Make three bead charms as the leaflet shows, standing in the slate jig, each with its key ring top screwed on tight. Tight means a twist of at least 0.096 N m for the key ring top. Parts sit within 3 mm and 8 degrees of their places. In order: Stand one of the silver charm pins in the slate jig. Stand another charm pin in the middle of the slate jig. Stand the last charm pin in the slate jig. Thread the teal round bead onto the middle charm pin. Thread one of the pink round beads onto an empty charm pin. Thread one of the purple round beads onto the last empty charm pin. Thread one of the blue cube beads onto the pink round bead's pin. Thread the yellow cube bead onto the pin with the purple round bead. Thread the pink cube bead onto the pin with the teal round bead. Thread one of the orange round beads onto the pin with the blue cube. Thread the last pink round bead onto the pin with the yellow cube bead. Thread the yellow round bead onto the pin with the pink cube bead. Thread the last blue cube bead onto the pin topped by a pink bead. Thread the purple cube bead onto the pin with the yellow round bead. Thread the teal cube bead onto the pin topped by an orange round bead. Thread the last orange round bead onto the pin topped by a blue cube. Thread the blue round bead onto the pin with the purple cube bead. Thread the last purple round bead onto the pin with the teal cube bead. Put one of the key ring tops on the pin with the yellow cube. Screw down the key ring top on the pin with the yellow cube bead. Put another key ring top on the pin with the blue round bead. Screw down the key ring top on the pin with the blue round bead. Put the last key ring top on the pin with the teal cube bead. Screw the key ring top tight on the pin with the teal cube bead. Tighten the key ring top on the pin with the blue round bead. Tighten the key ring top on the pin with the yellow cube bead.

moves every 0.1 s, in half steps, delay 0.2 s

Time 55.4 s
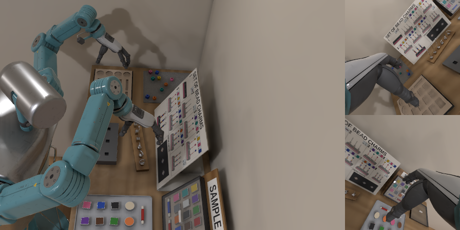C546 R509739450500600500600500491096t515488623i521606624m504606625e465711384 L473766567500600500400500509096t515512623i521394624m504394625e401768587

hold
B500503506
B501512521
B501522538
B501528550
B502529552
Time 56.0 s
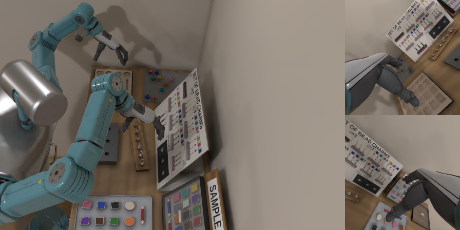C546 R509739458500600501600500495096t515488623i521606624m504606625e467711389 L469766574500600500400500505096t515512623i521394624m504394625e398768589

B502525543
B501516527
hold
hold
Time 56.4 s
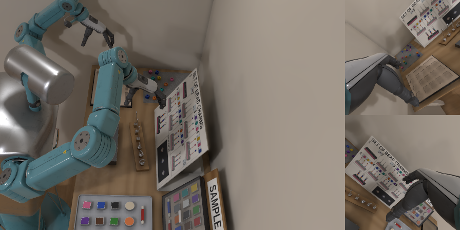C546 R509739489500600500600500509096t515488623i521606624m504606625e478711414 L453766598500600500400500491096t515512623i521394624m504394625e380768602

hold
hold
hold
hold
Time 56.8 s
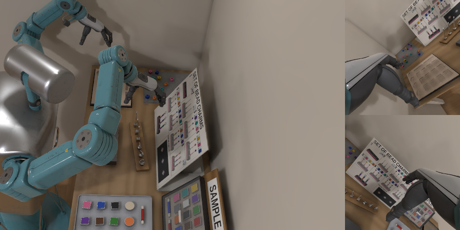C546 R509739490500600500599500510096t515488623i521606624m504606625e479711417 L452766598500600500401500490096t515512623i521394624m504394625e378768603

hold
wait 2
Li499500500m500504500
Li498500500m500524497
Li496500500m501550480
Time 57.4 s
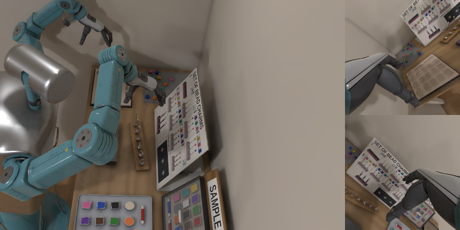C546 R509739490500600500599500510096t515488623i521606624m504606625e479711417 L452766598500600500401500490096t515512623i521394624m504394625e378768603

Li495500500m502554456
Lm501533457
Lm501511475
Lm501502492
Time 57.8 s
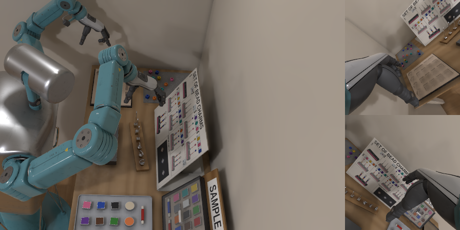C546 R509739490500600500599500510096t515488623i521606624m504606625e479711417 L452766598500600500401500490077t515512623i517394624m505445603e378768603

Lm500501495
hold
hold
L502502499m500500499
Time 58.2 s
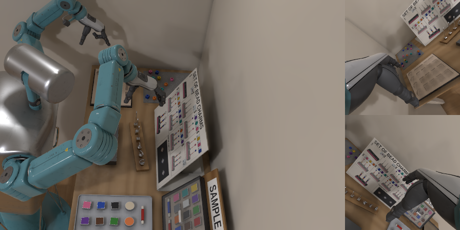C546 R509739490500600500599500510096t515488623i521606624m504606625e479711417 L452766598500600500401500490071t515512623i515396624m506456577e378768603

L504504499497498499500
L506508500494498500500e505512503
L508510499494498500500e512514505
L511512496491496499500e510514505
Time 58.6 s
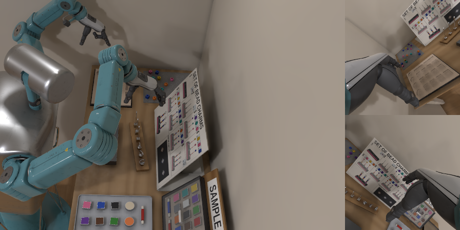C546 R509739490500600500599500510096t515488623i521606624m504606625e479711417 L452767598500600499401500489071t515512623i515396624m506456574e377769603

Re500500500 L513514496491496499500e513518502
L517516494489496499500e520520504
L521518493487496500500e518524505
L522520491487496500500e520524504
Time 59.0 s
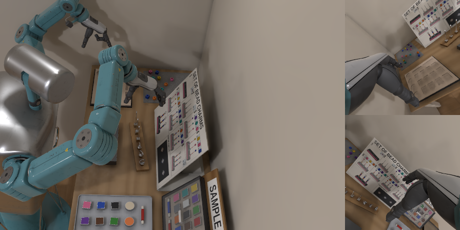C546 R509739490500600500599500510096t515488623i521606624m504606625e479711417 L455769597501600493401500487071t515512623i515396624m506456574e380772604

L526518489487496500500e525524505
L529518486487496500500e531524505
L532518483487498500500e531522505
L536518480487498500500e531522505
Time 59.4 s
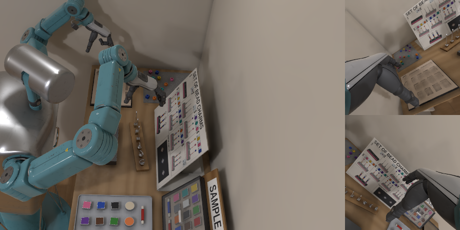C546 R509739490500600500599500510096t515488623i521606624m504606625e479711417 L460773595501599484401499484071t515512623i515396624m506456574e385777605

L538516479485496500500e537520505
L538514475485496500500e541520504
L539514473488498502500e543518503
L541514470490498501500e545514502
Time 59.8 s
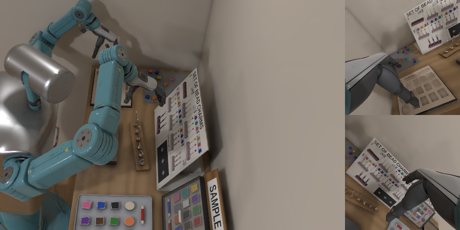C546 R509739490500600500599500510096t515488623i521606624m504606625e479711417 L468777590501596472402496482071t515512623i515396624m506456574e395782606

L540514468490496501500e544518500
L540514462490496501500e546520498
L539512458490498501500e549518497
L540512454490498501500e551518494
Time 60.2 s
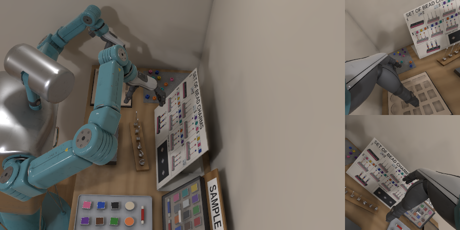C546 R509739490500600500599500510096t515488623i521606624m504606625e479711417 L476780584501594466402493480071t515512623i515396624m506456574e402785607

L541510451492500502500e554518493
L540504447494500502500e557508494
L538500443496500499500e556506492
L536498442497502499500e558502490
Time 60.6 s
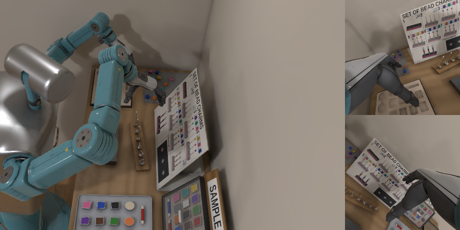C546 R509739490500600500599500510096t515488623i521606624m504606625e479711417 L484782574499592460403490480071t515512623i515396624m506456574e413788606

L534494443e558496490
L532492443502502499500e556490492
L529492447504502499500e554484491
L525490448505502496500e548482491
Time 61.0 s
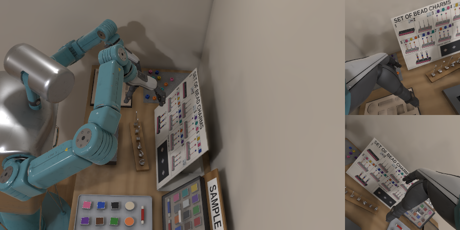C546 R509739490500600500599500510096t515488623i521606624m504606625e479711417 L492781562499591458402490481071t515512623i515396624m506456574e426787604

L520488451505502496500e543478490
L519488454505500496500e541474491
L516488459507500496500e537474492
L514490464507500496500e533472491
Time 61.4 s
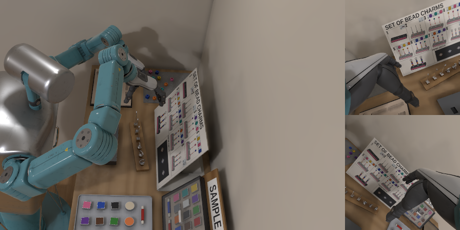C546 R509739490500600500599500510096t515488623i521606624m504606625e479711417 L498779549499593463402492482071t515512623i515396624m506456574e439782602

L511490469507500496500e527472493
L510492472507500496500e522472495
L507492477508498498500e521474493
L506492481508498498500e518480496
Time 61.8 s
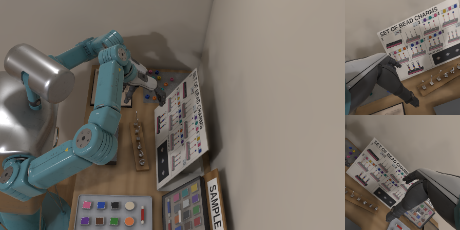C546 R509739490500600500599500510096t515488623i521606624m504606625e479711417 L501777543502595468402495481071t515512623i515396624m506456574e444777600

L506494486505500496500e513482496
L505496490505500496500e510486497
L502496493e506490498
L500498494502500499500e504492499
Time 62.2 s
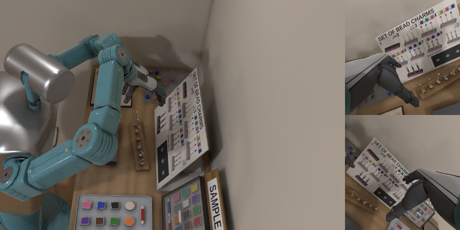C546 R509739490500600500599500510096t515488623i521606624m504606625e479711417 L503776539504596473402499480071t515512623i515396624m506456574e448772599

hold
hold
hold
R495508478500504500500 L500528500t500497501i500504501
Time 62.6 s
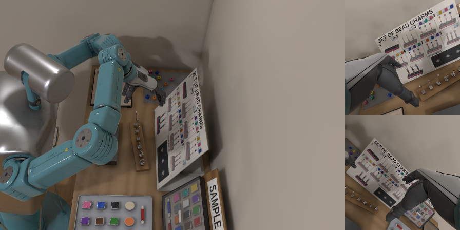C546 R509739490500600500599500510096t515488623i521606624m504606625e479711417 L503775537505597475402500480071t515512623i515396624m506456574e449771599

R488516456500508500500 L500562500t500492501i500509501
R483522434500510500500 L500588500t500489501i500512500
R479524423500512500500 L501602502t500488500
R478526419500514500500 L500600500499498498500t500488500i500503498
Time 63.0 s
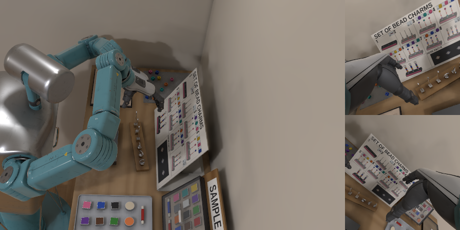C546 R507741484500600500600500506096t515488623i521606624m504606625e479711413 L503784537505597475402500480060t515506624i515406627m506456574e447774600

R478528419499514503500e487508428 L499586498t500488500i500506499
R478528419499514503500 L500562500t500487500i500511500
R477526417498514501500 L500542500t500488500i500513500
R479526416500514500500 L500520500t500489500i500512500
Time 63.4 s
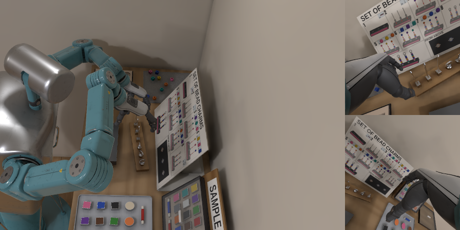C546 R502747466500600501600500496096t515488623i521606624m504606625e478714397 L503804537506597474402500479041t515491624i515414625m506456574e438782602

R480528418500514500500 Lt500491500i500510500
R478528419499514503500 Lt500494500i500505500
R479526421499514503500 Lt500498500i500503500
R481524428498512501500 Li500502500
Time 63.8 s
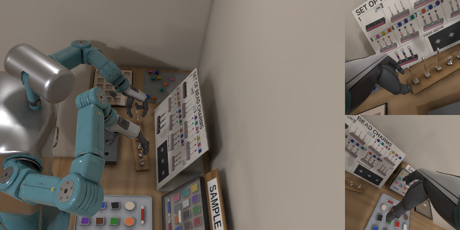C546 R498753448501600501599499486096t515488623i521606624m504606625e474718381 L503808537506596474402500479021t515478624i516429625m506456574e436783603

R485520440498510501500e469518451 Lt501493498i501509498m500500498
R488514458498508501500 Lt500498500i500502500m501500500
R491508473500506500500 Lt500493499i500506499m500500499
R496506487 Lt499502501i499496501m500500501
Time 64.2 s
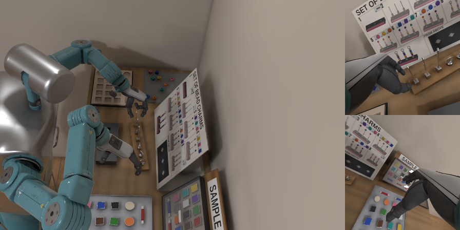C546 R494758434500600500597500478096t515488623i521606624m504606625e468724368 L503808537506596474402500479014t516474624i516434625m506456573e436783602

hold
R500500500
Lt500502500
hold
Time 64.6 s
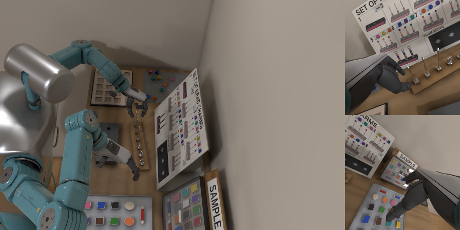C546 R493759431500600500597500476096t515488623i521606624m504606625e466725365 L503808537506596474402500479016t515475624i515431625m506456574e436783602

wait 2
L500506485
L497512472501500502500
L497518472
L498524480
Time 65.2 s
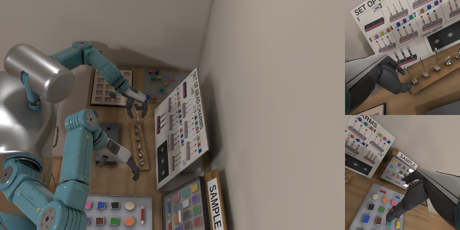C546 R493759431500600500597500476096t515488623i521606624m504606625e466725365 L503809535506597475402500479017t515476624i515431625m506456574e437784602

L498524488
L499520496t500497500i500503500
L500514500t500495500i500505500
L500508500t500495500i500505500
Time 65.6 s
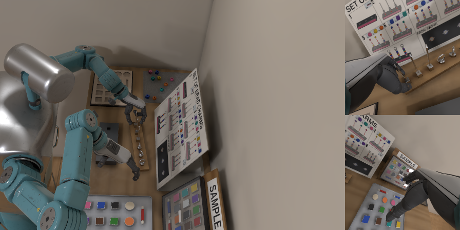C546 R493759431500600500597500476096t515488623i521606624m504606625e466725365 L503813532505597475402500479017t515476624i515431626m506456574e439788599

Lt500495500i500506500
Lt500496500i500506500
Lt500496500i500506500
Lt500496500i501506500
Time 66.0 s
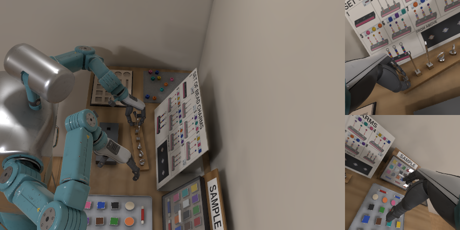C546 R493759431500600500597500476096t515488623i521606624m504606625e466725365 L503815532505597475402500479008t515470624i515437626m506456574e439789599

Lt500496500
Lt500497499i500504498
Lt501494498i501508497m500500498
Lt501490497i502511496m500500497
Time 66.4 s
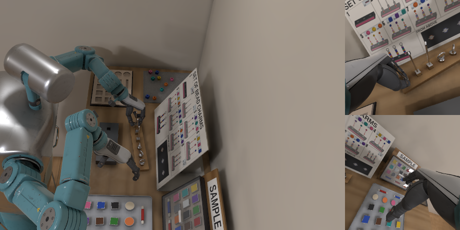C546 R493759431500600500597500476096t515488623i521606624m504606625e466725365 L503815532505597475402500479003t515467625i516441626m506456574e439789599

L500496500t501489497m500500497
L497476499500504500500t501489497m500500497
L491458492500510500500m500500497
L479462480500528500500m500500497e503474510
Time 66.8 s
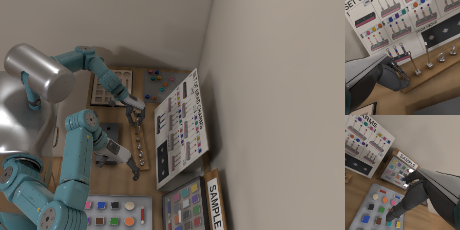C546 R493759431500600500597500476096t515488623i521606624m504606625e466725365 L503814532505597475402500480002t515467624i516443625m506456571e439789599

L468474466500548500500
L466486460500558500500m500500497
L467490456500560500500
L468494452500560500500
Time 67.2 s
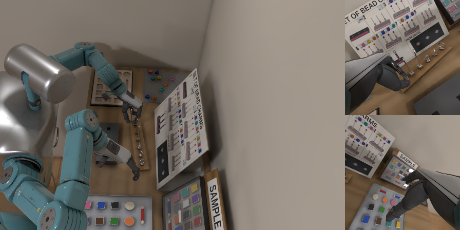C546 R493759431500600500597500476096t515488623i521606624m504606625e466725365 L496807525497597475401500511002t515467624i516443625m506456567e439784601

L471496448498560501500m500500497
L473498448498560501500
L475498447500560500500
L475498447500560500500
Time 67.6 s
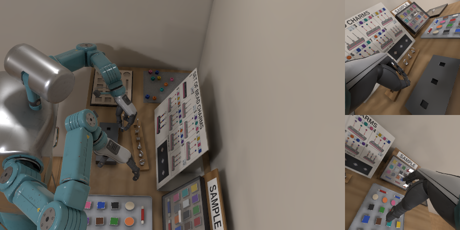C546 R493759431500600500597500476096t515488623i521606624m504606625e466725365 L489806514486597478415500553002t515467624i516443625m506456564e443785598

L476498445499560503500
L476500445499558503500
L476500445500558500500
L476500447500558500500
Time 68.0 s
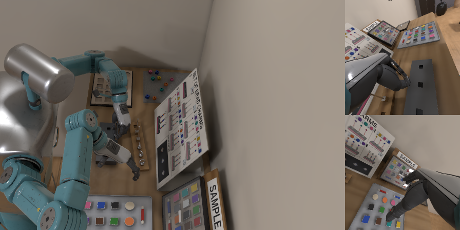C546 R493759431500600500597500476096t515488623i521606624m504606625e466725365 L484805504478597485442500581002t515467624i516443625m506456563e451788593

L479500448500556500500
L481502454500548500500
L484504463500538500500
L488510476500524500500
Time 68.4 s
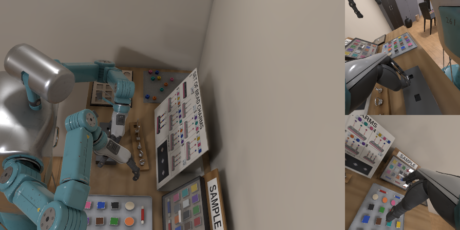C546 R493759431500600500597500476096t515488623i521606624m504606625e466725365 L479806493474597495481499598002t515467624i516443625m506456563e463790581

L494514487498514501500
L498512494t502489497m500499499
hold
L500500500
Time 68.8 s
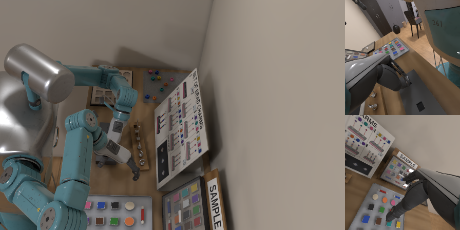C546 R493759431500600500597500476096t515488623i521606624m504606625e466725365 L477808489474596499497500600002t515467624i516443625m506456563e467792573

hold
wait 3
L502504499503500497500
L502508499505498496500
L502512499
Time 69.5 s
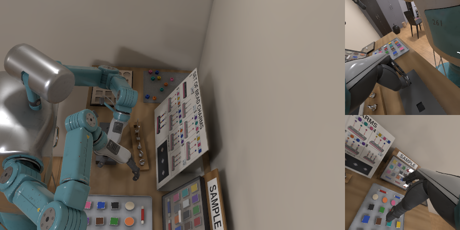C546 R493759431500600500597500476096t515488623i521606624m504606625e466725365 L477808489474596499497500600003t516467624i516443625m506455562e467792573

L503516501
L501516502
L500514500t502492498i501507498
L500510500t500497499i500503499
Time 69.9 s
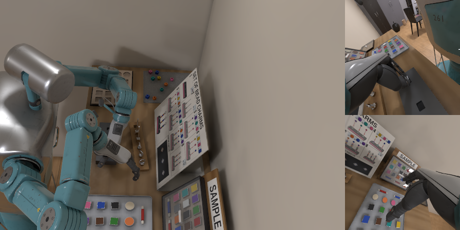C546 R493759431500600500597500476096t515488623i521606624m504606625e466725365 L478810489475597501496498600003t516467624i516443625m506455562e467792573

L500506500t500501500i500500499
Lt499502500i500499500
Lt500502500i500498500
Lt500502500i500498500
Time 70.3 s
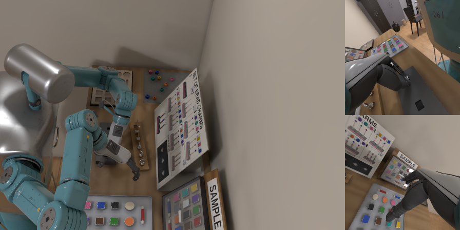C546 R493759431500600500597500476096t515488623i521606624m504606625e466725365 L478813489475597501496498600004t516468625i516441626m506455562e466794573

Lt500505500i500493500m500500502
Lt499507500i499490500
Li499492500m500501507
Lt500503500i499495500m500502508
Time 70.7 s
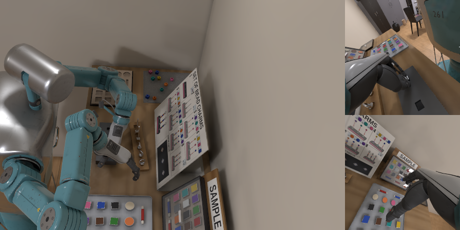C546 R493759431500600500597500476096t515488623i521606624m504606625e466725365 L478813489475597501496498600009t516471625i516438625m506455563e466794573

Li499497500m500501508
L513496502m500501504
L537484505500498500500m500500502
L547476521500484500500i500501500m500499501
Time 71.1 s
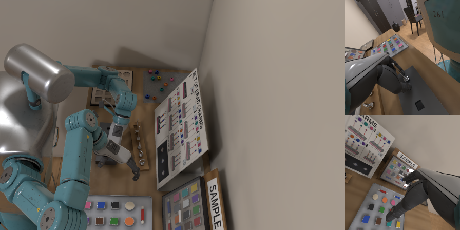C546 R493759431500600500597500476096t515488623i521606624m504606625e466725365 L478813489475597501496498600017t515476625i515430625m507457571e466794573

L540474546499464498500
L526478567499448498500
L514482575498440501500
L508484575498438501500i500501500e429476580
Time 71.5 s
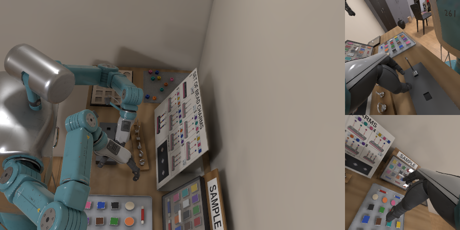C546 R493759431500600500597500476096t515488623i521606624m504606625e466725365 L486808494476597498483498599018t515476625i515430625m507456573e466791577

L506484576500438500500
L505486574500438500500
L508486571500438500500
L511486566500438500500
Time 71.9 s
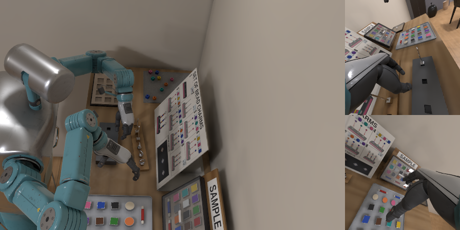C546 R493759431500600500597500476096t515488623i521606624m504606625e466725365 L488805510480597486441499581018t515476625i515430625m507456574e451786594

L515488560499438498500
L520490550500440500500
L527490539498440501500
L537492524500438500500
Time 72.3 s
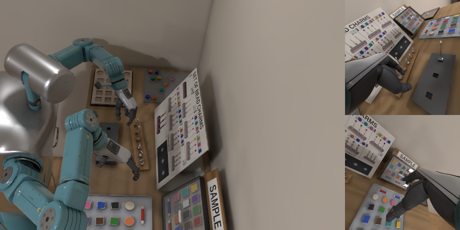C546 R493759431500600500597500476096t515488623i521606624m504606625e466725365 L491802524489597478411500546018t515476625i515430625m507456574e437780603

L546496506499440498500
L546506493499448498500
L541524489500458500500
L528534489502472499500
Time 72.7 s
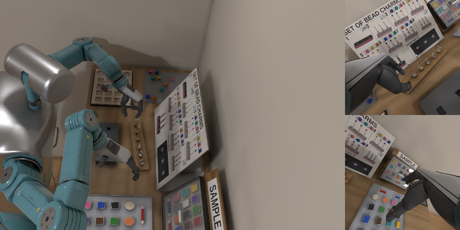C546 R493759431500600500597500476096t515488623i521606624m504606625e466725365 L499800529500597474400500502018t515476625i515430625m507456574e440780602

L513534494502488499500
L503524497500496500500
hold
L500504500
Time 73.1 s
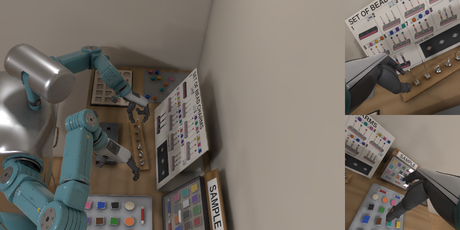C546 R493759431500600500597500476096t515488623i521606624m504606625e466725365 L505806527505597475402500481018t515476625i515430625m507456574e447785596

hold
L500500500
hold
hold
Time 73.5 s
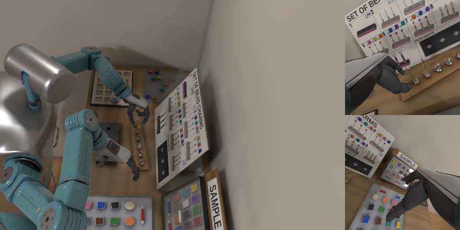C546 R493759431500600500597500476096t515488623i521606624m504606625e466725365 L506807527506597475402500480018t515476625i515430625m507456574e447786596

L498506486
L495514472
L495522472500498500500
L498526480
L498524488
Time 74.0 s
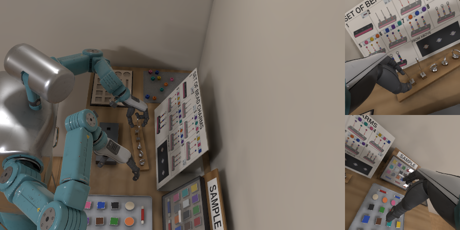C546 R493759431500600500597500476096t515488623i521606624m504606625e466725365 L505809524506597475402500480018t515476625i515430625m507456574e448788594

L499520496t500496500i500503500
L500514500t500494500i500505500
Li500505500
Lt500495500i500505500
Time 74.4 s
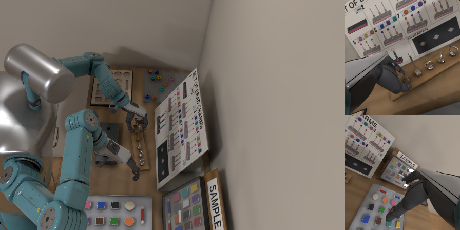C546 R493759431500600500597500476096t515488623i521606624m504606625e466725365 L505814522506597475402500479015t515474625i515432625m507456574e449791592

Lt500495500i501505500
Lt500495500i501506500
Lt500495500i501506500
Li500506500m500500501
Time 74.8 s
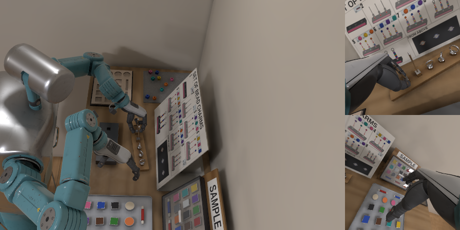C546 R493759431500600500597500476096t515488623i521606624m504606625e466725365 L505815522506597475402500479005t515467625i516439626m507456574e449791592

Lt500496499i500503499
Lt500492497i501506497m500500498
Lt501488496i502510496m500500497
Lm500500497
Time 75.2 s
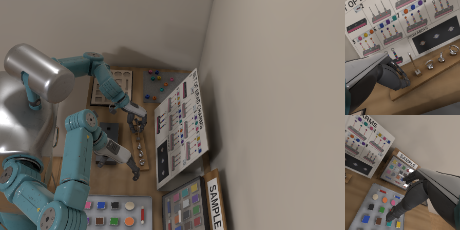C546 R493759431500600500597500476096t515488623i521606624m504606625e466725365 L505814522506597475402500479003t515466625i516441626m507456574e449791593

L500496500i502511497m500500497
L497480499501506502500m500500497e506482504
L492464494501514502500m500500497
L484466488500532500500
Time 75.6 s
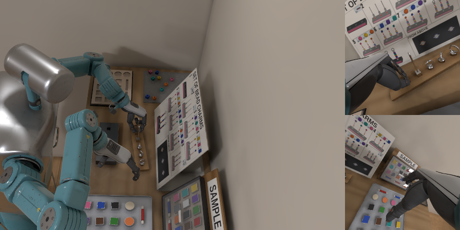C546 R493759431500600500597500476096t515488623i521606624m504606625e466725365 L504813522505597475402500481002t515465624i516441626m507456570e449790593

L474480485500548500500m500500497
L471490482498556501500
L470494480498558501500m500500497
L469494481498558501500
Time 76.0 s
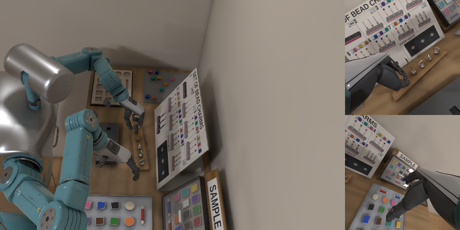C546 R493759431500600500597500476096t515488623i521606624m504606625e466725365 L500808519498597475400500507002t515465624i517441626m507456567e448786595

L469496481500558500500m500500497
L470496480500558500500
L470496480498560501500
L469496481498560501500
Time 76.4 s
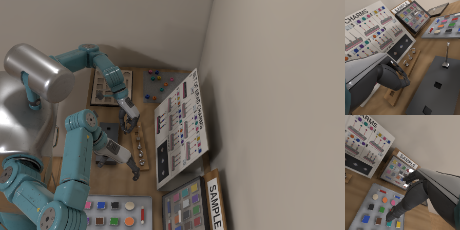C546 R493759431500600500597500476096t515488623i521606624m504606625e466725365 L493807515488597478412500548002t515465624i517441626m507456564e444784598

L468496479500558500500
L468496479500558500500
L470496478500558500500
L470496478500558500500
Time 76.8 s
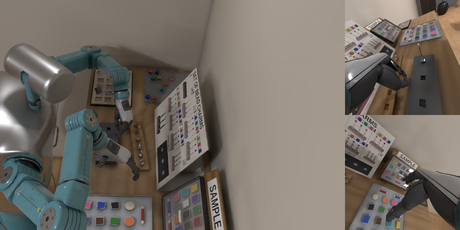C546 R493759431500600500597500476096t515488623i521606624m504606625e466725365 L486806511479597485441500581002t515465624i517441626m507456563e447785596

L470496480500556500500
L474498483500550500500
L477502487501540502500
L484508490501526502500
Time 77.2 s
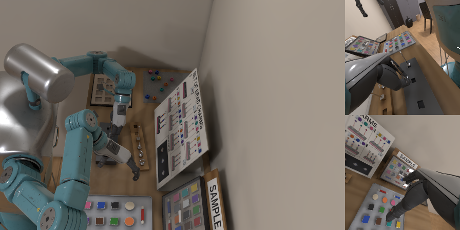C546 R493759431500600500597500476096t515488623i521606624m504606625e466725365 L479805507475597494480500598002t515465624i517441626m507456563e454787591

L492514494500514500500
L497512497500506500500
hold
L500500500
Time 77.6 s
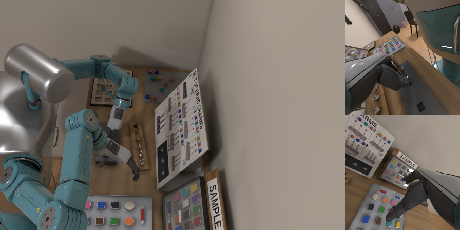C546 R493759431500600500597500476096t515488623i521606624m504606625e466725365 L476807505474597499497500600002t515465624i517441626m507456563e458788587

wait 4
L501504502497498499500t502489497m500499500
L501506504493496498500
L501508504493498498500
L501510502495500497500
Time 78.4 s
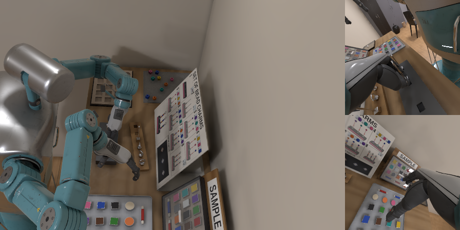C546 R493759431500600500597500476096t515488623i521606624m504606625e466725365 L476808505474597498497501600002t515465624i517441626m507456563e457789587

L501514502
L500514500
L500514500
L500512500t501492498i500508497
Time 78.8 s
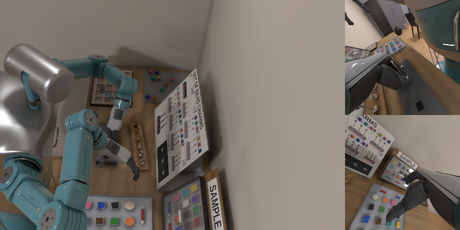C546 R493759431500600500597500476096t515488623i521606624m504606625e466725365 L477810505476597494496505600002t516465625i517441626m507455563e454791588

L500508500t500497499i500503499
L500506500t500501500i500499500
Lt500501500i501499500
Lt500502500i500498500
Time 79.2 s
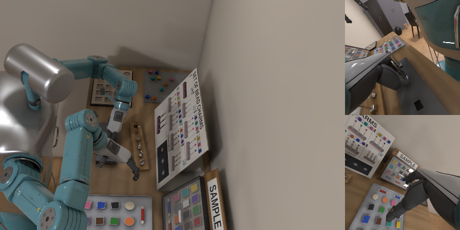C546 R493759431500600500597500476096t515488623i521606624m504606625e466725365 L477812505476597494496505600003t516466625i516441626m507455563e454792588

Lt500503500i500498500
Lt500507500i500495500m500500502
Lt499513500i499492499m500499504
Lt499514500m500501506
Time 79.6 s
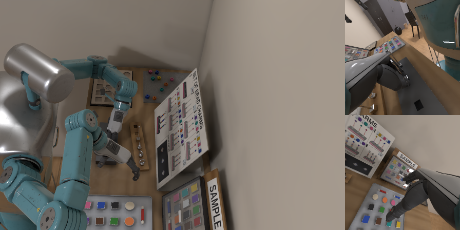C546 R493759431500600500597500476096t515488623i521606624m504606625e466725365 L477813505476597494496505600005t516466624i516438626m507455563e454792588

Lt498512500i499496500m499500506
Lt499509500i500499500m499501505
Lt499507501m500501504
Lt499505501i500501500m500501504
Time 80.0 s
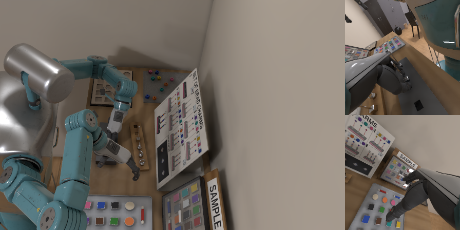C546 R493759431500600500597500476096t515488623i521606624m504606625e466725365 L477813505476597494496505600019t516476624i515430625m507455569e454792588

L504500505500492500500m500500502
L508500512501478502500t499503501m500500501e481488521
L514498518501464502500t499501501
L521494525500450500500t499500501
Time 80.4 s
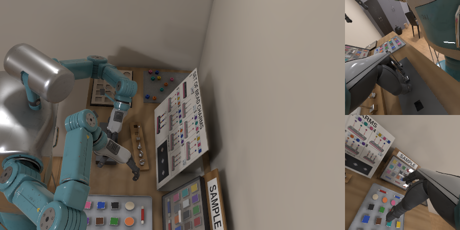C546 R493759431500600500597500476096t515488623i521606624m504606625e466725365 L477812506476597494494504600021t515480624i515430625m506457574e453791589

L526492527500440500500t500496500
L528490527501438502500t501495500
L529490524501438502500
L531492524500438500500
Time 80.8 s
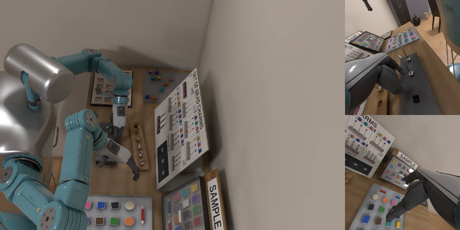C546 R493759431500600500597500476096t515488623i521606624m504606625e466725365 L481811510479597487460504591022t515480625i515430626m506457574e445788596

L530494522500438500500
L531494519501438502500
L535492516501438502500
L538492513501438502500
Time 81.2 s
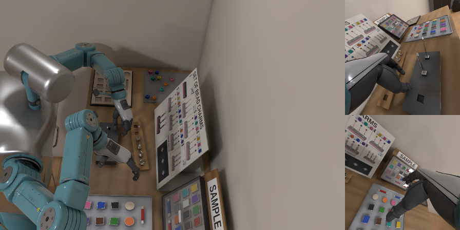C546 R493759431500600500597500476096t515488623i521606624m504606625e466725365 L488810515486597478423503564018t515476625i515430626m506457574e439785600

L541494510501440502500
L544496507501440502500
L545498502503444501500
L542498499503452501500
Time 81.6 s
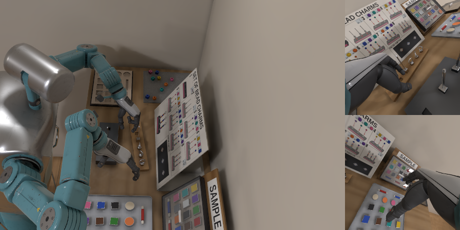C546 R493759431500600500597500476096t515488623i521606624m504606625e466725365 L498808518496596474402501518018t515476625i515430626m506457574e445787596

L534498495500462500500
L523500495500474500500
L513500496500486500500
L506500498502494499500
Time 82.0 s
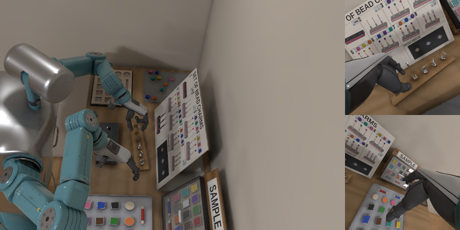C546 R493759431500600500597500476096t515488623i521606624m504606625e466725365 L506808518503597474401500487018t515476625i515430626m506457574e453789590

hold
L500500500500500500500
hold
hold
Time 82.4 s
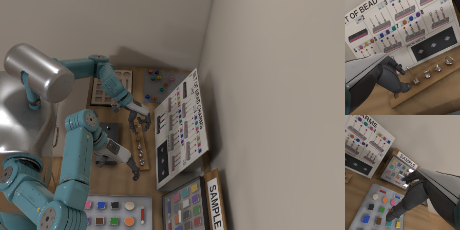C546 R493759431500600500597500476096t515488623i521606624m504606625e466725365 L507808518505597475402500480018t515476625i515430626m506457574e455790588

L500508485
L498514473500498500500e517506482
L497520472
L498524480
L497526490
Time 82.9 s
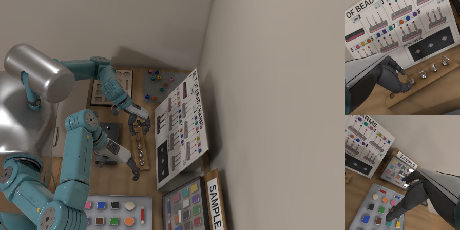C546 R493759431500600500597500476096t515488623i521606624m504606625e466725365 L507810513506597475402500479018t515476625i515430626m506457574e458791585

L499522496t500496500i500503500
L500514500t500494500i500505500
L500506500t500494500i500505500
Lt500494500i500506500
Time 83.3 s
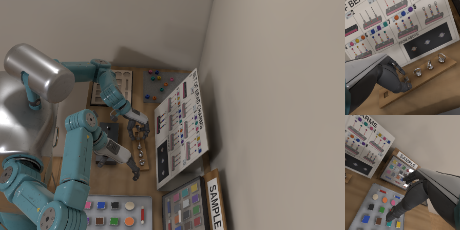C546 R493759431500600500597500476096t515488623i521606624m504606625e466725365 L507814512505597475402500479015t516474625i515432626m506457574e457793584

L500500500t500494500i500506500
Lt499494500i500506500
Lt500494500i501506500
Lt500497499i500502499
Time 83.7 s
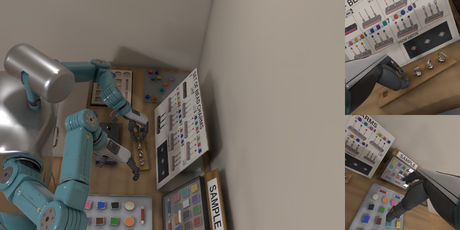C546 R493759431500600500597500476096t515488623i521606624m504606625e466725365 L507815512505597475402500479004t516467625i516439626m506457574e457794584

Lt501493498i501506498m500500499
L500498500t501490496i502509496m500500497
L496480501500504500500t501488496i502511496
L492462502500514500500m500500497
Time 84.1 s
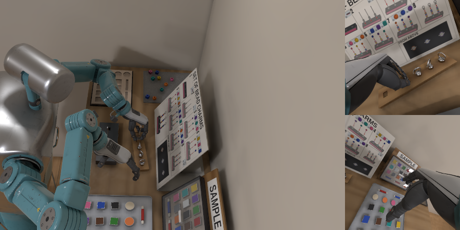C546 R493759431500600500597500476096t515488623i521606624m504606625e466725365 L507815512505597475402500479002t515465625i516440626m506456573e457794584

L483466506500532500500m500500497
L473480509500548500500m500500497
L466490511500556500500
L466494511500558500500m500500497
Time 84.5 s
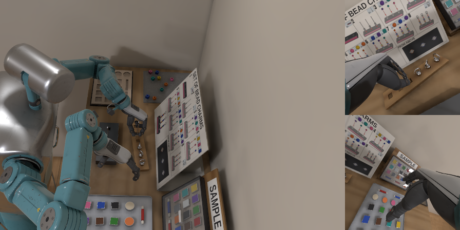C546 R493759431500600500597500476096t515488623i521606624m504606625e466725365 L504809513501597474400500496001t515465625i516441625m506456569e456790587

L466496511499558503500
L468496510499558503500
L468496510498560501500m500500497
L466496511500560500500
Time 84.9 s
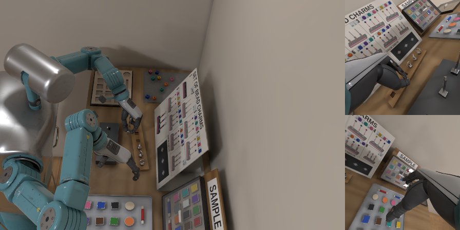C546 R493759431500600500597500476096t515488623i521606624m504606625e466725365 L496808515490597477407500538001t515465625i516441625m507456566e447786596

L465496509500558500500
L467496509500558500500m500499498
L465498509501560502500
L465498509501560502500
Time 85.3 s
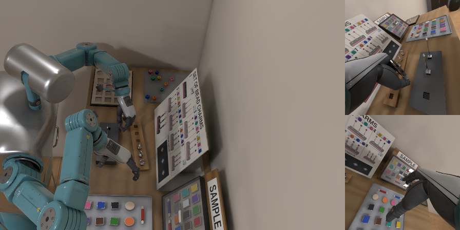C546 R493759431500600500597500476096t515488623i521606624m504606625e466725365 L488807517481597483432500574001t515465625i516441625m507456564e442784600

L467496509500558500500
L467496509500556500500
L471498507500548500500
L477502505501540502500
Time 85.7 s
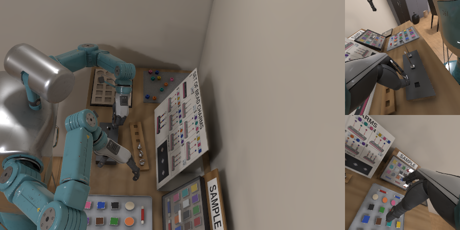C546 R493759431500600500597500476096t515488623i521606624m504606625e466725365 L481806520476597492470500595002t515465625i516441625m507455562e444784598

L485510505501528502500
L490514503500516500500
L494510502e499498503
Le501494502
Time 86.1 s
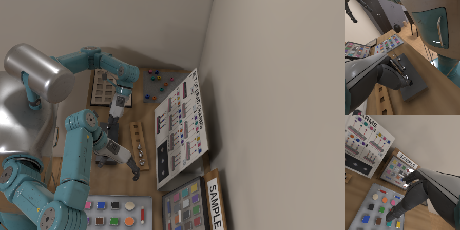C546 R493759431500600500597500476096t515488623i521606624m504606625e466725365 L476807521474597499497500600002t515465625i516441625m507455562e447786596

hold
hold
hold
hold
hold
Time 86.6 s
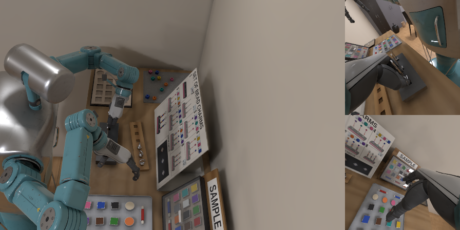C546 R493759431500600500597500476096t515488623i521606624m504606625e466725365 L476808521474597499497500600002t515465625i516441625m507455562e447785596

L501506502493500498500
L499510504489498497500
L499514503491498497500
L500516500
L502516499
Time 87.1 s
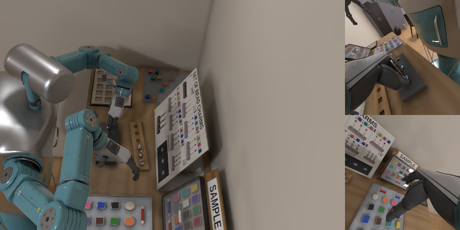C546 R493759431500600500597500476096t515488623i521606624m504606625e466725365 L476810522476597494496506600002t515465625i516441625m507455562e443786598

L500516500t502492498i501508498
L500510500t500497499i500503499
L500506500t500501500i500499500
hold
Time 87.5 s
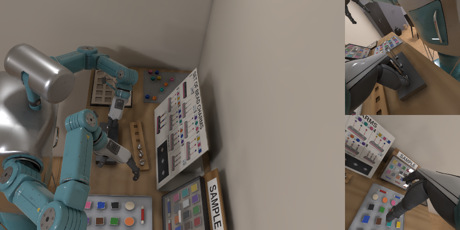C546 R493759431500600500597500476096t515488623i521606624m504606625e466725365 L476812522476597493496506600002t516465625i516441625m507455562e442787598

Lt499502500i500499500
Lt500504500i500498499
Lt499509500i500495499m500500502
Lt499513500i500490499m500503504
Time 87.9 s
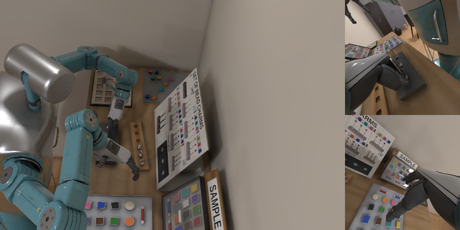C546 R493759431500600500597500476096t515488623i521606624m504606625e466725365 L476813522476597493496506600004t516465624i516438626m507455562e442788598

Lt499514500i500493500m500500505
Lt499513501i500497501m500500506
Lt498511501i499501501m500500506
Lm500500506
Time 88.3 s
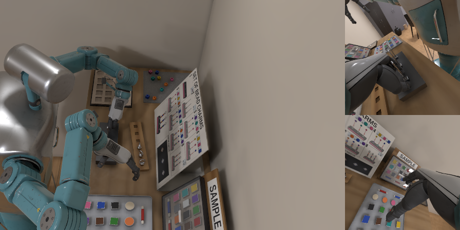C546 R493759431500600500597500476096t515488623i521606624m504606625e466725365 L476813521476597493496506600016t516474623i516430625m507456567e442788598

L502496508500498500500t499502501i500501500
L510484518500492500500t500495500i501504499m500500501
L524478534501482502500t501489499i501508498m500500497
L542488558501468502500t501488498i501509498
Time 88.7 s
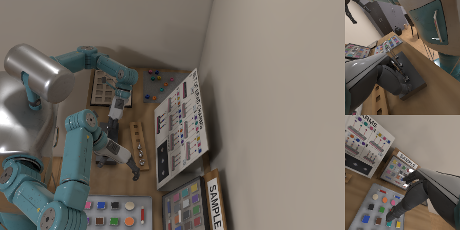C546 R493759431500600500597500476096t515488623i521606624m504606625e466725365 L476812523476597493495506600020t515479624i515431626m507456573e442787598

L554500577501458502500t499502501i499497501m499500502
L559502586503454501500t499506501m499500502
L562502587504452501500m500500502
L562504587504452501500m500500501
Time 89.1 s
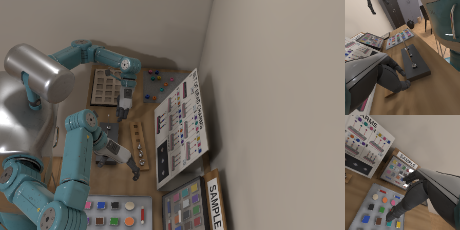C546 R493759431500600500597500476096t515488623i521606624m504606625e466725365 L486810536477597488470505595010t515471624i516435625m506457572e436783603

L560504588503452501500
L560504588503452501500m500500501
L562504587503452501500
L561502585503454501500e499488503
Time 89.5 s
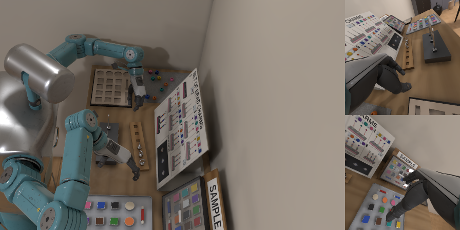C546 R493759431500600500597500476096t515488623i521606624m504606625e466725365 L499810554481597482438503579016t515475624i515432626m506457574e430779606

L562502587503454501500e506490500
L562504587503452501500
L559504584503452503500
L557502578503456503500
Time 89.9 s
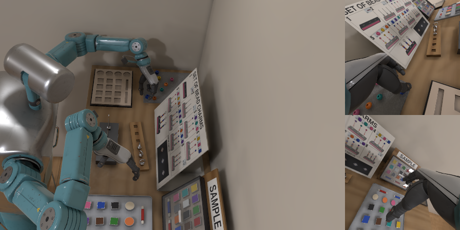C546 R493759431500600500597500476096t515488623i521606624m504606625e466725365 L512811573487596477415501553016t515475624i515432626m506457574e430777606

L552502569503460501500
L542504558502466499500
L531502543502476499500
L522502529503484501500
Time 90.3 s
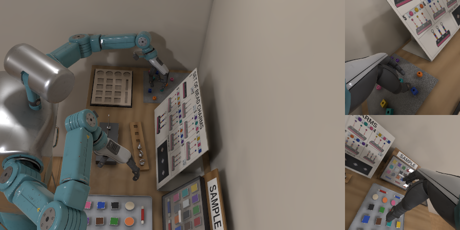C546 R493759431500600500597500476096t515488623i521606624m504606625e466725365 L525812591493596475402498521016t515475624i515432626m506457574e435777604

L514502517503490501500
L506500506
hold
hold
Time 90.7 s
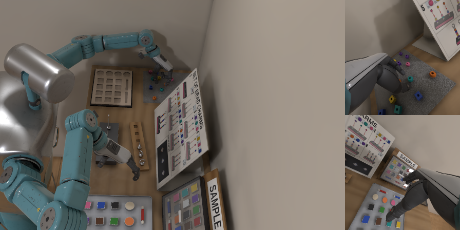C546 R493759431500600500597500476096t515488623i521606624m504606625e466725365 L528812595494597475401497513016t515475624i515432626m506457574e437777603

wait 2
L505514490497500499500
L508528480
L507532483
L502528493t500497500i500504500
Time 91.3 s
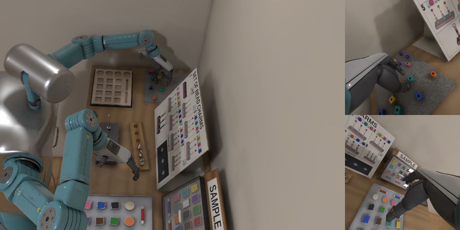C546 R493759431500600500597500476096t515488623i521606624m504606625e466725365 L529813595495597475401498513016t515475624i515432626m506457574e438778603

L500518500t500495500i500506500
L500508500i500506500
Lt500496500i500507499
Lt500496500i501508499
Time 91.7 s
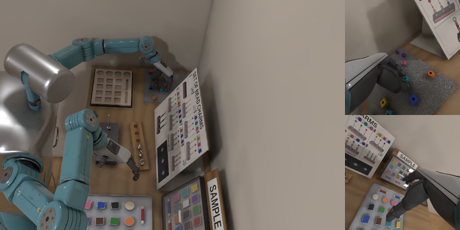C546 R493759431500600500597500476096t515488623i521606624m504606625e466725365 L530818592495596474401498513013t515473624i515434626m506457574e438780603

Lt500496500i501508499
Lt500496500i501506500
Lt500498499i500505498
Lt500494498i501508497m500500498
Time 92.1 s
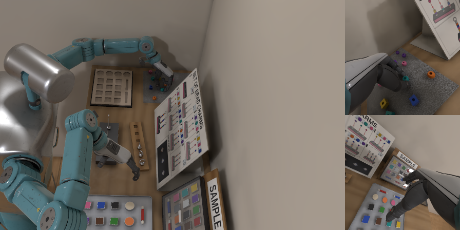C546 R493759431500600500597500476096t515488623i521606624m504606625e466725365 L530818592495596474401499513006t515469624i515438626m506457574e438780603

L497502499t501490497i502511496m500500497
L493482492500502500500m500500497
L488462481500506500500m500500497
L473458454500516500500t501493498i501507498m500500497
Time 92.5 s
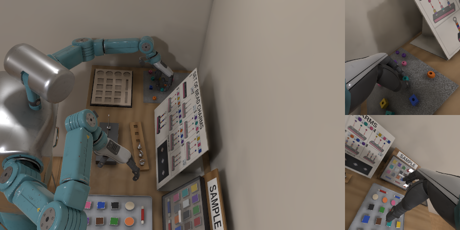C546 R493759431500600500597500476096t515488623i521606624m504606625e466725365 L530818592495596474401498513005t515468624i516440625m506456573e438780603

L460466427500526500500t501495499i501504499m500500497e476486512
L451472413500532500500i501505499m500500497e478486511
L448474410500534500500t501494498i501506498m500500497e486486509
L448474410499534503500t501493498i501508498m500500497e491492505
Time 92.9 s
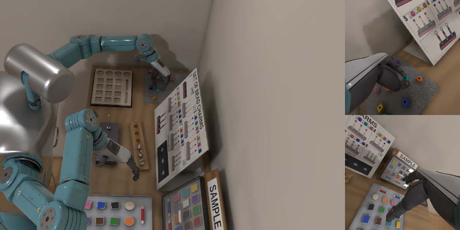C546 R493759431500600500597500476096t515488623i521606624m504606625e466725365 L524811583493597475403499524005t515468624i516440626m506456569e434778605

L450472411499532503500t501491498m500500497
L450472409498532501500i501509497
L450472409498532501500t501489497i501510496m500499498
L450474409500534500500
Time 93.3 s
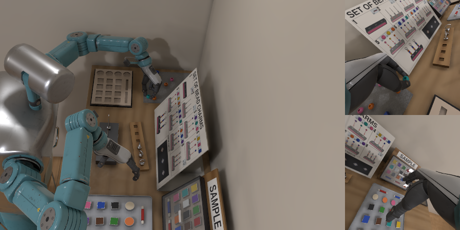C546 R493759431500600500597500476096t515488623i521606624m504606625e466725365 L513805564487597478411498546005t515468624i516440626m507456565e432776606

L450474409500534500500i501510497
L450472409498532501500
L450472411498532501500
L450474411498532501500
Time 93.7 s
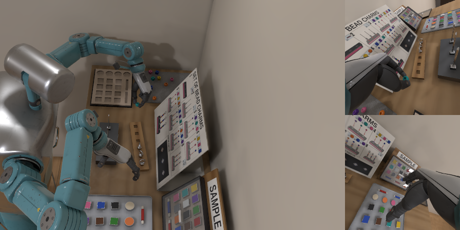C546 R493759431500600500597500476096t515488623i521606624m504606625e466725365 L502799544482597482425498566005t515468624i516440625m507455563e435776605

L450474411499532503500
L451474413501532502500
L452476417500530500500
L460478427498526501500e552494464
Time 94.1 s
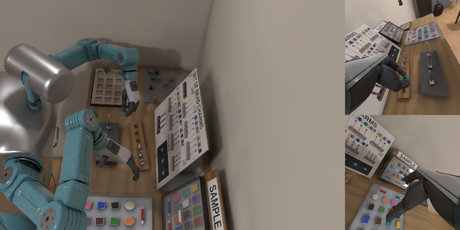C546 R493759431500600500597500476096t515488623i521606624m504606625e466725365 L491794525478597487443499582005t515468624i516440626m507455563e445778600

L466482442498520501500
L476488457500514500500t501492498i501509497
L485492473500510500500t501495498i501506498
L494496487t501496499i501505499m500500501
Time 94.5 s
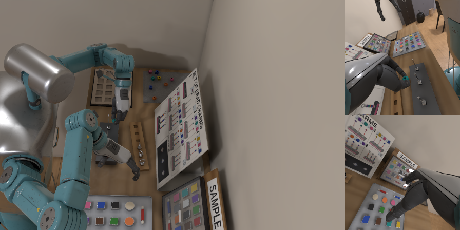C546 R493759431500600500597500476096t515488623i521606624m504606625e466725365 L482789509476597491460498592005t515468624i516440626m507455563e457777592

L499500496498502501500m500501502
L500500500m500501503
Lt500495499
hold
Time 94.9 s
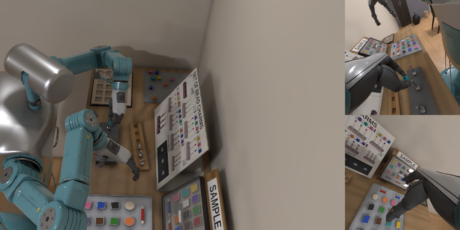C546 R493759431500600500597500476096t515488623i521606624m504606625e466725365 L480788506476597492465498593006t516469624i516440626m507455564e460777589

hold
L493504498
L484508497
L484508497
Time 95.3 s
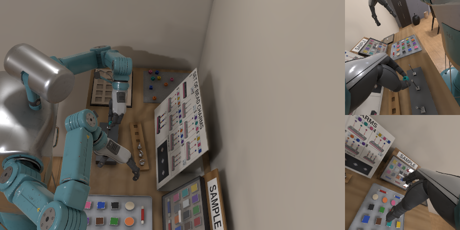C546 R493759431500600500597500476096t515488623i521606624m504606625e466725365 L480788506475597492465499594006t515469624i516440626m507456566e460777589

L489506497
L493508498
L498514501
L500518500
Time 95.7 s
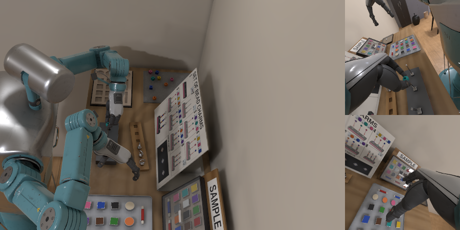C546 R493759431500600500597500476096t515488623i521606624m504606625e466725365 L477789505476597492465499594006t515469624i516440626m507456566e459778590

L500520500
L500536500
L500554500
L498564501
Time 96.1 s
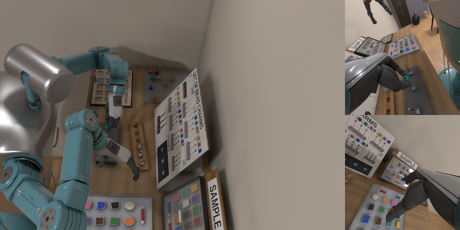C546 R493759431500600500597500476096t515488623i521606624m504606625e466725365 L476793505475597492465499594006t515469624i516440626m507456566e457780591

L500562500
L500548500
L500532500t500496499i500504499
L500518500t500499500i500501500
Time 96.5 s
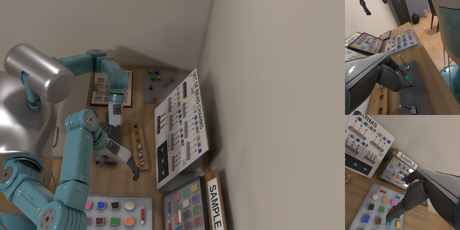C546 R493759431500600500597500476096t515488623i521606624m504606625e466725365 L476805505475597492465499594006t515469624i516440626m507456566e453786592

L500508500t500501500i500499500
Lt500501500i500499500
Lt500502500i500498500
Lt500503500i500498500
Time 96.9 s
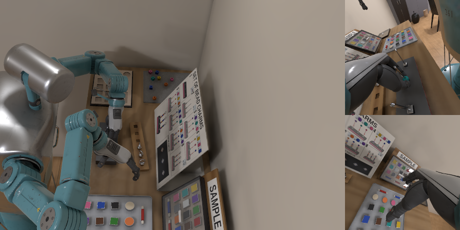C546 R493759431500600500597500476096t515488623i521606624m504606625e466725365 L476810505475597492465499593007t515469624i516439626m507456566e451788592

Lt500506500i500493500m500500501
Lm500500502
Lt500502500i499495499m500499504
hold
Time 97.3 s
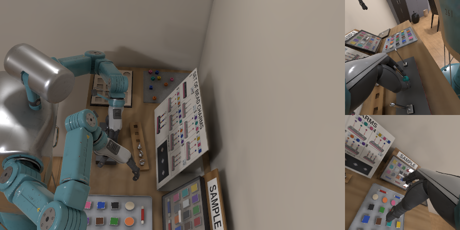C546 R493759431500600500597500476096t515488623i521606624m504606625e466725365 L476810505475597492465499593012t515473624i516436626m507456567e451788592

L510496505m500499503
L532486515500498500500
L551480534500494500500m500500502
L559484559500484500500
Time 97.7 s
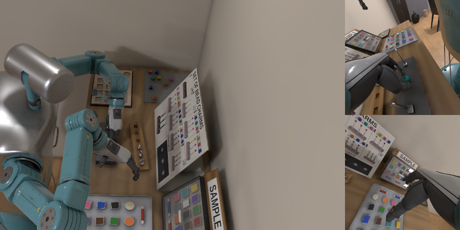C546 R493759431500600500597500476096t515488623i521606624m504606625e466725365 L477810506475597492465499594017t515475624i515431625m507455570e451788592

L558490582500476500500
L554496594500470500500i500501500m499501501
L548500598500468500500
L548500598502466499500m500501501
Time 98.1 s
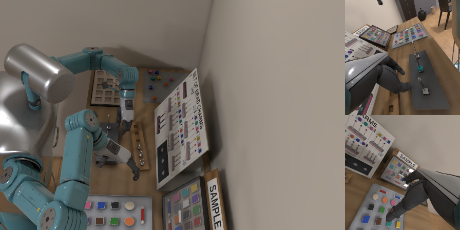C546 R493759431500600500597500476096t515488623i521606624m504606625e466725365 L489806517476597489455499589017t515475624i515430625m507455572e448785596

L548500598502466499500m500500501
L548500598502466499500m500500501
L547500598500468500500e472478517
L548500596500468500500e479480513
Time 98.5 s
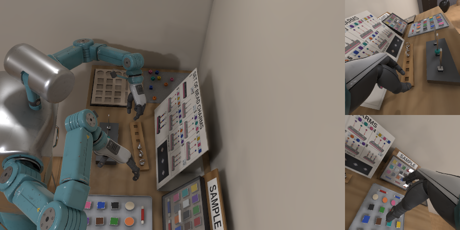C546 R493759431500600500597500476096t515488623i521606624m504606625e466725365 L500806538480597484434499575016t515475624i515431625m506456573e438780603

L552502595502466499500
L555504592502466499500
L562506587502466499500
L569508583502466499500
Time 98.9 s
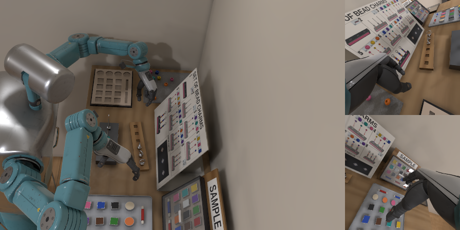C546 R493759431500600500597500476096t515488623i521606624m504606625e466725365 L510806559484596479418498557016t515475624i515431625m506456574e433777605

L575512575502466499500
L578516567502468499500
L577518557502470499500
L569516543502474499500
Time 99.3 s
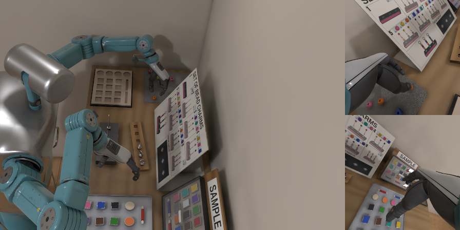C546 R493759431500600500597500476096t515488623i521606624m504606625e466725365 L525808577489596476406498534016t515475624i515431625m506456574e439778603

L554512531502480499500
L536506522502488499500
L523504512502492499500
hold
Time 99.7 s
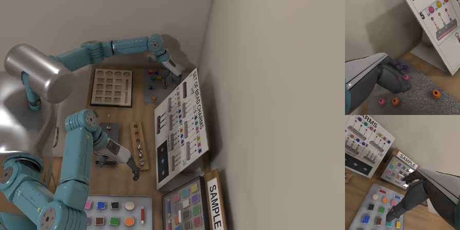C546 R493759431500600500597500476096t515488623i521606624m504606625e466725365 L539811588493596474401497516016t515475624i515431625m506456574e449778597

hold
hold
L500500500
hold
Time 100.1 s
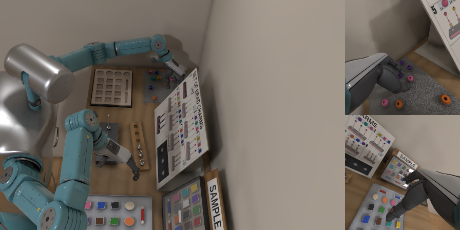C546 R493759431500600500597500476096t515488623i521606624m504606625e466725365 L542812589494597475401497513016t515475624i515431625m506456574e452778596

hold
L507514489499500498500
L512526479
L509532482499502498500
L502528493t500497500i500502500
L500518500t500495500i500504500
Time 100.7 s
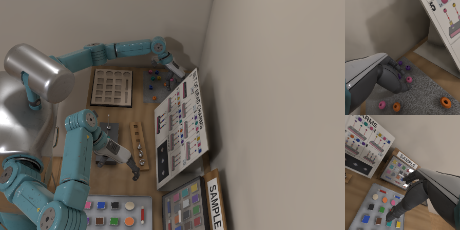C546 R493759431500600500597500476096t515488623i521606624m504606625e466725365 L543815587495597475401498513016t515475624i515431625m506456574e452780595

L500508500t500495500i500505500
Lt500495500i500505500
Lt500494500i500505500
Lt500494499i500505500
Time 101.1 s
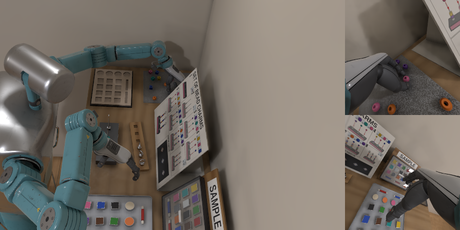C546 R493759431500600500597500476096t515488623i521606624m504606625e466725365 L544818586496597474401499513012t515472625i515434625m506456574e452781594

Lt500493499i501505500
Lt500496499i500501500
Lt500493498i501505498
L499500498t500489497i501508497m500500497
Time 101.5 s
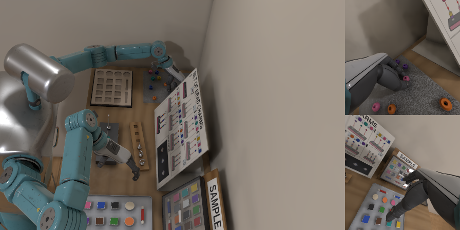C546 R493759431500600500597500476096t515488623i521606624m504606625e466725365 L544818586495597475401499513007t515470625i515439626m506456574e452781594

L490482495500502500500t501487496i502511496
L475462487500506500500m500500497e481482519
L447458473500516500500t500492498i501507498m500500497
L421470458498524501500t500494499i500506499m500500497
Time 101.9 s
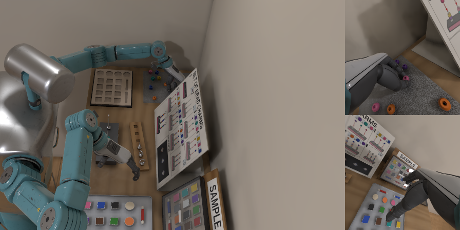C546 R493759431500600500597500476096t515488623i521606624m504606625e466725365 L542816585495597475401499515005t516468624i516440625m506456571e450780596

L411478445498528501500t500493498i501507498m500500497
L412476436498530501500t500491497i501509497m500500497
L420474427499532503500t501490497i502510497m500500497
L428474420499530503500t501489497m500500497
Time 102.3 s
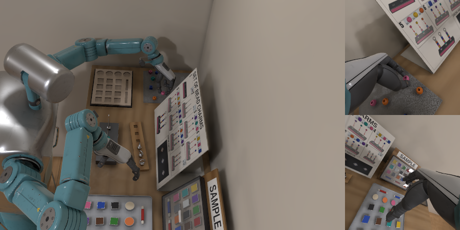C546 R493759431500600500597500476096t515488623i521606624m504606625e466725365 L528810577492597476404499529005t515468625i515439626m506456568e440779602

L438476413498530501500m500500497
L445476407498530501500e503494501
L452476402501530502500i501511496m500499498e517498494
L455476399501530502500e530504488
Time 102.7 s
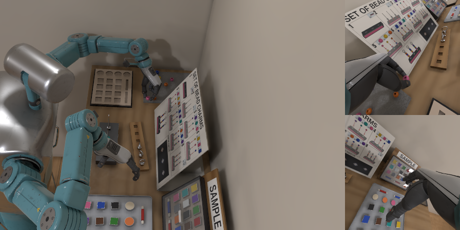C546 R493759431500600500597500476096t515488623i521606624m504606625e466725365 L511804558486597479414499551005t516468624i516439626m506456564e433776605

L457476398498528501500
L457478400498528501500
L457476400498528501500
L457476400498528501500
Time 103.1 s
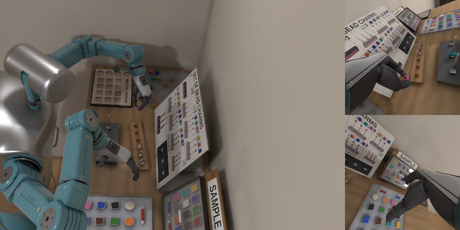C546 R493759431500600500597500476096t515488623i521606624m504606625e466725365 L502800539482597482425498566005t516468624i516440625m506455563e438777603

L457476400498528501500
L455476401500530500500
L455476401500528500500
L459478404500526500500
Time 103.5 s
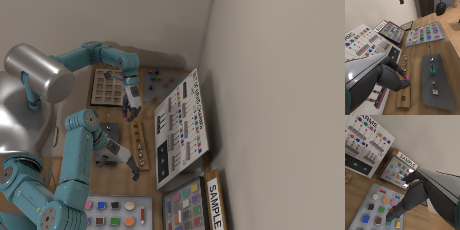C546 R493759431500600500597500476096t515488623i521606624m504606625e466725365 L493795518479597486441499581005t516468624i516440625m506455563e450779596

L465482417498524501500
L470484432498520501500t500491498i501508498e545488452
L478488452498514501500t500494499i501505499
L486492469500508500500t500495499i501504499m500501502
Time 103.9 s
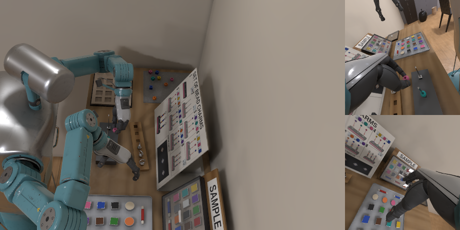C546 R493759431500600500597500476096t515488623i521606624m504606625e466725365 L484790498477597491458498591005t516468624i516440625m506455563e465779583

L493496485500504500500m500501503
hold
L500500500498500501500m500500502
hold
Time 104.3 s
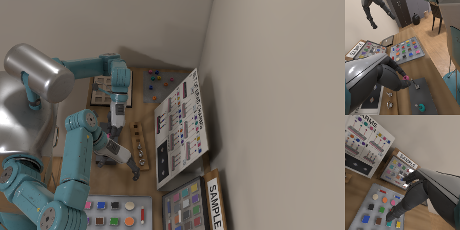C546 R493759431500600500597500476096t515488623i521606624m504606625e466725365 L480788490476597493465498594006t516468625i516439626m506456564e470777578

hold
hold
L495504497
L488506495
L486506494
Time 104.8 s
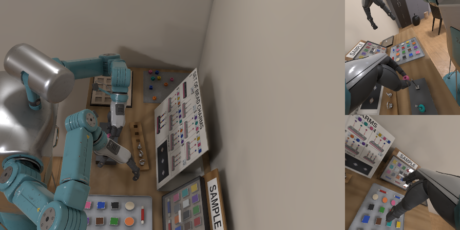C546 R493759431500600500597500476096t515488623i521606624m504606625e466725365 L480788490476597492465499594006t516468625i516439626m506456566e470777578

L490506495
L495510497
L497512499
L500516500
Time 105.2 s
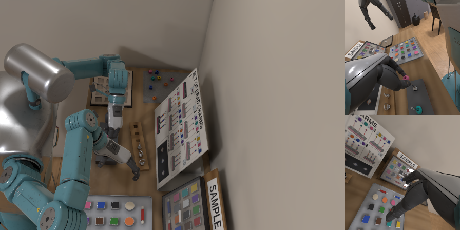C546 R493759431500600500597500476096t515488623i521606624m504606625e466725365 L478790489476597492465499594006t516468625i516439626m506456566e470778578

L500522500
L501538502
L500554500
L500562500
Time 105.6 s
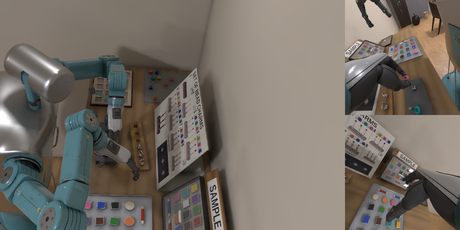C546 R493759431500600500597500476096t515488623i521606624m504606625e466725365 L478794489476597492465499594006t516468625i516439626m506456566e468782579

L500562500
L500548500
L500532500t500497499i500504499
L500518500t500499500i500501500
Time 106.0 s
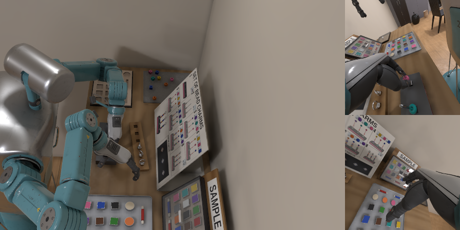C546 R493759431500600500597500476096t515488623i521606624m504606625e466725365 L478805489475597492465499594006t516468625i516439626m506456566e465788580

L500508500t500501500i500499500
Lt500501500i500499500
Lt500502500i500498500
Lt500502500i500497500
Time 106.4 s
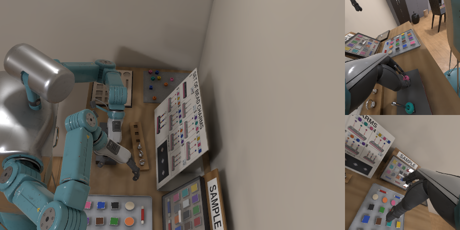C546 R493759431500600500597500476096t515488623i521606624m504606625e466725365 L478810489476597492465499594008t516469625i516438626m506456566e463790580

Lt500505500i500495500m500500501
Lt500505500i500495500m500500502
Lm500500502
Lm500500502
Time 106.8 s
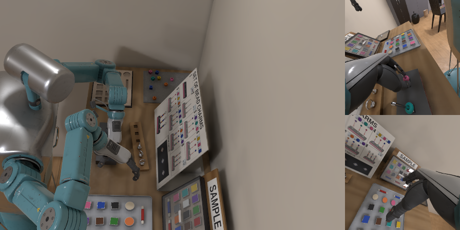C546 R493759431500600500597500476096t515488623i521606624m504606625e466725365 L477810489476597492465499594013t515473625i516434626m506456567e463790580

Li499499500m500500502
L509492503m500500502
L526476510m500500502
L543466528500496500500m500500502
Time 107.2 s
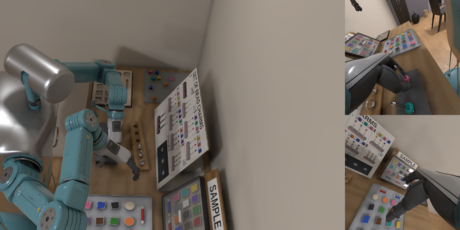C546 R493759431500600500597500476096t515488623i521606624m504606625e466725365 L478810489476597492465499594017t515475625i515431626m507456570e463790580

L553466554500490500500m500500502
L552476578500484500500m500500502
L547488592500480500500m500500502
L540498598502476499500
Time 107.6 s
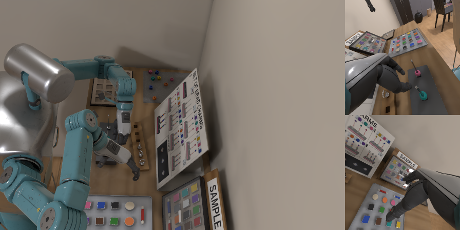C546 R493759431500600500597500476096t515488623i521606624m504606625e466725365 L488803500476597490459499591017t515475625i515431626m507456572e461785586

L538500599502474499500m500500502
L539500601500474500500
L539500601501476502500
L539500601503476501500
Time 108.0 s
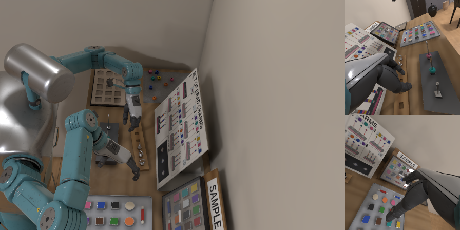C546 R493759431500600500597500476096t515488623i521606624m504606625e466725365 L497802521479597486443499582017t515475625i515431626m507456574e448782597

L538500599502476499500e459478528
L538500599500476500500
L538500599500476500500
L540502598502474499500
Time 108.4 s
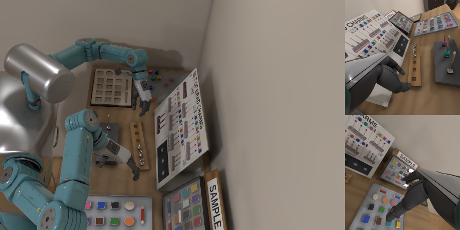C546 R493759431500600500597500476096t515488623i521606624m504606625e466725365 L506802543481597482429499570017t515475625i515431626m507456575e440778602

L544502597502474499500
L553504592502474499500
L563508585502474499500
L574514573502474499500
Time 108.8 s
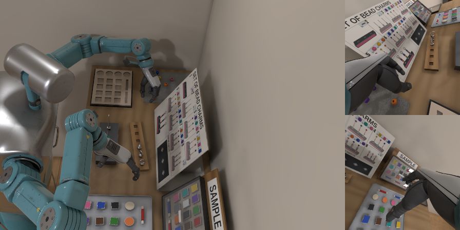C546 R493759431500600500597500476096t515488623i521606624m504606625e466725365 L514803561484597480418498557017t515475625i515431626m507456575e437777604

L584520559500472500500
L591522546502474499500
L594524537502476499500
L591522527502478499500
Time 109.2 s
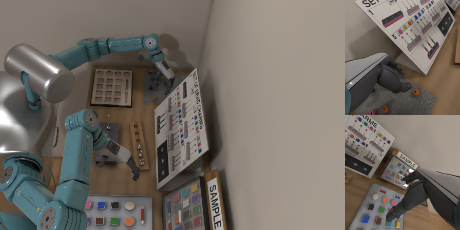C546 R493759431500600500597500476096t515488623i521606624m504606625e466725365 L530806577488596476408498540017t515475625i515431626m507456575e444777600

L580520520502480499500
L564514515504484499500
L543510509503488497500
L527506504501494497500
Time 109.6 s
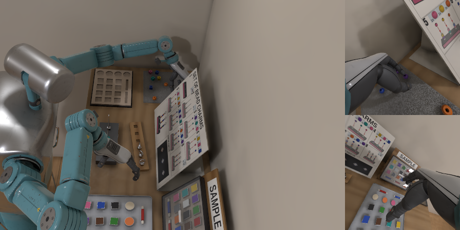C546 R493759431500600500597500476096t515488623i521606624m504606625e466725365 L548811583491596475403497526017t515475625i515431626m507456575e460776590

hold
hold
hold
hold
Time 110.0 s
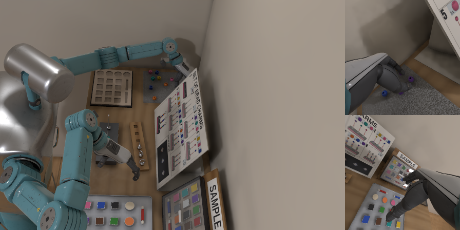C546 R493759431500600500597500476096t515488623i521606624m504606625e466725365 L553812584493597475402498522017t515475625i515431626m507456575e465774585

hold
L505514490
L506530481
L505534484
L502528493t500495500i500505500
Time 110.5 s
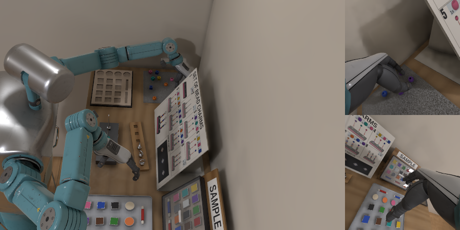C546 R493759431500600500597500476096t515488623i521606624m504606625e466725365 L553813583493597475402498522017t515475625i515431626m507456575e465774584

L501516497t500493500i500507500
L501508497i501507500
L500504500t500494499i501508499
Lt500494499i501508499
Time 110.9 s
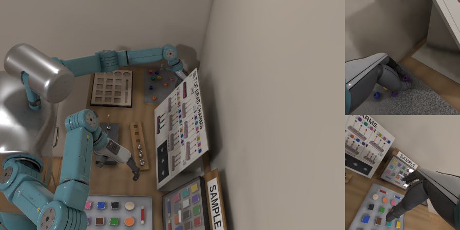C546 R493759431500600500597500476096t515488623i521606624m504606625e466725365 L554818581493597475402498522012t515472625i515434626m507456575e466777583

Li501508500
Lt500497499i500505498m500500499
Lt500493498i501509497m500500497
L496502499t501489496i502512495
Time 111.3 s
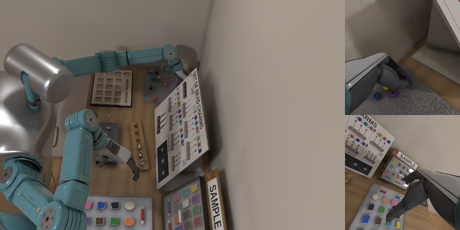C546 R493759431500600500597500476096t515488623i521606624m504606625e466725365 L554818581493597475402499522005t515467625i515438627m507456575e466777583

L489482497501502502500i502511496m500500497e488492516
L475462495501506502500t501490497i501510497m500500497e480488528
L448458489500514500500t501494499i501506499m500500497e455498544
L419468482498524501500t501492498i501507498m500500497
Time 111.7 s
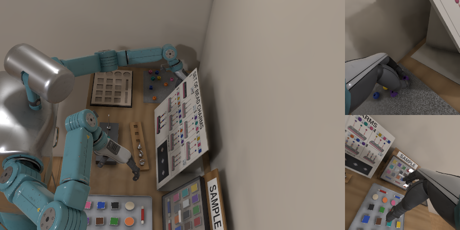C546 R493759431500600500597500476096t515488623i521606624m504606625e466725365 L553817580492597475403498522004t515467624i516440625m507456572e464777585

L403474479498528501500t501491498i501509498m500500497
L401474473498530501500t501490497i501510497m500500497
L403472466498532501500t502489497i502511497m500500497
L407472459499532503500t502488497i502511496m500500497
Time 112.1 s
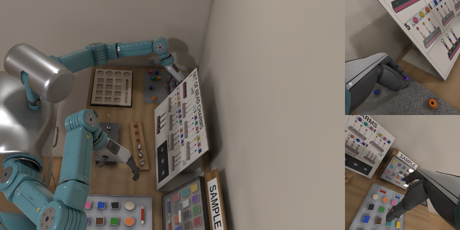C546 R493759431500600500597500476096t515488623i521606624m504606625e466725365 L538810577489597477407498536005t515468624i515440626m507456568e452778595

L413472450499532503500m500500497
L420472440498532501500t501489497m500499498e461486521
L427472431498530501500
L431472423499530503500
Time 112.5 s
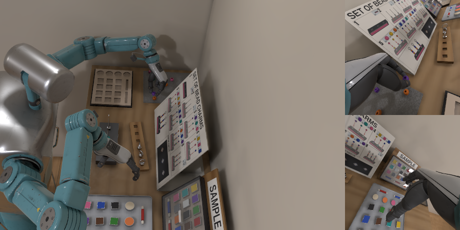C546 R493759431500600500597500476096t515488623i521606624m504606625e466725365 L518804569484597480418498557005t515467625i516440626m507456564e439777603

L436474420499530503500
L439474417498530501500
L439472417498530501500
L439472417498530501500
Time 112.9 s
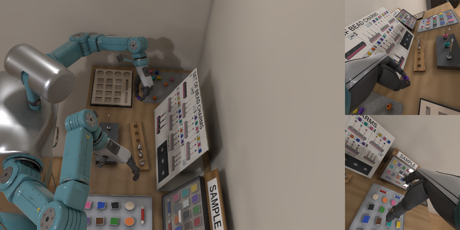C546 R493759431500600500597500476096t515488623i521606624m504606625e466725365 L502798553480597485432497573005t515467625i516440626m507455563e435775605

L442474418498528501500
L445476421498528501500
L451478432501524502500
L459482446501520502500
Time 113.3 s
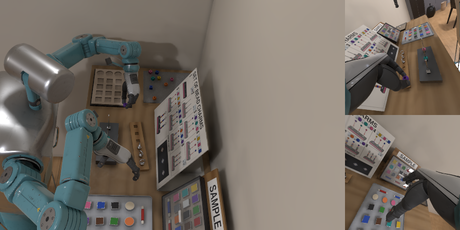C546 R493759431500600500597500476096t515488623i521606624m504606625e466725365 L488792533477597489452498587005t515467625i516440626m507455563e442776602

L471488461498514501500e522496489
L481492475498508501500t501490497i501509497
L492496488498504501500t501494498i500506498
Li500505499m500501502
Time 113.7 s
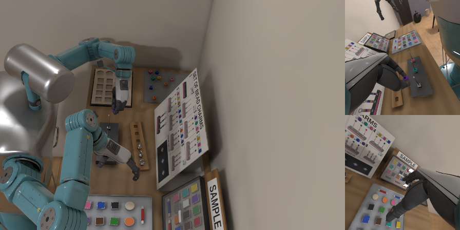C546 R493759431500600500597500476096t515488623i521606624m504606625e466725365 L480789523476597493463497593005t515467625i516440626m507455563e447776599

Li501505499
Lt501494499m500501503
hold
hold
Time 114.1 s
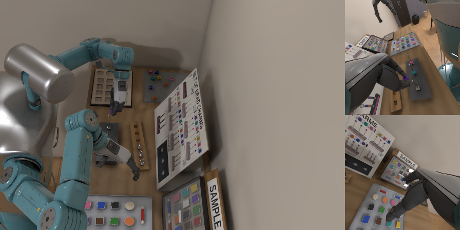C546 R493759431500600500597500476096t515488623i521606624m504606625e466725365 L479788522475597493465498594005t515467624i515439626m507456564e448776599

L492502501497500499500
L482504502495500497500
L482504502494500496500
L485506500494500496500
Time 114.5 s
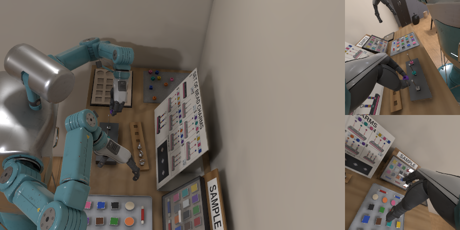C546 R493759431500600500597500476096t515488623i521606624m504606625e466725365 L479788522475597492465499594005t515467625i516439626m507456566e447776599

L492510501
L496514501498500501500
L501516502
L500520500
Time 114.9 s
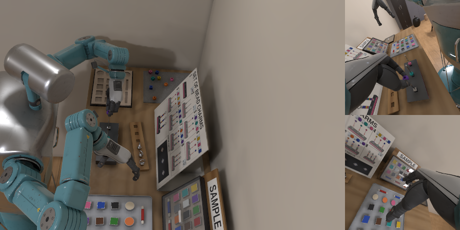C546 R493759431500600500597500476096t515488623i521606624m504606625e466725365 L475790522478597488465503594005t515467625i516439626m507456566e442777602

L500536500
L500554500
L500564500
L500562500
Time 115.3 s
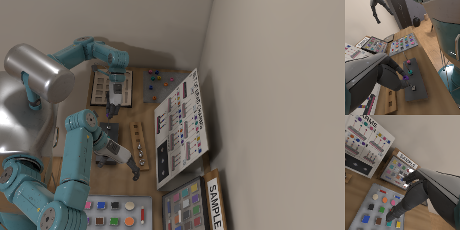C546 R493759431500600500597500476096t515488623i521606624m504606625e466725365 L475795522478597488465503594005t516467625i516439626m507456566e440778602

L500548500
L500534500t501496499i500505499
L500518500t500499500i500502500
L500506500t500501500i500499500
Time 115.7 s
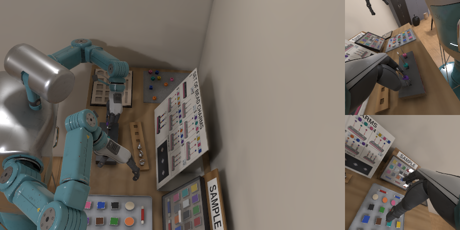C546 R493759431500600500597500476096t515488623i521606624m504606625e466725365 L475807522477597488465503594005t516467625i516439626m507456566e436782603

L500502500t500501500i500499500
Lt500502500i500498500
Lt500502500i500497500
Lt500505500i500495500m500500501
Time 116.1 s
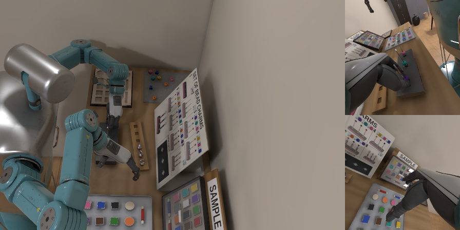C546 R493759431500600500597500476096t515488623i521606624m504606625e466725365 L475810522478597488465503594007t515469625i515437626m507456566e435783603

Lt500506499i500494499m500500502
Li500496499m499499504
Lt500502500
Lm500500502
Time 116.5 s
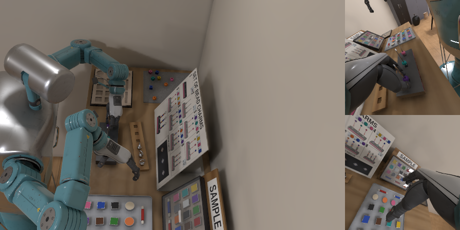C546 R493759431500600500597500476096t515488623i521606624m504606625e466725365 L475810522478597488465503594014t515473625i515432626m507456567e435783603

Li500501500m500500502
Lt500499500i499500500m500501504
L514494506t500498500i500501500
L537484516500498500500t500493499i500505499m500501501
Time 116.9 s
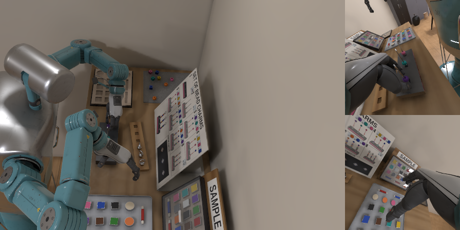C546 R493759431500600500597500476096t515488623i521606624m504606625e466725365 L475810522478597488465503594017t515475625i516431625m506456571e435783603

L555482535502484499500t500499500i500503500m500500501
L562488556501466497500t500497499i500503499
L561494571501452497500t500502500i500500501
L556500576503442497500i500499500
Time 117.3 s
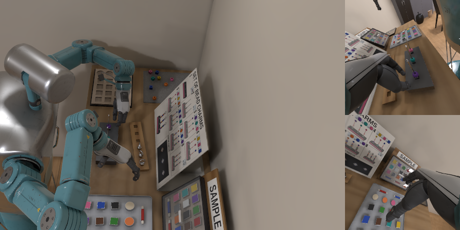C546 R493759431500600500597500476096t515488623i521606624m504606625e466725365 L484807527479597487457503590011t515471624i515433625m506457574e437783602

L552504578503438497500
L551506578503438497500
L550506576503440497500
L552504576503440497500
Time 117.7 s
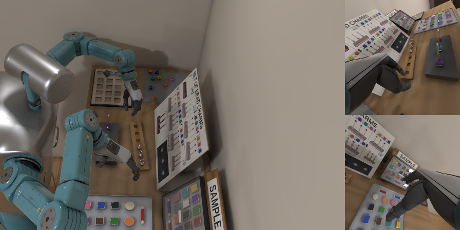C546 R493759431500600500597500476096t515488623i521606624m504606625e466725365 L497807543487597481423503564013t515473624i516433625m506456574e428777607

L550504576503438497500
L546506578503438497500
L540506579504438499500e492488502
L535506581504438499500e496490501
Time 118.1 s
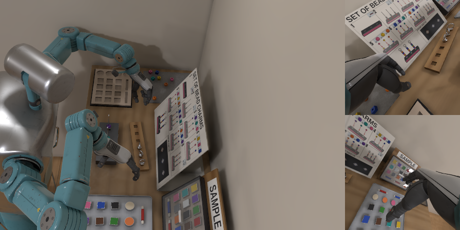C546 R493759431500600500597500476096t515488623i521606624m504606625e466725365 L508808560498598479403503524013t515473624i516433625m506456574e422773609

L531504583504440499500e498496501
L525506584504440499500
L518506587504438501500
L512506589504438501500
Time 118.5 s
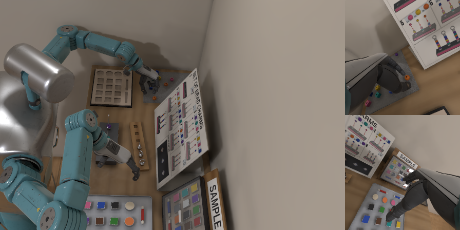C546 R493759431500600500597500476096t515488623i521606624m504606625e466725365 L515809578507598483402504479013t515473624i516433625m506456574e421771609

L508504590504438501500
L506504589503438501500
L505506587503440503500
L503506581505444503500
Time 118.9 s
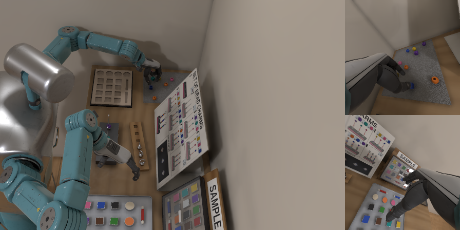C546 R493759431500600500597500476096t515488623i521606624m504606625e466725365 L518810598513599490422504438013t515473624i516433625m506456574e422772609

L502504571504452501500
L502504558503460501500
L503504541503470501500
L503502528503480501500
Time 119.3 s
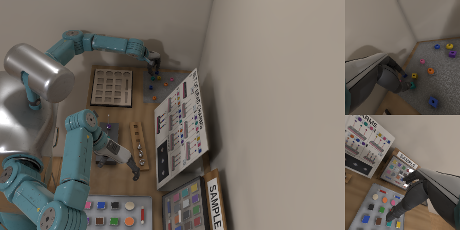C546 R493759431500600500597500476096t515488623i521606624m504606625e466725365 L519811616515599497454505411013t515473624i516433625m506456574e428776607

L500502515503488501500
hold
L500500500500500500500
L500500500
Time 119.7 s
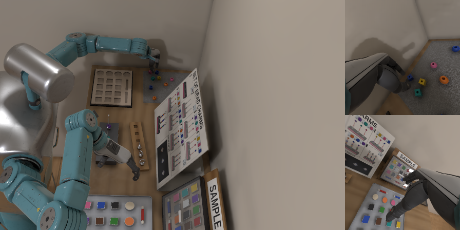C546 R493759431500600500597500476096t515488623i521606624m504606625e466725365 L519812620515599500464505407013t515473624i516433625m506456574e430777606

hold
hold
L513514508
L522526516e519506494
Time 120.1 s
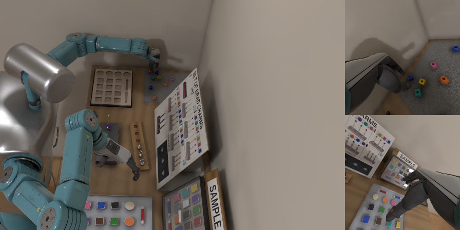C546 R493759431500600500597500476096t515488623i521606624m504606625e466725365 L519812620515599500463505407013t515473624i516433625m506456574e430777606

L519530513
L508526506t500498500i500501500
L500518500t500496500i500503500
L500510500i500503500
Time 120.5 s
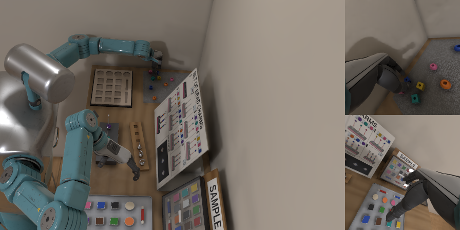C546 R493759431500600500597500476096t515488623i521606624m504606625e466725365 L522817623515599500463505407013t515472624i516433625m506456574e433779605

Lt500496500i500503500
Li500504500
Lt500496500
Lt500496500i500504500
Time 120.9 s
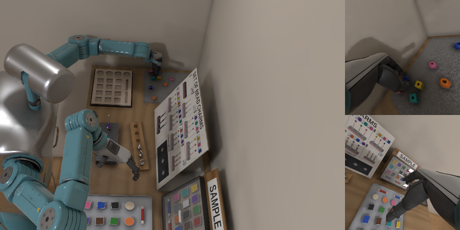C546 R493759431500600500597500476096t515488623i521606624m504606625e466725365 L522818622515599500463505407008t515469624i516436625m506456574e433779605

Lt500495500i500504500
Lt500495500i500504500
Lt500497499i500501499
Lt501493497i501505498m500500498
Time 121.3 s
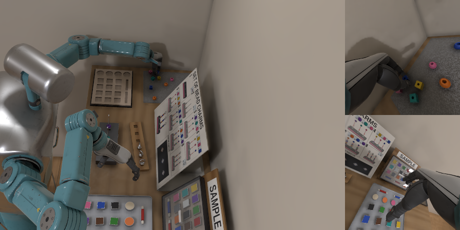C546 R493759431500600500597500476096t515488623i521606624m504606625e466725365 L522818622515599500463505407004t515468625i516440626m506456574e433779605

Lt501489496i502509497m500500497
L499498498m500500497
L500480485500504500500i501509497m500500497
L498462467500512500500m500500497
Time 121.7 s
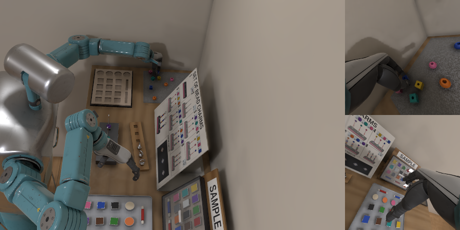C546 R493759431500600500597500476096t515488623i521606624m504606625e466725365 L522818622515599500463505407003t515466624i516441625m506456572e433779605

L495464439500530500500m500500497
L491474413500548500500m500500497
L488480399500556500500
L486480393500560500500m500500497
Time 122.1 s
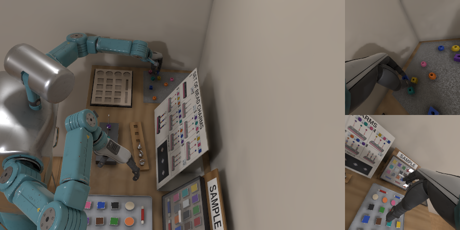C546 R493759431500600500597500476096t515488623i521606624m504606625e466725365 L522812613515599498449505414003t515466624i516441625m506456569e431777606

L486480391498562501500
L486480391498562501500m500500497
L482480392498562501500
L478480392498562501500e497486503
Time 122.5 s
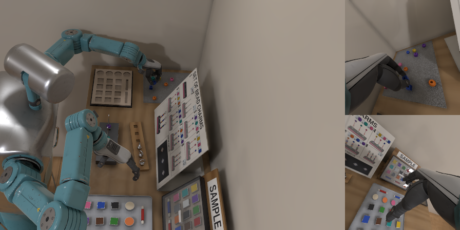C546 R493759431500600500597500476096t515488623i521606624m504606625e466725365 L519808590512599492417506444003t515466624i516441625m507456566e426775608

L474478393498564501500m500499498e503490501
L470478394498564501500
L464480396498562501500
L460480397498562501500
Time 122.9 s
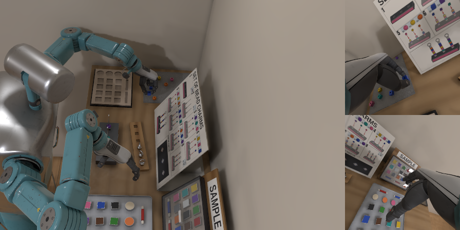C546 R493759431500600500597500476096t515488623i521606624m504606625e466725365 L512803564506599487400505493003t515466624i516441625m507455563e426773608

L459478398498562501500
L459478398498562501500
L457480398498562501500
L456480397498562501500
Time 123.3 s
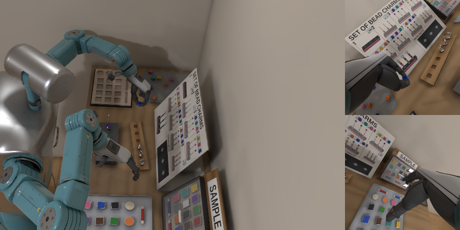C546 R493759431500600500597500476096t515488623i521606624m504606625e466725365 L504799544501599486405505532003t515466624i516441625m507455563e429774607

L457480398499562503500
L457480398501562502500
L459480398500562500500e582508448
L459480398498560501500
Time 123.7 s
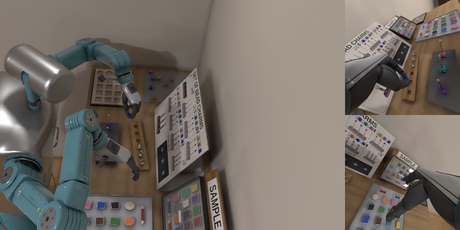C546 R493759431500600500597500476096t515488623i521606624m504606625e466725365 L495795522494599487430505571003t515466624i516441625m507455563e442779601

L459480404498556501500
L462482414498552501500
L470486428500544500500
L475490443500534500500
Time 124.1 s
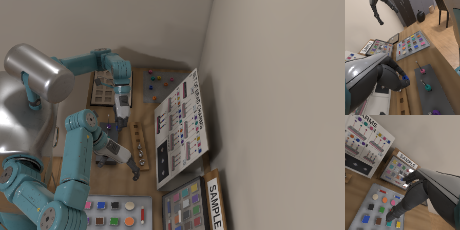C546 R493759431500600500597500476096t515488623i521606624m504606625e466725365 L486791501489599491466505594003t515466624i516441625m507455563e460780588

L483492459499524503500
L489494474498516501500
L494498487
hold
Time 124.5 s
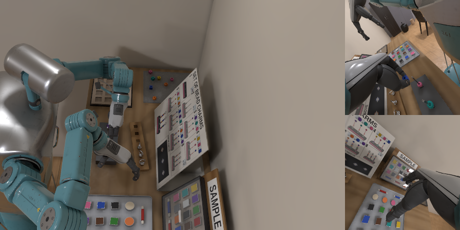C546 R493759431500600500597500476096t515488623i521606624m504606625e466725365 L481788490486599494490505599003t515466624i516441625m507455563e471780575

hold
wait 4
L494502500
L485504499
L483504499
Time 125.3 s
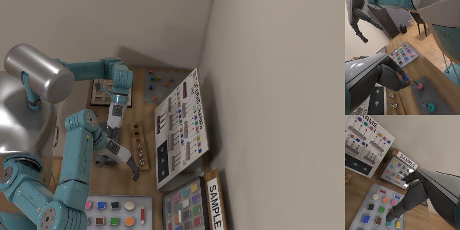C546 R493759431500600500597500476096t515488623i521606624m504606625e466725365 L480788489487599493491505599003t515466624i516441625m507455563e471780575

L487504500
L494508500
L498512501
L500514500
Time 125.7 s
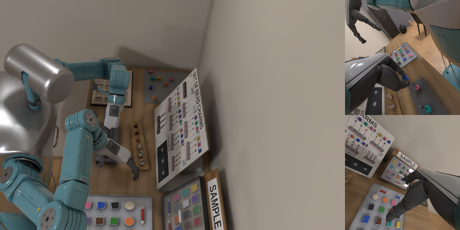C546 R493759431500600500597500476096t515488623i521606624m504606625e466725365 L477789489487599493491505599003t515466624i516441625m507455563e471780576

L500516500
L500528500
L500542500
L500552500
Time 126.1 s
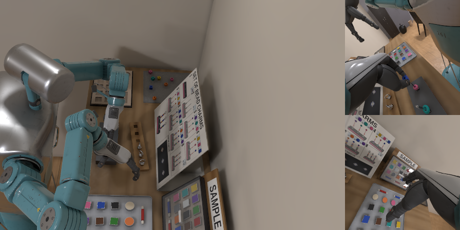C546 R493759431500600500597500476096t515488623i521606624m504606625e466725365 L477792489487599493491505599003t515466624i516441625m507455563e470782576

L500552500
L500542500
L501528502t500493498i501507498
L501516502t500498499i500502499
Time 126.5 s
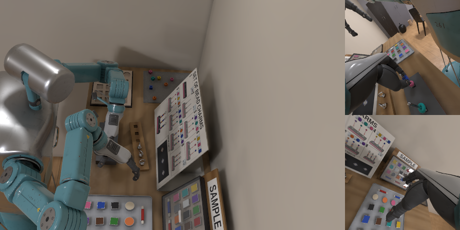C546 R493759431500600500597500476096t515488623i521606624m504606625e466725365 L477803489487599493491505599003t515466624i516441625m507455563e465789578

Lt500501500i500499500
L499502498t500501500i500499500
Lt500502500i500498500
Li500498500
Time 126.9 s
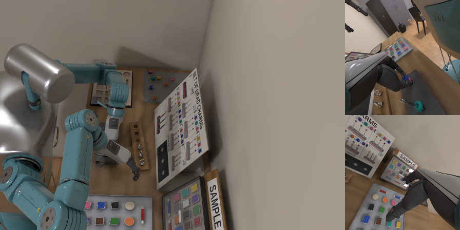C546 R493759431500600500597500476096t515488623i521606624m504606625e466725365 L477806489487599493491505599005t515467624i516440625m507455563e464790578

Lt501506500i500494500m500500502
Lt500506500i499494500
Lt500505500m500501507
Li500497500m500500506
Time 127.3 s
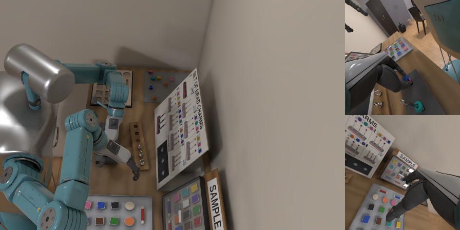C546 R493759431500600500597500476096t515488623i521606624m504606625e466725365 L477806489487599493491505599009t515470624i516437625m507455563e464791578

L511496503m500501507
L536486507500498500500m499501505
L552482523501486502500
L551486549501464502500m500500502
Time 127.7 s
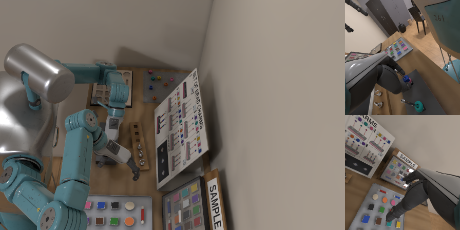C546 R493759431500600500597500476096t515488623i521606624m504606625e466725365 L478806489487599493491505599016t515475624i515431625m507456570e465790578

L542496571499448503500
L532502580499440503500
L526506582501436502500
L525506582501436502500
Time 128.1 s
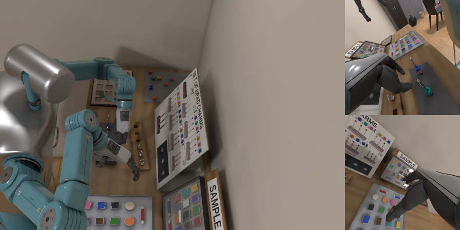C546 R493759431500600500597500476096t515488623i521606624m504606625e466725365 L488803499487599490468505595016t515475624i516431625m506457574e460788585

L523506583499436503500
L522506581499436503500
L524506581501436502500
L524506581501436502500
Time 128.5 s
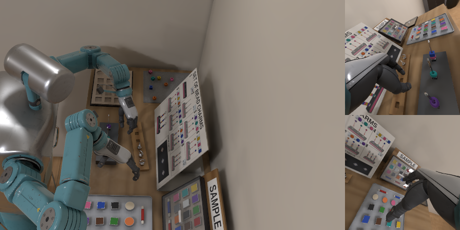C546 R493759431500600500597500476096t515488623i521606624m504606625e466725365 L494805516491598484428505569016t515475624i516431625m507457574e445784598

L524506581499436503500
L524508581499438503500e458474520
L524506581499438503500
L524506581498436501500
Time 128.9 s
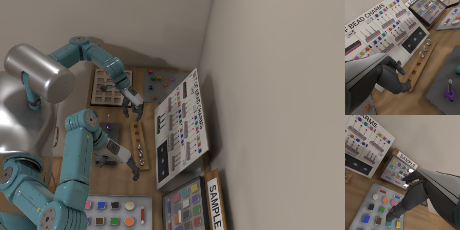C546 R493759431500600500597500476096t515488623i521606624m504606625e466725365 L499806534498598481404503528016t515475624i516431625m507457574e433780605

L522508581498436501500
L524506581500436500500
L523506579500436500500
L523506579497436499500
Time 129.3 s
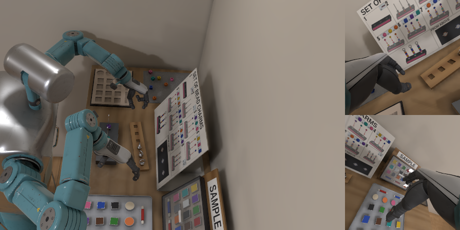C546 R493759431500600500597500476096t515488623i521606624m504606625e466725365 L504807551506598480402502481016t515475624i516431625m507457574e426776607

L523506579497436499500
L523506579497436499500
L523506577499436498500
L523508577499436498500e530514488
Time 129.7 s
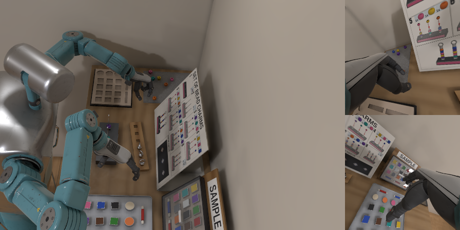C546 R493759431500600500597500476096t515488623i521606624m504606625e466725365 L510808569516597483422502438016t515475624i516431625m507457574e427777607

L525508576497436499500e536512486
L525506578497436499500
L525506576498438501500
L524506574498438501500
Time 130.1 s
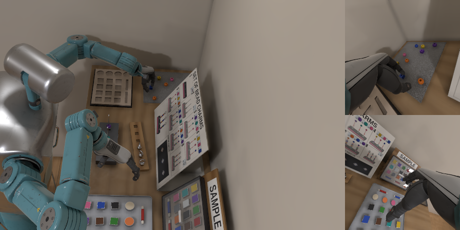C546 R493759431500600500597500476096t515488623i521606624m504606625e466725365 L515810586523597490460501409016t515475624i516431625m507457574e432780605

L523506566500444500500
L520506555500454500500
L514504542500464500500
L509502529500476500500
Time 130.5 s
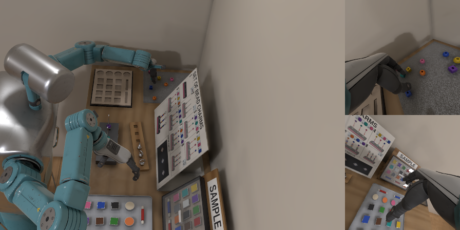C546 R493759431500600500597500476096t515488623i521606624m504606625e466725365 L520811602526597500504499400016t515475624i516431625m507457574e442783600

L507502517500486500500
hold
hold
hold
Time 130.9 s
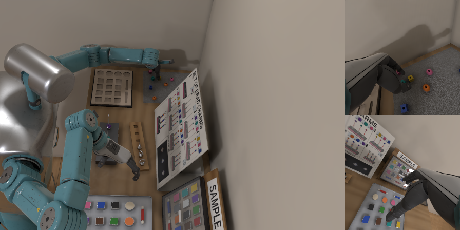C546 R493759431500600500597500476096t515488623i521606624m504606625e466725365 L522812610525597504524498403016t515475624i516431625m507457574e447783597

hold
hold
L507514510
L514528517499500498500
L511532513
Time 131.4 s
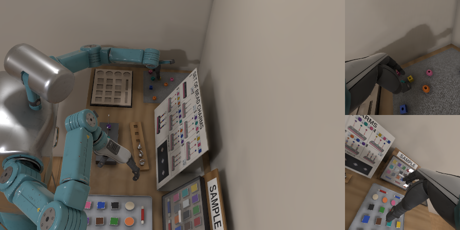C546 R493759431500600500597500476096t515488623i521606624m504606625e466725365 L523812610525597504524498403016t515475624i516431625m507457574e447783597

L504526505t500498500i499501500
L503516501t500496500i499504500
L502508499t500496500i500504500
Lt500496500i500504500
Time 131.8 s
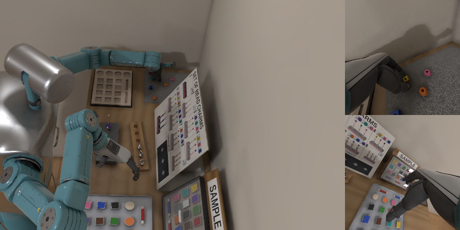C546 R493759431500600500597500476096t515488623i521606624m504606625e466725365 L525818612526597504524498403015t515474624i515431625m507457574e447785596

Lt500497500i500505500
L500502500t500497500i500505500
Lt500497500i501506500
Lt500497500i501506500
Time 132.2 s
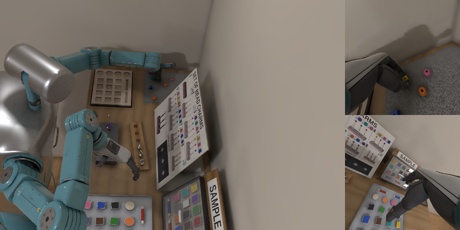C546 R493759431500600500597500476096t515488623i521606624m504606625e466725365 L525818612526596504524498403008t515469624i515435626m507457574e447786596

Lt500497500i501507499
Lt500497500i501507499
Lt500499500i500504499
Lt500495498i501507498m500500499
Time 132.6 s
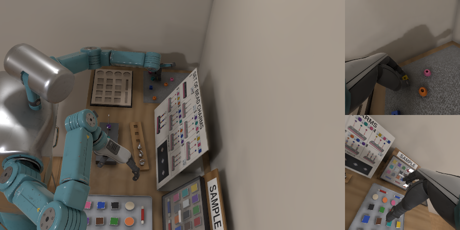C546 R493759431500600500597500476096t515488623i521606624m504606625e466725365 L525818612526596505524498403004t515467624i516439626m507457574e447786596

Lt501491497i502510497m500500497
Lt501490496i502511496
L501492496500504500500t501490497i502511496m500500497
L498472488500512500500m500500497e493484511
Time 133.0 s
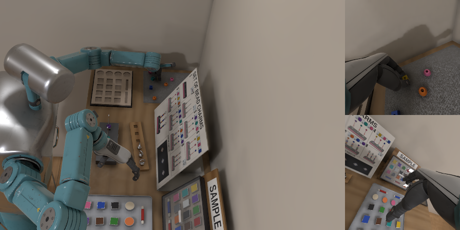C546 R493759431500600500597500476096t515488623i521606624m504606625e466725365 L525818612526596504524498403002t515466624i516440626m507456572e447786596

L494460475500526500500t501493499i501507498m500500497
L490468455500544500500t501496499i500504499m500500497
L487480441500556500500m500500497
L486482437500562500500t500495499i500505499
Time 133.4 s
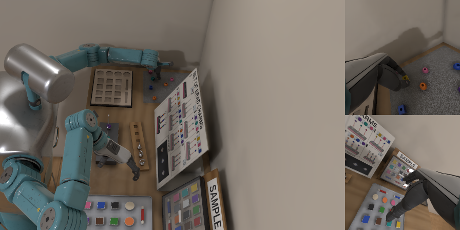C546 R493759431500600500597500476096t515488623i521606624m504606625e466725365 L524813608526596501510498400003t515467624i516441625m507456568e445783598

L486482437498562501500t500493498i500507498
L487482435498562501500i501508498m500499498
L487482435498564501500t501491497i501509497
L484484438498564501500m500499498e464474518
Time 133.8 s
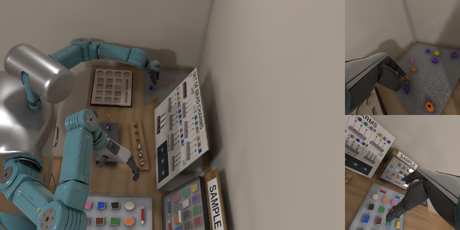C546 R493759431500600500597500476096t515488623i521606624m504606625e466725365 L521808592523597488460499408003t515466624i516441626m507456566e434780604

L482482438498562501500t501490497i502511496m500500498e464472518
L480482439500562500500
L478482440500564500500
L477482440498564501500i501510497
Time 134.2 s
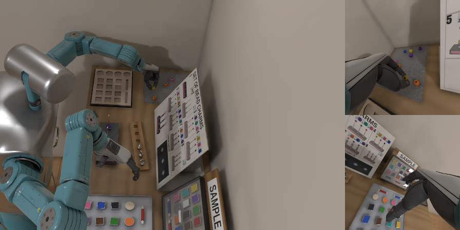C546 R493759431500600500597500476096t515488623i521606624m504606625e466725365 L517805580516597480427498432003t515466624i516441625m507455563e429776607

L473482442497562499500
L471484442498562501500
L470482445498562501500
L468482445498564501500
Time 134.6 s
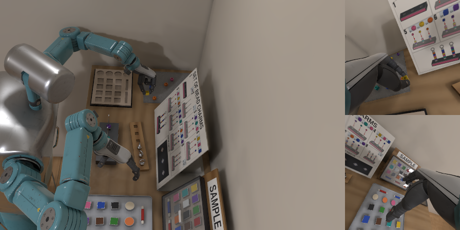C546 R493759431500600500597500476096t515488623i521606624m504606625e466725365 L510801565504597475402498478003t515466624i516441626m507455563e423772609

L463482445498564501500
L463482445498562501500
L463482445498562501500
L463482445498564501500
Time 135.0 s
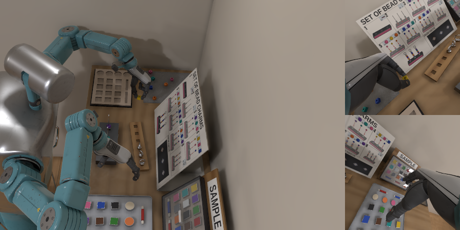C546 R493759431500600500597500476096t515488623i521606624m504606625e466725365 L503798554493597475402498519003t515466624i516441626m507455563e423772609

L463482443500564500500
L463482443500562500500
L461482443499562503500
L461484443499562503500e557514475
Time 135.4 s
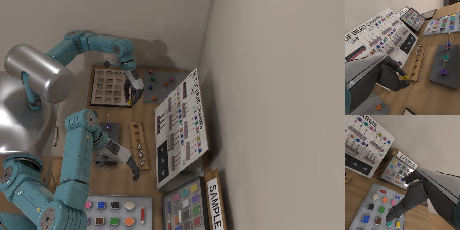C546 R493759431500600500597500476096t515488623i521606624m504606625e466725365 L494794542483597481421498562003t515466624i516441626m507455563e429775607

L461484445500562500500
L461484445500560500500
L465486450501554502500i501509497
L471488457501546502500t501492498i501508498
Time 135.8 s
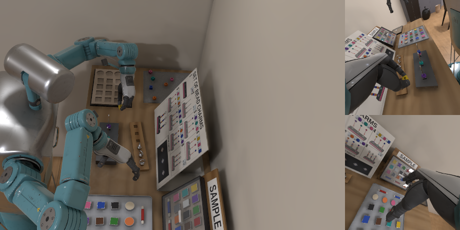C546 R493759431500600500597500476096t515488623i521606624m504606625e466725365 L484790529476597492462498593003t515466624i516441626m507455563e445779600

L479490467498536501500t501493498i501507498
L484492478498524501500t501495499i501504499m500500501
L490496489500512500500i501505498m500500502
L496500495501504502500m500500503
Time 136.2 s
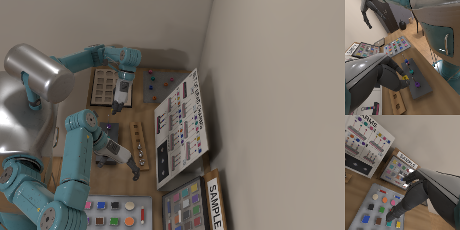C546 R493759431500600500597500476096t515488623i521606624m504606625e466725365 L480788522475597498488498599003t515466624i516441626m507455563e453780594

L500500500
L501500502500500500500
hold
L500500500
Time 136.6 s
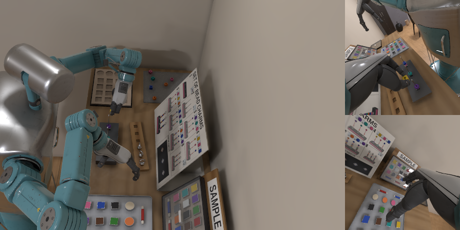C546 R493759431500600500597500476096t515488623i521606624m504606625e466725365 L479788522474597500491498600003t516466624i516440626m507455566e455780593

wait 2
L493502498
L485506499
L485506499
L487506500500498500500
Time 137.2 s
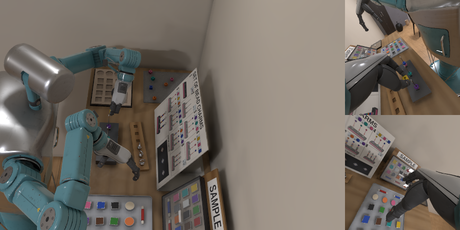C546 R493759431500600500597500476096t515488623i521606624m504606625e466725365 L478788521474597500491498600003t516466624i516440626m507455566e455780593

L493508498
L497512499
L500514500
L501518502
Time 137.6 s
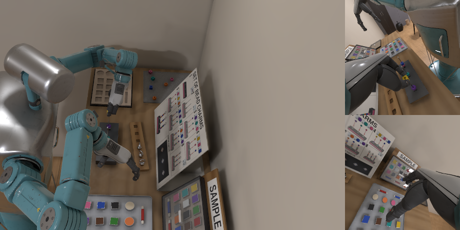C546 R493759431500600500597500476096t515488623i521606624m504606625e466725365 L476790521474597499490498599003t516466624i516440626m507455566e453781594

L500530500
L500542500
L500550500
L500552500
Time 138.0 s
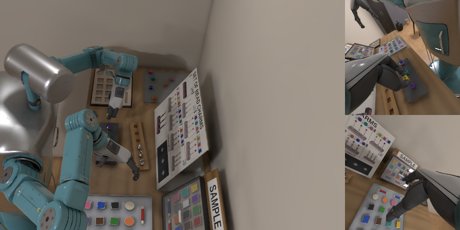C546 R493759431500600500597500476096t515488623i521606624m504606625e466725365 L476795521474597500490498600003t516466624i516440626m507455566e451783595

L500542500
L500528500t500496499i500504499
L500516500t500499500i500501500
Lt500501500i500499500
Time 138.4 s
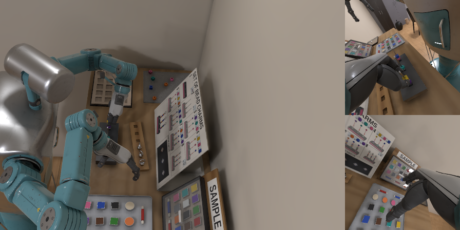C546 R493759431500600500597500476096t515488623i521606624m504606625e466725365 L476805521474597499490498600004t516466624i516440626m507455566e447787595

L500502500t500501500i500499500
Lt500502500i500498500
Lt500503500i500498500
Lt500506500i500494500m500500501
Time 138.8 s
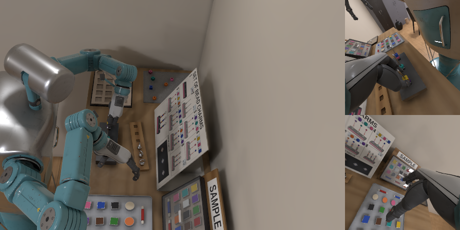C546 R493759431500600500597500476096t515488623i521606624m504606625e466725365 L476807521474597499490498599006t515468624i516439626m507455566e446788596

Lt500506500i500493500m500502504
hold
Lm500501504
hold
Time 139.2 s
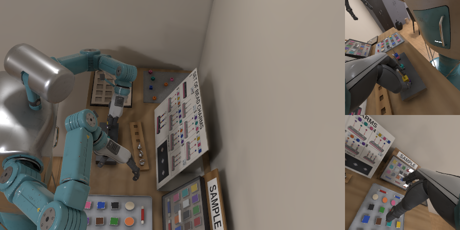C546 R493759431500600500597500476096t515488623i521606624m504606625e466725365 L476807521474597499490498600014t515474624i516432626m507457569e446788596

L513494502t500499500i499502500m499500502
L538484507500498500500m499500502
L557482526500484500500m500500502
L560490556499464498500
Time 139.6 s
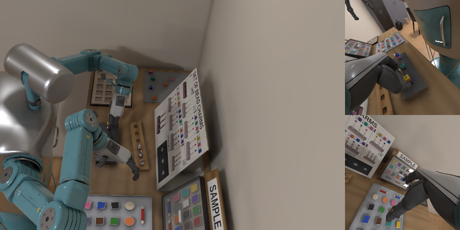C546 R493759431500600500597500476096t515488623i521606624m504606625e466725365 L478806522474597499490498599015t515474624i515432626m506457572e447788595

L555500579501448496500m500499502
L548506590501440496500
L542508591501438496500e424464544
L541508594503436495500
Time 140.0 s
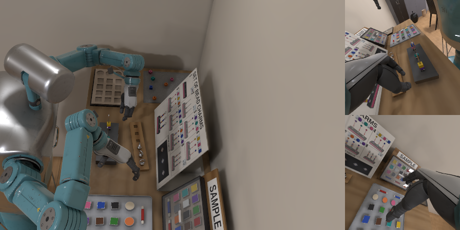C546 R493759431500600500597500476096t515488623i521606624m504606625e466725365 L490804534477597492462498592014t515474624i515433626m506457574e443785599

L541510594503436495500
L540510592501436496500
L540508592501436496500
L534508592503436497500
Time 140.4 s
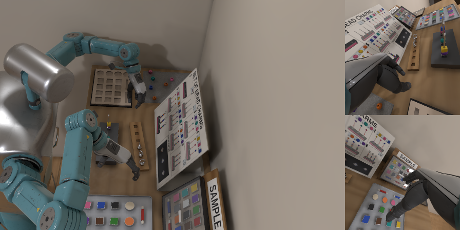C546 R493759431500600500597500476096t515488623i521606624m504606625e466725365 L501806557487598483420500560014t515474624i515433626m506456574e425776608

L530510593503438497500
L524510595503438497500
L518508595505436496500
L514508594506436498500
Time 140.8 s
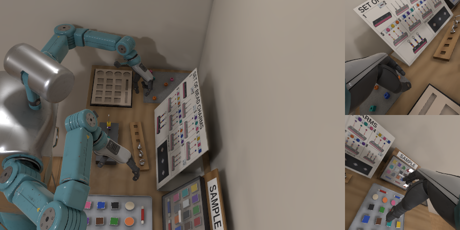C546 R493759431500600500597500476096t515488623i521606624m504606625e466725365 L507808574496598481403501523014t515474624i515433626m506456574e418771610

L510510596504436499500
L505512599504436499500
L502510596506438498500
L502508592506440498500
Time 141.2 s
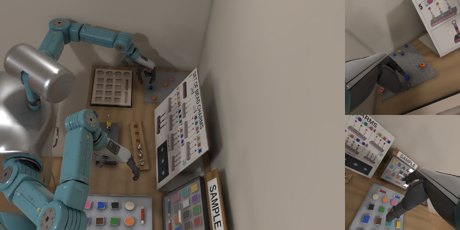C546 R493759431500600500597500476096t515488623i521606624m504606625e466725365 L510810595506599484403502475014t515474624i515433626m506456574e412765611

L503508581504448499500
L503508566504456501500
L501506548504468501500
L502504531502478499500
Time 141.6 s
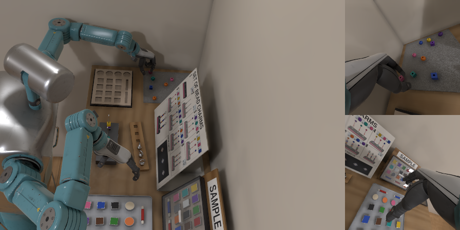C546 R493759431500600500597500476096t515488623i521606624m504606625e466725365 L511811614512599490421504438014t515474624i515433626m506456574e412765611

L502502518502488499500
hold
L500500500501498502500
hold
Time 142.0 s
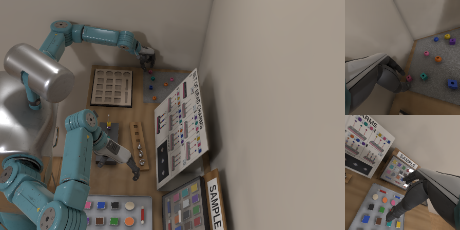C546 R493759431500600500597500476096t515488623i521606624m504606625e466725365 L511812621514599494431505428014t515474624i515433626m506456574e414767610

L500500500500500500500
hold
hold
L510514505500504500500
L520526510500506500500
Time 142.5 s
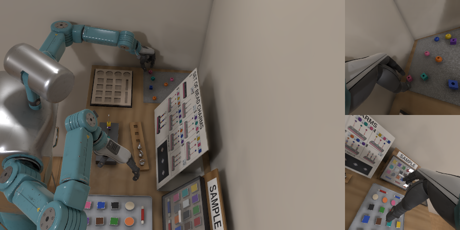C546 R493759431500600500597500476096t515488623i521606624m504606625e466725365 L511812621513599494431505428014t515474624i515433626m506456574e414768610

L517530507
L508526504t500497500i500505500
L501518502t500495500i501507500
L500508500i501507499
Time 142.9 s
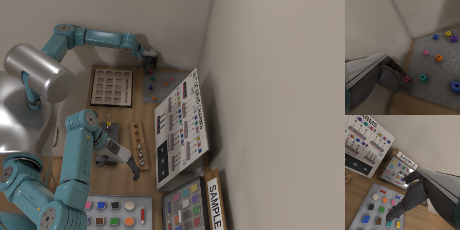C546 R493759431500600500597500476096t515488623i521606624m504606625e466725365 L514817622513599493429505429014t515474624i515433626m506456574e416771610

Lt500495500i501507500
Lt500495500i501506500
Lt500494500i500506500
Lt500497499i500503499
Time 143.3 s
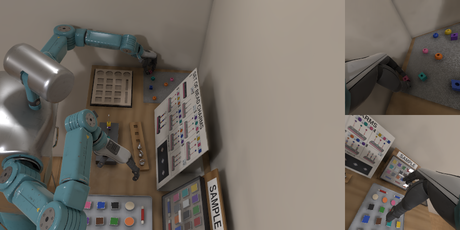C546 R493759431500600500597500476096t515488623i521606624m504606625e466725365 L514818622513599493429505429006t515471625i516442626m506456575e417772610

Lt501493498i501506498m500500499
Lt501489496i502509496m500500497
L501500497t501486496i502511496
L502484487502506499500m500500497
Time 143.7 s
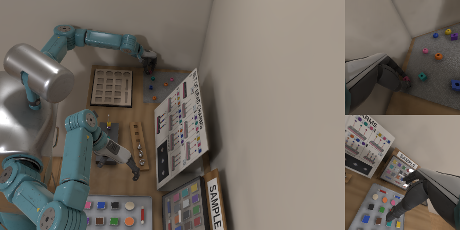C546 R493759431500600500597500476096t515488623i521606624m504606625e466725365 L514818622513599493429505429005t515470625i516444626m506456574e417772610

L503464470502512499500m500500497
L502462441500526500500m500500497
L504472415498542501500t501492498i501508497m500500497
L508476401500552500500t501494499i500505499m500500497
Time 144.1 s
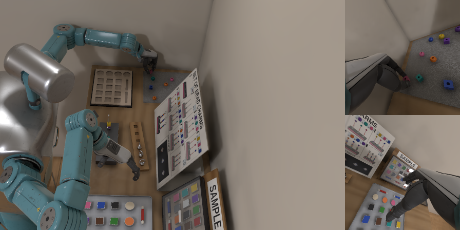C546 R493759431500600500597500476096t515488623i521606624m504606625e466725365 L514814617513599493425505434004t515469624i516444626m506456570e416771610

L506476395499556498500t501493498i501506498m500500497
L505478393497558499500t501492498i501508497m500500497e510504499
L504478394498558501500t501491498i501509497e522508497
L497478394498556501500t502490498i502510497m500499498
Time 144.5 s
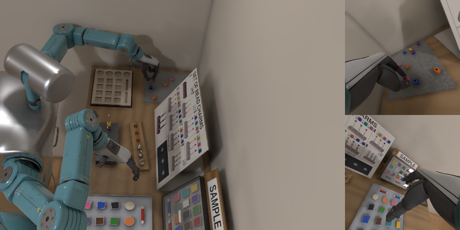C546 R493759431500600500597500476096t515488623i521606624m504606625e466725365 L515808596510599489406506467004t515469624i516444626m506456566e416770610

L487478395498556501500t502489497m500499498
L478476398500558500500t502488497i502511496
L471476398500558500500
L464478400498558501500m500500499
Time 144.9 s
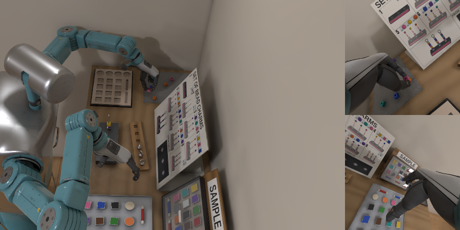C546 R493759431500600500597500476096t515488623i521606624m504606625e466725365 L514804573504599486401505509004t515469625i517444626m506455564e421772609

L457478405498556501500
L451478407498556501500
L448478405499556503500
L449478407501556502500
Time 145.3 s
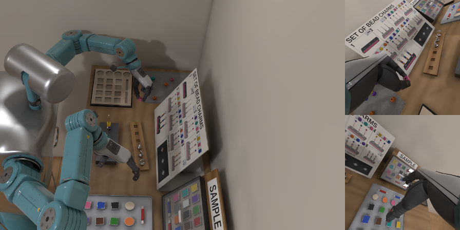C546 R493759431500600500597500476096t515488623i521606624m504606625e466725365 L505799552498599486413506550004t515469625i516444626m506455563e427775607

L449478407500556500500
L449480407498556501500
L449480407499554503500
L452480410501552502500t501490497i501509497
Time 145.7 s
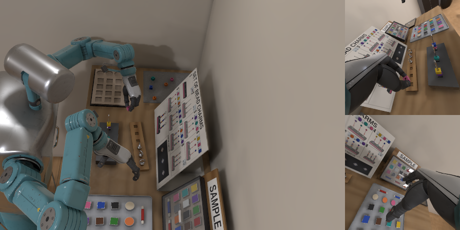C546 R493759431500600500597500476096t515488623i521606624m504606625e466725365 L494794532493599488441505581004t515469625i516444626m506455563e437779603

L456480417500548500500t501493498i501506498
L463484432498540501500t501494498i501505498m500501502
L470488447499532503500m500501503
L479492462501522502500
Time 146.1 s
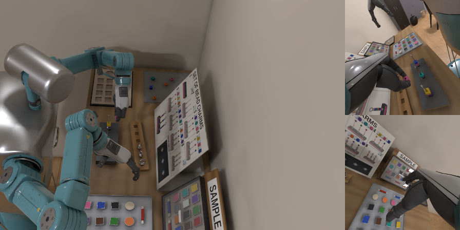C546 R493759431500600500597500476096t515488623i521606624m504606625e466725365 L484790513489599492475505597005t515469625i516444626m506455563e453782593

L488494476498514501500m500500502
L494496489
hold
L500500500500500500500
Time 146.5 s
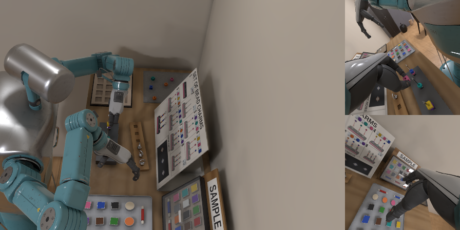C546 R493759431500600500597500476096t515488623i521606624m504606625e466725365 L480788506487599493490505599004t515469624i516443626m506456566e461783586

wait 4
L493504498500498500500
L486506496500496500500e492496509
L484506497500496500500
L489504497500496500500
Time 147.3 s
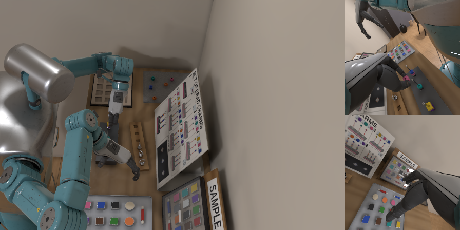C546 R493759431500600500597500476096t515488623i521606624m504606625e466725365 L479788506487599493490506599004t515469624i516443626m506456566e461783586

L495508497
L497512499
L500514500
L500516500
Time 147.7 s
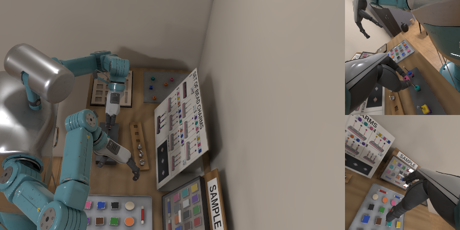C546 R493759431500600500597500476096t515488623i521606624m504606625e466725365 L477790505487599493487505599004t515469624i516443626m506456566e460783588

L500528500
L500542500
L500552500
L500552500
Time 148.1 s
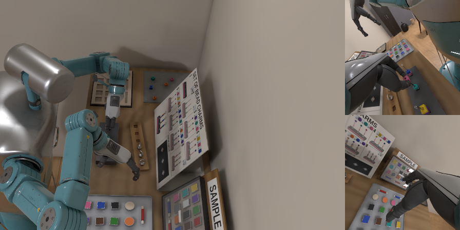C546 R493759431500600500597500476096t515488623i521606624m504606625e466725365 L476795505487599493487505599004t515469624i516443626m506456566e457786589

L501542502
L501528502t500496499i500505499
L500516500t500499500i500502500
Lt500501500i500499500
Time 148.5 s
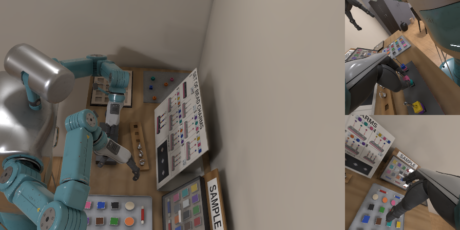C546 R493759431500600500597500476096t515488623i521606624m504606625e466725365 L477804505487599493487505599004t515469624i516443626m506456566e454790589

L500502500t500501500
Lt500502500i500498500
Lt500502500i500497500
Lt500505500i499493500m500500501
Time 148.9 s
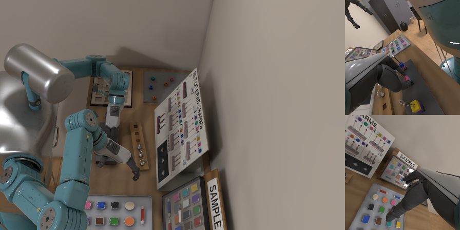C546 R493759431500600500597500476096t515488623i521606624m504606625e466725365 L477806505487599493487505599007t515470624i516442626m506456566e453791590

Lt500506500i499490500m500500502
Lt500503500m500500502
Lm500500502
Lt500499500m500500502
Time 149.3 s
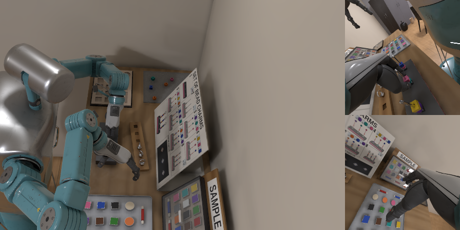C546 R493759431500600500597500476096t515488623i521606624m504606625e466725365 L476806505487599493487505599015t515475625i516435626m506456567e453791590

L504492507500498500500m500500502
L513480521501494502500m500500502
L527482546501486502500m500500502
L544496572501478504500i500501499m500500502
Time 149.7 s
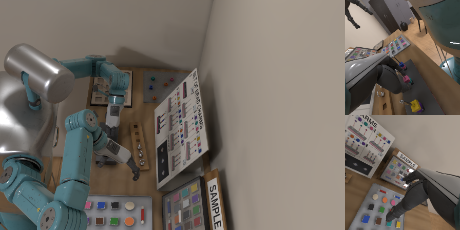C546 R493759431500600500597500476096t515488623i521606624m504606625e466725365 L477806506487599493486505599017t515475624i515431626m507456570e452791590

L555508592502474506500m500500502
L559512597502472506500m500500502
L558512595501472504500
L558512595501470504500m500500501
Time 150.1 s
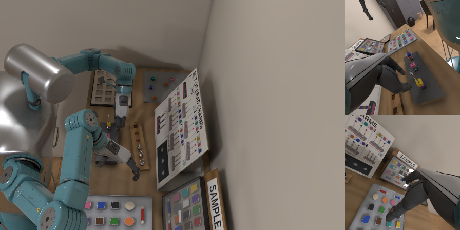C546 R493759431500600500597500476096t515488623i521606624m504606625e466725365 L487805522485598491470504595017t515475624i515431625m507456573e443786598

L559512597501470504500
L559514597502472506500
L558512595502472506500
L560510594501472504500
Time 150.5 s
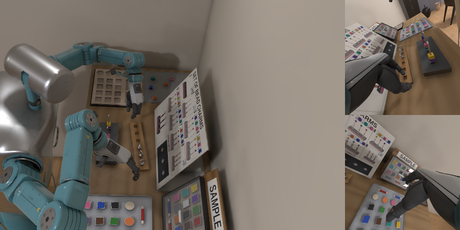C546 R493759431500600500597500476096t515488623i521606624m504606625e466725365 L499807543483598488449502586016t515475624i515431625m507456574e438784602

L558512595501472504500
L557512593501472504500
L553510586501472504500
L547510573501476504500
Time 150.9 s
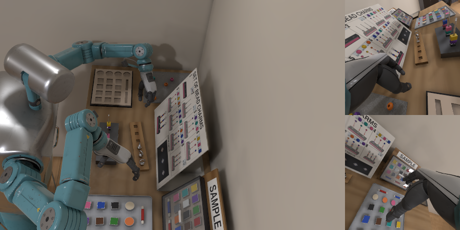C546 R493759431500600500597500476096t515488623i521606624m504606625e466725365 L510809561482597484435500576016t515475624i515431625m507456574e438783602

L537508555501482502500
L525504538503488501500
L515502520
L506500506502498499500
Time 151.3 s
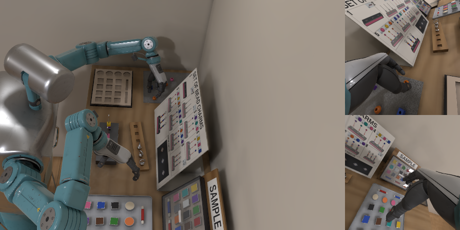C546 R493759431500600500597500476096t515488623i521606624m504606625e466725365 L520811577482596480422499563016t515475624i515431625m507456574e443782600

hold
L500500500
hold
hold
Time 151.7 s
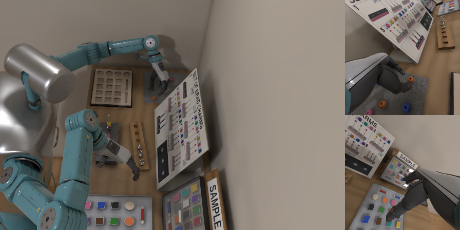C546 R493759431500600500597500476096t515488623i521606624m504606625e466725365 L522812580483597481421498561016t515475624i515431625m507456574e444782599

L499516490498500501500e494500502
L496530480
L497532484
L500526494t500497500i500501500
L499516498t500495500i500504500
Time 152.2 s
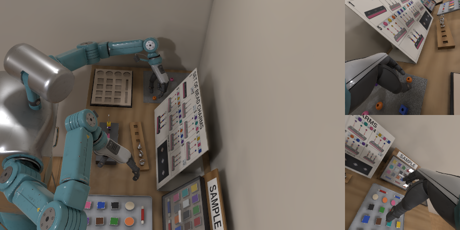C546 R493759431500600500597500476096t515488623i521606624m504606625e466725365 L522815578483597481421498561016t515475624i515431625m507456574e443782599

L500508500t500495500
Lt500495500i500504500
Lt500495500i500504500
Lt500494499i500504500
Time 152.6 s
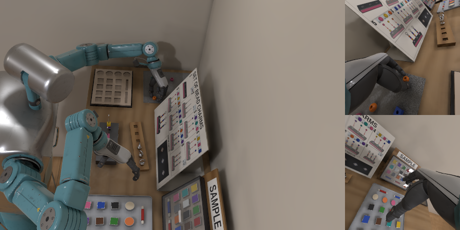C546 R493759431500600500597500476096t515488623i521606624m504606625e466725365 L522818577483597480421498561012t515472625i515434625m507456574e443784599

Lt500494499i500504500
Lt499493499i500504500
Lt500497499i500502499
Lt500494498i501505498m500500499
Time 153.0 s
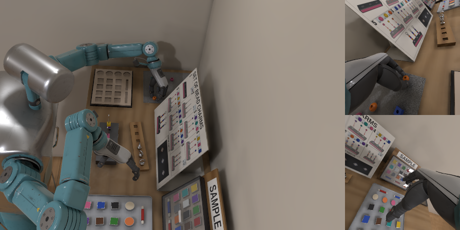C546 R493759431500600500597500476096t515488623i521606624m504606625e466725365 L522818577483597480421498561006t516468625i515438625m507456574e443784599

L499500498t501490497i502509497m500500497
L494480489500502500500
L488460475500504500500t501492498i501508498m500500497
L474456445500510500500t500495499i500505499m500500497
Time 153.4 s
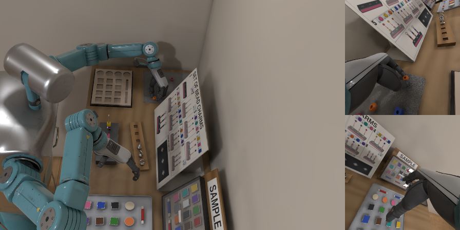C546 R493759431500600500597500476096t515488623i521606624m504606625e466725365 L522818577483597480421498561005t515467624i516439625m507456573e443784599

L460464416500516500500t500496499i500504499m500500497
L454470403500518500500t500494498i500505498m500500497
L453472402498518501500t500493498i501506498m500500497
L454470403498518501500t500492498i501507498m500500497
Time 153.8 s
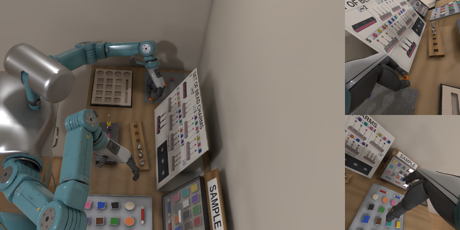C546 R493759431500600500597500476096t515488623i521606624m504606625e466725365 L516810566482597482425498566005t516467624i515438625m507456569e441782600

L454470403498518501500t500491498i501509498m500500497
L453470402498518501500t501490497i502510497m500500497e524498490
L453472402499520503500t501491497m500499498e531496486
L453472402499518503500e539502477
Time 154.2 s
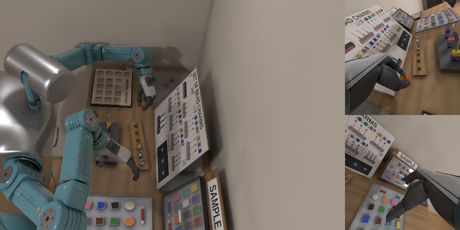C546 R493759431500600500597500476096t515488623i521606624m504606625e466725365 L506804545480597485435498576005t515467624i515438625m507456565e442783600

L453470402498518501500i501509497
L455470401500518500500
L456470403500518500500
L454470403498518501500
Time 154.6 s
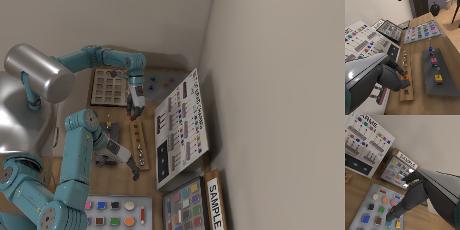C546 R493759431500600500597500476096t515488623i521606624m504606625e466725365 L496798523477597488446498584005t516467624i516439625m507455563e450783595

L455472405498518501500
L460476416498516501500
L467480429498514501500t501492498i501507498
L475484449498510501500t500495499i500504499
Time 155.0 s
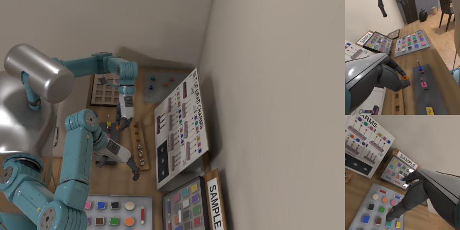C546 R493759431500600500597500476096t515488623i521606624m504606625e466725365 L486792503476597491457498590005t516467624i516439625m507455563e463783584

L485490467500506500500t500496499i500503499m500501502
L493496483
Lt500496499m500501503
hold
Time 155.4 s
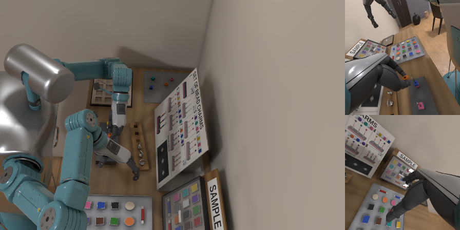C546 R493759431500600500597500476096t515488623i521606624m504606625e466725365 L481788491475597493465498594006t516467624i515438625m507455563e470781576

L501500502498500501500
hold
L500500500
hold
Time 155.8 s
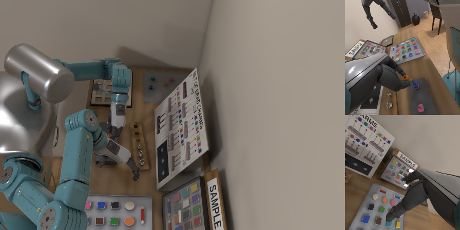C546 R493759431500600500597500476096t515488623i521606624m504606625e466725365 L480788490475596493465498594005t516467624i515438625m507456566e471781575

hold
L493502498
L488506495
L486508494
L488506495
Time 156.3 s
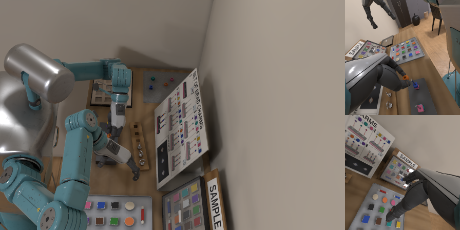C546 R493759431500600500597500476096t515488623i521606624m504606625e466725365 L479788490475596492465498594005t516467624i515438625m507456566e470781575

L493508498
L498514501
L500518500
L500522500
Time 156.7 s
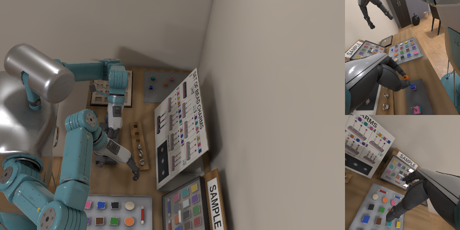C546 R493759431500600500597500476096t515488623i521606624m504606625e466725365 L477790489474596492465498594005t516467624i515438625m507456566e470782575

L500536500
L502550499
L501548502
L500534500t500497499
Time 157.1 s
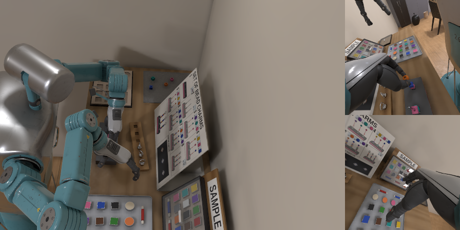C546 R493759431500600500597500476096t515488623i521606624m504606625e466725365 L477795489475596492465498594005t516467624i515438625m507456566e468785576

L500518500t500499500i500501500
L500506500t500501500i500499500
L500502500t500501500i500498500
Lt500502500i500498500
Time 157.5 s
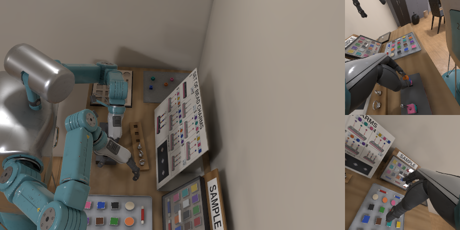C546 R493759431500600500597500476096t515488623i521606624m504606625e466725365 L477803489474596492465498594006t516468624i515438625m507456566e465790577

Lt500503500i500498500
Lt500506500i500495500m500500502
Li500496500m500501503
Lm500502504
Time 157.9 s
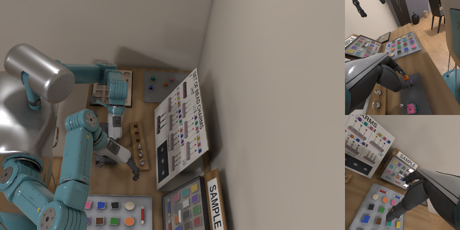C546 R493759431500600500597500476096t515488623i521606624m504606625e466725365 L477803489474596492465498594009t516470624i515435625m507456566e465790577

Lm499500505
L514494506m499499504
L535484516m500500502
L550482538500490500500m500500502
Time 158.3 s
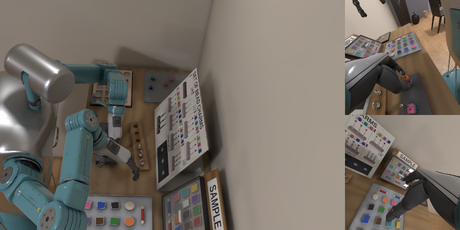C546 R493759431500600500597500476096t515488623i521606624m504606625e466725365 L477803489475596492465498594015t515475624i515431625m507458571e465790577

L557490566500478500500
L553498586500468500500m500499501
L545506595501462497500
L542510598501458497500
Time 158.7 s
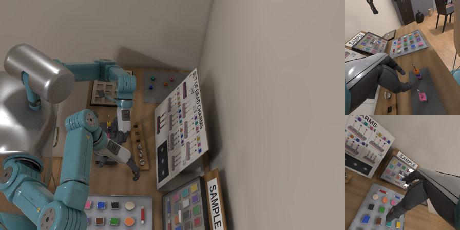C546 R493759431500600500597500476096t515488623i521606624m504606625e466725365 L487800497475596490458498591016t515475624i515431625m506457574e463787582

L542510598500458500500
L542510598500460500500e436480550
L540510598500460500500
L540510598502458499500
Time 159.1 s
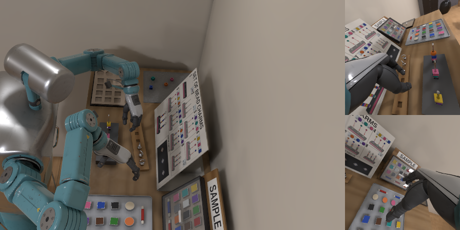C546 R493759431500600500597500476096t515488623i521606624m504606625e466725365 L498802521480596482430499571016t515475624i515431625m506456574e446784597

L542510598502458499500
L542510598500460500500
L540510598500460500500
L540510597502458499500
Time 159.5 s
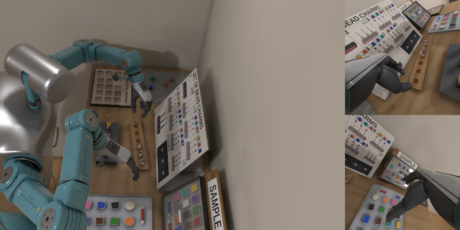C546 R493759431500600500597500476096t515488623i521606624m504606625e466725365 L506804539486596478413498550016t515475624i515431625m506456574e437781603

L541508596502458499500
L540510597500460500500
L540510598500460500500
L540510597502458499500
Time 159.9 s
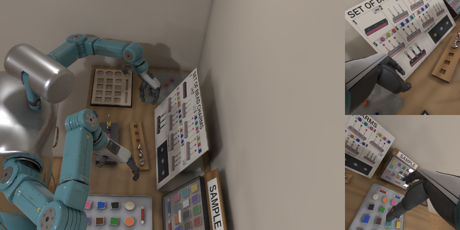C546 R493759431500600500597500476096t515488623i521606624m504606625e466725365 L515806560493596475402498522016t515475624i515431625m506456574e431778606

L541510596502458499500
L541510596502458499500
L541510596502460499500e515498495
L540508592501460497500
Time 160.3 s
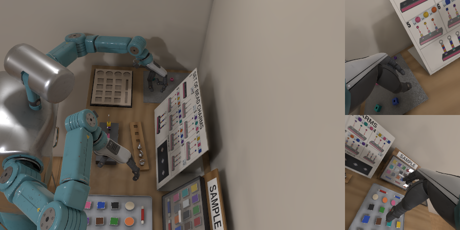C546 R493759431500600500597500476096t515488623i521606624m504606625e466725365 L524808581500596474400498491016t515475624i515431625m506456574e430778606

L539508588501460497500
L536508579502466499500
L530508566502472499500
L522506548502478499500
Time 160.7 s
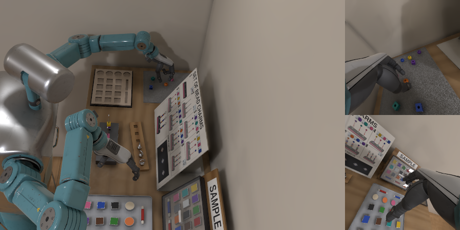C546 R493759431500600500597500476096t515488623i521606624m504606625e466725365 L533810602509596475408498462016t515475624i515431625m506456574e435778604

L514504529502486499500
L509500516502492499500
hold
hold
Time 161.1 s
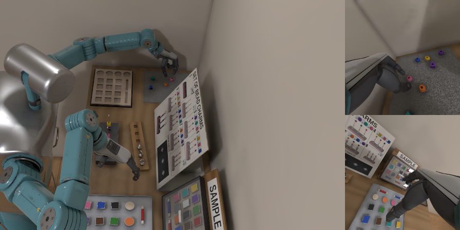C546 R493759431500600500597500476096t515488623i521606624m504606625e466725365 L538811613512597477415498447016t515475624i515431625m506456574e440779602

hold
hold
L511516494498500501500
L518530492
L517534493
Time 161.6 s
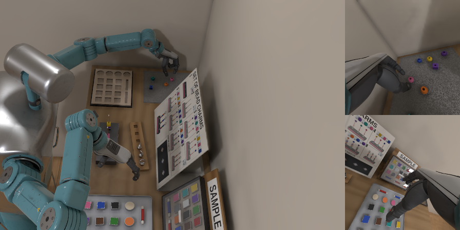C546 R493759431500600500597500476096t515488623i521606624m504606625e466725365 L538811614513597478416499446016t515475624i515431625m506456574e440779602

L505530496501500502500t500497500i500502500
L502518499t500495500i500504500
L502508499i500504500
Lt500496500i500504500
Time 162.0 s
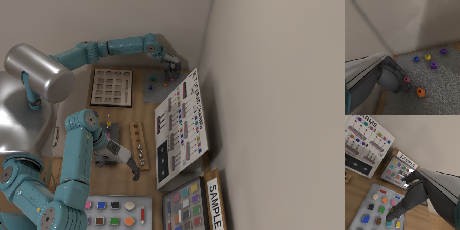C546 R493759431500600500597500476096t515488623i521606624m504606625e466725365 L541818613512597477416497446014t516473624i515432625m506456574e443781600

Lt500496500i500505500
Lt499496500i500505500
Lt499496500i500506500
Lt500496500i501508500
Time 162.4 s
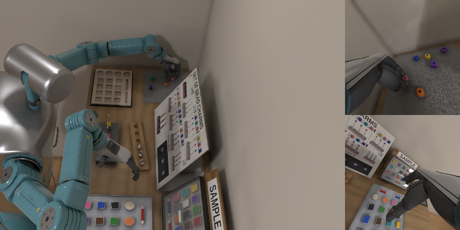C546 R493759431500600500597500476096t515488623i521606624m504606625e466725365 L541818613512597477416498446008t516469624i515434626m506456574e443782600

Lt501498499i501506498
Lt501494498i502510497m500500498
Lt501490496i502512495m500500497
Lt501489496m500500497
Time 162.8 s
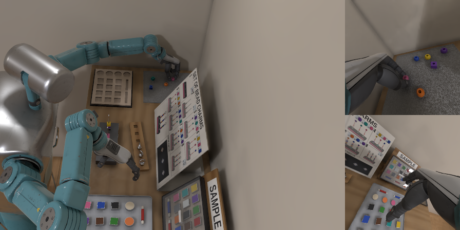C546 R493759431500600500597500476096t515488623i521606624m504606625e466725365 L541818613513597477416498446006t515467625i515436627m506456574e443781600

L497500499500502500500t500489497i501511497m500500497
L493482492500506500500m500500497
L486462482500510500500t500491498i501510498m500500497
L471458457500524500500t500494498i501507498m500500497
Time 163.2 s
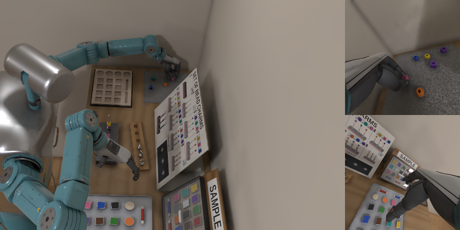C546 R493759431500600500597500476096t515488623i521606624m504606625e466725365 L541818612512597477416498446004t516466624i515437625m507456571e443782600

L456470434498538501500t500495499i501505499m500500497
L445476421498546501500i501506498
L441476416498548501500t500493498i501507498
L441476414498550501500t500491498i501508498m500500498e459482517
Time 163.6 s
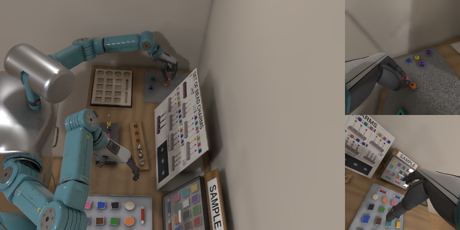C546 R493759431500600500597500476096t515488623i521606624m504606625e466725365 L535811604508597476408498461005t516467624i515438626m507456567e437779603

L443474413498550501500t500490497i501509498m500499498e471480514
L443476413499550503500t501489497i502510497m500499498e478484509
L443476413499550503500t501489496i502511496
L443474413498550501500m500500499
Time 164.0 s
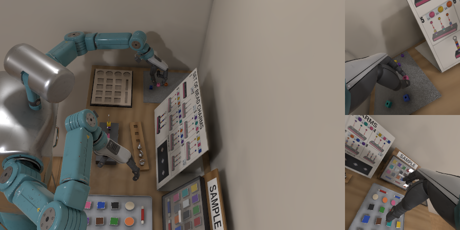C546 R493759431500600500597500476096t515488623i521606624m504606625e466725365 L522806585499597474400498496005t515466625i515438626m507456565e429776607

L443474413498550501500i501511497
L440476412498550501500m500500499
L442474412498550501500
L442474412498550501500
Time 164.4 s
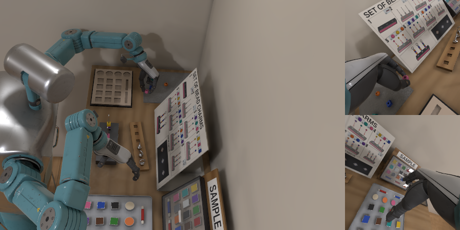C546 R493759431500600500597500476096t515488623i521606624m504606625e466725365 L510801567490597477405498532005t516466624i515438625m507455563e426774608

L443476413498550501500
L443476413499550503500
L443474413499548503500
L446476417498546501500
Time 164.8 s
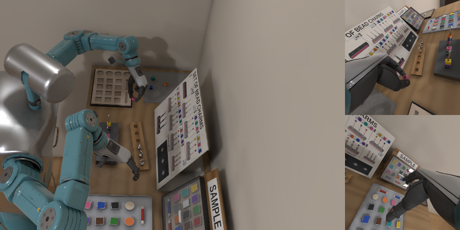C546 R493759431500600500597500476096t515488623i521606624m504606625e466725365 L495795546482597482426498567004t516466624i515438626m507455563e432776606

L448478422500544500500
L456482434500538500500
L467486450498528501500t500491498i502510497
L476490466499520503500t499492498
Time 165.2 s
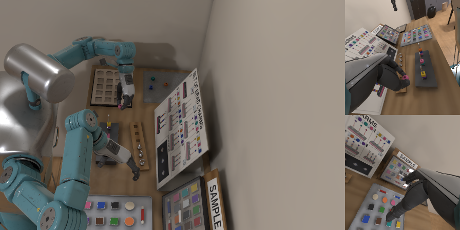C546 R493759431500600500597500476096t515488623i521606624m504606625e466725365 L485790531477597489449498586004t516466624i515438626m507455563e441778602

L484494478501514502500t499495499i501506498
L492496488i500505499m500501502
Lm500501503
L500500500498500501500
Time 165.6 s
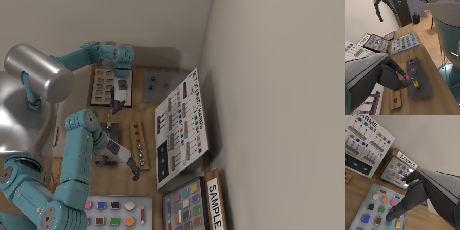C546 R493759431500600500597500476096t515488623i521606624m504606625e466725365 L479788523475597493465498593005t516467624i516438626m507455563e448779597

hold
hold
hold
hold
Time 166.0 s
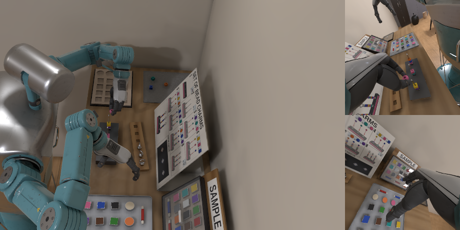C546 R493759431500600500597500476096t515488623i521606624m504606625e466725365 L479788522474596492465498594005t515466624i515437626m507456566e449780597

L494504500
L487506498e488494508
L485506499e488494508
L489506497
L493512498
L498514501
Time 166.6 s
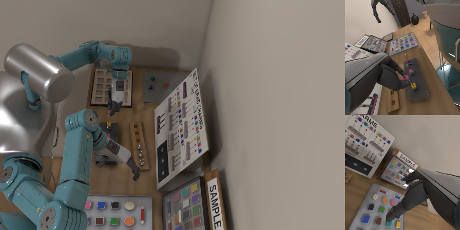C546 R493759431500600500597500476096t515488623i521606624m504606625e466725365 L476789522475596493465498594005t515466624i515437626m507456566e447779598

L500516500
L500522500
L500538500
L500550500
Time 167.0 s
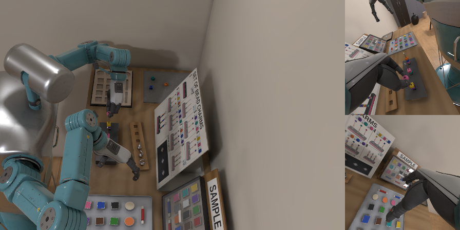C546 R493759431500600500597500476096t515488623i521606624m504606625e466725365 L476792522475596492465498594005t515466624i515437626m507456566e445780599

L500546500
L500532500t500496499i501505499m500500501
L500518500t500499500i500502500
L500508500t500501500i500499500m500500499
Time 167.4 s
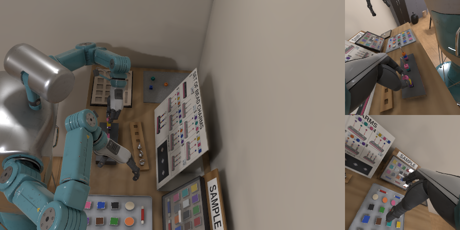C546 R493759431500600500597500476096t515488623i521606624m504606625e466725365 L476801522474596492465498594005t515466624i515437626m507456566e441784600

Lt500501500i500499500m500500499
Lt500502500i500498500
Lt500502500i500497500
Lt500505500i500495500m500500502
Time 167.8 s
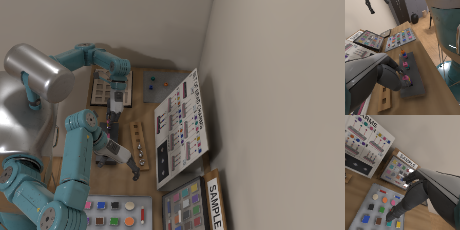C546 R493759431500600500597500476096t515488623i521606624m504606625e466725365 L476803522474596492465498594007t515468625i515436626m507456565e441785600

Lt500506500i500496499m500502503
Lm500502504
Lm500502504
L503498503500498500500m499499505
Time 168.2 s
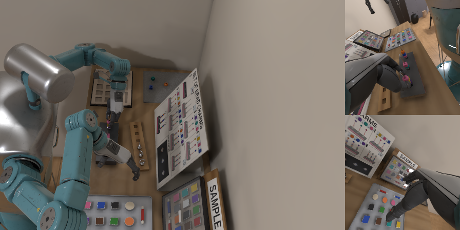C546 R493759431500600500597500476096t515488623i521606624m504606625e466725365 L476803522474596492465498594014t515473625i515431626m507457568e441784600

L509486510500492500500m499498504
L520478523500482500500i500501500m500499502
L540488546500468500500m500499502
L558504563498454501500
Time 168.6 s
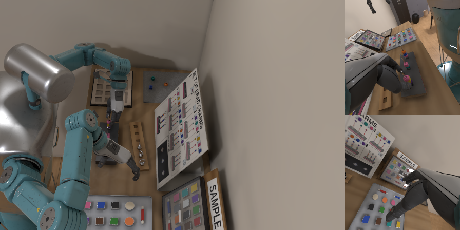C546 R493759431500600500597500476096t515488623i521606624m504606625e466725365 L476802523475596492463498593016t515475625i515430625m506457572e440784600

L568512575498446501500
L571512578498442501500
L571512578498440501500
L571512578498440501500
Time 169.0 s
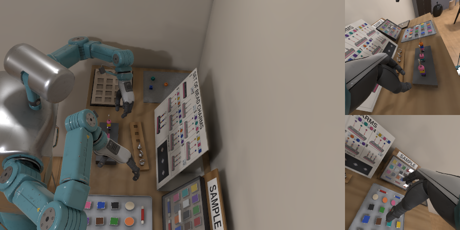C546 R493759431500600500597500476096t515488623i521606624m504606625e466725365 L488801535478596483436499577016t515475625i515431625m506457574e432780605

L571512578498442501500
L571512578498442501500
L573512575500440500500
L573512575500440500500
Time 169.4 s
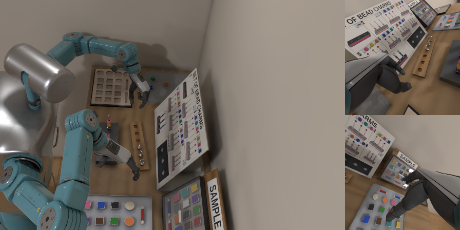C546 R493759431500600500597500476096t515488623i521606624m504606625e466725365 L504804551486595473409499542016t515475625i515431625m506456574e427777607

L576512572499442498500
L577512570499442498500
L578512567497440499500
L580512567499440498500e546512481
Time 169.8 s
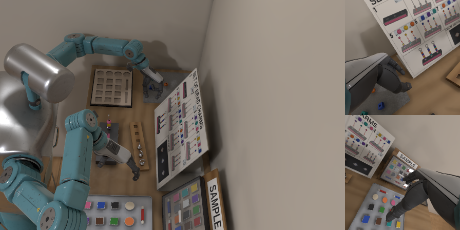C546 R493759431500600500597500476096t515488623i521606624m504606625e466725365 L520806568498595469400498500016t515475625i515431625m506456574e430779606

L582512564499440498500
L582512560499442498500
L576512553499446498500
L568510547499450498500
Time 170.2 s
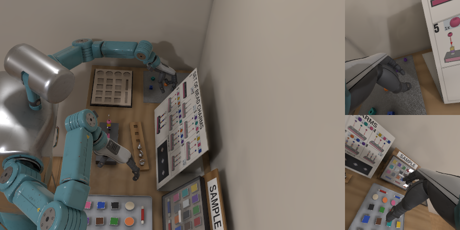C546 R493759431500600500597500476096t515488623i521606624m504606625e466725365 L539809584514594470412498452016t515475625i515431625m506456574e443783600

L557506538501458497500
L547506529502468499500
L533504519502478499500
L520502510502486499500
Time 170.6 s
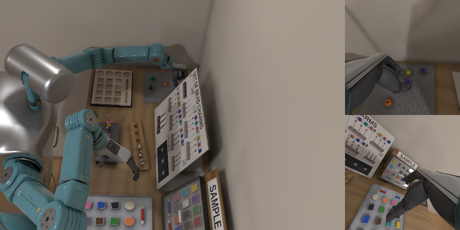C546 R493759431500600500597500476096t515488623i521606624m504606625e466725365 L553811595524594475433498426016t515475625i515431625m506456574e455783592

L509500503
hold
hold
hold
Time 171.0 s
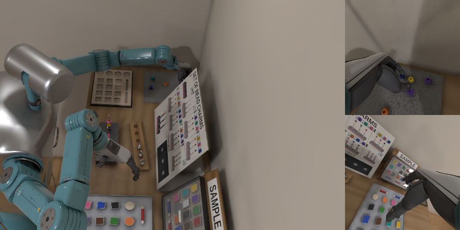C546 R493759431500600500597500476096t515488623i521606624m504606625e466725365 L557812597526594478439498420016t515475625i515431625m506456574e457783590

hold
L512516498
L522530497498500501500
L518532496
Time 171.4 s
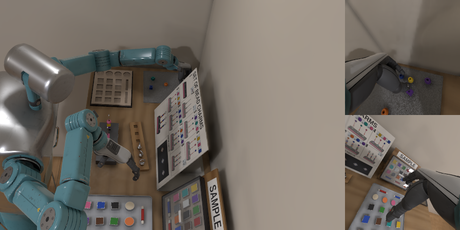C546 R493759431500600500597500476096t515488623i521606624m504606625e466725365 L557812597526594478439499421016t515475625i515431625m506456574e458783590

L508526498t500496500i500503500
L502518499t500494500i500505500
Lt500494500i500505500
L500504500t500495500i500505500
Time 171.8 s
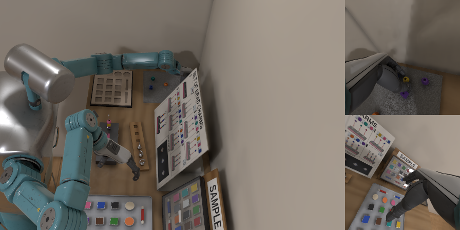C546 R493759431500600500597500476096t515488623i521606624m504606625e466725365 L560818596526594477439498421013t515473625i515432626m506456574e460784587

Lt500495500i500506500
Lt500495500i501507500
L499504498t500499499
Lt500496499i501507498m500500499
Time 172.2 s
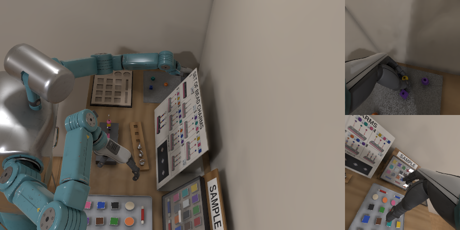C546 R493759431500600500597500476096t515488623i521606624m504606625e466725365 L561818596526594478439498421006t515467625i515436626m506456574e460785586

Lt501492497i501510496m500500497
L497500497t501488496i501512495
L492482494500504500500i501511496m500500497
L482464489500512500500t501490497i501509498m500500497
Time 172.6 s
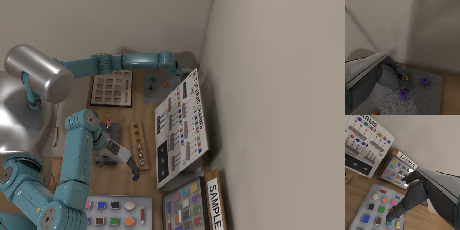C546 R493759431500600500597500476096t515488623i521606624m504606625e466725365 L561818596526594478439498421004t515467624i516438626m506456572e460785586

L455462472500528500500t501494499i501505499m500500497e456492539
L431472455500542500500t501495499i501505499m500500497e433496553
L418476447498550501500m500500497e425496554
L416478443498552501500t501493498i501507498m500500497e427490547
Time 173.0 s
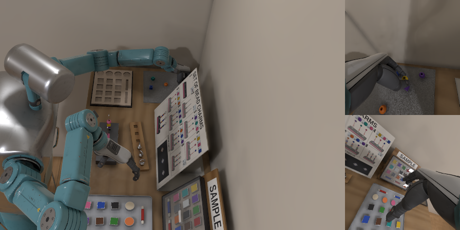C546 R493759431500600500597500476096t515488623i521606624m504606625e466725365 L554812592523594475429498430005t515467624i515438626m506456569e455784591

L416478441498554501500t501492498i501508498m500500497
L415476439498554501500t501490497i501509497
L420476435498554501500i501510497m500499498
L425476430498556501500t501489497i501511497m500499498
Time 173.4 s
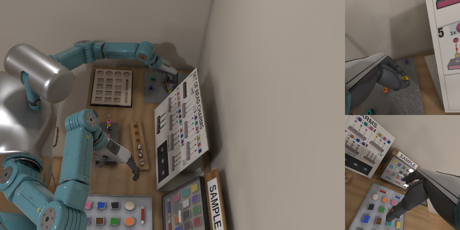C546 R493759431500600500597500476096t515488623i521606624m504606625e466725365 L535807579512594468408499462005t515467624i516438626m507456565e440782601

L427476425498556501500
L432476421498554501500
L438476417498554501500
L442476412500554500500
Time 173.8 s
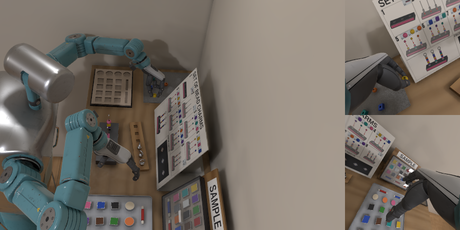C546 R493759431500600500597500476096t515488623i521606624m504606625e466725365 L518802563499594466400499501004t515466624i515439626m507455563e430778606

L443476409500554500500
L444478411499554503500
L446478410499554503500
L445476408498554501500
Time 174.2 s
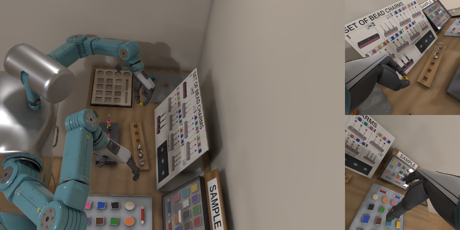C546 R493759431500600500597500476096t515488623i521606624m504606625e466725365 L505798545486594469408499539004t515466624i515439626m507455563e432778605

L445476408498554501500
L444478411500552500500
L447478414500550500500
L451480421500546500500e564500458
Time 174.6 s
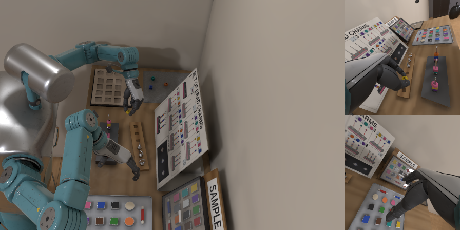C546 R493759431500600500597500476096t515488623i521606624m504606625e466725365 L493793526475594477431499572004t515466624i515439626m507455563e442782600

L460484433498538501500
L466486448498530501500
L476490464500522500500
L484494476500514500500
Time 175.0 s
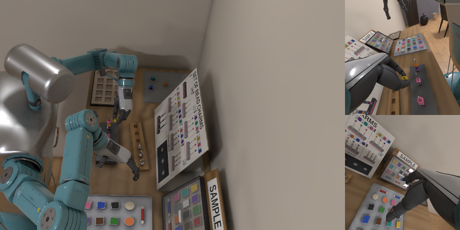C546 R493759431500600500597500476096t515488623i521606624m504606625e466725365 L483789510469594486456499590004t515466624i515439626m507455563e456782591

hold
L499500498499502503500
hold
L500500500500500500500
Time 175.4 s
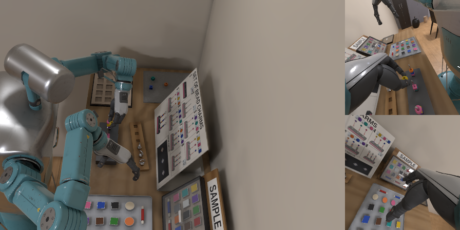C546 R493759431500600500597500476096t515488623i521606624m504606625e466725365 L480788506468594489464499593004t515466624i515439626m507455563e461782587

hold
hold
hold
L491502499
L482506497498500501500
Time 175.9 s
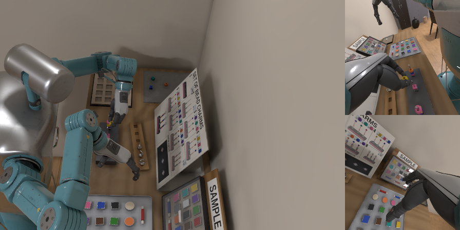C546 R493759431500600500597500476096t515488623i521606624m504606625e466725365 L480788506468594489465499594004t515466624i515439626m507455563e461783587

L480506498
L485506499
L491510499
L496514499
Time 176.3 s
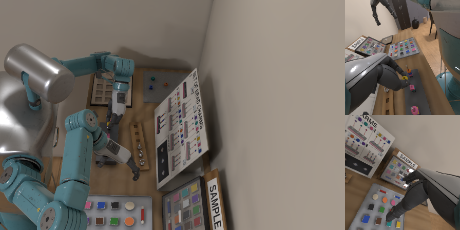C546 R493759431500600500597500476096t515488623i521606624m504606625e466725365 L477789506467594489465499594004t515466624i515439626m507455563e459783588

L500518500
L500522500
L500536500
L500550500499500498500
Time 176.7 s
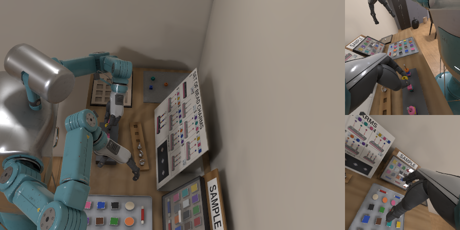C546 R493759431500600500597500476096t515488623i521606624m504606625e466725365 L476792505467594488465499594004t515466624i515439626m507455563e458785588

L500546500
L500534500t500492498i501508498
L500518500t500497499i500503499
L500508500t500501500i500499500
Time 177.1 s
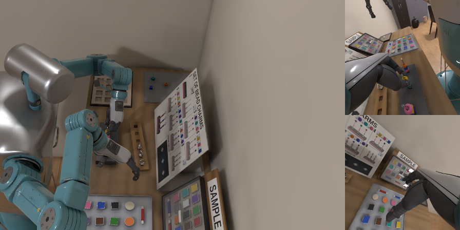C546 R493759431500600500597500476096t515488623i521606624m504606625e466725365 L476800505468594488465500594004t515466624i515439626m507455563e454789590

Lt500501500i500499500
Lt500502500i500498500
Lt501502500i500498500
Lt501505500i500495500m500500502
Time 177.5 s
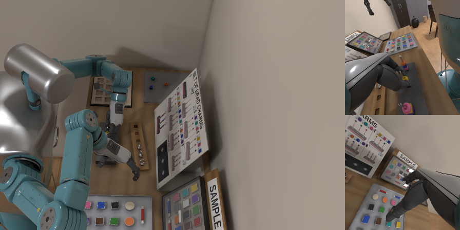C546 R493759431500600500597500476096t515488623i521606624m504606625e466725365 L476803505468594488465500594007t515468625i515436626m507455563e453791590

Lt500506500i500495500m500499504
Lm500501506
Lm500501503
Lm500502505
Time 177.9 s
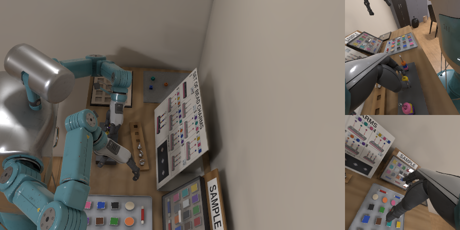C546 R493759431500600500597500476096t515488623i521606624m504606625e466725365 L476803505468594488465500594014t516472625i515432626m507455565e453791590

Li500501499m500501505
Lm500500505
L504498501
L522490510
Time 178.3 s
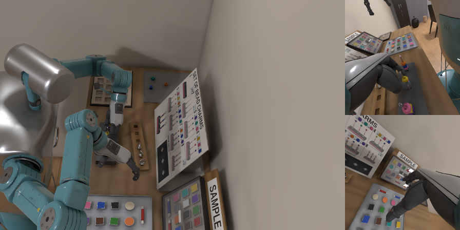C546 R493759431500600500597500476096t515488623i521606624m504606625e466725365 L476803505468594488465500594016t515475625i515431626m507457571e453791590

L541484523500498500500
L549488547500486500500
L549496573502474499500
L542504591502466499500
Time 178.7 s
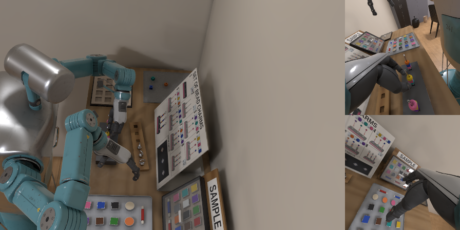C546 R493759431500600500597500476096t515488623i521606624m504606625e466725365 L480801508468594488464500593016t515475625i515431625m507456574e454789590

L536510598501462497500
L532514599503462497500
L531514597504462499500
L533514596504462499500
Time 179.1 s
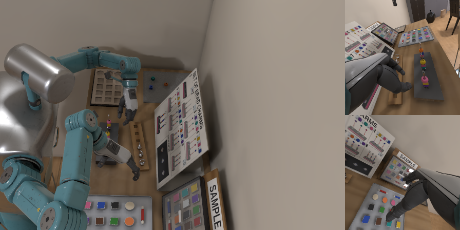C546 R493759431500600500597500476096t515488623i521606624m504606625e466725365 L490801526472594481444500583016t515475625i515431625m507456574e442786599

L534514598503460497500
L531514597503460497500
L529514598504462499500
L531514597504462499500
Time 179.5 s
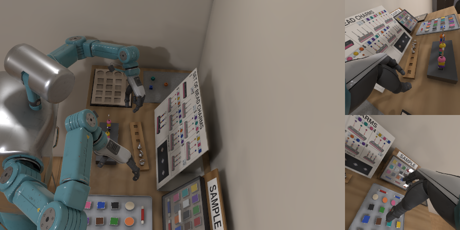C546 R493759431500600500597500476096t515488623i521606624m504606625e466725365 L497804547480595476422499563016t515475625i515431625m507456574e429780606

L533516596504460499500e470470510
L531516597504460499500
L531514597504462499500
L530514593503462501500
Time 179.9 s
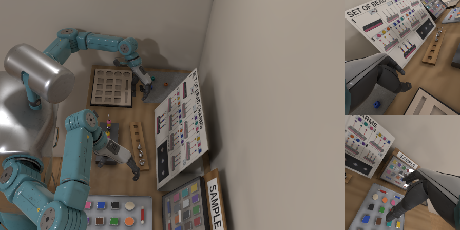C546 R493759431500600500597500476096t515488623i521606624m504606625e466725365 L504808568488596474407498538016t515475625i515431625m507456574e420774609

L528512586503464501500
L523510572504470499500
L520508556504476499500
L513506540502484499500
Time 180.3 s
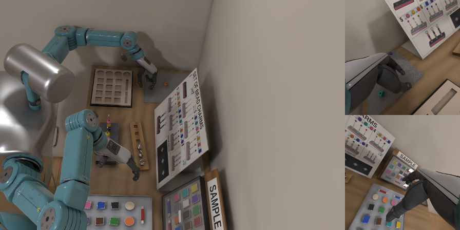C546 R493759431500600500597500476096t515488623i521606624m504606625e466725365 L512811590496596473400498508016t515475625i515431625m507456574e418772609

L509504527502490499500
L504502513
hold
hold
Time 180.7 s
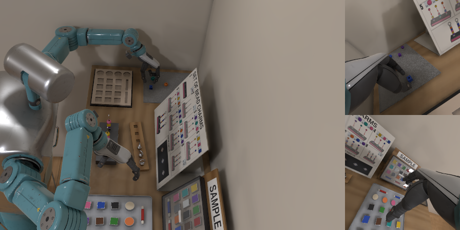C546 R493759431500600500597500476096t515488623i521606624m504606625e466725365 L514812597499596473400498497016t515475625i515431625m507456574e419773609

hold
hold
L509514489
L515526481500502500500
L512530484
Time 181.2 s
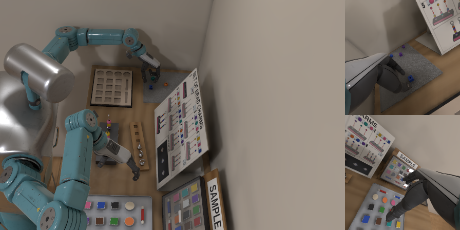C546 R493759431500600500597500476096t515488623i521606624m504606625e466725365 L515812598499597474400498497016t515475625i515431625m507456574e419773609

L506526494500502500500t500497500i500502500
L501518497t500494500i500504500
hold
Lt500495500i500504500
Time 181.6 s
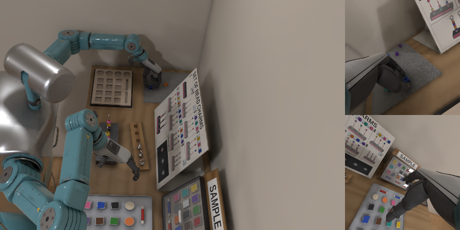C546 R493759431500600500597500476096t515488623i521606624m504606625e466725365 L517818595499596474400498498014t515473625i515432625m507456574e421776608

L500502500t500495500i500504500
Lt500495500i500504500
Lt499494500i500505500
Lt499494499i500505500
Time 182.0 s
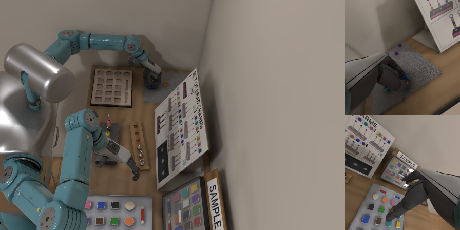C546 R493759431500600500597500476096t515488623i521606624m504606625e466725365 L517818595499597474400498498006t516468625i515437625m507456574e421777608

Lt499496499i500501500
Lt500493498i501504499
Lt500490496i501508497m500500497
L500500500t501487496i502510496
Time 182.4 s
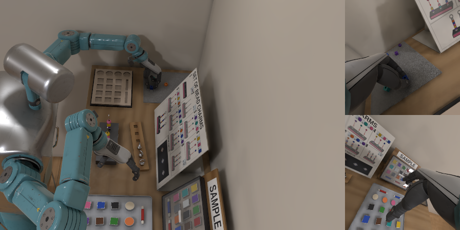C546 R493759431500600500597500476096t515488623i521606624m504606625e466725365 L517818595499596474400498498003t515466625i515439626m507456574e421777608

L496482493500504500500t501490497i502509497m500500497
L490462482500510500500t501494498i501506498m500500497
L480456456500526500500t500495499i500505499m500500497
L467464431500540500500m500500497
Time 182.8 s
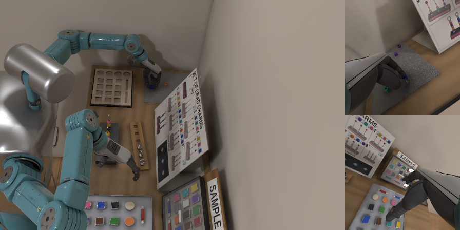C546 R493759431500600500597500476096t515488623i521606624m504606625e466725365 L516816594498596474400498500002t515464624i516439625m507456571e421776608

L461468418500548500500t501494499m500500497
L457470413500552500500t501493498i501507498
L456468409500554500500t501492497i501508497m500500498
L456468409499554503500t501491497i501509497m500500497
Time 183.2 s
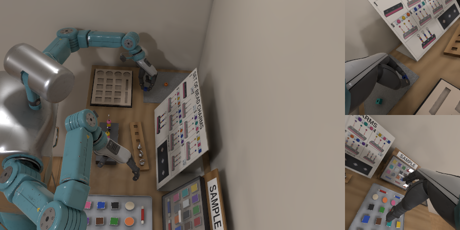C546 R493759431500600500597500476096t515488623i521606624m504606625e466725365 L507807577490597477406498534002t515465625i515439626m507456567e421774609

L456468409499552503500t501490497i501510497e531510492
L455470407498552501500t501489497m500499498
L455470407498554501500
L456470409498554501500i502511497
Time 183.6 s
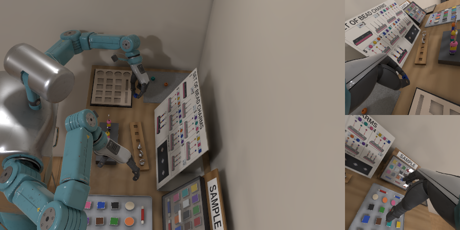C546 R493759431500600500597500476096t515488623i521606624m504606625e466725365 L499801560482597482423498564002t515465624i515439625m507456564e425776608

L456468409500552500500
L456468409501552502500
L458472415499548503500
L463476424499544503500t501491497i501509497m500500499
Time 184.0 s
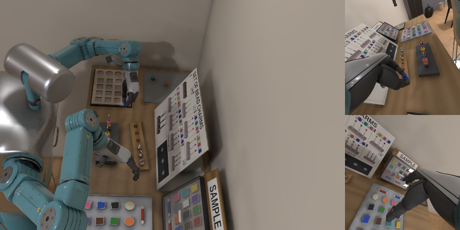C546 R493759431500600500597500476096t515488623i521606624m504606625e466725365 L488794538476597492458497591002t515464625i516439626m507455563e440781601

L469478436498536501500t501492498i501508497
L475482449500528500500t501496499i500505498m499500500
L483488466500520500500m499501502
L489492478498514501500m500501503
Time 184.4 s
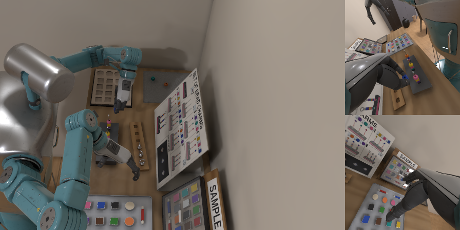C546 R493759431500600500597500476096t515488623i521606624m504606625e466725365 L481790525474597498482498598003t516465625i516439625m507455563e451782595

L494496489m500501503
hold
hold
hold
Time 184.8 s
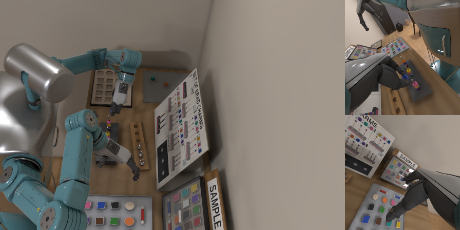C546 R493759431500600500597500476096t515488623i521606624m504606625e466725365 L479788521474597500491498600002t516465625i515439625m506456566e456782591

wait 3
L492502502500502500500
L484506503
L482506504500502500500
L486504502
L494508500
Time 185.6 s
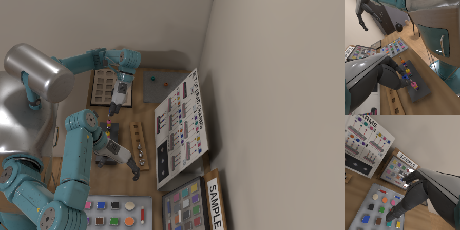C546 R493759431500600500597500476096t515488623i521606624m504606625e466725365 L477789522474597500491498600002t516465625i515439625m506456566e454783592

L498512501
L500514500
L500516500
L500526500
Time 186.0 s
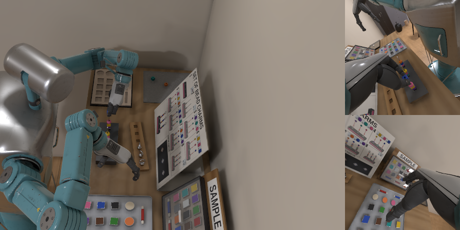C546 R493759431500600500597500476096t515488623i521606624m504606625e466725365 L476791522474597500492498600002t516465625i515439625m506456566e453784593

L500534500
L500532500
L500524500t500496499i500504499
L500516500t500499500i500501500
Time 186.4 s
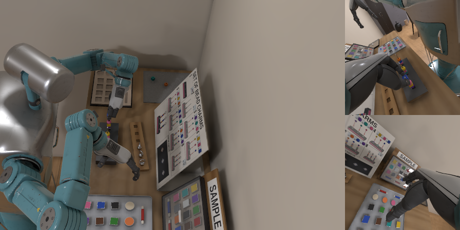C546 R493759431500600500597500476096t515488623i521606624m504606625e466725365 L476796522474597500492498600002t516465625i515439625m506456566e451786593

Lt500501500i500499500
Lt500501500i500499500
L500500500t500502500i500498500
Lt500503500i500498500
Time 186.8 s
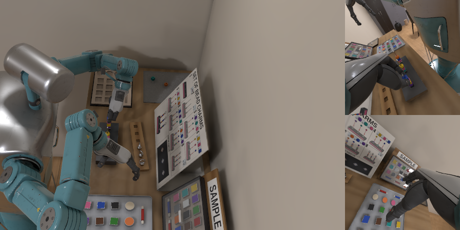C546 R493759431500600500597500476096t515488623i521606624m504606625e466725365 L476800522474597500492498600004t516466625i515438626m506456566e449787594

Lt500507500i500495500m500500501
Lt500508500i500494500m500500502
Li500496500m500499504
Lt500503499m500499504
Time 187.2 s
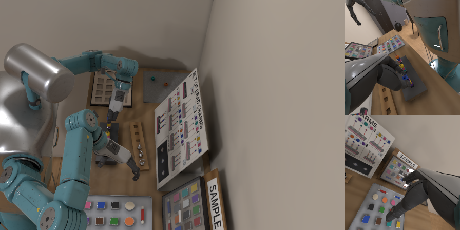C546 R493759431500600500597500476096t515488623i521606624m504606625e466725365 L476800522474597500492498600009t516470625i516435625m506456566e449787594

Lm500499503
L509496501m500500502
L533488504m500500502
L554484518502494499500
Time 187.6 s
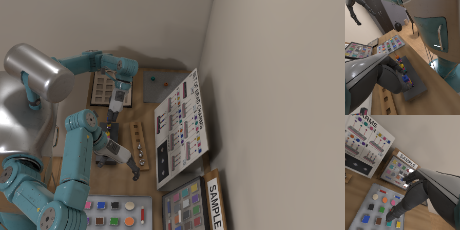C546 R493759431500600500597500476096t515488623i521606624m504606625e466725365 L476800522474597500492498600017t516475624i516431625m506455571e449787594

L565492546501480497500m500500502
L569502570501468497500e475480527
L565510584501462497500m500501501e462482533
L561514590503460495500m500501501
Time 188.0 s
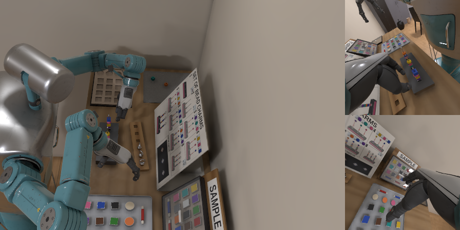C546 R493759431500600500597500476096t515488623i521606624m504606625e466725365 L486797527474597499485498599017t516475624i516431625m506455573e452786593

L557518591503458495500
L557518591503458495500
L559516590503458495500
L561516590504456494500
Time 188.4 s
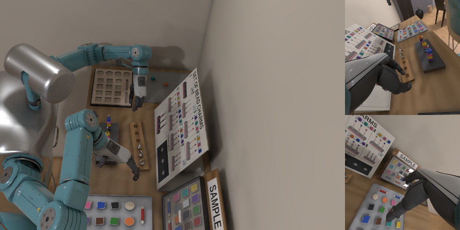C546 R493759431500600500597500476096t515488623i521606624m504606625e466725365 L499800545478597492457497590017t516475624i516431625m506456574e444782599

L564516587505456496500
L569518583503458497500
L575518577503458497500
L578518572505456496500
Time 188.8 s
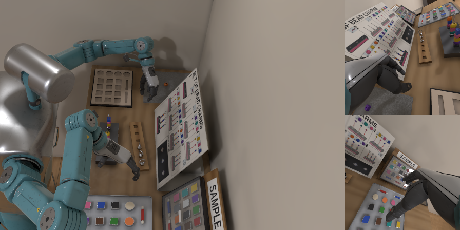C546 R493759431500600500597500476096t515488623i521606624m504606625e466725365 L512804565483598488431497572017t516475624i516431625m506457574e440781601

L582516566505456496500
L585516563505458496500
L585516556505460496500
L579514550506462498500
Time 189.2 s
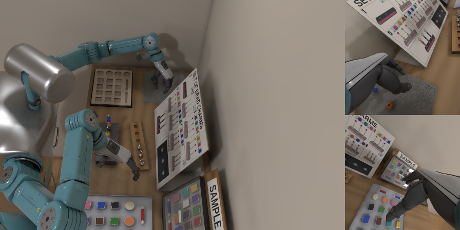C546 R493759431500600500597500476096t515488623i521606624m504606625e466725365 L531808582490598485410497543017t516476624i516431625m506457574e449780597

L568510541506468498500
L554508531505476496500
L538506521503482497500
L525504511501490497500
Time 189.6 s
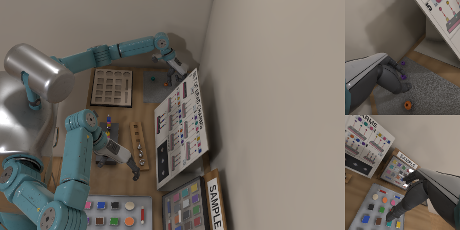C546 R493759431500600500597500476096t515488623i521606624m504606625e466725365 L547811593494599486402497519017t516476624i516431625m506457574e460777589

L513500502502496499500
hold
hold
L500502500
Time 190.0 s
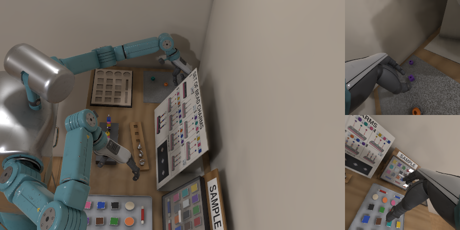C546 R493759431500600500597500476096t515488623i521606624m504606625e466725365 L551812596496599486401497512017t516476624i516431625m506457574e462776587

hold
L500500500
hold
hold
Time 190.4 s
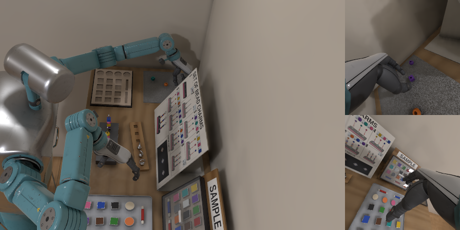C546 R493759431500600500597500476096t515488623i521606624m504606625e466725365 L551812596496599487401497512017t516476624i516431625m506457574e462776587

L505514488499502498500
L508526479
L505532484
L503528495t500498500i500503500
L500516500t500496500i500505500
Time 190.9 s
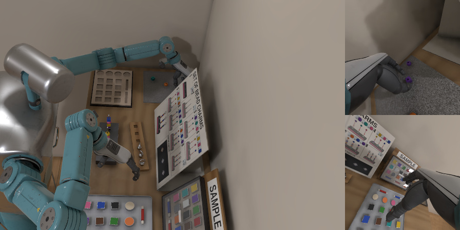C546 R493759431500600500597500476096t515488623i521606624m504606625e466725365 L552815593497599487401498513017t516476624i516431625m506457574e462778587

L500508500i500505500
Lt500497500i500505500
Lt499497500i500505500
Lt499497500i500506500
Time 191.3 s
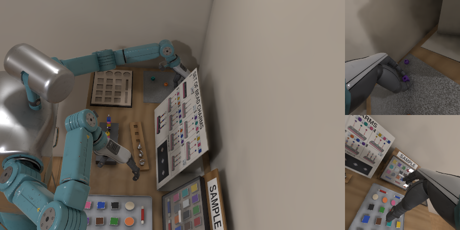C546 R493759431500600500597500476096t515488623i521606624m504606625e466725365 L553818592497599487401498513011t516472624i516436626m506457574e462779586

Lt499497501i500506500
Lt500497500i501507499
Lt500495500i501506500
Lt501496499i501504499
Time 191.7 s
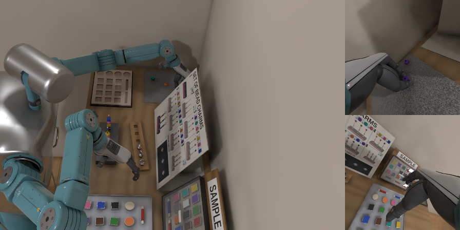C546 R493759431500600500597500476096t515488623i521606624m504606625e466725365 L553818592497599487401498513005t515469625i516442626m506457574e462779586

Lt501492498i501508497m500500498
Lt501489496i502512495m500500497
L497498499500502500500m500500497
L490480495500504500500t501489497i502511496m500500497
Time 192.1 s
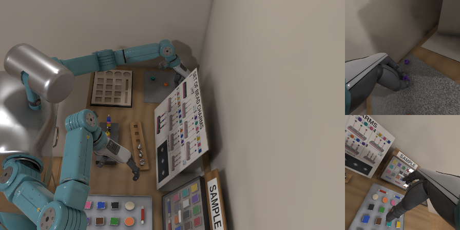C546 R493759431500600500597500476096t515488623i521606624m504606625e466725365 L553818593497599487401498513003t515468625i516443626m506456573e462779586

L477460487500508500500m500500497
L450460470500520500500m500500497e456500539
L423470456498530501500
L408478448498534501500m500500497
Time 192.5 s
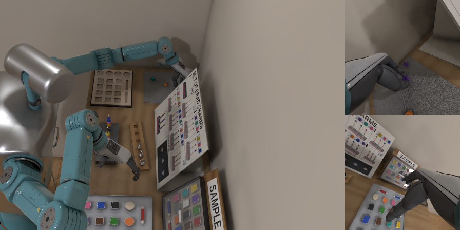C546 R493759431500600500597500476096t515488623i521606624m504606625e466725365 L549813590496599487402498518003t515468624i516443626m507456569e460779588

L406476444498536501500
L409476439498538501500m500500497
L414476435499538503500
L420476427499538503500m500500497
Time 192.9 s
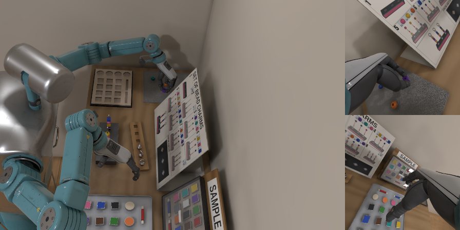C546 R493759431500600500597500476096t515488623i521606624m504606625e466725365 L530808579493599489409499542003t515468624i516443626m507456566e446781599

L426476421498538501500
L434478414498536501500
L439476410499536503500m500499499e503494501
L445476407499538503500
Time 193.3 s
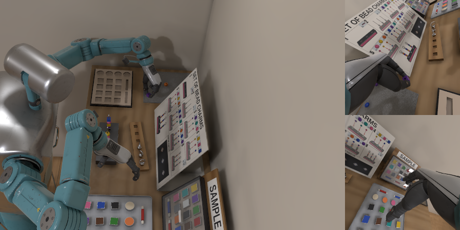C546 R493759431500600500597500476096t515488623i521606624m504606625e466725365 L511802561491599492426498567003t515468624i516443626m507456563e437781603

L446476406498536501500
L448476403498536501500
L448476403499536503500
L450476403499536503500
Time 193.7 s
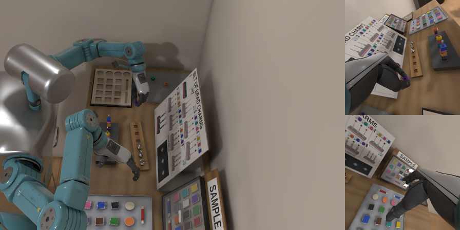C546 R493759431500600500597500476096t515488623i521606624m504606625e466725365 L501798544488599494443498582004t515468624i516443626m507455562e439780602

L448476405498536501500
L449476407498534501500
L450478411498534501500
L458482421500530500500
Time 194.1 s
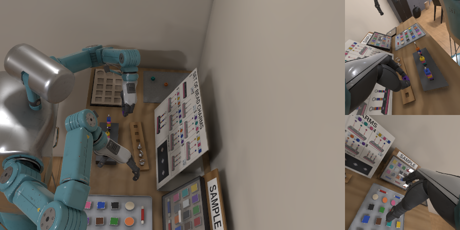C546 R493759431500600500597500476096t515488623i521606624m504606625e466725365 L488792521487599498470498595004t515468624i516443626m507455562e454782593

L465486438500524500500
L475488455498516501500
L484492471498510501500
L493498485
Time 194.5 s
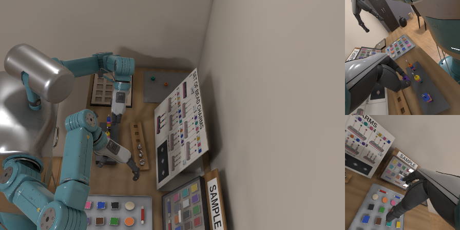C546 R493759431500600500597500476096t515488623i521606624m504606625e466725365 L481789508487599501487498599004t515468624i516443626m507455562e462782585

hold
L500500500
Lt502489497i501510497
hold
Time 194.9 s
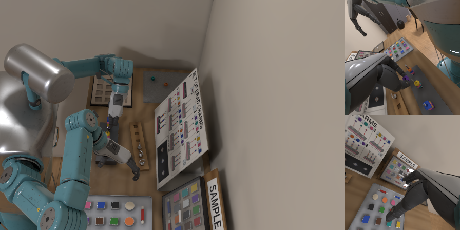C546 R493759431500600500597500476096t515488623i521606624m504606625e466725365 L479788505487599501490498599004t515468624i516443626m507455562e465782583

hold
L492502501500498500500
L485504500500496500500
L485504500500496500500
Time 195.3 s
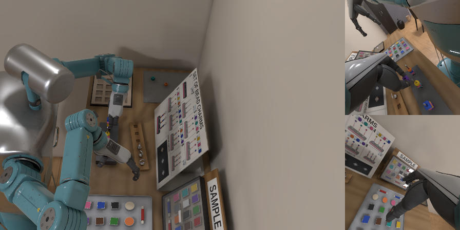C546 R493759431500600500597500476096t515488623i521606624m504606625e466725365 L479788505487599500490498599004t515468624i516443626m507455562e465782583

L487504500
L494508500500498500500
L498512501
L500514500
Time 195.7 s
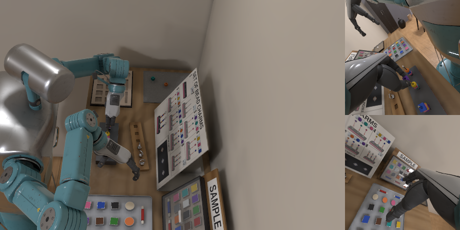C546 R493759431500600500597500476096t515488623i521606624m504606625e466725365 L476789505487599500488498599004t515468624i516443626m507455562e463782584

L500516500
L500526500
L500534500
L500532500
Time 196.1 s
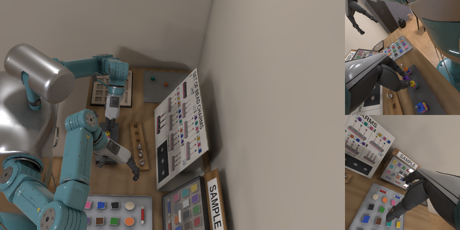C546 R493759431500600500597500476096t515488623i521606624m504606625e466725365 L476793505487599500487498599004t515468624i516443626m507455562e462784585

L500526500t501492497i501508497
L500516500t500497499i500503499
Lt500501500i500499500
Lt500501500i500499500
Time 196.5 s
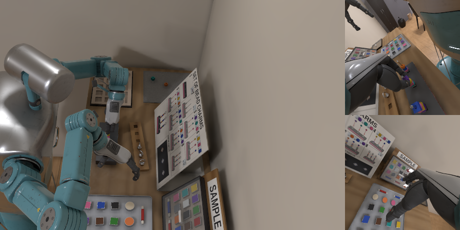C546 R493759431500600500597500476096t515488623i521606624m504606625e466725365 L476799505487599500487498599004t515468624i516443626m507455562e459788586

Lt500502500i500498500
Lt500502500i499498500
Lt500505500i499493500m500500502
Lt500507500i499490499
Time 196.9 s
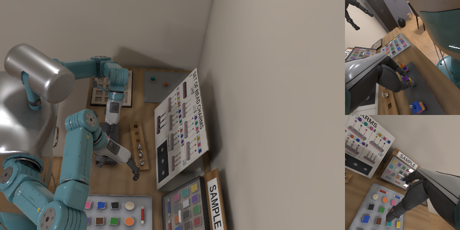C546 R493759431500600500597500476096t515488623i521606624m504606625e466725365 L476799505487599500487498599007t515470624i516441626m507455562e459788586

Lt500504500m500501507
Lt500501500i500496500m500501504
Lm500501507
L509496503m499500505
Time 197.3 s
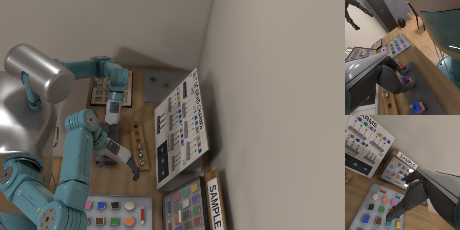C546 R493759431500600500597500476096t515488623i521606624m504606625e466725365 L476799505487599500487498599017t515476624i515431625m507456567e459788586

L532488507m499500505
L549484522501490502500
L556490549499470503500
L549500574498454501500
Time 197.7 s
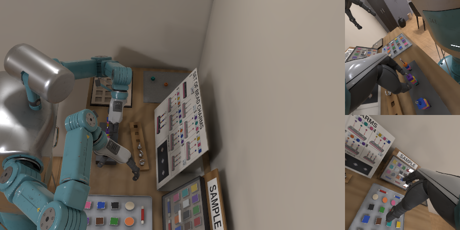C546 R493759431500600500597500476096t515488623i521606624m504606625e466725365 L481798506486599500486498599017t515476624i515431626m506457573e460787585

L541510588498446501500
L534514592498442501500
L533514595498442501500
L533514595499442503500
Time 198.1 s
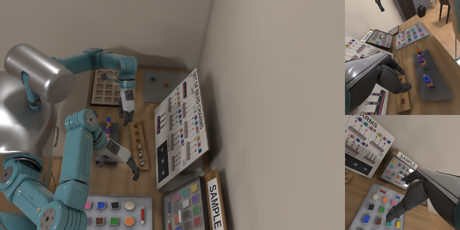C546 R493759431500600500597500476096t515488623i521606624m504606625e466725365 L491798522486599494453499589017t515476624i515431626m506457574e451785594

L533514595497440503500
L533514595498440501500e429464533
L532514593498442501500e437462527
L532514593499442503500
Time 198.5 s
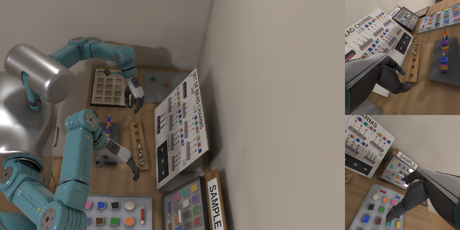C546 R493759431500600500597500476096t515488623i521606624m504606625e466725365 L499802545490598485417500555017t515476624i515431626m506457574e430779606

L530516593499440503500
L528516594498440501500
L526514594498440501500
L524514593498442501500
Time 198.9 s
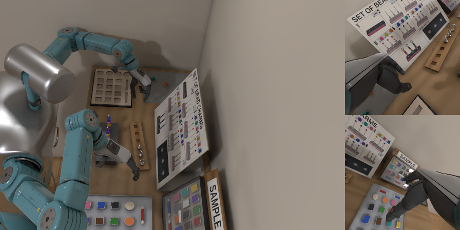C546 R493759431500600500597500476096t515488623i521606624m504606625e466725365 L506805565496598480401499514017t515476624i515431626m506457574e419772609

L522514594497442499500
L518514595497440499500
L516514596497440499500
L513514592499444498500
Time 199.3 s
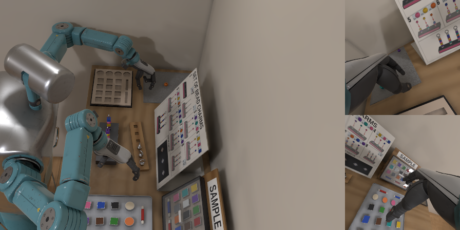C546 R493759431500600500597500476096t515488623i521606624m504606625e466725365 L510807583504597477403498476017t515476624i515431626m506457574e416769610

L511512585499448498500
L509512573499454498500
L509510560500462500500
L506508544500472500500
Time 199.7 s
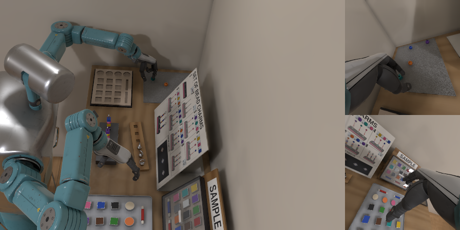C546 R493759431500600500597500476096t515488623i521606624m504606625e466725365 L513810604515597480423498436017t515476624i515431626m506457574e415769610

L504504530500480500500
L502502518500488500500
hold
hold
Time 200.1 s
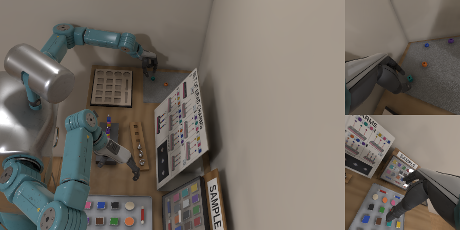C546 R493759431500600500597500476096t515488623i521606624m504606625e466725365 L514812611518597482434498425017t515476624i515431626m506457574e416770610

L500500500
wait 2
L512516498
L522530495
L518534496
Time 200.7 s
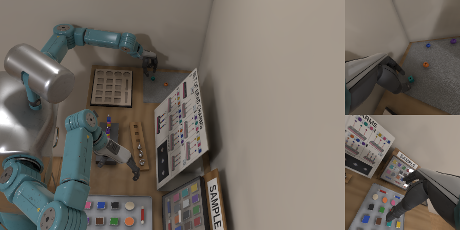C546 R493759431500600500597500476096t515488623i521606624m504606625e466725365 L515812612518597482435498424017t515476624i515431626m506457574e417771610

L508526499t500497500i500505500
L502516499t500495500i500507500
L500508500i500507500
Lt500496500i500507499
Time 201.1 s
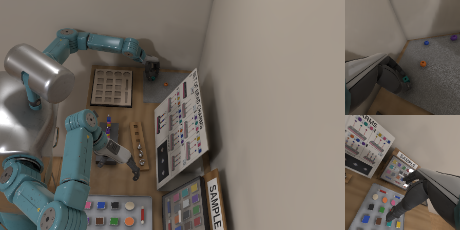C546 R493759431500600500597500476096t515488623i521606624m504606625e466725365 L518818611518597482434498424014t515474624i515433626m506457574e420775609

Lt500496500i501508499
Lt500496500i501508499
Lt500496500i501506500
L499504498t500499499i500503499
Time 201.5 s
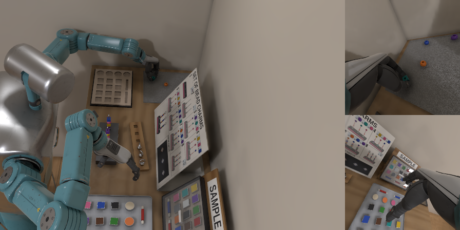C546 R493759431500600500597500476096t515488623i521606624m504606625e466725365 L518818611518597482435498424006t515469624i516440626m506457574e420776609

Lt501495498i501506497m500500499
L499500496498502501500t501491497i502510496m500500497
L498482488498506501500t501490497i502510496
L500462475500514500500t500492498i501508498m500500497
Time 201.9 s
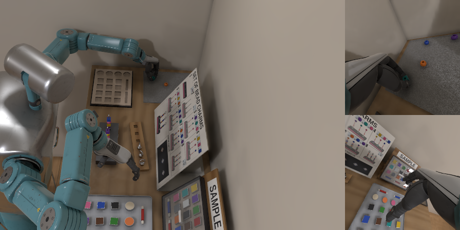C546 R493759431500600500597500476096t515488623i521606624m504606625e466725365 L518819611518597482434498424004t515468624i516442625m506456574e420776609

L501460443500530500500t500495499i500504499m500500497
L500470414500546500500t500496499m500500497
L498478398500554500500m500500497e504494501
L497478392499556498500t501495499m500500497
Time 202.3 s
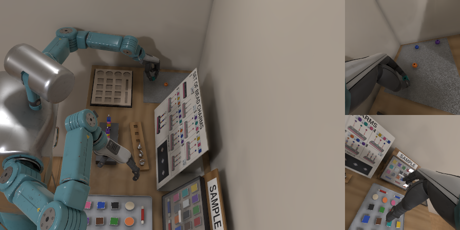C546 R493759431500600500597500476096t515488623i521606624m504606625e466725365 L518812602515597479423498436004t515468624i516442625m506456570e419774609

L492478391498558501500t501494498i501506498
L488478390498560501500t501492498i501507498m500500497
L481478390498560501500t501491498i501508498
L474476393500558500500i501509497m500499497
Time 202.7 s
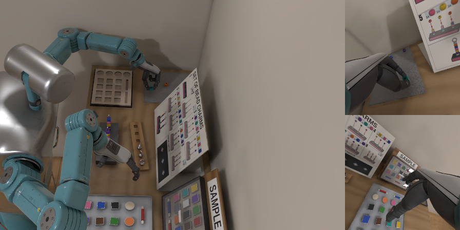C546 R493759431500600500597500476096t515488623i521606624m504606625e466725365 L516807579505597475404498473004t515468624i516442625m506456566e422774609

L468476395500558500500t501491497
L464478396498558501500i502510496
L460478397498558501500t501490497
L459478398498558501500
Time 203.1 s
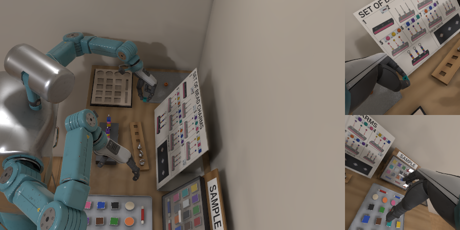C546 R493759431500600500597500476096t515488623i521606624m504606625e466725365 L510802555494597476401498517004t515468624i516442625m506455563e428778607

L459478398498556501500
L459480398499556503500
L459480398501558502500
L459478398500558500500e576506450
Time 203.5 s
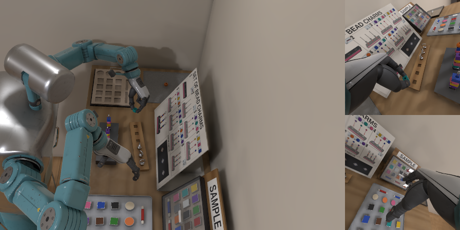C546 R493759431500600500597500476096t515488623i521606624m504606625e466725365 L499797531483597481421498561004t515468624i516443625m506455563e442783600

L458478396498556501500t501493498i500506498
L459478398498556501500t501496499i500503499m500500501
L460480402500554500500m500501502
L462480409500550500500
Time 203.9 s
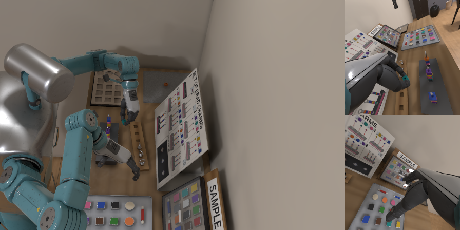C546 R493759431500600500597500476096t515488623i521606624m504606625e466725365 L490793509477597490453498588004t515468624i516442625m506455563e459784587

L467484424498542501500m500501502
L474488439498534501500
L482490457500522500500
L489494472500514500500
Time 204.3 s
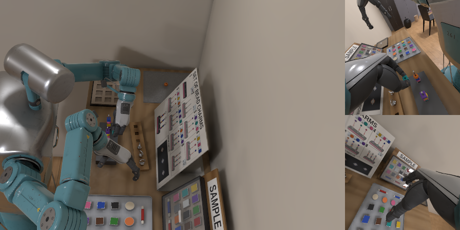C546 R493759431500600500597500476096t515488623i521606624m504606625e466725365 L483789494474597497481498598004t516468624i516442625m506456566e470783575

L494496487
L499500496498502501500
L500500500
hold
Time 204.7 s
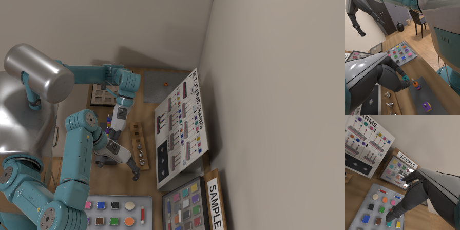C546 R493759431500600500597500476096t515488623i521606624m504606625e466725365 L481788489474597500490498600004t516468624i516441625m506456566e474782568

hold
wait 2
L492502501
L484506501
L482506502500502500500
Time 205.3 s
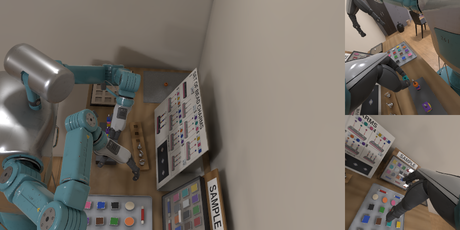C546 R493759431500600500597500476096t515488623i521606624m504606625e466725365 L480788489474597499490498600004t516468624i516441625m506456566e474783568

L486506502
L492508501
L497512499
L500514500
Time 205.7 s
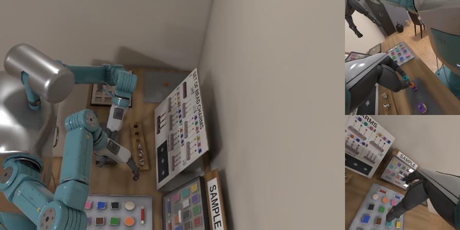C546 R493759431500600500597500476096t515488623i521606624m504606625e466725365 L478790489474597499491498600004t516468624i516441625m506456566e473784569

L500516500
L500526500
L500534500
L500532500
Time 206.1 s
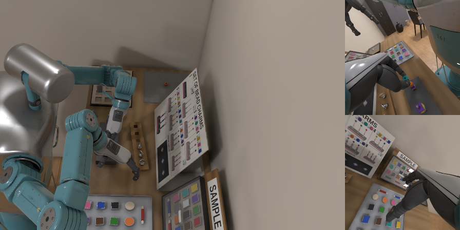C546 R493759431500600500597500476096t515488623i521606624m504606625e466725365 L477794489474597499491498600004t516468624i516441625m506456566e472787570

L500526500t500497499i501503499m500500501
L500516500t500499500i500501500m500500501
Lt500501500i500499500m500500499
Lt500501500m500500499
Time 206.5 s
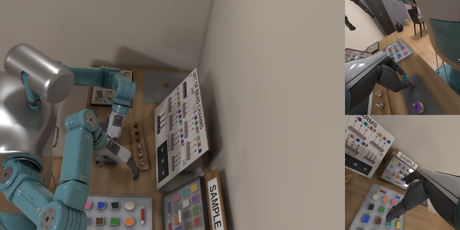C546 R493759431500600500597500476096t515488623i521606624m504606625e466725365 L477799489474597499491498600004t516468624i516441625m506456566e470790571

L500500500t500502500i499498500
Lt500503500i499497500
Lt500506500i499493500m500500502
Li500493500m500499503
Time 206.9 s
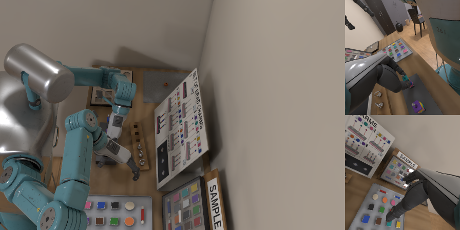C546 R493759431500600500597500476096t515488623i521606624m504606625e466725365 L477800489474597499491498600007t515470624i516439625m506456566e470790571

Lt500503500i500494500m500499504
Lm500499504
L504498501m500500502
L527490504m500500502
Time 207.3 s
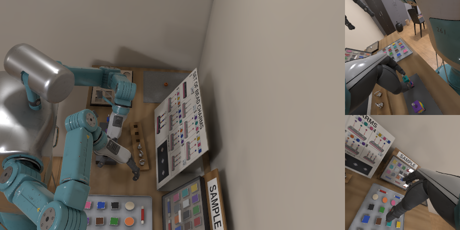C546 R493759431500600500597500476096t515488623i521606624m504606625e466725365 L477800489474597499491498600016t515475624i515432625m506456569e470790571

L549482516500496500500m500500502
L558488544500482500500
L556498576502468499500m500500502
L550506595502460499500
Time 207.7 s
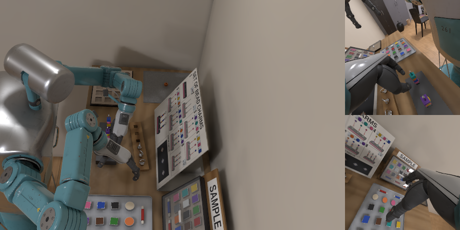C546 R493759431500600500597500476096t515488623i521606624m504606625e466725365 L484797491474597499489498599017t515475624i515431625m506456572e471788571

L543510600500458500500
L539514601500458500500m500501501
L540514603500458500500
L540514603502458499500
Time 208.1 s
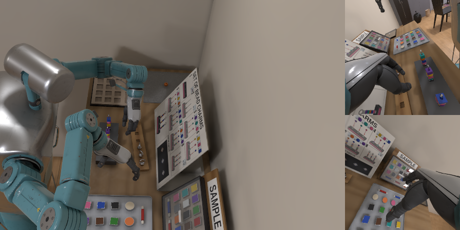C546 R493759431500600500597500476096t515488623i521606624m504606625e466725365 L495799511475597491460498592017t515475624i515431625m506456573e461787584

L539514601502458499500
L540514598500458500500
L539514601500458500500
L539514601502458499500e453480530
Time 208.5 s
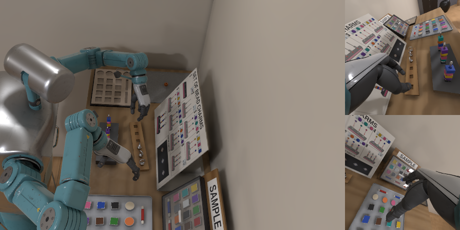C546 R493759431500600500597500476096t515488623i521606624m504606625e466725365 L503802533479597484434498575016t515475624i515431625m506457574e447786596

L539514601502456499500e458480526
L539514601502456499500e466484519
L539514601500458500500e473488513
L539514601500458500500
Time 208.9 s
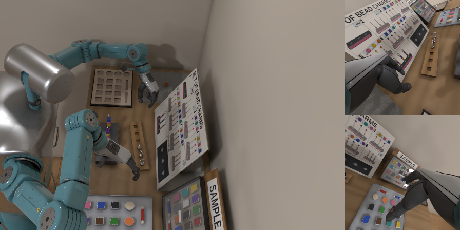C546 R493759431500600500597500476096t515488623i521606624m504606625e466725365 L512805555485597479413498550016t515475624i515431625m506457574e437782602

L538514599502458499500
L538514599502458499500
L538514599502458499500
L538514597502458499500
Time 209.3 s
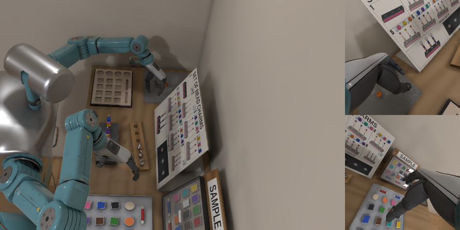C546 R493759431500600500597500476096t515488623i521606624m504606625e466725365 L521808576492597475402498521016t515475624i515431625m506457574e433780604

L537512589502460499500
L530510574502468499500
L523508558502474499500
L517506541501482497500
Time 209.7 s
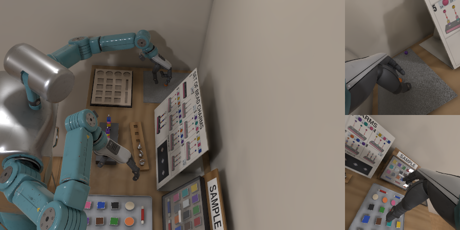C546 R493759431500600500597500476096t515488623i521606624m504606625e466725365 L529810597500597474400497491016t515475624i515431625m506457574e434780604

L512504525501488497500
hold
hold
L500500500
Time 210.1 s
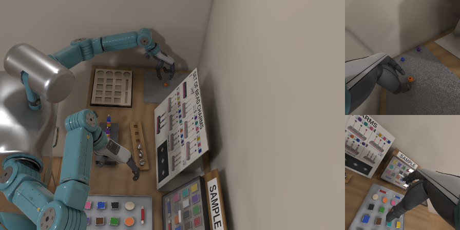C546 R493759431500600500597500476096t515488623i521606624m504606625e466725365 L532812605504597475402498479016t515475624i515431625m506457574e437780603

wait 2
L501502497
L508514491498500501500
L514526485
L511532488
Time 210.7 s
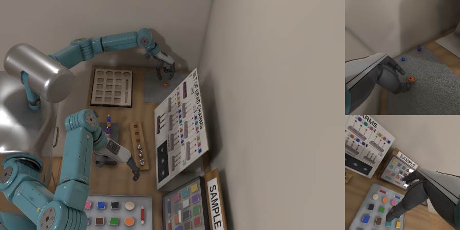C546 R493759431500600500597500476096t515488623i521606624m504606625e466725365 L532812605504597475402498479016t515475624i515431625m506457574e437781603

L504528494t500499500i500503500
L500516500t500496500i500505500
L500508500i500505500
Li500505500
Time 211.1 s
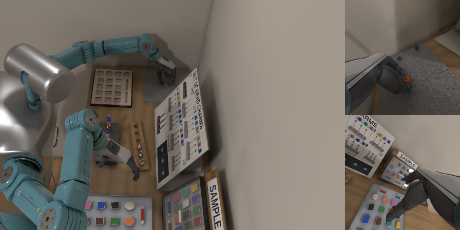C546 R493759431500600500597500476096t515488623i521606624m504606625e466725365 L534818603503597474402498479016t515475624i515431625m506457574e438783602

Lt500497501i500506500
Li501506500
Lt500496500i501507499
Lt500494500i501508500
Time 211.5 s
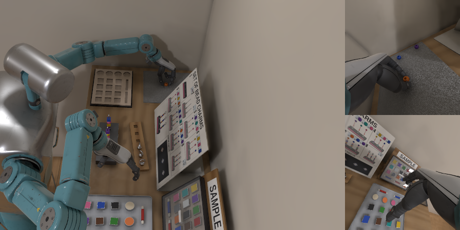C546 R493759431500600500597500476096t515488623i521606624m504606625e466725365 L534818603504597474402498479009t515471625i515437626m506457574e438783601

Lt500497499i500504499
Lt501493498i501507497m500500499
L499500498t501490496i502511495m500500497
L496482493500502500500t501488497i502512496
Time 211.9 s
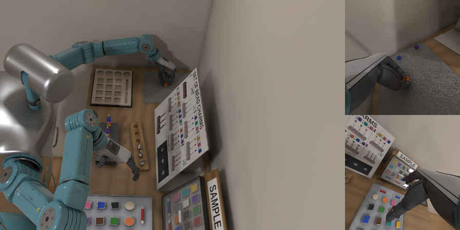C546 R493759431500600500597500476096t515488623i521606624m504606625e466725365 L534818603504597474402498479006t515469625i516440627m506457574e438783601

L488460483500508500500t501490497i501509497m500500497
L471456457500522500500t501493498i501506498m500500497
L455466433500536500500t501495499i501505499m500500497e470482518
L445474421500542500500m500500497
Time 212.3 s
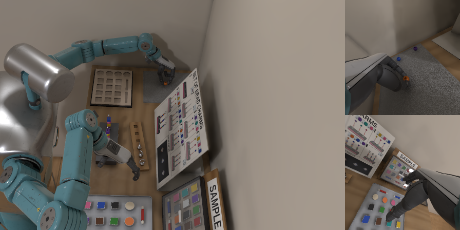C546 R493759431500600500597500476096t515488623i521606624m504606625e466725365 L533814601503597474402498481005t515469624i516441626m506457571e437782602

L444472417498544501500t501493498i501507498m500500497
L443472415498544501500t501492498i501508497m500500497
L443472413498544501500t501491498i501509497m500500497
L443472413498544501500t501490497i501510497
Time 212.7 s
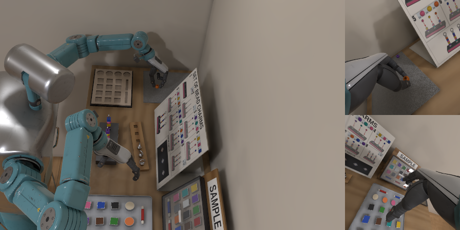C546 R493759431500600500597500476096t515488623i521606624m504606625e466725365 L522808585496597475400498509005t515469624i516440626m507456567e431779606

L443472415499544503500t501488497i501511497m500499498
L443472415499544503500
L445472413498544501500t501489497i502511496m500499498
L445472413498544501500
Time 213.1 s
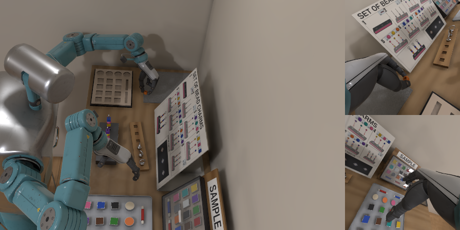C546 R493759431500600500597500476096t515488623i521606624m504606625e466725365 L508801564487597478410498544005t515468624i516441626m507456564e429777607

L443472413498544501500
L443472413498544501500
L445472415500544500500
L446474419500542500500
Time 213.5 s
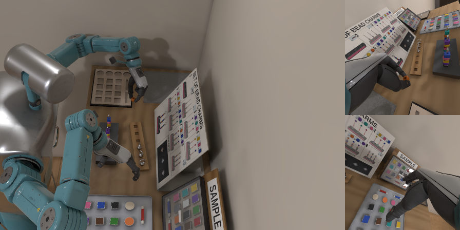C546 R493759431500600500597500476096t515488623i521606624m504606625e466725365 L497796548481597482426498567005t515468624i516441626m507455562e432778605

L449476422498540501500
L458478434498534501500e547502476
L466482448499526503500
L476488464499518503500t500491497i501510497
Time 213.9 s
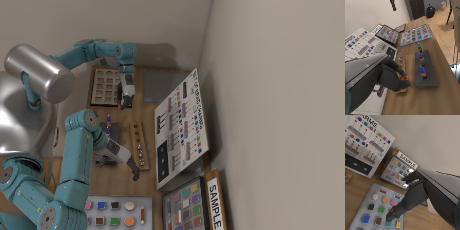C546 R493759431500600500597500476096t515488623i521606624m504606625e466725365 L485791531477597489450498587005t515468624i516441626m507455562e442781601

L484494478500512500500t501494498i501506498m500500501
L492496488t501495499i501505499m500500502
L497498497498502501500m500501503
L500500500
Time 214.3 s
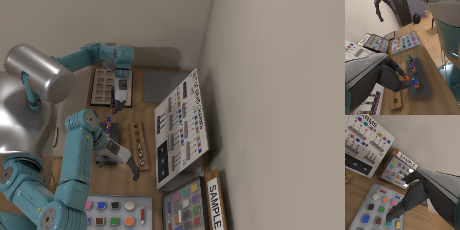C546 R493759431500600500597500476096t515488623i521606624m504606625e466725365 L479788523475597493464498593006t515469624i516441626m507455563e449781597

Lt500495499m500500502
hold
hold
hold
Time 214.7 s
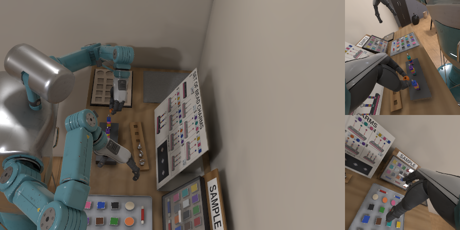C546 R493759431500600500597500476096t515488623i521606624m504606625e466725365 L479788522475596492465498594006t515469625i516440626m507456566e449781597

L493504498
L486508496
L486508496
L489506497
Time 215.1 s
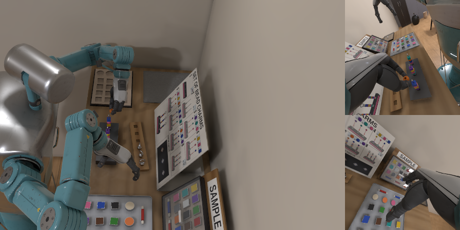C546 R493759431500600500597500476096t515488623i521606624m504606625e466725365 L478788522475596492465498594006t515469625i516440626m507455566e449781597

L493510498
L497514499
L500516500
L500518500
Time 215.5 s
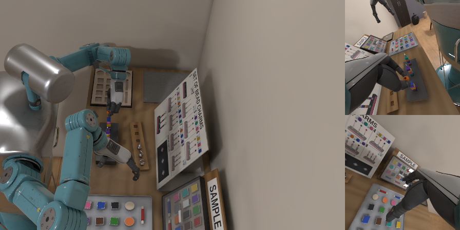C546 R493759431500600500597500476096t515488623i521606624m504606625e466725365 L476790521475596492465498594006t515469625i516440626m507455566e447782598

L500522500
L500524500t501496499i500504499
L500516500t500499500i500501500
L500508500t500501500i500499500
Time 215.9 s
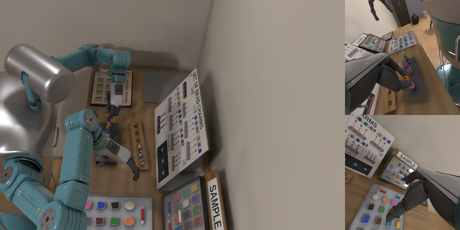C546 R493759431500600500597500476096t515488623i521606624m504606625e466725365 L476794521475596492465498594006t515469625i516440626m507455566e445783598

Lt500502500i500499500
Lt500502500i500498500
Lt500502500i500498500
Lt500505500i500493500m500500501
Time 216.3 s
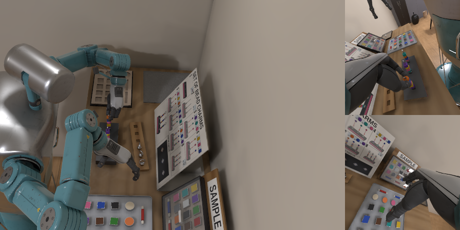C546 R493759431500600500597500476096t515488623i521606624m504606625e466725365 L476796521475596492465498594009t515471625i516439626m507455566e444784598

Lt500505500i499493500m500501503
Lt500503499i499495499m500501505
Lm500501505
hold
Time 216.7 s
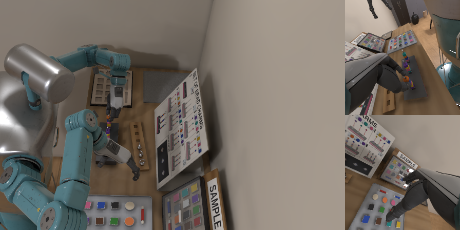C546 R493759431500600500597500476096t515488623i521606624m504606625e466725365 L476796521475596492465498594015t515475625i516433626m507456568e444784598

Lm499500502
Lm499500502
L508496506
L530486514500498500500t500500501
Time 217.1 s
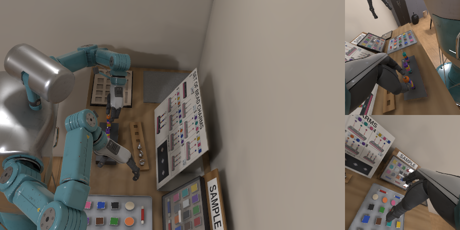C546 R493759431500600500597500476096t515488623i521606624m504606625e466725365 L476796521475596492465498594017t515476624i515431625m506457573e444784598

L553484527500492500500
L567492550500478500500
L573504571500464500500
L571512582502456499500
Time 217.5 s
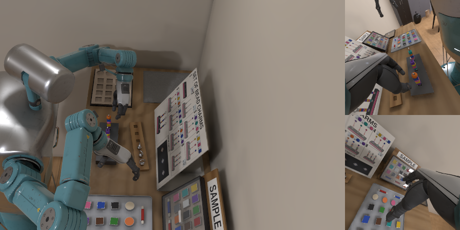C546 R493759431500600500597500476096t515488623i521606624m504606625e466725365 L486794527475596490458498591017t515476625i515431625m506457574e446783598

L569518585502452499500
L567520583501450497500
L567518583501448497500
L568518585502448499500
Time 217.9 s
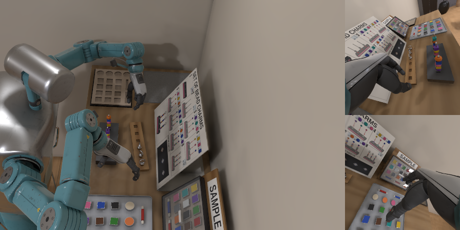C546 R493759431500600500597500476096t515488623i521606624m504606625e466725365 L499796543479596484433498574017t515476625i515431625m506457574e440781601

L568520585500450500500
L569520583500450500500
L568520581502450499500
L570520580502450499500
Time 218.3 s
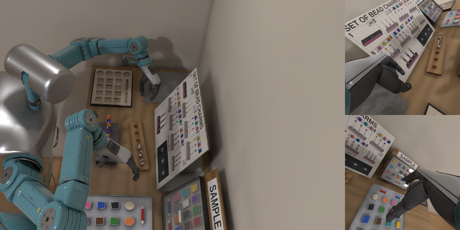C546 R493759431500600500597500476096t515488623i521606624m504606625e466725365 L514800561486596477410498544017t515476625i515431625m506457574e436780603

L572520580501448497500
L571518578501448497500
L571518576502450499500
L575520575502450499500e541496478
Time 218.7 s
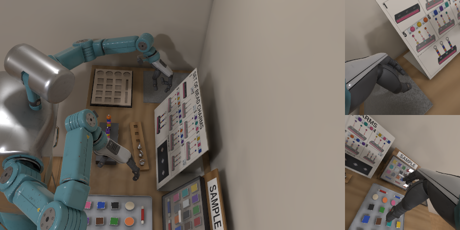C546 R493759431500600500597500476096t515488623i521606624m504606625e466725365 L529805578496596474400498508017t515476625i515431625m506457574e439781602

L575520575502450499500
L571516571503452497500
L565516563503456497500
L555514552502462499500
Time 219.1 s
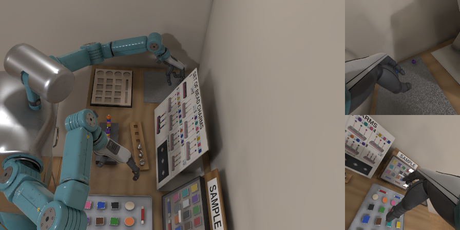C546 R493759431501600500597500476096t515488623i521606624m504606625e466725365 L545809595505596474404497472017t515476625i515431625m506457574e448780597

L542510539502472499500
L529506526502480499500
L520502517501488497500
hold
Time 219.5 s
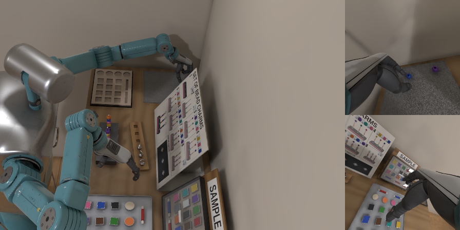C546 R493759431500600500597500476096t515488623i521606624m504606625e466725365 L555811606511597476414497449017t515476625i515431625m506457574e459778590

L503500501502498499500
hold
hold
hold
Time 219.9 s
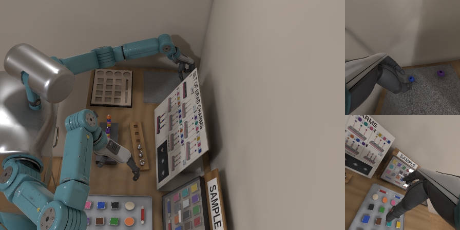C546 R493759431500600500597500476096t515488623i521606624m504606625e466725365 L557812607512597477416498446017t515476625i515431625m506457574e461777588

L510514493
L521528487
L518532490500502500500
L507526496t500496500i500502500
L499518498t500494500i500505500
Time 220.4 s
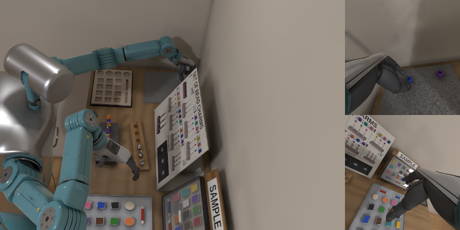C546 R493759431500600500597500476096t515488623i521606624m504606625e466725365 L559815606512597477416498446017t515476625i515431625m506457574e463777586

L500508500t500494500
Lt500495500i500505500
Lt500495500i500506500
Lt500495500i500506500
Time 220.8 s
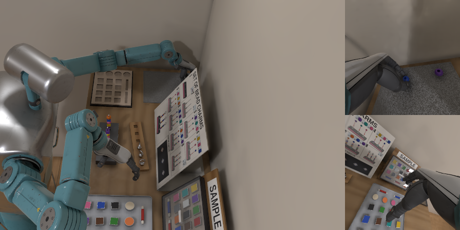C546 R493759431500600500597500476096t515488623i521606624m504606625e466725365 L560818606512597477416498446010t515470625i515433626m506457574e464779585

Lt500495500i501507500
Lt500498499i501505499
Lt500494497i501508497m500500499
L499500498t501490496i502512496m500500497
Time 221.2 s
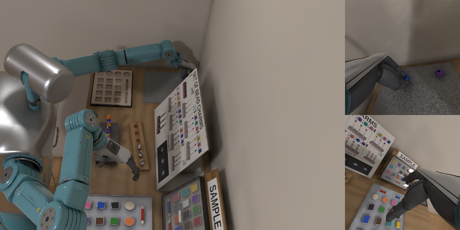C546 R493759431500600500597500476096t515488623i521606624m504606625e466725365 L560818606513597477416498446005t515466625i515436627m506457574e464779585

L491482492500504500500t501488496
L481462481500510500500t501492498i501507498m500500497
L458460461500522500500t500495499i500505499m500500497
L435472441500536500500m500500497
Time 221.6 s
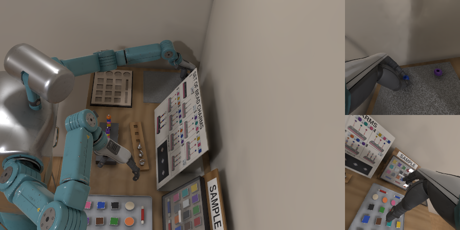C546 R493759431500600500597500476096t515488623i521606624m504606625e466725365 L560817605512597477415498447003t515466624i516438626m506457572e463779586

L423478430498542501500t501493498i501507498m500500497e429512552
L422478427498544501500t501492498i501508498m500500497
L421478425498546501500t501490497i501509497m500500497
L421478425498546501500t501489497m500500497
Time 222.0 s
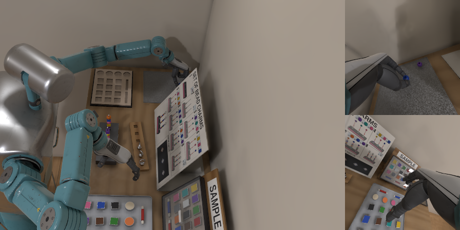C546 R493759431500600500597500476096t515488623i521606624m504606625e466725365 L547810594507597476405499467004t515466624i515438626m506456568e450782595

L423478424499544503500i502511497
L426478421499544503500t501489497m500499498
L429478418499544503500
L431476417496544501500
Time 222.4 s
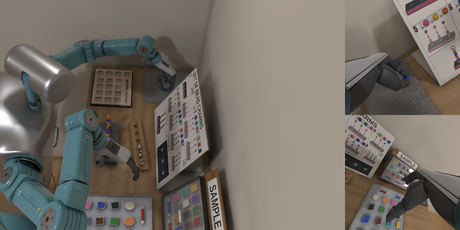C546 R493759431500600500597500476096t515488623i521606624m504606625e466725365 L530806577499597475400499499004t516466624i515438626m506456565e439781602

L434478414496546501500
L438478411498546501500
L441478408499544503500
L441476408498544501500e522500491
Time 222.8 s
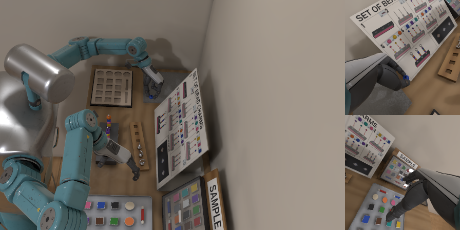C546 R493759431500600500597500476096t515488623i521606624m504606625e466725365 L515801560491597477405498532004t516466624i516438626m506455563e434780604

L441476408498544501500e529502486
L441478408498544501500e539506479
L442478405498544501500e548508474
L443478407500544500500
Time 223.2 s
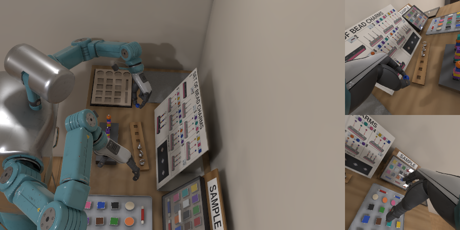C546 R493759431500600500597500476096t515488623i521606624m504606625e466725365 L502796540483597481420498560004t516466624i516438626m506455563e438781602

L442478412501542502500
L445480415499540503500
L453482427498534501500
L462486441498528501500t501491497i501509497m500500499
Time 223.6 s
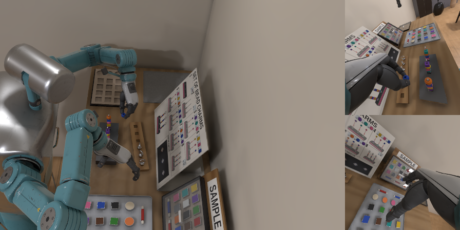C546 R493759431500600500597500476096t515488623i521606624m504606625e466725365 L489792521478597488443498582004t516466624i516438626m506455563e450782596

L473490461498520501500t500494498i500506498
L483494474500512500500t500495499i500505499m500500501
L492496488500506500500m500500503
hold
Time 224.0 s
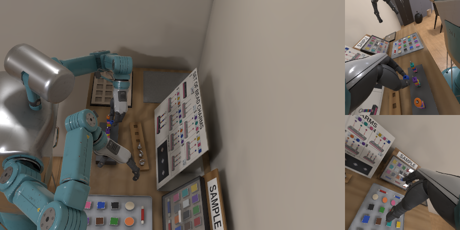C546 R493759431500600500597500476096t515488623i521606624m504606625e466725365 L480789508476597492462498593004t516466624i515438626m506455563e460783588

L500500500i501506498m500500502
hold
hold
hold
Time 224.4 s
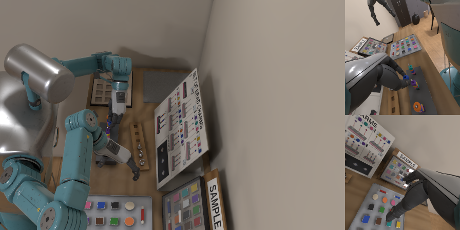C546 R493759431500600500597500476096t515488623i521606624m504606625e466725365 L479788506476597493465498594005t515466625i515438626m506456566e461782587

hold
L494502500
L489506497
L487506498
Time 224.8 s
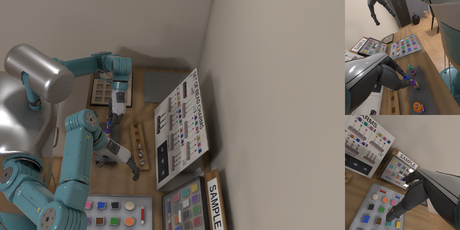C546 R493759431500600500597500476096t515488623i521606624m504606625e466725365 L479788506476597493465498594005t515466625i515438626m506456566e461782587

L489504499
L494508500
L498512501
L500516500
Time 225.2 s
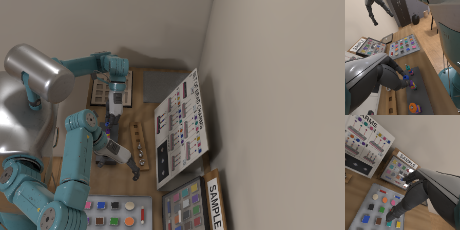C546 R493759431500600500597500476096t515488623i521606624m504606625e466725365 L477789506476597493465498594005t515466625i515438626m506456566e460783587

L500518500
L500522500
L500524500t500496499i500504499m500500501
L500516500t500499500i500501500
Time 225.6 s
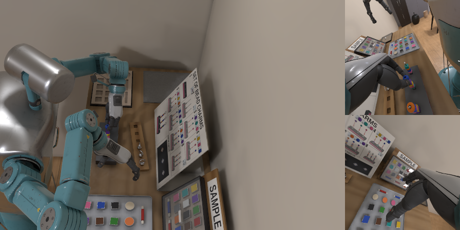C546 R493759431500600500597500476096t515488623i521606624m504606625e466725365 L476793506475597493465498594005t515466625i515438626m506456566e459785588

L500508500t500501500i500499500m500500499
Lt500501500i500499500m500500499
Lt500502500i500498500
Lt500503500i500498500
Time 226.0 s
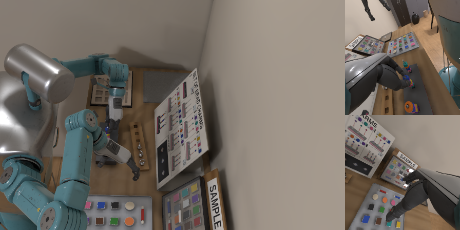C546 R493759431500600500597500476096t515488623i521606624m504606625e466725365 L476796506475597493465498594006t515468625i515436626m506456566e457787588

Lt500507500i500495500m500500502
hold
Lm500500502
Lm500500502
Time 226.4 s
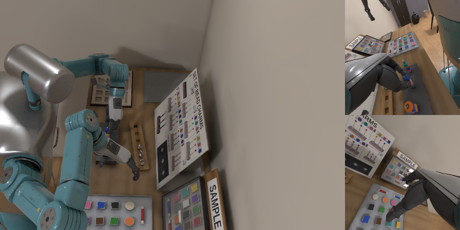C546 R493759431500600500597500476096t515488623i521606624m504606625e466725365 L477796506476597493465498594015t515473625i515432626m506456567e457787588

Lm500500502
Lm500500502
Lm500500502
L509496503m500500502
L532486513m500500502
L552480531500494500500m500500502
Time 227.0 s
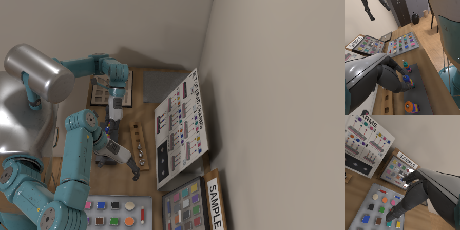C546 R493759431500600500597500476096t515488623i521606624m504606625e466725365 L477796506476597493465498594017t515475625i515431626m506456570e457787588

L563484558498480501500m500500502
L564492580499466503500m500500502
L561496592499458503500
L558498595498456501500m500500502
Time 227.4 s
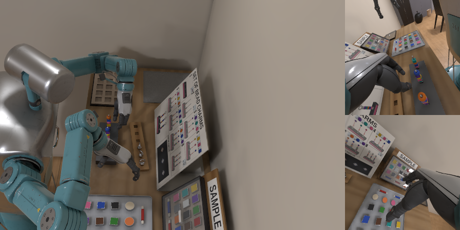C546 R493759431500600500597500476096t515488623i521606624m504606625e466725365 L486793513476597491459498591017t515475625i515431626m506456572e456785590

L559500597498454501500
L557502597499454503500
L557502597501454502500
L556502595500454500500
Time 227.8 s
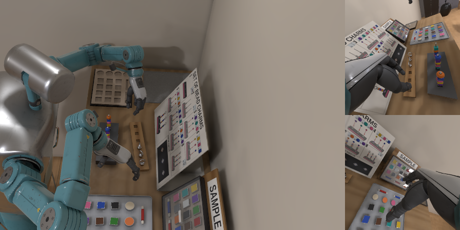C546 R493759431500600500597500476096t515488623i521606624m504606625e466725365 L501792535479596480429499570016t515475625i515431626m507456574e443781600

L558500595498454501500
L561504592498454501500
L566510588500454500500
L572518580500454500500
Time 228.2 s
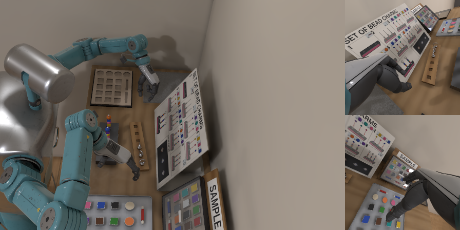C546 R493759431500600500597500476096t515488623i521606624m504606625e466725365 L512792553485595473411498546017t515475625i515431626m507456575e439779602

L579526569498454501500
L584534559498454501500e532504483
L589542547500456500500e541506476
L591544540499458498500
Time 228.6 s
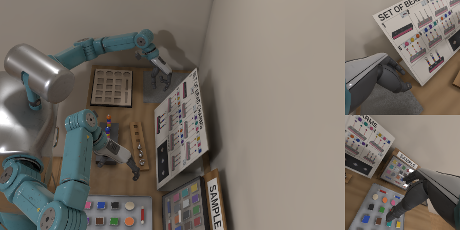C546 R493759431500600500597500476096t515488623i521606624m504606625e466725365 L530797572495594468400498509017t515475625i515431626m507456575e444779600

L591546534499460498500
L583544530499464498500
L571536523501468497500
L556528518501474497500
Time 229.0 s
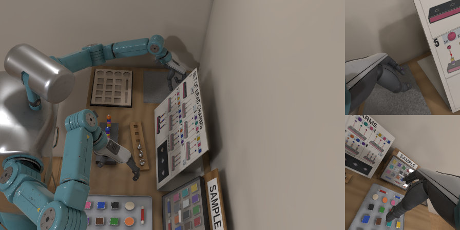C546 R493759431500600500597500476096t515488623i521606624m504606625e466725365 L547805581503594466402497482017t515475625i515431626m507456575e452781595

L539520510501482497500
L525512505502490499500
hold
hold
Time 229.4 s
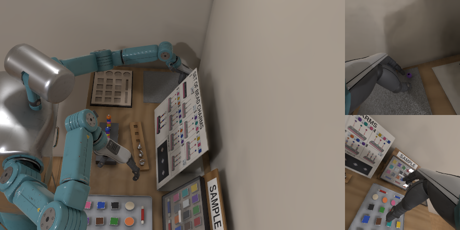C546 R493759431500600500597500476096t515488623i521606624m504606625e466725365 L559812586511594467407497463017t515475625i515431626m507456575e461781587

L501500497
hold
hold
hold
hold
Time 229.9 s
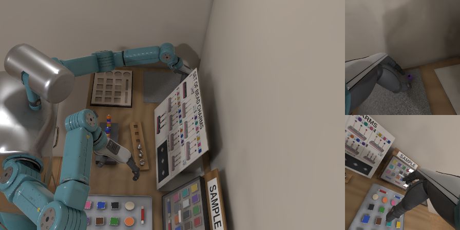C546 R493759431500600500597500476096t515488623i521606624m504606625e466725365 L560812586511594468408498462017t515475625i515431626m507456575e462781587

hold
L502500499
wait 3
L515510495
L529522491499498498500
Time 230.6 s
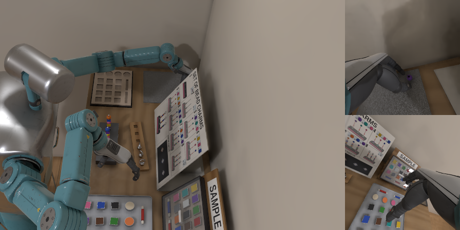C546 R493759431500600500597500476096t515488623i521606624m504606625e466725365 L561812585511594468408498462017t515475625i515431626m507456575e462781586

L524528490
L511528496t500495499i500505499
L502518499500500500500t500493499i500507499
L500508500i500506500
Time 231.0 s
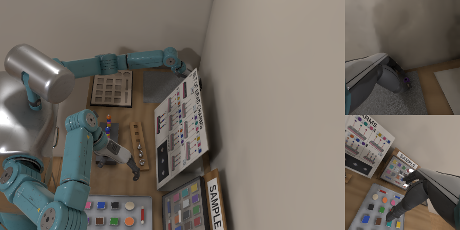C546 R493759431500600500597500476096t515488623i521606624m504606625e466725365 L565817584512594468408498461016t515475625i515431626m507456575e465781583

Lt500496500i500504500
Lt500497500i500505500
L500502500t500497500i501506500
Lt500499500i500503499
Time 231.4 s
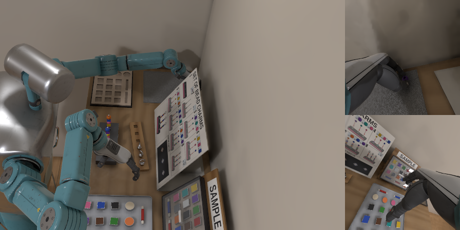C546 R493759431500600500597500476096t515488623i521606624m504606625e466725365 L565818584512594467408498461007t515468624i515437626m507456575e465782582

Lt500495499i501506498m500500498
Lt501491497i502509496m500500497
L498498501m500500497
L493478498500502500500t501493498i501506498m500500497
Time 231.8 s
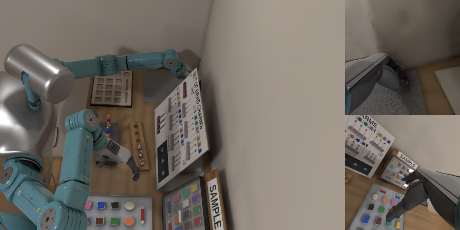C546 R493759431500600500597500476096t515488623i521606624m504606625e466725365 L565818584512594468408498461006t515468625i516439625m507456574e465782582

L483454493500506500500t500497499i499503500m500500497
L458442482500516500500m500500497
L434442473500526500500i500504499m500500497
L421444469500532500500t501496499m500500497e443494552
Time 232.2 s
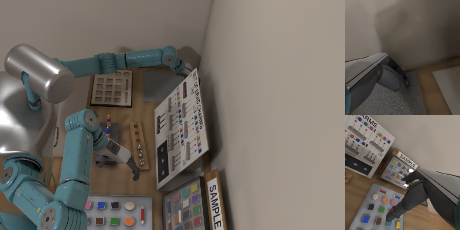C546 R493759431500600500597500476096t515488623i521606624m504606625e466725365 L561811582510594467406498467006t515468624i515439626m507456569e462781586

L416444466498534501500t501494498i501505498
L414446463498534501500t501493498i501506498m500500498
L418448459498534501500t501492498i501507498m500500497
L419454452499536503500i501508498
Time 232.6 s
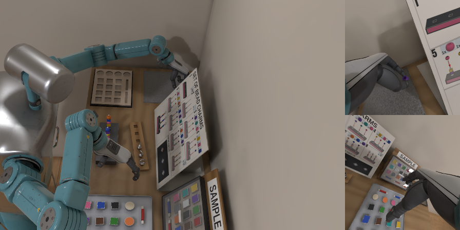C546 R493759431500600500597500476096t515488623i521606624m504606625e466725365 L543799575503594466401499489005t515467624i516439625m507456566e450780596

L423458443499538503500t501491497i502509497m500499498
L426468434499538503500
L431478423499538503500
L437486415498540501500t501491498m500500499
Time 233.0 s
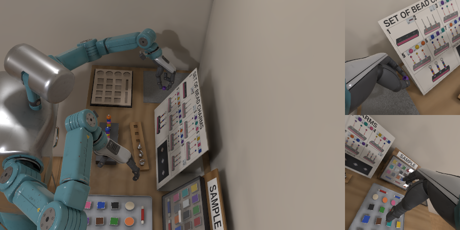C546 R493759431500600500597500476096t515488623i521606624m504606625e466725365 L526790563494594467401499516005t516467624i516439625m507455563e444778600

L442492412498540501500
L445498408499538503500
L446500406499538503500e521506487
L446500406498538501500
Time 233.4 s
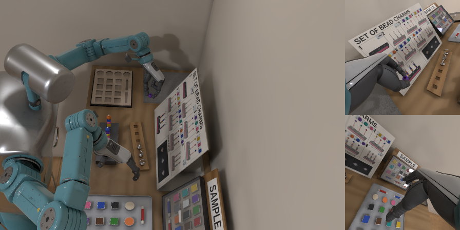C546 R493759431500600500597500476096t515488623i521606624m504606625e466725365 L513788544484594470410498543005t516467624i516439625m507455563e445780599

L446498406498538501500
L448500405498538501500
L449500407500538500500
L447500408500538500500
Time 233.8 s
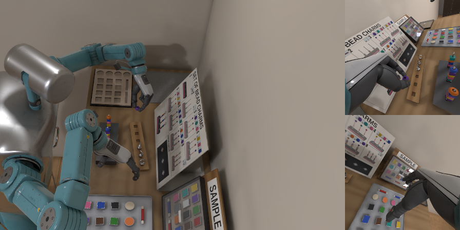C546 R493759431500600500597500476096t515488623i521606624m504606625e466725365 L502788527477594475423498563005t516467624i516439625m507455563e449781596

L447498408498538501500
L448500410498536501500t501492498i500507498
L450500415500534500500t501493498
L458498428500528500500t501496499i500503499m500500501
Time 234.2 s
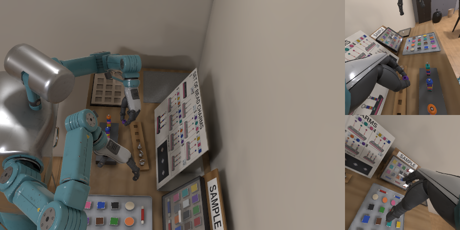C546 R493759431500600500597500476096t515488623i521606624m504606625e466725365 L491788507471594482444499583005t516467624i516439625m507455563e459783588

L466498442498524501500m500501502
L476500457498518501500m500501503
L485500473500510500500
L492500488500504500500
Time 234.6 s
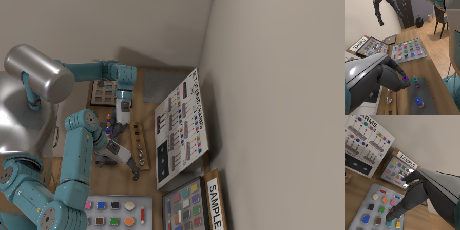C546 R493759431500600500597500476096t515488623i521606624m504606625e466725365 L482788492468594488462499592005t516467624i516438625m507456564e469784577

L497500497
hold
hold
hold
L493504498
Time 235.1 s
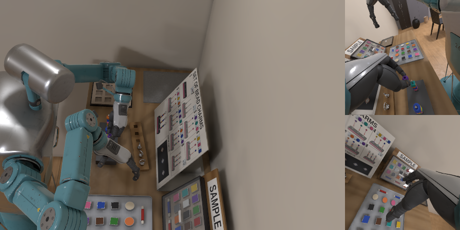C546 R493759431500600500597500476096t515488623i521606624m504606625e466725365 L480788490468594489465499593005t516467624i516438625m507456565e471785574

L484506497
L482508495
L486508496
L493510498
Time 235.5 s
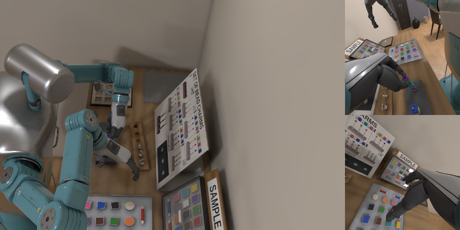C546 R493759431500600500597500476096t515488623i521606624m504606625e466725365 L478789490468594489465499593005t516467624i516438625m507456565e470785574

L498514501
L500516500
L500518500
L500522500
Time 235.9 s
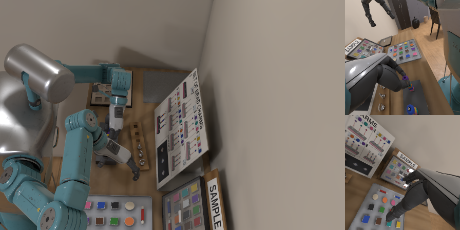C546 R493759431500600500597500476096t515488623i521606624m504606625e466725365 L477791489468594489464499593005t516467624i516438625m507456565e469787574

L500522500t500497499i500503499m500500501
L500516500t500499500i500501500
L500508500t500501500i500499500m500500499
Lt500501500i500499500m500500499
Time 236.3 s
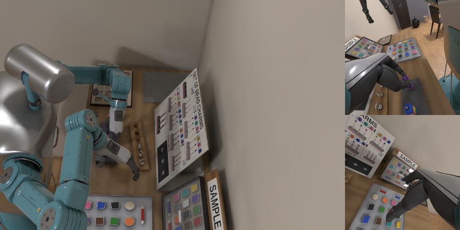C546 R493759431500600500597500476096t515488623i521606624m504606625e466725365 L477795489468594489464499593005t516467624i515438625m507456566e468789575

Lt500502500i500498500
Lt500503500i500497500
Lt500505500i500495500m500500502
Lt500505500m500502503
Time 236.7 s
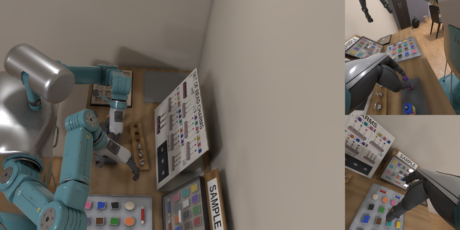C546 R493759431500600500597500476096t515488623i521606624m504606625e466725365 L477796489468594489464499593008t516469624i516436625m507456565e467790575

Lm500502504
L502496499t500497500i500503500m499500507
L506480498t500495500i500504500
L516468497501502496500i500505500
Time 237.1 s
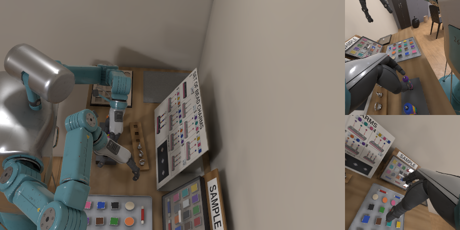C546 R493759431500600500597500476096t515488623i521606624m504606625e466725365 L477796489468594489464499593014t515474624i515432625m507458569e467790575

L544484492505504488500i500503499
L571508485505504482500i500502500
L584522481505506477500t500498499i500503499
L587528482507506477500t500494499i500506499m500500498
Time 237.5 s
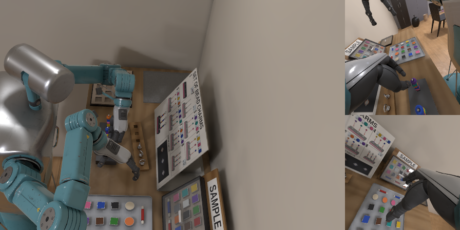C546 R493759431500600500597500476096t515488623i521606624m504606625e466725365 L484792488473596491466499594008t516469624i516437625m506457574e470786573

L583528484507506477500t499500500i499500500m500500501
L579526485505506477500t500497500i500502500m500500499
L567524487504504480500t500503501i500497501m500500501
L555520488503502484500t500503501
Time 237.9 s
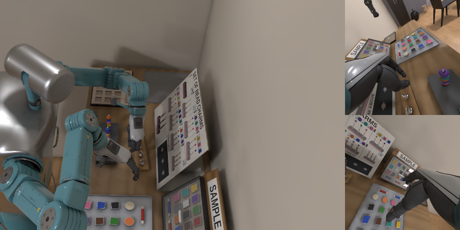C546 R493759431500600500597500476096t515488623i521606624m504606625e466725365 L503798484488599497471499596003t515467624i516440625m506457573e475785566

L539514492503502489500
L525508494501502491500
L512504498
hold
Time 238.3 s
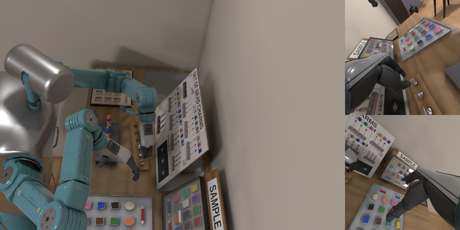C546 R493759431500600500597500476096t515488623i521606624m504606625e466725365 L514802482498600500473500596007t515469624i516438625m506457574e477785561

hold
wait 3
L503500501 B499500499
L507500502 B497500499
L509498503 B495500499
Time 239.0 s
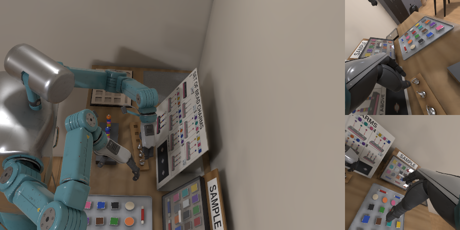C546 R493759431500600500597500476096t515488623i521606624m504606625e466725365 L515802482500600500473500596007t515469625i516438625m506457574e477785561

L510498505 B494499499
L513500506500498500500 B493499498
L516500505 B492500497
L520500508 B490500497
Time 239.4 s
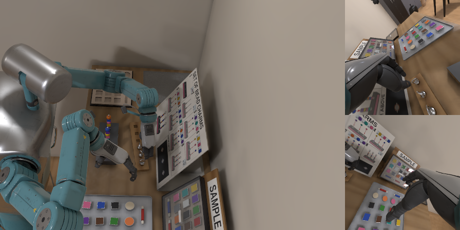C546 R491759430500600500597500475096t515488623i521606624m504606625e464725365 L515802482500600500473500596007t515469625i516438625m506457574e475784560

L522500510 B489500497
L522500510500498500500 B488500497
L524500509 B487500496
L526500510500498500500 B486499496
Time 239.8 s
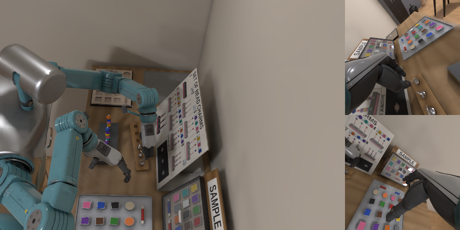C546 R485759429500600500597500474096t515488623i521606624m504606625e457725363 L515802482499600500473500596007t515469625i516438625m506457574e471783558

L529498512 B486499496
L529500512502498499500 B485500495
L530500514 B485500495
L530500515499498498500 B484500495
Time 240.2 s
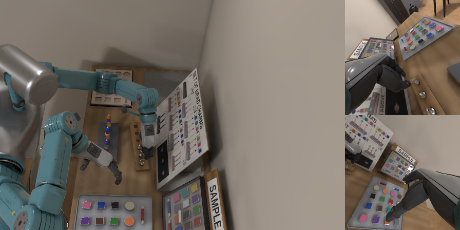C546 R479759427500600500596500473096t515488623i521606624m504606625e451725362 L515802482499600500473500596007t515469625i516438625m506457574e468782555

L532500515499498498500 B484499495
L532500513500496500500 B484499495
L533500512 B484499496
L532500513 B484500496
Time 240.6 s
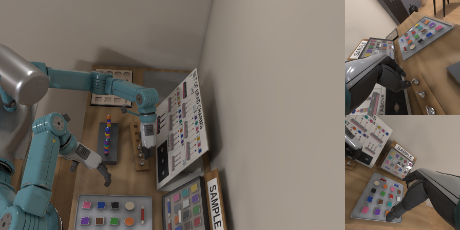C546 R470759424500600500596500472096t515488623i521606624m504606625e440725359 L514802482499600500473500596007t515469625i516438625m506457574e462780551

L530500514499498498500 B484500495
L530500514 B484500495
L529500512500498500500 B485499496
L529498512 B486499496
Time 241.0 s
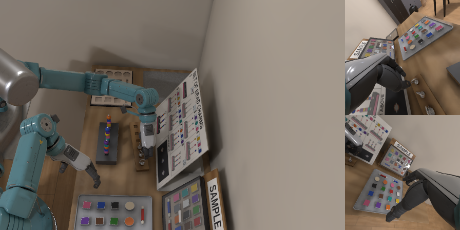C546 R464759422500600500596500470096t515488623i521606624m504606625e434725358 L514802482500600499473500596007t515469625i516438625m506457574e459779548

L527500512502498499500 B487500496
L525500511 B487500496
L522500510499498498500 B488500497
L520500508 B490500497
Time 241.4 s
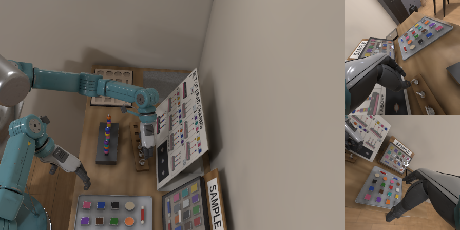C546 R457759420500600500595500469096t515488623i521606624m504606625e426725357 L514802483499600500473500596007t515469625i516438625m506457574e454776543

L520502508500498500500 B491500497
L516502505 B492499497
L512498505 B493499498
L510498505 B495500499
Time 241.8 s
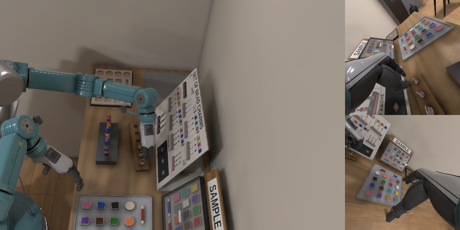C546 R451759419500600500595500468096t515488623i521606624m504606625e419725356 L514802482499600500473500596007t515469625i516438625m506457574e451773539

L508500504 B497500499
L505502503 B498500499
hold
hold
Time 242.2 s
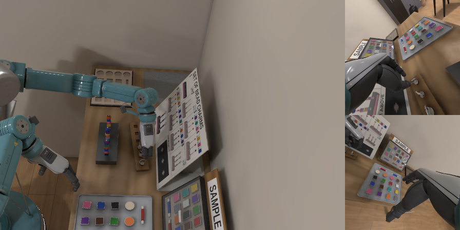C546 R450759419500600500595500468096t515488623i521606624m504606625e417725355 L514802482500600500473500596007t515469625i516438625m506457574e450772537

hold
hold
hold
hold
L497516499
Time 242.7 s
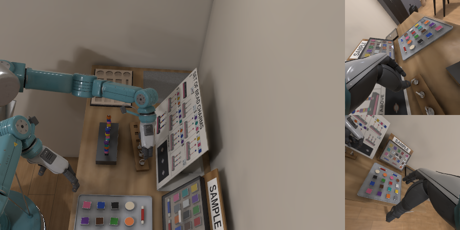C546 R450759418500600500595500468096t515488623i521606624m504606625e417725355 L514802482500600500473500596007t515469625i516438625m506457574e449772537

L494530496
L495536497500502500500
L496534499
L497530499
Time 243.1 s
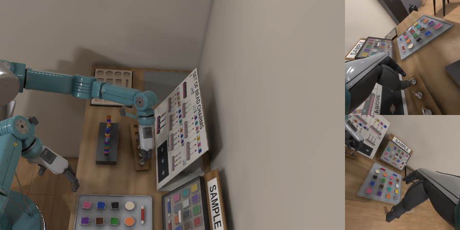C546 R450759418500600500595500468096t515488623i521606624m504606625e417725355 L513807482500600500474500596007t515469625i516438625m506457574e449775538

L500524500t500496500i500502500
L500516500t500494500i500505500
Lt500494500
Lt500495500i500505500
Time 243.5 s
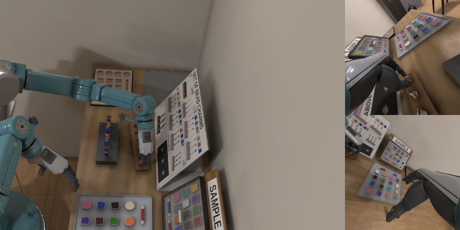C546 R450759418500600500595500468096t515488623i521606624m504606625e417725355 L513812482500600500474500597005t515467625i516439625m506457574e448778538

L500500500t500495500i501505500
Lt500495500i501505500
Lt500495500i501505500
Lt500495498i500505498
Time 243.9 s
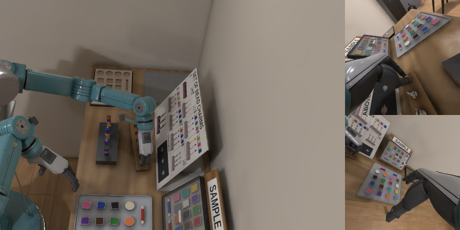C546 R450759418500600500595500468096t515488623i521606624m504606625e417725355 L513813482500600500474500597000t515461625i516445626m506457574e448778538

Lt500491497i501509497m500500497
Lt501488496i502512496
Lm500500497
Li502511496m500500497
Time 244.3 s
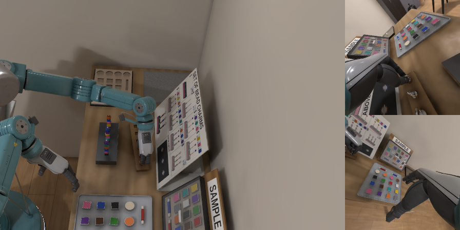C546 R450759418500600500595500468096t515488623i521606624m504606625e417725355 L513813482500600500474500597000t515458624i517448625m506457572e448778538

L499488503500498500500m500500497
L496464506500494500500m500500497
L486450515500484500500m500500497
L472452530500466500500m500500497
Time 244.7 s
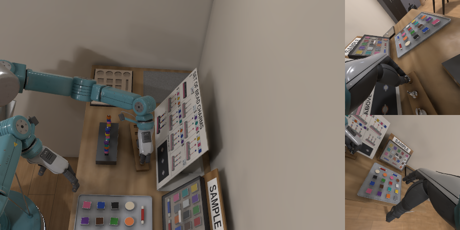C546 R450759418500600500595500468096t515488623i521606624m504606625e417725355 L513811482500600500473500596000t515458624i517449625m506457568e448778538

L461464542500452500500m500500497
L457470548500448500500
L454474546500446500500m500499498
L454474546498446501500e471498566
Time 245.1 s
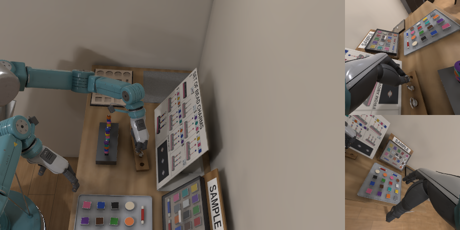C546 R450759419500600500595500468096t515488623i521606624m504606625e417725355 L506802489500600500448500585000t515458624i517449625m506457565e445779550

L455474548499446503500m500499499
L457472548499446503500
L456474546501446502500
L457474548501446502500
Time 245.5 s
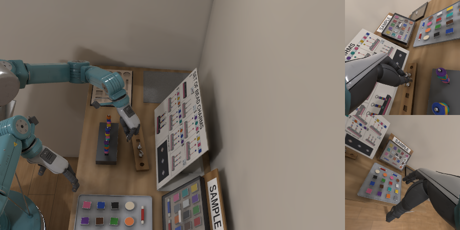C546 R449759418500600500595500468096t515488623i521606624m504606625e417725355 L495795501501600500416501554000t515458624i517449625m506455563e438780567

L457474548501446502500
L455474548501446502500
L457474548500448500500e488464527
L458476545501448502500e487446532
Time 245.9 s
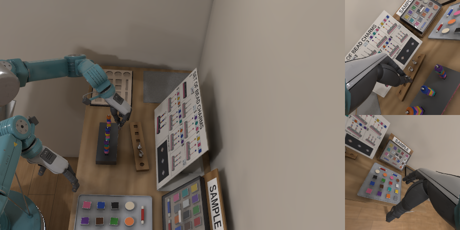C546 R450759418500600500595500468096t515488623i521606624m504606625e417725355 L486789511501600500401501516000t515457624i517449625m506455563e434777573

L461478542501452502500e489446525
L467480534501460502500e491454518
L477486526501470502500e494464513
L485490518501480502500e495476510
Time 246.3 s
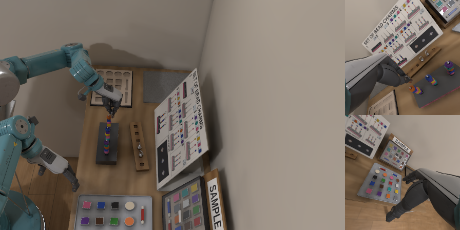C546 R449759418500600500595500468096t515488623i521606624m504606625e417725355 L478785519501600500401501485000t515457624i517449625m506455563e432769578

L490494509501488502500e497486505
hold
hold
hold
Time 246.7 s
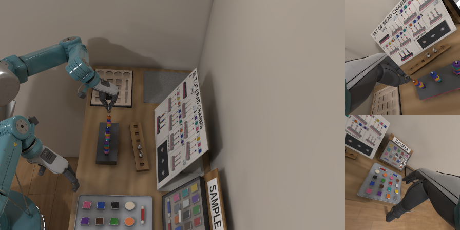C546 R450759418500600500595500468096t515488623i521606624m504606625e417725355 L475783523500600500404500471000t515457624i517449625m506455563e431763580

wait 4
L500504500500498500500
L501508497500496500500e500494500
L501510496500496500500e499488503
L501510496500496500500e499488503
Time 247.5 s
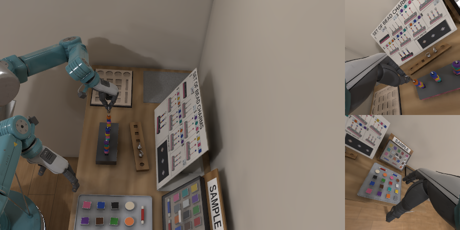C546 R449759418500600500595500468096t515488623i521606624m504606625e417725355 L475784523500600500404500471000t515457624i517449625m506455563e431763580

L499510498e497492505
L500508500e496492506
L500508500e496494506
L500510500e496492506
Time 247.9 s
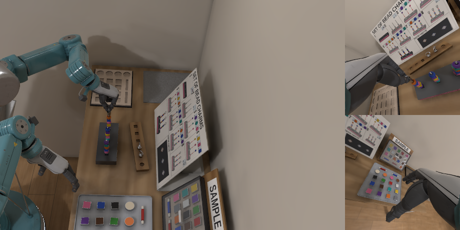C546 R450759418500600500595500468096t515488623i521606624m504606625e417725355 L475786522500600500405500468000t515457624i517449625m506455563e431761580

L500510500e496492506
L500508500e496496506
Le497496503
L500502500
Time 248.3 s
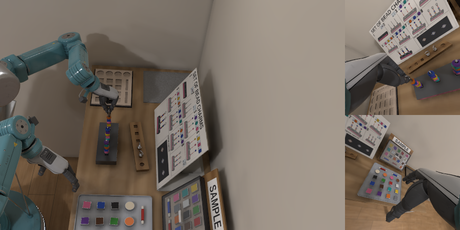C546 R450759418500600500595500468096t515488623i521606624m504606625e417725355 L475788522500600500405500468000t515458625i517449625m506455563e430759581

L500502500
hold
Lt501490497i501509497
Lt502492497i501508497m500500501
Lt501491497i501509497
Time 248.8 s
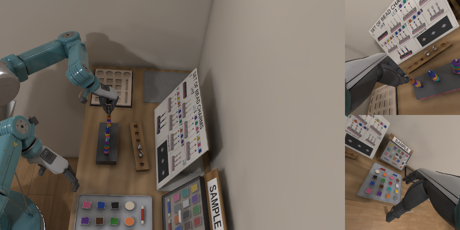C546 R449759418500600500595500468096t515488623i521606624m504606625e417725355 L475788522500600500405500468000t514458625i517448626m506455563e429759582

L498502501t502491497
Lt502489496i502511496
L501502502t502488496
Li502511496m500500499
hold
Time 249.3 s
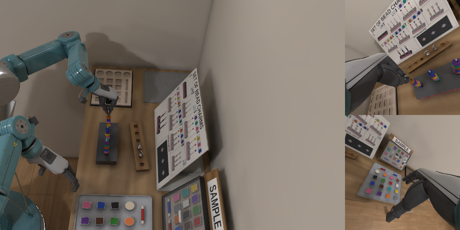C546 R449759418500600500595500468096t515488623i521606624m504606625e417725355 L475788522500600500405500468000t514458625i517449626m506455564e429759582

Lt502492498i501507498m500500501
L501502497500524500500
L501500497500566500500m500500503
L502500499500596500500i501508497
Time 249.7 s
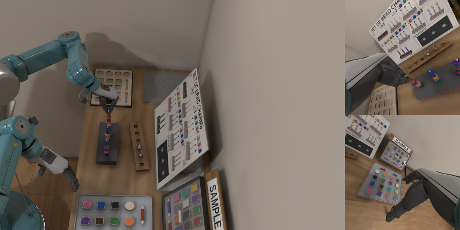C546 R449759418500600500595500468096t515488623i521606624m504606625e417725355 L475788522500600500404500470000t514458625i517448626m506455564e428759583

L503500501497608499500t501491497i501509497m500500501
L502500499497610499500t502489496i502510496m500500499e452510534
L500500500499608498500i502512496m500500498
L500500500499608498500t502488496m500500498
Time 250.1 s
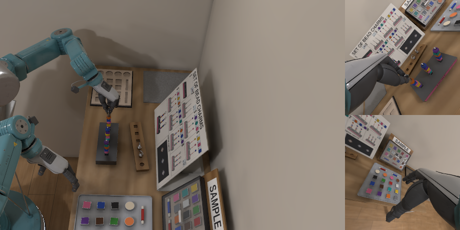C546 R449759419500600500595500468096t515488623i521606624m504606625e417725355 L475788522499600500404499529000t515458625i517448626m506455566e419762590

L502500499498608501500m500500498
L502500499498608501500
L500500500499608498500
L500500500499608498500
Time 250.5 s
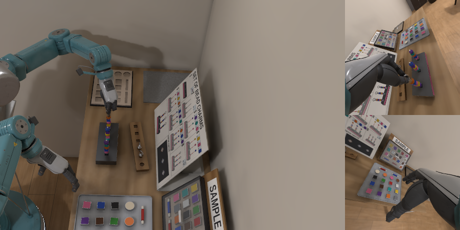C546 R449759418500600500595500468096t515488623i521606624m504606625e417725355 L475788522500600500454500589000t515458625i517449626m506455564e419764591

L499500498500608500500e566494432
L499500498502598499500
L497500499502578499500e545480445
L498500501502528499500t501494498i501506498
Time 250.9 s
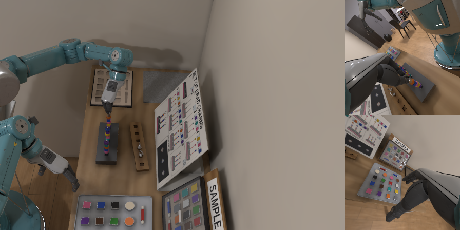C546 R450759419501600500595500468096t515488623i521606624m504606625e417725355 L475788521500600499532501595000t515458625i517449626m506455563e431766579

L501498502502464499500t500499500i500499500e478488530
L501494502502416499500t500501500
L501488502502396499500t501503500i500497500m500501503
L503484501500388500500t501508500i499492500m500501505
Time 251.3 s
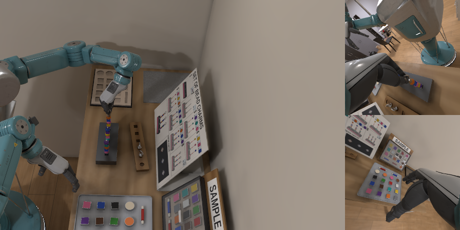C546 R450759418500600500595500468096t515488623i521606624m504606625e417725355 L475788521500600500543500590000t514459625i516447626m506455563e431763579

L502478499498386501500t501510500i499489500e432480558
L500478500497386499500t500508499i499492499m500500507
L500482500499386498500i499496500
L500490500499386498500m500500505
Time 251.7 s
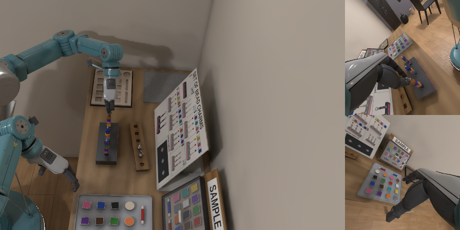C546 R450759419500600500595500468096t515488623i521606624m504606625e417725355 L475785522500600501473499596002t515466625i516441626m506456568e421761589

L500496500497386499500m500500502
L501498502497386499500
L501498502500386500500
L500500500500386500500e562464444
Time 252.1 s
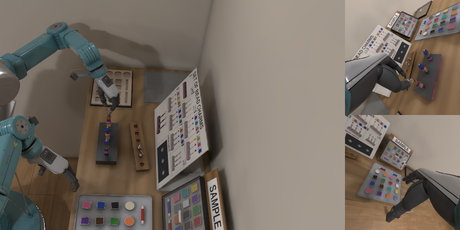C546 R449759418500600500595500468096t515488623i521606624m504606625e417725355 L475783522500600501410499544008t515470624i515436626m506457574e417756592

L499502498500388500500e560442432
L499506498500388500500e549414423
L499514498501386502500e540402416
L499518503502410499500t500496500i501506500e521418428
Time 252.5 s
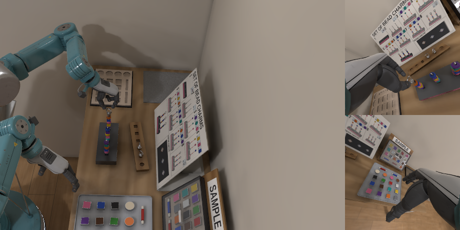C546 R450759418500600500595500468096t515488623i521606624m504606625e417725355 L475783522500600499407500463008t515470624i515436626m506457574e428748581

L499524503502456499500e506452460
L501522502t500496500i501507499e500480485
L500512500t500496500i500507499
L499502498500500500500t500496500i500505500
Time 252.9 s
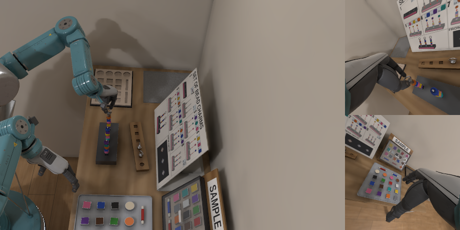C546 R449759418500600500595500468096t515488623i521606624m504606625e417725355 L475787522500600500446500416004t515467624i516441626m506457574e433732568

Lt500496500i500504500
L500500500t500496500i500503500
Lt500496500
Lt500496500i500502500
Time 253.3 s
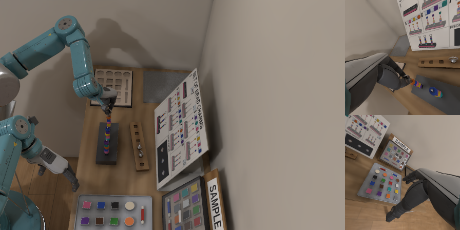C546 R449759418500600500595500468096t515488623i521606624m504606625e417725355 L475788522500600500446500416000t515463624i516447626m506457574e433732567

L500500500500526500500t500499499i500503499e482486516
L502500499500574500500t500495498i501507498m500500499e458492551
L500500500500606500500t501493497i502509497m500500497
L500502500500616500500t501491498i502510497
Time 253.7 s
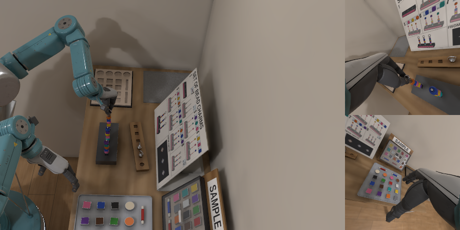C546 R450759418500600500595500468096t515488623i521606624m504606625e417725355 L475788522500600500434500425000t515461624i517448626m506457574e429730572

L502502499500616500500t501491497i502510496m500500497
L500500500500614500500t500490497i501511496m500500497
L500500500497608499500t501487496i502512495m500500497e445542551
L500500500497602499500i502511496m500500497
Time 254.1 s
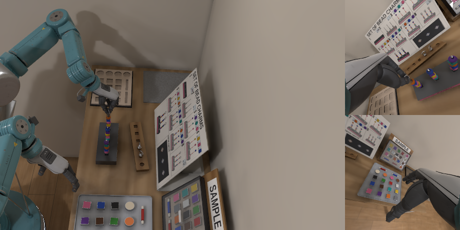C546 R449759418500600500595500468096t515488623i521606624m504606625e417725355 L475788522499600501400499499000t515461625i518451625m506456570e416740589

L500500500497596499500m500500497
L502500499498594501500m500500497
L502500499500594500500m500500497e523540495
L502500499500600500500e543546482
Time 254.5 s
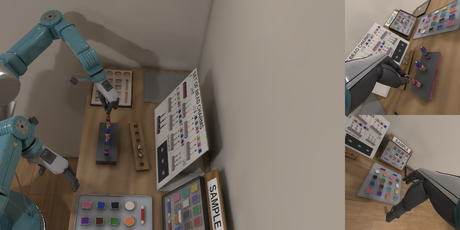C546 R449759418500600500595500468096t515488623i521606624m504606625e417726355 L475788521500600500420500561000t516460624i519450625m506456567e411745593

L500502500500608500500m500499498
L499502498500616500500
L497500499500620500500m500499499
L497500499500610500500e571498429
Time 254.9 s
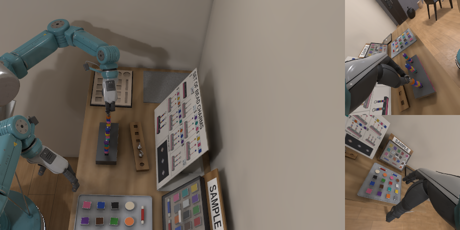C546 R449759419501600500595500468096t515488623i521606624m504606625e417725355 L475788522500600500482500598000t516460624i519450625m506456564e420753589

L500500500502586499500
L500500500502544499500t500493498i500507498m500500501
L500500500502478499500t500499499i500499500m500501504e488492514
L501496502503424501500t499502500i499496501m500501505
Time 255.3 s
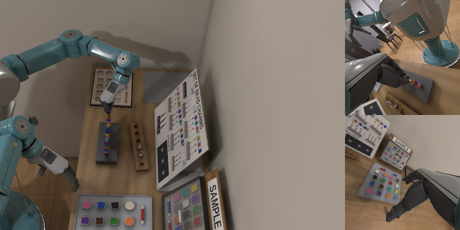C546 R450759418500600500595500468096t515488623i521606624m504606625e417725355 L475788521500600499556501583000t516460625i519450625m506455563e434754576

L499490504503398501500t500502500i499495501m500501505
L501484502500388500500t500507500i499490501m500500505e428482563
L500478500499386498500t500510499i498487500m500500505
L500476500499388498500t500508500i497487500m500500504
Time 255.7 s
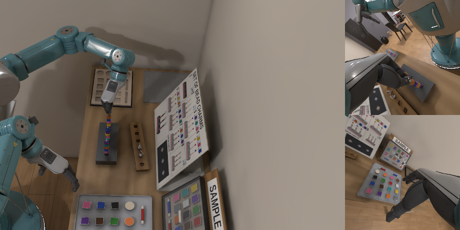C546 R449759419500600500595500468096t515488623i521606624m504606625e417725355 L475787522500600500519500598000t515463625i518449626m506456568e427753584

L500482500497392499500t500503500i498493499m500500503
L500490500497394499500t500499500i499497499
L500494500498396501500e490472501
L500496500498396501500t500499500
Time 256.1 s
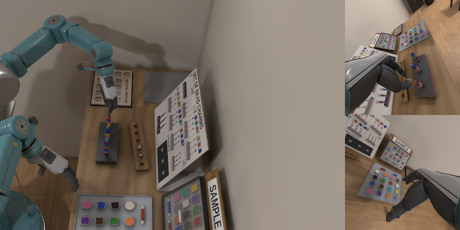C546 R449759418500600500595500468096t515488623i521606624m504606625e417725355 L475783522500600501441499580010t515471625i516437626m506456573e414748593

L500500500500394500500
L500500500500390500500e547454451
L500500500500386500500
L500502500502386499500e565452420
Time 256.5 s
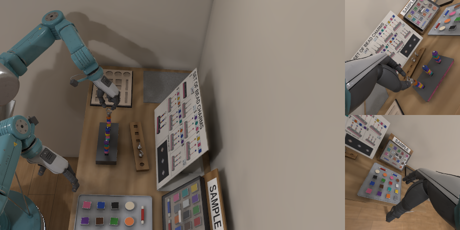C546 R449759419500600500595500468096t515488623i521606624m504606625e417725355 L475783522499600500400499506008t515470624i516437625m506456574e418739587

L500510500502386499500e562454411
L498516501503392501500t500497500i500501500e545442406
L498524501503428501500t500495500i500504500e526456431
L500524500t500495500
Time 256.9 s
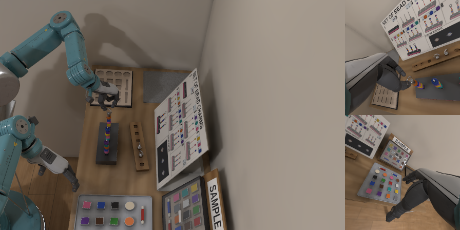C546 R449759418500600500595500468096t515488623i521606624m504606625e417725355 L475784522500600499422500437008t515470624i516437625m506456574e428732574

L498518501500494500500t500495500i500504500
Lt500495500i500504500
L500502500t500495500i501504500
Lt500495500i501504500
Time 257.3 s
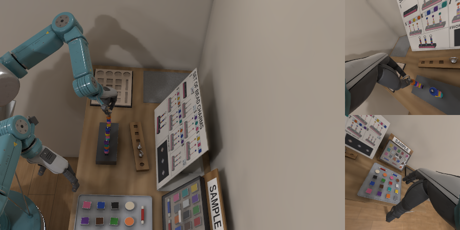C546 R449759419500600500595500468096t515488623i521606624m504606625e417725355 L475788522501600500446500416001t515465625i516441625m506456574e432727566

Lt500495500i501504500
Li500504500
L500500500500506500500t500499499
L500502500500544500500t500495498i500504498m500500499
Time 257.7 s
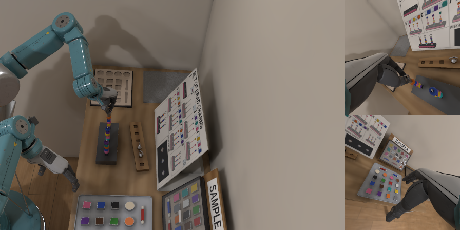C546 R450759418500600500595500468096t515488623i521606624m504606625e417725355 L475788522500600500446500416000t515459625i517445626m506456574e432727566

L502502499500590500500t500494498i501504498m500500497e456516571
L500500500498614501500t500491497i501507497
L499500498500618500500m500500497
L501500497500614500500t500491497i501509497m500500497e437548577
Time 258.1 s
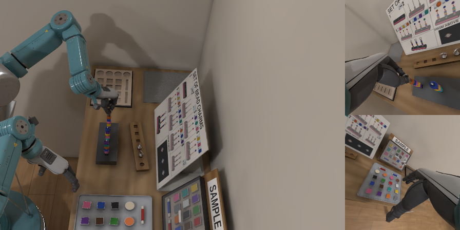C546 R450759418500600500595500468096t515488623i521606624m504606625e417725355 L475788522500600500422500438000t515458624i516446625m506456573e427729573

L500500500500610500500t501490497i502510497m500500497
L500500500497604499500m500500497
L502500499497598499500t501489496i502511496m500500497
L502500499498592501500t500489496m500500497
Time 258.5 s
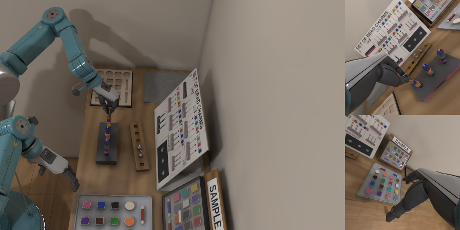C546 R449759418500600500595500468096t515488623i521606624m504606625e417725355 L475788522499600501401499517000t516457624i516446625m506456569e414738589

L502500499498592501500m500500497
L500500500500594500500m500500497e529536491
L500500500500602500500m500499498
L499502498500612500500
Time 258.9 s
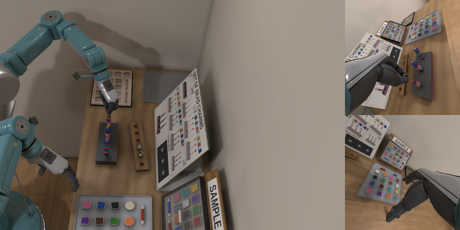C546 R449759418500600500595500468096t515488623i521606624m504606625e417725355 L475788521500600500436500577000t516457624i517447625m506456565e412746593

L499500498499618498500m500499499
L497500499500618500500
L499500498500604500500e570500429
L499500498502578499500t500491496
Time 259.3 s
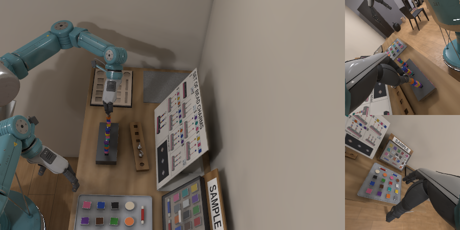C546 R449759419501600500595500468096t515488623i521606624m504606625e417725355 L475788521501600500511500599000t516457624i517447625m506455563e424752586

L498500501504524499500t500497499i501504499m500499503e515488481
L500498500504458501500t500502500i500499500m500501507
L501494502503414501500t499508500i499494500m500502508e445490558
L501490502500394500500t499512500i498490500m500502507
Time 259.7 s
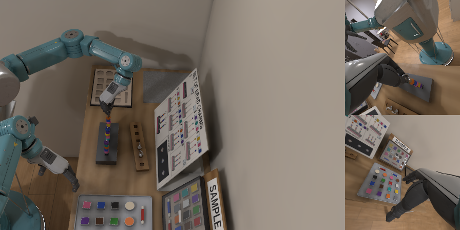C546 R450759418500600500595500468096t515488623i521606624m504606625e417725355 L475788521500600499559501581000t516457624i517447625m506455563e434751576

L501482502500388500500t500510500
L501476502500386500500t500506500m500500502e428476551
L500478500499390498500m500500502e440472536
L500484500497398499500e456474520
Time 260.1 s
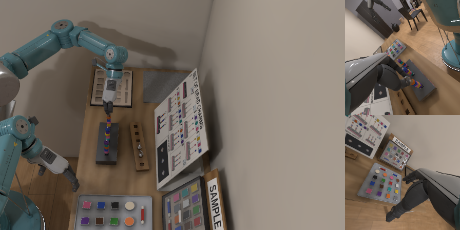C546 R450759419500600500595500468096t515488623i521606624m504606625e417725355 L475786521500600501491499600005t515468624i515438626m506457573e421749588

L500492500497402499500
L500496500499402498500
L500498500500400500500
L500500500498394501500
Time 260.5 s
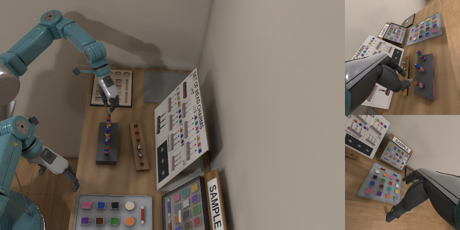C546 R449759419500600500595500468096t515488623i521606624m504606625e417725355 L475783522500600500418500558008t515470624i515436626m507457574e411742592

L500500500498388501500e545450450
L500500500500386500500
L500502500502386499500e561444415
L500510500502386499500
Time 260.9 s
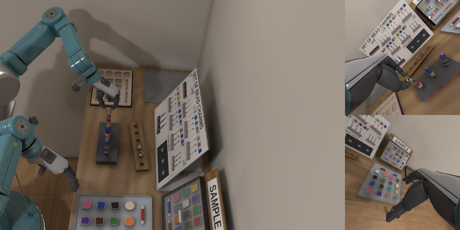C546 R450759419500600500595500468096t515488623i521606624m504606625e417725355 L475783522499600499400499493008t515470624i515436626m507457574e417735586

L500518500503394501500t500497500i501504500e551462410
L500526500501434502500t500495500i501506500e530476438
L500524500500474500500t500495500i501506500e513494475
L498518501t500495500i501506500
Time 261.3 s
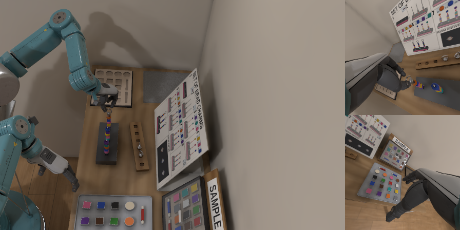C546 R450759418500600500595500468096t515488623i521606624m504606625e417725355 L475786522500600500442500419006t515468624i516438626m507457574e430725566

Lt500496500i501506500
Lt500496500i501506499
Lt500496500i500505499
Lt500495500
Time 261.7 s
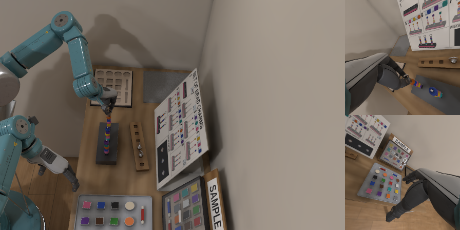C546 R450759419500600500595500468096t515488623i521606624m504606625e417725355 L475788522500600499446500416000t515463624i517445626m507457574e431725565

L500500500500508500500t500498499
L500500500500550500500t500493498i501507498m500500498
L500502500500594500500t501492497i502510497m500500497e454518574
L500502500500614500500t501491497i502511496m500500497
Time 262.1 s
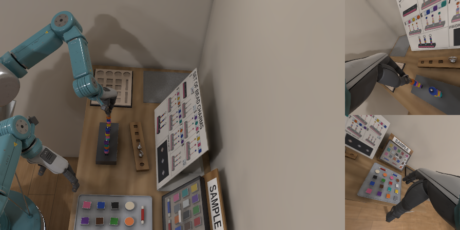C546 R450759418500600500595500468096t515488623i521606624m504606625e417725355 L475788522500600499444500417000t515460625i516447626m507457574e431726566

L500500500500616500500t501490496i502511496m500500497
L500500500500614500500t501489496i502511496m500500497e434552582
L500500500500610500500m500500497
L499500498497604499500m500500497
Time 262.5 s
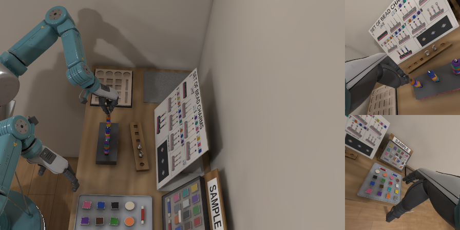C546 R449759418500600500595500468096t515488623i521606624m504606625e417725355 L475788522500600500402500478000t516460624i517449625m507457571e420732583

L501500497497596499500m500500497
L502500499498592501500m500500497
L502500499498592501500m500500497
L502500499499592498500e531550492
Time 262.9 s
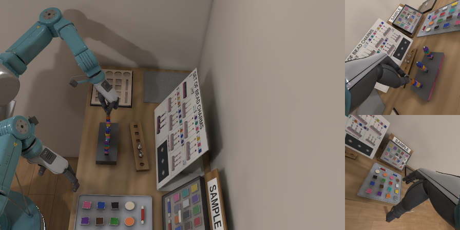C546 R449759419500600500595500468096t515488623i521606624m504606625e417725355 L475789521500600500415500552000t516459624i518450625m507456567e411742593

L500500500499598498500m500499498
L498502501500610500500
L499500498500616500500m500499499
L499500498502618499500
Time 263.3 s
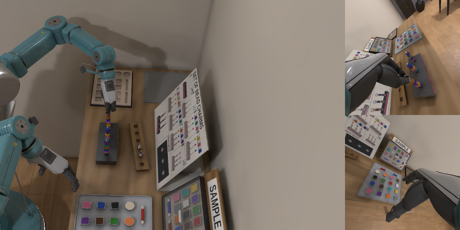C546 R450759419500600500595500468096t515488623i521606624m504606625e417725355 L475789521500600500468500595000t516459624i518450625m507456564e417750591

L499500498502604499500e568500430
L497500499502578499500t500490497e551488442
L498500501503524501500t500495498i500505498
L501498502503458501500t500500499i500499500
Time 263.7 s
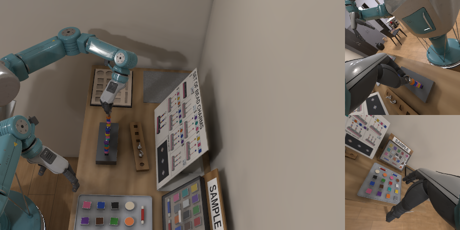C546 R450759418500600500595500468096t515488623i521606624m504606625e417725355 L475788521500600499554501584000t516459624i518450625m507455563e434752576

L501494504502414499500t500503500i499495500m500501503e444492560
L501488502502394499500t500509500i499490500m500501507
L500482500500388500500t499510500i498489500m500502507
L502478499499386498500t499506500m500500503e430478550
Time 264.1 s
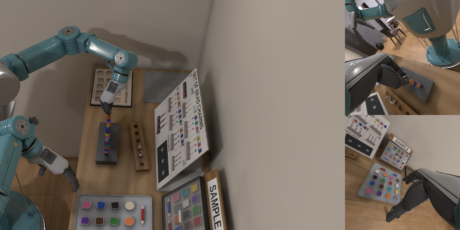C546 R450759419500600500595500468096t515488623i521606624m504606625e417725355 L475788521500600500532500595000t516461624i518448626m507456564e428751581

L501480502497390499500m500500502e440472536
L500484500497396499500m500500502
L500490500497400499500m500501503
L500494500499402498500m500500502
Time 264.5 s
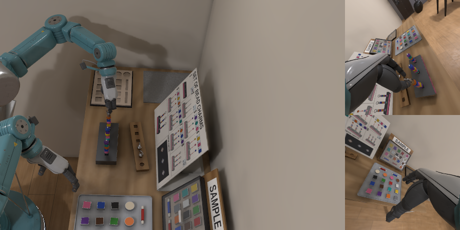C546 R449759418500600500595500468096t515488623i521606624m504606625e417725355 L475784521500600501452499588008t515470624i516437626m507457570e415747592

L500498500500400500500m500500502
L500500500498394501500m500499502e531456465
L500500500500390500500
L500500500500388500500
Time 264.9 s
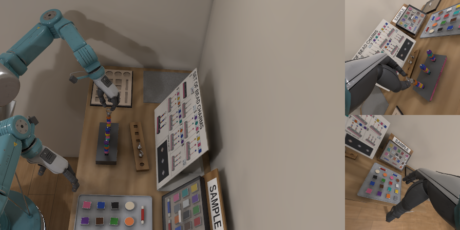C546 R449759419500600500595500468096t515488623i521606624m504606625e417725355 L475783522499600500403499523008t515470624i516437626m507457573e415739589

L500502500500386500500e563452416
L500510500500386500500
L499518498503394501500t500498500i500503500e552460408
L497526499503432501500t500496500i500505500e530472438
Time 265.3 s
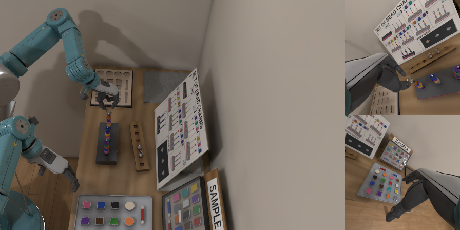C546 R450759418500600500595500468096t515488623i521606624m504606625e417725355 L475783522500600499412499453008t515470624i516437626m507456574e424731578

L498524501t500496500i500506500
L499518503t500496500i500506500
L500508500t500496500i501506500
Lt500496500i501506499
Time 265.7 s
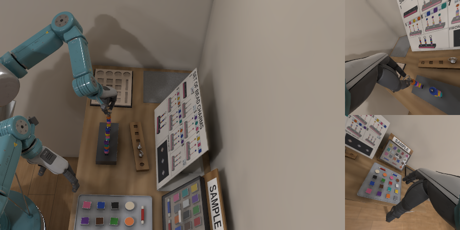C546 R450759418500600500595500468096t515488623i521606624m504606625e417725355 L475788522501600500446500416003t515466624i516441626m507456574e431727566

Lt500496500i501505499
Lt500496500
Lt500496500
L500500500500506500500t500498500i500501500
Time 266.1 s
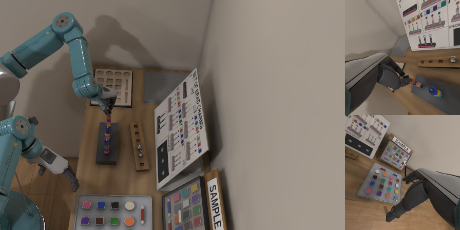C546 R449759418500600500595500468096t515488623i521606624m504606625e417725355 L475788522500600500446500416000t515462624i517448625m507456574e432727566

L500500500500548500500t500495498i500505498m500500499
L502502499500592500500t501491497i502510497m500500497e456520573
L500502500500614500500t501489496i502512496
L500500500500618500500i502511496m500500497e431542592
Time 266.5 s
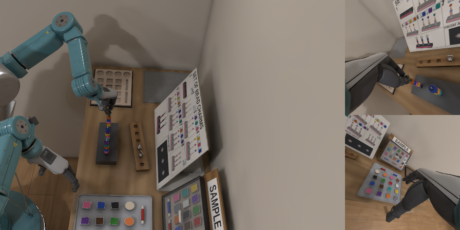C546 R450759418500600500595500468096t515488623i521606624m504606625e417725355 L475789522500600500434500425000t515460625i517448625m507456574e430728569

L500500500498616501500m500500497
L500500500498610501500m500500497
L502500499497602499500m500500497e459540541
L502500499499596498500m500500497
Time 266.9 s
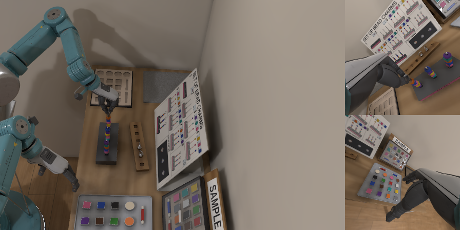C546 R449759418500600500595500468096t515488623i521606624m504606625e417725355 L475789521499600500400499510000t516460624i517450625m507456570e414739590

L502500499499592498500m500500497
L502500499498592501500m500500497
L500500500498592501500m500500497e529546493
L499500498500598500500m500499498e548554480
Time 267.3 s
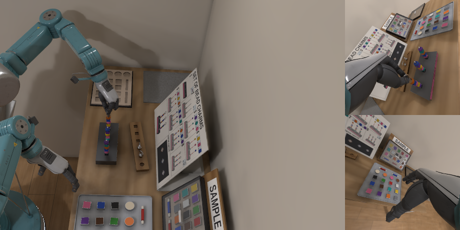C546 R449759418500600500595500468096t515488623i521606624m504606625e417725355 L475789521500600501425500566000t516459624i517450625m507456566e411744593

L499502498500610500500m500499498
L499500498500618500500
L499500498500620500500
L497500499500604500500e564500433
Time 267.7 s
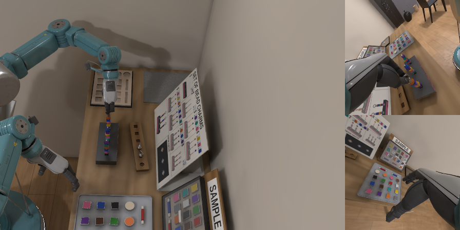C546 R449758419501600500595500468096t515488623i521606624m504606625e417725355 L475789521500600500488500599000t516459624i517450625m507455563e421752589

L497500499502578499500i501509497m500500501e544486446
L500500500504524499500t500496499i500503499m500501505
L501498502504458499500t500501500i500498500m500502507
L501494504502414499500t500501500i500497500m500501506e446494560
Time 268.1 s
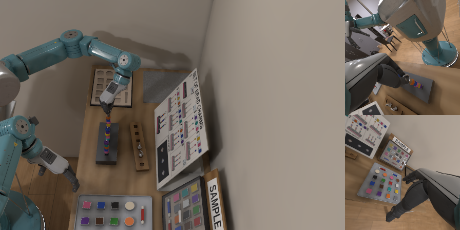C546 R450759418500600500595500468096t515488623i521606624m504606625e417725355 L475789521500600498559501581000t516459624i517449625m507455563e434753576

L501488502500394500500t500502500i499493501
L500482500500386500500t500506500i499490500m500500503
L500478500500386500500t500508500i498487501m500500503e430474550
L500478500497390499500t500506500i499489500m500500503
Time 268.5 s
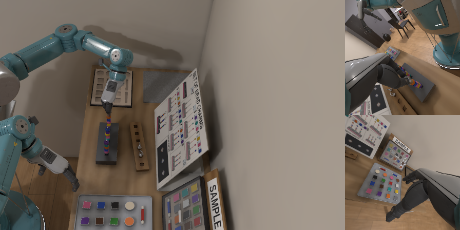C546 R450759419500600500595500468096t515488623i521606624m504606625e417725355 L475787521500600501512499599000t515463625i517449625m507457570e425752585

L500484500497396499500i499495500
L500492500497400499500i500499499
L500496500500402500500m499500501
L500498500500400500500
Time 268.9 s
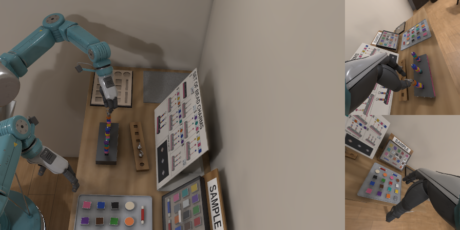C546 R449759418500600500595500468096t515488623i521606624m504606625e417725355 L475783521500600501437499577008t515469625i515436626m507457573e413747593

L500498500500396500500e531458467
L500498500499390498500
L500500500500386500500e559448430
L500504500500386500500
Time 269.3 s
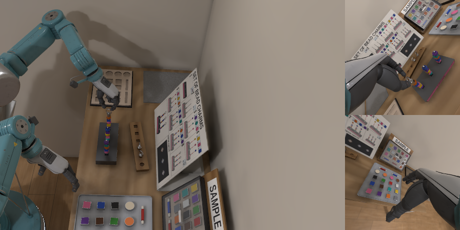C546 R450759419500600500595500468096t515488623i521606624m504606625e417725355 L475783521499600500401499514008t515470625i516437625m506457574e415740589

L500510500500386500500e559454409
L500520500501394502500t500496500i500502500e545444404
L500524500503432501500t500494499i500504500e523458436
L498524501t500494499i500504500e512488471
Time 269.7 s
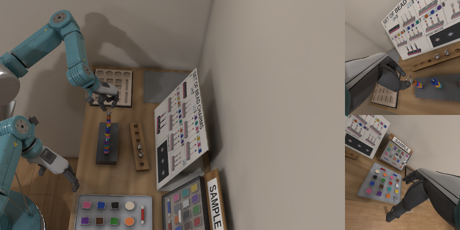C546 R450759418500600500595500468096t515488623i521606624m504606625e417725355 L475784521501600499424499436008t515470625i516437625m506457574e428730574

L498518501t500495500i500504500e506504494
L500508500i501504500e502502499
L500500500500500500500t500497500i501504500
Lt500496500i501505500
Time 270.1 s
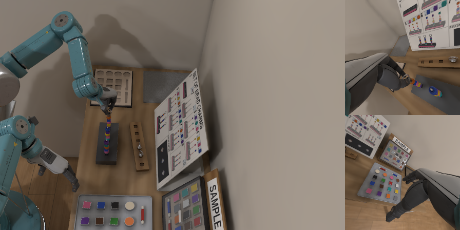C546 R450759419500600500595500468096t515488623i521606624m504606625e417725355 L475789522500600500446500416000t515463624i516441625m506457574e431726565

L500500500t500495500i500505500
Lt500497500
L500500500500526500500t500495498i500505498m500500499
L500500500500572500500t501491497i502510497m501500497
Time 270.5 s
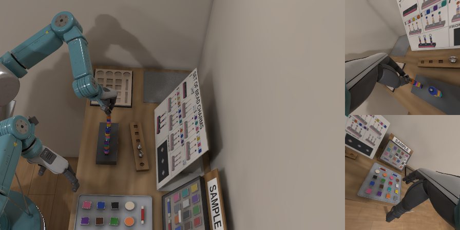C546 R450759418500600500595500468096t515488623i521606624m504606625e417725355 L475789522500600500446500416000t515459625i516446626m506457574e431726565

L500500500500606500500t501489496i502511496e445524585
L500500500500618500500m500500497
L501500497500618500500t501489496i502511495m500500497
L502500499498612501500i502511496m500500497e439552572
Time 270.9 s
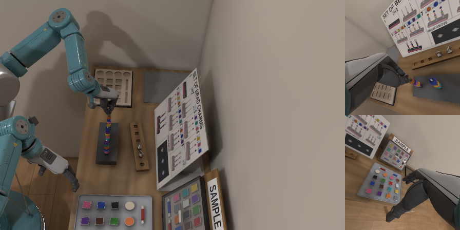C546 R449759419500600500595500468096t515488623i521606624m504606625e417725355 L475789522500600500415500448000t516458624i517448626m506457572e425728575

L500500500498606501500t500489496m500500497
L500500500497600499500m500500497
L502502499497594499500m500500497
L502500499497592499500m500500497
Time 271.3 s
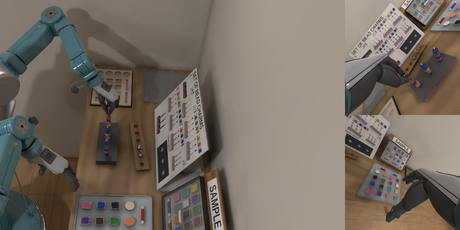C546 R449758418501600500595500468096t515488623i521606624m504606625e417725355 L475789521499600501404499528000t516458624i517448626m506457568e413739590

L500500500500592500500m500500497e522536495
L500500500500594500500m500499498e538550488
L500502500500604500500
L499502498500614500500m500499499
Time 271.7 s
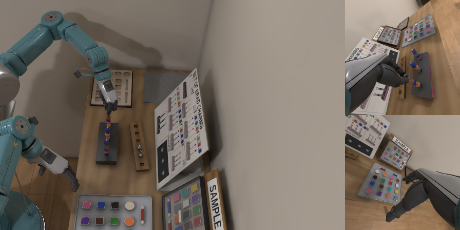C546 R449759418500600500595500468096t515488623i521606624m504606625e417725355 L475789521500600500444500583000t516458624i517448626m506457564e413746593

L499500498500618500500
L499500498500614500500
L497500499500592500500e556494438
L497500499502554499500t500493498i501507497m500501503
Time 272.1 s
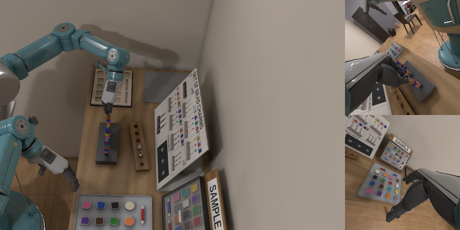C546 R450759418500600500595500468096t515488623i521606624m504606625e417725355 L475789521500600499531501595000t516458624i517448626m506455563e430754580

L500498500504490499500t500498499i500502499m500501507
L501498502502440499500t500504500i499496500m500502507e463492541
L501492502500432500500t499509500i498491500m500500506
L500486500500442500500t499511500i498490500m500500505
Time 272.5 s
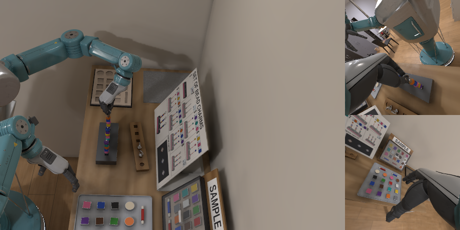C546 R450759418500600500595500468096t515488623i521606624m504606625e417725355 L475789521500600499555500584000t516458624i517448626m506456566e433752577

L502482499500446500500t500508500m500500502
L501474502500446500500t500504500m500500502
L499466503500444500500
L500466500500450500500e469480521
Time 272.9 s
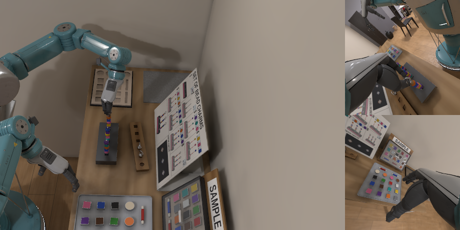C546 R450759418500600500595500468096t515488623i521606624m504606625e417725355 L475786521500600500512500599006t515468624i515438626m506457573e425751585

L500478500498470501500e482482510
hold
hold
L502498499500498500500
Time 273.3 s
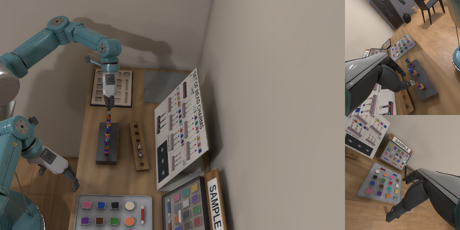C546 R449759418500600500595500468096t515488623i521606624m504606625e417725355 L475780521500600500478500598008t515470624i515437626m506457574e419747589

L508484498500492500500
L515474493500482500500
L531496484500462500500
L545526477500444500500
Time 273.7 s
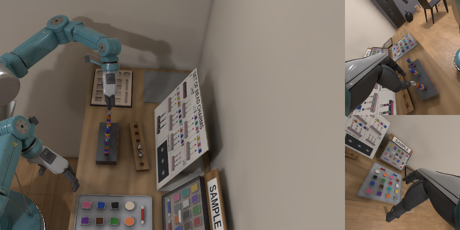C546 R450759418500600500595500468096t515488623i521606624m504606625e417725355 L476778521500600499475500597008t515470624i515437626m506457574e419746589

L553544475500434500500
L554550472499432498500e519482479
L556550471499430498500e526480471
L554550472501430497500
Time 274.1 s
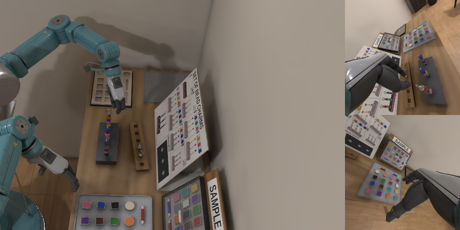C546 R450759418500600500595500468096t515488623i521606624m504606625e417725355 L484782517499600500442500581008t515470624i515437626m506457574e421745587

L556552471500430500500
L556550471499432498500
L553548475501434497500
L549546476501436497500e552502426
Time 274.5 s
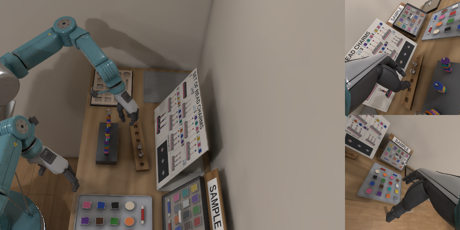C546 R450759418500600500595500468096t515488623i521606624m504606625e417725355 L496792511499600500409499542008t515470624i515437626m506457574e429741578

L543540478500446500500e543502431
L534532483500456500500
L524522488501468497500
L515516493501480497500
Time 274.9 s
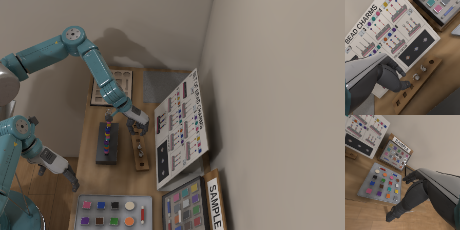C546 R450759418500600500595500468096t515488623i521606624m504606625e417725355 L508802505499600499400499494008t515470624i515437626m506457574e441742561

L507508496
hold
hold
L500500500500500500500
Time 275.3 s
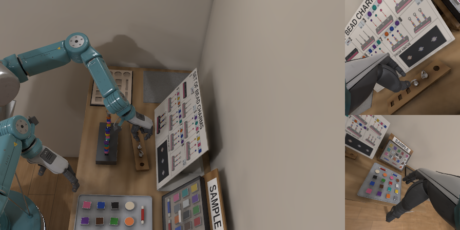C546 R450759418500600500595500468096t515488623i521606624m504606625e417725355 L510805504500600500402500481008t515470624i515437626m506457574e443743557

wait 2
L494508494
L490518489500498500500
L493526492
L497528497
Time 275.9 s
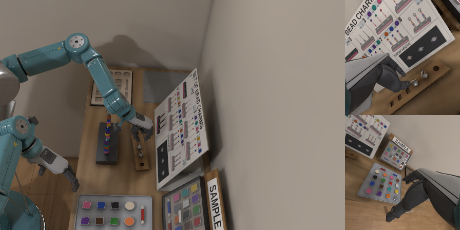C546 R449759418500600500595500468096t515488623i521606624m504606625e417725355 L510806503500600500402500481008t515470624i515437626m506457574e443743557

L499524498
L499518498t500497500i500504500
L500510500t500495500i501506500
L500506500t500495500i501506500
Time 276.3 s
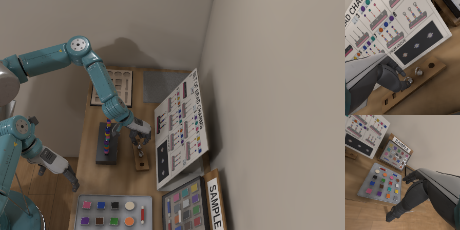C546 R450759418500600500595500468096t515488623i521606624m504606625e417725355 L509811502500600500402500480008t515470624i515437626m506457574e444746556

Lt500496500i501506500
L500500500t500496500i501506500
Lt500496500i501506499
Lt500496500
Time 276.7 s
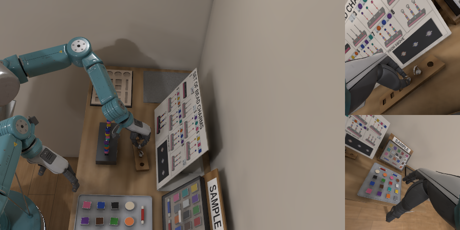C546 R450759418500600500595500468096t515488623i521606624m504606625e417725355 L509813502500600500402500480000t515465624i516443626m506457574e444747556

Lt500496500
Li500501500
Lt500496499i500504499m500500499
Lt501492497i501509497m500500497
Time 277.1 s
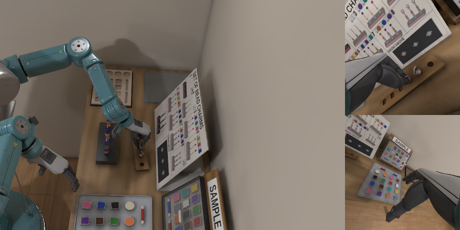C546 R450759418500600500595500468096t515488623i521606624m504606625e417725355 L509813502500600500402500480000t515461625i517448625m506457574e444747556

Lt501489496i502512496
L500498500m500500497
Lm500500497
Lt501489497i502511496m500500497
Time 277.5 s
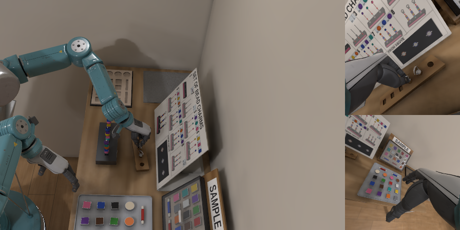C546 R450759418500600500595500468096t515488623i521606624m504606625e417725355 L509813502500600500402500480000t515459624i517450625m506457572e444747556

L498488501m500500497
L496466501i501511496m500500497e494478502
L480448504500498500500t502487496m500500497e488464508
L454440507501496502500m500500497
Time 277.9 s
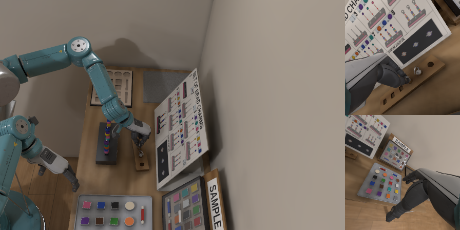C546 R450759418500600500595500468096t515488623i521606624m504606625e417725355 L509811502500600500402500480000t514460625i518451625m506457567e443745557

L434438509501494502500i502511496
L423440510500494500500m500499498
L420446511500494500500e466462532
L422448513501494502500t503486495i502512495m500499499e468460523
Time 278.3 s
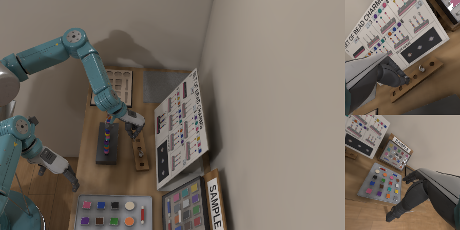C546 R450759418500600500595500468096t515488623i521606624m504606625e417725355 L500799503500600500402500478000t513460625i517451625m507456564e440738561

L428452511501494502500
L438460510501494502500
L452468507
L466478505501496502500
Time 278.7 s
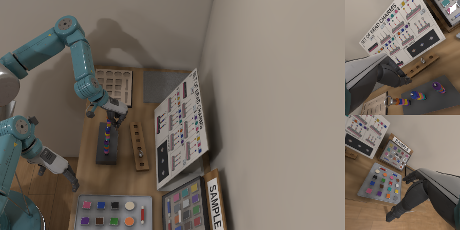C546 R450759418500600500595500468096t515488623i521606624m504606625e417726355 L482787506501600500404501473000t513460625i517452625m506455563e431729568

L482488502t503486496
hold
hold
L500500500
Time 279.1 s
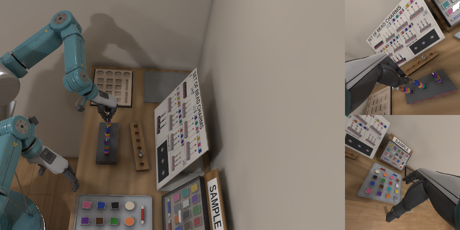C546 R449759418500600500595500468096t515488623i521606624m504606625e417725355 L476783507501600500404500471000t513459625i517451625m506455563e429728569

hold
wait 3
L501506497500496500500
L501512496500492500500
L500514494500490500500
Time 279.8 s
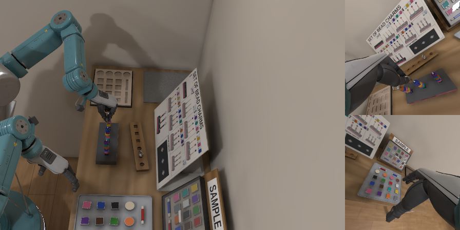C546 R449759418500600500595500468096t515488623i521606624m504606625e417725355 L476783507500600500404500471000t513459625i517450625m506455563e429728569

L501510496500492500500
L501508497
L500510500
L500510500
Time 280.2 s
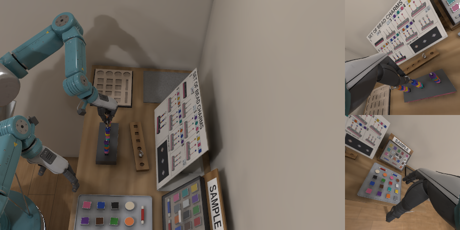C546 R450759418500600500595500468096t515488623i521606624m504606625e417725355 L476786506500600500406500465000t513459625i517450625m506455563e431728567

L500510500
L500510500
L500508500
L500506500
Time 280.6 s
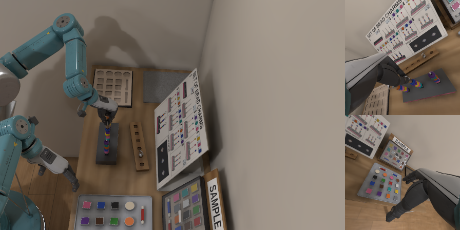C546 R450759418500600500595500468096t515488623i521606624m504606625e417725355 L476788506500600500406500465000t513459625i517450625m506455563e432729567

hold
Lt503487496
L500502500t503491497i502508497m500500501
L500502500500506500500m500500502
L500500500501540502500m500501503e481508533
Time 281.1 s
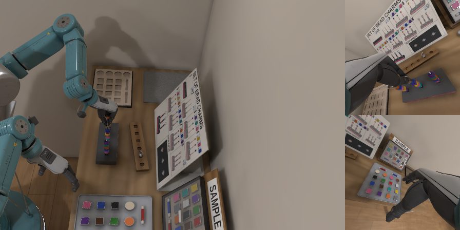C546 R449759418500600500595500468096t515488623i521606624m504606625e417725355 L476788505500600500406500465000t513459625i517450625m506455563e432729567

L503498501501580502500
L503498501498598501500e456534573
L500498500498602501500t502490497i500510496m500500501
L500498500497600499500t502489497i501511496m500499500
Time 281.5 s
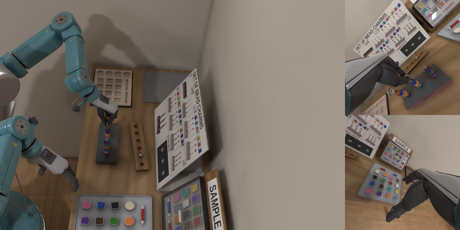C546 R449759418500600500595500468096t515488623i521606624m504606625e417725355 L476788505499600501400499503000t514459625i518450625m506456566e429732573

L502500499497596499500t502487496i501512495m500499499
L502500499497594499500i502513495m500499498
L502498499498592501500m500500498
L500498500500594500500t503486495m500500498e528548489
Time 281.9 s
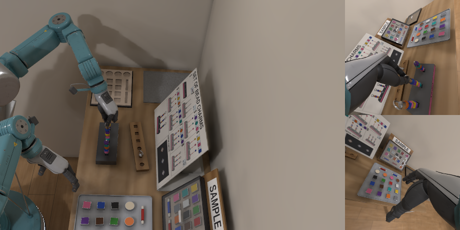C546 R449759419500600500595500468096t515488623i521606624m504606625e417725355 L476788505499600501427499569000t513459625i517450625m506455566e422740584

L500500500499600498500
L500500500498602501500
L499500498500602500500m500500499e553518443
L499500498500592500500
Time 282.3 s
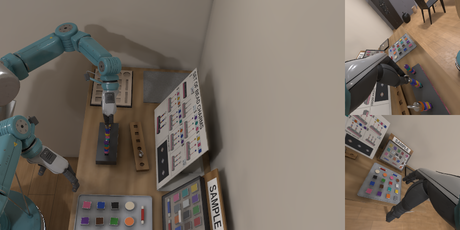C546 R450759419500600500595500468096t515488623i521606624m504606625e417725355 L476788505500600500490500599000t513459625i517450625m506455563e428750582

L499500498500572500500t502487496
L500498500500522500500t501494498i501506498e510496484
L500498500502458499500t501500500i500499500
L499494503504414499500t500501500m500500501
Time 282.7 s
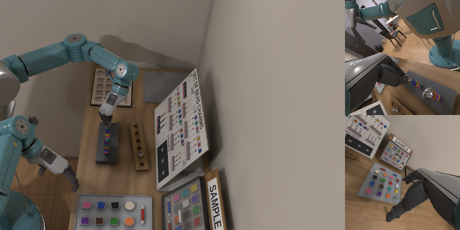C546 R450759418500600500595500468096t515488623i521606624m504606625e417725355 L476788505499600499544501590000t513459625i517450625m507455563e438753570

L501488502502394499500t501504499i499495500m500501505e442474563
L503482501500392500500t502509499i499489500m500501506e443460552
L500480500499396498500t502509500i499489500m500500503
L500480500499400498500t501506500i499492500m500502504
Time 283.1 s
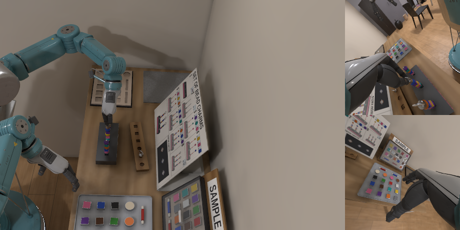C546 R450759419500600500595500468096t515488623i521606624m504606625e417725355 L476786505499600501485499599000t513462625i516446625m507456566e430750580

L500484500497402499500m500502504
L500490500498400501500m500501504
L500494500500398500500
L500498500500394500500m500499502e524448450
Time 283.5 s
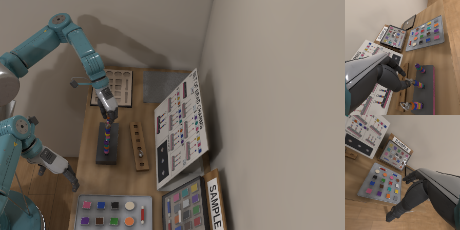C546 R449759419500600500595500468096t515488623i521606624m504606625e417725355 L476783505499600500417499555007t515469624i515437625m507458572e422739583

L500500500500390500500
L500500500502388499500e541446413
L500500500502386499500
L500502500502386499500e543468398
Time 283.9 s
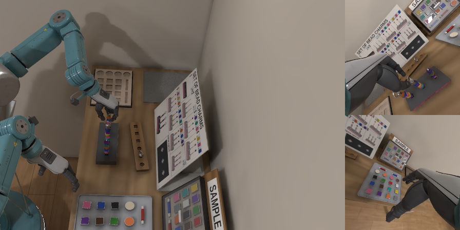C546 R449759418500600500595500468096t515488623i521606624m504606625e417725355 L476782505499600499401499489008t515470624i515436625m507457573e427731575

L498510501503386501500e531466395
L497518499503392501500t500498500i500502500e517460391
L497524499502428499500t500495500i500505500e507474430
L500526500500472500500t500495500e507496468
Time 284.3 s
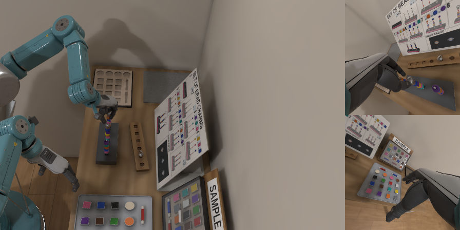C546 R450759419500600500595500468096t515488623i521606624m504606625e417725355 L476784506499600500442499419008t515470624i515436625m507457574e435722554

L501518502t500495500i501505500
L498508501500500500500t500495500i501505500
Lt500495500i501505500
Lt500495500i500506500
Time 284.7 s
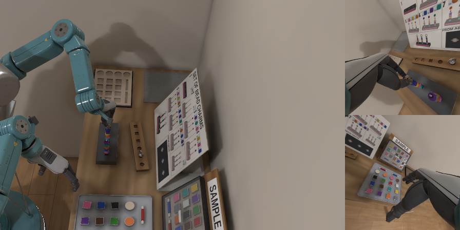C546 R450759419500600500595500468096t515488623i521606624m504606625e417725355 L476788506500600500461500408000t515464624i516442626m507457574e436720545

L502500499500506500500t500495500i500505500
L502500499500544500500t501495498i501505498
L502500499500590500500t501491497i502510497m500500498
L500500500498612501500t500493498i501507498m500500497e466508595
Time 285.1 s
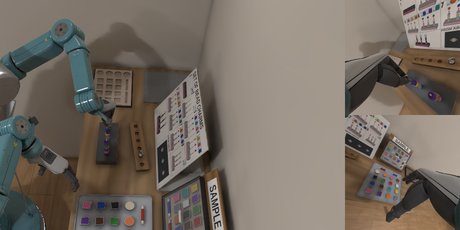C546 R450759418500600500595500468096t515488623i521606624m504606625e417725355 L476788506500600500456500410000t515459625i516447626m507457574e436720545

L500500500498618501500t501490497i502511496m500500497
L500500500500618500500t501488496i502512495m500500497e457536606
L500500500500618500500i502512496m500500497
L500500500498610501500t501485496i502512496m500500497e461552582
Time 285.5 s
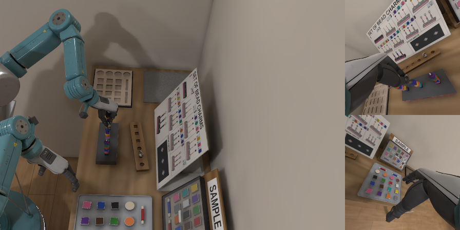C546 R450759418500600500595500468096t515488623i521606624m504606625e417725355 L476788505499600500404499471000t515459625i517449625m507457571e430722563

L502500499498600501500m500500497
L502500499498594501500m500500497
L502500499498590501500m500500497
L500500500498588501500t501485495e510554518
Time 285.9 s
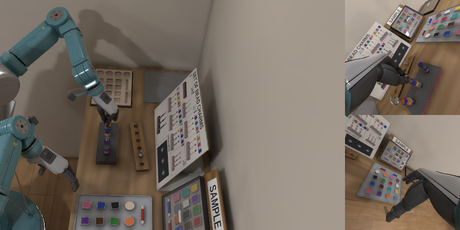C546 R449759418501600500595500468096t515488623i521606624m504606625e417725355 L476788505499600501412499548000t516459625i519450625m507457567e422732580

L499500498498592501500m500499498e528580503
L500500500498600501500e544588486
L501500502498606501500m500499499
L500500500500612500500m500499499
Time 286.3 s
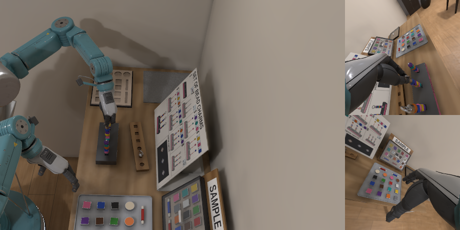C546 R450758419501600500595500468096t515488623i521606624m504606625e417725355 L476788505499600500470499595000t515459625i519450625m507456563e427749583

L499500498499606498500
L497500497500584500500
L497500499502538499500t501492498i500507498
L500498500502472499500t500499500i500501500
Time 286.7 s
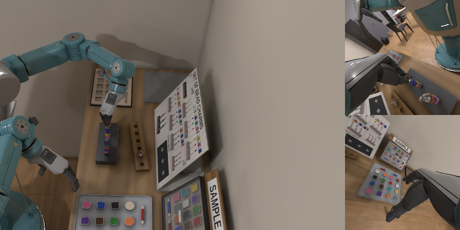C546 R450759418500600500595500468096t515488623i521606624m504606625e417725355 L476788505500600499536501593000t515459625i519450625m507455563e436755574

L501494502502420499500t500501500i500498501m500501501e457484556
L501490502502396499500t500505499i499494500m500501505
L502484499502390499500t501509499i498488501m500501506
L502480499500392500500t501510499i497485501m500500506e452462541
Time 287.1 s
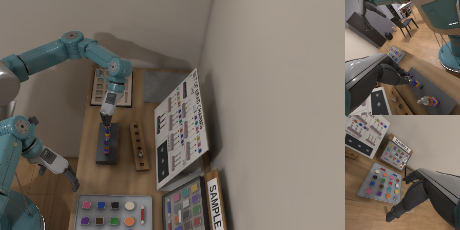C546 R450759419500600500595500468096t515488623i521606624m504606625e417725355 L476787505500600500509500600000t514460626i519448626m507456563e434754576

L500478500497396499500i497487500m500500506e462454525
L498482501499400498500t500503500i497494499m500500505
L500490500500400500500i499500498
L500494500500398500500
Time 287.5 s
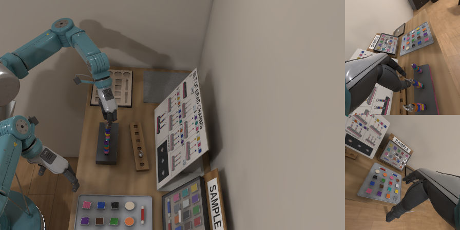C546 R449759418500600500595500468096t515488623i521606624m504606625e417725355 L476783505499600501436499577009t515470625i516435627m507456572e424746584

L500498500500394500500m499500501
L500498500499390498500e537452438
L500500500499388498500
L500500500500386500500e543452406
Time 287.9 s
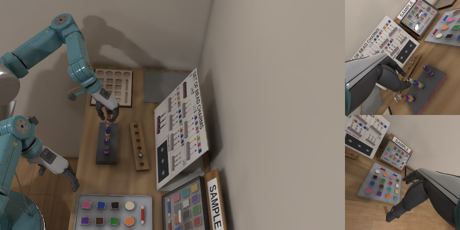C546 R449759419500600500595500468096t515488623i521606624m504606625e417725355 L476782505499600500401499511009t515470625i515437625m506456574e426738579

L500504500503386501500e534446398
L498510501503386501500e517432389
L498516501503390501500t500497499i500501500e510444394
L500520500502424499500t500493499i500504500e510476427
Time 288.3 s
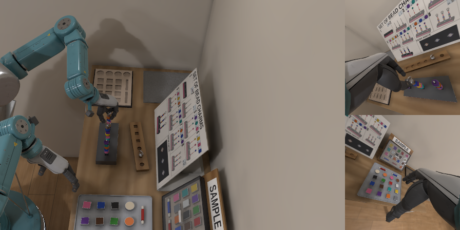C546 R450759418500600500595500468096t515488623i521606624m504606625e417725355 L476783505500600499425499434009t515470625i516437625m506456574e434727561

L499526498500468500500
L498520501t500496500i500504500
L498508501t500497500i500504500
Lt500497500i500504500
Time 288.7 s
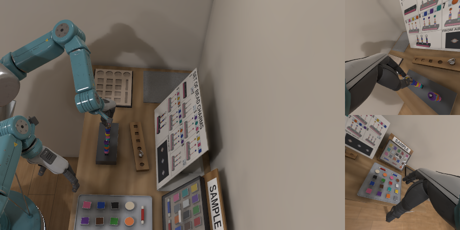C546 R450759418500600500595500468096t515488623i521606624m504606625e417725355 L476788506500600500462500408001t515464624i516440625m506456574e437721546

Lt500496500i501505500
Li501505500
Lt500496500i501505500
Lt500499500i500503500
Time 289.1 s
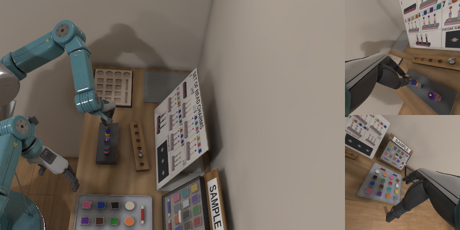C546 R450759418500600500595500468096t515488623i521606624m504606625e417725355 L476788506500600500461500408000t515461624i516445626m506456574e437721546

L500500500500504500500t500495499i500506498m500500499
L502500499500540500500t501490497i502510496m501500497
L502500499500586500500i502510497
L500500500500610500500t501495498i501505498m500500497e468506588
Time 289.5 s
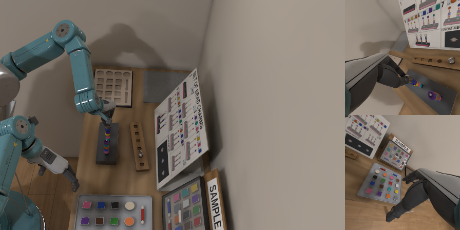C546 R450759418500600500595500468096t515488623i521606624m504606625e417725355 L476788505500600500457500410000t515460625i517448626m506456574e437721546

L500500500500618500500t501492497i501509497m500500497
L500500500498618501500t500489496i501511496m500500497e455532603
L500500500498618501500m500500497
L500500500497610499500m500500497
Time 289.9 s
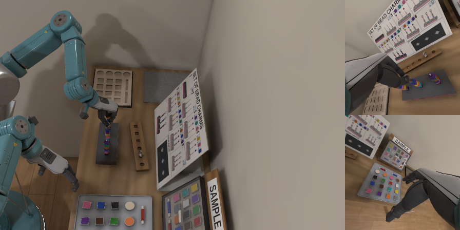C546 R449759418500600500595500468096t515488623i521606624m504606625e417725355 L476788505499600501405499469000t516459624i517448626m506456569e431723563

L502500499497602499500m500500497e466546564
L502500499498596501500m500500497
L500500500498592501500m500500497
L502500499498590501500m500499498e507550515
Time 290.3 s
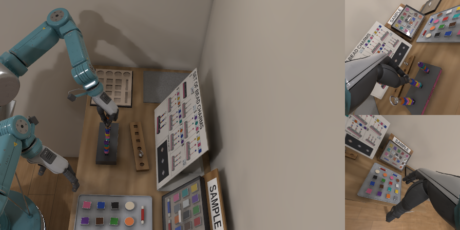C546 R449759418501600500595500468096t515488623i521606624m504606625e417725355 L476788505499600501416499554000t515458624i517449626m506456565e422735582

L502500499500594500500e528574502
L500500500500600500500m500499499e543580484
L500500500498606501500
L499500498498614501500
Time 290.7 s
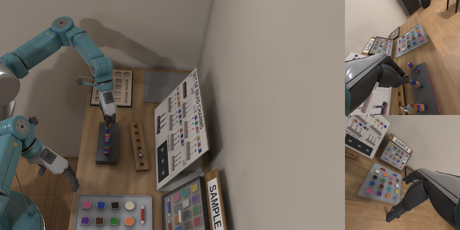C546 R450759418500600500595500468096t515488623i521606624m504606625e417725355 L476788505500600501470499595000t515458624i517449626m506455563e426749583

L499500496500606500500
L497500499500584500500
L498500501502538499500t500495498i501505498m500501505
L500498500502472499500t500501500i500499500m500501506e485488519
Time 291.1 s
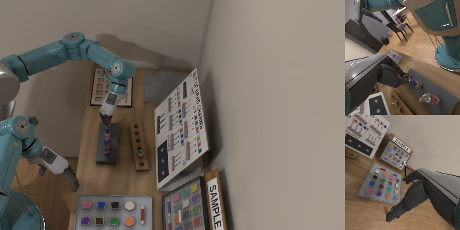C546 R450759418500600500595500468096t515488623i521606624m504606625e417725355 L476788505499600499542501591000t515458624i517449626m506455563e438755571

L500496500502420499500t500506500i499494500m500500506
L501490502502396499500t500511500i499490500m500500506
L501484502502390499500t500509500i499490500m500501505e443464556
L500478500500392500500m500501504
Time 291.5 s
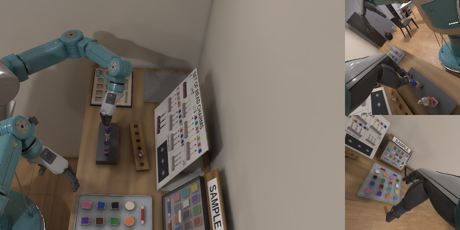C546 R449759419500600500595500468096t515488623i521606624m504606625e417725355 L476788505500600500509500600000t515462624i516445626m506456569e434753576

L500478500497396499500
L500484500499400498500
L500490500500400500500
L500494500500398500500e510452472
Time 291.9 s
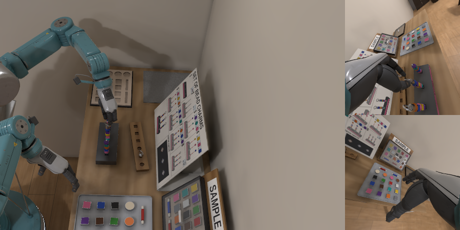C546 R449759418500600500595500468096t515488623i521606624m504606625e417725355 L476784505500600501436499577008t515469624i515437626m506457574e424745584

L500498500500394500500
L500500500500390500500
L502500499500388500500e543452419
L500500500500386500500
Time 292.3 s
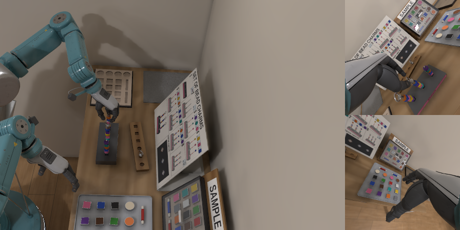C546 R449759419500600500595500468096t515488623i521606624m504606625e417725355 L476783505499600500401499511008t515469624i515437626m506457574e425735579

L498502501502386499500e541462399
L497510499503386501500e525448389
L497516499503390501500t500498500i500502500e513448391
L498522501502424499500t500495500i500506500e508472426
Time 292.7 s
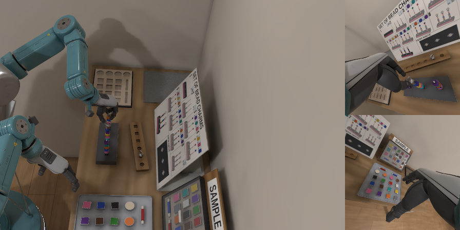C546 R450759419500600500595500468096t515488623i521606624m504606625e417725355 L476783505500600499425499434008t515469624i515437626m506457574e434727561

L500526500500468500500
L500520500500494500500t500496500i501506500
Lt500496500i501506500
Lt500496500i501506500
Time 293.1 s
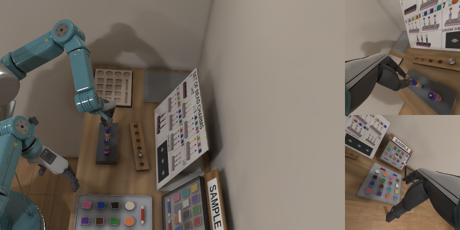C546 R450759419500600500595500468096t515488623i521606624m504606625e417725355 L476788506500600500462500408001t515465624i516442626m506457574e437720545

Lt500496500i501505499
L500500500500504500500t500496500i500503499
L500502500500540500500t500496500
L503500501498586501500t500498499i500503499
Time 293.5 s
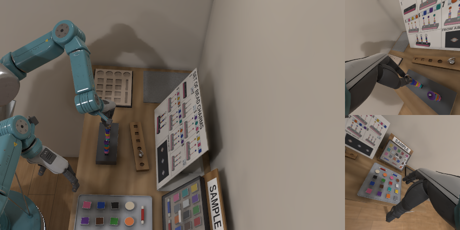C546 R450759418500600500595500468096t515488623i521606624m504606625e417725355 L476788505500600500461500408000t515461624i517448626m506457574e437721545

L501500502498610501500t500494498i501508498m500500498e466506591
L500500500500618500500t500490496i502513496m500500497
L499500498500618500500m500500497e456532605
L499500498498618501500t501490496m500500497
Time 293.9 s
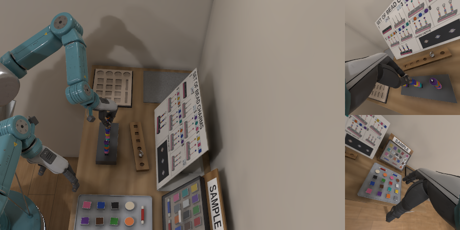C546 R449759418500600500595500468096t515488623i521606624m504606625e417725355 L476788505499600500409499459000t516460624i517449625m506456572e431723563

L500500500498610501500m500500497e460552584
L502500499497602499500m500500497
L502500499498596501500m500500497
L502500499498590501500m500500497e490540528
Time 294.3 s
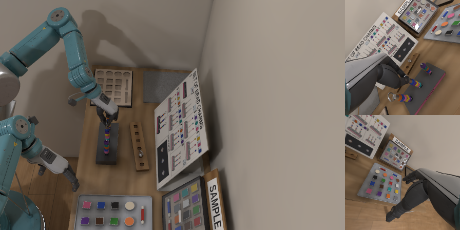C546 R450758419500600500595500468096t515488623i521606624m504606625e417725355 L476788505499600501404499530000t516460624i517450625m506456569e424730577

L502500499498588501500m500500497
L502498499498592501500m500500497e526570502
L500500500498598501500e544584486
L499502503498604501500m500499498
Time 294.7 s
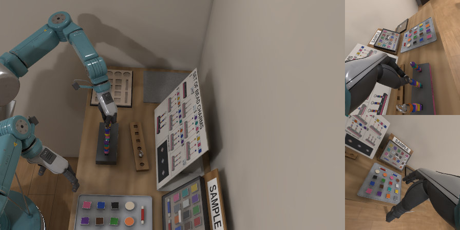C546 R449759418501600500595500468096t515488623i521606624m504606625e417725355 L476788505500600501452499588000t516460624i517450625m506456565e424744584

L497500499500612500500
L499500498500608500500m500499499
L499500498500586500500
L499500498500544500500t500494498i501504498m500501503
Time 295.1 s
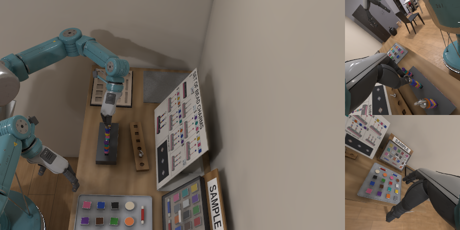C546 R449759419500600500595500468096t515488623i521606624m504606625e417725355 L476788505499600500519500598000t516460624i517450625m506455563e432752578

L500498500502478499500t499500500i500499500m500501506e487490517
L501496502504424499500t499505500i499494500m500501507
L501490502502398499500t500510500i499489500m500500506
L500484500500392500500t500510500i499489500m500500505e444470556
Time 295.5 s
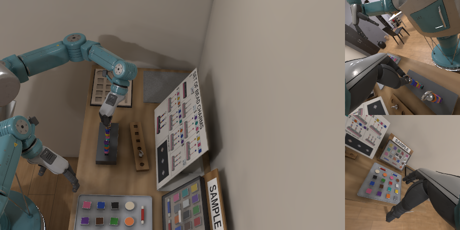C546 R450759418500600500595500468096t515488623i521606624m504606625e417725355 L476788505500600500530500596000t515461624i517448625m506456567e437754572

L500480500500394500500t500506500m500500502e450458541
L500478500499398498500t500502500m500500502e460452526
L500484500499402498500
L500488500500402500500
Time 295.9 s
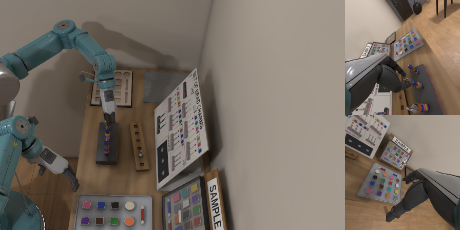C546 R449759418500600500595500468096t515488623i521606624m504606625e417725355 L476785505499600501454499589008t515470624i516437625m506456573e426747583

L500494500500398500500m500500501
L500498500499394498500
L500498500499392498500e533450439
L500500500500388500500
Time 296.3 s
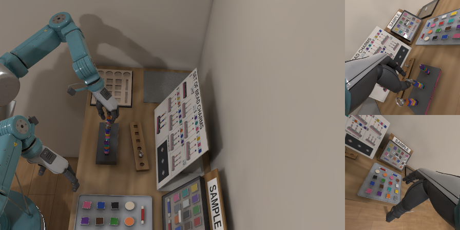C546 R449759418500600500595500468096t515488623i521606624m504606625e417725355 L476783505499600501406499534009t515470624i516437625m507456574e424738582

L500500500500386500500e543452406
L501502502502386499500
L498508501503386501500e531458393
L496516499501386502500e519454389
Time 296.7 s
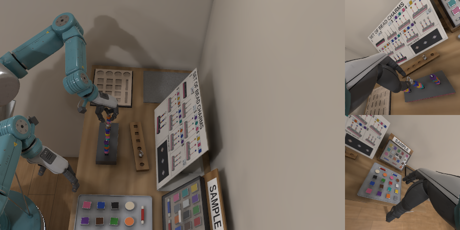C546 R450759418500600500595500468096t515488623i521606624m504606625e417725355 L476783505500600499411500454009t515470624i516436625m507456574e432728567

L497520499503416501500t500496500i500505500e512474420
L500526500502462499500e513502462
L501522502500490500500t500496500i500505500e508508491
L500510500t500497500i501505500
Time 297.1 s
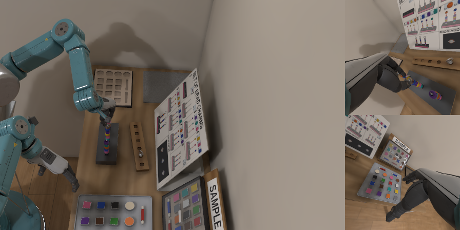C546 R449759418500600500595500468096t515488623i521606624m504606625e417725355 L476786505500600500460500408006t515468624i516439626m507456574e436721547

Lt500497500i501505500
Lt500497500i501506500
Lt500497500i501505499
Lt499496500i500504499
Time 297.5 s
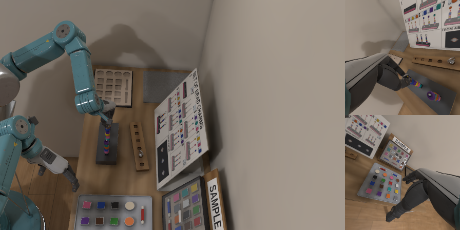C546 R450759418500600500595500468096t515488623i521606624m504606625e417725355 L476788505500600500462500408000t516464624i516445626m507456574e437722546

hold
Lt500496500i500501500
Lt500496500
Lt500498499i500502499
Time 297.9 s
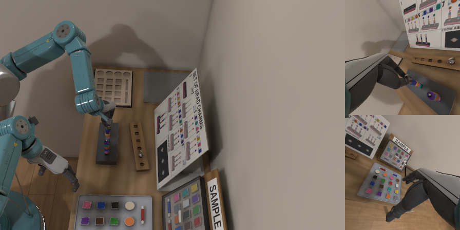C546 R450759418500600500595500468096t515488623i521606624m504606625e417725355 L476788505500600500461500408000t515461624i517448625m507456574e437722546

L500500500500530500500t501494498i501508498m500500498
L500502500500578500500t501490496i502511496m500500497
L500502500500608500500t501489496i502512496m500500497e471506585
L500500500498618501500m500500497
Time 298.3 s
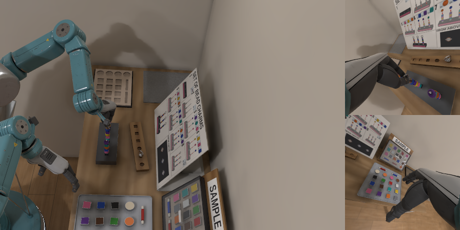C546 R450759418500600500595500468096t515488623i521606624m504606625e417725355 L476788505500600500447500415000t515460624i517449625m507456573e437722547

L500500500498618501500m500500497e453526608
L500500500498618501500m500500497
L499500498500612500500m500500497
L502500499497604499500m500500497
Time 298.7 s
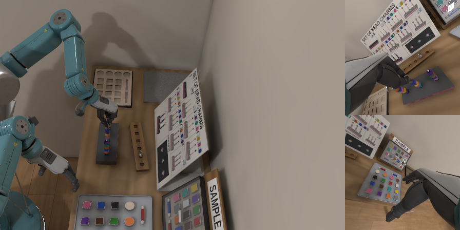C546 R450759418500600500595500468096t515488623i521606624m504606625e417725355 L476788505499600500401499486000t515460624i517450625m507456569e429725567

L502500499498596501500t501488497m500500497e472542551
L502500499498592501500m500500497
L502500499498592501500t501488496i502511496
L502500499498594501500t501487496m500499498e523570505
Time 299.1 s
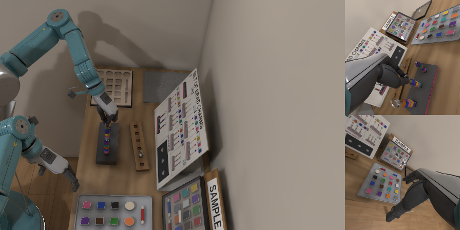C546 R449759419500600500595500468096t515488623i521606624m504606625e417725355 L476788505499600501418499558000t515460625i517450625m507456565e422735582

L502500499498598501500e541584489
L500500500498604501500
L500500500500612500500
L497500499499610498500i502512495
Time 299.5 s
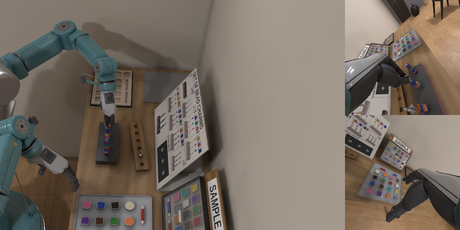C546 R449759419500600500595500468096t515488623i521606624m504606625e417725355 L476788505499600500476500597000t515460625i517450625m507455563e426748583

L497500499500590500500
L499500498502550499500t501491497i501507498m500501503
L500498500502484499500t500497499i500501500m500501507e492486509
L501496502502428499500t500503500i499496501m500502507
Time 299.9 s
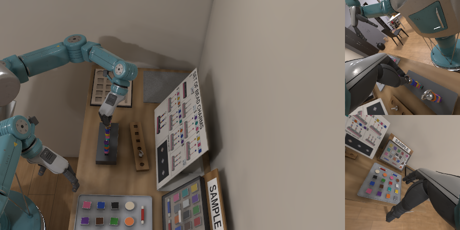C546 R450759418500600500595500468096t515488623i521606624m504606625e417725355 L476788505499600499544501590000t515459625i517450625m507455563e437755571

L501490502502400499500t500509500i498489501m500500506
L500486500502390499500t500511500i498486501m500500505
L500480500500392500500t500507500i499491499e449460544
L500478500499396498500i500497499e459452528
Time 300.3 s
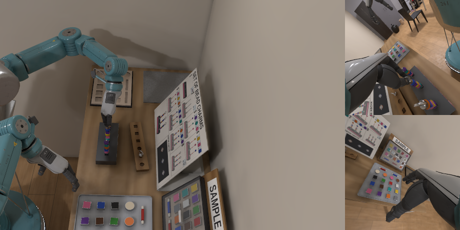C546 R449759419500600500595500468096t515488623i521606624m504606625e417725355 L476787505500600501493499600000t515465625i516442626m507457571e432752578

L500482500499398498500
L500488500498400501500
L500494500498398501500
L500498500500396500500e522452457
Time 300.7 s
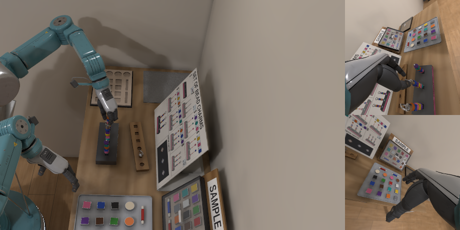C546 R449759418500600500595500468096t515488623i521606624m504606625e417725355 L476783505499600501420499560008t515469625i515437626m507457574e423741584

L500498500500392500500
L501500502502388499500
L500500500502386499500e545452406
L500502500502386499500
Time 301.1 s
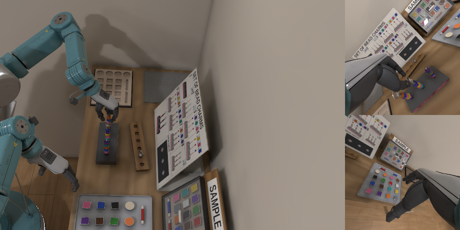C546 R450759418500600500595500468096t515488623i521606624m504606625e417726355 L476783505499600499400499495008t515469625i515437626m507457574e427734576

L497508499503386501500e530454391
L497518499501386502500t500498500i500501500e512442387
L500520500502416499500t500493500i501505500e503456411
L498524501502460499500e505488456
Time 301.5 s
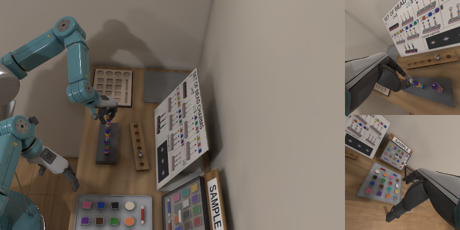C546 R450759419500600500595500468096t515488623i521606624m504606625e417725355 L476784505499600499437499422008t515469625i515437626m507457574e435725556

L498522501t500494500i500506500e506504487
Lt500494500i500506500
Lt500494500i501506500
Lt500496499i501505499
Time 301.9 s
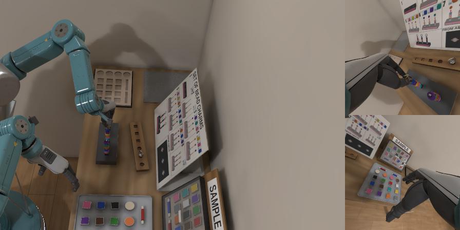C546 R450759419500600500595500468096t515488623i521606624m504606625e417725355 L476788505500600500462500408000t515461625i516444626m507457574e436720544

Lt500494498i501505498m500500499
L500500500500532500500t500490497i501509497m500500497
L502500499498578501500t500495499i500504499
L503500501498608501500t501494498i501506498m500500497e468502588
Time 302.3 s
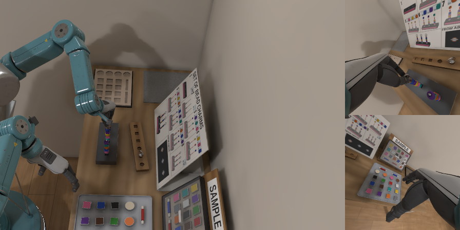C546 R450759418500600500595500468096t515488623i521606624m504606625e417725355 L476788505500600500459500409000t515458625i517447625m507457574e437720544

L501500502500618500500t501490496i502511496m500500497
L499500498500618500500t501489496m500500497
L499500498498618501500i502511496m500500497e454542605
L500500500498612501500m500500497
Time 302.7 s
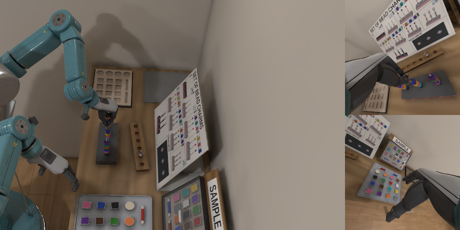C546 R449759418500600500595500468096t515488623i521606624m504606625e417725355 L476788505499600501406499465000t516457624i517447626m507457569e431721561

L500500500497604499500m500500497
L502500499498596501500m500500497
L502500499498592501500
L502500499498588501500m500499498
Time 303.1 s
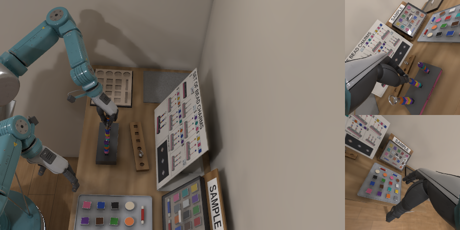C546 R449759418500600500595500468096t515488623i521606624m504606625e417725355 L476788505500600501410499543000t516457624i517447626m507457566e423731579

L502500499498590501500e525572505
L502500499498596501500m500499499e541590491
L501502502498604501500e550576471
L498502501500612500500
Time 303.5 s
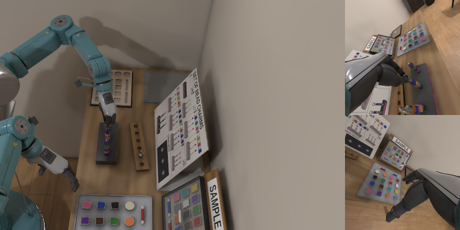C546 R449759418501600500595500468096t515488623i521606624m504606625e417725355 L476788505499600501456499590000t516457624i517447626m507456563e424743584

L497500499500610500500
L499500496500590500500
L499500498500556500500t500493497i501507497m500501503
L500498500502492499500t500499499i500502499m500500506e496492506
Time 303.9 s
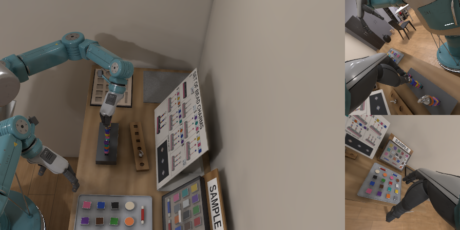C546 R450759418500600500595500468096t515488623i521606624m504606625e417725355 L476788505499600499532501595000t516457624i517447626m507455563e435755575

L500496500504440499500t499504500i499496500m500500506e466484545
L499492503502432499500t500510500i499491500m500500506
L500486500500442500500t500511500i499490500m500501505
L502482499500446500500i499493500
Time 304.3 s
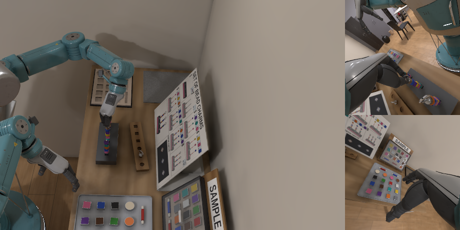C546 R449758419501600500595500468096t515488623i521606624m504606625e417725355 L476787505500600500515500599000t515462624i516444625m507456570e433753576

L500474500500446500500
L500466500500444500500m499500501
L500466500500450500500e476466516
L500480500500470500500m500500501
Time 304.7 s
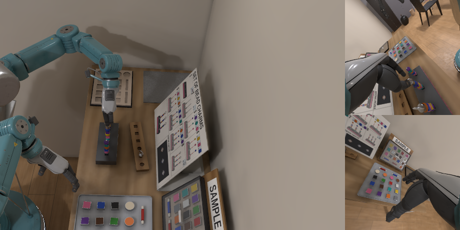C546 R450759418500600500595500468096t515488623i521606624m504606625e417725355 L476783504500600500479500598008t515470624i515437625m507457573e429751581

L500492500
hold
hold
L504484499500492500500t500499500i500501500
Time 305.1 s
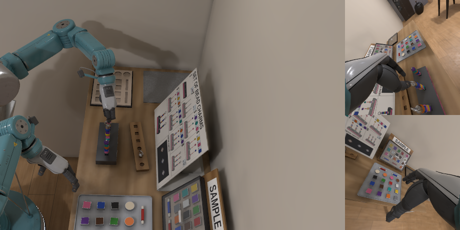C546 R450759418500600500595500468096t515488623i521606624m504606625e417725355 L476779504500600500461500592008t515470624i515437625m506457574e426746583

L511472496500480500500i500501500
L523488493500460500500i500500501
L532516488500442500500i500499500
L537532486500434500500
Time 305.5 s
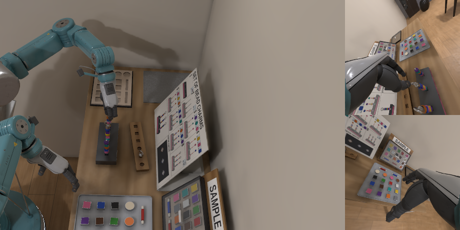C546 R449759418500600500595500468096t515488623i521606624m504606625e417725355 L479776504499600500447500585007t515469624i515437626m507457574e426743582

L537536486500432500500e515480476
L537536486501432497500
L536536486501432497500
L537536486499430498500
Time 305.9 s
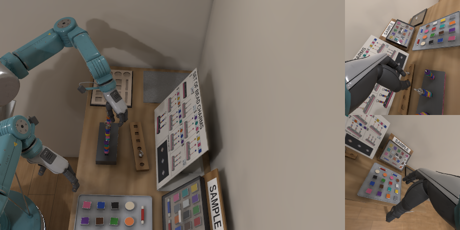C546 R450759418500600500595500468096t515488623i521606624m504606625e417725355 L486782501499600500416499555007t515469624i515437625m506457574e429741578

L537538486500430500500e539490439
L537538484502432499500e540488428
L539536485502432499500
L537536486499430498500
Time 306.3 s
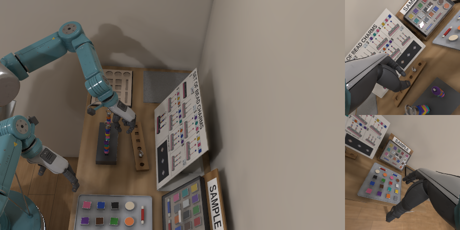C546 R449759419500600500595500468096t515488623i521606624m504606625e417725355 L494790498499600500400499506007t515469624i515437625m506457574e436738568

L536538486499432498500
L536538486502434499500
L536534486502436499500e526518412
L530530488502444499500
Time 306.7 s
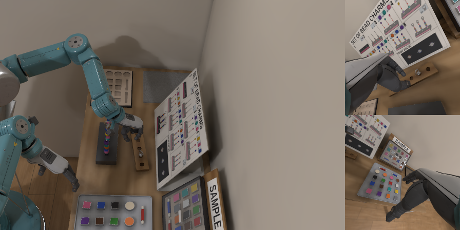C546 R450759418500600500595500468096t515488623i521606624m504606625e417725355 L502798495499600499410499457007t515469624i515437625m506457574e444740551

L524524490502456499500
L517518493500468500500
L511512494499480498500
L505504496499490498500
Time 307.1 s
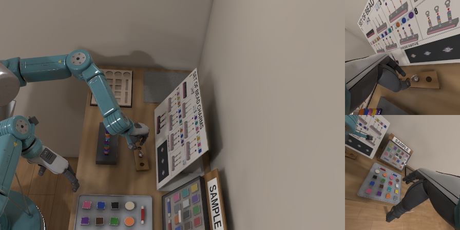C546 R450759418500600500595500468096t515488623i521606624m504606625e417725355 L508804493499600500432499426007t515469624i515437625m506457574e449744534

hold
L500500500
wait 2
L506510500
L513520500500502500500
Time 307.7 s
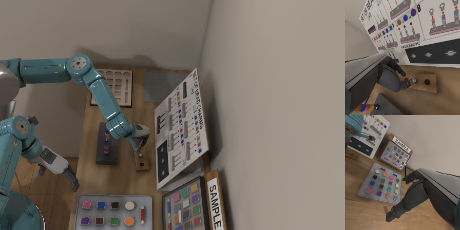C546 R450759418500600500595500468096t515488623i521606624m504606625e417725355 L509805492500600500438500422007t515469624i515437625m507457574e449746530

L511526501
L504526501
L500522500
L500518500t500498500i500502500
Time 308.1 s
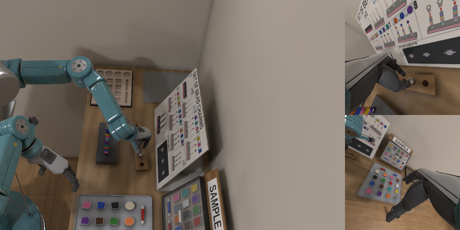C546 R450759418500600500595500468096t515488623i521606624m504606625e417725355 L511809492500600500437500422007t515469624i515437625m506457574e450749530

L500512500t499496500i500504500
Li500505500
Lt500496500i501505500
Lt500496500i500505500
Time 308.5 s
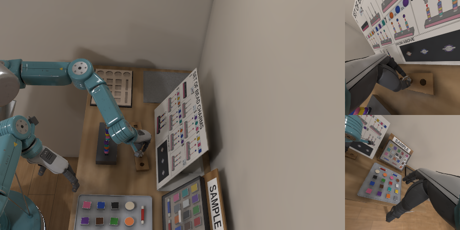C546 R450759418500600500595500468096t515488623i521606624m504606625e417725355 L511813492500600500437500422005t515467624i515438625m506457574e450751529

Lt500496500i500505500
Lt500496500i500505500
Lt500496500i501505500
Lt500496500
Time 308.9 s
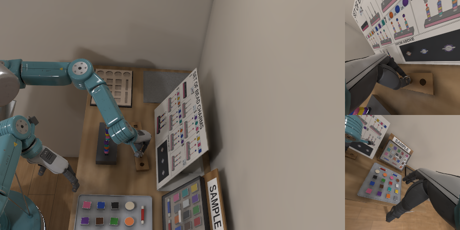C546 R450759418500600500595500468096t515488623i521606624m504606625e417725355 L511813492500600500437500422000t515463624i516444626m506457574e450751529

Lt500498499i500504499
Lt501493498i501508497m500500498
L500496500t501489496i502512496m500500497
L497476499500502500500t501489496m500500497
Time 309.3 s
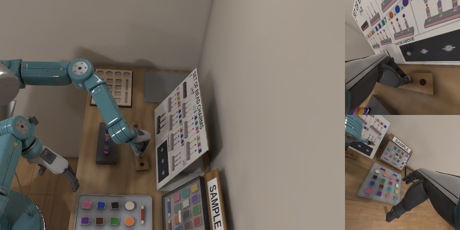C546 R450759418500600500595500468096t515488623i521606624m504606625e417725355 L511813492500600500437500422000t515460625i517448626m506457574e450751529

L489454499500506500500m500500497
L464440499500518500500i502511496m500500497e489450537
L436436496500532500500m500500497
L421438496500540500500t502489497m500500497
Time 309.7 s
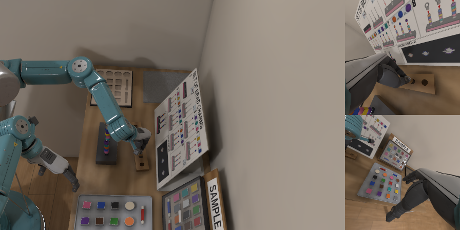C546 R450759418500600500595500468096t515488623i521606624m504606625e417725355 L510808492500600500436500423000t515459624i517450625m507456571e450748531

L415442496501542502500m500500497
L417446495501542502500t502488496m500500497
L421450496501540502500t502487496i502511496m500500497e472462551
L434458496501532502500m500500497e474468538
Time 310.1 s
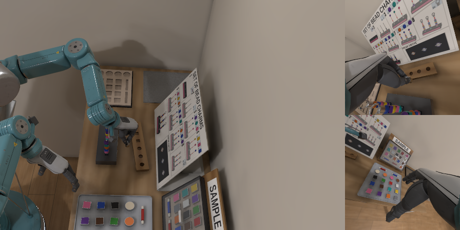C546 R449759418500600500595500468096t515488623i521606624m504606625e417725355 L494794491501600500418501443000t515460625i517451625m507456567e445737544

L446466496501526502500m500499498e480476528
L463478497501518502500
L479484499499512503500m500499499
L489492499
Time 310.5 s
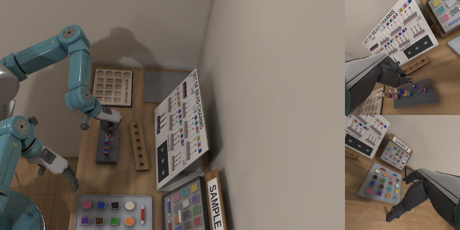C546 R449759418500600500595500468096t515488623i521606624m504606625e417725355 L480785491501600500406501466000t515459625i519451625m507456563e440731553

hold
hold
hold
hold
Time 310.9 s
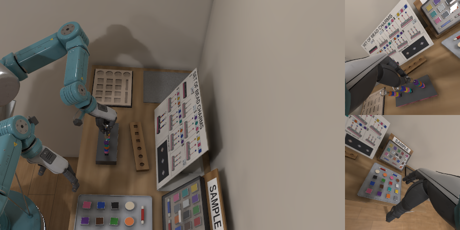C546 R450759418500600500595500468096t515488623i521606624m504606625e417725355 L477783490500600500404500471000t515459625i520451625m507455563e439730555

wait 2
L499506498501490504500
L501510496502478508500
L503510497505476509500
L503508497504482507500
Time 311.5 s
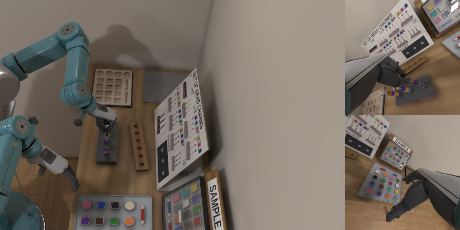C546 R449759419500600500595500468096t515488623i521606624m504606625e417725355 L477784490498600500406498466000t515459625i520451625m507455562e440730552

L499508498
L500510500
L500510500500500500500
L500510500
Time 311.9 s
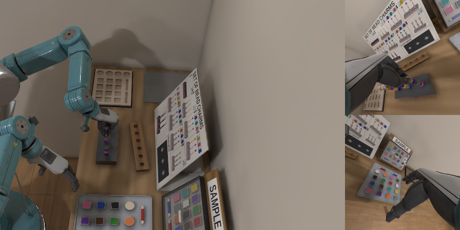C546 R450759418500600500595500468096t515488623i521606624m504606625e417725355 L477786490493600502410495456000t515459625i520451625m507455562e441730549

L500510500
L500508500
L500506500
L500502500
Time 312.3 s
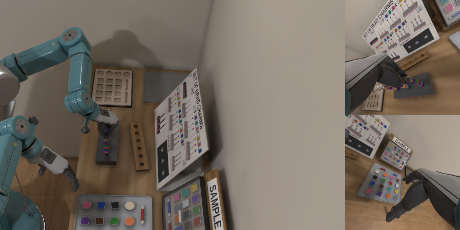C546 R450759418500600500595500468096t515488623i521606624m504606625e417725355 L477788490493600502410495456000t514459625i520451625m507455562e441731549

hold
hold
L499500498496542493500
L499498496494584487500e475510578
L497498499495602491500
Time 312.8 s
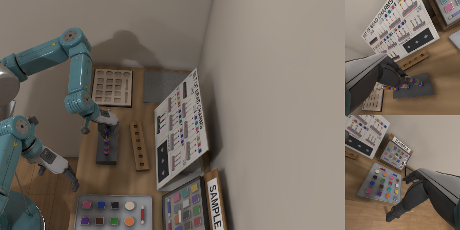C546 R450759418500600500595500468096t515488623i521606624m504606625e417725355 L477788490493600502410495456000t514459625i520451625m507455562e442731549

L497498499497606497500
L500500500498606501500t502487496
L502500499500604500500e477540558
L502498499497600499500
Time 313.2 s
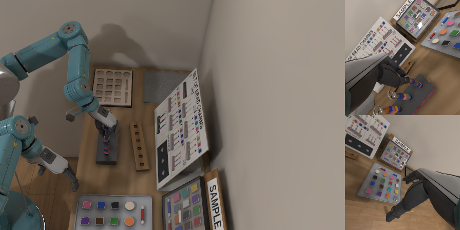C546 R449759418500600500595500468096t515488623i521606624m504606625e417725355 L477788489500600501403499523000t514459625i520451625m507455562e436736566

L502498499498596501500
L502500499498596501500e516554497
L499500498500598500500
L500500500500602500500
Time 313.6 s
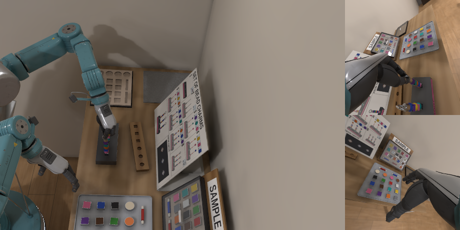C546 R450759418500600500595500468096t515488623i521606624m504606625e417725355 L477788489500600501444499583000t514459625i520451625m507455562e434745574

L500500500500606500500
L499500498498596501500
L499500498500578500500
L498498501502530499500t501494498i499506498
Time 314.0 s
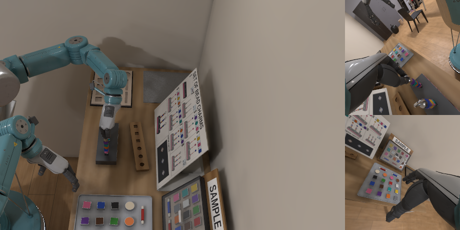C546 R450759419500600500595500468096t515488623i521606624m504606625e417725355 L477788489500600501515499599000t514459625i520451625m507455562e441755566

L500498500502464499500t501500500i500499500e485490530
L501494502502416499500t500501500
L501488502500396500500t500501500i500498501
L500484500499390498500t501504499i499490502m500501504e458460558
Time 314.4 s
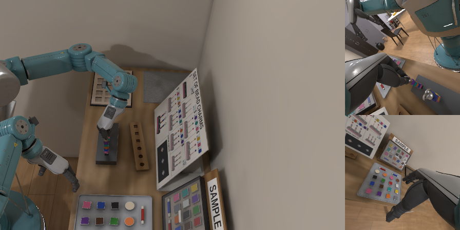C546 R450759418500600500595500468096t515488623i521606624m504606625e417725355 L477788489500600500534500594000t513460625i519451625m507455562e443756562

L500478500499392498500t502508499i498486501m500501506e462444539
L500478500497396499500t502510499i497485500m500500506e474444517
L500484500497400499500t502509500i496487498m500500506e485444499
L500490500497400499500t501503500i497495499m500500505e498446475
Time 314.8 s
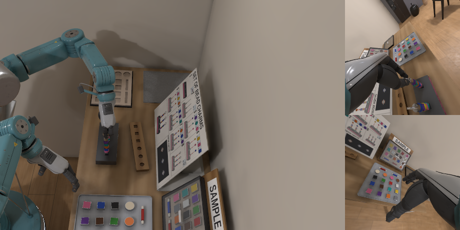C546 R450759418500600500595500468096t515488623i521606624m504606625e417725355 L477785489500600502458499591000t513465625i518444627m507456566e435747573

L500496500500396500500t500499500i499500500m500500502
L500496500500390500500i500503500m500500502
L500500500500386500500t500498500
L500500500499386498500e527460403
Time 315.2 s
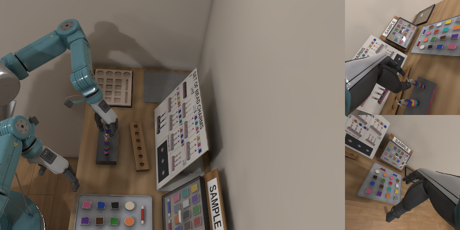C546 R449758419500600500595500468096t515488623i521606624m504606625e417725355 L477782489500600501404499528011t515471624i515434626m507456572e435734565

L500502500500386500500m500500501e523464396
L498504501503386501500e506448389
L497510499503386501500e500456389
L497516499502394499500t500498500i500503500e503482405
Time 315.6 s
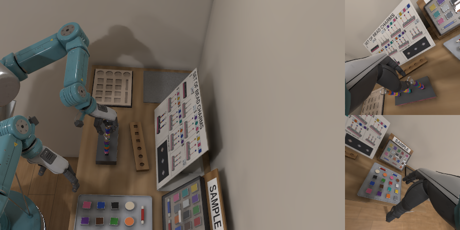C546 R450759418500600500595500468096t515488623i521606624m504606625e417725355 L477782489500600499410500456009t515470624i515436625m507456574e440728550

L498524501500434500500t500495500i500505500e505500444
L498526501500476500500i501505500
L500518500t500495500i501505500
Lt500496500i501505500
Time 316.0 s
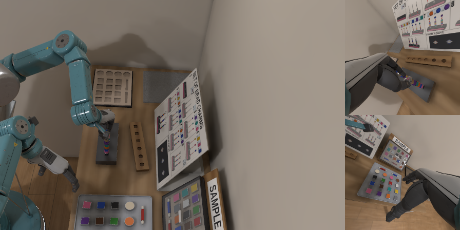C546 R450759418500600500595500468096t515488623i521606624m504606625e417725355 L477786489500600500461500408004t515467624i515439625m507456574e440723531

Lt500496500i500505500
Lt500495500i500505500
Lt500495500i501505500
Lt500495500
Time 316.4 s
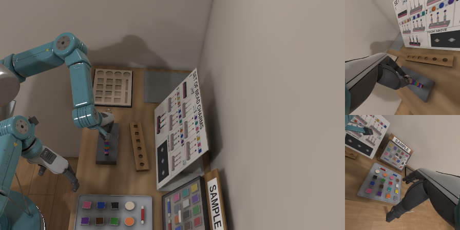C546 R450759418500600500595500468096t515488623i521606624m504606625e417725355 L477788489500600500461500408000t515463624i516445626m507456574e441723531

Lt500496498i501506498
Lt500495498m500500497
L500500500500508500500i500506498
L500500500500548500500m500500497
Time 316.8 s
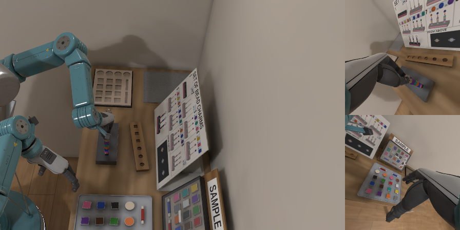C546 R450759418500600500595500468096t515488623i521606624m504606625e417725355 L477788489500600500461500408000t515459625i517448626m507456574e441723531

L500500500500592500500m500500497
L501500502500614500500e482496594
L502500499500618500500t501493498i501507498
L499500498500618500500t501490497i502511496m500500498e474520609
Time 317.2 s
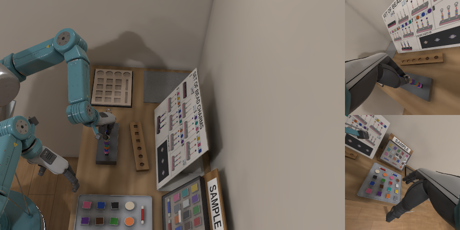C546 R450759418500600500595500468096t515488623i521606624m504606625e417725355 L477788489500600500432500427000t515460624i517448626m507456570e439723538

L499500498498618501500t501488496i502512495m500500497
L500500500498612501500m500500497e472540595
L500500500498606501500i502511496m500500497
L500500500500600500500m500500497
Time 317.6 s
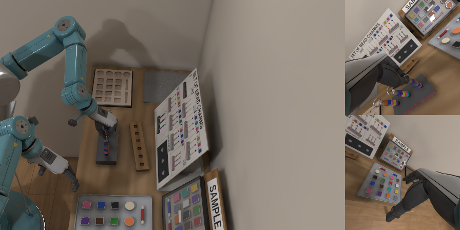C546 R449759418500600500595500468096t515488623i521606624m504606625e417726355 L477788489500600501400500506000t515459624i517449625m507456567e434727560

L502500499498594501500m500499498
L502500499499592503500
L501500497501594502500m500499499e526580502
L502500499500598500500e540598481
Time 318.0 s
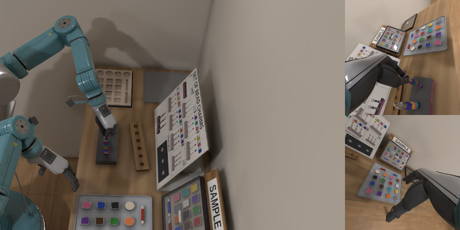C546 R450759418500600500595500468096t515488623i521606624m504606625e417725355 L477788489501600501431500572000t516459624i517449626m507456564e431736573

L501502502500604500500
L498502501501612502500
L497500497501600502500
L499500496500576500500t501490496i502510496
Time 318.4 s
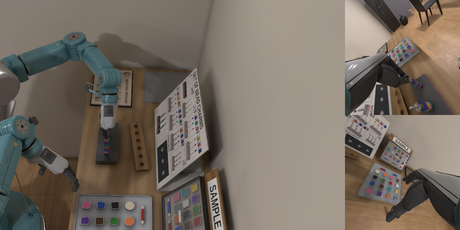C546 R450759419500600500595500468096t515488623i521606624m504606625e417725355 L477788489501600501496499600000t516459624i517449626m507455563e438753570

L500500500502518499500t500496499i500505499
L500498500502452499500t500501500i500498500m500501502e479490540
L501494502502410499500t500507500i499493500m500501506
L501488502500394500500t500511500i499488500m500502507
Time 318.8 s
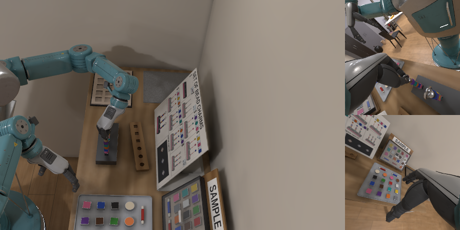C546 R450759418500600500595500468096t515488623i521606624m504606625e417725355 L477788488500600500544500590000t516459624i517449626m507455563e444756559

L500482500500392500500t500509500m500501507e458454553
L500478500499396498500i499494500m499500505e465442534
L500480500497400499500m500500502
L500486500497402499500m500500502
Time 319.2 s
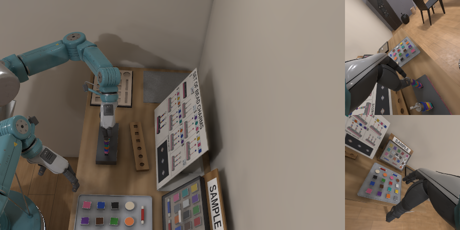C546 R450759419500600500595500468096t515488623i521606624m504606625e417725355 L477786489500600501473499596006t515468624i516438625m507457570e436750572

L500490500500400500500
L500494500500394500500
L500498500499390498500e519446435
L500500500499388498500
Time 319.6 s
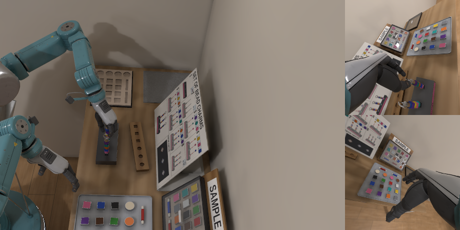C546 R449759419500600500595500468096t515488623i521606624m504606625e417725355 L477783489500600501415499553008t515470624i515437625m507457573e434739571

L500500500500386500500
L500502500500386500500e522464394
L498506501503386501500e506450389
L496510499503386501500e500458389
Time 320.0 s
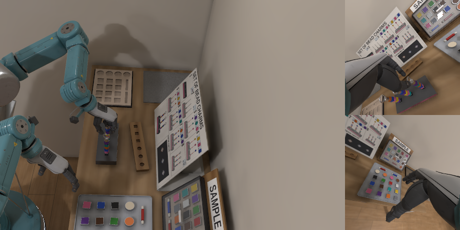C546 R449759418500600500595500468096t515488623i521606624m504606625e417725355 L477782489500600500403500474008t515470624i515437625m507457574e439730555

L497518499502396499500t500496500i500503500e501480405
L500524500500438500500t500495500i501505500e504500448
L500524500500478500500t500495500e506510481
L500516500t500495500i501505500e503506497
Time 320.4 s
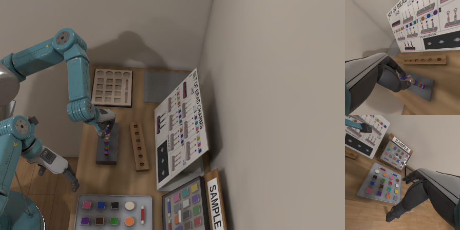C546 R449759418500600500595500468096t515488623i521606624m504606625e417725355 L477785489500600500453500412007t515469624i515437625m507457574e440722533

L500506500t500496500i500505500
Lt500495500i500505500
Lt499495500i500505500
Lt499495500i500505500
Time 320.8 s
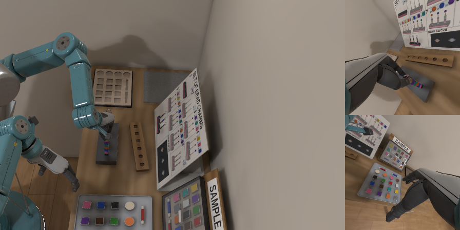C546 R450759418500600500595500468096t515488623i521606624m504606625e417725355 L477788489500600500462500408000t516463625i516443626m507457574e440723531

Lt500496499i501505499
L499500498500512500500t501492497i502509497m500500498
L500500500500554500500t501488495i502513495m500500497
L502500499500596500500t501490496i502511496m500500497
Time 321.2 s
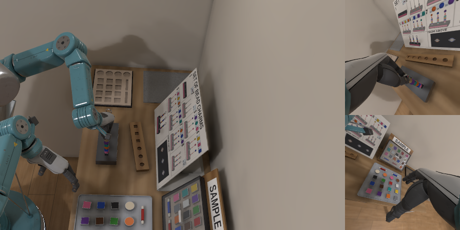C546 R450759418500600500595500468096t515488623i521606624m504606625e417725355 L477788489500600500461500408000t515459625i516447626m507457574e440723531

L500500500500614500500t500492497i501509497m500500497e480494595
L500500500500618500500t501491497i502510497m500500497
L500500500500618500500t501490497i502511496m500500497e475522611
L500500500498616501500t501489497m500500497
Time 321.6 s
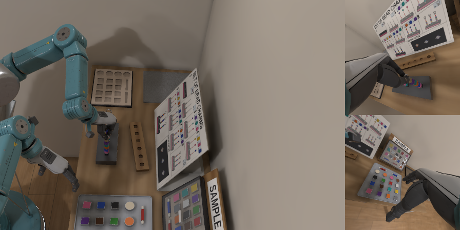C546 R449759419500600500595500468096t515488623i521606624m504606625e417725355 L477788489500600501417500445000t515458624i517448626m507457570e438722544

L499500498499612503500t501487496i502512496m500500497
L502500499499606503500t501485496m500500497e479546572
L502500499498600501500m500500497
L502500499498594501500i500512495m500499498
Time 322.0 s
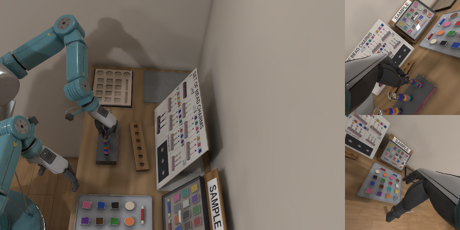C546 R449759419500600500595500468096t515488623i521606624m504606625e417725355 L477788489500600501407499537000t516460625i518450625m507457566e432731569

L502500499498592501500e512566519
L501500497500594500500m500499499e530594501
L500500500500598500500e543604476
L500502500501606502500
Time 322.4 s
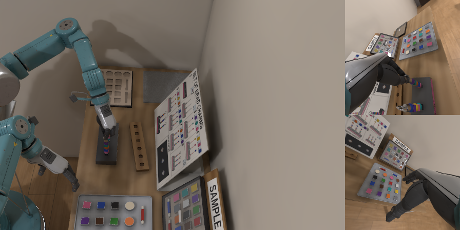C546 R449759418500600500595500468096t515488623i521606624m504606625e417725355 L477788489500600501445499584000t515458625i516449626m507456563e432740574

L500502500500612500500
L497500499500598500500
L497500499500570500500t501489496i502512496
L499500498502510499500t500495499i501505499
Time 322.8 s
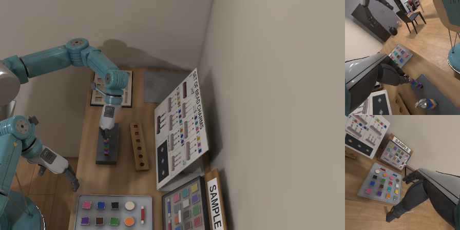C546 R450759418500600500595500468096t515488623i521606624m504606625e417725355 L477788489501600500528500596000t515458625i517448626m507455563e443757562

L500498500502448499500t500501500i500500499m500500501
L501492502502408499500t500501500i500499500e465480566
L501486502500394500500t500502499i499496500m500501503e458466566
L500482500500392500500t500506499i498489501m500501506e462454550
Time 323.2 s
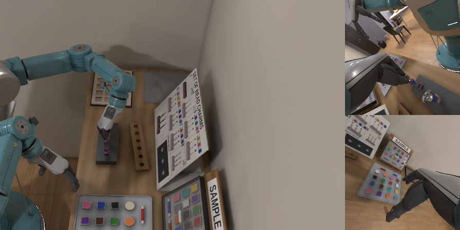C546 R450759418500600500595500468096t515488623i521606624m504606625e417725355 L477788488501600500529500596000t515460626i517448626m507455563e443758563

L500478500500394500500t500509499i498487501m500500506
L500480500497396499500i498486500m500500506
L500486500497398499500i499492499m500500505
L500492500500396500500t500501500i500498499
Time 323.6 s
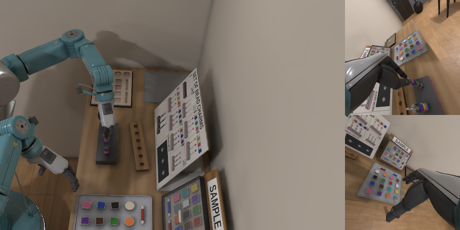C546 R449759418500600500595500468096t515488623i521606624m504606625e417725355 L477785489500600502453499588002t515466625i516442627m507456569e435749573

L500496500500390500500
L500498500499386498500e525450429
L500500500499386498500m500500501
L500500500500386500500e525458402
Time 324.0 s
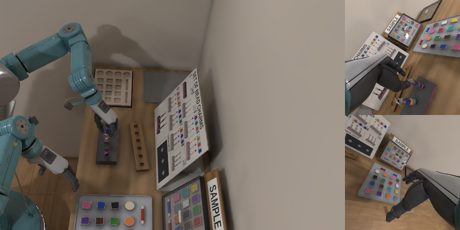C546 R450759418500600500595500468096t515488623i521606624m504606625e417725355 L477783489499600501405499530009t515470625i515436626m507456574e436739568

L497502499501386502500e510440394
L497506499503386501500e492424383
L498512501502386499500e492450391
L498518501502408499500t500494500i500506500e496478415
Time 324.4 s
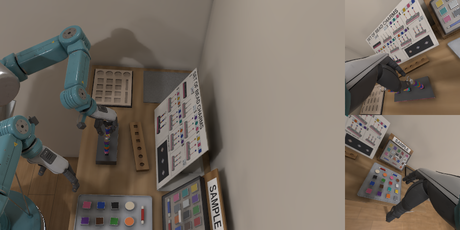C546 R450759419500600500595500468096t515488623i521606624m504606625e417725355 L477783489500600499420499440009t515470625i515436626m507456574e440724541

L500526500502452499500e502498453
L500522500t500494500i501506500e504506486
Lt500494500i501507500e504506499
L500506500t500495500i501506500
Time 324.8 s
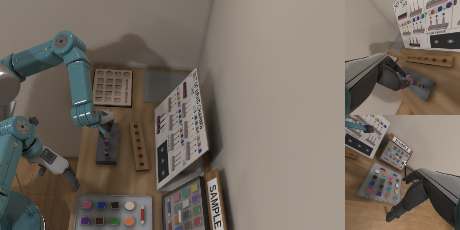C546 R450759418500600500595500468096t515488623i521606624m504606625e417725355 L477787489500600500461501408003t515466625i516440626m507456574e440722530

Lt500494499i501506499
L500500500i501506498
Lt501492497i502509497m500500498
Lt501488496i502512496m500500497
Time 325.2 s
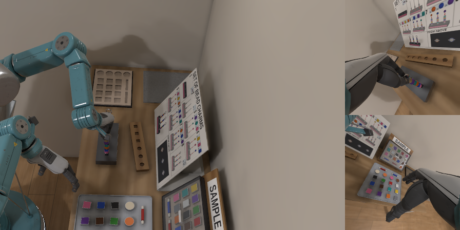C546 R449759418500600500595500468096t515488623i521606624m504606625e417725355 L476788489500600501461501408000t515460625i517447626m507456574e440723530

L500500500500530500500t501489496m500500497
L500500500500578500500m500500497
L500500500500608500500m500500497e481488586
L500500500498618501500m500500497
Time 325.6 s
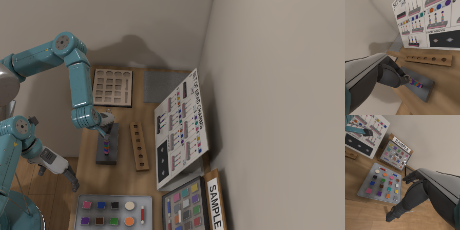C546 R450759418500600500595500468096t515488623i521606624m504606625e417725355 L477788489500600501454501411000t515458624i517449626m507456572e440722532

L502500499501618502500m500500497e477514610
L502500499501618502500m500500497
L499500498500614500500m500500497e476540600
L500500500498608501500m500500497
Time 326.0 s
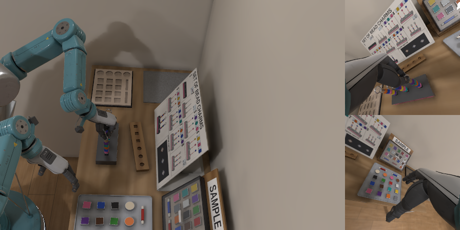C546 R450759418500600500595500468096t515488623i521606624m504606625e417725355 L477788489500600501403500475000t515459624i517449626m507456568e436722552

L500500500498602501500m500500497
L502500499498594501500m500499498
L502500499498590501500
L501500497499590503500e519574513
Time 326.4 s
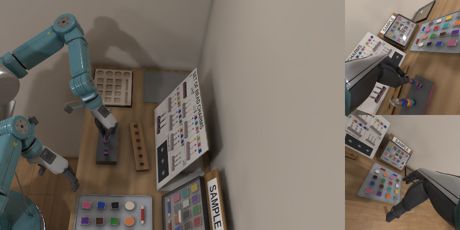C546 R449759418500600500595500468096t515488623i521606624m504606625e417725355 L476788489500600501415500553000t515459624i517449626m507456564e431732570

L501500497500594500500e535598493
L501500502500600500500e543598469
L499502503501610502500
L497502499501610502500
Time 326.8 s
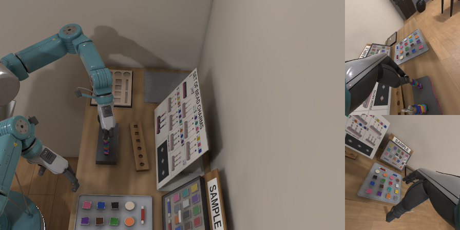C546 R449759418500600500595500468096t515488623i521606624m504606625e417725355 L477788488500600501467500594000t515459624i517449626m507455563e435748573

L499500496500590500500
L499500498500550500500t501493498i501507498
L500498500502484499500t500498500i500501500
L501496502504428499500t500502500i500497500m500501503e474486555
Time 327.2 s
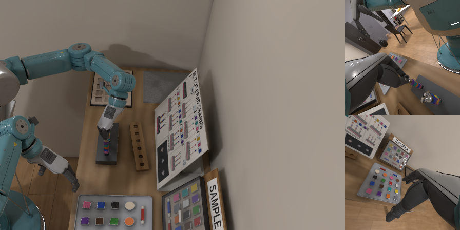C546 R450759418500600500595500468096t515488623i521606624m504606625e417725355 L477788488500600499540501592000t515459624i517449626m507455563e444757560

L501492502502400499500t500505499i499493500m500501505
L500484500500390500500t500510499i498488500m500500506
L500478500499392498500i498487500m500500506e462450546
L500478500497396499500t500505501i499493500m500500502e471444526
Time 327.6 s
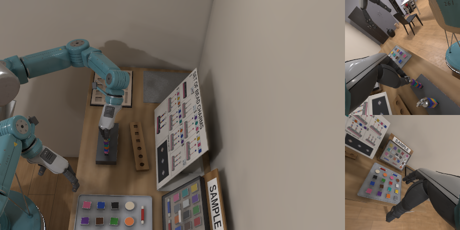C546 R450759419500600500595500468096t515488623i521606624m504606625e417725355 L477787489500600501493499600000t515463624i517446626m507456567e438753571

L500484500497398499500m500500502e484446503
L500488500497396499500m499500503e498450482
L500494500500392500500e512452460
L500498500500390500500m500500502
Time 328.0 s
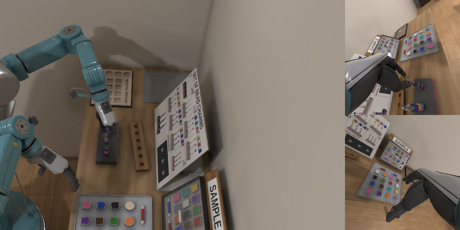C546 R449759419500600500595500468096t515488623i521606624m504606625e417725355 L477784489500600501432499573009t515470625i515437626m507456571e434744573

L500498500499388498500m500500501e525452421
L500500500499386498500
L500500500500386500500e525462395
L497504499501386502500e505440387
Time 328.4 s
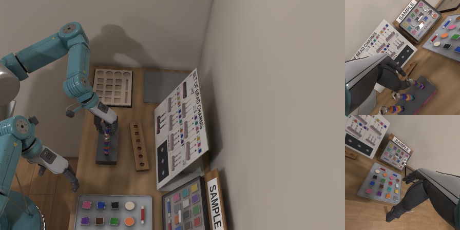C546 R450759418500600500595500468096t515488623i521606624m504606625e417725355 L477783489500600500400500501008t515470625i516437626m506456574e438734562

L496508501503386501500e498446389
L498516501502388499500t500496500i500503500e496466396
L500522500502424499500t500493500i500506500e498484427
L500526500500470500500t500493500i500506500e502500468
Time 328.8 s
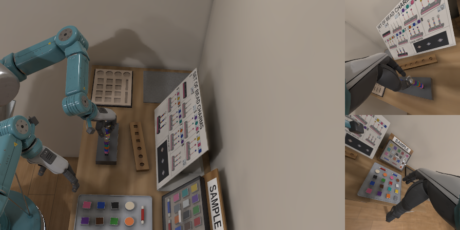C546 R450759418500600500595500468096t515488623i521606624m504606625e417725355 L477784489500600500441500419008t515470625i516437626m506456574e440723534

L498518501500494500500t500493499i501506499
Lt500493499i501506499
L499502498i501505500
Li500504500
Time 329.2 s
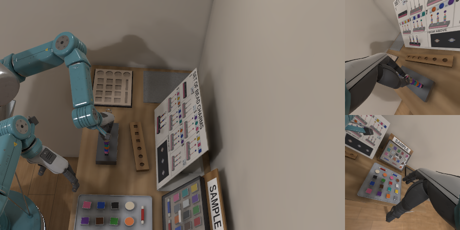C546 R449759419500600500595500468096t515488623i521606624m504606625e417725355 L476788489500600500462500408000t515462625i516443626m506456574e440723530

L500500500500504500500t500497499i500502499
L503500501500540500500t501494498i501504498m500500499
L503500501500586500500m500500497
L500500500500612500500i501505499e483492590
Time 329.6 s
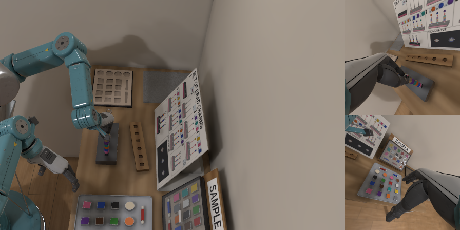C546 R450759418500600500595500468096t515488623i521606624m504606625e417725355 L476788489500600501461501408000t515459625i516447626m506456574e440723530

L499500498498618501500t500491497i501509497m500500497
L499500498499618503500t500489496i501511496m500500497e477520610
L500500500501618502500i502511496m500500497
L500500500500612500500m500500497e474540597
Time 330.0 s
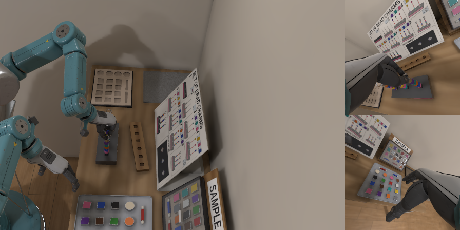C546 R449759418500600500595500468096t515488623i521606624m504606625e417725355 L477788489500600500409500459000t516458624i517447626m506456571e437722547

L500500500498606501500m500500497
L499500498498600501500m500500497
L502500499498594501500m500500497
L504500499498590501500m500500497
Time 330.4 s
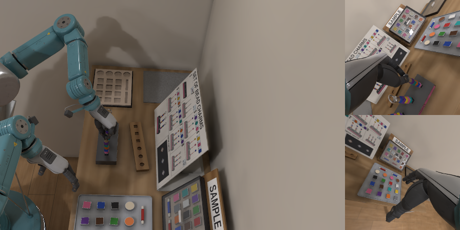C546 R449758418501600500595500468096t515488623i521606624m504606625e417725355 L476788489500600501408500540000t515457624i517447625m506456567e432730568

L502500499498592501500m500499498e521576508
L502500499500596500500e538604488
L501500502501602502500e547600462
L498502501501610502500
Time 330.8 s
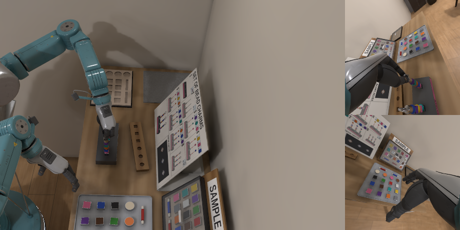C546 R449759418501600500595500468096t515488623i521606624m504606625e417725355 L477788488501600501455500589000t515457624i517447625m506456563e433743574

L497500499500606500500
L497500497500584500500
L499500498502536499500t500495498i500505498m500502503
L500498500504472499500t500501500i499500500m500502505e490488520
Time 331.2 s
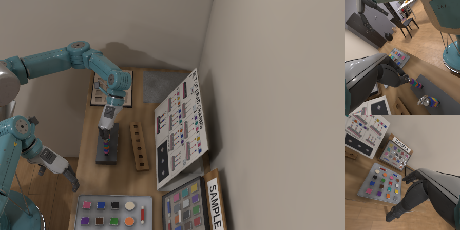C546 R450759418500600500595500468096t515488623i521606624m504606625e417725355 L477788488500600499529500596000t515457624i517447625m506455563e443758563

L501496502502422499500t500507500i499495500m500501508
L501490502500396500500t500512500i499489500
L500484500500390500500i499491500m500500504e458458560
L500478500500392500500m500500502
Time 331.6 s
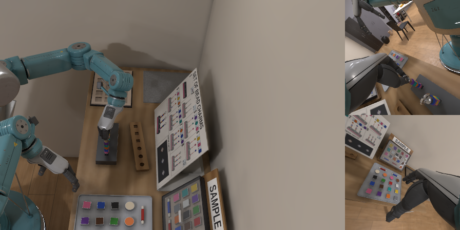C546 R450759418500600500595500468096t515488623i521606624m504606625e417725355 L477788488501600501519499598000t515460624i516446626m506457568e441757565

L500478500497396499500m500500502
L500484500497398499500
L500490500498396501500
L500494500500392500500e513446456
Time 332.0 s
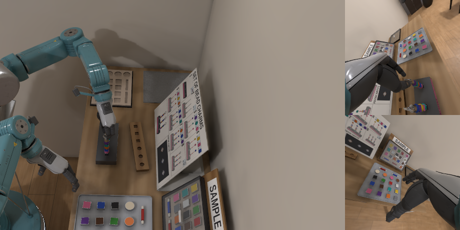C546 R449759418500600500595500468096t515488623i521606624m504606625e417725355 L477784489500600501443499582008t515470624i515437626m506457573e434747573

L500498500500388500500m500500501
L500500500499386498500
L500500500499386498500e528462405
L497502499502388499500e517448396
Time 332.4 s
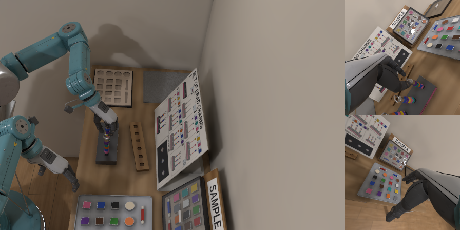C546 R449759418500600500595500468096t515488623i521606624m504606625e417725355 L477783489500600500402499517008t515470624i515437626m506457574e437737565

L497504499503388501500e497426385
L498510501501386502500e493442387
L498514501500392500500t500498500i500503500e500478403
L500524500502432499500t500496500i501506500e504500442
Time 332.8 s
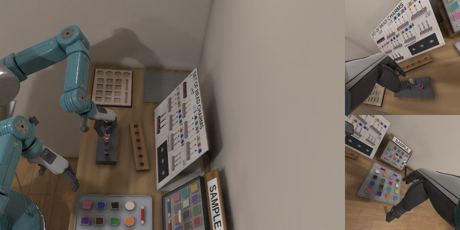C546 R450759418500600500595500468096t515488623i521606624m504606625e417725355 L477783489500600500428500431008t515470624i515437626m506457574e439723538

L500526500
L498516501t500496500i501506500
L500506500t500497500i500506500
Lt500497500i500506499
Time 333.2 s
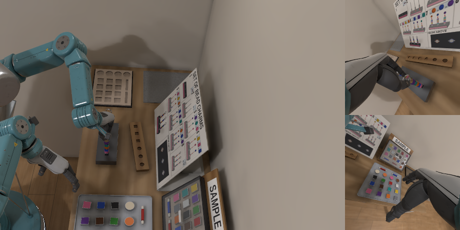C546 R449759418500600500595500468096t515488623i521606624m504606625e417725355 L476788489500600501462501408002t515467624i516442626m506457575e441723530

Lt500496500
Lt500496500
Lt500496500i500501500
L500500500500508500500t500496500
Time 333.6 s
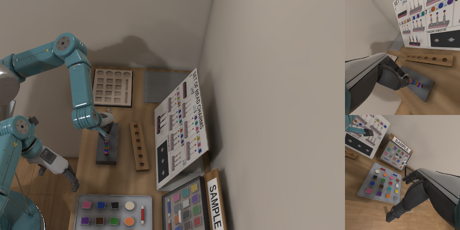C546 R450759418500600500595500468096t515488623i521606624m504606625e417725355 L476788489500600501461501408000t515463624i517448625m506457575e441723530

L500500500500548500500t499495500
L500500500498592501500t500496499i501504499m500500499
L500500500498614501500t500492497i501509497m500500497e481494592
L502500499500618500500t501489496i502512496
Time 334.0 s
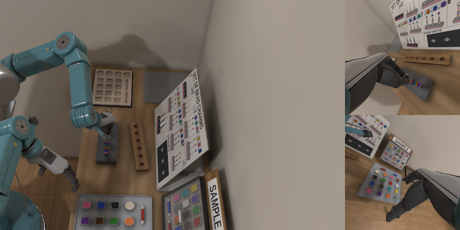C546 R450759418500600500595500468096t515488623i521606624m504606625e417725355 L477788489500600501448501415000t515460625i516447626m506457575e440723533

L501500497500618500500m500500497e474518609
L499500498500618500500i502511496m500500497
L498500501500612500500i502511496m500500497
L500500500498606501500m500500497e477546579
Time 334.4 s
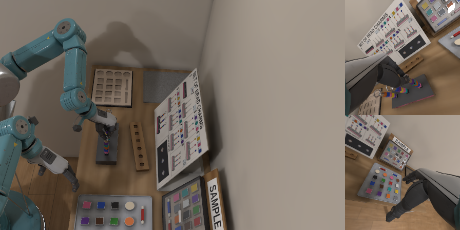C546 R450759418500600500595500468096t515488623i521606624m504606625e417725355 L477788488500600500401500484000t516459624i517449626m506457571e436724554

L502500499499598503500m500500497
L502500499498592501500m500500497
L502500499498590501500m500500497
L502500499500592500500m500500497e525580505
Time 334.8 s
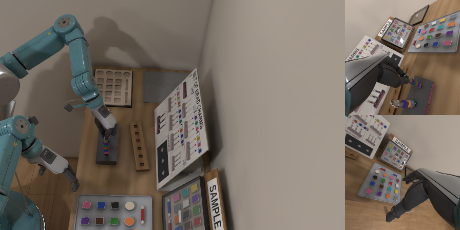C546 R449758419501600500595500468096t515488623i521606624m504606625e417725355 L476788488500600501419499559000t516459624i517449625m506457567e431733571

L500500500500596500500m500499498e537598486
L500502500501604502500
L500502500501612502500m500499499
L497500499500602500500m500499499
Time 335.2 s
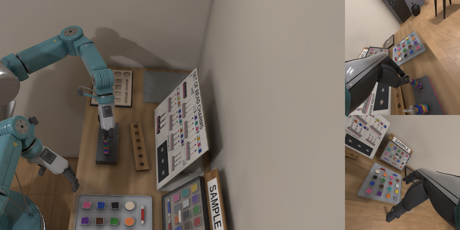C546 R450759418500600500595500468096t515488623i521606624m504606625e417725355 L477788488500600501474500597000t516459624i517449625m506456564e436749572

L497500499500578500500
L499500498502524499500t500495498i501504498m500501505
L499498498502460499500t500501500i500498500m500501506
L501494502502430499500t500506500i499493500m500500506e473484553
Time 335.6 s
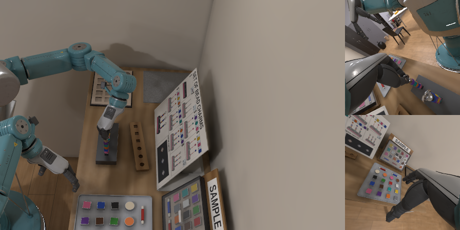C546 R450759418500600500595500468096t515488623i521606624m504606625e417725355 L476788488500600499544501590000t516459624i517449625m506455563e444756560

L501490502500438500500t499511500i498488500m500500506
L500484500500446500500t499509500m500500505
L500476500500446500500t500505500m500501503
L500470500499446498500m500500502e478464524
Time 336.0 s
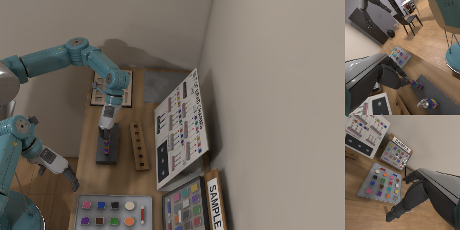C546 R449759419500600500595500468096t515488623i521606624m504606625e417725355 L476787488500600500509500600000t515465624i516443625m506456570e440754567

L500464500499444498500e479458519
L500472500500458500500e485468511
hold
L500498500498496501500
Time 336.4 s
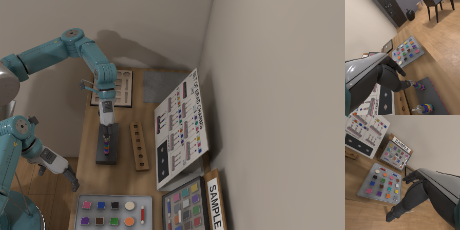C546 R449759418500600500595500468096t515488623i521606624m504606625e417725355 L477781488501600501469500595008t515470624i515436625m506456574e436747572

hold
hold
Lt500502500i500497501m500500501
Lt499512502i500486502m499499513
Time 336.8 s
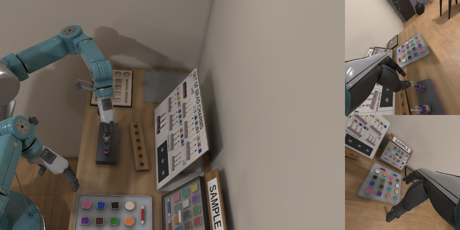C546 R450759418500600500595500468096t515488623i521606624m504606625e417725355 L477780488500600500461500592008t515470624i515436625m506456574e435745573

Lt499526502i500473502m498489534
Lt500534500i504467499m497459546
Lt501530496i503474496m498446534
Lt501518496i505485496m500456514
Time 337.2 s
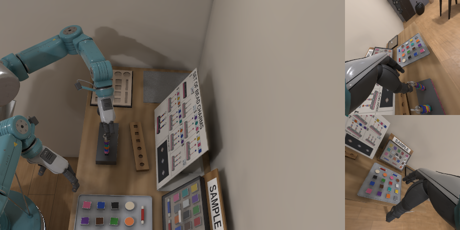C546 R450759418500600500595500468096t515488623i521606624m504606625e417725355 L477779488500600500461500592053t514494627i516409628m504443611e435745573

Lm501474502
Lm501488500
Li501496499m500494500
hold
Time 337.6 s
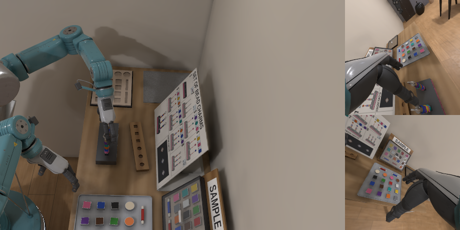C546 R450759418500600500595500468096t515488623i521606624m504606625e417725355 L477780488500600500461500592096t515511623i520398625m504397626e435745573

hold
L500498500500494500500t500498501i500501500
L500498500502458499500t500489502i500507501m500506500
L499496503503418501500t500483502i500512501m500512500
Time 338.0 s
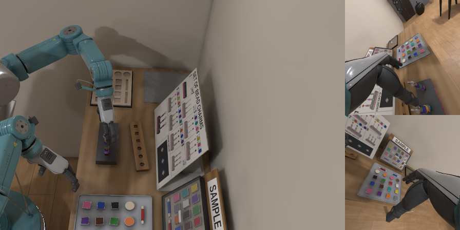C546 R450759418500600500595500468096t515488623i521606624m504606625e417725355 L477779488500600500461500592096t515512623i521395624m504394625e435745573

L497496503500400500500t500487500m500512500
L498496501499396498500t500491499i500505498m500512500e500442466
L498498501499394498500t500491500i500506499m500512500
L499498503500392500500t500487500i500510500m500512500e515444430
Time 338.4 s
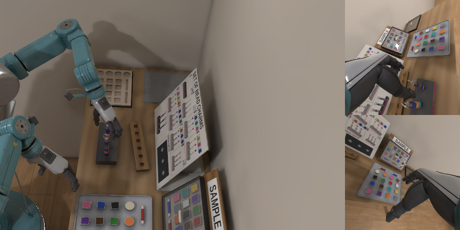C546 R449759419500600500595500468096t515488623i521606624m504606625e417725355 L476779489500600501416499555074t515496625i521408626m504406625e433738572

L497500505500392500500t500487500i500512500m500512500
L497502503500392500500t500490500i500511500m500512500
L497504503500390500500t500491500i500511500m500512500e521472401
L497506503502390499500t500491500i500513500m500512500e507462397
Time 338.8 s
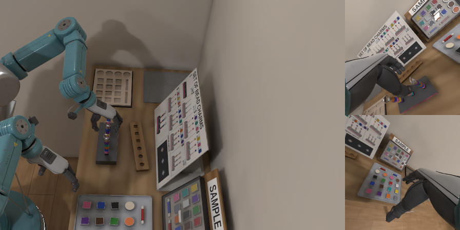C546 R450759418500600500595500468096t515488623i521606624m504606625e417725355 L476779489500600500402500479046t515482625i521420626m504421626e436727558

L496506501502390499500t500500499i500504500m500501500e500466401
L498506501500394500500t500496499i500504499m500502499e498478404
L500504500500428500500t500497500i500505500m500504500
Lt500497500m500505500
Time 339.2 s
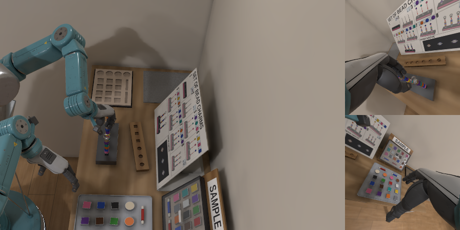C546 R449759418500600500595500468096t515488623i521606624m504606625e417725355 L475780490500600500448500414029t515475624i521431626m504431626e438720538

L498500501500496500500t500497500
Li500502499
Lt500501500m500501500
Lt500501500
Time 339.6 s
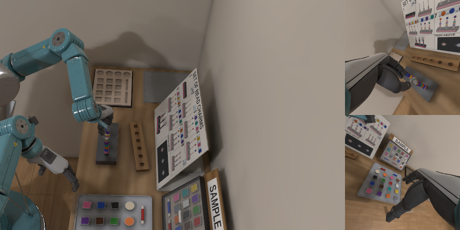C546 R449759419500600500595500468096t515488623i521606624m504606625e417725355 L475780490500600500469500405020t515472624i521436626m504436625e438719530

Lt500496499i500503499m500502499
Lt501491498i500505499m500503499
Lt501490498i500506499m500503499
L504508499500492500500t499503501i500497501m500499500e497496490
L506516498500484500500t499505502m500497501e496494476
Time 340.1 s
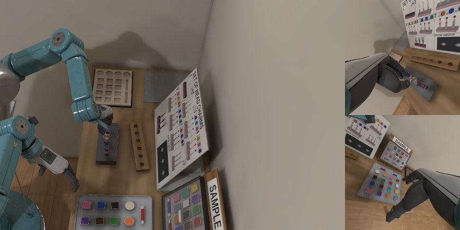C546 R450759418500600500595500468096t515488623i521606624m504606625e417725355 L475780490500600500468500405011t516466623i521441624m504438625e438719530

L507522496500484500500e500502481
L505526496500490500500e507512489
L502526499t500501500e506510494
L500522500500498500500t500497500m500502500
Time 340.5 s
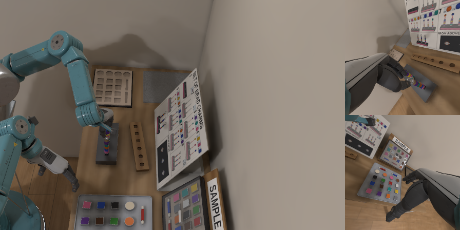C546 R449759418500600500595500468096t515488623i521606624m504606625e417725355 L476784489500600500477500403018t515469624i521437625m504436625e438719527

L500514500t500494500i500504500m500505500
L500508500t500495500m500505500
Lt500495500i500504500m500505500
Lt500495500i500504500m500505500
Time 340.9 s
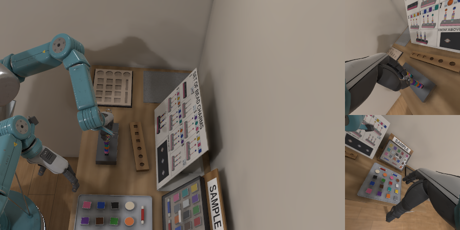C546 R450759418500600500595500468096t515488623i521606624m504606625e417725355 L477788489500600500479500402012t515466624i521439625m504439625e439721526

Li500504500m500505500
Lt500495500i500504500m500505500
Lt500496500i500505500m500505500
Li500505500
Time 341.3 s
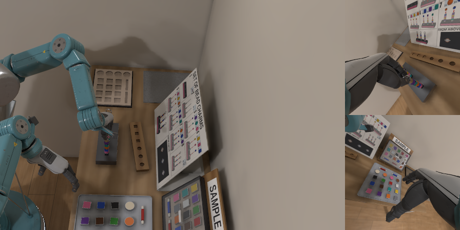C546 R450759418500600500595500468096t515488623i521606624m504606625e417725355 L476788489500600500479500402001t515461625i521444625m504445626e439721526

L500500500500502500500t500497499i500501500m500501499
L500500500500530500500t501490496i500504498m500502498
L498500501500566500500t501484494i500507496m500504497
L497500503500586500500t501484494i499509496m500506497
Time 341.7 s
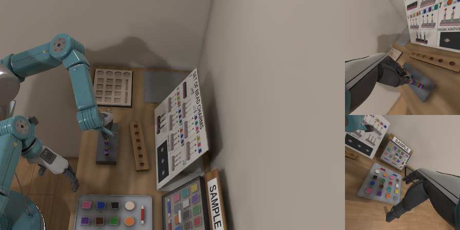C546 R450759418500600500595500468096t515488623i521606624m504606625e417725355 L477788489500600500476500403000t515459625i521447626m504448626e439721526

L501500502498592501500e484486573
L503498501498592501500
L503498501500590500500
L503498501500590500500e483514585
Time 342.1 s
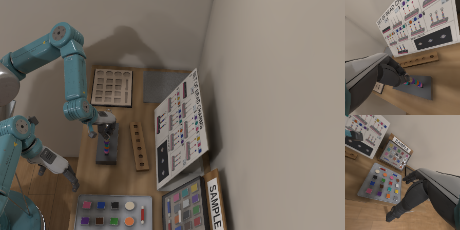C546 R450759418500600500595500468096t515488623i521606624m504606625e417725355 L476788490500600500423500436000t516456624i520447625m503448625e437718538

L503500501498590501500
L503500501498584501500
L503500501500576500500e484530566
L502500499501570502500t499487495
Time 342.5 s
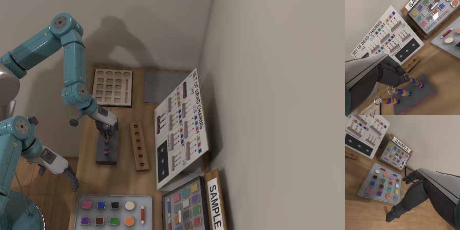C546 R449759419500600500595500468096t515488623i521606624m504606625e417725355 L477788490500600500400500505000t516456624i520446625m503449625e432723560

L501500497499570503500m501504498
L502500499498570501500t498486494
L502500499500568500500m501502499
L502500499500548500500t496486494e499520515
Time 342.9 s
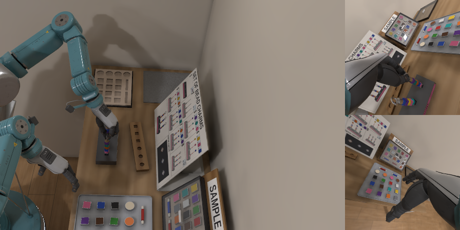C546 R449759418500600500595500468096t515488623i521606624m504606625e417725355 L477788490500600500413500549000t518456624i520445625m504451624e430728568

hold
hold
L500500500500502500500t494486494i500512495m499500500
hold
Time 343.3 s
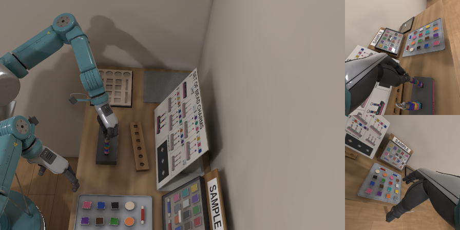C546 R449759418500600500595500468096t515488623i521606624m504606625e417725355 L478788490500600500429500571000t519456624i520445626m504452624e430733572

hold
L500500500500472500500t496492497i500507497
L498500501500444500500t499499500i500501500
L498500501500450500500t501501500i500499500m500499500
L500500500500468500500t501502500i500498500m500499500
L500500500500482500500t500502500i500497500m500498500
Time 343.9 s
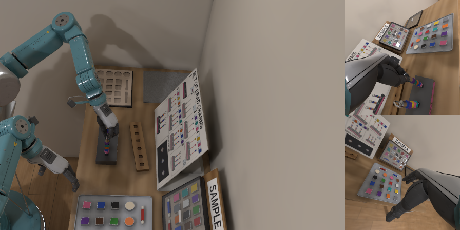C546 R449759418500600500595500468096t515488623i521606624m504606625e417725355 L477788490500600500416500555000t518456624i520445625m504451624e430730570

L500496500500490500500t500502500i500497500m500498500
L500492500t499508500i500493500m501491500
L500486500t498511500i501493500m501488501
L500480500t497509500i501496500
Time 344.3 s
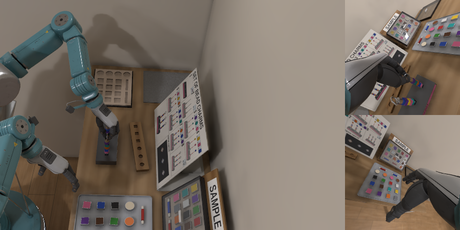C546 R450759418500600500595500468096t515488623i521606624m504606625e417725355 L477788490500600500408500540000t519459624i520442625m504449624e430727568

L500476500m500495501
L500476500t498502500
L498476501e491482497
L500484500m500499500e492484496
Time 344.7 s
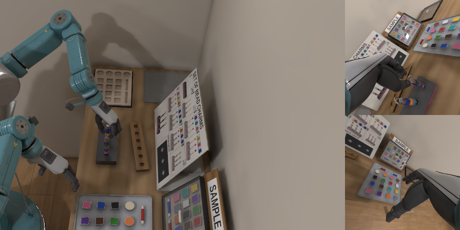C546 R449759418500600500595500468096t515488623i521606624m504606625e417725355 L477784490500600500408500540018t516469624i521436625m504437625e429726568

Le497494499
L500500500
L500500500
hold
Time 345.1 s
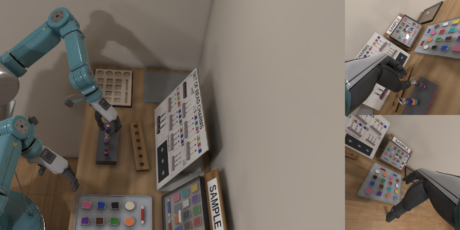C546 R449759418501600500595500468096t515488623i521606624m504606625e417725355 L477780490500600500408500540019t515470624i521436625m504436625e428724568

hold
hold
L499498511502454499500i500501500m500501500
L497494522503408501500
L494490533502390499500e498448435
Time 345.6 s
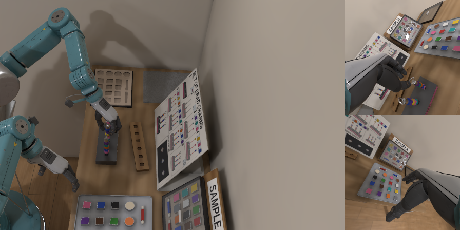C546 R450759418500600500595500468096t515488623i521606624m504606625e417725355 L477780490500600500408500540019t515470624i521436625m504436625e428724568

L492494547501386497500e497456440
L491498556501386497500e502468441
L492500553502388499500e506478441
L492504540502388499500e515490436
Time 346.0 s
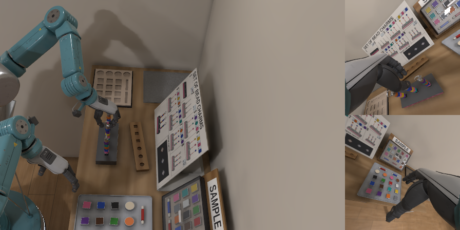C546 R449759418500600500595500468096t515488623i521606624m504606625e417725355 L476779498500600500410500457018t515470624i521437625m504437625e428713553

L494506527502394499500e520502439
L497504516502432499500
hold
hold
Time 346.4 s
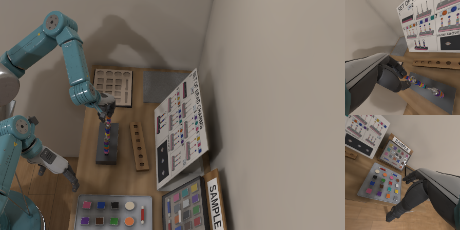C546 R450759418500600500595500468096t515488623i521606624m504606625e417725355 L475780506500600500459500409018t515470624i521437625m504437625e431712544

hold
hold
hold
hold
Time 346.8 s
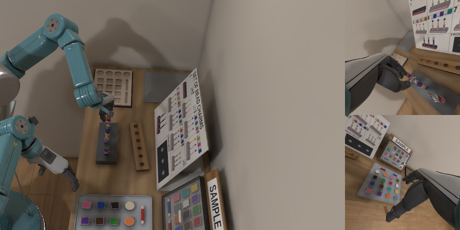C546 R450759418500600500595500468096t515488623i521606624m504606625e417725355 L474780507500600500469500405018t515470624i521437625m504437625e431713542

L503506497500488500500
L506514494498478501500
L507522496499478503500
L506526498501482502500
L504528499500490500500
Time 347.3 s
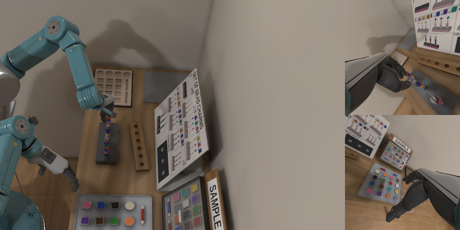C546 R449759418500600500595500468096t515488623i521606624m504606625e417725355 L475782506500600500477500403018t515470624i521437625m504437625e433714540

L499524498t500497500i500503500m500503500
L498514501t500495500i500505500m500505500
L500506500i500505500m500505500
Lt500496500i500506500m500505500
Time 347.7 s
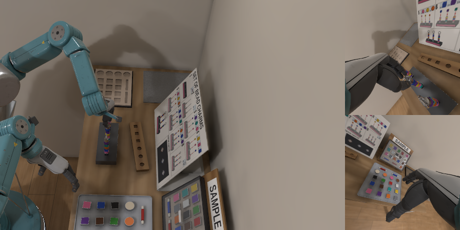C546 R450759418500600500595500468096t515488623i521606624m504606625e417725355 L476787505499600500485500401017t515469624i521437625m504437625e436717538

Lt500496500i500506500m500505500
Lt500496500i500506500m500505500
Lt500496500i500505500m500505500
L500500500500506500500t500495500m500504500
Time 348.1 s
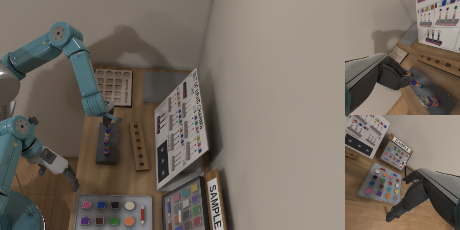C546 R450759418500600500595500468096t515488623i521606624m504606625e417725355 L476788505499600500485500401005t516464624i521444626m504444625e436717538

L498500501500540500500t499495500
L497500503500574500500t500495498i500506498m500501499e478484549
L499500503499592498500t501490496i499510496m500503498
L501500502498596501500t501485493i499513494m500504497
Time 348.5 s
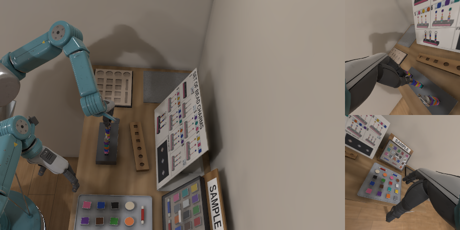C546 R450759418500600500595500468096t515488623i521606624m504606625e417725355 L476788505499600500473500404000t516460625i521448626m504449626e435717540

L503500501498596501500i499511495
L503498501498594501500i499511495m500505498e476534596
L503498501500594500500t501486495
L503498501499594498500
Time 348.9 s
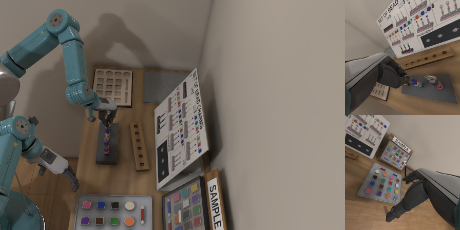C546 R450759418500600500595500468096t515488623i521606624m504606625e417725355 L476788506499600500417499444000t516459624i521450625m504449624e430717557

L502500499498586501500
L502500499498576501500m501502499e472536557
L502500499498570501500
L502500499500570500500t499486494
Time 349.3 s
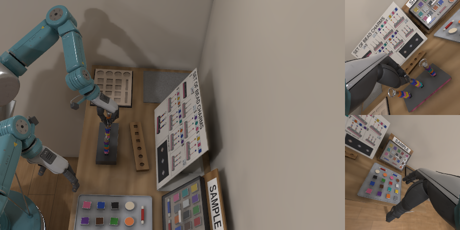C546 R450759419500600500595500468096t515488623i521606624m504606625e417725355 L476788506500600500400500509000t517459624i520449625m504452624e424726575

L502500499500570500500
L502500499498566501500i500513495m500502499
L502500499498542501500t497486495
L502500499500516500500
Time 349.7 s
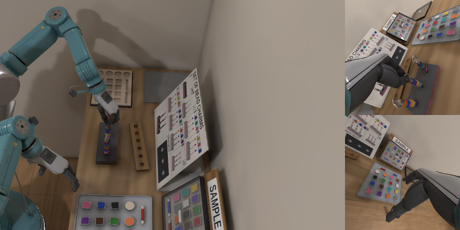C546 R450759419500600500595500468096t515488623i521606624m504606625e417725355 L477788506500600500418500557000t518459624i520448626m505452624e420733583

hold
Lt494486495
hold
L500500500500502500500
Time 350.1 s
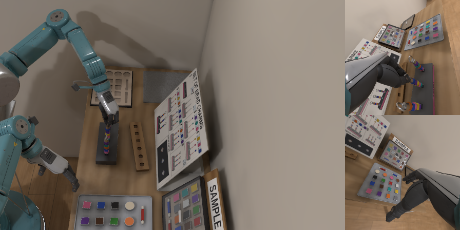C546 R450759418500600500595500468096t515488623i521606624m504606625e417725355 L477788506500600500429500571000t520459624i520447626m505454623e421736584

hold
Lt493486494
L498500501500496500500t494489496i500511496
L498500501500472500500t498496499i500504499e494476494
L498500501500448500500t500501500i500499500m500499500
L498500501500452500500t500501500m500498500
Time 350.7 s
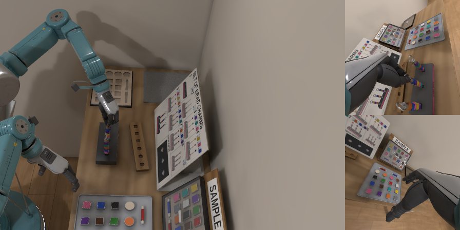C546 R450759419500600500595500468096t515488623i521606624m504606625e417725355 L477788506500600500426500568000t520459624i520447626m505454623e421736584

L500500500500468500500t500502500i500495501m500498500
L500500500500482500500t500501499i500495500m500497500
L500498500500490500500t499505499i500490500m500492501
L500494500t497511500i500488499m500486502
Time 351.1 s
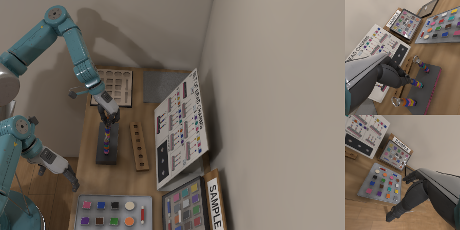C546 R450759418500600500595500468096t515488623i521606624m504606625e417725355 L477788506500600499409500542000t520462625i520447626m505452623e420731581

L500488500t497508500i501490499
L500480500t497504500i501495499m500492501
L500476500t498500500
L500474500i501501500
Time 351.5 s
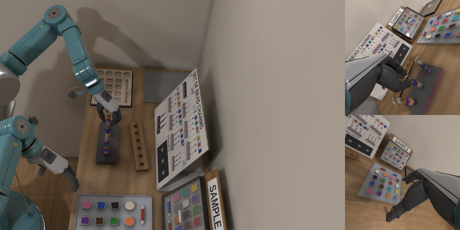C546 R450759418500600500595500468096t515488623i521606624m504606625e417725355 L477786506500600499408500540019t517471624i520435626m505439625e420730581

L500474500m499499500
L500484500
hold
hold
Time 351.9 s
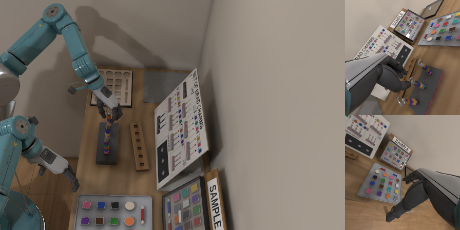C546 R449759418500600500595500468096t515488623i521606624m504606625e417725355 L477781506500600499408500540019t516471624i521436626m504436625e419728580

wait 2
L497496509503458501500m500501500e500472481
L495494523503416501500e508462466
L495492535502400499500e512470467
L493494549501400497500e512474465
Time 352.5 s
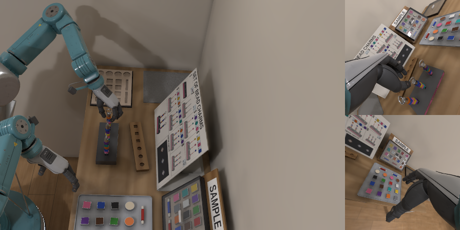C546 R450759419500600500595500468096t515488623i521606624m504606625e417725355 L476780507499600500402499520019t516471624i521436626m504436625e420724577

L493498555502398499500e510470461
L491500551502398499500e515470455
L492504540502398499500e523476446
L495506531502406499500e526484445
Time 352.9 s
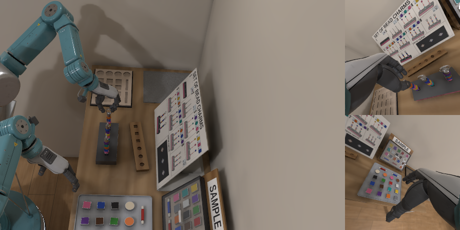C546 R450759419500600500595500468096t515488623i521606624m504606625e417725355 L475779516499600500410499457019t516471624i521436626m504437625e422720571

L497506518503440501500
hold
hold
hold
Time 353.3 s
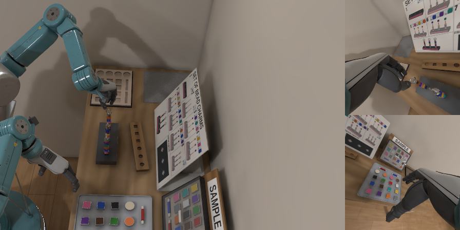C546 R450759418500600500595500468096t515488623i521606624m504606625e417725355 L474780523500600500453500412019t516471624i521436626m504437625e426716562

hold
L504508499500488500500
L506516498499478498500
L505524496499480498500
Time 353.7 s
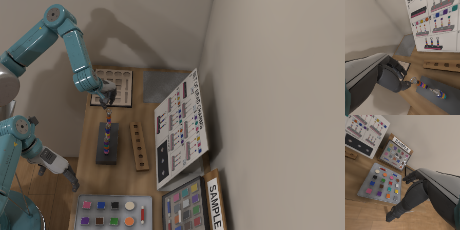C546 R450759418500600500595500468096t515488623i521606624m504606625e417725355 L474780523499600500454500411019t516471624i521436626m504437625e426716562

L501526497500484500500
L500526500500490500500
L502522499t500497500i500504500m500502500
L500516500t500495500i500506500m500504500
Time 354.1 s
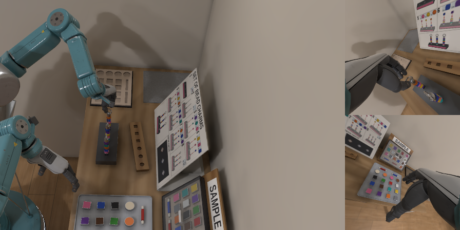C546 R449759418500600500595500468096t515488623i521606624m504606625e417725355 L474785522500600500467500406019t516471624i521436626m504437625e430718558

Li500506500m500504500
L500502500t499495500i500506499m500504500
Lt499496500i500506499m500504500
Lt500495500i500506500m500504500
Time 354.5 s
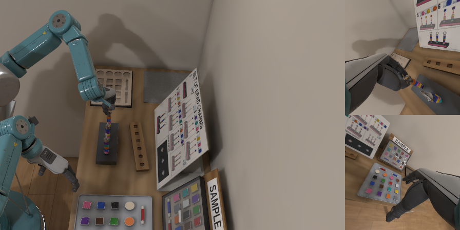C546 R450759418500600500595500468096t515488623i521606624m504606625e417725355 L475788522500600500467500405010t516466624i521442626m504441625e431719558

Lt500495500m500505500
Lt500495500i500503500m500505500
Lm500502500
L500500500500508500500t501494498i499506498m500501499
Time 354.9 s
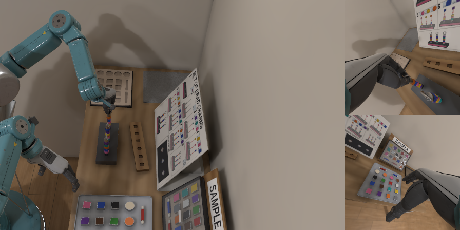C546 R450759418500600500595500468096t515488623i521606624m504606625e417725355 L475788522500600500467500405000t515461625i521448626m504446625e431720558

L499500503500546500500t501488495i499510496m501503498
L499500503500588500500t502484493i499512495m501504497e461504567
L499500503500608500500e456532592
L501498502500610500500m500504499
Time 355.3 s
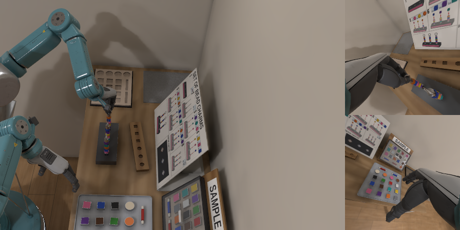C546 R450759418500600500595500468096t515488623i521606624m504606625e417725355 L475788522500600500446500416000t515458624i521450625m504447625e430720561

L503498501500610500500m500504499
L503498501500608500500
L503498501498594501500e449548563
L504498501498580501500m500502499
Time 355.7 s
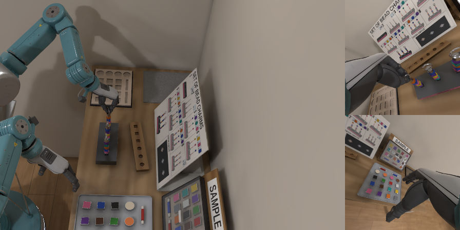C546 R450759419500600500595500468096t515488623i521606624m504606625e417725355 L475788523500600501402500481000t516458624i522450625m504449624e419728581

L504498499498572501500t499485494
L502500499498570501500m500501499
L502500499500570500500e492522513
L501500497499568498500t497485494
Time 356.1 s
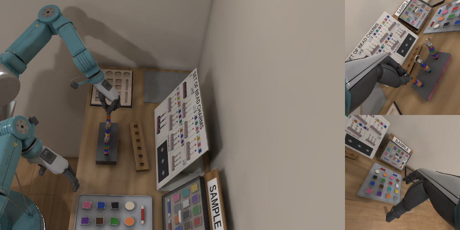C546 R450759418500600500595500468096t515488623i521606624m504606625e417725355 L475788523500600501408500539000t518458624i522448626m504451623e411737591

L501500497499544498500
Lt496485494
L497500499501504502500
hold
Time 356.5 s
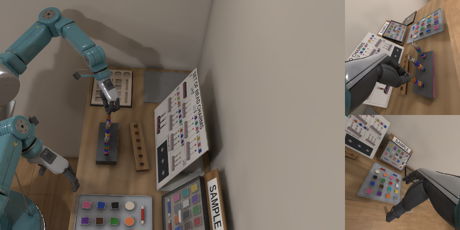C546 R450759419500600500595500468096t515488623i521606624m504606625e417725355 L476788522501600500429501570000t522459624i522447626m504451623e410741593

hold
L498500501501472502500
L496500501501444502500t494492497i498508497m500496501e494476496
L496500501501450502500t494503499i499495500m500490502
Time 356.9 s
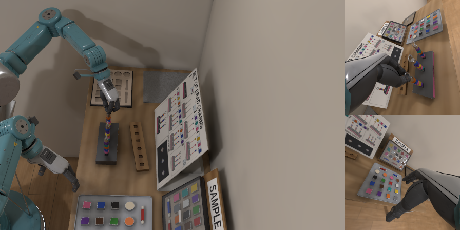C546 R450759419500600500595500468096t515488623i521606624m504606625e417725355 L476788522501600500427501569000t522458624i522447626m504451623e410742593

L500500500500468500500t495512500i499491499m500486502
L502498499500482500500t496513500i500487500
L500496500500490500500t496511501i500490499m500494501
L500492500t499504501i500496500
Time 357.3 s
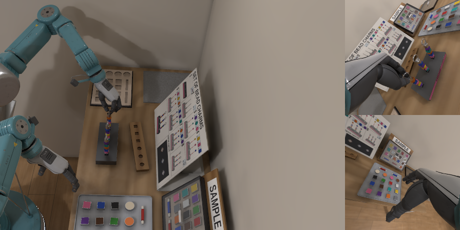C546 R450759418500600500595500468096t515488623i521606624m504606625e417725355 L476788523500600500409500542009t517465624i521442625m504440625e410738592

L500488500500498500500
L500482500t500499500i500501500
L500476500t500499500i500501500
L498474501
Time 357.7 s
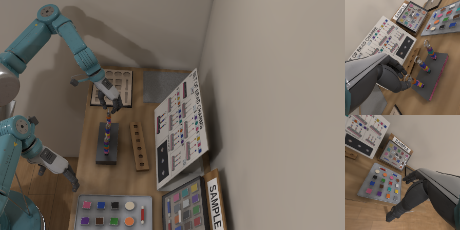C546 R450759418500600500595500468096t515488623i521606624m504606625e417725355 L476785523500600500408500539020t515471625i521435625m504436625e410737591

L500474500
L500484500
hold
L500500500
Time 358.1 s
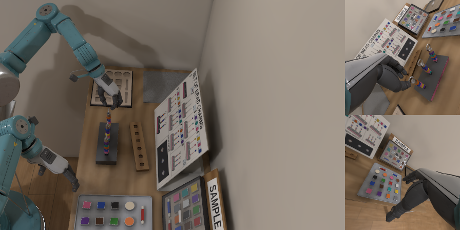C546 R449759418500600500595500468096t515488623i521606624m504606625e417725355 L475781523500600500408500539020t515471625i521436625m504436625e409735591

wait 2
L498478501
L492456502t500502500i500498500m500497500
L471442507t500508500i500492500m500492500
L448442515t500513500i500487500m500487500e468502517
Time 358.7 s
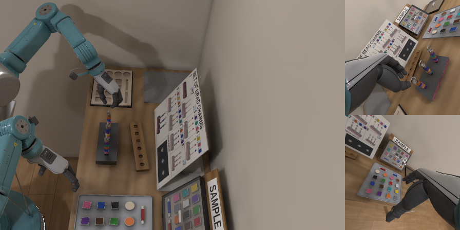C546 R450759418500600500595500468096t515488623i521606624m504606625e417725355 L475777523500600500408500539020t515471625i521436625m504436625e409735591

L435444519t500513500i500487500m500487500e468518523
L431450520e471524522
L437460518e474518517
L446466515e479514513
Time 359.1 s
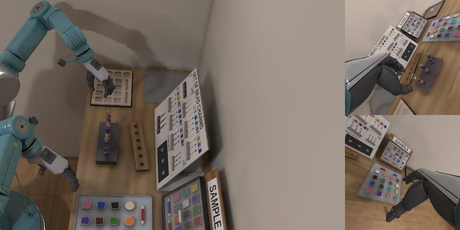C546 R449759418500600500595500468096t515488623i521606624m504606625e417725355 L464765526501600500408501539046t515484625i521422625m504422626e403735594

L461476510e486510509
L475484506e491504505
L489492504e496500501
Le500500500
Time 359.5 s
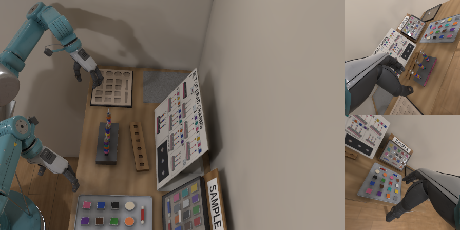C546 R450759418500600500595500468096t515488623i521606624m504606625e417725355 L453758529501600500408501539051t515486625i521420625m504420625e398739597

hold
hold
hold
hold
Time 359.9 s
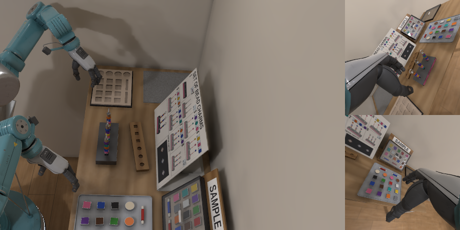C546 R450759418500600500595500468096t515488623i521606624m504606625e417725355 L453758529500600500408500539051t515486625i521420625m504420625e398739597

hold
hold
hold
hold
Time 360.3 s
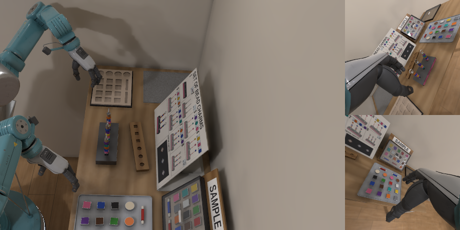C546 R450759418500600500595500468096t515488623i521606624m504606625e417725355 L453758529500600500408500539051t515486625i521420625m504420625e398739597

hold
hold
hold
hold
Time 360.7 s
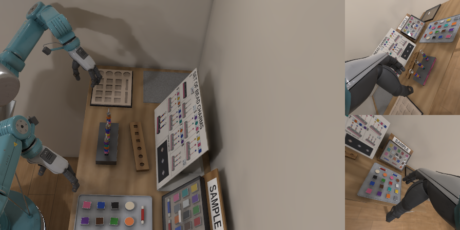C546 R450759418500600500595500468096t515488623i521606624m504606625e417725355 L453758529500600500408500539051t515486625i521420625m504420625e398739597

done
